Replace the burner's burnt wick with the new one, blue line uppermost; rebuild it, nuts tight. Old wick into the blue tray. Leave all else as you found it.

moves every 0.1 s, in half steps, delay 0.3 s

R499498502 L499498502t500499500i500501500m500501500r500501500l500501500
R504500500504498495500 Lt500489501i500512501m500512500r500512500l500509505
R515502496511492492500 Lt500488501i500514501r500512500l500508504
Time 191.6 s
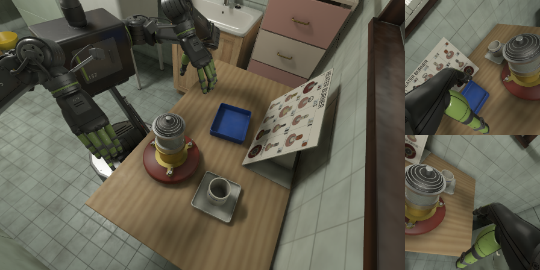C553 R443611329500600499571499430096t515488623i521606624m504606625r487607622l472604602e365598316 L502607387499600500429499570096t515512623i521394624m504394625r487393622l472396602e515604457

R524504491518488486500 Lt500493501i500506500m500512500r500511500
R529508490521486483500 Lt500495500i500503500m500505500l501505502
R529510490522484482500 Lt500494500i500503500m500501500r500503500
R531508490525484481500 Lt500483501i500509501m500502500
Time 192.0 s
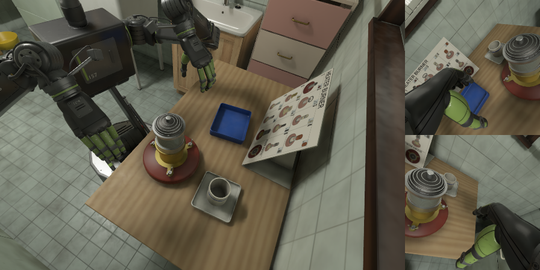C553 R445611329503600503573500431096t515488623i521606624m504606625r487607622l472604602e364600316 L502607387499600500429499570084t515503624i521405625m504403625r487403622l472402606e515604457

R533508491525484481500 Lt500494500i500504500
R533510491523486480500 Lt500504500i500498500m500501500
R533510491522486482500 Ll499498499
R533510491524484482500
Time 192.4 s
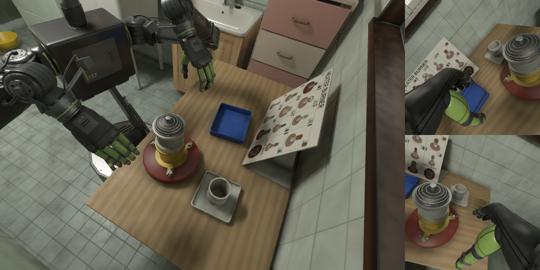C553 R454613327516596524582501442096t515488623i521606624m504606625r487607622l472604602e362607315 L502607387499600500429499570065t515491625i521412626m504409625r488408622l473409608e515604457

R534510494525484481500
R534512494523486480500
R531512495522486482500
R532514498524484482500
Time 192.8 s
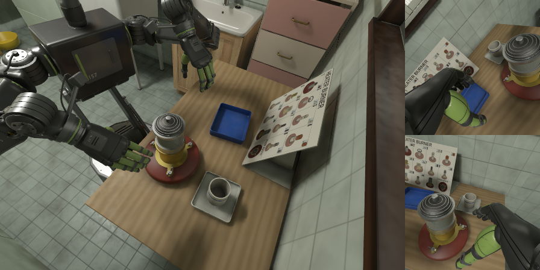C553 R462616325524587543588499453096t515488623i521606624m504606625r487607622l472604602e363614315 L502607387499600500429499570074t515498625i521409626m504409625r488408622l473410609e515604457

R534514498525486481500
R535516501523486480500
R532518506522486482500
R528520511524484482500
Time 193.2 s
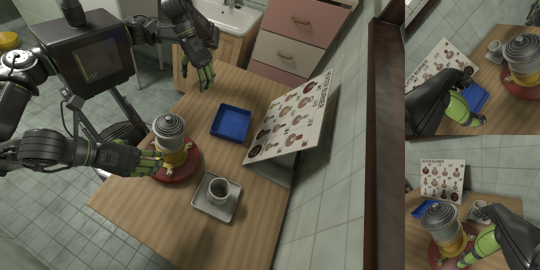C553 R469618325529574561593494463096t515488623i521606624m504606625r487607622l472604602e367622316 L502607387499600500429499570074t515498625i521409626m504409625r488408622l473410609e515604457

R524518514521486483500
R518516518518488484500e521528512
R508510515513492491500e512518508
hold
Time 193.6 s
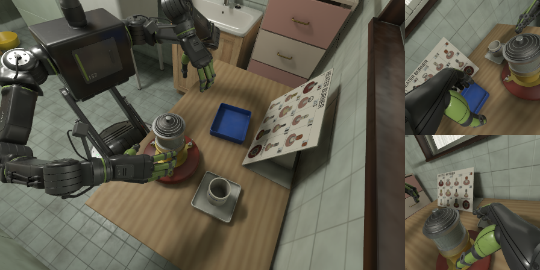C553 R476622326530557576595486473096t515488623i521606624m504606625r487607622l472604602e374631319 L502607387499600500429499570074t515498625i521409626m504409625r488408622l473410609e515604457

R499498502501500498500
hold
hold
hold
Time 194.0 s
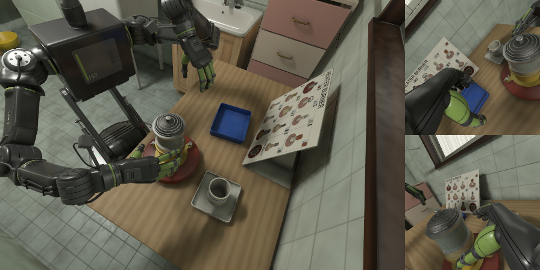C553 R478624329529549582596483476096t515488623i521606624m504606625r487607622l472604602e377635321 L502607387499600500429499570074t515498625i521409626m504409625r488408622l473410609e515604457

hold
R496496503 L496496503
hold
R498496504
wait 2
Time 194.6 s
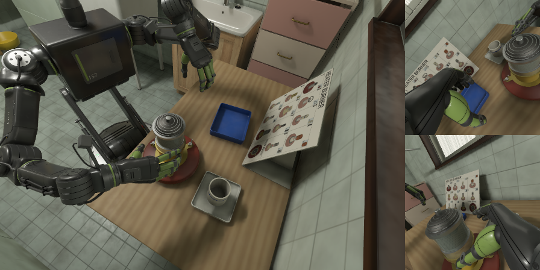C553 R478624329530549582595482476096t515488623i521606624m504606625r487607622l472604602e377636321 L502607387499600500429499570074t515498625i521409626m504409625r488408622l473410609e515604457

R501502512
R503508521
R504514529
R504514533
R507514532
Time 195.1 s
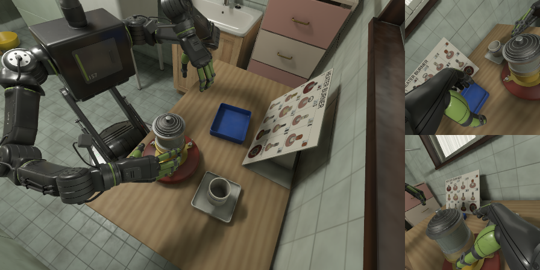C553 R479624330530549582595482476096t515488623i521606624m504606625r487607622l472604602e376636321 L502607387499600500429499570074t515498625i521409626m504409625r488408622l473410609e515604457

R510516531
R510516531
R508514530
R507512528
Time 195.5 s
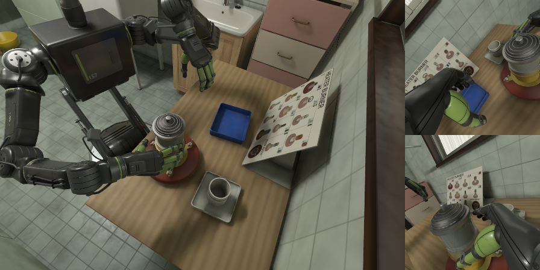C553 R480627336530549582595482476096t515488623i521606624m504606625r487607622l472604602e376639322 L502607388499600500429499570074t515498625i521409626m504409625r488408622l473410609e515604457

R505510522
R502506514
hold
Ri500498501
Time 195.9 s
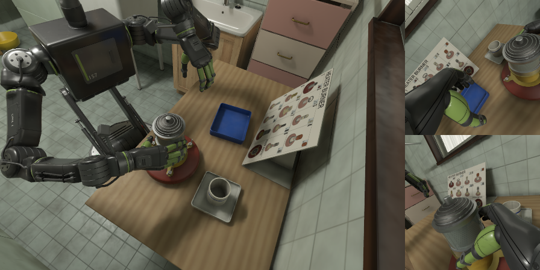C553 R482631342530549582595482476096t515488623i521606624m504606625r487607622l472604602e376642323 L502607388499600500429499570074t515498625i521409626m504409625r488408622l473410609e515604457

Rt500505501m500494500r500494500l500496502
Rt500506501i500497501m500499500
Rt500514503i500491503m500497501
Rt500525504i500485504m500495501
R498498504t501534502i500480505m500491501
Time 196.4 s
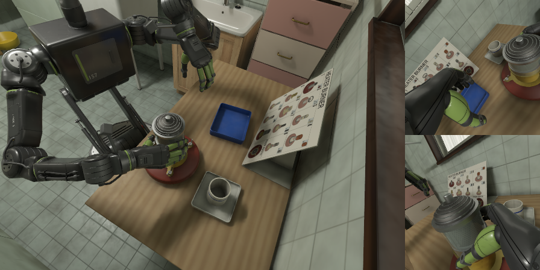C553 R483632344530549582595482476096t515489623i521607624m504605625r488605622l472603603e376642324 L502607387499600500429499570074t515498625i521409626m504409625r488408622l473410609e515604457

hold
Rt500536501i500478504m500490500r500496500l500497502
hold
hold
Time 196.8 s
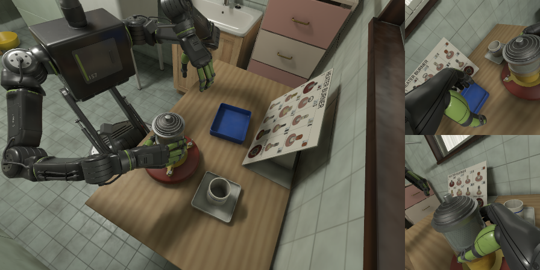C553 R483632344530549582595483476090t516497626i521603625m504601626r488601622l472600604e376642324 L502607387499600500429499570074t515498625i521409626m504409625r488408622l473410609e515604457

Ri500481503
hold
R500498504
R500494504
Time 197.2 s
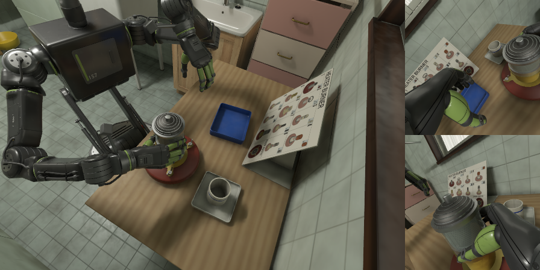C553 R483632344529549582596483476089t516497626i521601626m504600626r488597622l472597606e376642324 L502607387499600500429499570074t515498625i521409626m504409625r488408622l473410609e515604457

R500486504
R499476502
R499464502
R499452502t505536501m501489500
R498440499
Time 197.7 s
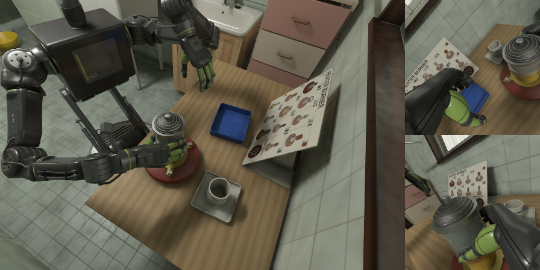C553 R483631344529549582596483476088t514497625i521600626m504600626r488597622l472597606e377642324 L502607387499600500429499570074t515498625i521409626m504409625r488408622l473410609e515604457

R498432499t507536501i499483503e511462490
R497432501e511460490
R497436501e511464492
R498448499
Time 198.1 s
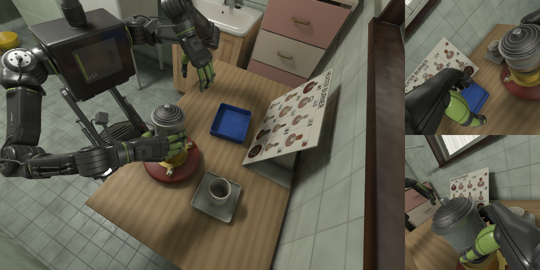C553 R483620344530549582595482476088t512497625i521600626m504601625r488597622l472597606e378638322 L502607388499600500429499570074t515498625i521409626m504409625r488408622l473410609e515604457

R500462500
R499478502t506535501m500489501
hold
hold
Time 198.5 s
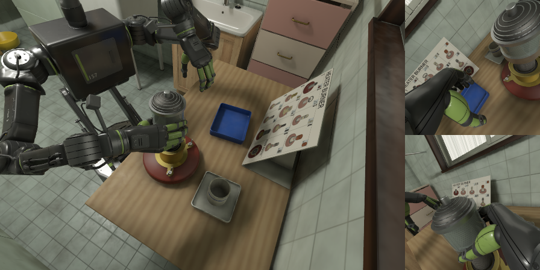C553 R483609344530549582595483476088t513497626i521601626m504601625r488597622l472597606e380630320 L502607388499600500429499570074t515498625i521409626m504409625r488408622l473410609e515604457

hold
R495482497500502500500 L492496489500506500500e499492497
R493468492500504500500 L485492475500514500500e497478496
R489466477501508498500 L477488456500524500500e494464490
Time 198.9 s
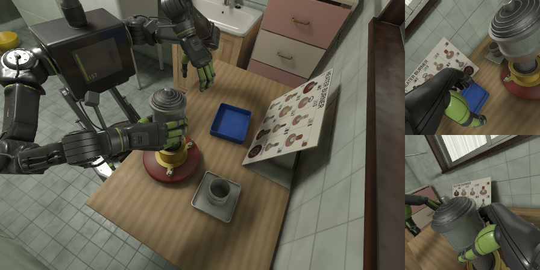C553 R483607344530549582595482476089t515497626i520601626m503601626r488597622l472597606e381628320 L502607387499600500429499570074t515498625i521409626m504409625r488408622l473410609e515604457

R484474459500510500500 L470486442498530499500e491462482
R481490438500512500500 L469484434498534499500e487464472
R482510425500514500500 L467484434498536499500
R486528422500514500500 L465488433498536499500
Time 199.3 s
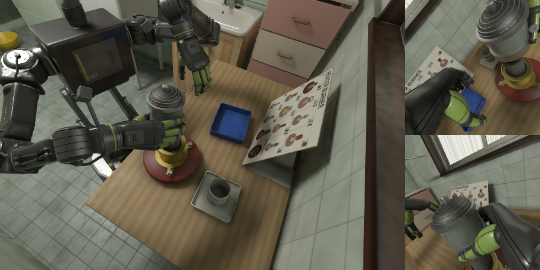C553 R482602340533549580594482472088t515497626i520601626m503601626r488597622l472597606e380626319 L498606380499600501439499579074t515498625i521409626m504409625r488408622l473410609e514600456

R490536427500514500500 L466490431498534499500
R496542429500516500500 L468494432498534499500
R501544432500516500500 L466500435500536500500
R507548435500516500500 L469510439500534500500
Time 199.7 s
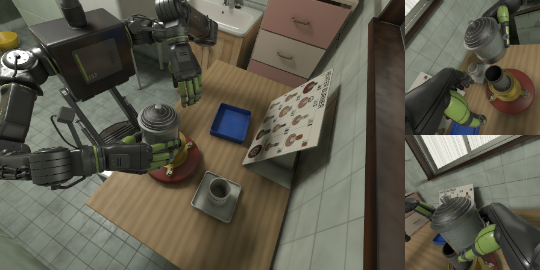C553 R479606324541549577591483462088t515497626i520601626m503601626r488597622l472597606e376626318 L491603365500600501462499593074t515498625i521409626m504409625r488408622l473410609e511595447

R509552438500514500500 L474520448497530501500
R512556442500514500500t503535501i500483503 L484528468497524501500
R515556445500516500500 L493526488498518499500
R516560452498516499500 L498514499
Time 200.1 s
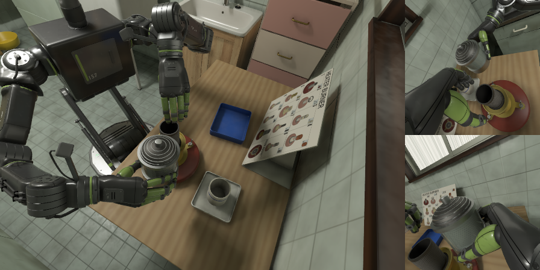C553 R480617308550549571586483452088t515497626i520601626m503601626r488597622l472597606e375630319 L484605350500600501487499599074t515498625i521409626m504409625r488408622l473410609e506595435

R518562458498516499500
R516568461500516500500e517516510
R515572467500516500500
R513574477500516500500
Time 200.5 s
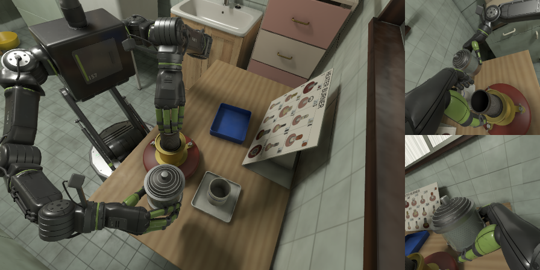C553 R484631295558549565580482443088t514497626i520601626m503601626r488597622l472597606e378634321 L483609346500600500498500600074t515498625i521409626m504409625r488408622l473410609e505599432

R510574489500514500500
R504560497
R499544502498504499500
R499528502
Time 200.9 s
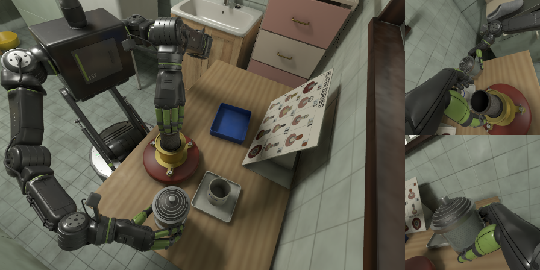C553 R487648288565549558573483434088t514497626i520601626m503601626r488597622l472597606e381639323 L483609346500600500498500600074t515498625i521409626m504409625r488408622l473410609e505599432

R499520502
R498506504
hold
hold
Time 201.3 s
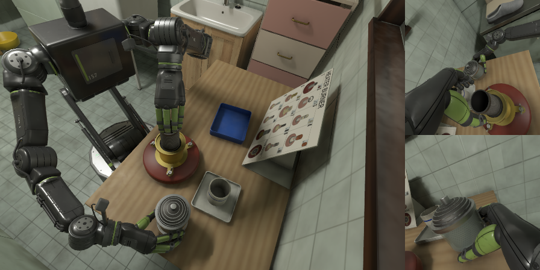C553 R488658287567549556571482432088t514497626i520601626m503601626r488597622l472597606e382644326 L483609347500600500498500600074t515498625i521409626m504409625r488408622l473410609e505599432

hold
hold
hold
Rt502534501i499484503m501488501 L500498504
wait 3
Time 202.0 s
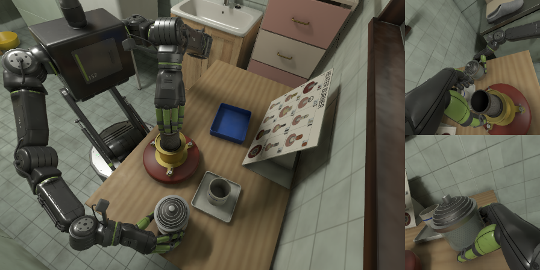C553 R488659287567549556571482431088t516498626i520601625m504601626r488597622l472597606e382645326 L483609346500600500498500600074t515498625i521409626m504409625r488408622l473410609e505599432

R499498502502500501500
R499500502t501534500i500484503
R499502502503500499500
R499504502503500499500t500526502i500488503m500491501
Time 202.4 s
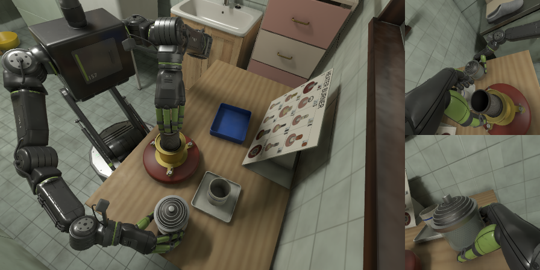C553 R488659287567549556571483431088t516498626i519601625m504601626r488597622l472597606e382645326 L483609347500600500498500600074t515498625i521409626m504409625r488408622l473410609e505599432

Rt500508501i500496501m500497500
Rt500499500i499500500m500501500r500501500l500501500
Rt500497499i499501500m500503500r500504500l500503499
hold
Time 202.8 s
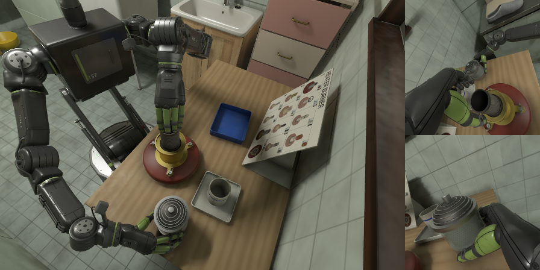C553 R488659287567547557570483431090t516497626i520603625m505601626r488597622l472597606e383645327 L483609347500600500498500600074t515498625i521409626m504409625r488408622l473410609e505599432

hold
hold
hold
hold
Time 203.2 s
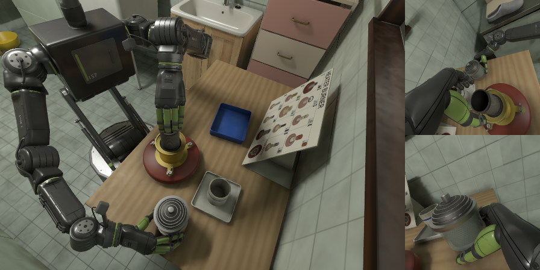C553 R488660287567547557571484431095t516494625i519604625m504604626r488601622l472599605e383645327 L483609347500600500498500600074t515498625i521409626m504409625r488408622l473410609e505599432

Rl499500500
hold
hold
hold
Rl498500500
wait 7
Rl499499500
Rl499498500
hold
Rl499500500
Rl500496502
Rl499499501
Rl500494503
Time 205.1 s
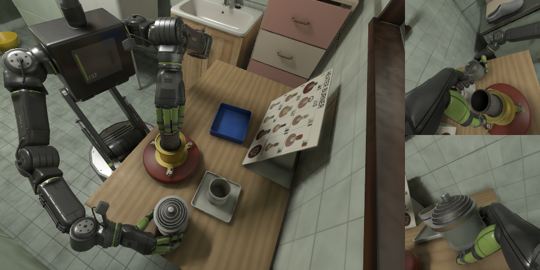C553 R488660287567547557571484431095t516494625i519604624m504604626r488601622l472598605e383645327 L483609347500600500498500600074t515498625i521409626m504409625r488408622l473410609e505599432

hold
Rl500493503
Rl499494502
hold
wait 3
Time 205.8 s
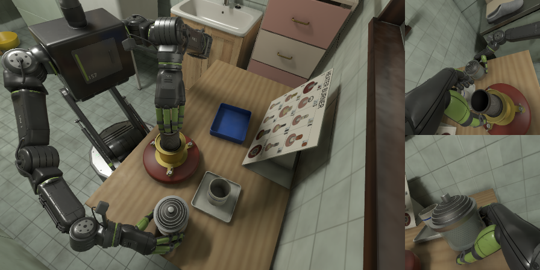C553 R488660287567547557571483431095t516494625i519604624m504604626r488601622l474591608e383645327 L483609347500600500498500600074t515498625i521409626m504409625r488408622l473410609e505599432

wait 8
Rl497498501
hold
hold
R499500502502500501500
hold
Rl498499500
hold
R496500503
R491494496l497499500
R482486487
R471476477
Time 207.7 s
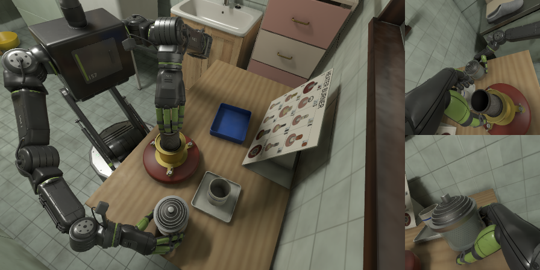C553 R488660286567547557571483431095t516494625i519604624m504604626r488601622l474591608e383645327 L483609347500600500498500600074t515498625i521409626m504409625r488408622l473410609e505599432

R463470471l499503500
R454462463498498499500t499497500i501501500m500501500r500506500l501512496
R446456459495496502500t499496499m500502499l501512495
R442458468488490506500t499495499i501501500l500509496
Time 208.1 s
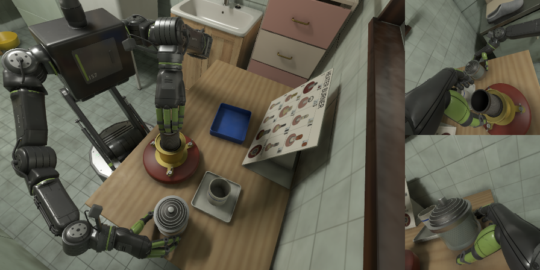C553 R484658283567547558571484431095t516494625i519604624m504604626r488601622l472590608e381644326 L483609347500600500498500600074t515498625i521409626m504409625r488408622l473410609e505599432

R441462483480484508500
R441472512476480509500e458480482
R444482540476480509500t500499500i501500500l500501499
R449492560477480511500
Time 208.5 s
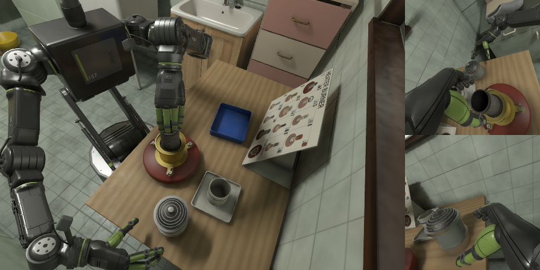C553 R472650275564551558573482434096t515490624i520605624m504605626r487607622l472602604e378637322 L483609347500600500498500600074t515498625i521409626m504409625r488408622l473410609e505599432

R459498573475478510500
R467504579476478509500
R471506575478480509500
R480504557483484508500
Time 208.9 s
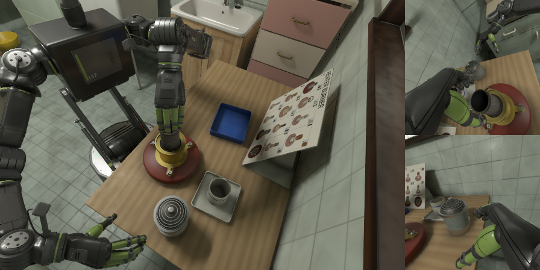C553 R459647281551566555583478450096t515488623i521605624m504606625r487607622l472604602e364636320 L483609347500600500498500600074t515498625i521409626m504409625r488408622l473410609e505599432

R488502539488488506500
R494500522
R498498508
hold
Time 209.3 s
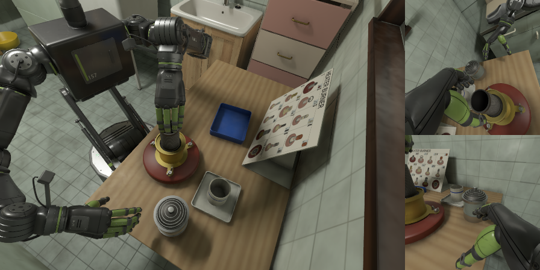C553 R453649296539578550591477466096t515488623i521605624m504606625r487607622l472604602e352638321 L483609347500600500498500600074t515498625i521409626m504409625r488408622l473410609e505599432

hold
hold
hold
hold
R501496503
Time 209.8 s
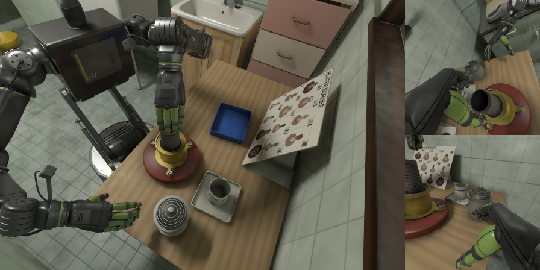C553 R452649298536579549592477469096t515488623i521605624m504606625r487607622l472604602e351638321 L483609347500600500498500600074t515498625i521409626m504409625r488408622l473410609e505599432

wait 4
Ri499500500m499495500r500499500
Ri497500500m499475496r500482501l500496503
Ri495500500m500450478r501452490l502471507
Ri495500500m502447455r502438461l507441491
Rm503466459r502457449l507441461
Rr502483460l503467455
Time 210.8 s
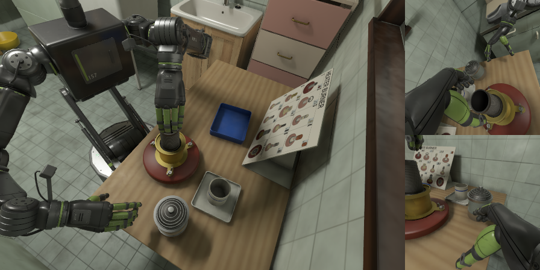C553 R452649298536579549592477469094t515488623i519606624m503588624r488595623l472602604e351638321 L483609347500600500498500600074t515498625i521409626m504409625r488408622l473410609e505599432

Rr501497484
Rm500500494r500499496l501500491
Rr500500496l501500495
Rt500502501i500498501r500501496l501501496
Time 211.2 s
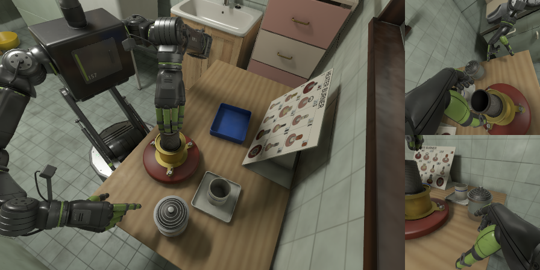C553 R452649298536579549592477469072t515488623i515605624m506544580r490541574l478537572e351638321 L483609347500600500498500600074t515498625i521409626m504409625r488408622l473410609e505599432

R506494507497498501500t500516502i500483502l500501497 L501506503
R516492514493496501500t500516501 L504518500
R522490519492494503500t500512500i500487500 L504530500
R525488521491492505500t500505500i500491499e523486493 L502536501
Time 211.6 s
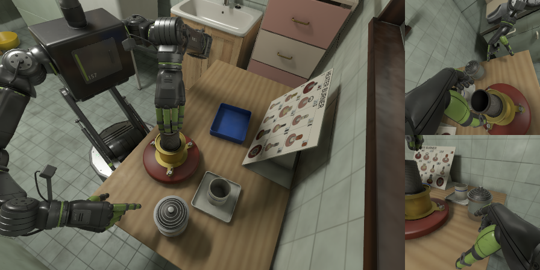C553 R452649298536579549592477469070t515489623i515604624m506544574r490540567l479539560e351638321 L483609347500600500498500600074t515498625i521409626m504409625r488408622l473410609e505599432

R525486521489492504500i500489499 L502534501
R525486523489492504500t500502498i500488500 L501530503
R525488523491492505500t500508499i500495500 L498520504
R525488523492492503500t500510500i500496501 Lm500501500r500501500l499499500
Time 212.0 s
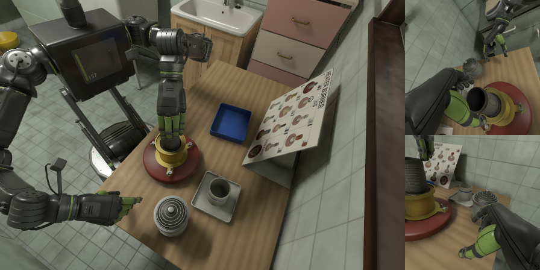C553 R457648302532583545594478475044t515505626i515584625m506544574r490540566l479539559e355636320 L484617346500600500498500600074t515498625i521409626m504409625r488408622l473410609e506603433

R525488521490492502500t500511500i500498500 Lt500490500i500511500m500512500r500512500l500509500
R526488524489492504500t500501500i500496500 Ll500509500
R526488524491492505500t500506499i500490498m500500498r500500498l500500499 L501498503t500490500i500510500m500510500r500510500l500503500
R526490524489492504500t500499500i500499500m500500501r500500499l501500500 Lt500498500m500498500r500504500l499501500
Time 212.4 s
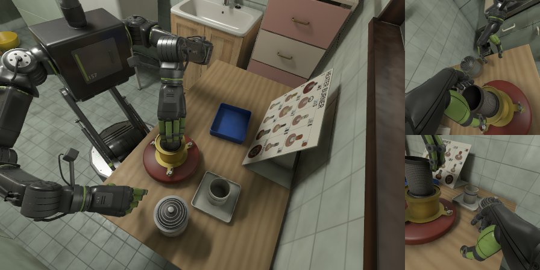C553 R462646306527587541596479482032t515512624i515576626m506544574r490540566l479539559e361634319 L484621346500600500498500600073t515498625i521409626m504410625r488409622l473411609e507606434

R525492523489492504500t500507499i500496499m500500499 Li500501500m500501500r500504500l500503500
R524490525490492502500t500503500i500505501m500500501r500500501l500500501 Lt500492499i500504499m500504499
R524490525491492505500 Lt501485498i500508499m500506499
R526492525491492505500 Lt501484498i500509499
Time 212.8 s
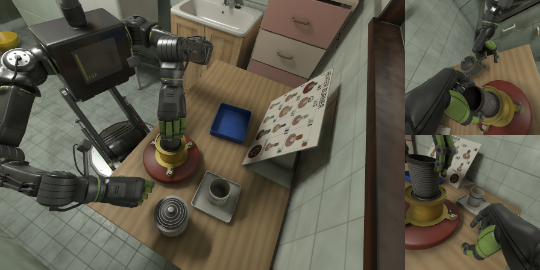C553 R468644310522591536598481490026t515516624i515570625m506544574r490540565l479539559e367632319 L484620346500600500498500600057t515490625i521419626m504417626r488421622l472418610e507606434

R526494524489492504500 Lt501483498i500511499m500508499r500503500l500503500
R524496525489492504500 Lt500483498m500509499r500504500l500504500
R523496526490492502500 L498490504
R523498526490492502500 L498480504i499511499
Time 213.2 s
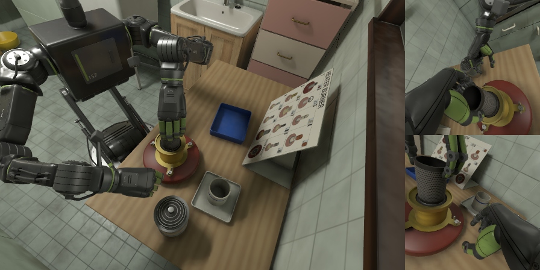C553 R473643315517594531599484497024t515520624i515574626m506544574r490540566l479539560e374630319 L484621346500600500498500600054t516488624i521420625m504418625r488423622l473421609e507606434

R522502528491492505500 L501470503
R518508526491494505500 L503460504
R513512524490494502500 L516460503
R508516520490492502500 L536464504
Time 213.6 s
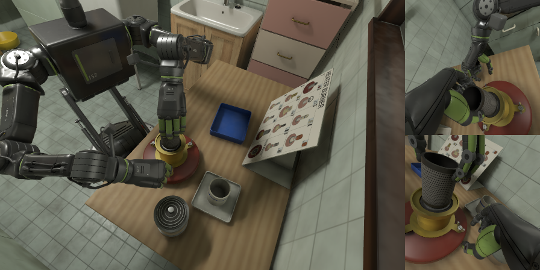C553 R478643319513596525599485504024t515520624i515574626m506544574r490540566l479539560e380629320 L484619346500600500498500600054t516488624i521421625m504419626r487426622l473425609e507605433

R504512515 L561484507
L582504508
L593522509
L593534509
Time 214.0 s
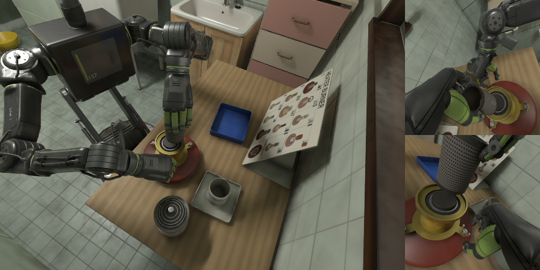C553 R481646324509598519599489511024t515520624i515574626m506544574r490540566l479539560e383628321 L489611346500600500498500600054t516489624i521421625m504419626r487426622l473425609e506601433

L587546508
L582554505
L571566505
L559576506
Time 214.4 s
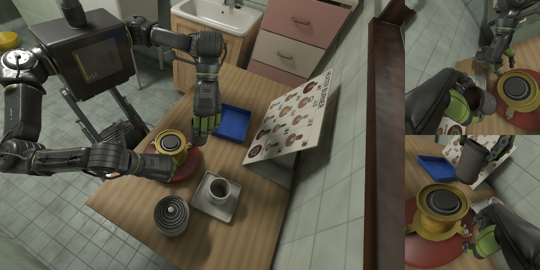C553 R481647324509598519599489511024t515520624i515574626m506544574r490540566l479539560e384629321 L510617348500600500498500600054t516489624i521421625m504419626r487426622l473425609e508604437

L544578505
L525574503
L510562502
L502546501
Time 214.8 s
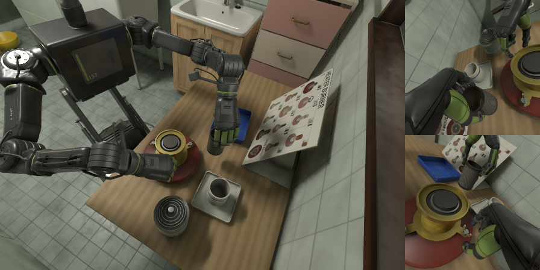C553 R481647324509598519599489511024t515520624i515574626m506544574r490540566l479539560e383629321 L525633349500600500498500600054t516489624i521421625m504419626r487426622l473425609e510612439

L499530502
L499522502
L499510502t499482498r500502499
L497504501
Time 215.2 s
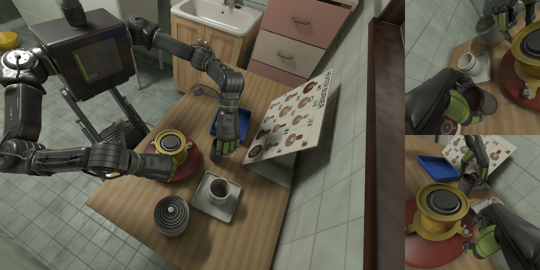C553 R481647324509598519599489511024t515520624i515574626m506544574r490540566l479539560e383629321 L527646349500600500498500600054t516489624i521421625m504419626r487426622l473425609e510619441

L497498501
hold
hold
hold
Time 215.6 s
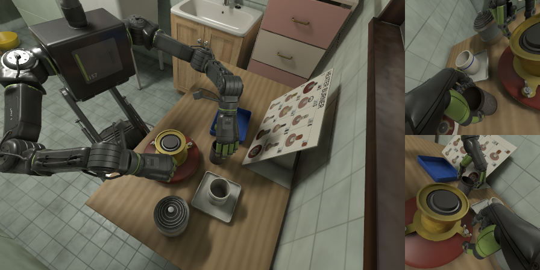C553 R481647324509598519599489511024t515520624i515574626m506544574r490540566l479539560e383629321 L527649349500600500498500600054t515489625i521421625m504419626r487426621l473425609e510621442

hold
R497500501 L497496501
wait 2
Lt499483498i500509499m501507499r501501500
R499508502 L499498502t500492499i500504499m500503499
R502518501e502502501 Lt500501500i500499500m499500500r500499500
R501526503 Lt500502500i500497500m500498500r499498500l500497500
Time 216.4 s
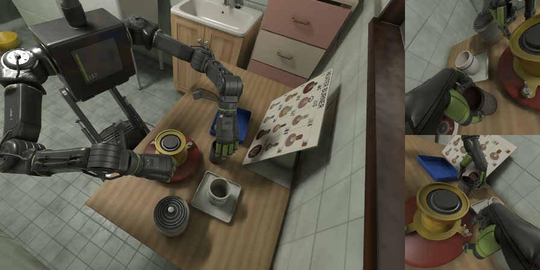C553 R481647324509598519599489511024t515520624i515574626m506544574r490540566l479539560e383629321 L527649348500600500498500600054t515489625i521421625m504419626r487426621l473425609e510621442

R496524503 Lt500504500i500496500m500496500r499495500l500495500
R492514512 Lt500508500i500491500m500491500r500485500l500486500
R490502522 Lt500506500m500493500l501489500
R482498525499500502500 Lt500502500
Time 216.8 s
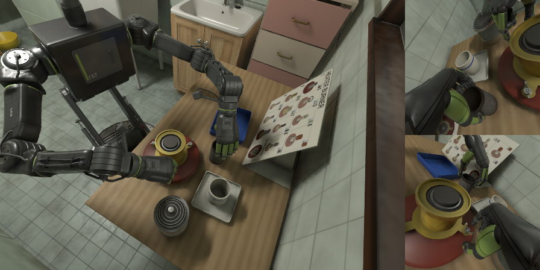C553 R482650324509598519599489511024t515520624i515574626m506544574r490540566l479539560e383630321 L527649348500600500498500600056t515491624i521420625m503419626r488426621l473425609e510621442

R473498520 Ll500496499
R469498510
R470498499i501495499 L497494501
R477498489i500494499 L497484501
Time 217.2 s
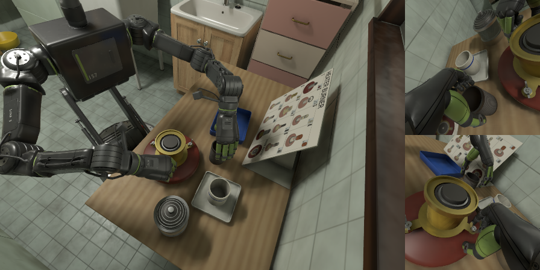C553 R479653327509598518599489510026t515520624i515577626m506544574r490540566l479539560e380632321 L527649348500600500498500600071t515497624i521411625m504410626r487411621l473411609e510621442

R483498479i500494499 L497470501
R496498471 L497454501
R509498471i499498500 L496442503e501464494
R520498476 L486446516496492503500
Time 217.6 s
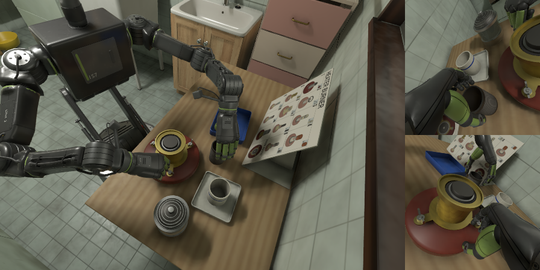C553 R474653328508598518599490511025t515520624i516576625m506544574r490540566l479539560e375633320 L527647349500600500498500600071t515496624i521411625m504410626r487410621l473409609e510621442

R526498483i499501500 L472462531495484506500
R529498494i499503500 L458486547492478507500
R529498505 L450506554491476509500
R523498517i499506501 L459512545494482508500
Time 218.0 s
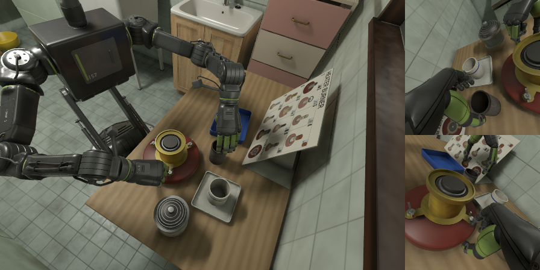C553 R475653322508598519599490511022t515520624i516570625m506544574r490540566l479539560e377632320 L526637350500600499495501600071t515496624i521411625m504410626r487410621l473409609e511615442

R515498525i499506501 L473508529497488505500
R503498530i499506501 L485502513498494504500
R490498531i499505500
R479498530i500504500
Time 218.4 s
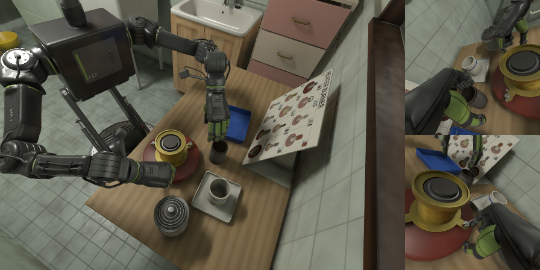C553 R481653322508598519599490511022t515520624i515570625m506544574r490540566l479539560e383631321 L517636359495600493480506598071t515496624i521411625m504410626r487410621l473409609e515620455

R473496525i501501500
R470496512
R469498501i502495500e470498493
R473498487i502493500
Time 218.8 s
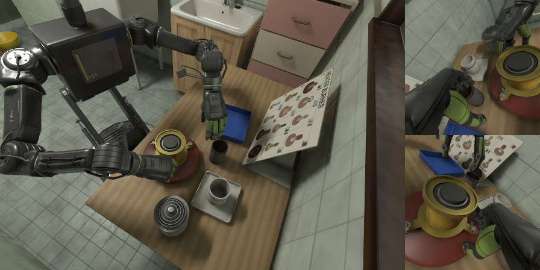C553 R480653327508598518599490510027t515520624i513579625m506544574r490540566l479539560e381632321 L515637361493599492477506597071t515496624i521411625m504410626r487410621l473409609e515621457

R482496478i501492500 L497498501
R493498472i500492500
R505498471i500493499
R516498475
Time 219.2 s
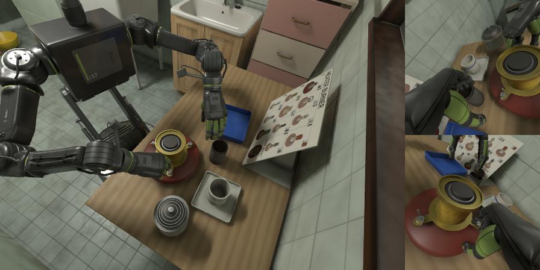C553 R474653328508598518599490511027t515520624i515580626m506544574r490540566l479539560e375632320 L515637361493599492477506597071t515496624i521411625m504410626r487410621l473409609e515621457

R523500480i499498499
R527500489i498501500
R529498500i498503501
R524498514i498505501
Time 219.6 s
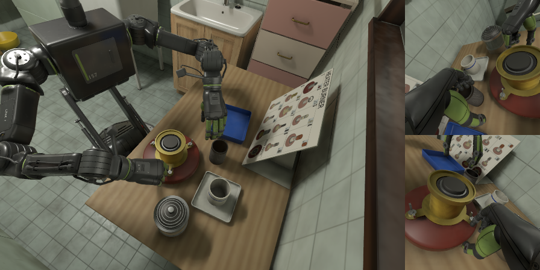C553 R475653322508598519599490511022t515520624i516570625m506544574r490540566l479539560e377631320 L515637361493599492477506597071t515496624i521411625m504410626r487410621l473409609e515621457

R516498523i499506501
R503498530i499507501
R494496532
R489496528i500505500
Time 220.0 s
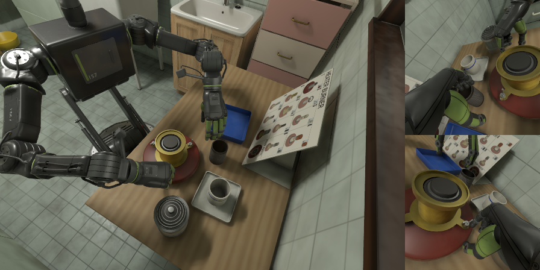C553 R480653321508598519599490511021t515520624i515569625m506544574r490540566l479539560e382631321 L515637361493599492477506597071t515496624i521411625m504410626r487410621l473409609e515621457

R488498521
R490498511i502499500
Ri502497500
Ri502495500
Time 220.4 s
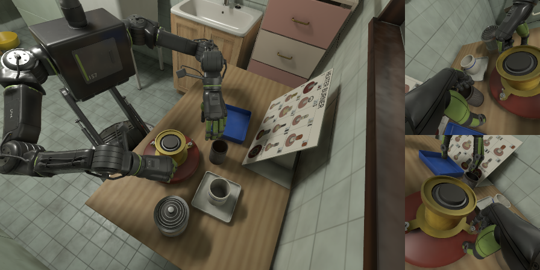C553 R480653327508598518599490510026t515520624i513578626m506544574r490540566l479539560e381631321 L515637361493599492477506597071t515496624i521411625m504410626r487410621l473409609e515621457

hold
Ri501494500
Ri501494499
Ri501494499
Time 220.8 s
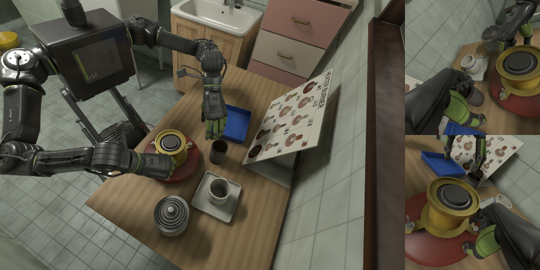C553 R480653328508598518599490511027t515520624i515579626m506544574r490540566l479539560e381632321 L515637361493599492477506597071t515496624i521411625m504410626r487410621l473409609e515621457

Ri501494499
Lt500501500i499498500m500505499r500501500
Ri501495500 Lt500506500i497493500m500519491r500515497l500505502
Ri500494500 Lt500512500i495488500m502540472r501539482l503530500
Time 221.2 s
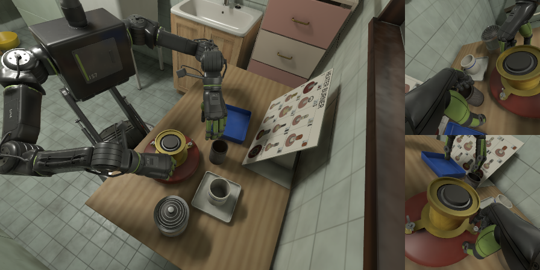C553 R480653328508598518599490511025t515520624i515576625m506544574r490540566l479539560e381632321 L515637361493599492477506597071t515496624i521411625m504410626r487410621l473409609e515621457

Lt500514499i495487499m502539456r502546458l507551480
Li497492498m504523464r502531452l506544455
Lm501507478r502510465l502520455
Lm500501491l500500472
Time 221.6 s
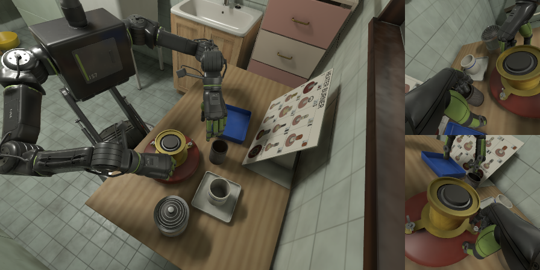C553 R480653328508598518599490511024t515520624i516575626m506544574r490540566l479539560e381632321 L515637361493599492477506597070t515502625i518402626m502433615r487429617l473419611e515621457

Ll500498493
R496498500i500496499 L497498501t500492501i499504501l501499496
R487498505 L492502503500496500500t500484501i499511502r500500499
R475498506 L485508504497494501500i500512502l500500498
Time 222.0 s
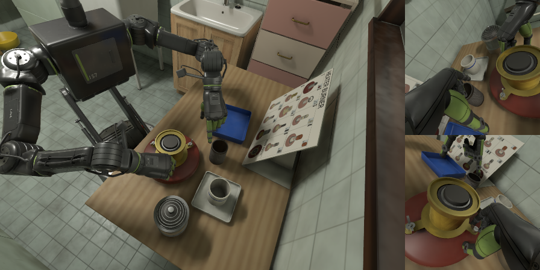C553 R480653328508598518599490511024t515520624i515574626m506544574r490540566l479539560e381632321 L515637361493599492477506597071t515511623i515394624m506456576r490460568l478462563e515621457

R469496501 L482510505496492503500t500488500i500513500
R469498492 L481508507496492503500t500487500i500510500
R477498483 L481510507496492503500t500485500i500510499
R490498475 L482512505498492504500t500493500i500511500
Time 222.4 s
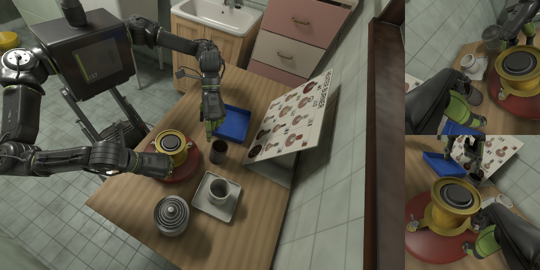C553 R477653329508598518599490511024t515520624i515574625m506544574r490540566l479539560e378632321 L513638361493599491475507596052t515498624i515404626m506456575r490460566l479461560e515622458

R504498473i500499500 L483512503498492504500t500497500i500511500
R515500474i500502500 L483514503496492503500t500498500i500505500
R523500480i499504500 L483514503496492503500t500498500i500504500
R527500489i499505500 L483514503496492503500t500501500i500501500e500506509
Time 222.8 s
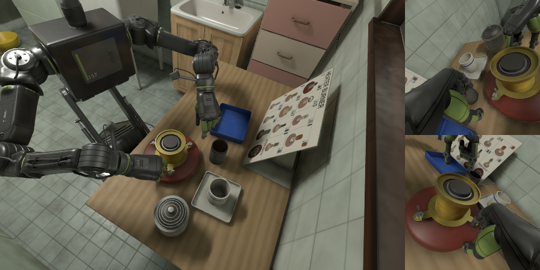C553 R473652326508598518599490511022t515520624i516570625m506544574r490540566l479539560e374632320 L510641362491599488468508594031t515483624i515418625m506456575r490460566l478461560e515624460

R527498499i499506500 L486514502497492501500t501497499i501506499m500500499r500500499l500500499
R525498508i499507501 L486514502499492502500t500499500i500501500m500500499r499500500l501500500
R520498518i499507501 L487516500498492504500t500496500i500504500
R511498527i499507501 L489514499496492503500t500500501i500498500m500500501r500500501
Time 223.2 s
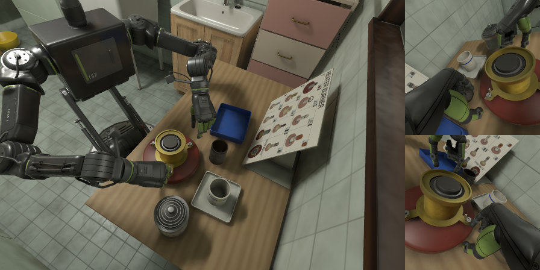C553 R477652321508598519599490511021t515520624i516569624m506544574r490540566l479539560e380631321 L506644362490598485462510592027t515482624i515425625m506456575r490460566l478461560e515627462

R498498532i499505501e495498497 L493508501m500500501
R487498532 Lt500501500i500498500
R478496527
R473498520i501499500
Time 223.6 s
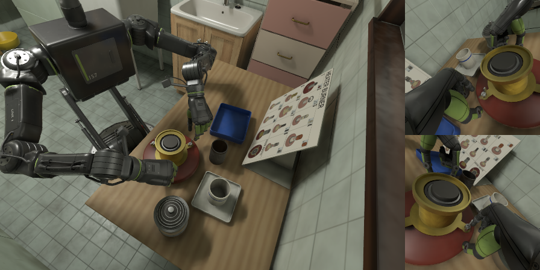C553 R482652323508598518599490510024t515520624i515574625m506544574r490540566l479539560e383631322 L503648362489598483456510589023t515480624i515428625m506457574r490460566l479461560e514629463

R470498508i501497500
R471498495i501496499
R478498485
R485498480i500498500
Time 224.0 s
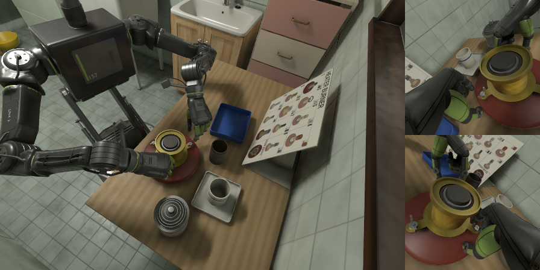C553 R478652329508598518599490511026t515520624i514578626m506544574r490540566l479539560e379632320 L503648362489598483456511589025t515481625i515426625m506456574r490460566l479461560e514629463

R496498476
R508498475
R519496478
R525498485
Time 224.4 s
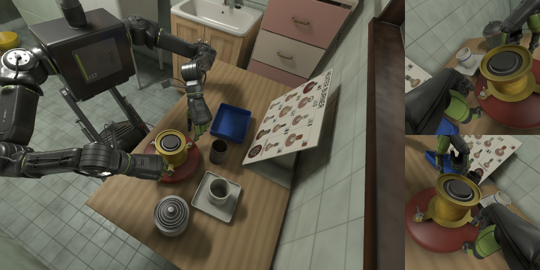C553 R473652326508598518599490511024t515520624i515575625m506544574r490540566l479539560e374632320 L503648362489598483456511589025t515481624i515426625m506456574r490460566l479461560e514629463

R525498494
R525498503
R521498512
R515498520
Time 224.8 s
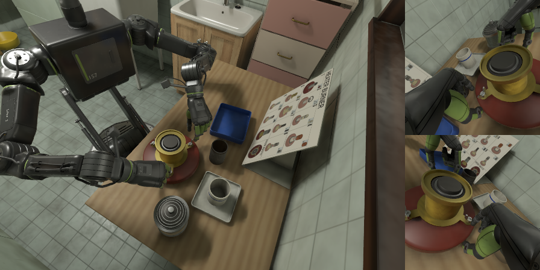C553 R476652321508598519599490511024t515520624i515575626m506544574r490540566l479539560e379631320 L503648362489598483456511589025t515481624i515426625m506456574r490460566l479461560e514629463

R503496526
R493496528
R488498521
R487498514
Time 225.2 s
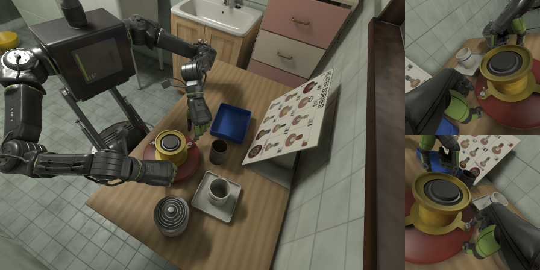C553 R481653323508598519599490511024t515520624i515575626m506544574r490540566l479539560e383631321 L503648362489598483456511589025t515481624i515426625m506456574r490460566l479461560e514629463

R490498506
hold
R499498502
hold
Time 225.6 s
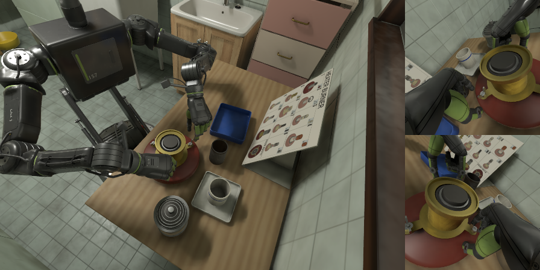C553 R480652328508598518599490511024t515520624i515575626m506544574r490540566l479539560e381632321 L503648362489598483456511589025t515481624i515426625m506456574r490460566l479461560e514629463

R499498502500498500500t500504501i500494500 L497498501
R508496497498494504500t500510501 L497508501
R520494492498488510500t500506500i500494500 L496522500
R524496491498486514500t500506500i500494500 L497528501
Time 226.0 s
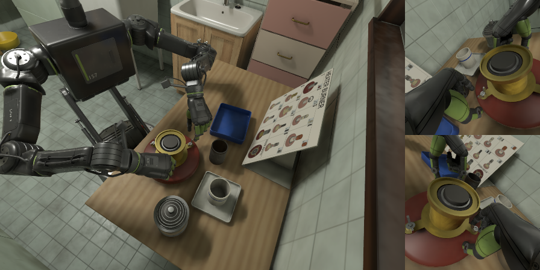C553 R479652328508598518599490511024t515520624i515574626m506544574r490540566l479539560e381632321 L503648362489598483456511589025t515481624i515426625m506456574r490460566l479461560e514629463

R524496491498486513500t500504499i500494499l500500499 L496526503
R519492487498490508500t500508498i501491498m500500498r500500497l500500498 L493516514
R513492482t499500500i500499500m500500501r499500500l501500500 L491504524
R506494487t500502499i500497499m500500501r499500500l501500500 L484498525
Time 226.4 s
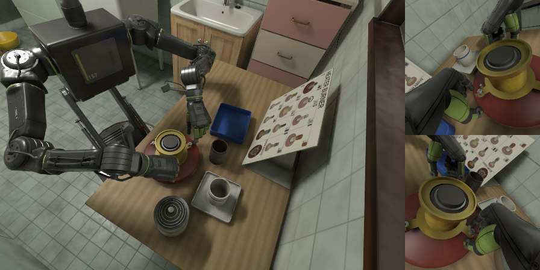C553 R483652326499598518598498520012t515528625i515567626m506544574r490540566l479539560e389628323 L503653362489598483456511589025t515481624i515426625m506456574r490460566l479461560e514631463

Rt500500501i500500501r500500502l500500501 L477498520
R497496501t500503500i500497500 L472498507i500504500
Ri500498501 L471498495i500505500
Rt500504500i500496500 L473498483i501506500
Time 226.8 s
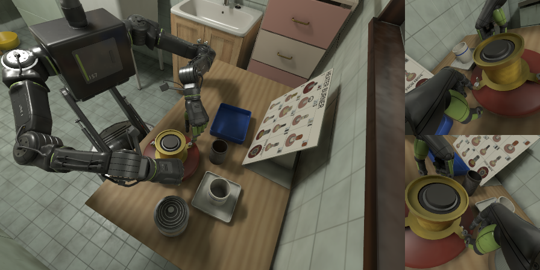C553 R486651323496598517597500523006t515532624i516562625m506543574r489540566l479539559e395625325 L500655367489598483456511589027t515481624i515422625m506456574r490460566l479461560e514633467

Ri500496500 L478498472
Rt500504500i501495500 L488498465i502504500
Rt500504500i501495500 L497498463
Rt500504500i501495500 L509498471
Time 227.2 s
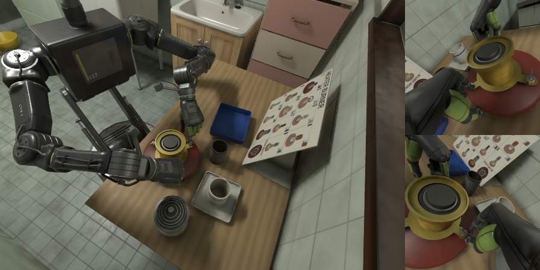C553 R486651323496598517597500523001t515535624i516559625m506544574r490540566l478539560e395625325 L496655365490598483455511589025t515481624i514425625m506457574r490460566l479461560e513633465

Rt500504500i500495500 L523498484i500495500
Rt500501499i500497499 L527498499i500494500
Rt500505498i501493497m500500498r500500498l501500499 L528498511i499494500
Rt501510496i502490496m500500497r500500497l501500497 L522496524i499494501
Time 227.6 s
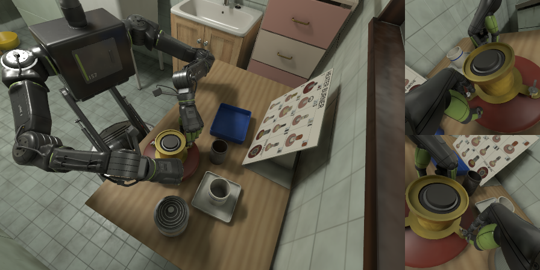C553 R486651323496598517597500522000t515538624i517554626m506544574r490540566l478539560e395625325 L497655359489598483456511589022t515481624i516431625m506457574r490460566l479461560e512634459

Rt501513495i502492496m500500497 L516496532e506492534
Ri501493496m500500497r500500497l501500497 L503498535i499499500
Rt500512496m500500497r500500497 L493498534i499502500
R497494501i501492496m500500497l501501498 L482498525i499504499
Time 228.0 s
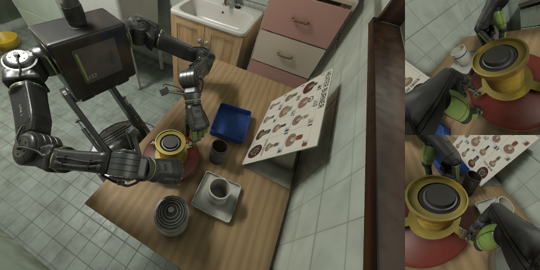C553 R486651323496598517597500522000t516537624i517551625m506544572r490540564l479539558e395625325 L502655361489598483456511589026t515481624i516423626m506456574r490460566l479461560e513633462

R497488501t501510497i502490496m500500497r500500497l500500498 L473498514i499506499
R497480501 L471498502i500508499
R495476502500504500500m500500497r500501497l500500498 L470498488i501508500
R483482503500516500500 L475498477i502508500
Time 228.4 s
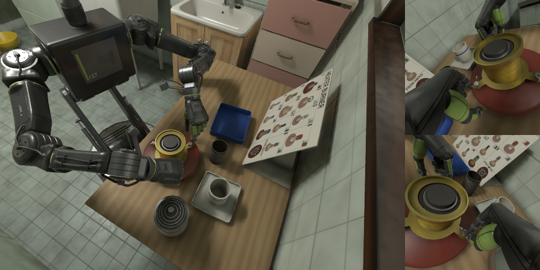C553 R486651323496598517597500522000t515540623i516553625m506544568r490540561l479540555e395624325 L500655367489598483456511589028t515481624i514420626m506456574r490460566l479461560e514632468

R467490504500528500500m500500497r500501498l500501498 L481498469
R458498504500534500500e440506476 L488498465
R458500504500534500500m500501498r500501498l500501499 L500498467
R459502507500534500500 L514498476i501497501
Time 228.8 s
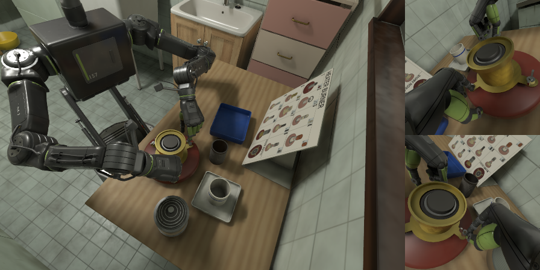C553 R484647324497599517599500514000t515540624i517553625m506544565r490541558l479540553e393623324 L496655365489598483455511589024t515481624i514428625m506457574r490460566l479461560e513633465

R463506507500532500500 L526498488i500494501
R475516506502522501500r499502499l500501499 L527498504i499493501
R489520504502510501500 L526498515i499493500
R496514503500504500500 L518498518i499494500
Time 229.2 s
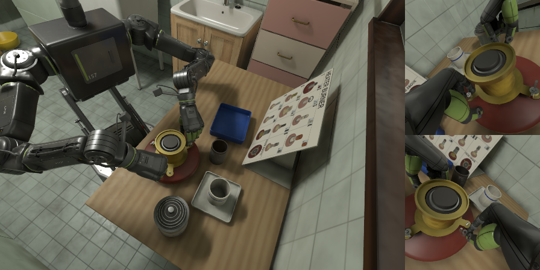C553 R475648325502599517599500488000t515540624i517553625m506545563r490542556l478541551e380625319 L497655359489598483456511589021t515481624i516432625m506457574r490460566l479461560e512633459

L511498519
L505498513i499498500
Li499501500
L500498504
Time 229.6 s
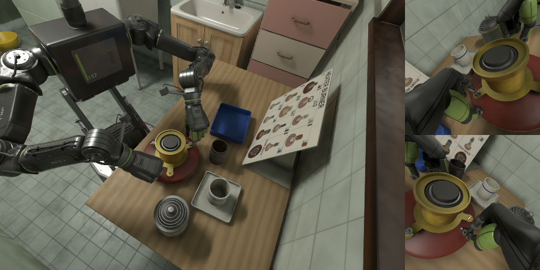C553 R473651325504598517598500480000t515540624i517553625m506545563r490543556l478542551e375627318 L502655361489598483456511589026t515481624i516424626m506456574r490460566l479461560e513633462

R499498502 Li499503500
Li499504499
Li499505499
hold
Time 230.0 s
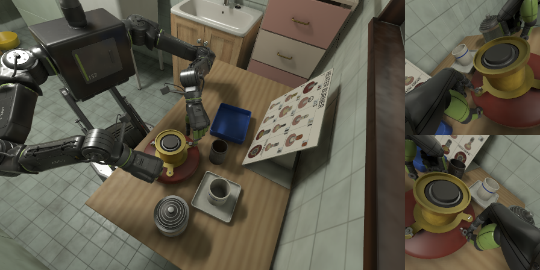C553 R473651325504598517598500480000t515540624i517553625m506545563r490543556l478542551e375627318 L502655362489598483456511589027t515481624i515422626m506456574r490460566l479461560e513633463

Li500504500
Li500505500
hold
R499500502499500497500 L498498508
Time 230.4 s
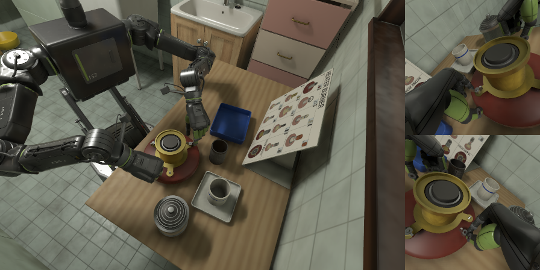C553 R473651325504598517598500480000t515540624i517553625m506545563r490543556l478542551e375627318 L502655362489598483456511589026t515481624i514424625m506456574r490460566l479461560e513633463

R498506504498500495500 L498496519
R496508503498500495500 L493496528i500505499
R498508504 L484498528
R499506502 L478498518
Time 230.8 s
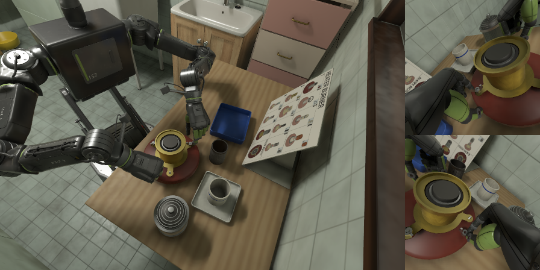C553 R473652325505598517598499480000t515540624i517553625m506545563r490543556l478542551e374628318 L502655363489598483456511589025t515481624i514424626m506457574r490460566l479461560e513633464

R499502502 L473496505i501505500e501496498
Rt501505499i501494498 L472496493
Rt500501500i500499500 L474496481
Rt500498500i500502500 L481498475i501501500
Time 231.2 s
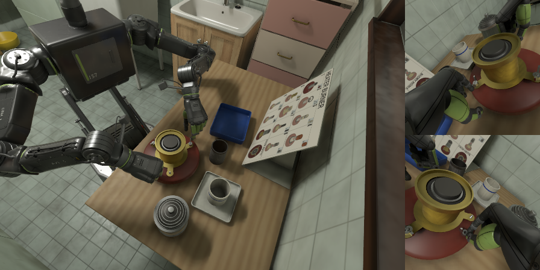C553 R473654325506598516598497480000t515540624i517553625m506545563r490543556l478542551e373629319 L499654368489598483456511589024t515481624i514427625m506457574r490460566l479461560e514633468

Rt500496500i500504500 L490498471i501500500
Rt500491500i499510499m500500502r500499502l500499501 L499498469i501498500
Rt500491500m500498504r500498504l500498504 L508500473i501495501
Rt500494500m500499507r501497505l501498506 L519500483i500494501
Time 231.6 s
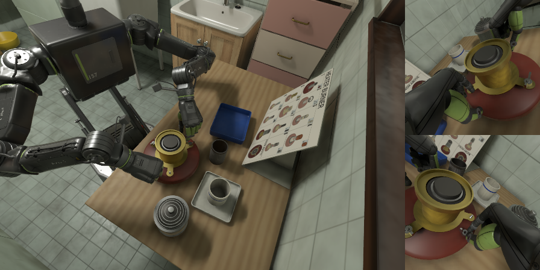C553 R473654325506598516598497480000t515538624i517555626m506545563r490543556l478542551e373629319 L495654364489598483456511589022t515481624i515431625m506457574r490460566l479461560e513633463

Ri499502500m500500504r500499506l501500504 L525498494i500493501
R499492502m500500502l501500502 L526496506i499493500
R499478502m500500502r500500503l500500502 L525496516i499494500
R499466502501504498500t500490500i499510500r500500502 L519498525
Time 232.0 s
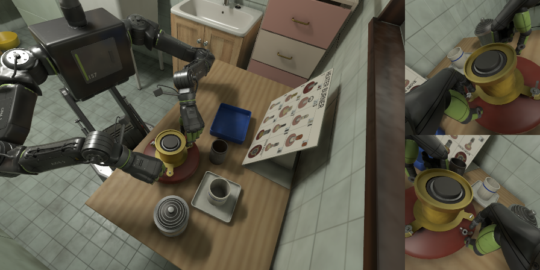C553 R473654325507598516598497480009t515530624i516564625m506543569r490541560l478540555e373629319 L497654359489598483456510589023t515481624i516429625m506456574r490460566l479461560e512633459

R499462502499510497500m500500502r500500502l500500502 L511498532i498497500
R498464504499518497500i500508500m500500502r500500502 L502498534i498500500
R498470504501528498500m500500502 L492498531i498503500
R497474501502534496500m500500503l501500501 L482498525i499505500
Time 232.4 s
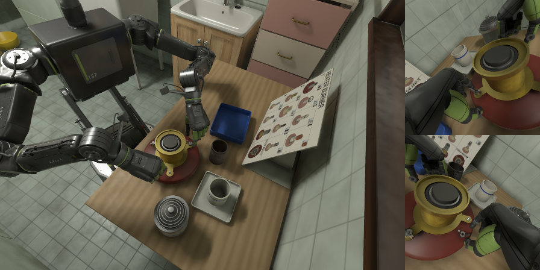C553 R473649325508598516597496478017t515525624i515570625m506543571r490541564l478540558e373628318 L502654362489598483456511589027t515481624i516422626m506456574r490460566l479461560e513632462

R497476501500536496500 L474498512i500507500
R496478503500536496500l500499501 L473498501i501506500
R498478504502534496500 L475498488i501503500
R499478502502532496500 L479498479i501501500
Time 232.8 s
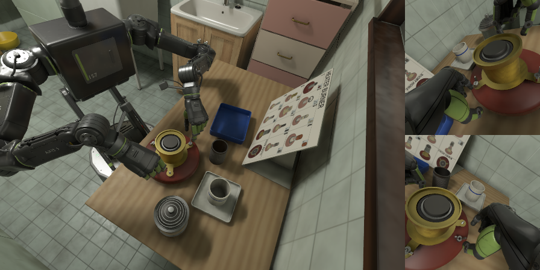C553 R473643325514598515590494457024t515520624i515575625m506543574r490541566l479540559e373625318 L500654367489598483456511589027t515481624i514422626m506456574r490460566l479461560e514633468

R499480502499530497500 L486498473
R496486503501524498500 L494498471
R497492501e503492499 L506498474
L514498480
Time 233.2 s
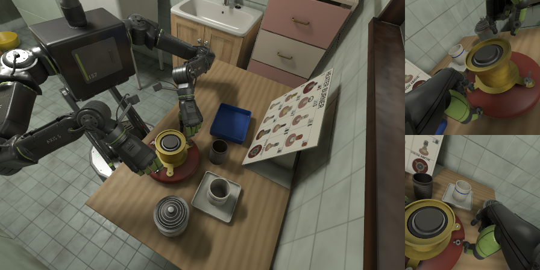C553 R473639325520597512577492437024t515520624i515575625m506543574r490541566l478539560e375624318 L495654365489598483456511589025t515481624i515426626m506457574r490460566l479461560e513633464

L520498490e502492496
L522496500
L523496511
L518498518
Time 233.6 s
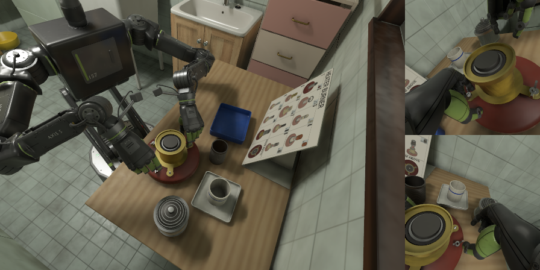C553 R473637325522597510570491429024t515519624i515575625m506543574r490541566l478539560e376622318 L496654359489598483456510589025t515481624i515426626m506457574r490460566l479461560e512633459

L511498519
R499498502 L505498513
L501498507
hold
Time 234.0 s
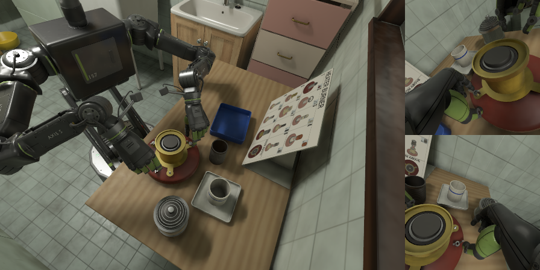C553 R473637325522597510570492429024t515519624i515575625m506543574r490541566l478539560e376622318 L502654361489598483456511589025t515481624i515426626m506457574r490460566l479461560e513632462

hold
L508496484511508505500t500495500i500506500
L516494470520516509500t500490500
L511490477514512507500t500495500i500506500
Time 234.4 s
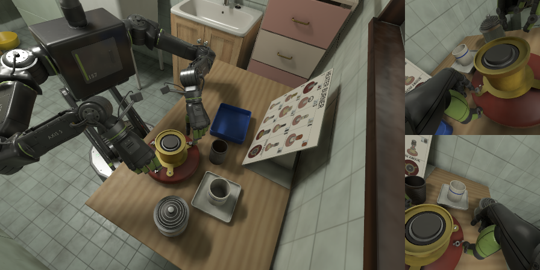C553 R473637325522597510570492429024t515519624i515575625m506543574r490541566l478539560e376622318 L502654362489598483456511589025t515481624i515426626m506457574r490460566l479461560e513632463

L504490491t500496500i500506500
Li500504499
L499496502t500493498i500507498m500500498r500500498l500500499
Lt500498499i500503499m500500499r500500499l500499500
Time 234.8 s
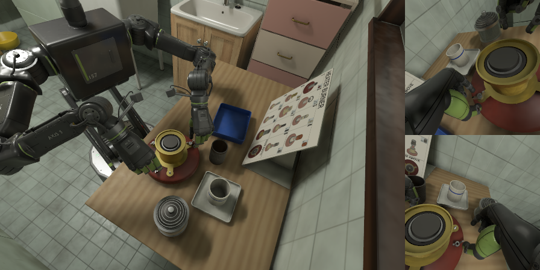C553 R473637325521597510570492429024t515519624i515575625m506543574r490541566l478539560e376622318 L504653358483598494463499593015t515474624i515432626m506457574r490460566l479461560e513629456

Lt500495499i500506499m500500499r500500499l500500499
Lt500499501i500501501m500500501r500500501l500500501
Li500501501
Lt500498501i500502501
Lt500496500i500504500
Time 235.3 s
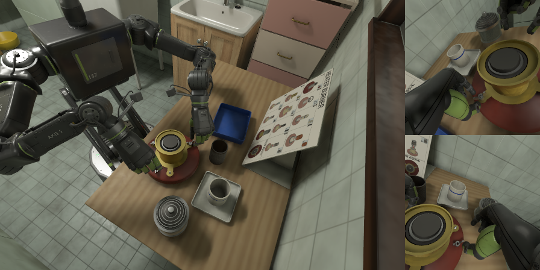C553 R473637325522597510570492430024t515519624i515575625m506543574r490541566l478539560e376622318 L505653358484598493463500593007t515470623i516438624m506457573r490460565l479461559e513629456

Lt500495500i501505500
Lt500495500i501505500
Lt500496500i501505500
Lt499496500i500505500
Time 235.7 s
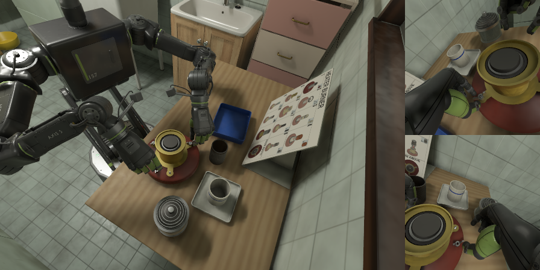C553 R473637325522597510570492430024t515519624i515575625m506543574r490541566l478539560e376622318 L505653358484598493463500593003t515467624i516441626m506457574r490460566l479461560e513629456

L500496500t499495500
L500494500t500497499i500504499
L499490502t501493497i501508497m500500498r500500498l500500498
L498482504t501490496i502512495m500500497r500500497l501500497
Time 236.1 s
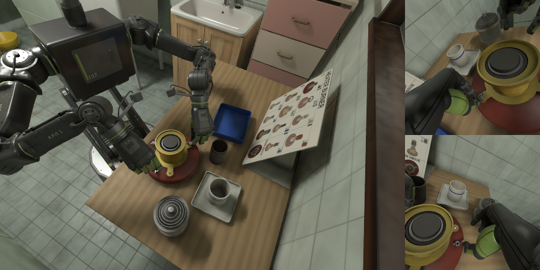C553 R473637325522597510570492430024t515519624i515575625m506543574r490541566l478539560e376622318 L505653358484598493463500593000t515462625i516446626m506457574r490460566l479461560e513629456

L496478505500496500500t501489496m500500497
L487482514500486500500t501488496i502512496m500500497r500500497l501499497
L478490523500474500500i502511496m500500497r500500497
L473496529500468500500m500500497l500500498
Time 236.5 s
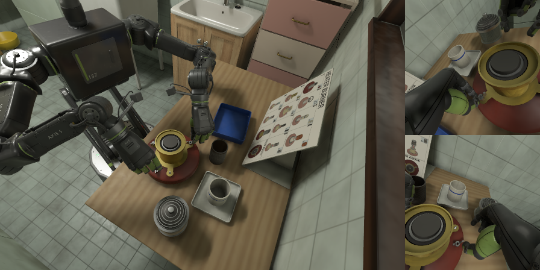C553 R473637325522597510570492430024t515519624i515575625m506543574r490541566l478539560e376622318 L505652358484598493463500593000t515461624i516447626m506456573r490460565l479461559e513628455

L471500528500466500500t502489496m500500497r500500497l500500498
L474504527500466500500
L475508526500470500500m500500497r500499497l500499498
L483516516500482500500e500500500
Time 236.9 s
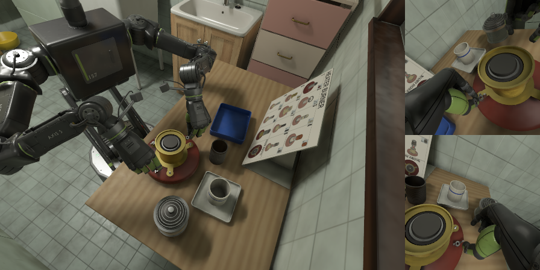C553 R473637325522597510570492430024t515519624i515575625m506543574r490541566l478539560e376622318 L501649362485598491447500585000t515461624i517448626m506456569r490460561l479460555e514627457

L492520507502494501500m500500497l500499498e501500503
L498510504502498501500m500499498r499499498e498506499
Le498504499
L497498501
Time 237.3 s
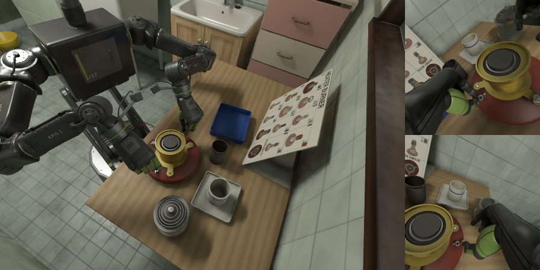C553 R473637325522597510570492430024t515519624i515575625m506543574r490541566l478539560e376622318 L496651366488598487431501572000t515461624i517448626m506456565r490459558l479460553e513628458

Lm500499499r500498499l500499499
hold
L499504502497500496500
L499508502496500494500
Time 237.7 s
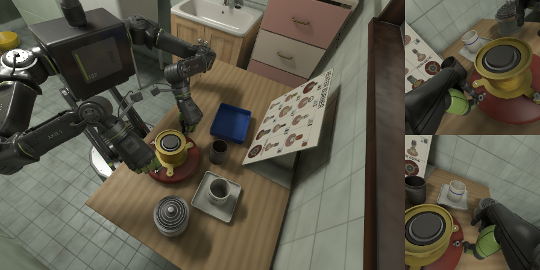C553 R473637325522597510570492430024t515519624i515575625m506543574r490541566l478539560e376622318 L496653367487598488430500571000t515461624i517448626m506455563r490458556l478459551e513629458

L498510504497500496500
L499508502
hold
Lt502492498i501509497
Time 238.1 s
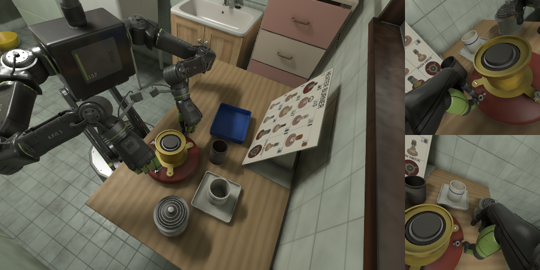C553 R473637325522597510570492430024t515519624i515575625m506543574r490541566l478539560e376622318 L496654367490599486430503572000t515461624i517448626m506455562r490457556l478458551e513630458

Lt501497499i501503499
Lt500501500i500499500
Lt500503500i500497500
Lt500505500i499495500
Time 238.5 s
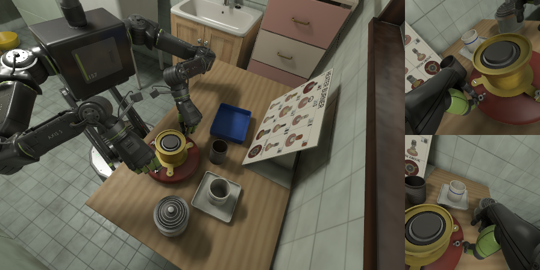C553 R473637325522597510570492430024t515519624i515575625m506543574r490541566l478539560e376622318 L496656367490599486430503571000t515461624i516447626m506455562r490457556l478458551e513631459

Lt500511500i498488499m500501505r500502504l500502504
Lt500507500i498490500m500502507l500501503
Li499494500m500503506r500502507l501502506
Lm500500505r500500504l501500503
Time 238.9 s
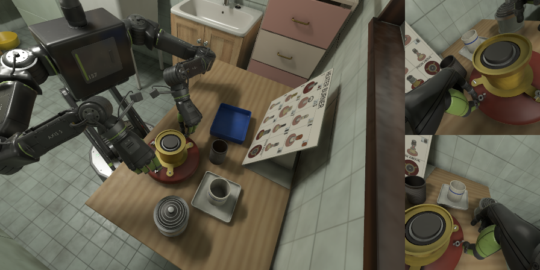C553 R473637325522597510570492430024t515519624i515575625m506543574r490541566l478539560e376622318 L496655367490599486430503571001t515465624i516444626m506455563r490457556l478458551e513631459

Lm500500505r500500502l500500503
L499496502m500499504r500500502l500500502
L499484502r500500502
R496498503 L499470502r500500502
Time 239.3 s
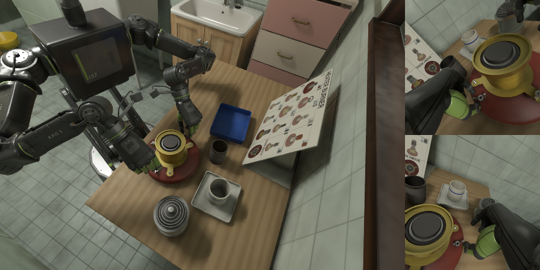C553 R473637325522597510570492430024t515519624i515575625m506543574r490541566l478539560e376622318 L496655367490599486430503571010t515471624i515435626m507457570r490459563l479460556e513631459

R486498511498506499500 L500454504501502498500r500500502l500500501
R475498521498512499500 L507444508502504496500
R459498540501520498500 L526434524504508497500r500501501
R447500561502526496500 L546430537506510496500l501501501
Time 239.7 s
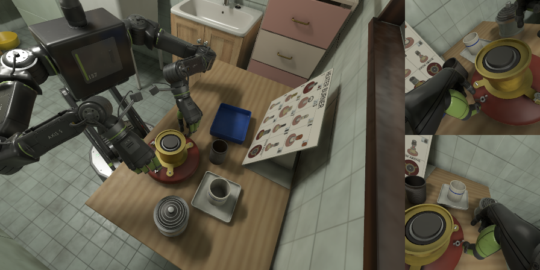C553 R472637326522597510570491429024t515520624i515575625m506543574r490541566l478539560e376622318 L496651367490599486430503572010t515471624i515435626m507456574r490459565l478460558e513629458

R447502579502532496500 L556436546507510494500
R455504591501534498500e545486508 L556448546505510494500
R469510598501534498500e566460511 L545464535504508495500
R483514596501534498500e585448521 L529478523
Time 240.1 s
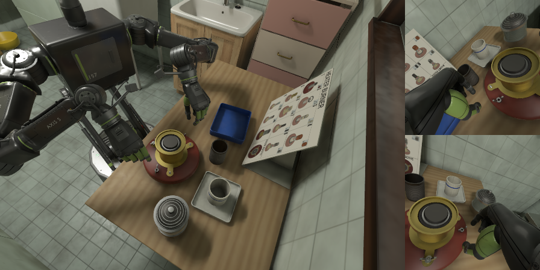C553 R463638336526596506557490418024t515520624i515575625m506543574r490541566l478539560e374623318 L503637373492599490435503576010t515471624i515435626m507456574r490460566l479461559e515622461

R501522587503532499500e594436531 L513488510503502499500
R513530570501528498500e587430537 Le500498500
R514530540500522500500e559444530
R511524514500514500500e531468519 Le501496503
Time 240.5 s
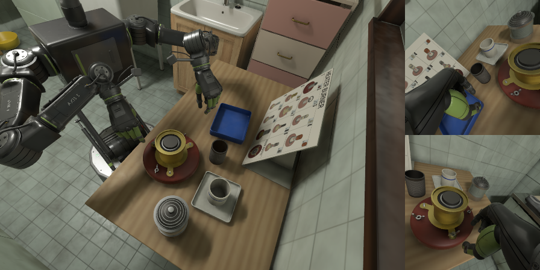C553 R458641356529596500534489406024t515519624i515575625m506543574r490541566l478539560e387617320 L512631379494600493439502579010t515471624i515435626m507456574r490460566l479461560e517618468

R505512504e512486508
R499502502502502501500
hold
R497500501500500500500
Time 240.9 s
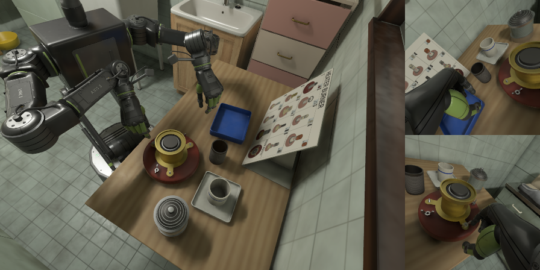C553 R461647363530595495520489403024t515519624i515575625m506543574r490541566l478539560e401606326 L513630379495600493439502579010t515471624i515435626m507456574r490460566l479461560e517617468

hold
R498498499 L497498501
Lt500504501i500494501m499500505r500500501
Lt500516502i501481502m499499520r500502512l500501504
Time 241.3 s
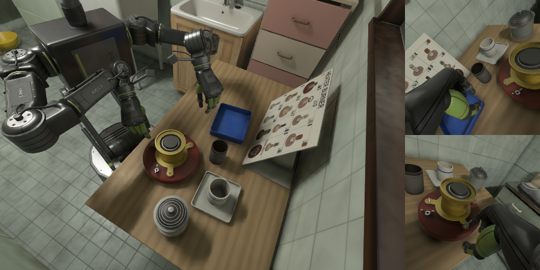C553 R461647363530595496519490402024t515519624i515575625m506543574r490541566l478539560e401605327 L513630379495600494439502579010t515471624i515435626m507456574r490460566l479461560e517616468

Lt500531501i503468500m497478542r498487541l501500525
R497498501 Lt500535498i503469498m497445545r495461553l497476546
Lt501526497i505478497m499447529r497435540l492442539
Lm501461509r500452516l492438516
Lm501482500r501470500l497463498
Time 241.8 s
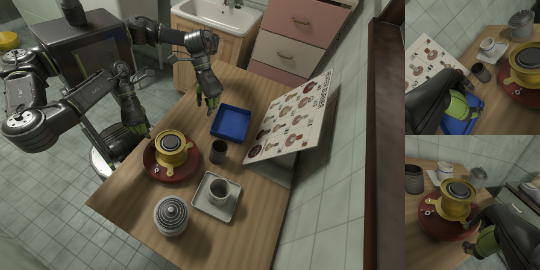C553 R461647363530595496519489402024t515519624i515575625m506543574r490541566l478539560e401605327 L513630380495600494439502579036t515486626i516417628m505454597r490462583l480463568e517616468

Lr501488498l500486495
Ll501495498
Lm500499499l500495498
R498504499 Lt500492502i500505501m500505500r500504499l500503502
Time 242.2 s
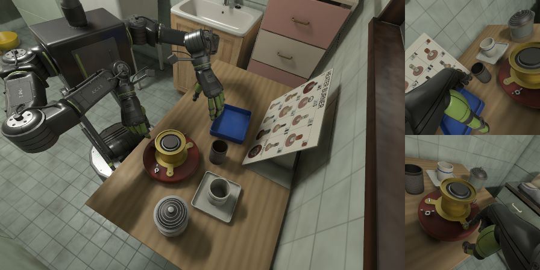C553 R461647363530595496519489402024t515519624i515575625m506543574r490541566l478539560e401605327 L513630380495600494439502579096t516512623i521395625m504397626r488400623l472402605e517616468

R496514498e495498496 Li500505501m500505500l500503502
R496522498e496488498 Lt499493501m500505500r500504500l500501501
R498526499e501482503 Lm500504500r500505500l500502501
R502520492e497478501 Lm500504500l500502501
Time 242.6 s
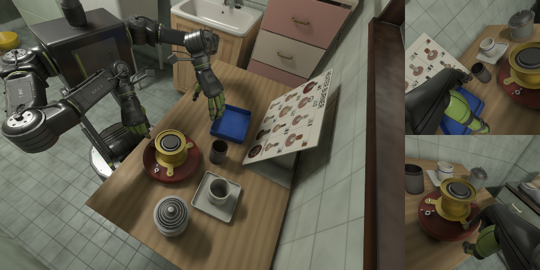C553 R461648363530595496519489402024t515519624i515575625m506543574r490541566l478539560e401606327 L513630380495600494439502579096t516511623i521397625m504395625r488394622l472397603e517616468

R503508479e486480493 Li500493498m499500500
R508502475e486490493 Lt500495501i500495499m500501500
R515498478 Lt501500500m500501500
R522498486 Lt500501500i500499499
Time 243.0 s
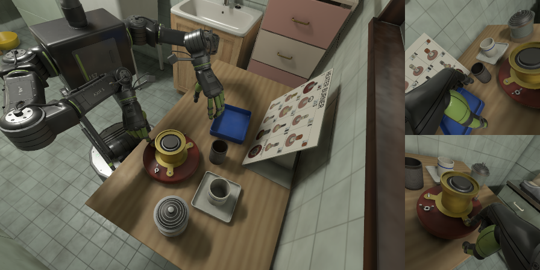C553 R462653362530595495519489402024t515519624i515575625m506543574r490541566l478539560e401602327 L513630379495600493439502579086t515504624i521405627m504401626r488401621l472401605e517616468

R526498501
R526496515i500504501 Li500502499
R521496525 Lt500496501i500499500m500501500
R511498532e528490520 Lt500500499i500501500
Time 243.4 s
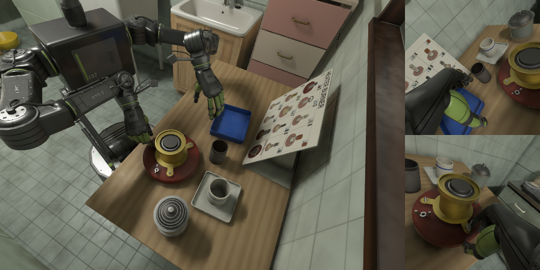C553 R465653358529595496519490402023t515519624i515572625m506543574r490541566l478539560e399601326 L512630379495600494439502579086t515502625i521401626m504402626r488402621l472402606e517617468

R500498533i501497500e524476520 Lt500498500
R488496530i501495500e514476513 Lt500495501i500505501m500501500
R479496521i501494500e506488507 Lt500502500i501500500m500499500
R472498509i500493499
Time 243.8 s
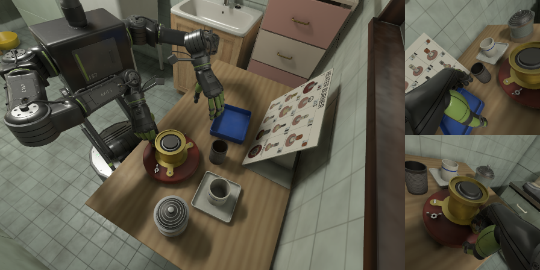C553 R469653362530595495519489402027t515519624i514579626m506543574r490541566l478539560e405600330 L513631379495600494439502579085t515501625i521401626m504403626r488402621l472402606e517616468

R469498496i500494499 Li500498499m500499500
R471498486i500495499
R476498475i499497500
R484500468i499500500
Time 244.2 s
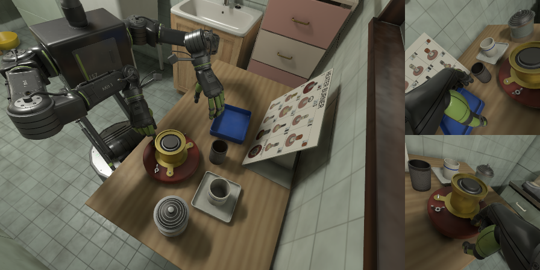C553 R467653367530595495520489403026t515519624i516577626m506543574r490541566l478539560e406597331 L513630380495600494439502579083t515501625i521404626m504403626r488402621l472402606e517616469

R496500467
R507500470i498505500
R517498477i498507501
R523498489i499508501
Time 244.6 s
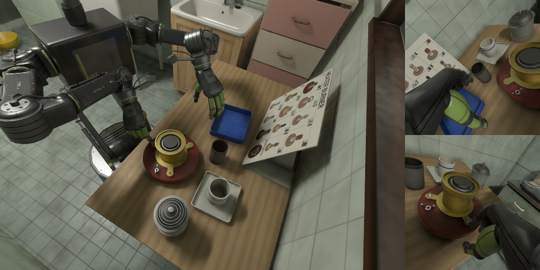C553 R462653362530595496520489403021t515519624i516568625m506543574r490541566l478539560e401597327 L513630380495600493439502579086t515504625i521402625m504402626r488402621l472402606e517616468

R528498502i499507501e517496510
R527498513i500506501e525496516
R522496524i501504500e527498517
R511496532i501500500
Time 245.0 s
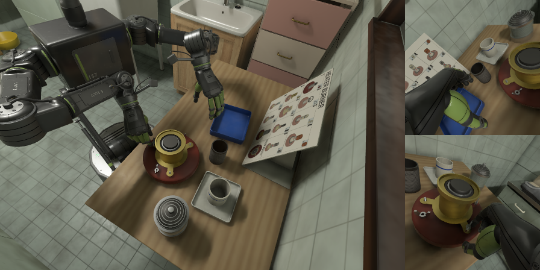C553 R464653358529596496519490402023t515520624i514571625m507543574r490541566l478539560e399597327 L512630379495600494439502579086t515504625i521402625m504402626r488402621l472402606e517617468

R502496534i501498500
R491498529i501495500
R479498521i502493500
R473498510i501491499
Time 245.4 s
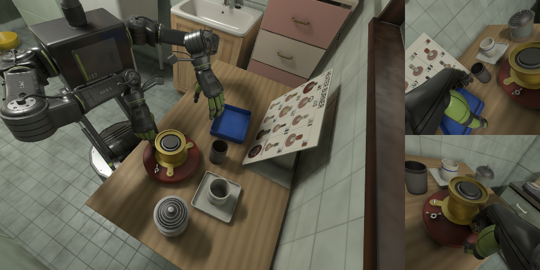C553 R469653361529595495519489402027t515520624i514580626m507543574r490541566l478539560e405597330 L513631379495600494439502579086t515504625i521402625m504402626r488402621l472402606e517617468

R470498499i501491499
R469498485i500492499
R474498475
R483500470i499499500
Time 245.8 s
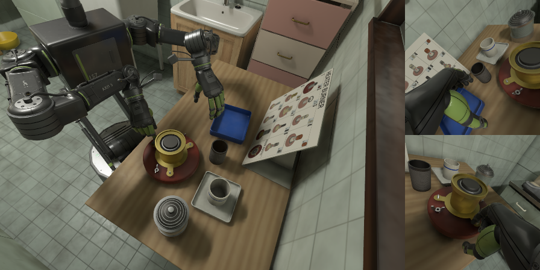C553 R467653367530595496520489403027t515519624i516579626m506543574r490541566l478539560e406597331 L513630380495600494439502579086t515504625i521402625m504402626r488402621l472402606e517616468

R494500466i498502500e474494485
R506500469i498505500
R516498476i498507501
R521498488i499508501
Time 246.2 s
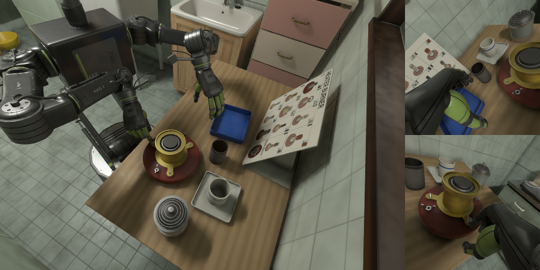C553 R462653363530595496520489403021t515519624i517568625m506543574r490541566l478539560e401597328 L513630380495600493439502579086t515504625i521402625m504402626r488402621l472402606e517616468

R526500501i499509501
R526498510i500508501
R518498513
R509498513
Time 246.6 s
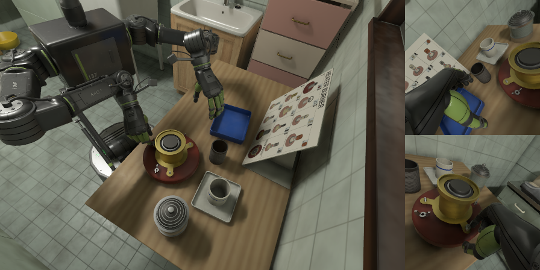C553 R464653358529595496519489402021t515520624i515569624m507543574r490541566l478539560e399597327 L512630379495600494439502579086t515504625i521402625m504402626r488402621l472402606e517617468

Ri501499500
Ri502497500
Ri502496500
Ri501495500
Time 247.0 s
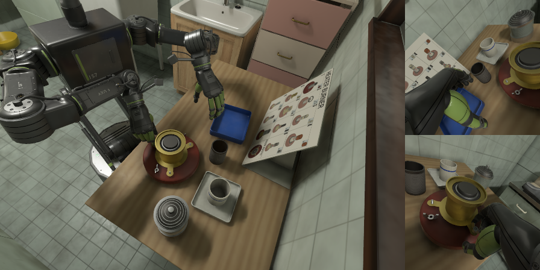C553 R468653360529595495519489402027t515520624i514580626m507543574r490541566l478539560e403597329 L513631379495600494439502579086t515504625i521402625m504402626r488402621l472402606e517617468

Ri501494500
Ri501494500
Ri501494500
R500496509i501494499
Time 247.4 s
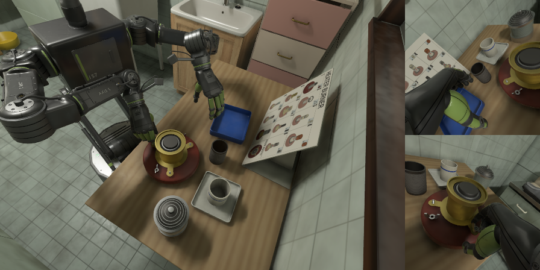C553 R468653360530595496519489402027t515519624i515579626m506543574r490541566l478539560e403597329 L513630379495600494439502579086t515504625i521402625m504402626r488402621l472402606e517616468

R503496521
R499498530i500494499
R490498531
R479498521e506496505
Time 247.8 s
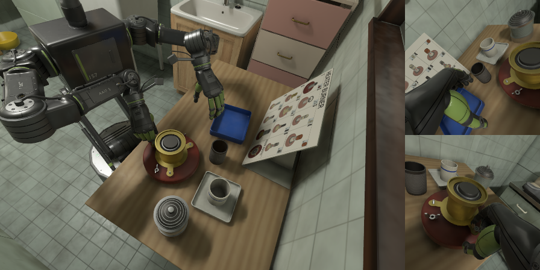C553 R469653361530595496519489402025t515519624i515576626m506543574r490541566l478539560e403597329 L513630379495600494439502579086t515504625i521402625m504402626r488402621l472402606e517616468

R472498509e495492497
R469498494
R472498484i499501500
R478498476
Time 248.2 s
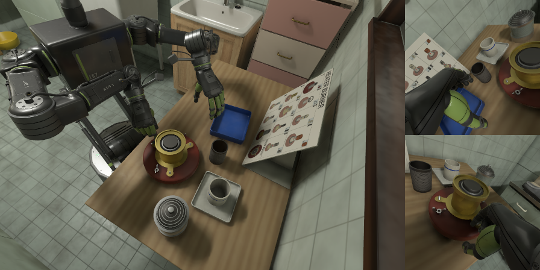C553 R467653367530595496520489403023t515519624i516572625m506543574r490541566l478539560e407597331 L513630380494600493439502579086t515504625i521402625m504402626r488402621l472402606e517616469

R485500471i499503500
R495500469i499504500
R505500471i499506501
R515498478i499507501
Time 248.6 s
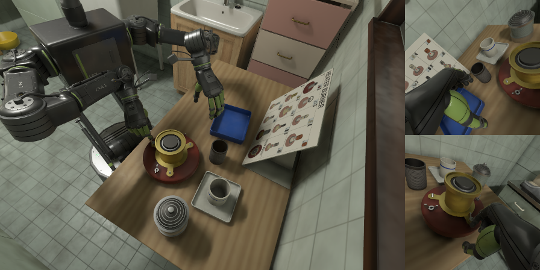C553 R462652364530595496520489403022t515520624i516569625m506543574r490541566l478539560e402596329 L513630380495600493439502579086t515504625i521402625m504402626r488402621l472402606e517616468

R523498489i499508501
R525498503i500502500
R524498514i500499500
R519498520
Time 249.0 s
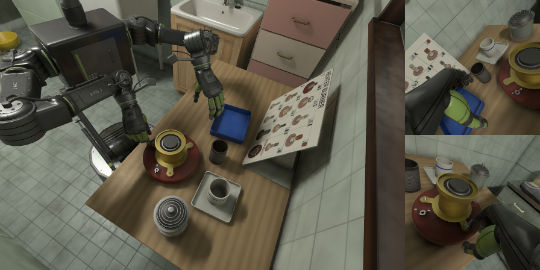C553 R463653358530595496519489402024t515520624i515574625m506543574r490541566l478539560e398597326 L512630379495600494439502579086t515504625i521402625m504402626r488402621l472402606e517617468

R512498526e524492516
R502496528e523492517
R492496527
R483498521
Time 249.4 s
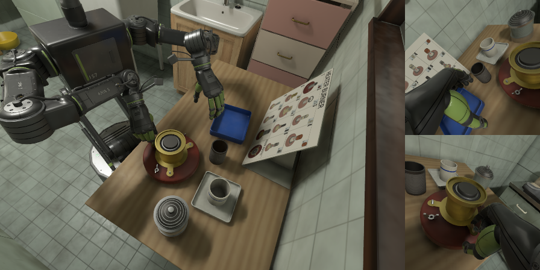C553 R469653361529595496519490402025t515520624i515575625m506543574r490541566l478539560e403598329 L513630379495600494439502579086t515504625i521402625m504402626r488402621l472402606e517617468

R476498513
R472498502
R471498491
R475500482
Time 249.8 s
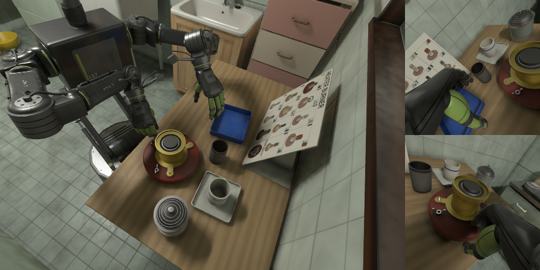C553 R468653366530595496519489402024t515520624i515575625m506543574r490541566l478539560e407597332 L513630380495600494439502579086t515504625i521402625m504402626r488402621l472402606e517616468

R481500475
R490498471
R500498471
R510498478
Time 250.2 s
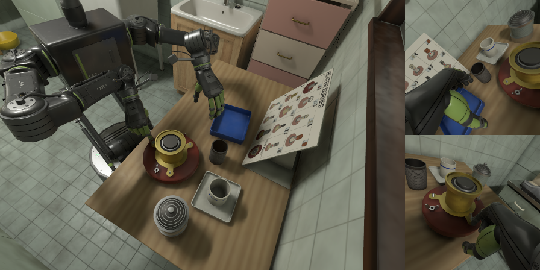C553 R463653365530595496519489402024t515520624i515575625m506543574r490541566l478539560e403597329 L513630379495600494439502579086t515504625i521402625m504402626r488402621l472402606e517616468

R517498484
R522498495e510496507
R523498507e517494510
R518496513
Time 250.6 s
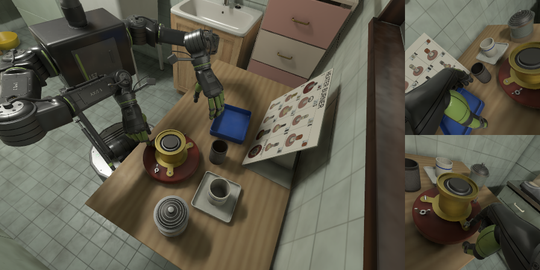C553 R463653359530595496519490402024t515520624i515575625m506543574r490541566l478539560e399597326 L513630379495600494439502579086t515504625i521402625m504402626r488402621l472402606e517616468

R511498514
R504498511
R500498504
hold
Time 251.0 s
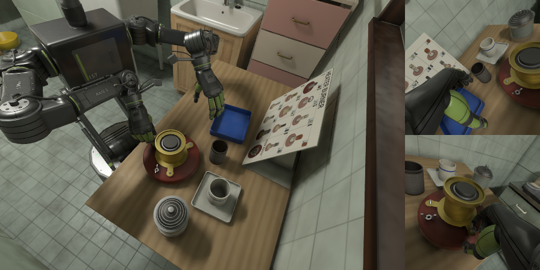C553 R468653359529595496519489402024t515520624i515575625m506543574r490541566l478539560e402597328 L513631380495600494439502579086t515504625i521402625m504402626r488402621l472402606e517617468

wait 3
R496498498
hold
hold
R495496491504486500500t500501501i500497500
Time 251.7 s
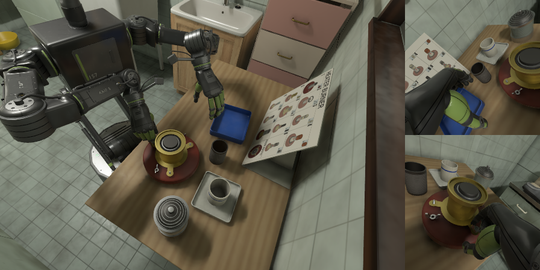C553 R469653361530595496519489402024t515520624i515575625m506543574r490541566l478539560e403597329 L513630379495600494439502579086t515504625i521402625m504402626r488402621l472402606e517617468

R494496484508472502500t500510501i500495500
R492496479508468502500t500510500i500495500
R492496479508468502500t500506500i500494500
R493496481509466504500t500503500i500494500
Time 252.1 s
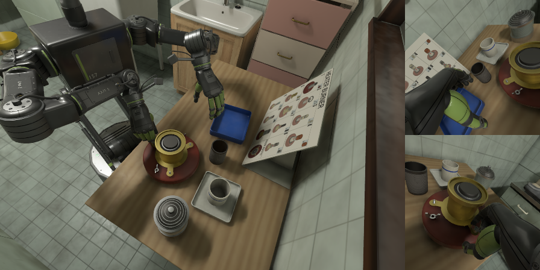C553 R468653360529596498523491403024t515520624i515574625m506543574r490541566l478539560e401597328 L513630380494600493439502579086t515504625i521402625m504402626r488402621l472402606e517617468

R493496481509468504500t500501500i500498500e443500480
R487494481504482500500t501507498i501494498m500500499r500500499l501500499e450498483
R482492482t500501500i500498500m499500500r500499500l501500500e467498491
R485494490t500499500
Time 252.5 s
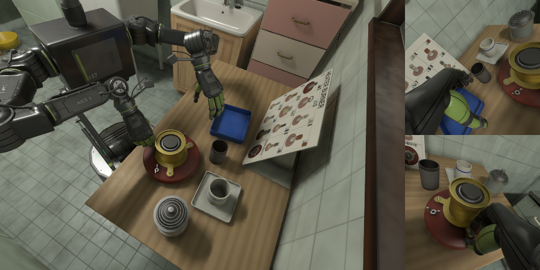C553 R467652356527596509544497410013t515528625i515568626m507543574r490541566l478539560e387598321 L512630379495600494439502579086t515504625i521402625m504402626r488402621l472402606e517617468

Rr500500501
hold
Rt500504500i500494500
Rt500505500
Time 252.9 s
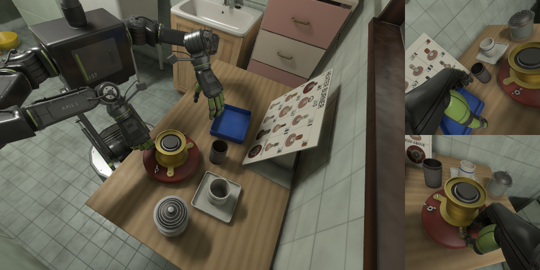C553 R465651353524596515554500416007t515532624i516564625m506543574r490540566l479539559e379597319 L512630379495600494439502579086t515504625i521402625m504402626r488402621l472402606e517617468

Rt500505500i501494500m501500500
Rt500504500i501494500
Rt500504500i501494500
Rt500504500i501494499
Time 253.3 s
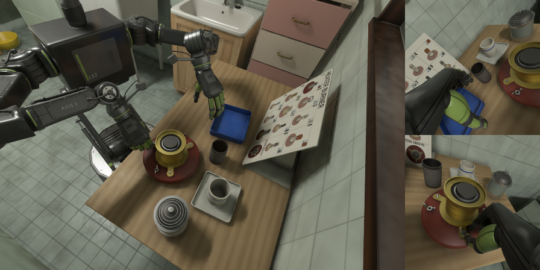C553 R464651353524596515554500416004t515532624i515560626m506543574r490540566l479539560e379597319 L513630379495600494439502579086t515504625i521402625m504402626r488402621l472402606e517617468

Rt500504500
Rt500501500
Rt500505498i500494498m500500499r500500499l500500499
Rt500509497i501490497m500500497r500500497l500500498
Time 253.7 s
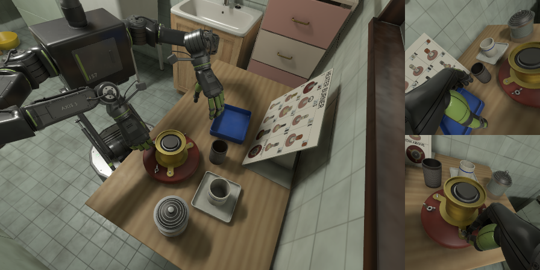C553 R464651353524596515554500416000t515537625i517553626m507543574r490540566l479539560e379597319 L513630379495600494439502579086t515504625i521402625m504402626r488402621l472402606e517617468

Rt501511496i502488496l501500497
R500494500m500500497r500500497
R500490500t502511496i502488496m500500497r500500497l501500497
R498482499m500500497r500500497
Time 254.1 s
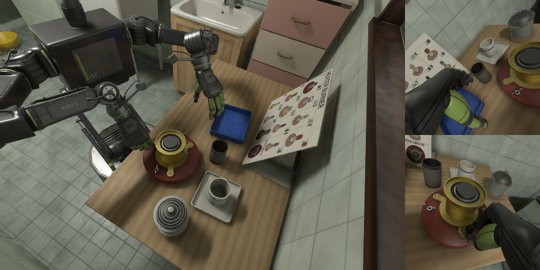C553 R464651353524596515554500416000t515538624i517552626m507543572r490540565l479539558e379597319 L513630379495600494439502579086t515504625i521402625m504402626r488402621l472402606e517617468

R495478496m500500497r500500497l500500498
R491482478500502500500i502489496m500500497r500500497l500500498
R486492460502506501500
R483502452502508501500m500500497r500501497l500501498
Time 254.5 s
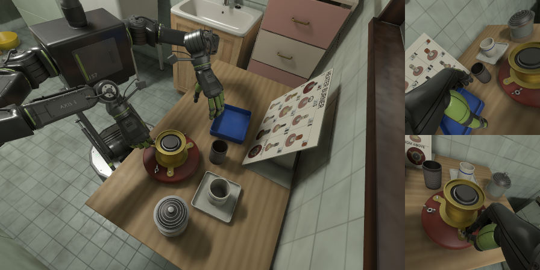C553 R464649352524596515554499416000t515538624i517551625m507543569r490540561l479539555e379596319 L513630379495600494439502579086t515504625i521402625m504402626r488402621l472402606e517617468

R483508457500508500500
R489516473
R495518491i501492497m500501498r499501499l500501499
R498512499
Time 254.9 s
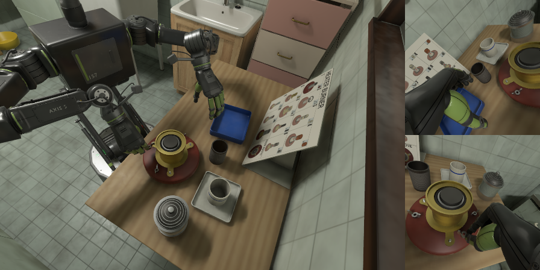C553 R462648344524596515550500413000t515537624i517550625m507543565r491540558l479540553e373597317 L512630379495600494439502579086t515504625i521402625m504402626r488402621l472402606e517617468

Re502496501
Rt502513496m500501500r500502499l500501499
hold
hold
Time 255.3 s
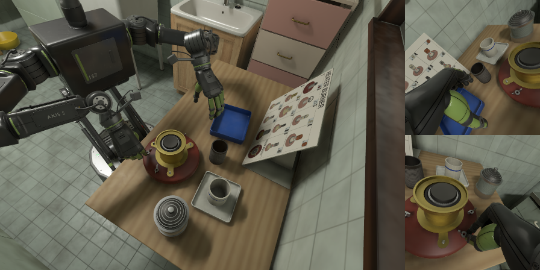C553 R461651341525596514549500413000t515537624i517550625m507544563r490541557l479541552e371599317 L513630379495600494439502579086t515504625i521402625m504402626r488402621l472402606e517617468

hold
hold
hold
R499498502
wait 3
R500504496500500496500
R501510494501500494500
R500510496503500495500
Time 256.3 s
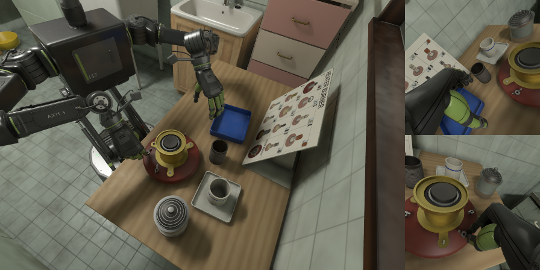C553 R461652342525596514549500413000t515537624i517550625m507545563r490543556l478542551e371598317 L513630379495600494439502579086t515504625i521402625m504402626r488402621l472402606e517616468

R500506500
hold
R499500502t502510497i501494498
Rt500503499i500498499
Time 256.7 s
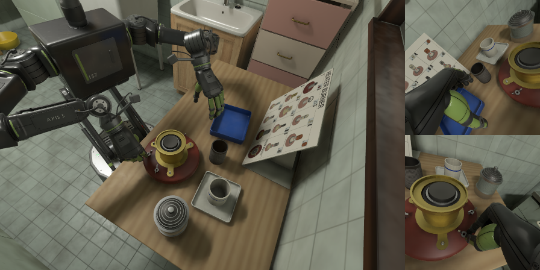C553 R461653340528595515549499413000t515537624i517550625m507545563r490543556l478542551e370600316 L512630379495600494439502579086t515504625i521402625m504402626r488402621l472402606e517616468

Rt500499500i500501500
Rt500497500i499503501
Rt500496500i499506502
Rt500489499i497522501m500499505r500498504l500498504
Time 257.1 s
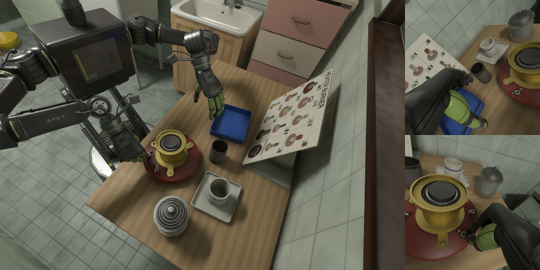C553 R462654341528595515549499413000t515536625i517550625m507545563r490543556l478542551e370601316 L512630379495600494439502579086t515504625i521402625m504402626r488402621l472402606e517616468

R497498501t500491500i498516500m500500506r500499504l500499503
Rt500497500i499509499m500499504r500498507l501498506
Rt500503500i500500499m500500502
Rm499500502r500500503l500500503
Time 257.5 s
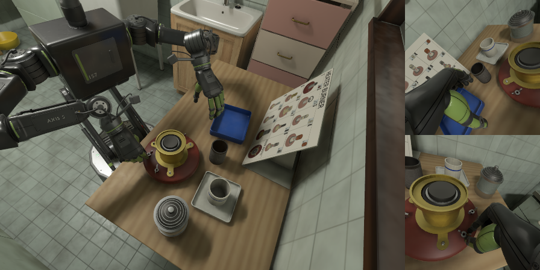C553 R462654341528595515549499413005t515530625i516557627m507545564r490542557l478541551e370601316 L512630379495600494439502579086t515504625i521402625m504402626r488402621l472402606e517616468

R499496502r500500502l500500502
R499486502i500499500m500500502r500500502l500500502
R500472500t500494500i500506500m500500502
R499464497502496496500t500482500i500518500m500500502r500500501
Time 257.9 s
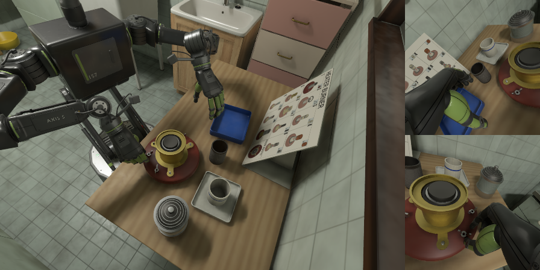C553 R462654341528595515549499413012t515528624i515565626m507544569r490541563l479539557e369601316 L512630379495600494439502579086t515504625i521402625m504402626r488402621l472402606e517616468

R503464495507492494500t500471500i500529500m500500502
R507474490514486489500t500467499i500531499m500500502
R510484483518480484500t500475498i500523497m500499502
R511490481519478483500
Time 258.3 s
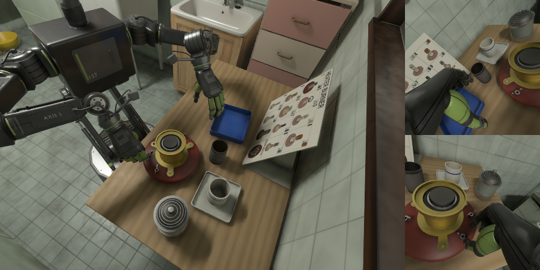C553 R462650341528595515549499413015t515526624i515568626m506544571r490541565l478539559e368599316 L513630379495600494439502579086t515504625i521402625m504402626r488402621l472402606e517616468

R514490480519478483500
R516490481521478483500e470512499
R516490481522478482500
R516492481520480481500
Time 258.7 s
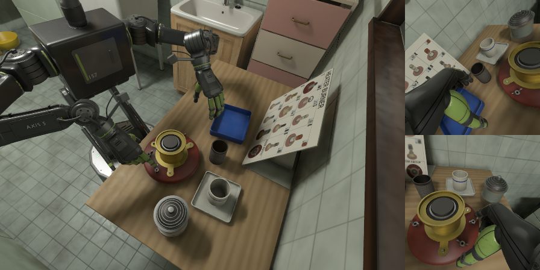C553 R464645338535588532562504421069t515489623i515602625m506544574r490541565l478539559e360602316 L512630379495600494439502579086t515504625i521402625m504402626r488402621l472402606e517616468

R516492481519480483500
R516492481519478483500
R518494482519478483500
R519496483519478483500
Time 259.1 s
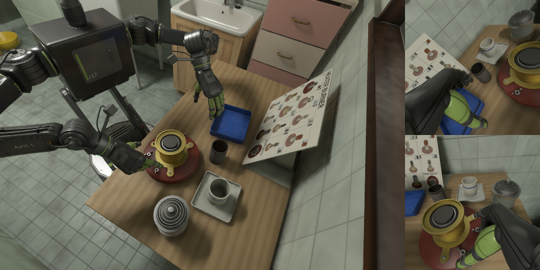C553 R468643334538577551575507434069t515488623i515601625m506543574r490541565l478539559e355606316 L512630379495600494439502579086t515504625i521402625m504402626r488402621l472402606e517616468

R520494485520478481500
R520494485521478483500
R521496488521478483500
R522496491520478481500
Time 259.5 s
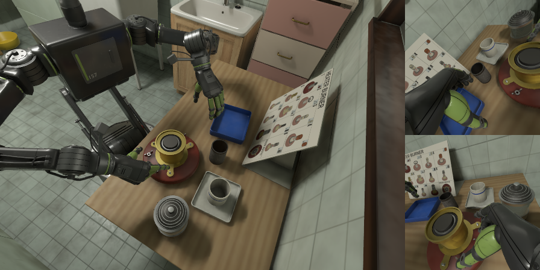C553 R472641331537563568586505449070t515488623i515601625m506543574r490541565l478539559e357614315 L512630379495600494439502579086t515504625i521402625m504402626r488402621l472402606e517616468

R522498495519478483500
R518502504518480484500
R513504510515484487500
R505502509508492493500
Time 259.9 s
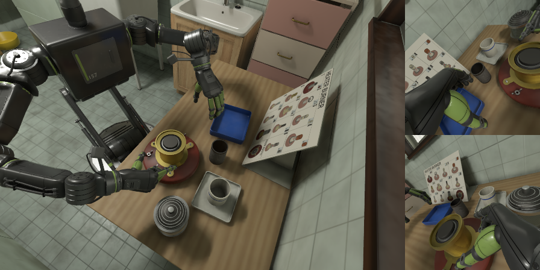C553 R477640328531546583593500464070t515488623i515601625m506543574r490541565l478539559e367626317 L512630379495600494439502579086t515504625i521402625m504402626r488402621l472402606e517616468

R500498504
hold
hold
hold
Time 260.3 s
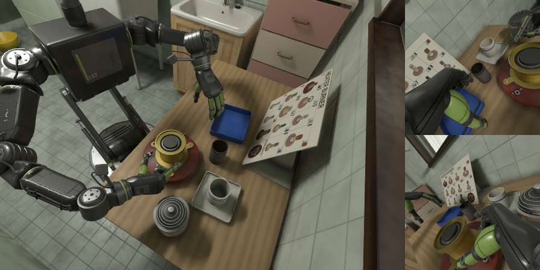C553 R480640329525534591597495475070t515488623i515601625m506543574r490541565l478539559e375632320 L513630379495600494439502579086t515504625i521402625m504402626r488402621l472402606e517616469

hold
Ri502504499m500500508r500499503l501500501
Ri504504499m499509529r500498518l501497511
Ri505504499m498537546r497518546l500505533
Ri504502500m498560540r496555552l496534547
Rm499553520r496561536l491563532
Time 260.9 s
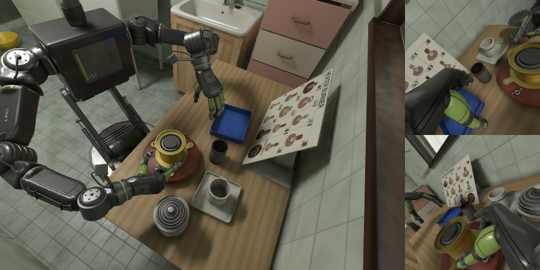C553 R480640329525534591597495475070t515488623i515602625m506543576r490540566l479539559e375632320 L512630379495600494439502579086t515504625i521402625m504402626r488402621l472402606e517616469

Rm499526503r500548509l492556510
Rm500510499r501519498l498530495
Rr501509498l500512494
Rm500503500
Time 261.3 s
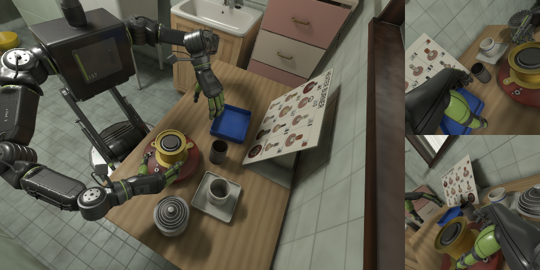C553 R480640329525534591597495475096t515488623i521605625m504597626r486585624l475571610e375632320 L512630379495600494439502579086t515504625i521402625m504402626r488402621l472402606e517616469

hold
hold
hold
R500500513
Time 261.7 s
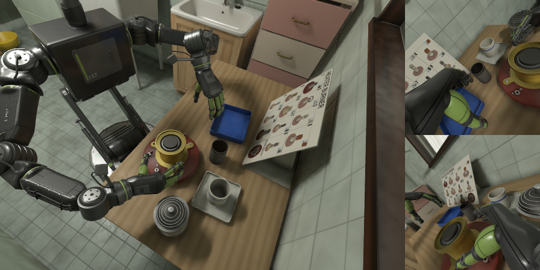C553 R480640329525534591597495475096t515488623i521605624m504606625r487607622l472602603e375632320 L512630379495600494439502579086t515504625i521402625m504402626r488402621l472402606e517616469

R502504523
R503508530e496504500
R505510536e498502499
R505510536
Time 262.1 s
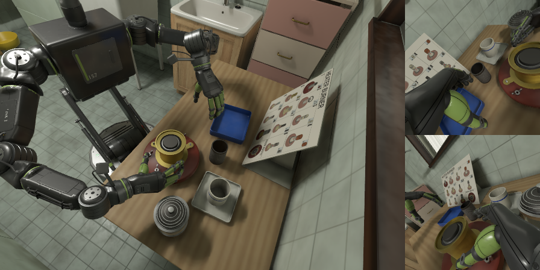C553 R480641331525534591597495475096t515488623i521605624m504607625r487607622l472603603e375632320 L512630379495600494439502579086t515504625i521402625m504402626r488402621l472402606e517616469

R506510534
R507510532
R507508532
R506508529
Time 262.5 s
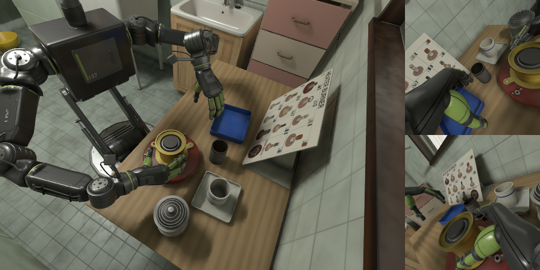C553 R482643338525534591597495475096t515488623i521605624m504607625r487607622l472603603e374633320 L512630379495600494439502579086t515504625i521402625m504402626r488402621l472402606e517616469

R503506526
R501504516
hold
hold
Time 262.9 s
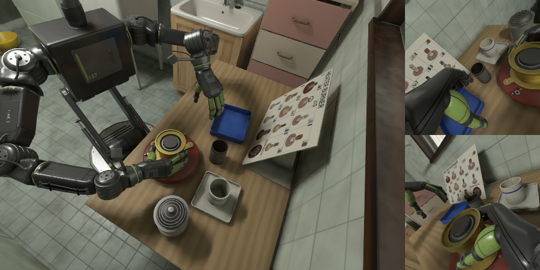C553 R484646344525534591597495475096t515488623i521606624m504607625r487607622l472603603e374635320 L513630379495600494439502579086t515504625i521402625m504402626r488402621l472402606e517616468

R498496504t500510502i501491502m500493501r500494500l500495503
Ri500485501m500487500r500488500l500491505
Ri500492501m500488500r500489500l500495503
Rt500505500m500496500r500496500l500496502
Rt500504501i500497501r500494500l501496502
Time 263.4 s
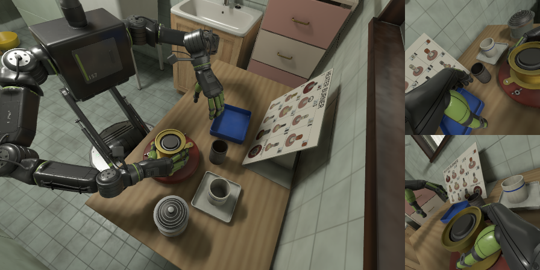C553 R484646345525534591597495475096t515490623i521604625m504605625r487606622l472602604e374636321 L512630379495600494439502579086t515504625i521402625m504402626r488402621l472402606e517616468

Rt501515502i500489501m500497500
Rt501526501i500483501m500492500
Rt501531500i500482501m500491500
hold
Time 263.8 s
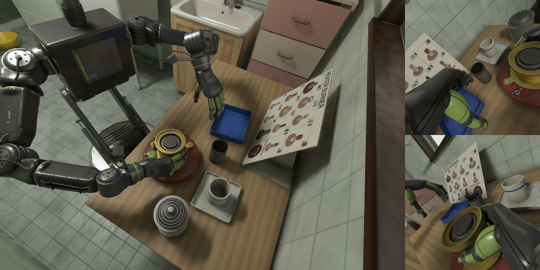C553 R484646346525534591597495475085t515497624i520597625m504596625r487595622l472594607e374636321 L512630379495600494439502579086t515504625i521402625m504402626r488402621l472402606e517616469

Rr500496500
R499496502
R499486502
R499474502
R498460499
R498450499
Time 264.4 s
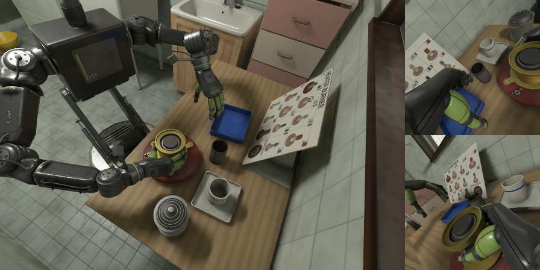C553 R484646346525534591597495475081t515499625i520595625m504595625r487594622l473592608e374636321 L512630379495600494439502579086t515504625i521402625m504402626r488402621l472402606e517616469

R498438499e504466491
R498430499e507460490 L498498499
R498426499e506462492 L489496490
R496428498e505466494 L477492478501502498500
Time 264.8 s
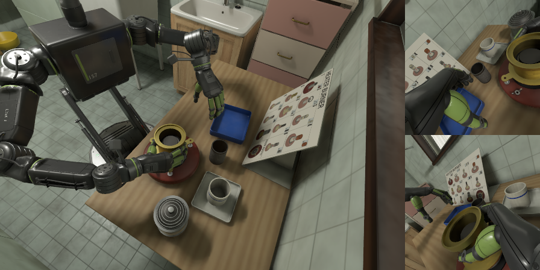C553 R484637346525534591597495475081t514499625i520595625m504595625r487594621l473592608e374632320 L512630379495600494439502579086t515504625i521402625m504402626r488402621l472402606e517616469

R485438489e496470494 L462484460502504496500
R473452474501500498500e483480494 L448480442502506496500
R453474454e468490494 L438480431504508497500
R437492437e456500495 L432484424504508497500
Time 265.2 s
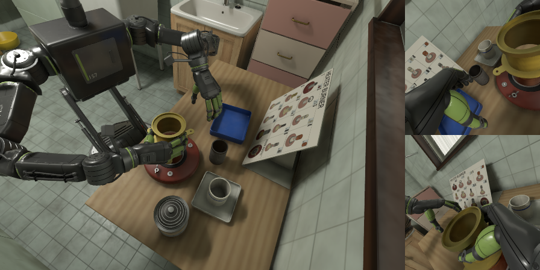C553 R484622345525535591597495475081t514499625i520595625m504595625r487594621l473592608e374624318 L509630376495600494440502580086t515504625i521402625m504402626r488402621l472402606e517616465

R429506431e453504496 L430486423504506495500
R427518430 L431492425504506495500
R429528431 L440506434502506496500
R431532434e471526504 L453520449501506498500
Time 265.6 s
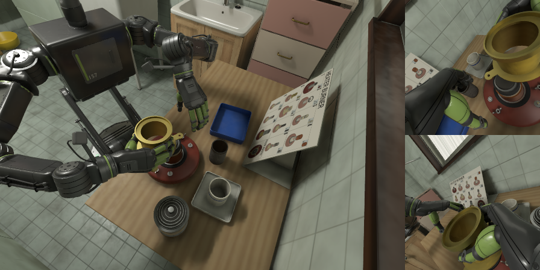C553 R473618334525534591597495475081t514499625i520595625m504595625r487594621l473592608e367621316 L496626360497600497444501583086t515504625i521402625m504402626r488402621l472402606e513612447

R439538442 L472526471501504498500
R448542451 L488526488
R466536469 L496516498
R484528486
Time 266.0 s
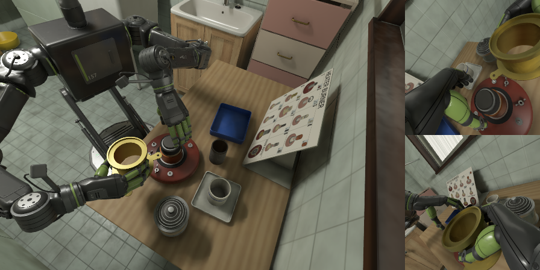C553 R457625318525534591597494475081t514499625i520595625m504595625r487594621l473592608e358625317 L484629346499600500448500585086t515504625i521402625m504402626r488402621l472402606e505609431

R495514497
L500496504500502500500
hold
L501498503
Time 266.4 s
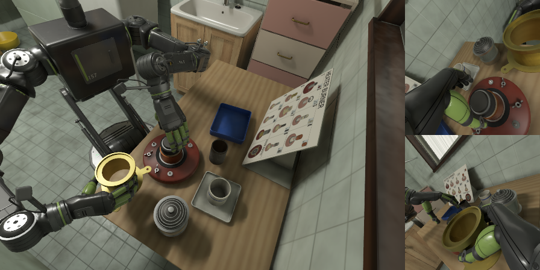C553 R451633311525534591597495475081t514499625i520595625m504595625r487594621l473592608e355628318 L483632345500600500448500585086t515504625i521402625m504402626r488402621l472402606e504611429

L501498503
hold
R500496504
Rt503529500r500495501 L502498505
R500496504
hold
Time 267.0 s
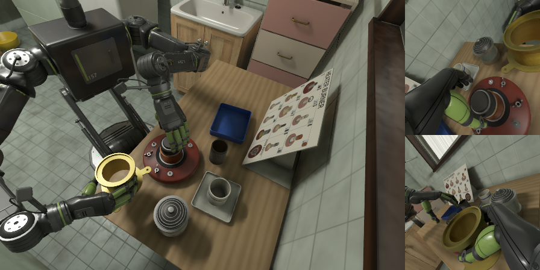C553 R450633311525534591597495475081t514499625i520595625m504595625r487594621l473592608e355629318 L483632345500600500449500586086t515504625i521402625m504402626r488402621l472402606e504611430

hold
hold
L499506502
L499516502
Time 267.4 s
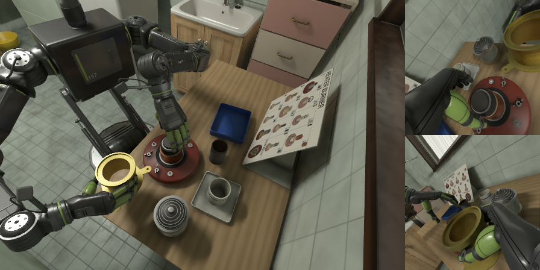C553 R451633312525534591597495475081t515499625i520595625m504595625r487594622l473592608e355629318 L484632346500600500449500586086t515504625i521402625m504402626r488402621l472402606e505611430

L501524503
L502528501
L501530503
L501528503
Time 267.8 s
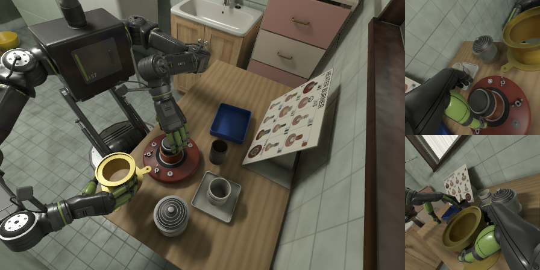C553 R451633312525534591597495475081t515499625i520595625m504595625r487594622l473592608e355629318 L483634345500600500449500586086t515504625i521402625m504402626r488402621l472402606e505612430

Rt501529500r501496500 L501524503
L499518502
L498510504
hold
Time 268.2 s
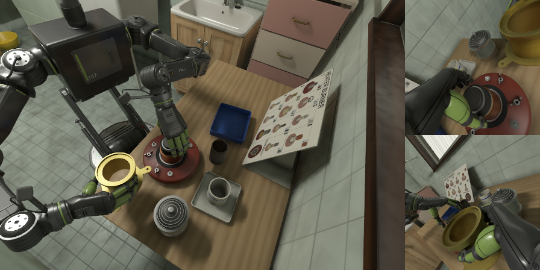C553 R451633312525534591597495475081t515499625i520595625m504595625r487594622l473592608e355629318 L484641345500600500449500586086t515504625i521402625m504402626r488402621l472402606e505617431

hold
Lt500495500i500506500m500505500r500506500l500503502
Lt500489500i500512500m500512500r500512500l500509503
Lt500489500i500512500r500512500l500510503
Lt500498500i500501500m500500499r500505500l500504501
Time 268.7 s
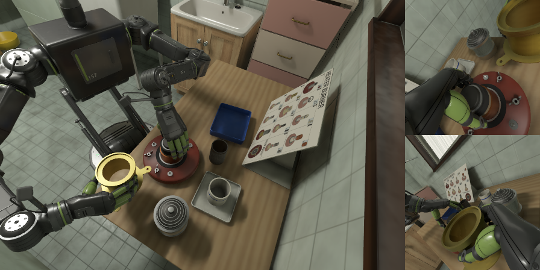C553 R451633312525534591597495475081t515499625i520595625m504595625r487594622l473592608e355629318 L484643345500600500449500586086t515504625i521403625m504402626r488402621l472402606e505618431

Lt500493500i500503500m500500499r500503500l500502500
Lt501486500i500506500m500503500l499499499
L501496503500498500500t501482499i500509500m500505500r500502500l499499499
L503494499500492500500t501485499i500509500l499497498
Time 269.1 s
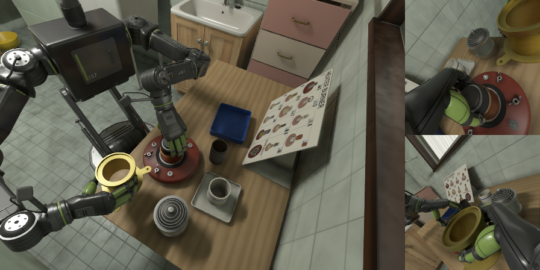C553 R451633312525534591597495475081t515499625i520595625m504595625r487594622l473592608e355629318 L484643345500600500449500586070t515495625i521412625m504410625r488414621l473415610e505618431

L504492500498486499500t500483499i500511500m500506500r500503500l499499498
L503492504498482499500
L503490508500482500500
L498490508500488500500
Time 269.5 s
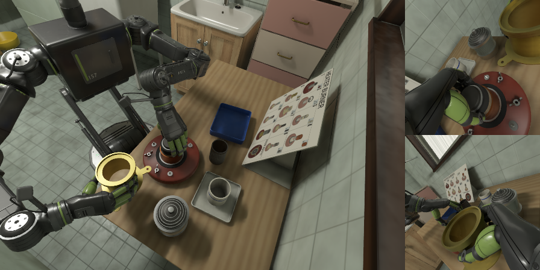C553 R451633312525534591597495475081t515499625i520595625m504595625r487594622l473592608e355629318 L484643345500600500445500584065t515493625i521413625m504412625r488416621l473417611e505618431

L493492506e498486495
L494492499e495488491
L497488496r500502500
L500482500
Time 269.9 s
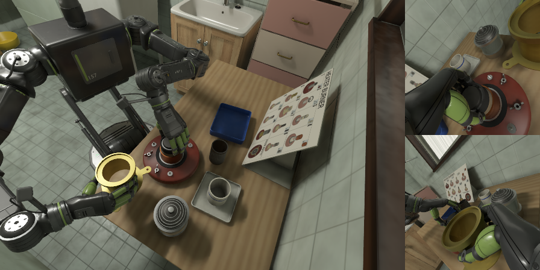C553 R451633312525534591597495475081t515499625i520595625m504595625r487594622l473592608e355629318 L484642346500600500437500578065t516492625i522413626m504412626r488418621l472416609e504617429

L503474504
L502456505
L500440504
L498430504
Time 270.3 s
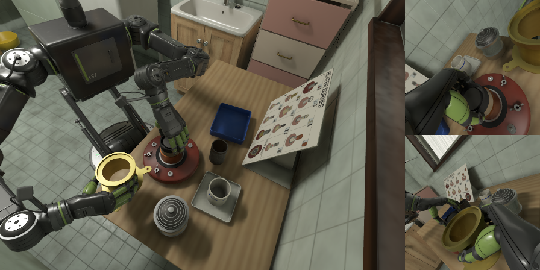C553 R451633312525534591597495475081t515499625i520595625m504595625r487594622l473592608e355629318 L483639345500600500437500578065t515492625i522413626m504412626r488418622l472416609e504615428

L501430503e493454492
L502432505500498500500e496440503
L508434511500496500500e495442502
L522442519500494500500e501458512
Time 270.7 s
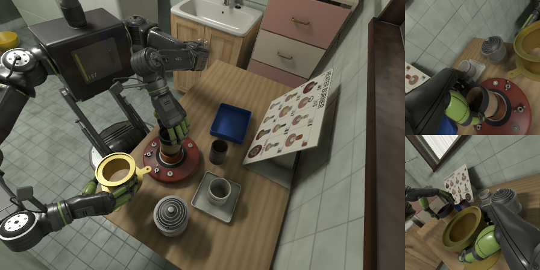C553 R451633312525534591597495475081t515499625i520595625m504595625r487594622l473592608e355629318 L484626345500600500437500578065t515492625i522413626m504412626r488418622l472416609e503609427

L538456531500492500500
L558472545500490500500
L573484557500490500500
L579496562500488500500t502483499i498511500m501506499r500502500
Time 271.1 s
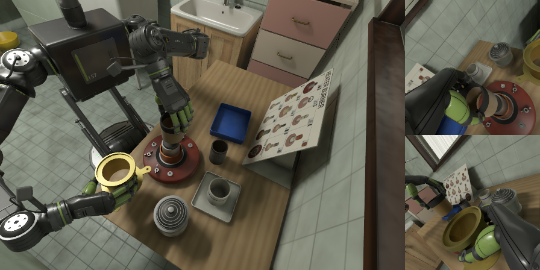C553 R450633312525534591597495475081t515499625i520595625m504595625r487594622l473592608e355629318 L487613348500600500434500575065t515492625i522413626m504412626r488418622l472416609e502597428

L579506562500488500500
Rt501528500i501483501m501492500r499496500 L581512563500488500500
L579518562500488500500
L577522561500488500500e521518563
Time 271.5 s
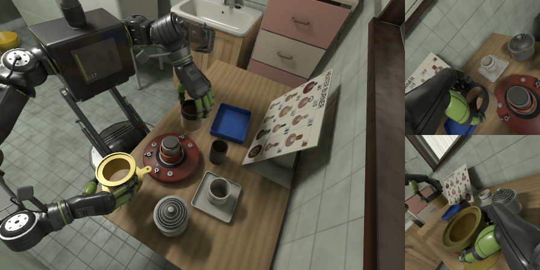C553 R451633312525534591597495475081t515499625i520595625m504595625r487594622l473592608e355629318 L503611360500600500428500569065t516492625i521413626m504412625r487418622l472416609e508597439

L577526561500488500500t499483498e518516566
L578530559500488500500
L575536557500488500500
L571542556500486500500
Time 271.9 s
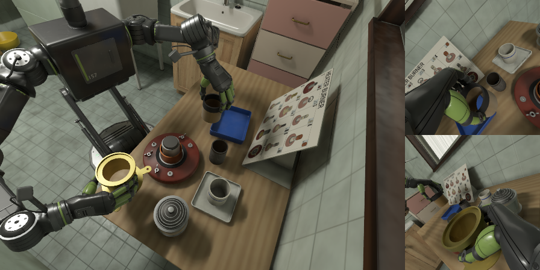C553 R451633312525534591597495475081t514499625i521595626m504595625r487594622l473592608e355629318 L521616373500600500422500563065t516492625i521413626m504412625r487419622l472416609e514602453

L568548552501486498500
L556556544499488497500
L542558533498490499500
L524548520500494500500
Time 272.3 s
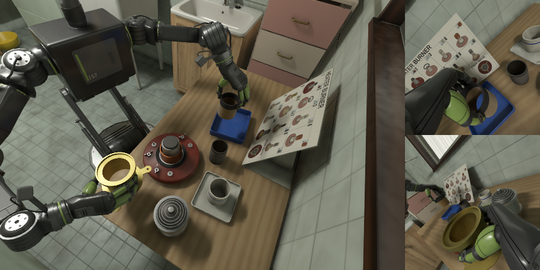C553 R451633312525534591597495475081t514499625i521595626m504595625r487594622l473592608e355629318 L535624383499600500417499556065t515493624i521413626m504412625r487419622l472416609e517607467

L509534509500496500500
L501516503
Rt502528500r500495501 L499502502
hold
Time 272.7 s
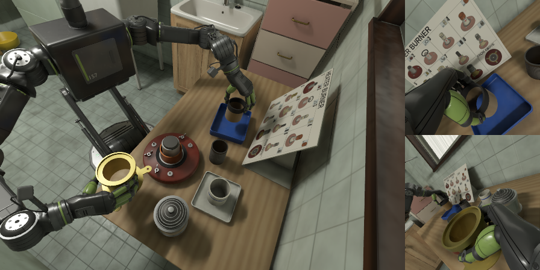C553 R451633312525534591597495475081t514499625i521595626m504595625r487594622l473592608e355629318 L545637391500600500413500549065t515493624i521414626m504412625r487419622l472416609e517614475

hold
Lt499482499r501501500
hold
L497498501
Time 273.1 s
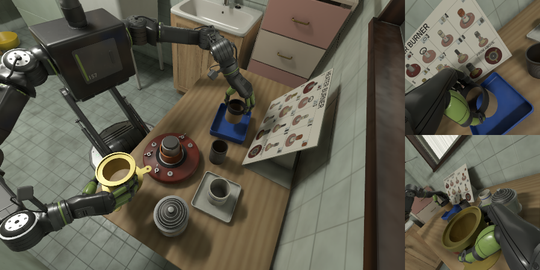C553 R451633312525534591597495475081t514499625i521595626m504595625r487594622l473592608e355629318 L546638391500600500413500549065t515493624i521414626m504412625r487419622l472416609e517615475

hold
L497498501
hold
hold
L499508502
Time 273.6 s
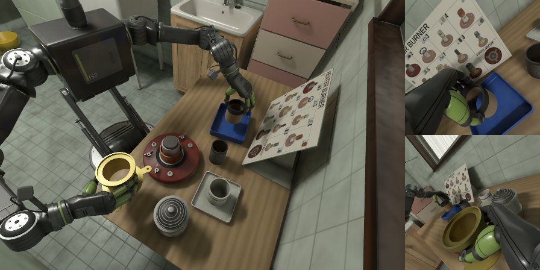C553 R451633312525534591597495475081t514499625i521595626m504595625r487594622l473592608e355629318 L545638391500600500413500549065t514493624i521414626m504412625r488419622l472416609e517615475

L499520502
L501532503
L501540503
L499538502
L497526501
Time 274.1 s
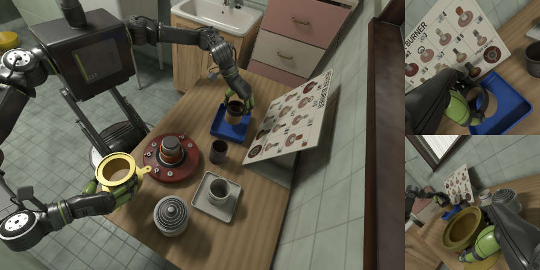C553 R451633312525534591597495475081t514499625i521595626m504595625r487594622l473592608e355629318 L545640391500600500413500549065t514493624i521414626m504412625r488419622l472416609e517616476

L499518502
L499514502
Rt503528500i499483501m499492500r500496500
hold
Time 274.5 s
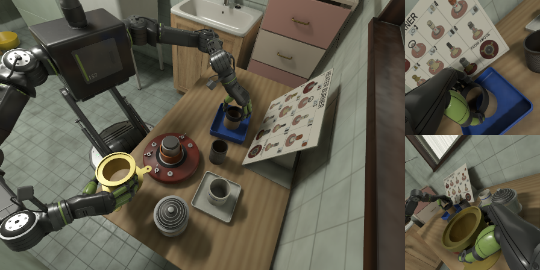C553 R451633312525534591597495475081t514499625i521595626m504595625r487594622l473592608e355629318 L546649391500600500413500549065t514493624i521414626m504412625r488419622l472416609e516619477

hold
Lt500491500i500505500m500503500r500501500
Lt501500500i500500501m500501500r500501500
Lt500502500i500498500m500498500r500498500l500498500
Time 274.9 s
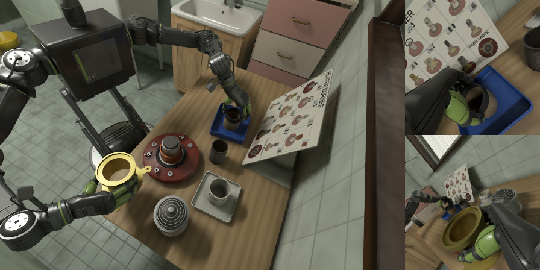C553 R451633312525534591597495475081t515499625i520595625m503595625r487594622l473592608e355629318 L546651391500600500413500549065t514493624i521414626m504412625r488419622l472416609e516620477

Lt500504500i500496500m500496500r500495500l500495500
Lt500509500i500491500m500491500r500488500l500487497
Li500492500m500493500r500487500
Lt500505500i500496499m500496500
Rt500528500i501483501m501492500r501496500 L499498502t500501500
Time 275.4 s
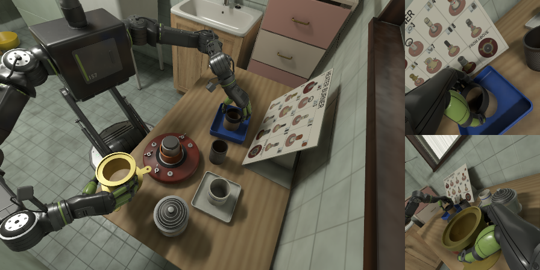C553 R451633312525534591597495475081t515499625i520595625m503595625r487594622l473592608e355629318 L546651391500600500413500549072t515496624i521410626m504409625r488415622l472412609e516620477

L499492502t500499500
L499478502
L499460502
L499444502
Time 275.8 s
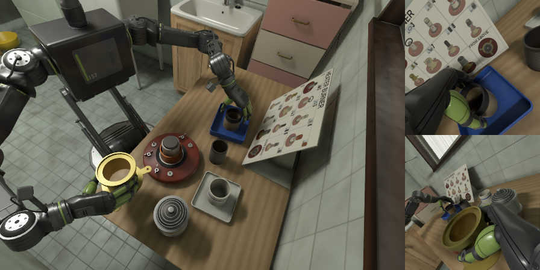C553 R451633312525534591597495475081t515499625i520595625m504595625r487594622l473592608e355629318 L546651391500600500413500549084t515503624i521404625m504404625r488404622l472403606e516620477

L497434496498500499500t500501500i500499500m500499500r500498500l500499500
L493432488495500502500
L490438471492500503500i500499500
L485446447490500502500
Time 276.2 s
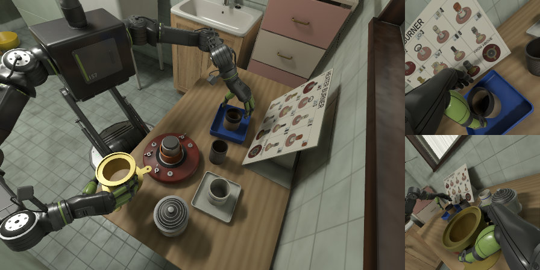C553 R451633312525534591597495475081t514499625i521595625m504595625r487594622l473592608e355629318 L546641391500600500413500549083t515502624i521404625m504404625r488404622l472403606e517617476

L481456427488500501500
L478466415487502500500e495480431
L477474409486502502500
L475482408486500502500
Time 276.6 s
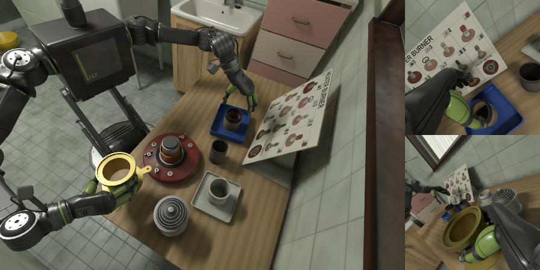C553 R451633312525534591597495475081t514499625i521595625m504595625r487594622l473592608e355629318 L543629381498600493413502549085t515503624i521403625m504403625r488402622l472403606e517613468

L475488408486500502500
L475492408486502502500
Rt503528500r500495501 L476496407486500502500
L476500407486500502500
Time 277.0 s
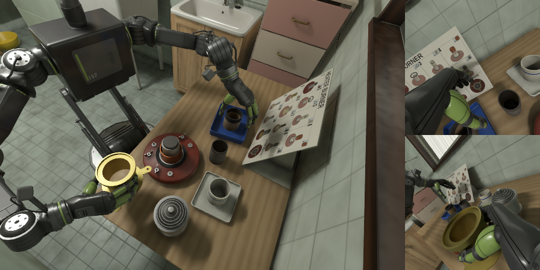C553 R451633312525534591597495475081t514499625i521595625m504595625r487594622l473592608e355629318 L538624360496599484413505549085t515503624i521403625m504403625r488402622l472403606e514609452

L476504407487500500500
L476508407487500500500
L477516409484502501500
Re504502500 L479524413484502501500e453502440
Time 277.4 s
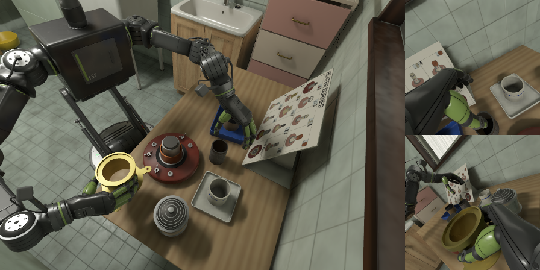C553 R451633312525534591597495475081t515499625i521595625m504595625r487594622l473592608e355629318 L533624338494596474413508549085t515503624i521403625m504403625r488402622l472403606e508609436

L482534425486500502500e456504448
L484542441488500501500
L489544462491500500500
L495538482491500500500
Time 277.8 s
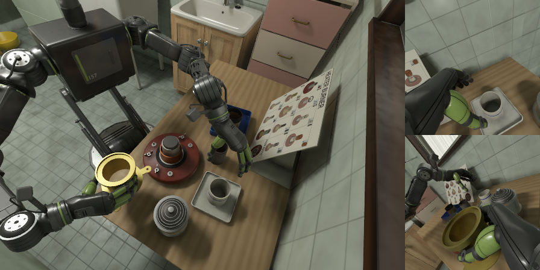C553 R451633312525534591597495475081t515499625i521595625m504595626r487594622l473592608e355629318 L527629317492593465414511549085t515503624i521403625m504403625r488402622l472403606e498609421

L499524497
hold
Rt501528500r500496500
hold
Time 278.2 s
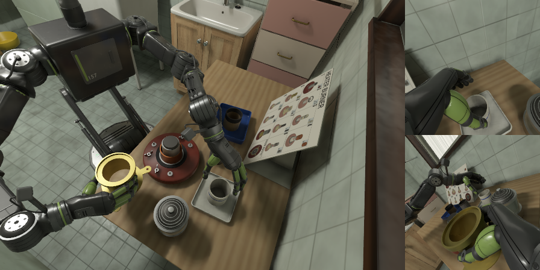C553 R451633312525534591597495475081t515499625i521595625m504595626r487594622l473592608e355629318 L525638309491591459414514548085t515503624i521403625m504403625r488402622l472403606e493613415

L501498503
hold
hold
L498496504
hold
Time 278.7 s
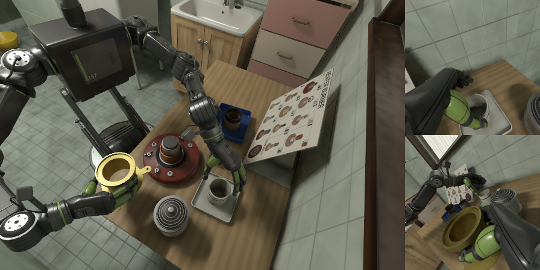C553 R451633312525534591597495475081t515499625i521595625m504595625r487594622l473592608e355629318 L526638309491591459414514548085t515503624i521403625m504403625r488402622l472403606e493614416

L499496506
hold
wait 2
L502506505
L504516506
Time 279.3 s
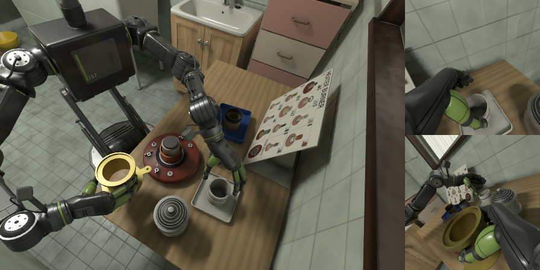C553 R451633312525534591597495475081t515499625i521595625m504595625r487594622l473592608e355629318 L526638309491591459414514548085t515503624i521403625m504403625r488402622l472403606e493614416

L504524506
L504528506
L502530505
L498528504
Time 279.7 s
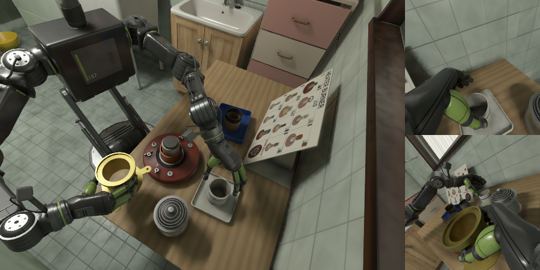C553 R451633312525534591597495475081t515499625i521595625m504595625r487594622l473592608e355629318 L526639310491591459414514548085t515503624i521403625m504403625r488402622l472403606e494615416

L498526504
L500520504
L500510504
Rt500528500
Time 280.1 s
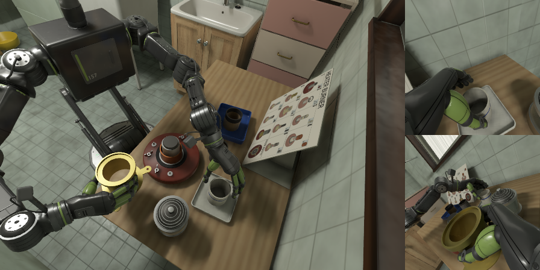C553 R451633312525534591597495475081t515499625i521595625m504595625r487594622l473592608e355629318 L526647310491591459414514548085t515503624i521403625m504403625r488402622l472403606e494619417

hold
Lt500488500i500512500m500512500r500511500l500510503
hold
Lt500492500i500506500m500506500r500506500l500503501
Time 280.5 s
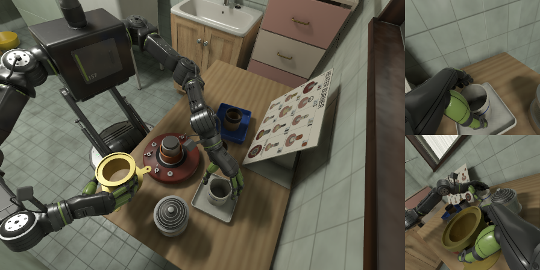C553 R451633312525534591597495475081t515499625i521595625m504595625r487594622l473592608e355629318 L527650310491591459414514548085t515503624i521403625m504403625r488402622l472403606e494621417

Lt500497500i500501500m500499500r500504500l500500499
Lt501490500i500504500m500500499
Lt501484500i500508501m500503500
L499492502m500503500
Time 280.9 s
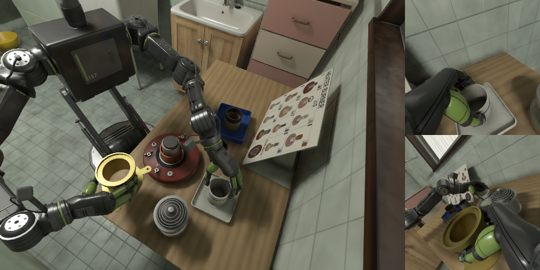C553 R451633312525534591597495475081t514499625i521595625m504595626r487594622l473592608e355629318 L527650310491591459414514548068t515495624i521412625m504412626r488412622l473414610e494621417

L499480502t501483499i500512500m500507500r500504500l499500499
Rt502527500 L498466504t501485499i499513499l499500499
L497454505l499499498
L490440513t501484498
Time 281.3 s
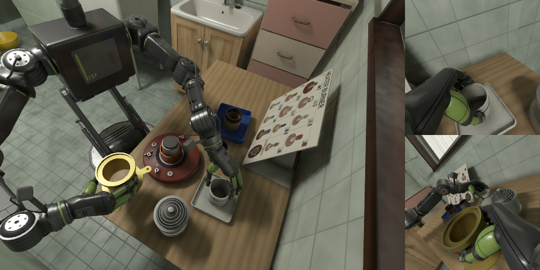C553 R451633312525534591597495475081t514499625i521595625m504595626r487594622l473592608e355629318 L527649310491591459414514548066t515492625i521411626m504411625r488414622l474416611e494620417

L476426522e516470514
L461422537e526472525
L447424550e530478534
Rt503528500 L437432559
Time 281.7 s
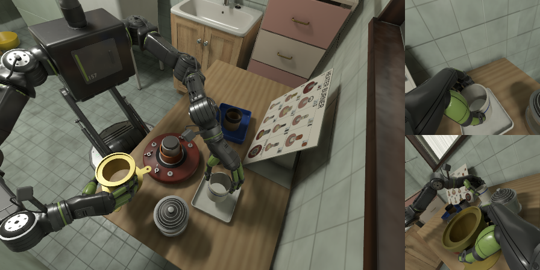C553 R451633312525534591597495475081t514499625i521595625m504595626r487594622l473592608e355629318 L525639311491591458414514548065t515493624i521413625m504413626r488418622l473417609e495616417

L432438561
L426448562
L423454565t500482499i500510500m501504499
L424460568e514486522
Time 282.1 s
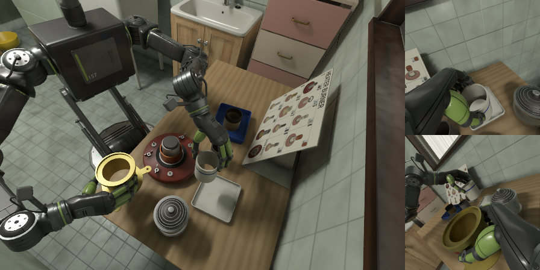C553 R451633312525534591597495475081t514499625i521595625m504595626r487594622l473592608e355629318 L513623322492590458414514548065t515493624i521413625m504413626r488418622l473416609e501612425

L421470569e511486519
L428486563e507496512
L443506550e504506506
L461522535e506512507
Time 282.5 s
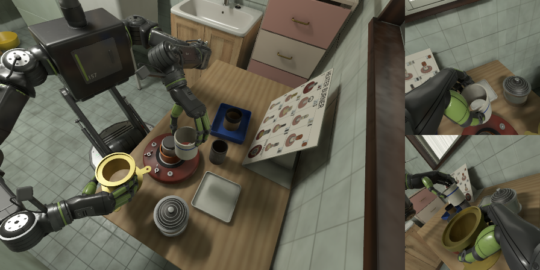C553 R451633312525534591597495475081t515499625i521595625m504595626r487594622l473592608e355629318 L496614336492590458413515548065t514493624i521413625m504412625r488418622l473416609e505609431

L479532521
L491524509
L497510505500500500500
L498500504
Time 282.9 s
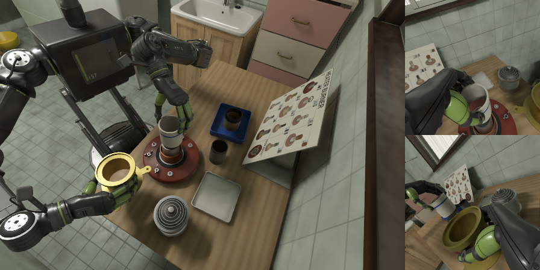C553 R451633312525534591597495475081t515499625i521595625m504595626r487594622l473592608e355629318 L485616345492590458414514548065t514493624i521413625m504412625r488418622l473416609e507610433

Lt502483500m500505500
hold
hold
hold
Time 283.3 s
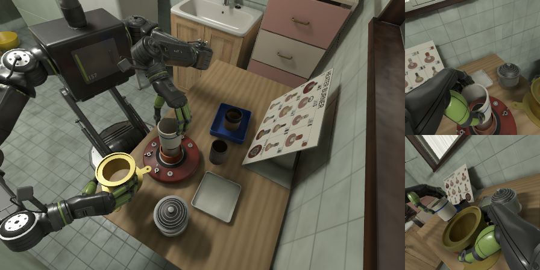C553 R451633312525534591597495475081t515499625i521595625m504595626r487594622l473592608e355629318 L484619346492591458414514548065t514493624i521413625m504412625r488418622l473416609e507612434

L502498501
hold
hold
hold
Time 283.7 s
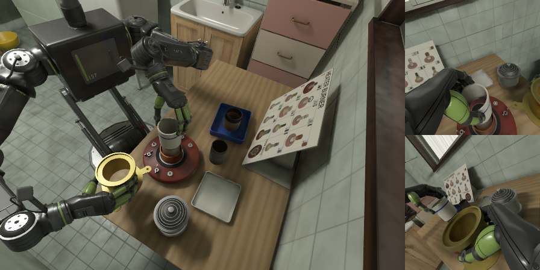C553 R451633312525534591597495475081t515499625i521595625m504595626r487594622l473592608e355629318 L484619346492591458414514548065t515493625i521412625m504412625r488418622l473416609e507612434

L499498506502500501500
L498500508505500503500
L497500505
L498502504
L499508502
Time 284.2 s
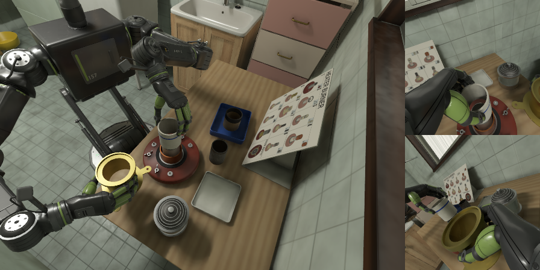C553 R451633312525534591597495475081t515499625i521595625m504595626r487594622l473592608e355629318 L484619346491591459414514548065t515493625i521412625m504412625r488418622l473416609e507612434

L501512503
L500516504
L500518504
L501524503
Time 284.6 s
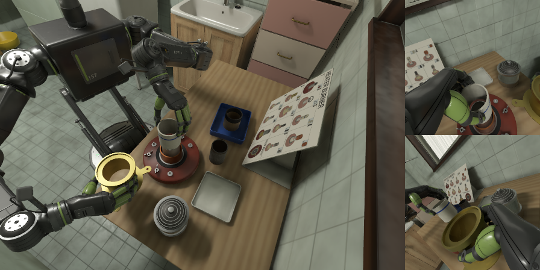C553 R451633312525534591597495475081t515499625i521595625m504595626r487594622l473592608e355629318 L484621346491592461413512549065t515493625i521412625m504412625r488418622l473416609e507613434

L501528503
L499528502
L499526502
L502518501
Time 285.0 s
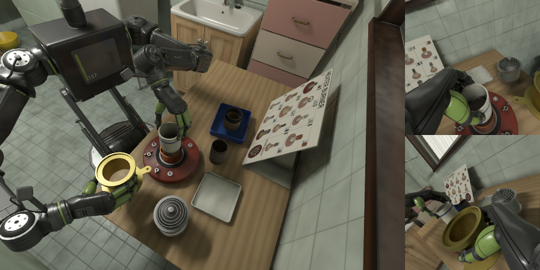C553 R451633312525534591597495475081t515499625i521595625m504595626r487594622l473592608e355629318 L484625346491591461413512549065t515493625i521412625m504412625r488418622l473416609e507616435

L504508502
L502504505
L500502509
L497502507
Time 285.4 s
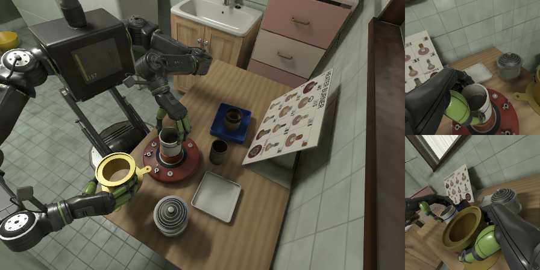C553 R451633312525534591597495475081t515499625i521595625m504595626r487594622l473592608e355629318 L484631346490591461413512549065t515493625i521413625m504412625r488418622l473416609e507619435

L494500504
L494500499
L497500496
L503500499
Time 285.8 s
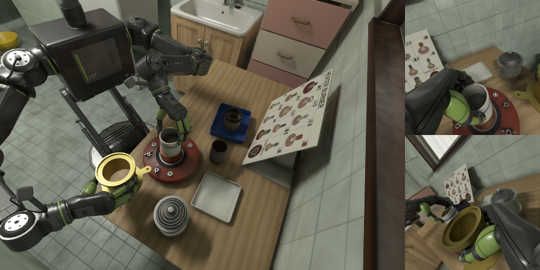C553 R451633312525534591597495475081t515499625i521595625m504595626r487594622l473592608e355629318 L484632347491591461413512549065t515492625i521412625m504412625r488418622l473416609e508620436

L506500501
L506502505
L502502510
L499508506
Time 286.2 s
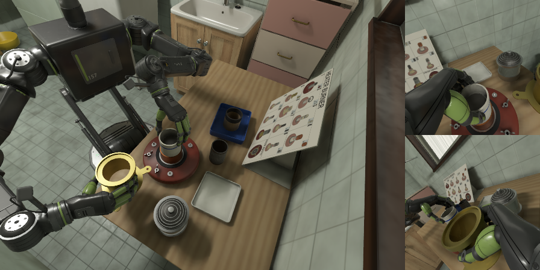C553 R451633312525534591597495475081t515499625i521595625m504595626r487594622l473592608e355629318 L484633346491592461413512549065t515492625i521412625m504412625r488418622l473416609e507620436

L497516501
L497526501
L499530502e501512507
L501526503
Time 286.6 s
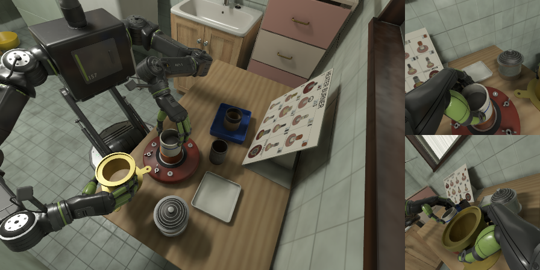C553 R451633312525534591597495475081t515499625i521595625m504595626r487594622l473592608e355629318 L484634346491591461413512549065t516493625i521412625m504412625r488418622l473416609e508621436

L500522504
L498516504
L499510502
hold
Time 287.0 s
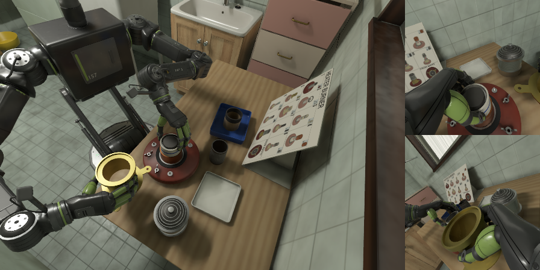C553 R451633312525534591597495475081t515499625i521595625m504595626r487594622l473592608e355629318 L484640346491592461413512549065t516493625i521412625m504412625r488418622l473416609e508624438

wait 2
Lt500491500i500506500m500503500
Lt500499500i500500501m500500501
Lt500502500i500498500m500498500r500498500l500498500
Lt500504500i500496500m500496500r500495500l500495500
Lt500508500i500493499m500492499r500486500l500488498
Lt499508500i500494500l500489497
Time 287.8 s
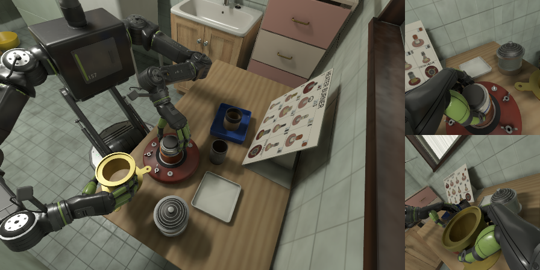C553 R451633312525534591597495475081t515499625i521595625m504595626r487594622l473592608e355629318 L484643346491591461413512549067t516493625i521412626m504412626r488418622l473416609e508626438

Lt499505500m500496500
Ll500498499
L501492503
L501480503
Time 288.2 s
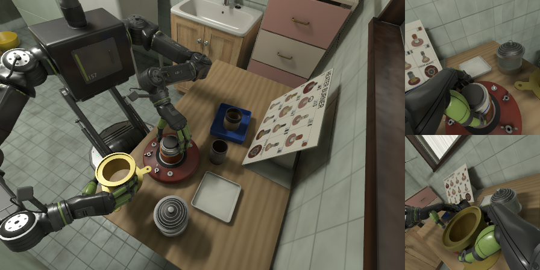C553 R451633312525534591597495475081t515499625i521595625m504595626r487594622l473592608e355629318 L484643346491592461413512549081t515501625i521405625m504405625r488406622l472405607e507626438

R502490505 L498464504
R505480509 L498450504
R517466519 L504442506501502498500
R534456536502500501500 L510440511504504497500
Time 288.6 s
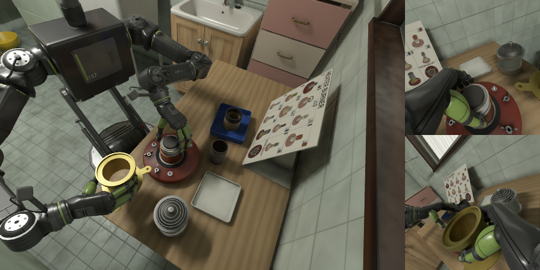C553 R451633312525534591597495475081t515499625i521595625m504595626r487594622l473592608e355629318 L484642346490591461413512549084t515503625i521404626m504404626r488404622l472403606e508625438

R549454552e525484494 L523446526505508498500
R558458560e530486497 L541458544507512499500e525472545
R564462566503500499500e538492498 L557468558507514499500
R567466569e542492500 L562476565507516499500
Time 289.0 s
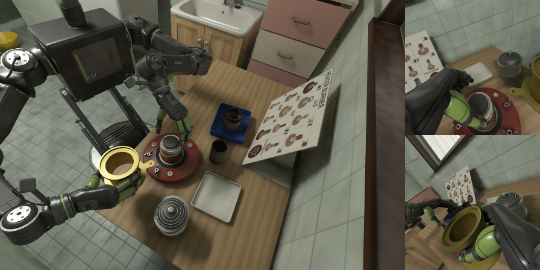C553 R455627316525533591597495475081t515499625i521595625m504595626r487594622l473592608e356627317 L485630347491592462414512550084t515503625i521404626m504404626r488404622l472403606e508619436

R567476569503500499500e546494502 L560484564510516498500
R566482571e549496503 L557488558510514498500
R559496563503500499500e546502506 L545492546505512498500
R549510552 L529496532503508499500
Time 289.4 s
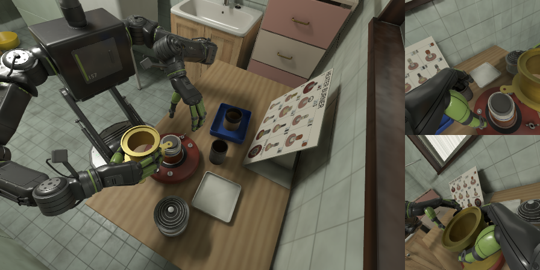C553 R469620329524532592597495476081t515499625i521595625m504595626r487594622l473592608e364625317 L496623358488594468420510559084t515503625i521404626m504404626r488404622l472403606e513615449

R532520535 L514498518503504499500
R514526518 L505498509
R504518506
R499506502t501527500r500495501
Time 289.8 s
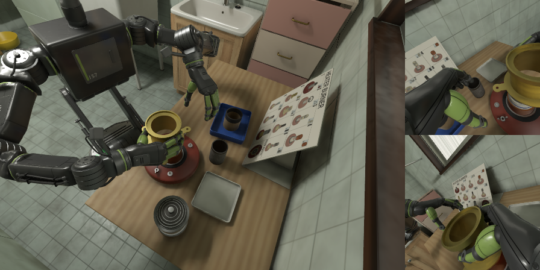C553 R482619343524530592597495476081t515499625i521595625m504595626r487594622l473592608e374625318 L506622368487596474426508567084t515503625i521404626m504404626r488404622l472403606e516614461

R497498501
hold
hold
hold
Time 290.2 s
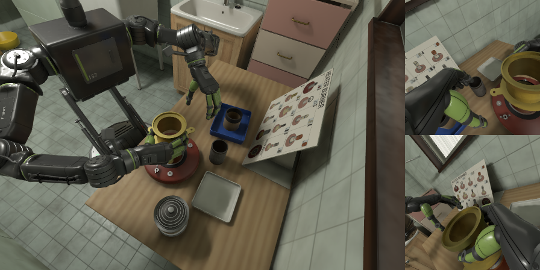C553 R484623345524530592597495476081t515499625i521595625m504595626r487594622l473592608e376627319 L507622369487596475426507567084t515503625i521404626m504404626r488404622l472403606e516614462

R497496501502500501500 L498498499
L496498498
hold
R497498501
hold
R497496501
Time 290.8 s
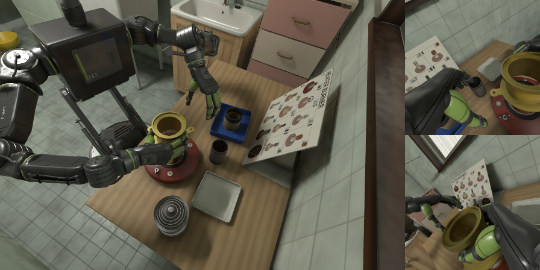C553 R484623345524530592597496476081t515499625i521595625m504595626r487594622l473592608e375627319 L507622369487596475426507567084t515503625i521404626m504404626r488404622l472403606e516614462

Ll500501501
Lt500501500i499499500m500506499r500501500
Lt500504499i497496499m500528491r500518498l501508503
Lt500507499i495493499m501547470r501546481l504533501
Lt500508498i495492498m502542455r502552456l507555481
Lr502533450l506547456
Lr501510466l502521455
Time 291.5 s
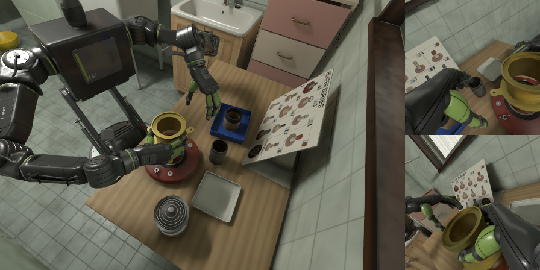C553 R484623345524530592597496476081t515499625i521595625m504595626r487594622l473592608e375627319 L507622369487596475426507567081t515504625i520402625m504414623r488409622l472406607e516614462

Lm501502493l500502473
Lm500501495r500500496l500499493
Lm500500496l501500498
Ll501500498
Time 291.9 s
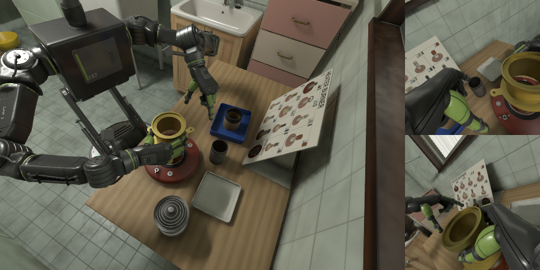C553 R484623345524530592597496476081t515499625i521595625m504595626r487594622l473592608e375627319 L507622369487596475426507567071t515511623i515395624m506456579r490460571l479463569e516614462

hold
Lt501485502i500516502
R497498501497502501500 Lt501483502i500519502
R496500500497504501500 Lt500485501i500516501
Lt500489500i500512500
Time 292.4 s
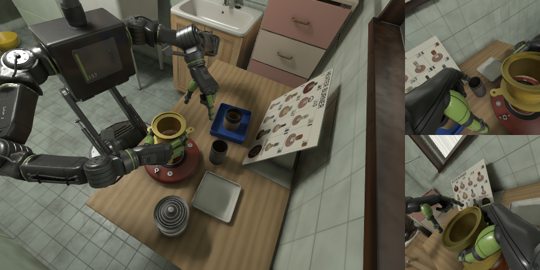C553 R484623345524530592597496476081t515499625i521595625m504595626r487594622l473592608e375627319 L507622369487596475426507567071t515512623i515394623m506456574r490460567l479461560e516614462

R498504499 Lt500489500i500512500
R500508500 Lt500487500i500512500
R499514502 Lt500489500i500512500
R498516504 Lt500491500i500512500
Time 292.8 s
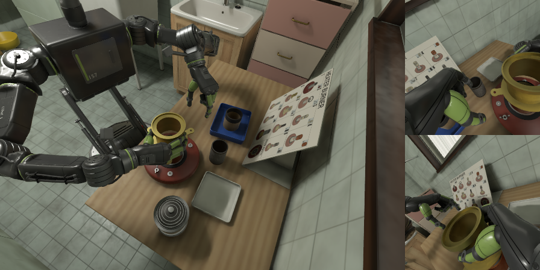C553 R484624345526531592597496474081t515499625i521595625m504595626r487594622l473592608e374627318 L507622369487596475426507567043t515494625i515415625m506456574r490460567l479462560e516614462

R496520503 Lt500491500i500505500
R497524501 Lt500491500i500505500
R498528499 Lt500495499i500507499r500500499l500499499
R499534502 Li500503500l500499500
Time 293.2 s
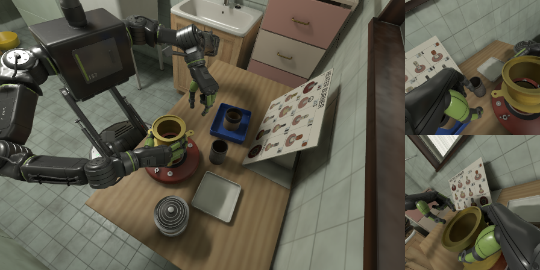C553 R484627345526531592597496474081t515499625i521595625m504595626r487594622l473592608e374629319 L507622369487596475426507567022t515480625i515430626m506456574r490460567l479462560e516614462

R499534502e498512504 Lt500492498i500508498l500500499
R499534502 Lt500499500i500499500l500500501
R497528501 Lt500496500i500504499l500500499
R496520503 Lt500503501i500496501l501500500
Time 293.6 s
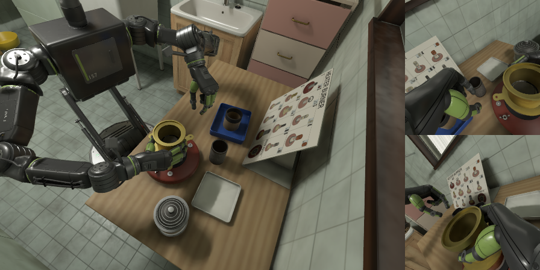C553 R484634345526531592597496474081t515499625i521595625m504595626r487594622l473592608e374633320 L507622369487596475426507567010t515472624i516437625m506456574r490460566l479461559e516614462

R497510501
R500502500 Li499496501
Lt500501500
hold
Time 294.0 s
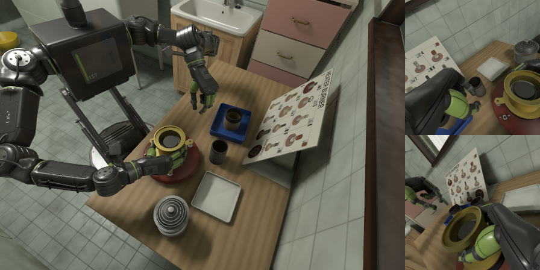C553 R484641345526531592597496474081t515499625i521595625m504595626r487594622l473592608e373636321 L507622369487596475426507567006t515469624i516440625m506456574r490460566l478461559e516614462

hold
R498498504497500501500r501496500
hold
R499498502
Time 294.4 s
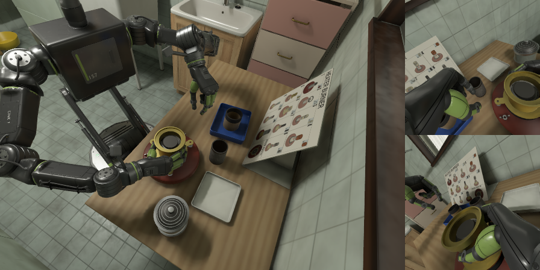C553 R484642345526531592597496474081t515499625i521595625m504595626r487594622l473592608e374636321 L507622369487596475426507567010t515471624i515436626m506456574r490460566l479461559e516614462

R499500502
R500502500
R501502498
R499502502
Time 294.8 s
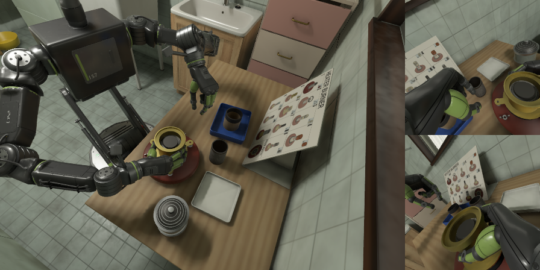C553 R484642345526532591597496474081t515499625i521595626m504595626r488594622l473592608e374636321 L507622369487596475426507567010t515471624i515436626m506456574r490460566l479461559e516614462

R497506505
R495508506
R491508505
R492506498
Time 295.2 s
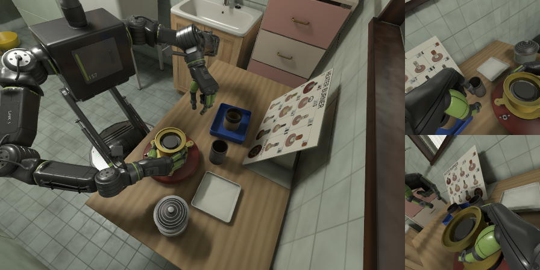C553 R484644345526532591597496474081t515499625i521595626m504595626r488594622l473592608e374636321 L507622369487596475426507567010t515471624i515436626m506456574r490460566l479461559e516614462

R496506494
R502504496t504527500r499495501
R505500498
R505498504
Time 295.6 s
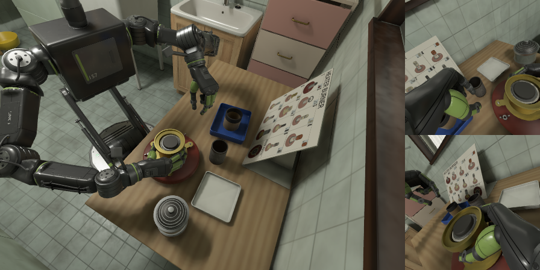C553 R483646345526532591597496474081t514499625i521595625m504595626r488595622l473592608e373638321 L507622369487596475426507567010t515471624i515436626m506456574r490460566l479461559e516614462

R502498510
R494496508
R489498504
R492498498
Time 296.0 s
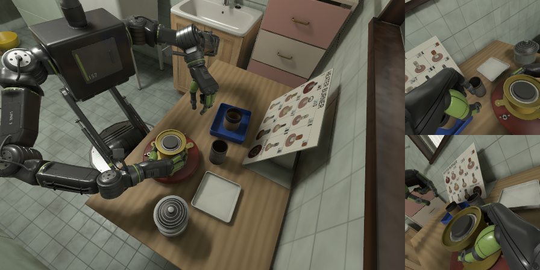C553 R484646345526532591597496474081t516499625i521595626m504594626r487594622l473592608e374638322 L507622369487596475426507567010t515471624i515436626m506456574r490460566l479461559e516614462

R495498496t502527500r501497500
R496498498 L497498501
R499498502
R501498503
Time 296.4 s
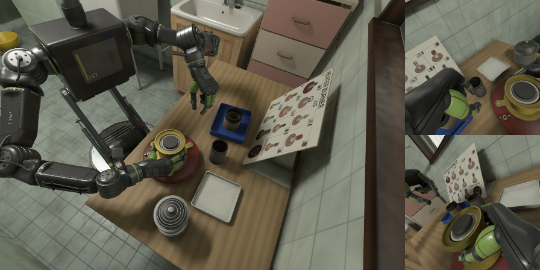C553 R484646345526532591597496474081t515499625i521595625m504595626r487594622l473592608e373638322 L507622369487596475426507567010t515471624i515436626m506456574r490460566l479461559e516614462

hold
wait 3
Rt501521501i499487501m500494500r500497500
Rt500507501i500496501m500498500r500499500
Rt500499500i500501500m500501500r500501500l500501500
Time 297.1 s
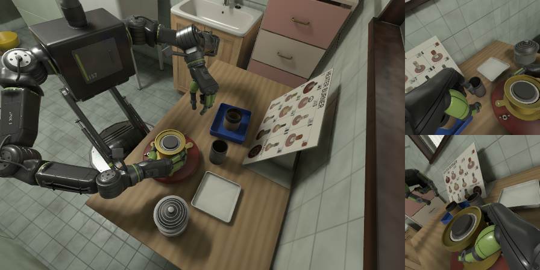C553 R484647345526532591597496474081t515499625i521595625m504595626r488594622l473592608e374638322 L507622369487596475426507567010t515471624i515436626m506456574r490460566l479461559e516615462

Rt500497500i500503500m500503500r500504500l500503499
Rt500496500i500505500m500505500r500505500l500505498
Rt501492499i501509499m500511500r500508500l500511494
Ri501509498m500508500r500508500
Rt500495499i501506498r500506499l499508496
hold
Rl499503498
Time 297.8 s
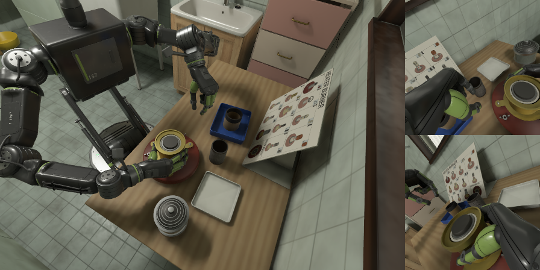C553 R484646345526532591597496474096t515491624i521605624m504604626r488602622l473599605e374638322 L507622369487596475426507567010t515471624i515436626m506456574r490460566l479461559e516615462

R497496501r500501500
R495494491i501500499
R492490479
R488486465
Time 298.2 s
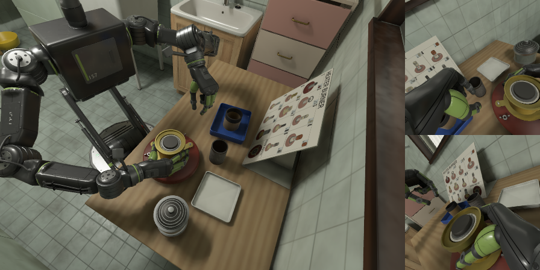C553 R484646345525532591597496474096t515487623i521607624m504606626r487606621l473603603e374638322 L507622369487596475426507567010t515471624i515436626m506456574r490460566l479461559e516615462

R485482457i500502499
R485478448i500502499
R482478445e503478493
R473482463491506505500
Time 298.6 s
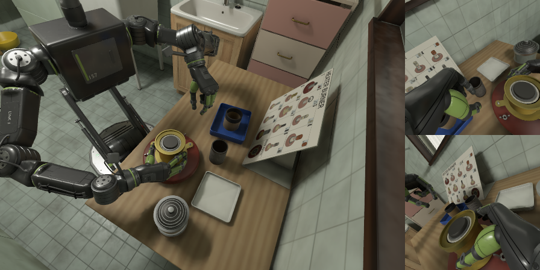C553 R482645339526532591597496474096t515488623i521604625m504606626r487607622l473601604e374638321 L507622369487596475426507567010t515471624i515436626m506456574r490460566l479461559e516614462

R467486485484512510500
R462490502480514515500
R457492511477516516500
R457492515475516515500
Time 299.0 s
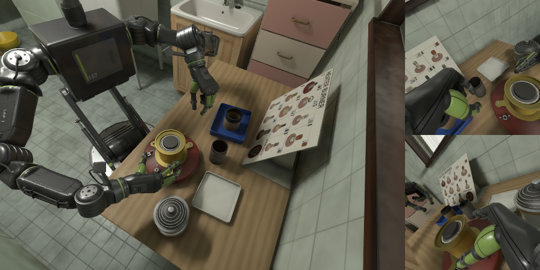C553 R478641330528536589596498471096t515488623i521602626m504606626r487607622l473601604e371633319 L507622369487596475426507567010t515471624i515436626m506456574r490460566l479461559e516615462

R459494516477516516500
R460494519476516518500
R460494519477514516500
R465494517481512513500
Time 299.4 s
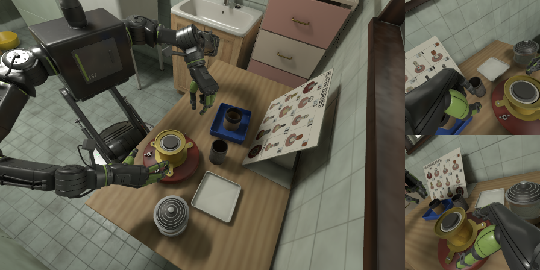C553 R469641331533554577591503460096t515488623i521602626m504606626r487607622l473601604e358624317 L507622369487596475426507567010t515471624i515436626m506456574r490460566l479461559e516615462

R474496512484512510500
R486496507490506506500
hold
R499498502
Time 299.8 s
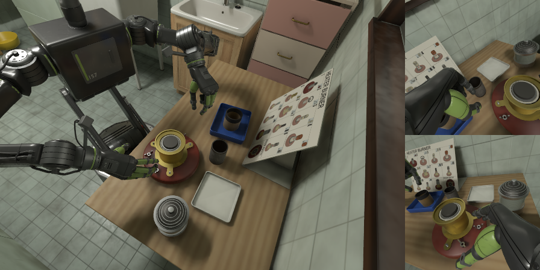C553 R462641334534568565586505450096t515488623i521602626m504606626r487607622l473601604e348615316 L507622369487596475426507567010t515471624i515436626m506456574r490460566l479461559e516615462

R499498502500500500500
hold
hold
hold
hold
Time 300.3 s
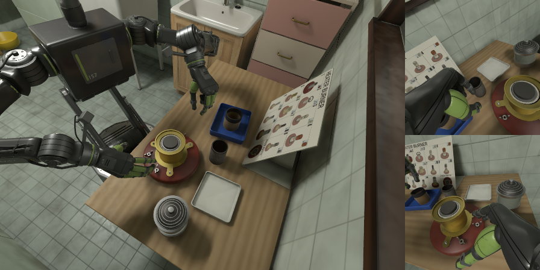C553 R460641334534572561585505447096t515488623i521602626m504606626r487607622l473601604e346613317 L507622369487596475426507567010t515471624i515436626m506456574r490460566l479461559e516615461

R501498503
R500498504
hold
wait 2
Rm500499500
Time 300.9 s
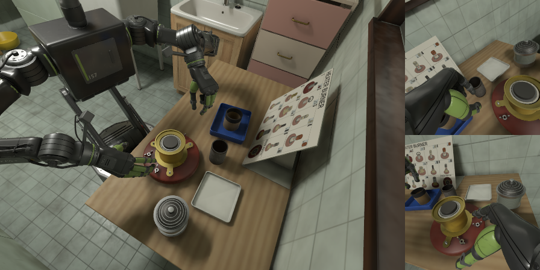C553 R460641335534571561585505447096t515488623i521602626m504606626r487607622l473601604e347613317 L507622369487596475426507567010t515471624i515436626m506456574r490460566l479461559e516615462

Ri498504498m500482499r500492501l499502499
Ri496504498m500455486r500462496l501482505
Ri495504498m502444461r502437471l505451496
Ri496504498m502460454r502447450l507439470
Rm502483465r502474451l504460452
hold
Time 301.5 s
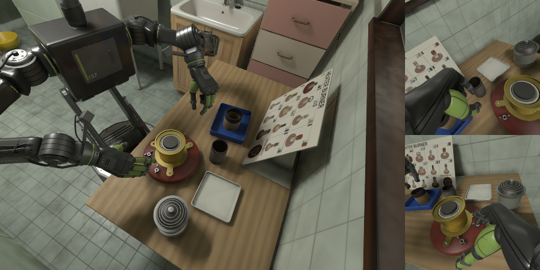C553 R460641335534571561585505447084t515488623i518601625m504572618r487581621l473590608e346613317 L507622369487596475426507567010t515471624i515436626m506456574r490460566l479461559e516615462

Rm500499495l501500485
Rr501500498l501500498
R499498506496502503500t500511501i500489500l500501497
R498500514489508508500r500500499l500501497
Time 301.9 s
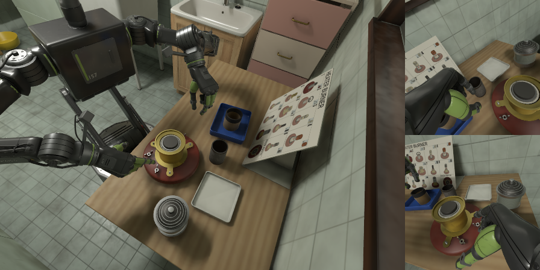C553 R460641334534571561585505447070t515488623i515601625m506543575r489540567l478538563e346613317 L507622369487596475426507567010t515471624i515436626m506456574r490460566l479461559e516615462

R496500522481512513500t500515501i500490500e507470499
R497502525478514514500t500512500i500490499
R499504526477516516500t500513500i500488500
R500506524476516518500t500513500i500488500
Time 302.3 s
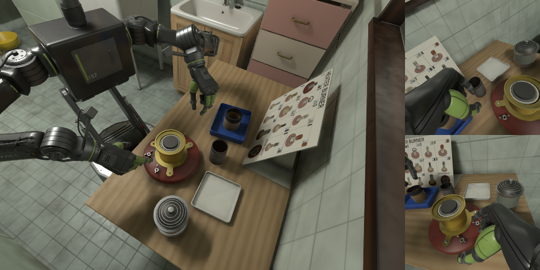C553 R460641336533576556582506443054t515498624i515591626m506543575r490540566l479539560e347612316 L507622369487596475426507567010t515471624i515436626m506456574r490460566l479461559e516615462

R501508521476516518500t500512500i500488500
R503512517477516516500t500510500i500488500
R505514513478516514500t500509500i500488500
R506512507481514513500t500509500i500495500
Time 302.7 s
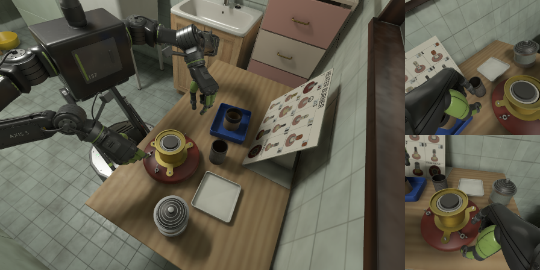C553 R459643340529588538574504433032t515514624i515578625m506543575r490540566l479539560e352606316 L507622369487596475426507567010t515471624i515436626m506456574r490460566l479461559e516614462

R505506504484510510500t500499500
Rt501507499i501491498m500500499r500500499l500500499
R499500502t500504500i500498500m500500499r500501500l501500500
Rm500501500r500500501
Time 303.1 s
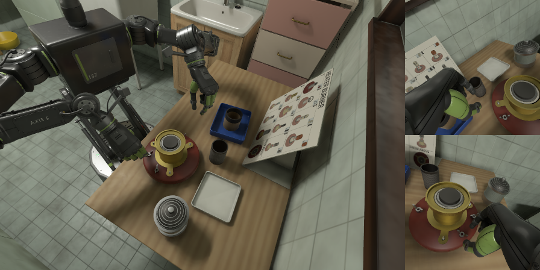C553 R460646341523595520566500425015t515525625i515566626m506543575r490540566l479539560e363602316 L507622369487596475426507567010t515471624i515436626m506456574r490460566l479461559e516614462

Rt500504499i500497499m500501500r500500501
Rt501514496i502486496m500500497r500500497l500500498
Rt499500500i499501500m500499500r500500499l499500500
R501506503500504500500r500500501l500500501
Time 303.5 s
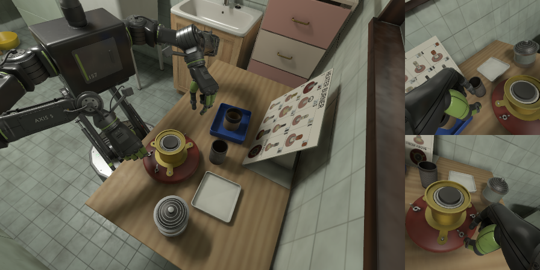C553 R460647341522596518565500424010t515528624i516564625m506544574r490540566l479539559e365602316 L507622369487596475426507567010t515471624i515436626m506456574r490460566l479461559e516614462

R503516504500510500500t499493502m500500502r500500502l500500501e513502500
R502522505500510500500e513504500
R500524504500506500500e509510500
R499522502e504510500
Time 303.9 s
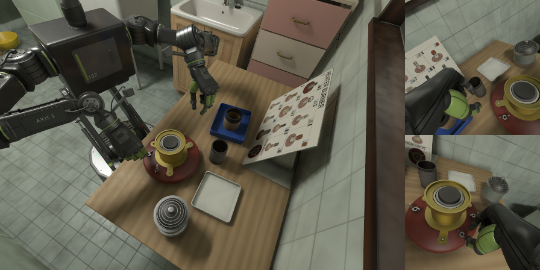C553 R461647341522596518564500423005t515532624i516561624m506543574r490540565l478539559e366602316 L507622369487596475426507567010t515471624i515436626m506456574r490460566l479461559e516614462

R499514502
R497506501
R497502501
hold
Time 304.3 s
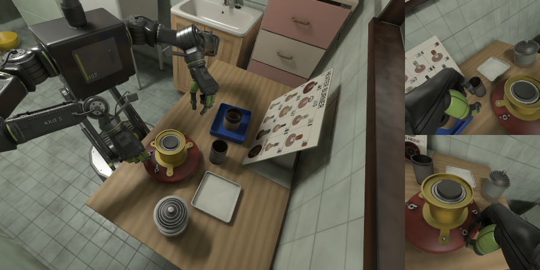C553 R461653342523596517560500420009t515529624i515563625m506544574r490540566l478539560e368604316 L507622369487596475426507567010t515471624i515436626m506456574r490460566l479461559e516615462

hold
Rt500505500i500496500
hold
Rt500505500
Rt500504500i500496500
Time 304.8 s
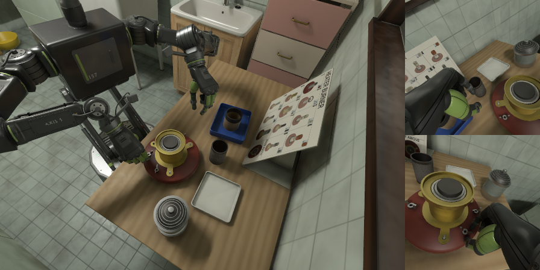C553 R461654342523596517560500420009t515529624i515563625m506544574r490540566l478539560e368604316 L507622369487596475426507567010t515471624i515436626m506456574r490460566l479461559e516615462

Rt500504500i500496500
Rt500504500i500496500
Rt500504500i500496500
Rt500504500i500496500
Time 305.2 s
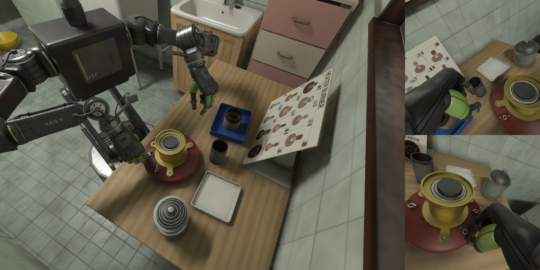C553 R461654342523596517560500420000t515535624i516558625m506544574r490540566l478539560e368604316 L507622369487596475426507567010t515471624i515436626m506456574r490460566l479461559e516615462

Rt500505500i500495500
R499496502t500503499i500497499
R499492502t501507497i501493497m500500498r500500498l501500499
R499482502t501511496i502489495m500500497r500500497l501500497
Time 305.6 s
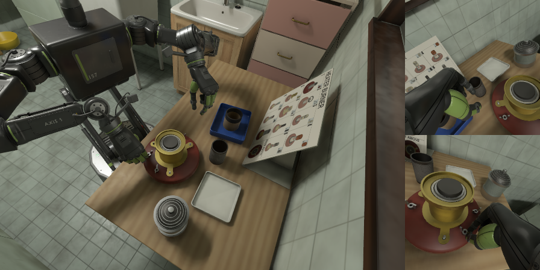C553 R461654342523596517560500420000t515539625i516555626m506544574r490540566l478539560e368604316 L507622369487596475426507567010t515471624i515436626m506456574r490460566l479461559e516615462

R499472502500502500500t502513495i502492496m500500497
R502472510500510500500i501494496m500500497r500500497l501500497
R503476521500520500500t502513496m500500497r500500497
R503486530500528500500t502512496i501492496m500500497l501500498
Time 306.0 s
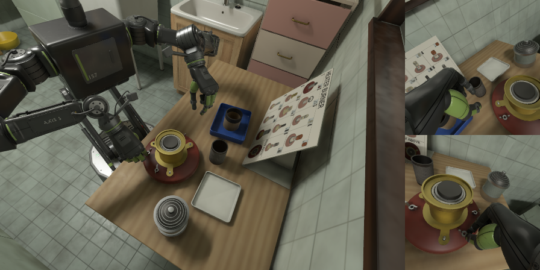C553 R461651342523596517560500420000t514538625i517551625m506544572r490540564l479539558e368603316 L507622369487596475426507567010t515471624i515436626m506456574r490460566l479461559e516615462

R506496534500532500500m500500497r500500497l500500498
R508500535499532502500
R506502534499532502500t502509497i502489496m500500497r500501497l500500498e566488520
R505502531500530500500
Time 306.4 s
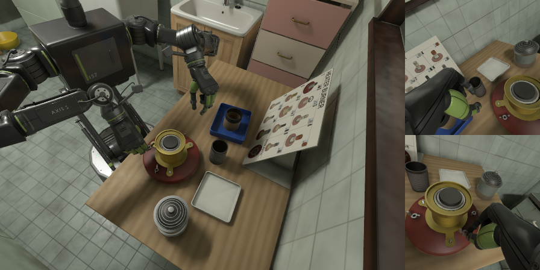C553 R462648346526596513546500411000t514541624i516554625m506544568r490540561l479539555e374601317 L507622369487596475426507567010t515471624i515436626m506456574r490460566l479461559e516615462

R503502526500526500500m500500497r500501498l500501498
R501500516500514500500
L497498501
Rm500501498r499501499l500501499
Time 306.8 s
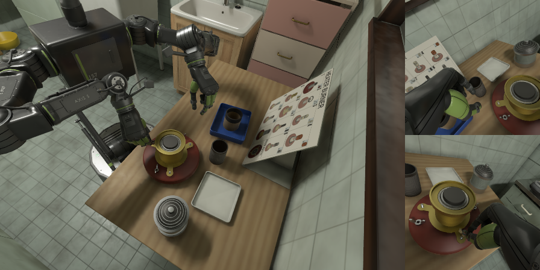C553 R464648353528596507524500403000t514541624i516554625m506544565r490540558l479539553e388599321 L507622369487596475426507567010t515471624i515436626m506456574r490460566l479461559e516614462

hold
hold
R497498501t503509497r500502499l500501500
R496498500
hold
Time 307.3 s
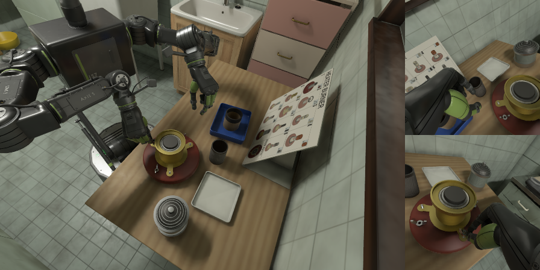C553 R464649354528596506520500402000t514541624i517554625m506545563r490541556l478541551e392599323 L507622369487596475426507567010t515471624i515436626m506456574r490460566l479461559e516614462

hold
R498498499
hold
hold
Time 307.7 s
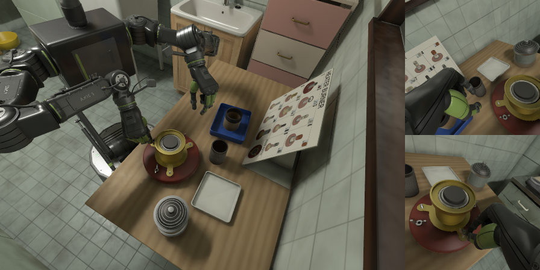C553 R464649354528596506520500402000t515541624i517554625m506545562r490543556l478542551e392599322 L507622369487596475426507567010t515471624i515436626m506456574r490460566l479461559e516614462

R496498503496500500500
R496498503492500498500
R496500503494500499500
R497502501
R497506501
R497508501
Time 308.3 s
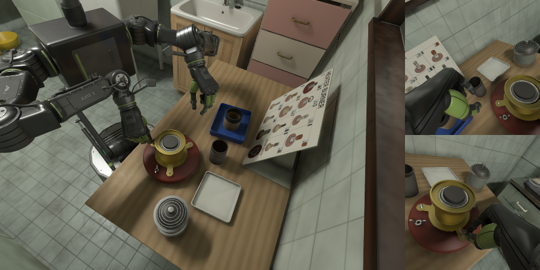C553 R464649354528596503520497402000t515541624i517554625m506545562r490543556l478542551e392598323 L507622369487596475426507567010t515471624i515436626m506456574r490460566l479461559e516614462

R497508501
R498506499
R498504499
hold
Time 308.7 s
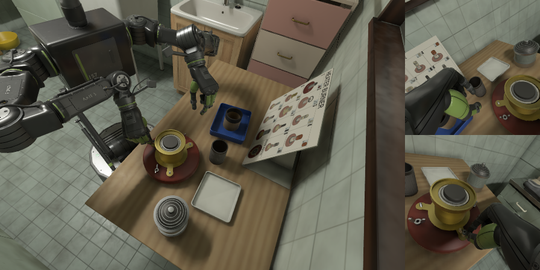C553 R464650354528596502520496402000t515541624i517554625m506545562r490543556l478542551e393599323 L507622369487596475426507567010t515471624i515436626m506456574r490460566l479461559e516614462

hold
hold
hold
hold
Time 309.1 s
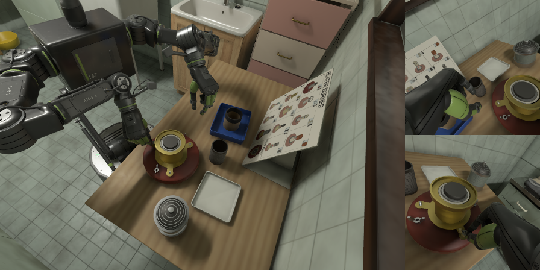C553 R464652354528596502520496402000t515540624i517554625m506545562r490543556l478542551e393600323 L507622369487596475426507567010t515471624i515436626m506456574r490460566l479461559e516614462

R498496499
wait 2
Rt502505498i501495498
Rt500501500i500501500
Rt500498500i500502500
Rt500496500i499504500
Rt501490500i499511500m500500502r500499502l500499501
Rt501480500i499519500m500499507r500497503l500500503
Rt500484500i499516500m500499505r500499505l500499504
Rm500499507r500499503l501497504
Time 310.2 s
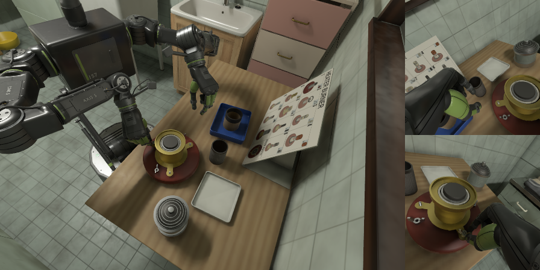C553 R464651354528596502520496402000t515537624i516556625m506545562r490543556l478542551e393600323 L507622369487596475426507567010t515471624i515436626m506456574r490460566l479461559e516614462

Rm500500506r500501505l501498505
Rm500500505r500499505
Rm500500503
Rr500500502l501500502
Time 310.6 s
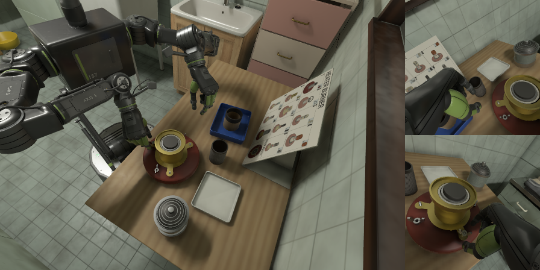C553 R464651354528596502520496402024t515520624i515574625m506543570r490541561l478539556e393600323 L507622369487596475426507567010t515471624i515436626m506456574r490460566l479461559e516614462

R504498511496500498500r500500501
R513500528488500497500
R510502531488500497500
R495504515
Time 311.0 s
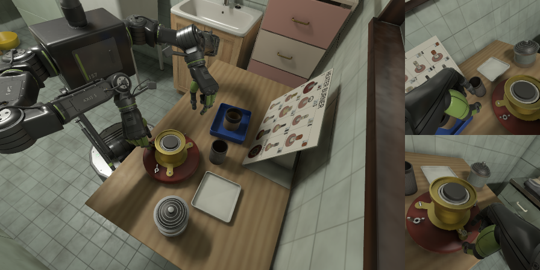C553 R464651354528596502520496402025t515519624i515574625m506543574r490541565l479539559e393600323 L507622369487596475426507567010t515471624i515436626m506456574r490460566l479461559e516614462

R481502507e499498502
R475500510e497486501
R478500518e506474510
R486500529e517476515
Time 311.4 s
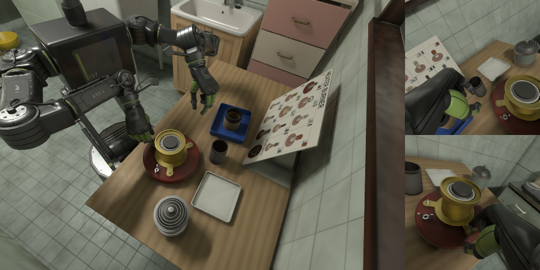C553 R465652358530595496520490403025t515519624i515574625m506543574r490540566l479539560e399600326 L507622369487596475426507567010t515471624i515436626m506456574r490460566l479461559e516614462

R494498531499500502500i500496500e525486518
R507498528i500494500
R517498519i500493500
R525498512i501492499
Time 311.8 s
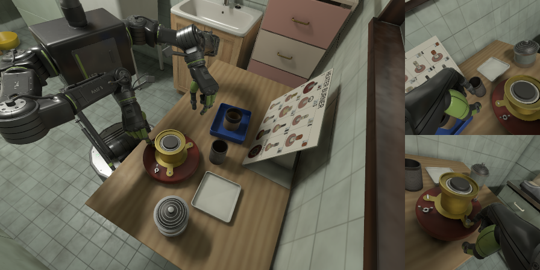C553 R461652363530595496520489403027t515519624i515579626m506543574r490540566l479539560e400596327 L507622369487596475426507567010t515471624i515436626m506456574r490460566l479461559e516614462

R529498500i502493499
R529498490i502495499
R524500478
R514500471i500502501
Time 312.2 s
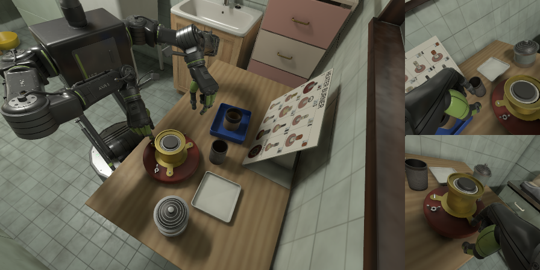C553 R465652366529595495519489402024t515519624i514573625m506543574r490540566l479539560e405596331 L507622369487596475426507567010t515471624i515436626m506456574r490460566l479461559e516615462

R502500472i500504501
R491500476i500506501
R481500480i499506501
R472498489i499507501
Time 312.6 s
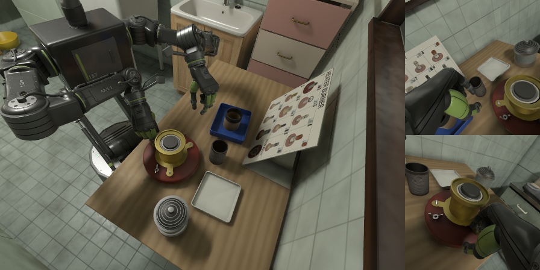C553 R470652362529595495520489403021t515519624i516568624m506543574r490540566l479539560e404596330 L507622369487596475426507567010t515471624i515436626m506456574r490460566l479461559e516615462

R467498500
R469498510i499504500e491492496
R474498518
R481498526
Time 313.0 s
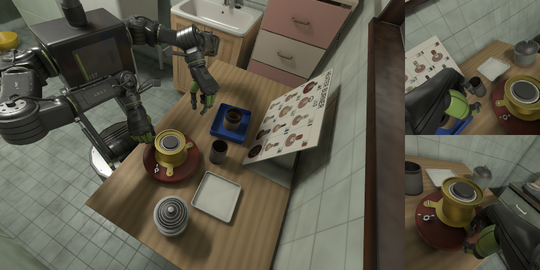C553 R466653358530595496520489403025t515519624i516574626m506543574r490540566l479539560e400597327 L507622369487596475426507567010t515471624i515436626m506456574r490460566l479461559e516615462

R491498529i499497500
R502498529i499494499
R511498523i500492499
R521498517i501491499
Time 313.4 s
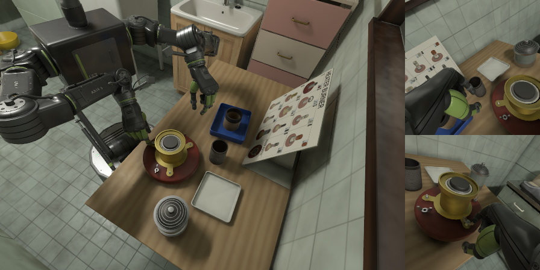C553 R462653361530595495520489403028t515519624i515580626m506543574r490540566l479539560e400596327 L507622369487596475426507567010t515471624i515436626m506456574r490460566l479461559e516615462

R528498507i502491500
R530498497i502492500
R529498485
R523500475
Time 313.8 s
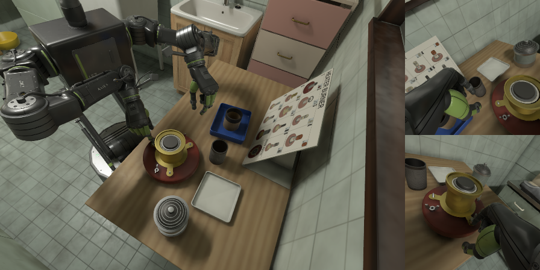C553 R464653365529595495519489402026t515519624i514576625m506543574r490540566l479539560e404596330 L507622369487596475426508567010t515471624i515436626m506456574r490460566l479461559e516615462

R511500472i500502500
R498498472i500505500e481494489
R486498478i500506501
R476498484i499508501
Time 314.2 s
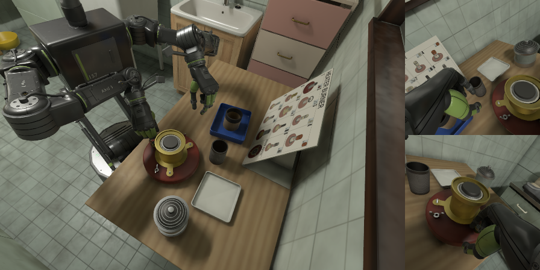C553 R470653362529595495520489403021t515519624i516567625m506543574r490540566l479539560e405597330 L507622369487596475426507567010t515471624i515436626m506456574r490460566l479461559e516615462

R473500492i499507501
R476498500i499506500
R483498503i499504500
hold
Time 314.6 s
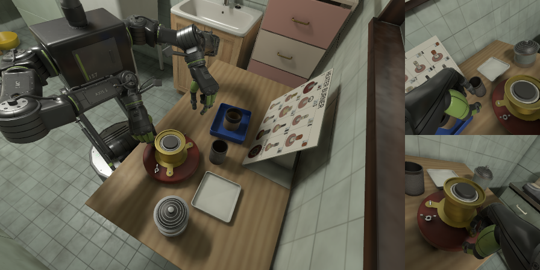C553 R467653358530595496520489403024t515519624i516572625m506543574r490540566l479539560e401596328 L507622369487596475426507567010t515471624i515436626m506456574r490460566l479461559e516615462

hold
Ri499499500
R497498501
R491498505i499498500
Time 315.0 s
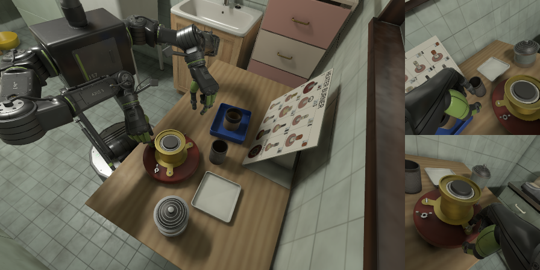C553 R464653358530595496520489403026t515519624i515577625m506543574r490540566l479539560e399596327 L507622369487596475426507567010t515471624i515436626m506456574r490460566l479461559e516615462

R482500514i499497500
R478500523
R482498529i499495500
R494498531i500494499
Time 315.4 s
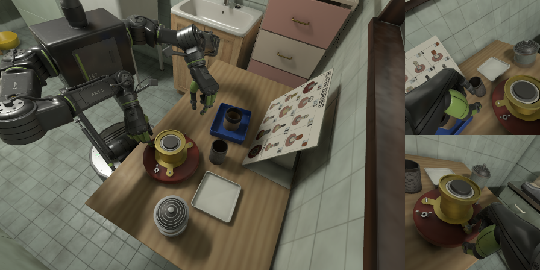C553 R464653359530595495520489403027t515519624i515578626m506543574r490540566l479539560e399596327 L507622369487596475426507567010t515471624i515436626m506456574r490460566l479461559e516615462

R507498528i501493499e526496519
R517498521i501493499
R523498511i501494499
R529498500i501494500
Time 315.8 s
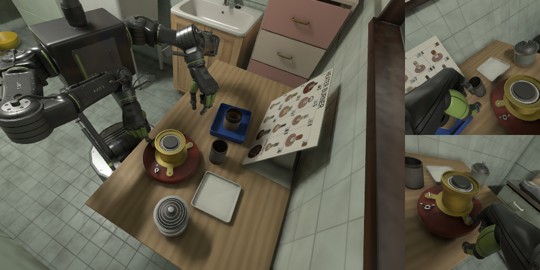C553 R461653364530595495519489402027t515519624i514577626m506543574r490540566l479539560e402597328 L507622369487596475426507567010t515471624i515436626m506456574r490460566l479461559e516615462

R527498490i501497500
R522498482i501499500
R516500476
R507500472i501504501
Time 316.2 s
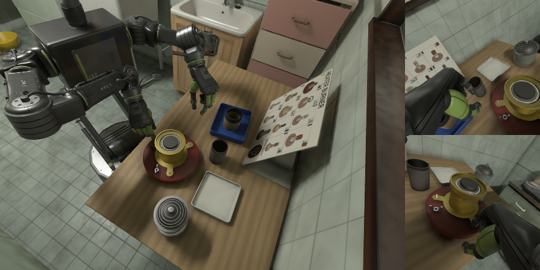C553 R467653366529595496520489403023t515519624i514570625m506543574r490540566l479539560e406596331 L507622369487596475426507567010t515471624i515436626m506456574r490460566l479461559e516615462

R493500472i500505501
R483498479i500507501
R476498486i499507501
R471498495i499507501e481492489
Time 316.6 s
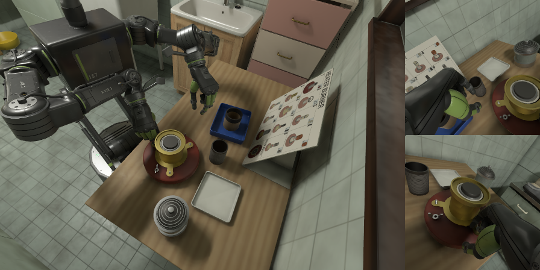C553 R470653361530595495520489403022t515519624i516569625m506543574r490540566l479539560e404597330 L507622369487596475426507567010t515471624i515436626m506456574r490460566l479461559e516615462

R468498502
R472498513
R478498523
R486498524i499498499
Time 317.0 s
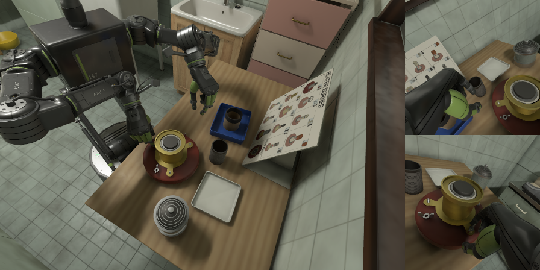C553 R465653359530595496520489403025t515519624i516576626m506543574r490540566l479539560e400596327 L507622369487596475426507567010t515471624i515436626m506456574r490460566l479461559e516615462

R496500518i499494499
R502498514i499491499
R502498514i500489499
R503498512i501488499
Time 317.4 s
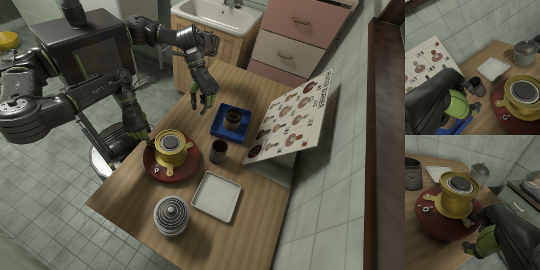C553 R462653362530595495520489403029t515519624i515583626m506543574r490540566l479539560e401596328 L507622369487596475426507567010t515471624i515436626m506456574r490460566l479461559e516615462

Ri502486499
Ri502485499
Ri503484499
Ri503483498
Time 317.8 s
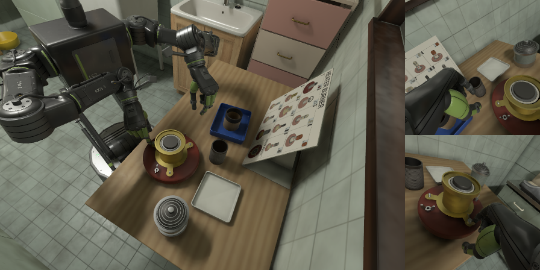C553 R462653363530595495519489402029t515519624i513582625m506543574r490540566l479539560e402596329 L507622369487596475426507567010t515471624i515436626m506456574r490460566l479461559e516615462

Ri503482498
Ri503482497
Ri503482497
Ri503482497
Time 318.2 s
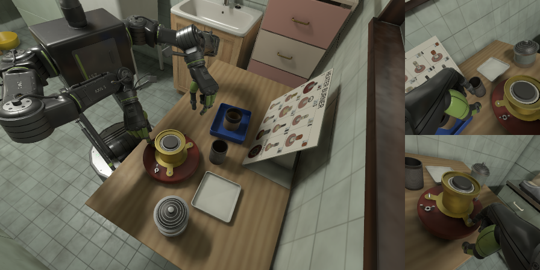C553 R462653363530595495519489402028t515519624i514580626m506543574r490540566l479539560e402596329 L507622369487596475426507567010t515471624i515436626m506456574r490460566l479461559e516615462

R499496502
R496492489i502484497
R494484484
R498472490i501491498
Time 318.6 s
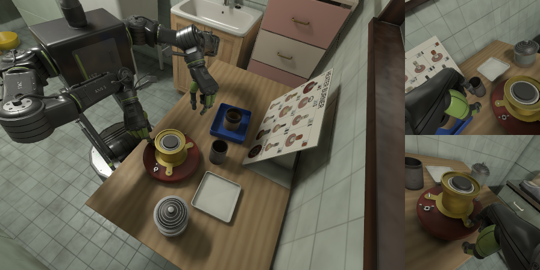C553 R462653363529595495519489402025t515519624i515575625m506543574r490540566l479539560e403596329 L507622369487596475426507567010t515471624i515436626m506456574r490460566l479461559e516615462

R501462494500494500500t500510500i499504501
R499458488500484500500t500504500i499504502l500500499e467472491
R497462479501474503500t501508499i500499501m500500497r500500498l500500498 L496506500502502501500
R491468467500468504500t500504500i499500501m499500500r500500501l499500500 L489520499503504499500
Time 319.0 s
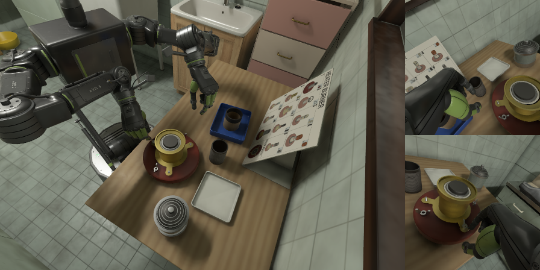C553 R462649360530595496520489403018t515519624i517561623m506543574r490540566l479539560e399595327 L507622369487596475426508567010t515471624i515436626m506456574r490460566l479461559e516615462

R490476460500466504500t500502500i499502501m500500501r500500501l500500501 L479542497505510498500
R492482456501466503500t500505499i500498499m500500501r499500500l501500500 L471566495510516498500
R495488455501466503500t500501500i500499500m500500501r499500500l501500500 L465582494511520496500
R497490454498466504500t500505499i500494499m500500499r500500499l500500499 L464586492511520496500
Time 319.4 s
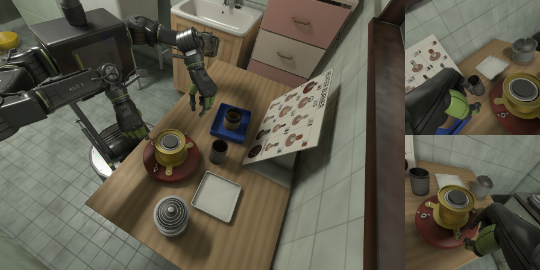C553 R461642355527596501540490409011t515528624i516564625m506543573r490540566l478539559e388590323 L506625369486596477428507569010t515471624i515436626m506456574r490460566l479461559e516616462

R502492454498464504500t501508498i501492498m500500497r501500497l500500497e437510488 L469572492510516498500
R504494455500464504500t499500500i500501500m500501500r501500500l500500501e446508492 L477550493507512499500
R507496457500466504500t499496501i499504501m500500502e459512494 L486526496503508499500
R512498457499466502500m500500502l500500502e473516496
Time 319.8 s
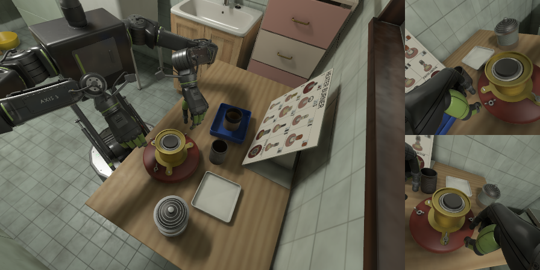C553 R460640345522597508563492422006t515531624i516562625m506543573r490540565l479539559e371593318 L499644368486598487439502579010t515471624i515436626m506456574r490460566l479461559e515623461

R515500459499464502500e481510498 L497498501500500500500
R517500459498464504500e496510498
R521502461498466504500e510514498 L500498500
R525508465498466504500e519516498
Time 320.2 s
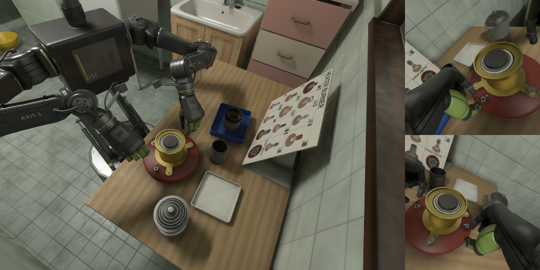C553 R462640335516598513581494442009t515530624i515564625m506543574r491540565l478539560e362595317 L496649367486598490443500582010t515471624i515436626m506456574r490460566l479461559e514626460

R530512470498466504500e527514499
R532516475498464504500e533516500
R527520486499468502500
R517524497499472502500
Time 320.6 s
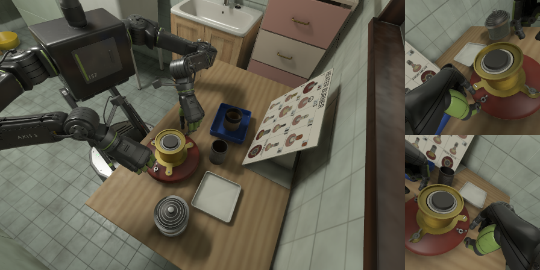C553 R467641327509598516594497465009t515529624i515564625m506543574r491540566l478539560e363598316 L496649367486598490442500582010t515471624i515436626m506456574r490460566l479461559e514626460

R507520503499480502500
hold
hold
hold
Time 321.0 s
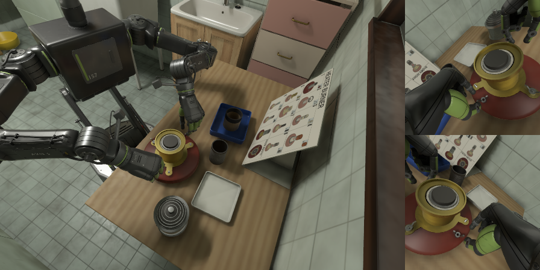C553 R472646324502598517599500488009t515529624i515564625m506543574r491540566l478539560e371602316 L496649367486598490442500582010t515471624i515436626m506456574r490460566l479461559e514626460

hold
R497506505 L501506503500504500500
R496514509 L501514503500506500500
R496520509500502500500 L502520501500506500500
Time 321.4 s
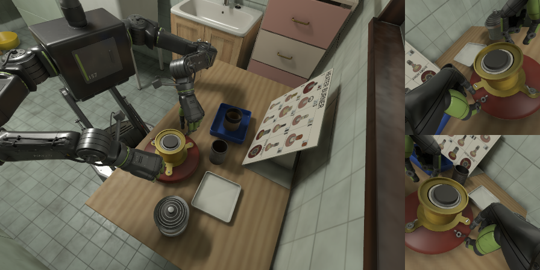C553 R472647325502598517599500490009t515529624i515564625m506543574r491540566l478539560e371603316 L496649367486598490442500582010t515471624i515436626m506456574r490460566l479461559e514626460

R497522507 L502520501
R497522505 L499520502500502500500
R496518503 L499514502
R497508501 L499508502
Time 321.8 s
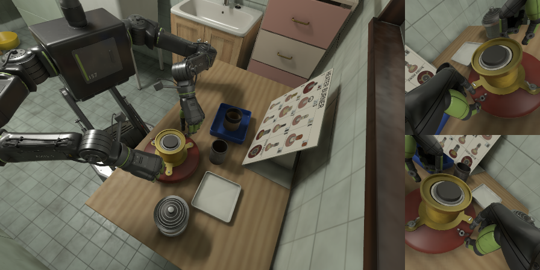C553 R472650326502598517599500489009t515529624i515564625m506543574r491540566l478539560e371604316 L497652367485598490446500584010t515471624i515436626m506456574r490460566l479461559e514628461

hold
hold
Rt500505500i500497500 Lt500495500i501506500
hold
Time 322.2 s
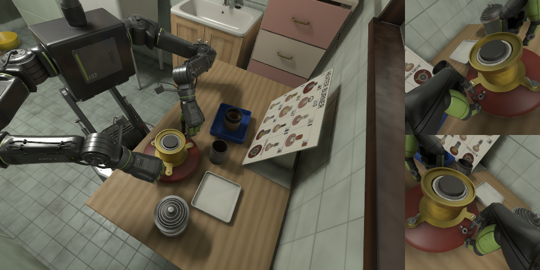C553 R471654326502598517599500489009t515529624i515564625m506543574r491540566l478539560e370606316 L497656367485598491446500584010t515471624i515436626m506456574r490460566l479461559e514630462

Ri500496500 Li501506500
Rt500504500i500496500 Lt500496500i501506500
Rt500504500i500496500 Lt499496500i500506500
R499498502i500496500 Li500506499
Rt500504500i500496500 Lt500496500i500505499
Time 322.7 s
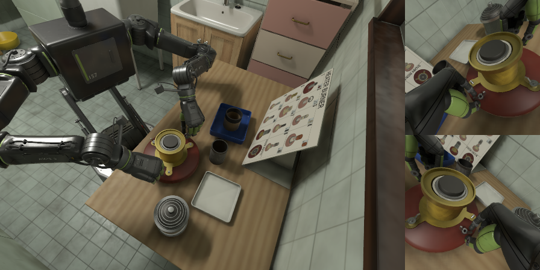C553 R471654326502598517599500489004t515534624i515561625m506543574r491540566l478539560e370606316 L497656367485598491446500584003t515466624i516441626m506456574r490460566l479461559e514630462

Rt500504500i500496500 Li500502500
Rt500504500i500495500 Lt501496499i501505499
Rt501500500i500498500 Lt501492497i502509496m500500497r500500498l500500498
Rt501504498i501495498m500500499l501500499 Lt501490496i502513495r500500497l500500497
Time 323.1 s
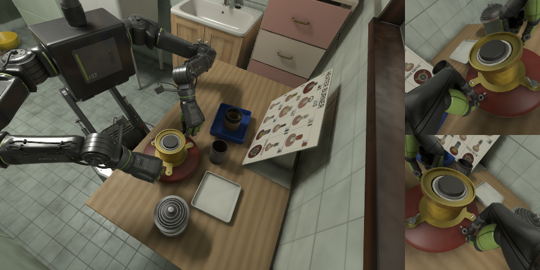C553 R471654326502598517599500489000t515538624i516556625m506543574r491540566l478539560e370606316 L497655367485598491446500584000t515463625i516447626m506456574r490460566l479461559e514630462

Rt501509497i502491496m500500497r500500497l501500497 Lt501489496m500500497
Rt501512496i502490496 Lt502488496m500500497r500500497l501500497
R499496502m500500497l501500497 L499494502m500500497r500500497
R499490502i501490496m500500497r499500497l501500497 L499490502m500500497l501499498
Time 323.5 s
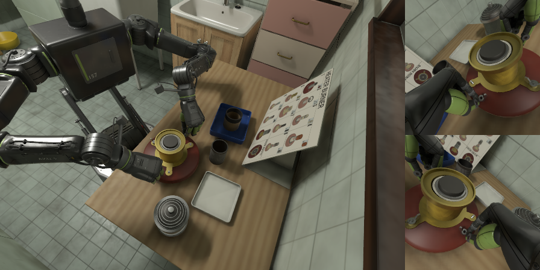C553 R472654326502598517599500489000t515538625i516554626m506543574r491540566l478539560e370606316 L497655367485598491446500584000t515462624i517449625m506456572r490460565l479461558e514630462

R499480502m500500497 L499480502m500500497r500499497l500500498
R502472501500498500500m500500497r500500497l500500498 L500472500
R514470498500492500500m500500497r500501497l500500498 L507472490500504500500m500500497r500499497l500500498
R529476496500486500500 L517478477500508500500
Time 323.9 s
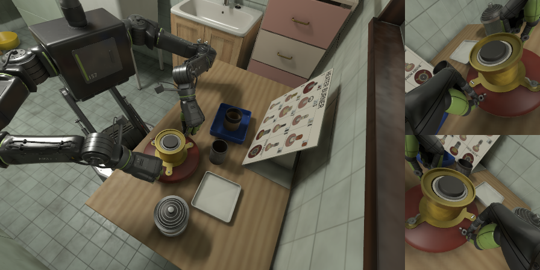C553 R472653326502598517599500489000t515540624i517554625m506544570r490540562l479539556e370606316 L497655367485598491446500584000t515462624i517449625m506456568r490460561l479461555e514629462

R541490493500480500500m500500497r500501498l500501498 L526490468500510500500m501500497r500499498l500499499e500484478
R548500492500478500500 L530498465500510500500e498490477
R543504494500480500500m500501497r500501498 L525500470498510499500
R531502495498484499500 L518500475498510499500m500499499r499499499l500499499
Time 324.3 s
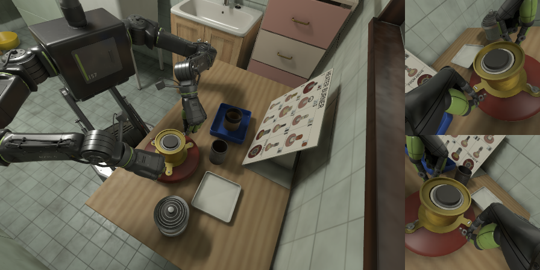C553 R475648326501598517600500494000t515540624i516553625m506544566r490541558l479539553e375604317 L499650365485598491449500586000t515462624i517449625m506456565r490459558l479460552e514627460

R516498499498490499500r499501499l500501499 L510498487
hold
hold
hold
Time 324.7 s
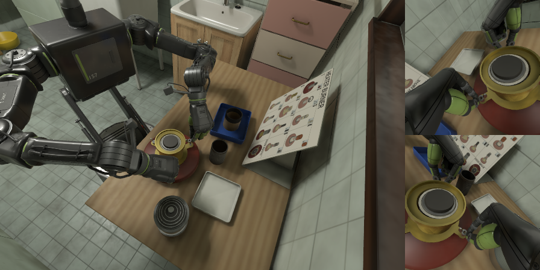C553 R484649324498598517600500510000t515540624i516553625m506545563r490542557l479540552e386607320 L505650358484598492455500590000t515462624i517449625m507456563r490458557l478459552e514626455

R499500497502502496500 L502500501497500501500
R498502495505502494500 L502502501496500503500
R497502496504500495500 L502502501
R498500499 L499502502
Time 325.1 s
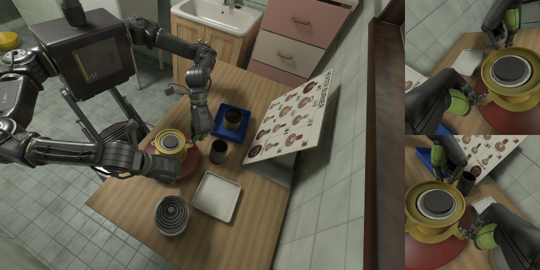C553 R485648324498598517599500511000t515540624i516553625m506545563r490542556l478541551e387607320 L505650357484598492456500590000t515462624i517449625m507455562r489458556l478459551e514626455

R499502502 L499504502
R498508504 L499508502
R496510503e502500501 L499508502
R497508501 L497506501
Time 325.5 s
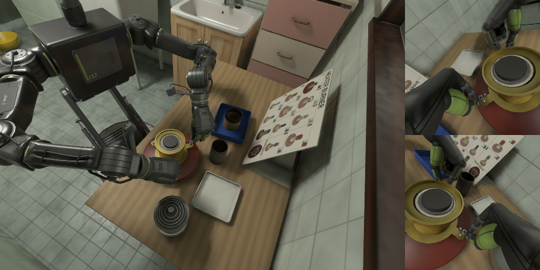C553 R485649323501598520599497511000t515540624i516553625m506545563r490542556l478541551e386609320 L505651357483598491456501590000t515462624i517449625m507455562r489458556l478459551e514626456

L497504501
hold
hold
Rt501508497i501493497r500501500l500501500 Lt502492497i502508497
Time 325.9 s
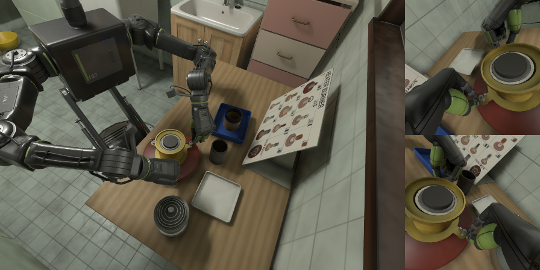C553 R485651323501598520599497511000t515540624i516553625m506545563r490542556l478541551e386609320 L505653357483598491456501590000t515462624i517449625m507455562r489458556l478459551e513628456

Rt500503499i500498499l500501500 Lt501497499i501503499
Rt500499500i500501500r500499500l500499500 Lt500501500i500499500
Rt500497500i500503500r500499500l500499500 Lt500503500i499497500
Rt500495500i499505500 Lt500505500i499495500
Rt500482500i499518500m500498503r500500503l501500501 Lt500517500i498480499m500501505r500500503l500500503
R499498502t500482500i499518500m500499507r500499504l501499505 Lt500517500i498479500m500501504r500501504l500501503
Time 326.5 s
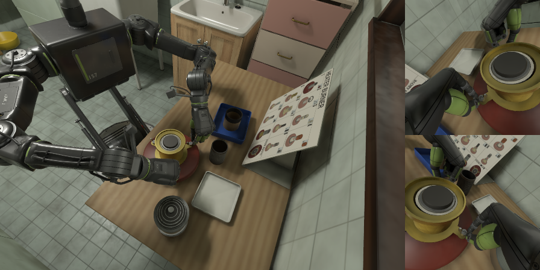C553 R485651323501598520599497511000t515539624i516555625m506545563r490542556l478541551e386609320 L505653357483598491456501590000t515463624i517447626m507455562r489458556l478459551e513628456

Rm500500506r500499508l501499504 Lt500512500i499484500m500501508r500502507l501502506
Rm500500506 Li500494500m499500506r500501504
Rm500500505l501499503 Lm499500506r500499503l500500503
Rr500500502 Lr500500502l500500502
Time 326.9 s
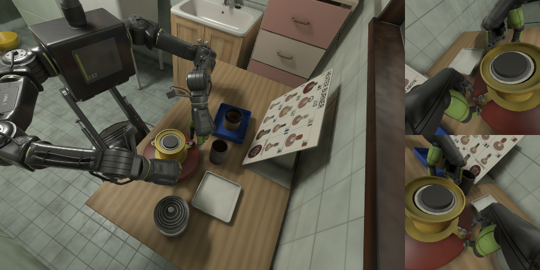C553 R485651323501598520599497511020t515522624i515572625m506543568r490541560l478540554e386609320 L505653357483598491456501590022t515479624i515428625m507456566r490458559l478460554e513628456

Lm500500502r500500502
R495498502m500500501r500500501l500500502 L496498503498500499500
R480500510499500493500 L476498513492500494500r500500501l501500501
R465502517497500483500 L456500519485500489500r500501501
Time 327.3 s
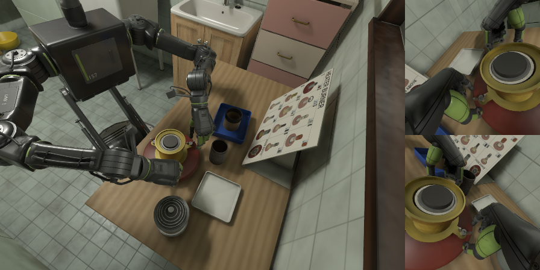C553 R485651323501598520599497511025t515519624i515574625m506543573r490540565l479539558e386609320 L505653357483598491456501590026t515481624i515425625m506456573r490459564l478461558e513628456

R472500509 L458502513489500490500
R486500491 L472502507
R490502484 L480504508
R482504482 L481502517
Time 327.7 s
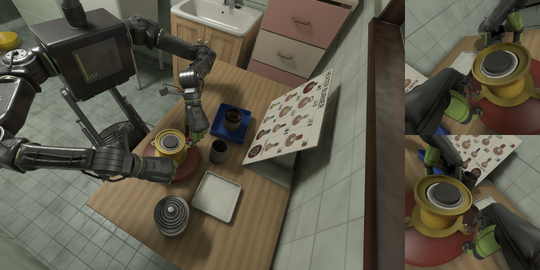C553 R481652325507598518599491511025t515519624i515574625m506543574r490540566l479539559e379611317 L501653359487598485456508589026t515481624i515425625m506456574r490459565l479461559e514630460

R472500489 L484498525
R466498497i500496500 L491498529500500500500i500504500
R472498509i500495500 L502498528i500506500
R479498521i500494500 L516498523i500507500
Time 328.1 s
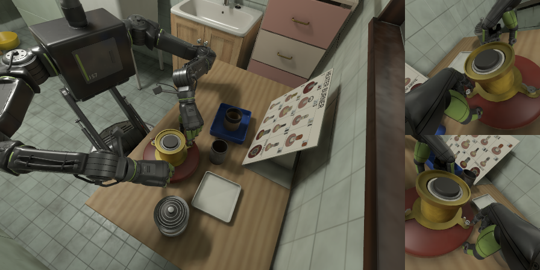C553 R478653322508598519599490511027t515519624i515578625m506543574r490540566l479539559e376612317 L496654362489598483456510589027t515481624i515421625m506456574r490460566l479461559e513631461

R491498529i500494500e492492498 L527498513i500507499
R504496533i501496500e502492501 L533500505
R515498529e513494502 L534500494i499503499
R523498526 L531500486i499500500
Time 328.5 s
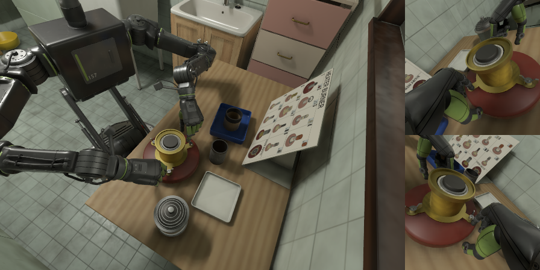C553 R472653323508598518599490511025t515519624i514575625m506543574r490540566l479539559e370612316 L496654366489598483457510589026t515481624i515424626m506456574r490460566l479461559e514631466

R527498517i501501500 L521500479i499497501
R530500507i500503500 L510500474i499494501
R527500495i500505500 L494498475i499493501
R518500484i499507501 L483498479i499493501e500492478
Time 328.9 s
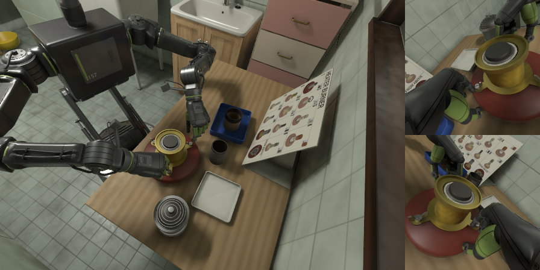C553 R476653329508598518599490511022t515519624i515569625m506543574r490540566l479539559e372610316 L503654364489598483456510589022t515481624i516432624m506456574r490460566l479461559e514631466

R508498477i499507501 L475498488i499494501e499496484
R498498471i499506501 L469496496
R487496472 L466498506i500497500
R479498475 L467498513
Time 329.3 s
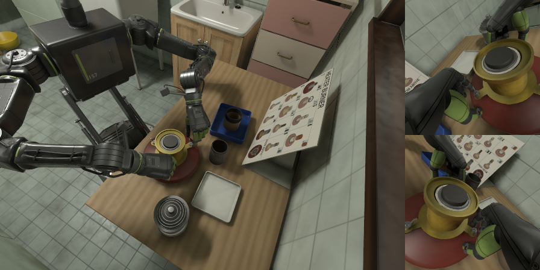C553 R481653328508598519599490511024t515519624i516572625m506543574r490540566l479539559e378611317 L502655360489598483456510589025t515481624i514427625m506456574r490460566l479461559e514630461

R471498482 L476498522i501502499
R467498491i499497499 L484498528i502505499
R470498503i499495499 L498498528i502508499
R475498515i500493499 L510498525i501509500
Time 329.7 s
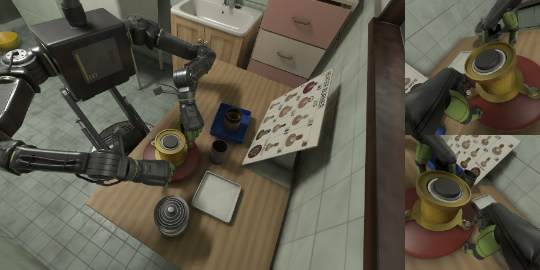C553 R478653322508598519599490511027t515519624i515580626m506543574r490540566l479539559e376612317 L496654361489598483456510589028t515481624i513419626m506456574r490460566l479461559e513631461

R486498524500500500500i501493499 L522498519i501510500
R496498531i501492499 L530498512i500509500
R507498532i501494500 L532500502
R518498528e517490501 L534500494
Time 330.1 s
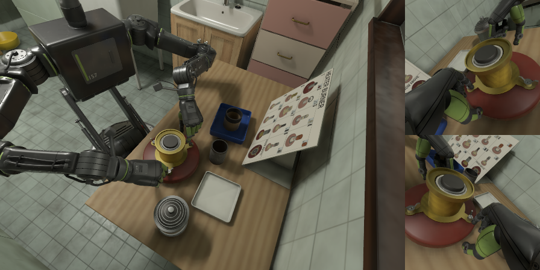C553 R473653323508598518599490511027t515519624i514578625m506543574r490540566l479539559e370612316 L496654365489598483457510589027t515481624i516422625m506456574r490460566l479461559e514631465

R526498524 L531500486
R530498516i501501500 L525500481
R530500503i501504501 L513502477i497493500
R527500490i500506501 L501502479i496487501
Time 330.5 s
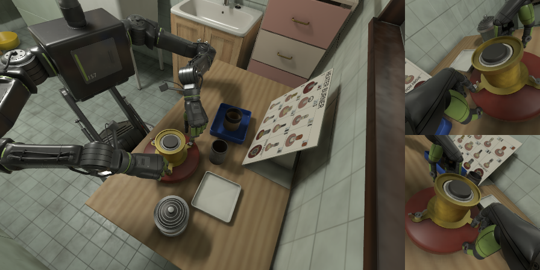C553 R474653328509598518599489510022t515519624i515570625m506543574r490540566l479539559e371611316 L501654364488598483457510590021t515481624i517433625m506456574r490460566l479461559e514630466

R516500481i500507501 L486502482i495482502
R506500474i499507501 L478504490i496480503
R499500475i499506500 L475504492i496477503
R493498481 L481504498i497478502
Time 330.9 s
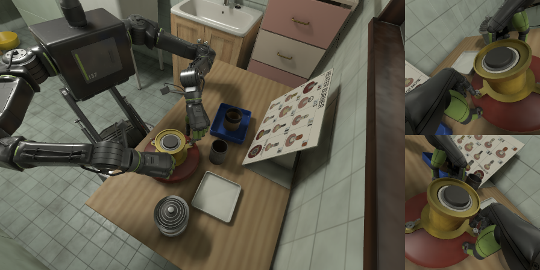C553 R480653329508598519599490511022t515519624i516569625m506543574r490540566l479539559e377611317 L502654361489598483457511590018t515481624i516440622m506456574r490460566l479461559e514631462

R493498488 Li497478502
Ri499500500 Li498479501
L494506495i498479501
Ri498498500 L496506494
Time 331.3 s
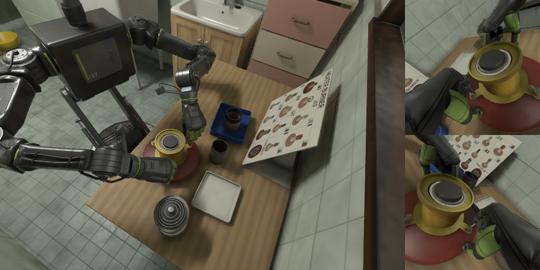C553 R480653325508598519599490511026t515519624i516577625m506543574r490540566l479539559e378612317 L498654360489598483456511589023t515481624i515431624m506456574r490460566l479461559e513631461

Ri498497500 Li500498500
Ri499496500 Li502512500
Ri500496500 Li502514500
R497498501i500495499
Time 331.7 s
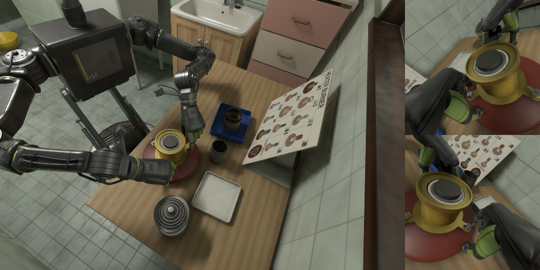C553 R480653323508598519599489511027t515519624i515578626m506543574r490540566l479539559e377612317 L498655359489598483456510589033t515481624i513410625m506456574r490460566l479461559e513631460

hold
Ri500494499 L497498501i500502500
R490498493 L489498508
R478498485i501495500 L482498516e502496510
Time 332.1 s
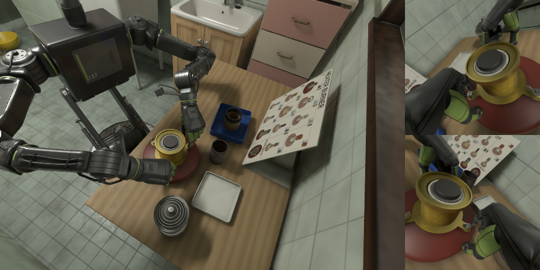C553 R480653324508598518599490511026t515519624i514577626m506543574r490540566l479539559e377612317 L498655359489598483456510589026t515481624i515424625m506456574r490460566l479461559e513631460

R469498490 L483498523
R466498497i501494499 L490498526
R471498510 L503498526
R481498522i501494499 L512498521
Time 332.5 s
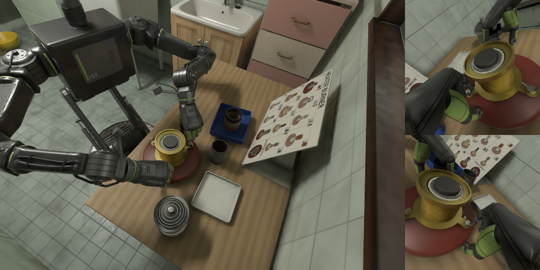C553 R477653322508598518599490511026t515519624i514576626m506543574r490540566l479539559e376612317 L495655362489598483456510589025t515481624i515425625m506456574r490460566l479461559e513631461

R494498531i501497500 L523498513
R506498534 L531498506
R518498533i501501501 L532500498
R526498525i501502501 L532500489i499500500
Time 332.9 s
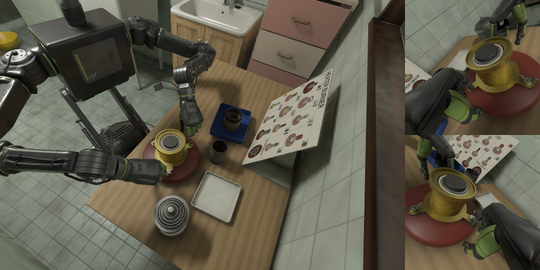C553 R472653324509598518599489510023t515519624i515570624m506543574r490540566l479539559e370612316 L496655366489598483457510589026t515481624i515425626m506456574r490460566l479461559e514631466

R529498514i500504501e531492504 L526500483
R530500503i500505501 L516500476
R525500490i499507500 L499498475i499496500
R517498479i499507500 L487498476i499495500
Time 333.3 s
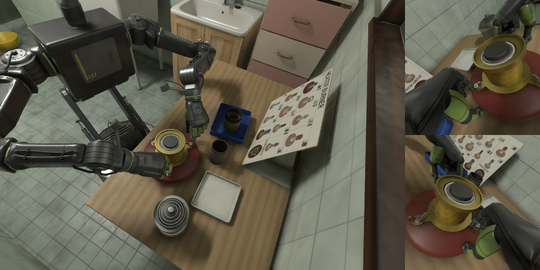C553 R476653329508598518599489511022t515519624i516568625m506543574r490540566l479539559e372611316 L502655365489598483456510589023t515481624i516429625m506456574r490460566l479461559e514630467

R502498472i499506500 L476498484
R490498471 L470496493i500496500
R484496477 L467496500
R484498486i499500500 L467498509
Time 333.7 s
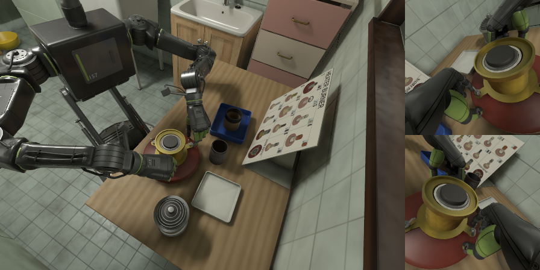C553 R481653328508598519599490511024t515519624i516573625m506543574r490540566l479539559e378611317 L503655360489598483456510589024t515481624i515427625m506456574r490460566l479461559e514631462

R486498491i499498500 L474498518
R487498494i499496500 L482498525i501504500e504496520
R490498498i499495500 L492498521i501506500
Ri499494499 L501498516i502509500
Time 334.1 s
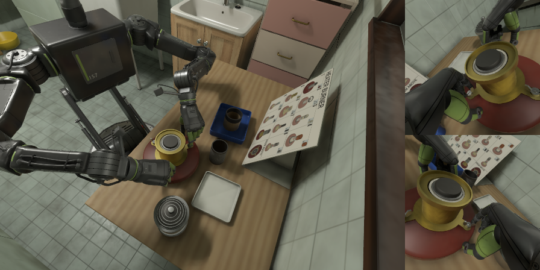C553 R479653323508598519599489511027t515519624i515579626m506543574r490540566l479539559e376612317 L496655360489598483456510589028t515481624i514420625m506456574r490460566l479461559e513631460

Ri500493499 L505498513i501510500
Ri500492499 L507500512i501510500
R496498500i501492499 Li500509500
Ri501492499 Li500507499
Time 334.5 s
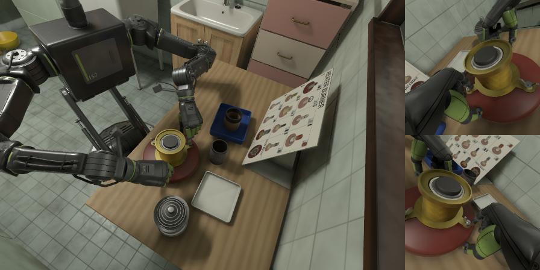C553 R478653322509598519599489511027t515519624i514579626m506543574r490540566l479539559e375612317 L495655364489598483456510589028t515481624i515420626m506456574r490460566l479461559e514631464

Ri501492499
Ri501492499
Ri501492499 Li499502500
Ri501492499
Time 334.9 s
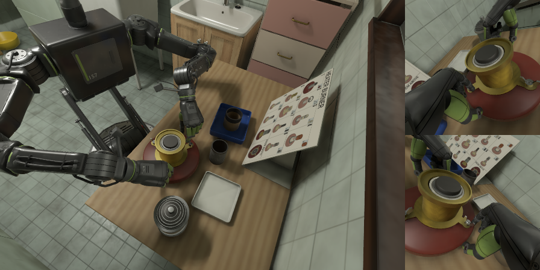C553 R478653322508598519599489511026t515519624i514577625m506543574r490540566l479539559e375612317 L496655365489598483457510589024t515481624i516428626m506456574r490460566l479461559e514631465

Ri501491499 Li498499500
Li498498500
L501498503i498497500
Li499497500
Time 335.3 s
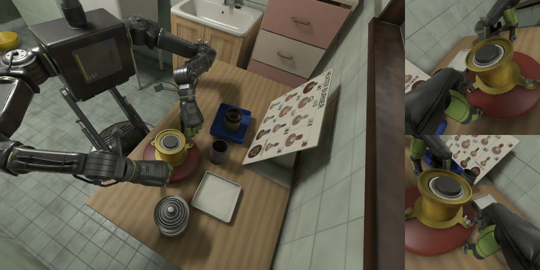C553 R478653322508598518599489511026t515519624i515576625m506543574r490540566l479539559e375612317 L496655365489598483456510589023t515481624i516430625m506456574r490460566l479461559e514631465

Li499496500
Ri501492499 Li499496500
Li499495500
L501496503i499495500
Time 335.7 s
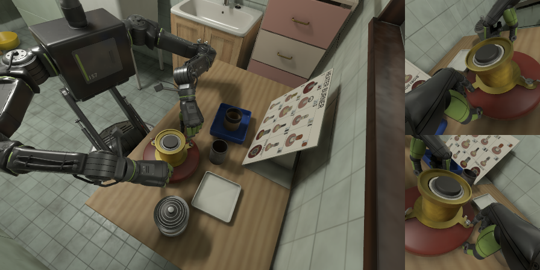C553 R478653322509598518599489511025t515519624i515575625m506543574r490540566l479539559e375612317 L496655365489598483456510589023t515481624i515429625m506456574r490460566l479461559e514631465

L505496504i499495500
L510498507i499495500
Ri501492499 L513498506
L514498504
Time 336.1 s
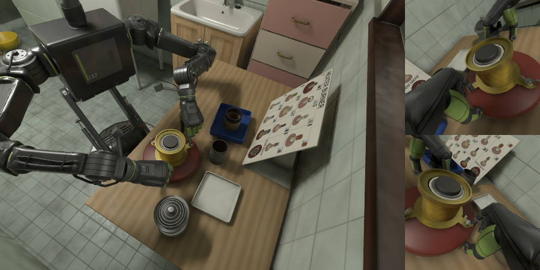C553 R478653322509598518599489511025t515519624i515575625m506543574r490540566l479539559e375612317 L496655365489598483456510589024t515481624i515427625m506456574r490460566l479461559e514631465

Li499496501
hold
hold
Li499498500
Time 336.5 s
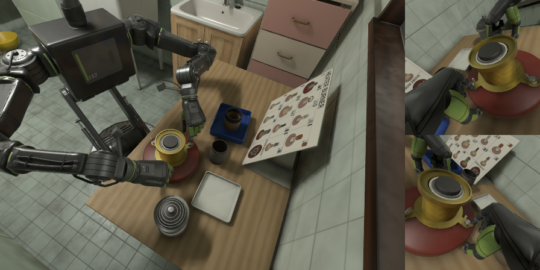C553 R478653322509598518599489511025t515519624i515574625m506543574r490540566l479539559e375612317 L498655366489598483457510590025t515481624i515425625m506456574r490460566l479461559e514631467

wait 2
Ri501492499 L508498502
L515498501i499498500
L521498497
L522498491i498497500
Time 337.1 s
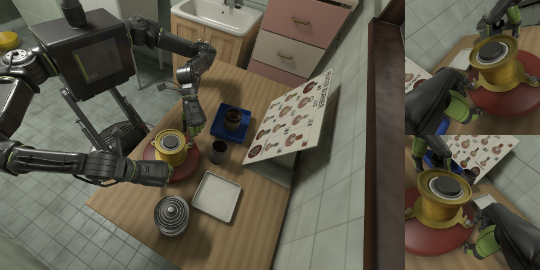C553 R478653322509598518599489511025t515519624i515574625m506543574r490540566l479539559e375612317 L498655366489598483457510589026t515481624i515425626m506456574r490460566l479461559e514631467

Ri501491499 L517498484
L507498481
L496498485i499496500
Ri501493499 L490496489
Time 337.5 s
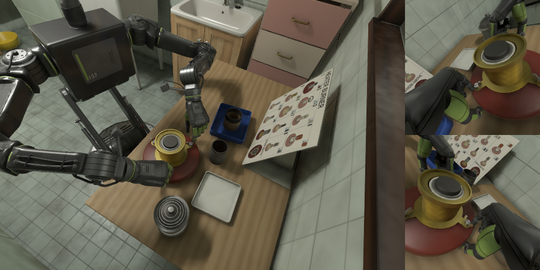C553 R478653322509598518599489511025t515519624i515574625m506543574r490540566l479539559e375612317 L502655365489598483456510589025t515481624i515427625m506456574r490460566l479461559e514630467

L487496490i500496500
Ri501494499 L487496490
Li501497500
L491496496
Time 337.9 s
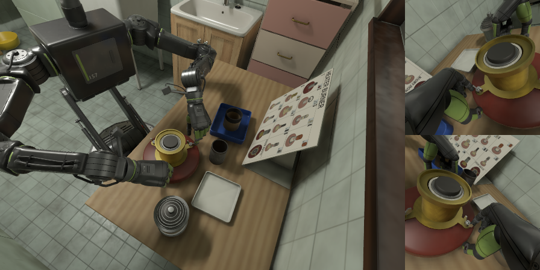C553 R478653322509598518599489511024t515519624i515573626m506543574r490540566l479539559e375612317 L503655362489598483456510589025t515481624i514426625m506456574r490460566l479461559e514630464

hold
Ri501495499
Li502500501
hold
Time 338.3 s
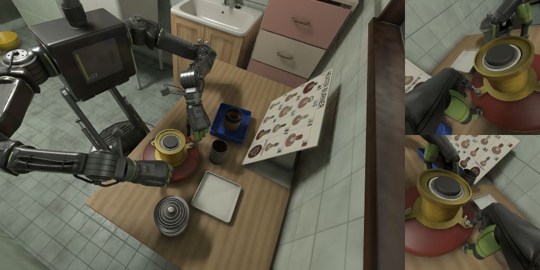C553 R478653322508598518599489511024t515519624i515573626m506543574r490540566l479539559e375612317 L502655361489598484455510589026t515481624i514424625m506456574r490460566l479461559e514631463

R493498501i500495499 L492496498i502501501
R489498499 L496492509
R487498500i500495499 L500488520i502501500
R483498503 L500478518
R483498503 L501468512t500506500i500495499
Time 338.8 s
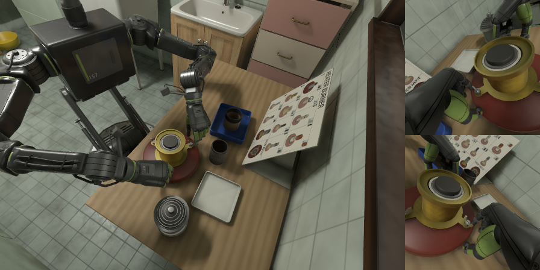C553 R478653322508598518599489511025t515519624i515574625m506543574r490540566l479539559e375612317 L502655361489598483455510589026t515481624i514424626m506456574r490460566l479461559e514631463

R484498506 L504454502502506496500t500517500i499484499
R485500508i502490499 L510444494504514495500i499485500
Ri502488499 L529440481508522493500
Ri503487499 L550442469509528491500
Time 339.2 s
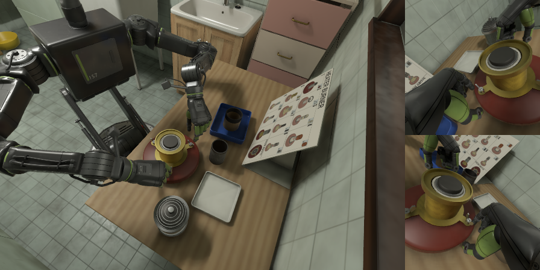C553 R476653322509598518599489511027t515519624i514578625m506543574r490540566l479539559e373612316 L503650364489598483457510589030t515484624i516422625m506456574r490460566l479461559e515629465

Ri503486498 L563452457510530489500
Ri503485498 L569462453510530489500
Ri503485498 L565478456510530489500
Ri503485498 L558492461509526491500
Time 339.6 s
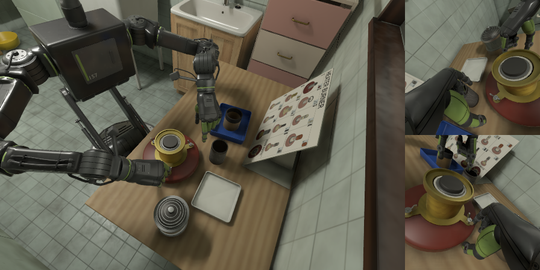C553 R475653323509598518599489510027t515519624i514579626m506543574r490540566l479539559e372612316 L512638359492599491474507596051t515498624i515409626m506456574r490460566l479461559e515621458

L539508474506518492500
Ri502485498 L516518490503512493500
L504512500
L501502503
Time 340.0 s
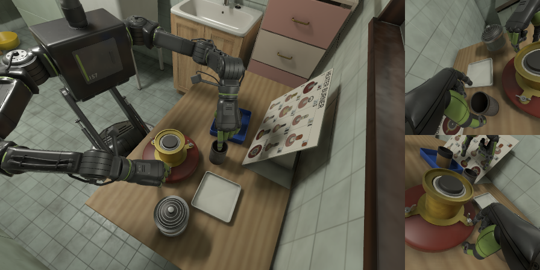C553 R475653323509598518599489510026t515519624i515576625m506543574r490540566l479539559e372612316 L526635349497600499495501600051t515498624i515409626m506456574r490460566l479461559e511613443

hold
hold
hold
Lt500501500i501498500m500500504r500500501
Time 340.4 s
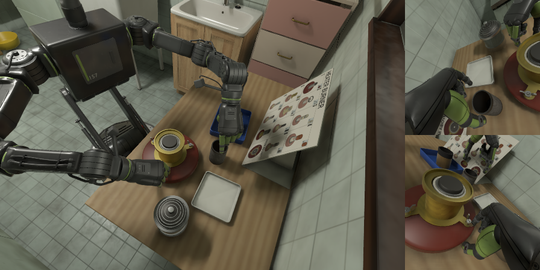C553 R475653323509598518599489510024t515519624i515573625m506543574r490540566l479539559e372612316 L528637349500600500498500600051t515498624i515409626m506456574r490460566l479461559e510614441

Lt500506501i502493500m499499521r500502512l500501504
Lt500510500i504489499m498478542r499488541l501500525
Ri502488498 Lt500512499i505489499m498445545r497456554l497477546
Li504493499m499447528r498439541l491443540
Ri502489498 Lm500461509r499450515l492442519
Lm500482500r500472500l497463498
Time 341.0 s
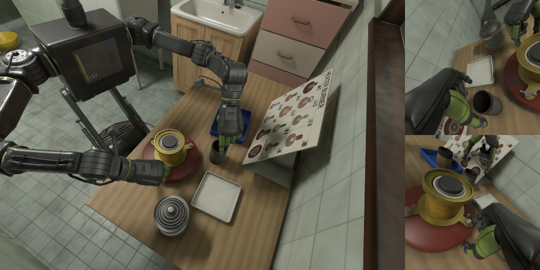C553 R475653323509598518599489510024t515519624i515573625m506543574r490540566l479539559e372612316 L528637349500600500498500600062t515504625i517402626m505454597r490462582l480463567e510614441

Lr500487498l501485494
Ll500491495
Lr500498499l500494497
R494498504 L497500501t500489502i500506501m500507500r500507500l500502501
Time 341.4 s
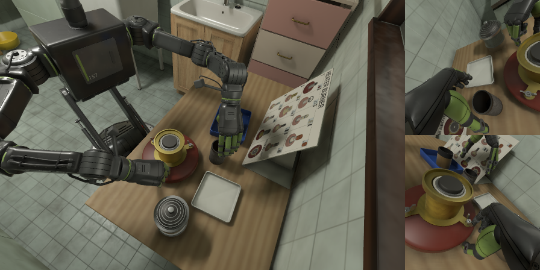C553 R475653323509598518599489510024t515519624i515574625m506543574r490540566l479539559e372612316 L528637349500600500498500600096t515512623i521395624m504397626r488399623l471405607e510614441

R500494500 L497508501i500512501m500512500r500512500l501508504
R504490495 L497518501i500512500r500511500
R504478495i502491498 L496524503t500495500i500504500m500504500r500504500l500504502e502508505
R501468498501500498500t500494500i501502499 L496528503t500497500i500502500m500504500r500504500l500504502
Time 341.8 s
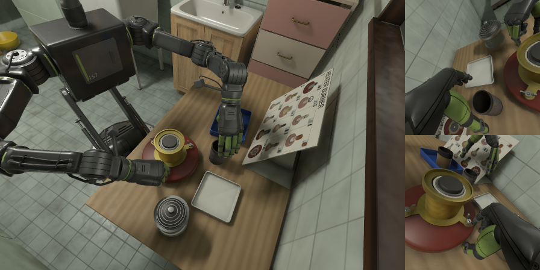C553 R475653323509598518599489510024t515519624i515574625m506543574r490540566l479539559e372612316 L528637348500600500498500600096t515512623i521395624m504394626r487394622l472396602e510614441

R496464489506504496500t500482500i501520501 L499528502t500497500m500504500
R489468473512510494500t500472500i499537502 L499530502t500497500i500505500m500501499l500502501
R478470452519518493500t500475499i498532500 L500526500t500499500i500501500m500500499
R469472439525522490500i498518497e469506494 L498518499t500493500i500504500m500502500
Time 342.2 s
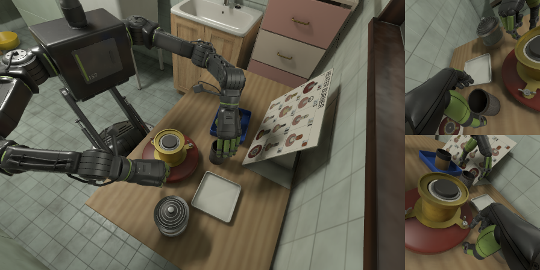C553 R476649321509598519599489511021t515518624i517565624m506543574r490540566l479539559e373611316 L527643348500600500498500600079t515499625i521407625m504405626r487405622l472405607e511616442

R466474435527522489500i499506498e466510497 L497508501t500501500i500499500m500502501
R467476434527524489500e472514498 Lt500495500i500506500m500507501r500507500l500505502
R470478433526524488500e479516499 Lt500490500i500511500m500512500r500511500l500510502
R474480433526522488500e484512501 Lt500490500m500512500r500511500l500511501
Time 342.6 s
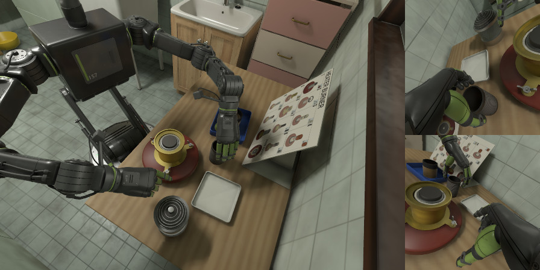C553 R473643314515595528599484499067t515491624i516602625m506543574r490540566l479539559e368611316 L528648348500600500498500600074t515497625i521410625m504407625r487408622l472407608e511619442

R480484431526522488500 Lt500497500i500505500m500505500r500505500l500504500
R488488428527524490500 Li500501500m500500499r500506500l500505499
R502496430527524490500 Lt500491499i500504499m500502499
R515506436525522490500 Lt501484498i500507499m500504499
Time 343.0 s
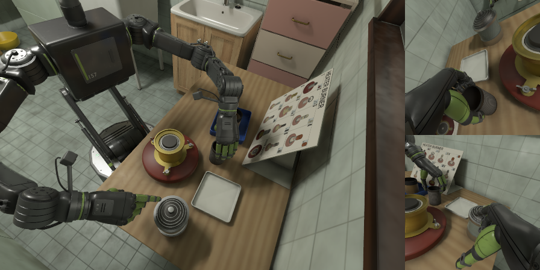C553 R466638297532584545594477476072t515488623i515606624m506543574r490540566l479539559e362614315 L527649348500600500498500600056t515489625i521419626m504418626r488418622l472417610e511619443

R527522448525522490500 Lt501483498i500508499
R535538463525524490500 Lt501483498i499511499m500507499r500502500l500502500
R535552481526524488500 Lm500508499r500503500l500503500
R530560497523522489500
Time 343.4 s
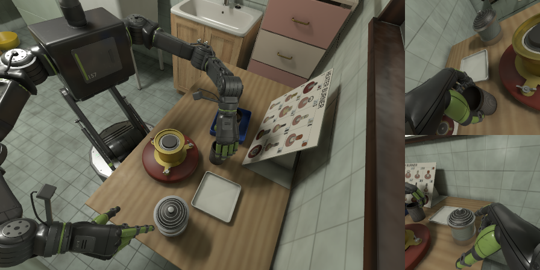C553 R467636282547570554586477455072t515488623i515606624m506543574r490540566l479539559e368617316 L527649348500600500498500600054t515488624i521420625m504418625r488423622l472422609e511619443

R522550506520518492500 Lt500483498i500511499r500503499
R513532510514514493500 L498494504
R505514509 L498486504
R498502504 L499476502
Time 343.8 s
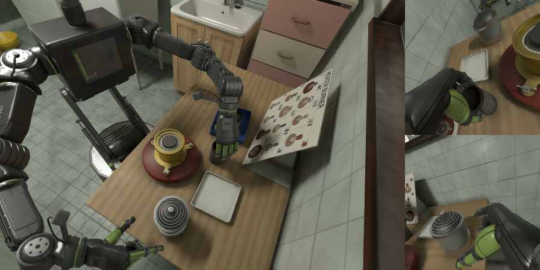C553 R475647276562555557575480437072t515488623i515606624m506543574r490540566l479539559e375626318 L527649348500600500498500600054t515488625i521420625m504419625r487425622l472424609e511619443

R499496502 L499466502
L496456505
L484440510
L470430517
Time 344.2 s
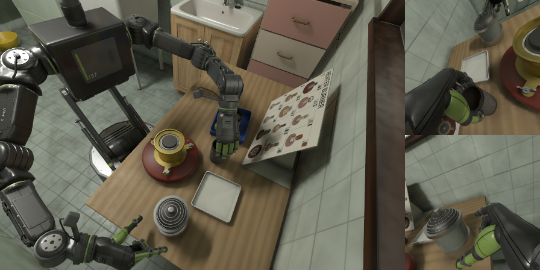C553 R477651277567549556571483432072t515488623i515606624m506543574r490540566l479539559e374630319 L527647348500600500498500600053t515488625i521421625m504419625r487426621l472424609e511618442

L454428522
L438428524
L429432519
L422440514
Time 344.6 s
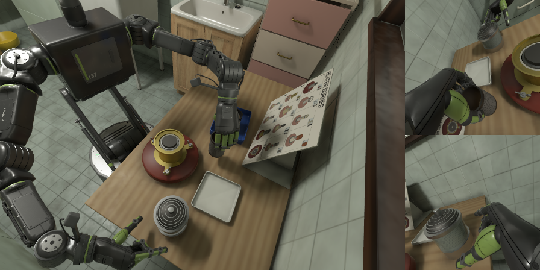C553 R477652277567549556571483432072t515488623i515606624m506543574r490540566l479539559e374630319 L524635350500600500498500600053t515488625i521421625m504419625r487426621l472424609e511613443

L416444504
L414448495e488466474
L415458484e483466470
L417470479
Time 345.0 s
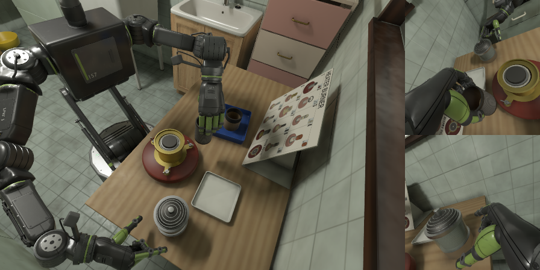C553 R477651277567549556571482432072t515488623i515606624m506543574r490540566l479539559e374630319 L509621354500600500498500600053t515488625i521421625m504419625r487426621l472424609e512607444

L432490475
L451506477t499482497r500501500
L471520486
L487522494
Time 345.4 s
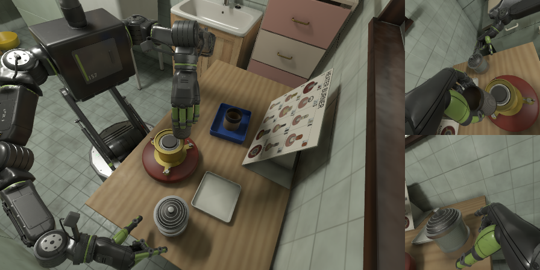C553 R477652277566549556571482432072t515488623i515606624m506543574r490540566l479539559e374631319 L493612351500600500498500600053t515488625i521421625m504419625r487426621l472424609e508600438

L497512501
hold
hold
hold
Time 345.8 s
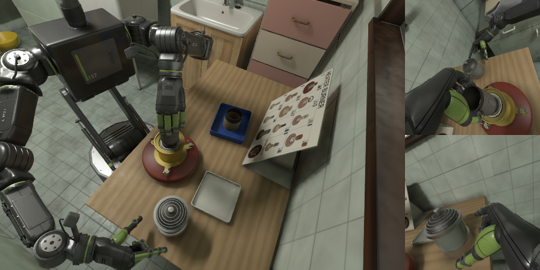C553 R477652277567549556571482432072t515488623i515606624m506543574r490540566l479539559e374631319 L483615346500600500498500600054t514488624i521421625m504419625r487425622l472424609e506602434

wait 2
R502498505
L503498504
hold
R498496504
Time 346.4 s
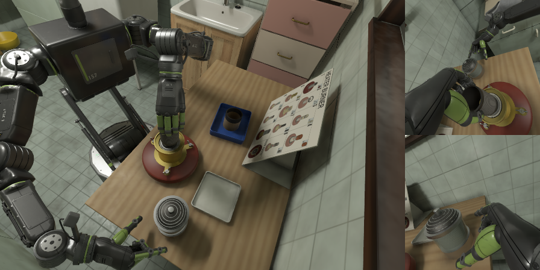C553 R477652277567549556571482432072t515488623i515606624m506543574r490540566l479539559e374631319 L483616346500600500498500600054t514488624i521421625m504419625r487425622l472424609e506602434

L498496504
hold
Ri501500500m499500505r500500501
Ri503500500m499504522r500499516l501498506 Lt501482498i499510499
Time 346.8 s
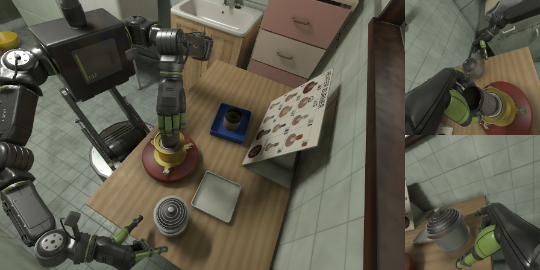C553 R477652277567549556571482432072t515488623i515606624m506543574r490540566l479539559e374631319 L483616347500600500498500600054t514488624i521421625m504419625r487425622l472424609e507602434

Ri505500500m498526543r498512541l500502529
Ri505501500m498551544r496547553l497528547
Rm499557526r497560537l493558538
Rm500534507r500552513l494557515
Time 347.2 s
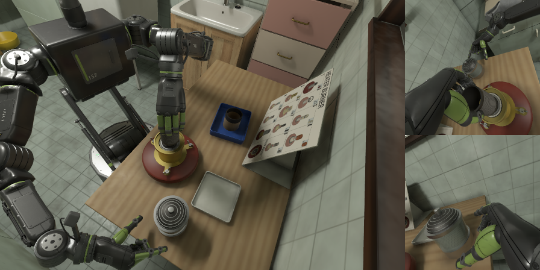C553 R477652277567549556571483432072t515488623i517605624m506544589r490538576l479537563e373631319 L483616347500600500498500600054t514488624i521421625m504419625r487425622l472424609e507602434

Rm500517500r501522500l497534497
Rr501511499l499514495
Rr500505499l499507497
Rl499505497
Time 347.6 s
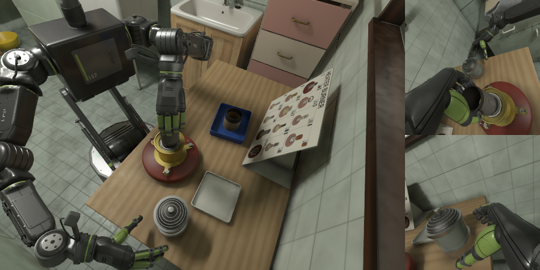C553 R477652277567549556571482432096t515488623i521606624m504601625r487600623l473593607e373631319 L483616347500600500498500600054t515488624i521421625m504419625r487425622l472424609e506602434

L497498501502500501500
Rl500502499 L496500500503500504500
L495500502
L498502504
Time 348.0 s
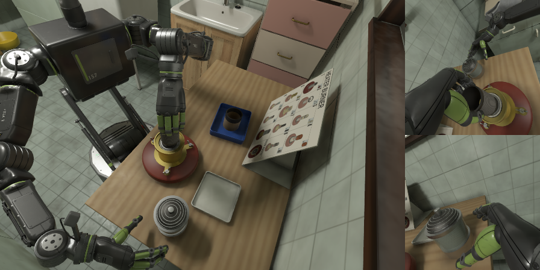C553 R477652277567549556571482432096t515488623i521606624m504606626r488606622l472602603e373631319 L483616347500600500498500600054t515488624i521421625m504419625r487425622l472424609e506602434

L500506504500500500500
L501512503
L499510502
L499506502
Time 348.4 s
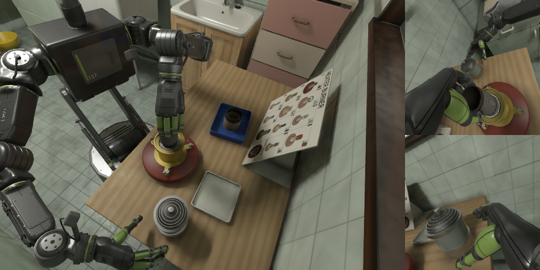C553 R477652277567549556571482432096t515488623i521606624m504606626r488607621l472604602e373631319 L482617346498600502498498600054t515488624i521421625m504419625r487425622l472424609e506602433

L501506503
L500506504
L500506504
L500506504
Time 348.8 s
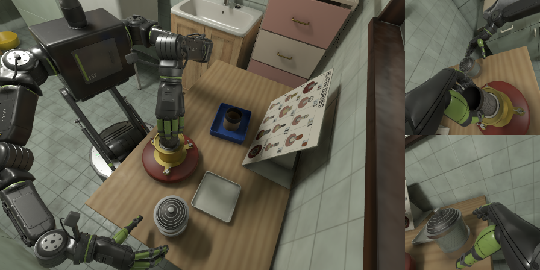C553 R477652277567549556571483432096t515488623i521606624m504606626r488607621l472604602e373631319 L482619346498600502498498600054t515488624i521421625m504419625r487425622l472424609e506604433

hold
hold
hold
hold
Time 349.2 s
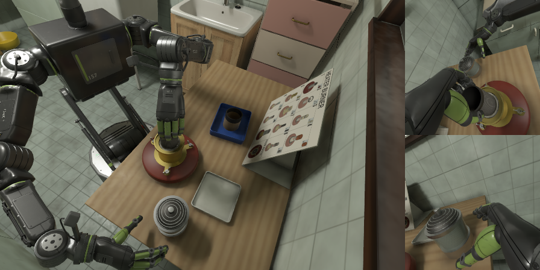C553 R477652277567549556571483432096t515488623i521606624m504606626r488607621l472604602e373631319 L482621346498600501498498600054t515488624i521421625m504419625r487425622l472424609e507605434

hold
hold
hold
L499498502
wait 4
L500498504t501485498i499508499m501505499
Lt500494500i500503500m500502500r500501500
Lt500501500i500499500m500499500r500499500l500499500
Lt500503500i500497500m500497500r500497500l500497500
Lt500505500i500495500m500495500r500494500l500494500
Lt500508500i500491500m500492500r500485500l501487500
Lt500505500i500493500m500495500r500488500
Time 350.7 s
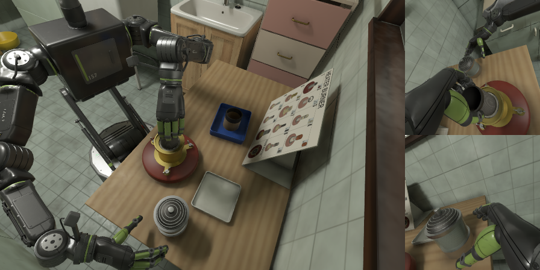C553 R477652277567549556571483432096t515488623i521606624m504606626r488607621l472604602e373631319 L482621346498600502498498600056t515489624i521420625m504418625r487425622l472424609e507605434

hold
L499496502
L499486502l499498500
L498470504t500499500
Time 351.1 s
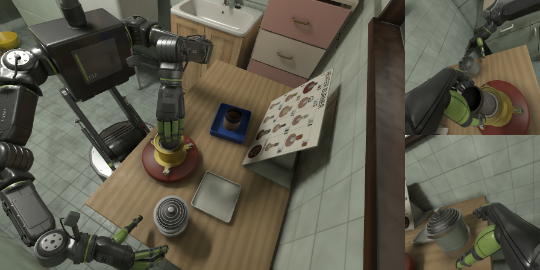C553 R477652277567549556571482432096t515488623i521606624m504606626r488607621l472604602e373631319 L482621346498600502498498600070t515496624i521411626m504411625r487412622l473411609e507605434

L498450504
L501434503t500505500i500495500m500495500r501494500l500495498
L512430508t501516499i500487500m500483500r501483500l500486494
L527430513i500487500
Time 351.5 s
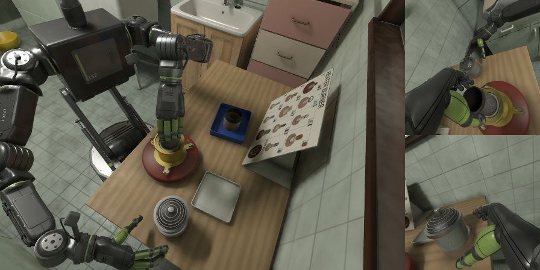C553 R477652277567549556571483432096t515488623i521606624m504606626r488607621l472604602e373631319 L482619346498600502498498600071t515496624i521410625m504411625r487411622l473409609e506603433

L552434520i500491498l499491495
L574440526t500503499i500496499
L586448529
L589456531e501470516
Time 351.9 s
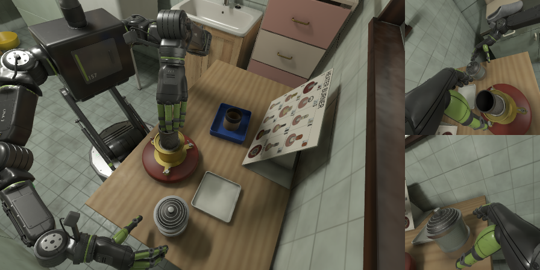C553 R477652277567549556571482432096t515488623i521606624m504606626r488607621l472604602e373631319 L485604347498600502498498600096t515509624i521398625m504397626r488396622l473400605e504595432

L586462529e499470515
L578468528
L560478522
L539486516
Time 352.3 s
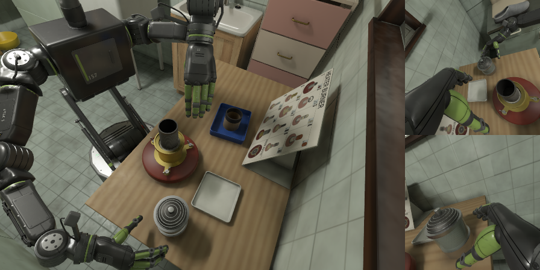C553 R477652277567549556571483432096t515488623i521606624m504606626r488607621l472604602e373631319 L503592353498600502498498600096t515512623i521396625m504394625r488394622l472399604e505589436

L518492509
hold
hold
L498498504
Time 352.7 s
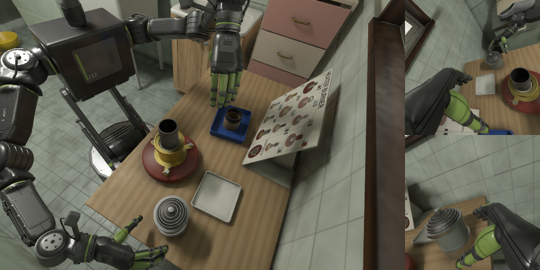C553 R477652277567549556571483432096t515488623i521606624m504606626r488607621l472604602e373631319 L517587357498600502498498600096t515512623i521396625m504394625r488394622l472399604e504584437

hold
hold
hold
L498498504
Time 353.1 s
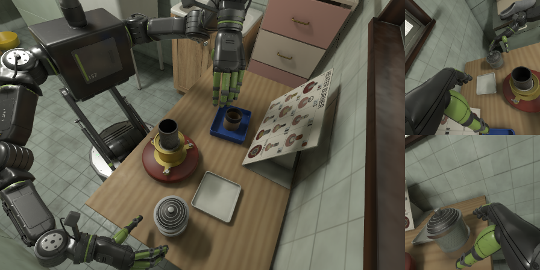C553 R477652277566549556571483432096t515488623i521606624m504606626r488607621l472604602e373631319 L518587357499600502498498600096t515512623i521396625m504394625r488394622l472399604e504584437

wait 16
R508500511
R516504518
R522508524
R525510523
R525514523
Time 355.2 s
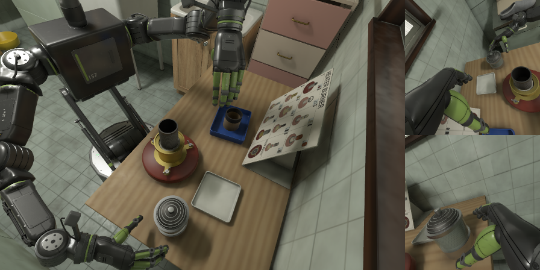C553 R477652278567549556571482432096t515488623i521606624m504606626r488607621l472604602e374631319 L517587357499600502498498600096t515512623i521396625m504394625r488394622l472398604e504584437

R522514524
R522514524
R522514524
R519512520
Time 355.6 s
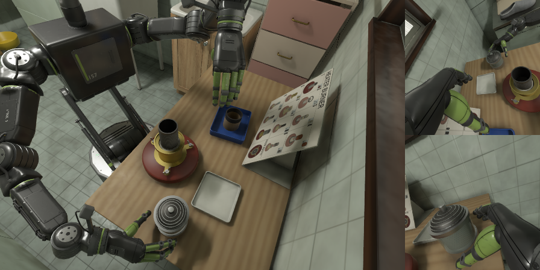C553 R483655282566549556571483432096t515488623i521606624m504606626r488607621l472604602e376633320 L517587357498600502498498600096t515512623i521396625m504394625r488394622l472398604e504584437

R515508516
R507504508
R502500505
hold
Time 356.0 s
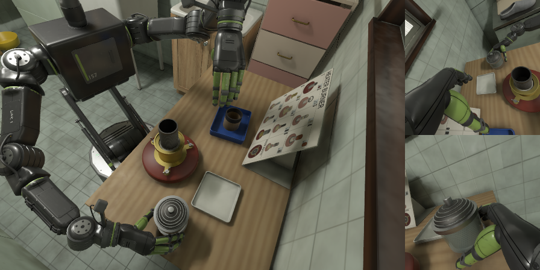C553 R487658286566549556571482432096t515488623i521606624m504606626r488607621l472604602e378635322 L517587357498600502498498600096t515512623i521396625m504394625r488394622l472398603e504584437

hold
hold
Rt500510502i500490502m500489500r500488500l500491505
Ll500498499
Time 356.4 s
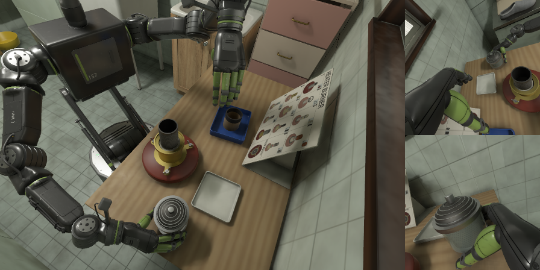C553 R489659288567549556571482432096t515488623i521606624m504606626r488607621l472604602e379636322 L517587357498600502498498600096t515512623i521396625m504394625r488394622l472397603e504584437

Rt500508501i500496501r500495500l500496502
Rt500507502i500497501m501500500r500498500l500498501
Rt500522503i500489502m500496500
Rt501536501i499481502m500492500
Rt501540500i499479502m500489500
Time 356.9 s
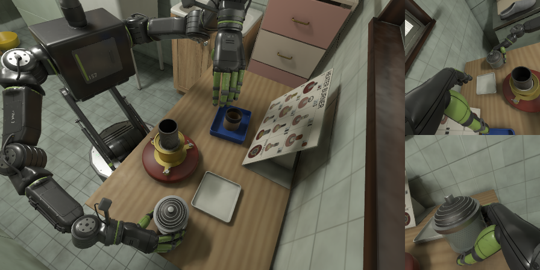C553 R489659288567549556571483432092t515493624i521601625m504599626r488597622l472597606e379636322 L518587357498600502498498600096t515512623i521396625m504394625r488394622l472396602e504584437

Rt501539499r500499500
Rm500488500
Ri500480502r500494501
R499496502t500538499
R499494502
R499488502
R499480502
R499468502m501488500r501496500
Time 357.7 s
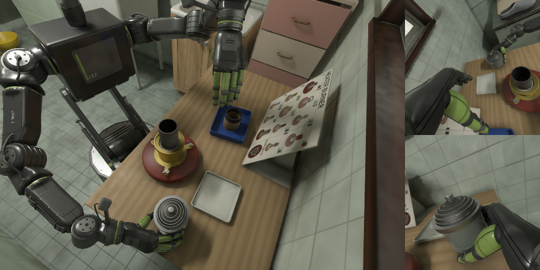C553 R489659288566549556571483432088t515496625i520599625m503599625r487594622l472596607e379636322 L517587357498600502498498600096t515512623i521396625m504394625r488394622l472396602e504584437

R499456502
R497444501
R499436502e494464488
R499432502t504538499r500495500e496460489
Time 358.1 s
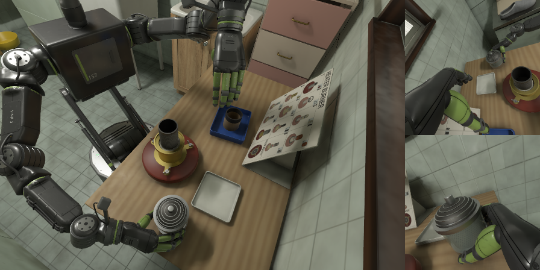C553 R489656288566549556571483432088t513496625i520598625m503599625r487595622l472596607e378634321 L518587357498600502498498600096t515512623i521396625m504394625r488394622l472396602e504584437

R499430502
R499438502
R498454504
R498470504
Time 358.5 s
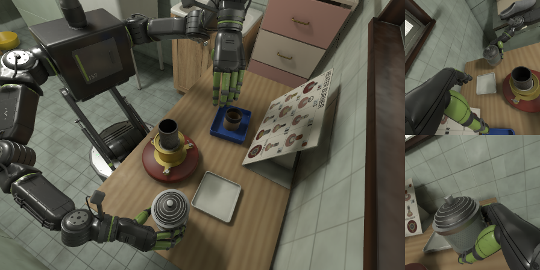C553 R489644287566549556571483432088t513496625i521598625m504599625r487595622l472596607e376627319 L517587357498600502498498600096t515512623i521396625m504394625r488394622l472396602e504584437

Rt505538499m500488500r500496500
hold
hold
Rr500498501
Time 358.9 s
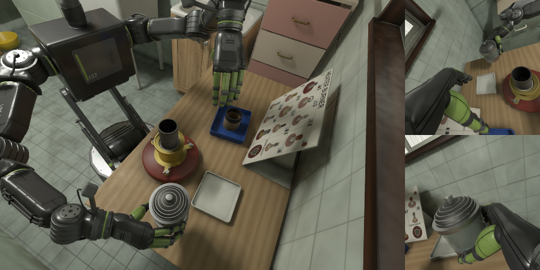C553 R489635288566549556571483432088t513496625i521598625m504599625r487594621l472596607e376622318 L517587357498600502498498600096t515512623i521396625m504394625r488394622l472396602e504584437

hold
hold
Rr501495500
hold
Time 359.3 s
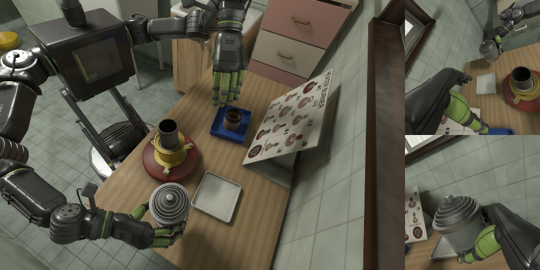C553 R489634288566549556571483432088t515496625i520598625m503599625r487595622l472596607e376622318 L517587357498600502498498600096t515512623i521396625m504394625r488394622l472396602e504584437

hold
hold
Rt502538499r500497500
hold
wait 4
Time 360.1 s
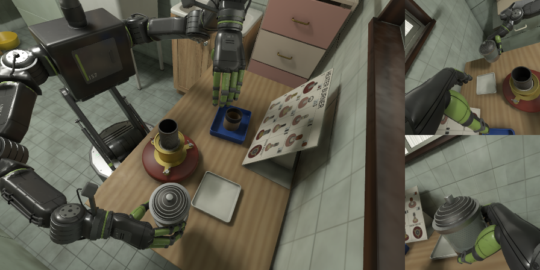C553 R489635288566549556571483432088t514496625i520598625m503599625r487594621l472596607e376622318 L517587357498600502498498600096t515512623i521396625m504394625r488394622l472396602e504584437

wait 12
R498494504
R492486512500498500500
R484476524500494500500
R478462543501488498500
R473450556501484498500
R475444563500482500500e472476493
R478442569500480500500e478470494
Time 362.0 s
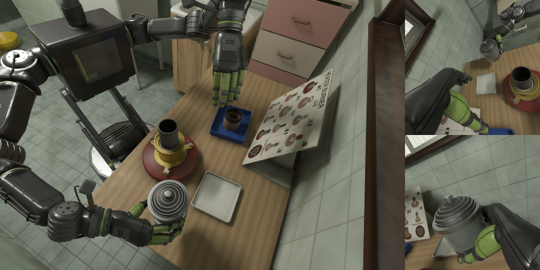C553 R487633290565549558572483433088t514496625i520598625m503599625r487595621l472596607e373621317 L518587357498600502498498600096t515512623i521396625m504394625r488394622l472396602e504584437

R482444571502480501500
R486444571502482501500
R490446573501482498500
R494446574501480498500
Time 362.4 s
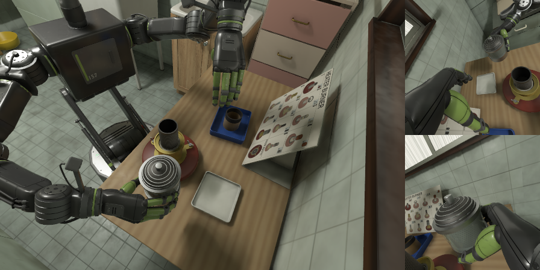C553 R482622303557549566580483443088t514496625i520598625m503599625r487595621l472596607e366617316 L517587357498600502498498600096t515512623i521396625m504394625r488394622l472396602e504584437

R500448575502480501500
R503450577502480501500
R509458579500482500500
R512464581501482498500e530482503
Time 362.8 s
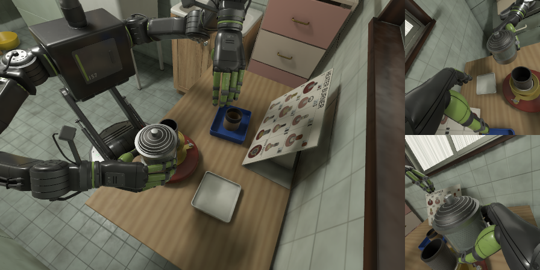C553 R479611319547549573588483455088t514496625i520598625m503599625r487595621l472596607e364613315 L517587357498600502498498600096t515512623i521396625m504394625r488394622l472396602e504584437

R515482571503484499500e530490503
R516502556502486501500e527504504
R511518534500490500500t504537500m500488501e522512504
R506524516500494500500e513516502
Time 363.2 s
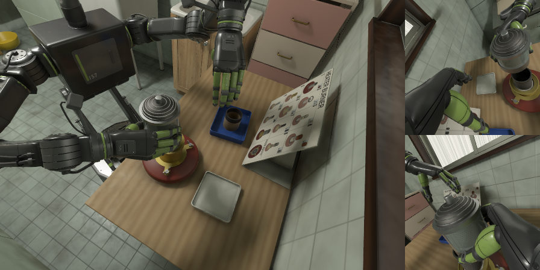C553 R480603337536548580593483468088t514496625i520598625m503599625r487595621l472596607e369609316 L518587357498600502498498600096t515512623i521396625m504394625r488394622l472396602e504584437

R499512506501496498500
hold
R497496501500500500500
hold
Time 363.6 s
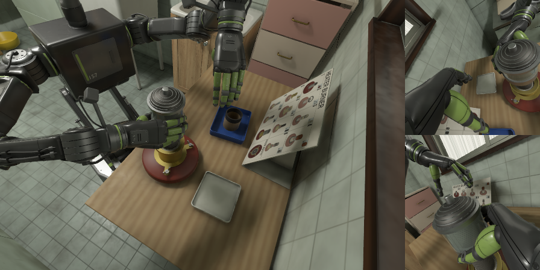C553 R483605345530548582595484475088t514496625i520598625m503599626r487594621l472596607e373610316 L518587357498600502498498600096t515512623i521396625m504394625r488394622l472396602e504584437

hold
hold
hold
hold
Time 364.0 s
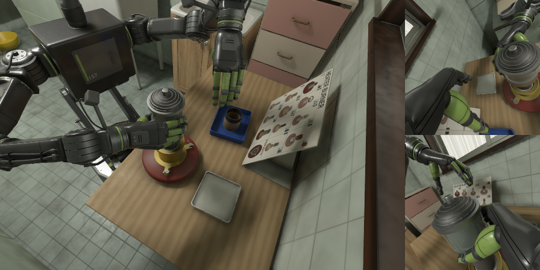C553 R483607345529548583596484476088t514496625i520598625m503599626r487594621l472596607e373611316 L517587357498600502498498600096t515512623i521396625m504394625r488394622l472396602e504584437

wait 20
R496496503
R494498504498500499500t502537500i501482502m501488500r500497501
R494500504
R496500503
R497504501t504537500r500495500
R497510501
R499514502
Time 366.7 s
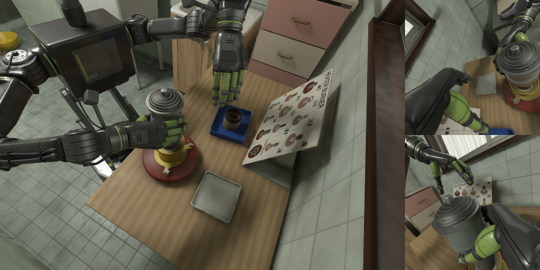C553 R482607345529548583596483476088t514496625i521598625m504599626r487595622l472596607e372611316 L518587357498600502498498600096t515512623i521396625m504394625r488394622l472396602e504584437

R499518502
R499520502i500482502m500488500r500497501
R497524501
R496528503
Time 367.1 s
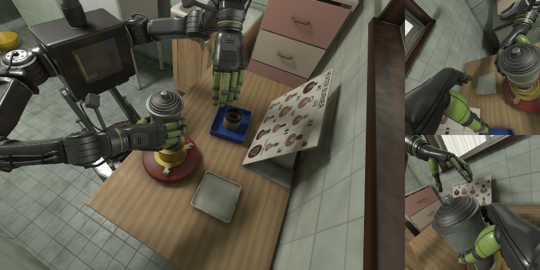C553 R482610345529548583596483476088t514496625i521598625m504599626r487594622l472596607e372613316 L518587357498600502498498600096t515512623i521396625m504394625r488394622l472396602e504584437

R498534504
R499534502
R499534502e495516502
R499532502e499514502
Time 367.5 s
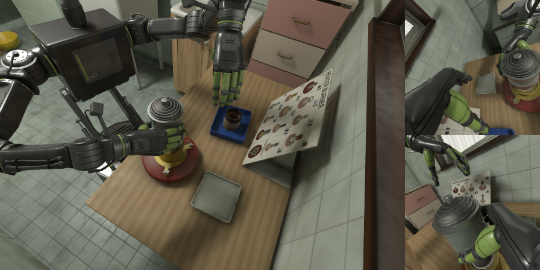C553 R482616345529548583596483476088t514496625i521598625m504599626r487594622l472596607e371616316 L518587357498600502498498600096t515512623i521396625m504394625r488394622l472396602e504584437

R497530501e499514502
R499520502
R499510502
R498502504
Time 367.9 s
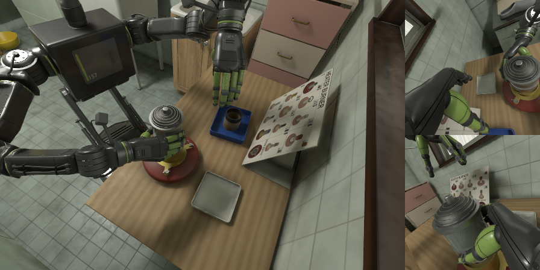C553 R482624345529548583596483476088t514496625i521598625m504599626r487594622l472596607e370620317 L518587357498600502498498600096t515512623i521396625m504394625r488394622l472396602e504584437

hold
hold
hold
hold
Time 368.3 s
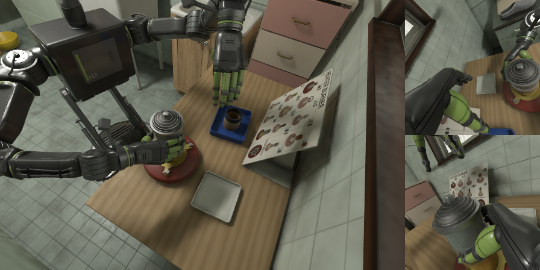C553 R482628345529548583596483476088t514496625i521598625m504599626r487594622l472596607e370622317 L518587357498600502498498600096t515512623i521396625m504394625r488394622l472396602e504584437

hold
R499496502
hold
hold
Rt505537500i499482502r501496500
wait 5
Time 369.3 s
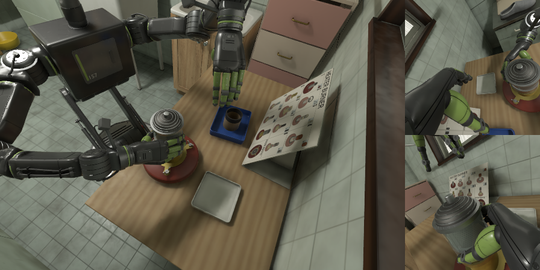C553 R482628345529548583596483476088t516496625i520598625m503599626r487594622l472596607e370622317 L518587357498600502498498600096t515512623i521396625m504394625r488394622l472396602e504584437

Rt502537500r501496500
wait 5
Rt501537500i501482502r501497500
hold
hold
hold
hold
R500496500
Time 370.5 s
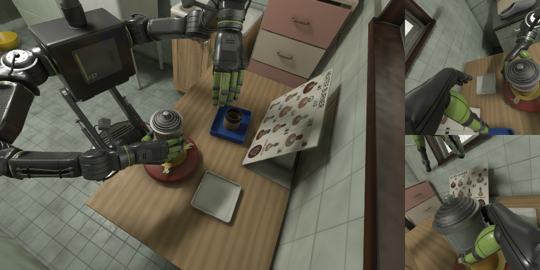C553 R482628345529548583596483476088t514496625i521598625m503599626r487594622l472596607e370622317 L518587357498600502498498600096t515512623i521396625m504394625r488394622l472396602e504584437

R500498500
R499500502497500501500
R499500502
R501498498500500500500t504537500r500495501
R503500499
R501500503
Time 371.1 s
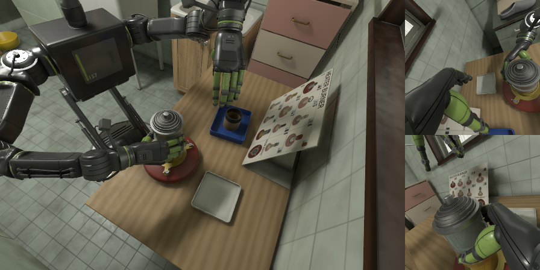C553 R482629345529549582596484476088t514496625i521598625m504599626r488594622l472596607e370622317 L518587357498600502498498600096t515512623i521396625m504394625r488394622l472396602e504584437

R498498508
R495498506
R492498503
R493498497
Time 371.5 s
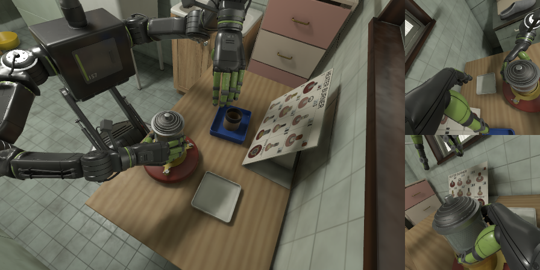C553 R483630345529549582596484476088t514496625i521598625m504599626r487594622l472596607e371623317 L518587357498600502498498600096t515512623i521396625m504394625r488394622l472396602e504584437

R495498496
R501500498
R504500500
R505498504
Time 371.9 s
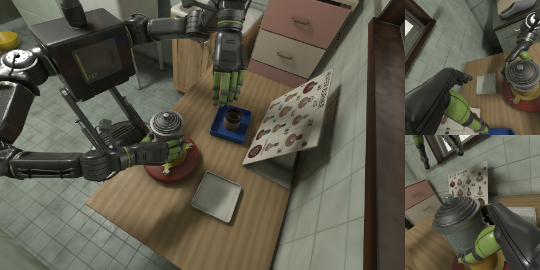C553 R482630345529549582596484476088t514496625i521598625m504599626r487594622l472596607e370623317 L518587357498600502498498600096t515512623i521396625m504394625r488394622l472396602e504584437

R501498507t503537500r501497500
R497498505
R497500501
R497498501
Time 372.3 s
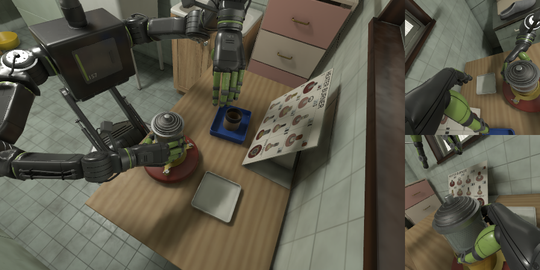C553 R483631345529549582596484476088t515495625i521598625m504599626r487594622l472596607e371623317 L517587357498600502498498600096t515512623i521396625m504394625r488394622l472396602e504584437

R497496501
hold
hold
hold
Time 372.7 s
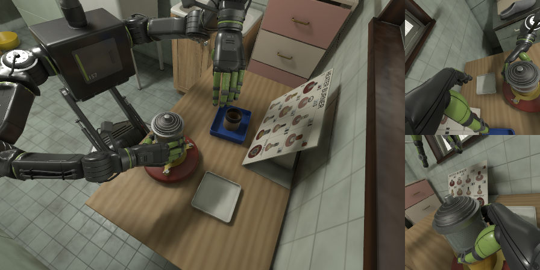C553 R482632345529549582596484476088t515496625i521598625m504599626r488594622l472596607e370624317 L518587357498600502498498600096t515512623i521396625m504394625r488394622l472396602e504584437

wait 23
Rt502534500i500483502m500489501r500496500
R499498502t501516502i500492502m500495501r500498500
Rt500499500i500501500m500501500r500501500
Rt500498500i500502500m500502500r500503500l500502499
Rt501497500i500504500m500504500r500505500l500504498
Rt501496499i500505499m500506500r500508500l500508496
Rt501495499i501505499r500508500
Rt500497499i501504499r500507500l500506497
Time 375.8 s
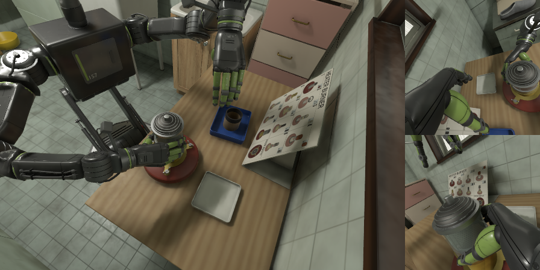C553 R482631345529549582596484476094t514492624i521601625m503601626r487596622l472596607e370624317 L518587357498600502498498600096t515512623i521396625m504394625r488394622l472396602e504584437

Ri500502499m501501499
Ri500499500
hold
R495494497
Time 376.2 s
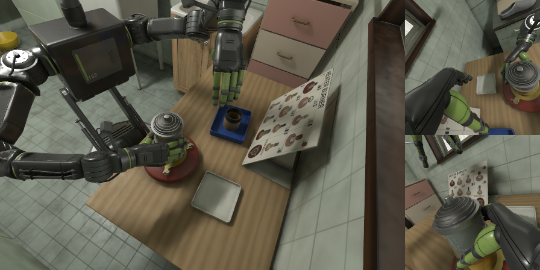C553 R482631345529549582596484476096t515488623i521608623m503606626r487606622l472604603e370624317 L518587357498600502498498600096t515512623i521396625m504394625r488394622l472396602e504584437

R493488488i500501500
R488482474
R485476466
R482470454
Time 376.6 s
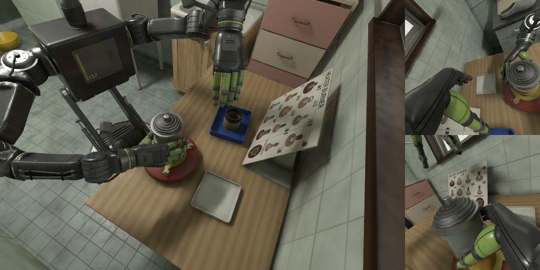C553 R482631345529549582596484476096t515488623i521605625m504606625r487607622l472604602e370624317 L518587357498600502498498600096t515512623i521396625m504394625r488394622l472396602e504584437

R479462441
R469464434e493482497
R456474430e484486497
R442484431e475494497
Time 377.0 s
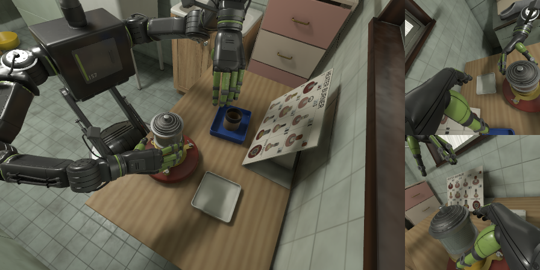C553 R479626337529549582596484476096t515488623i521606624m504606625r487607622l472604602e369622317 L517587357498600502498498600096t515512623i521396625m504394625r488394622l472396602e504584437

R433496435e468498498
R433504442e468498498
R436506448
R450506461
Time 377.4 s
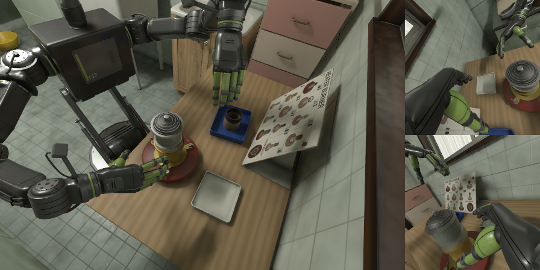C553 R468621319529549582596484476096t515488623i521606624m504606625r487607622l472604602e365619316 L517587357498600502498498600096t515512623i521396625m504394625r488394622l472396602e504584437

R467504476
R484502488
R495498497
hold
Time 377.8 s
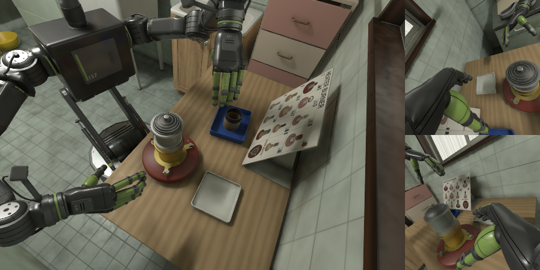C553 R456623309529549582596483476096t515488623i521606624m504606625r487607622l472604602e358620316 L517587357499600502498498600096t515512623i521396625m504394625r488394622l472396602e504584437

hold
hold
hold
hold
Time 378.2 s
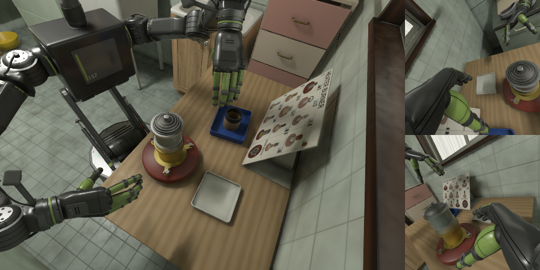C553 R454623307529549582596484476096t515488623i521606624m504606625r487607622l472604602e357620316 L517587357499600502498498600096t515512623i521396625m504394625r488394622l472396602e504584437

hold
hold
hold
hold
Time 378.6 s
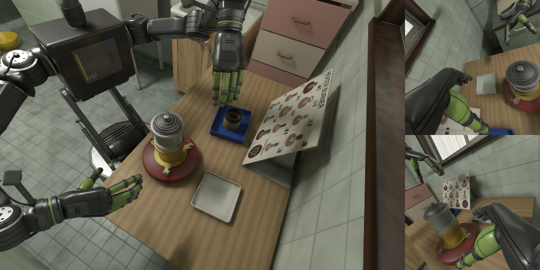C553 R454623307529549582596484476096t515488623i521606624m504606625r487607622l472604602e357620316 L517587357499600502498498600096t515512623i521396625m504394625r488394622l472396602e504584437

hold
hold
hold
hold
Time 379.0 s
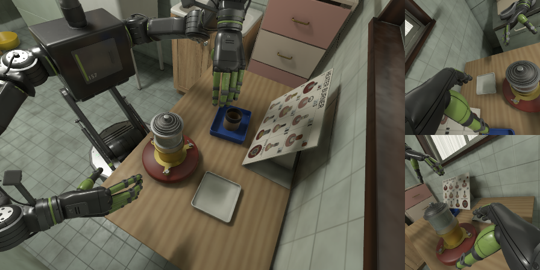C553 R454623307529549582596484476096t515488623i521606624m504606625r487607622l472604602e357620316 L517587357499600502498498600096t515512623i521396625m504394625r488394622l472396602e504584437

done
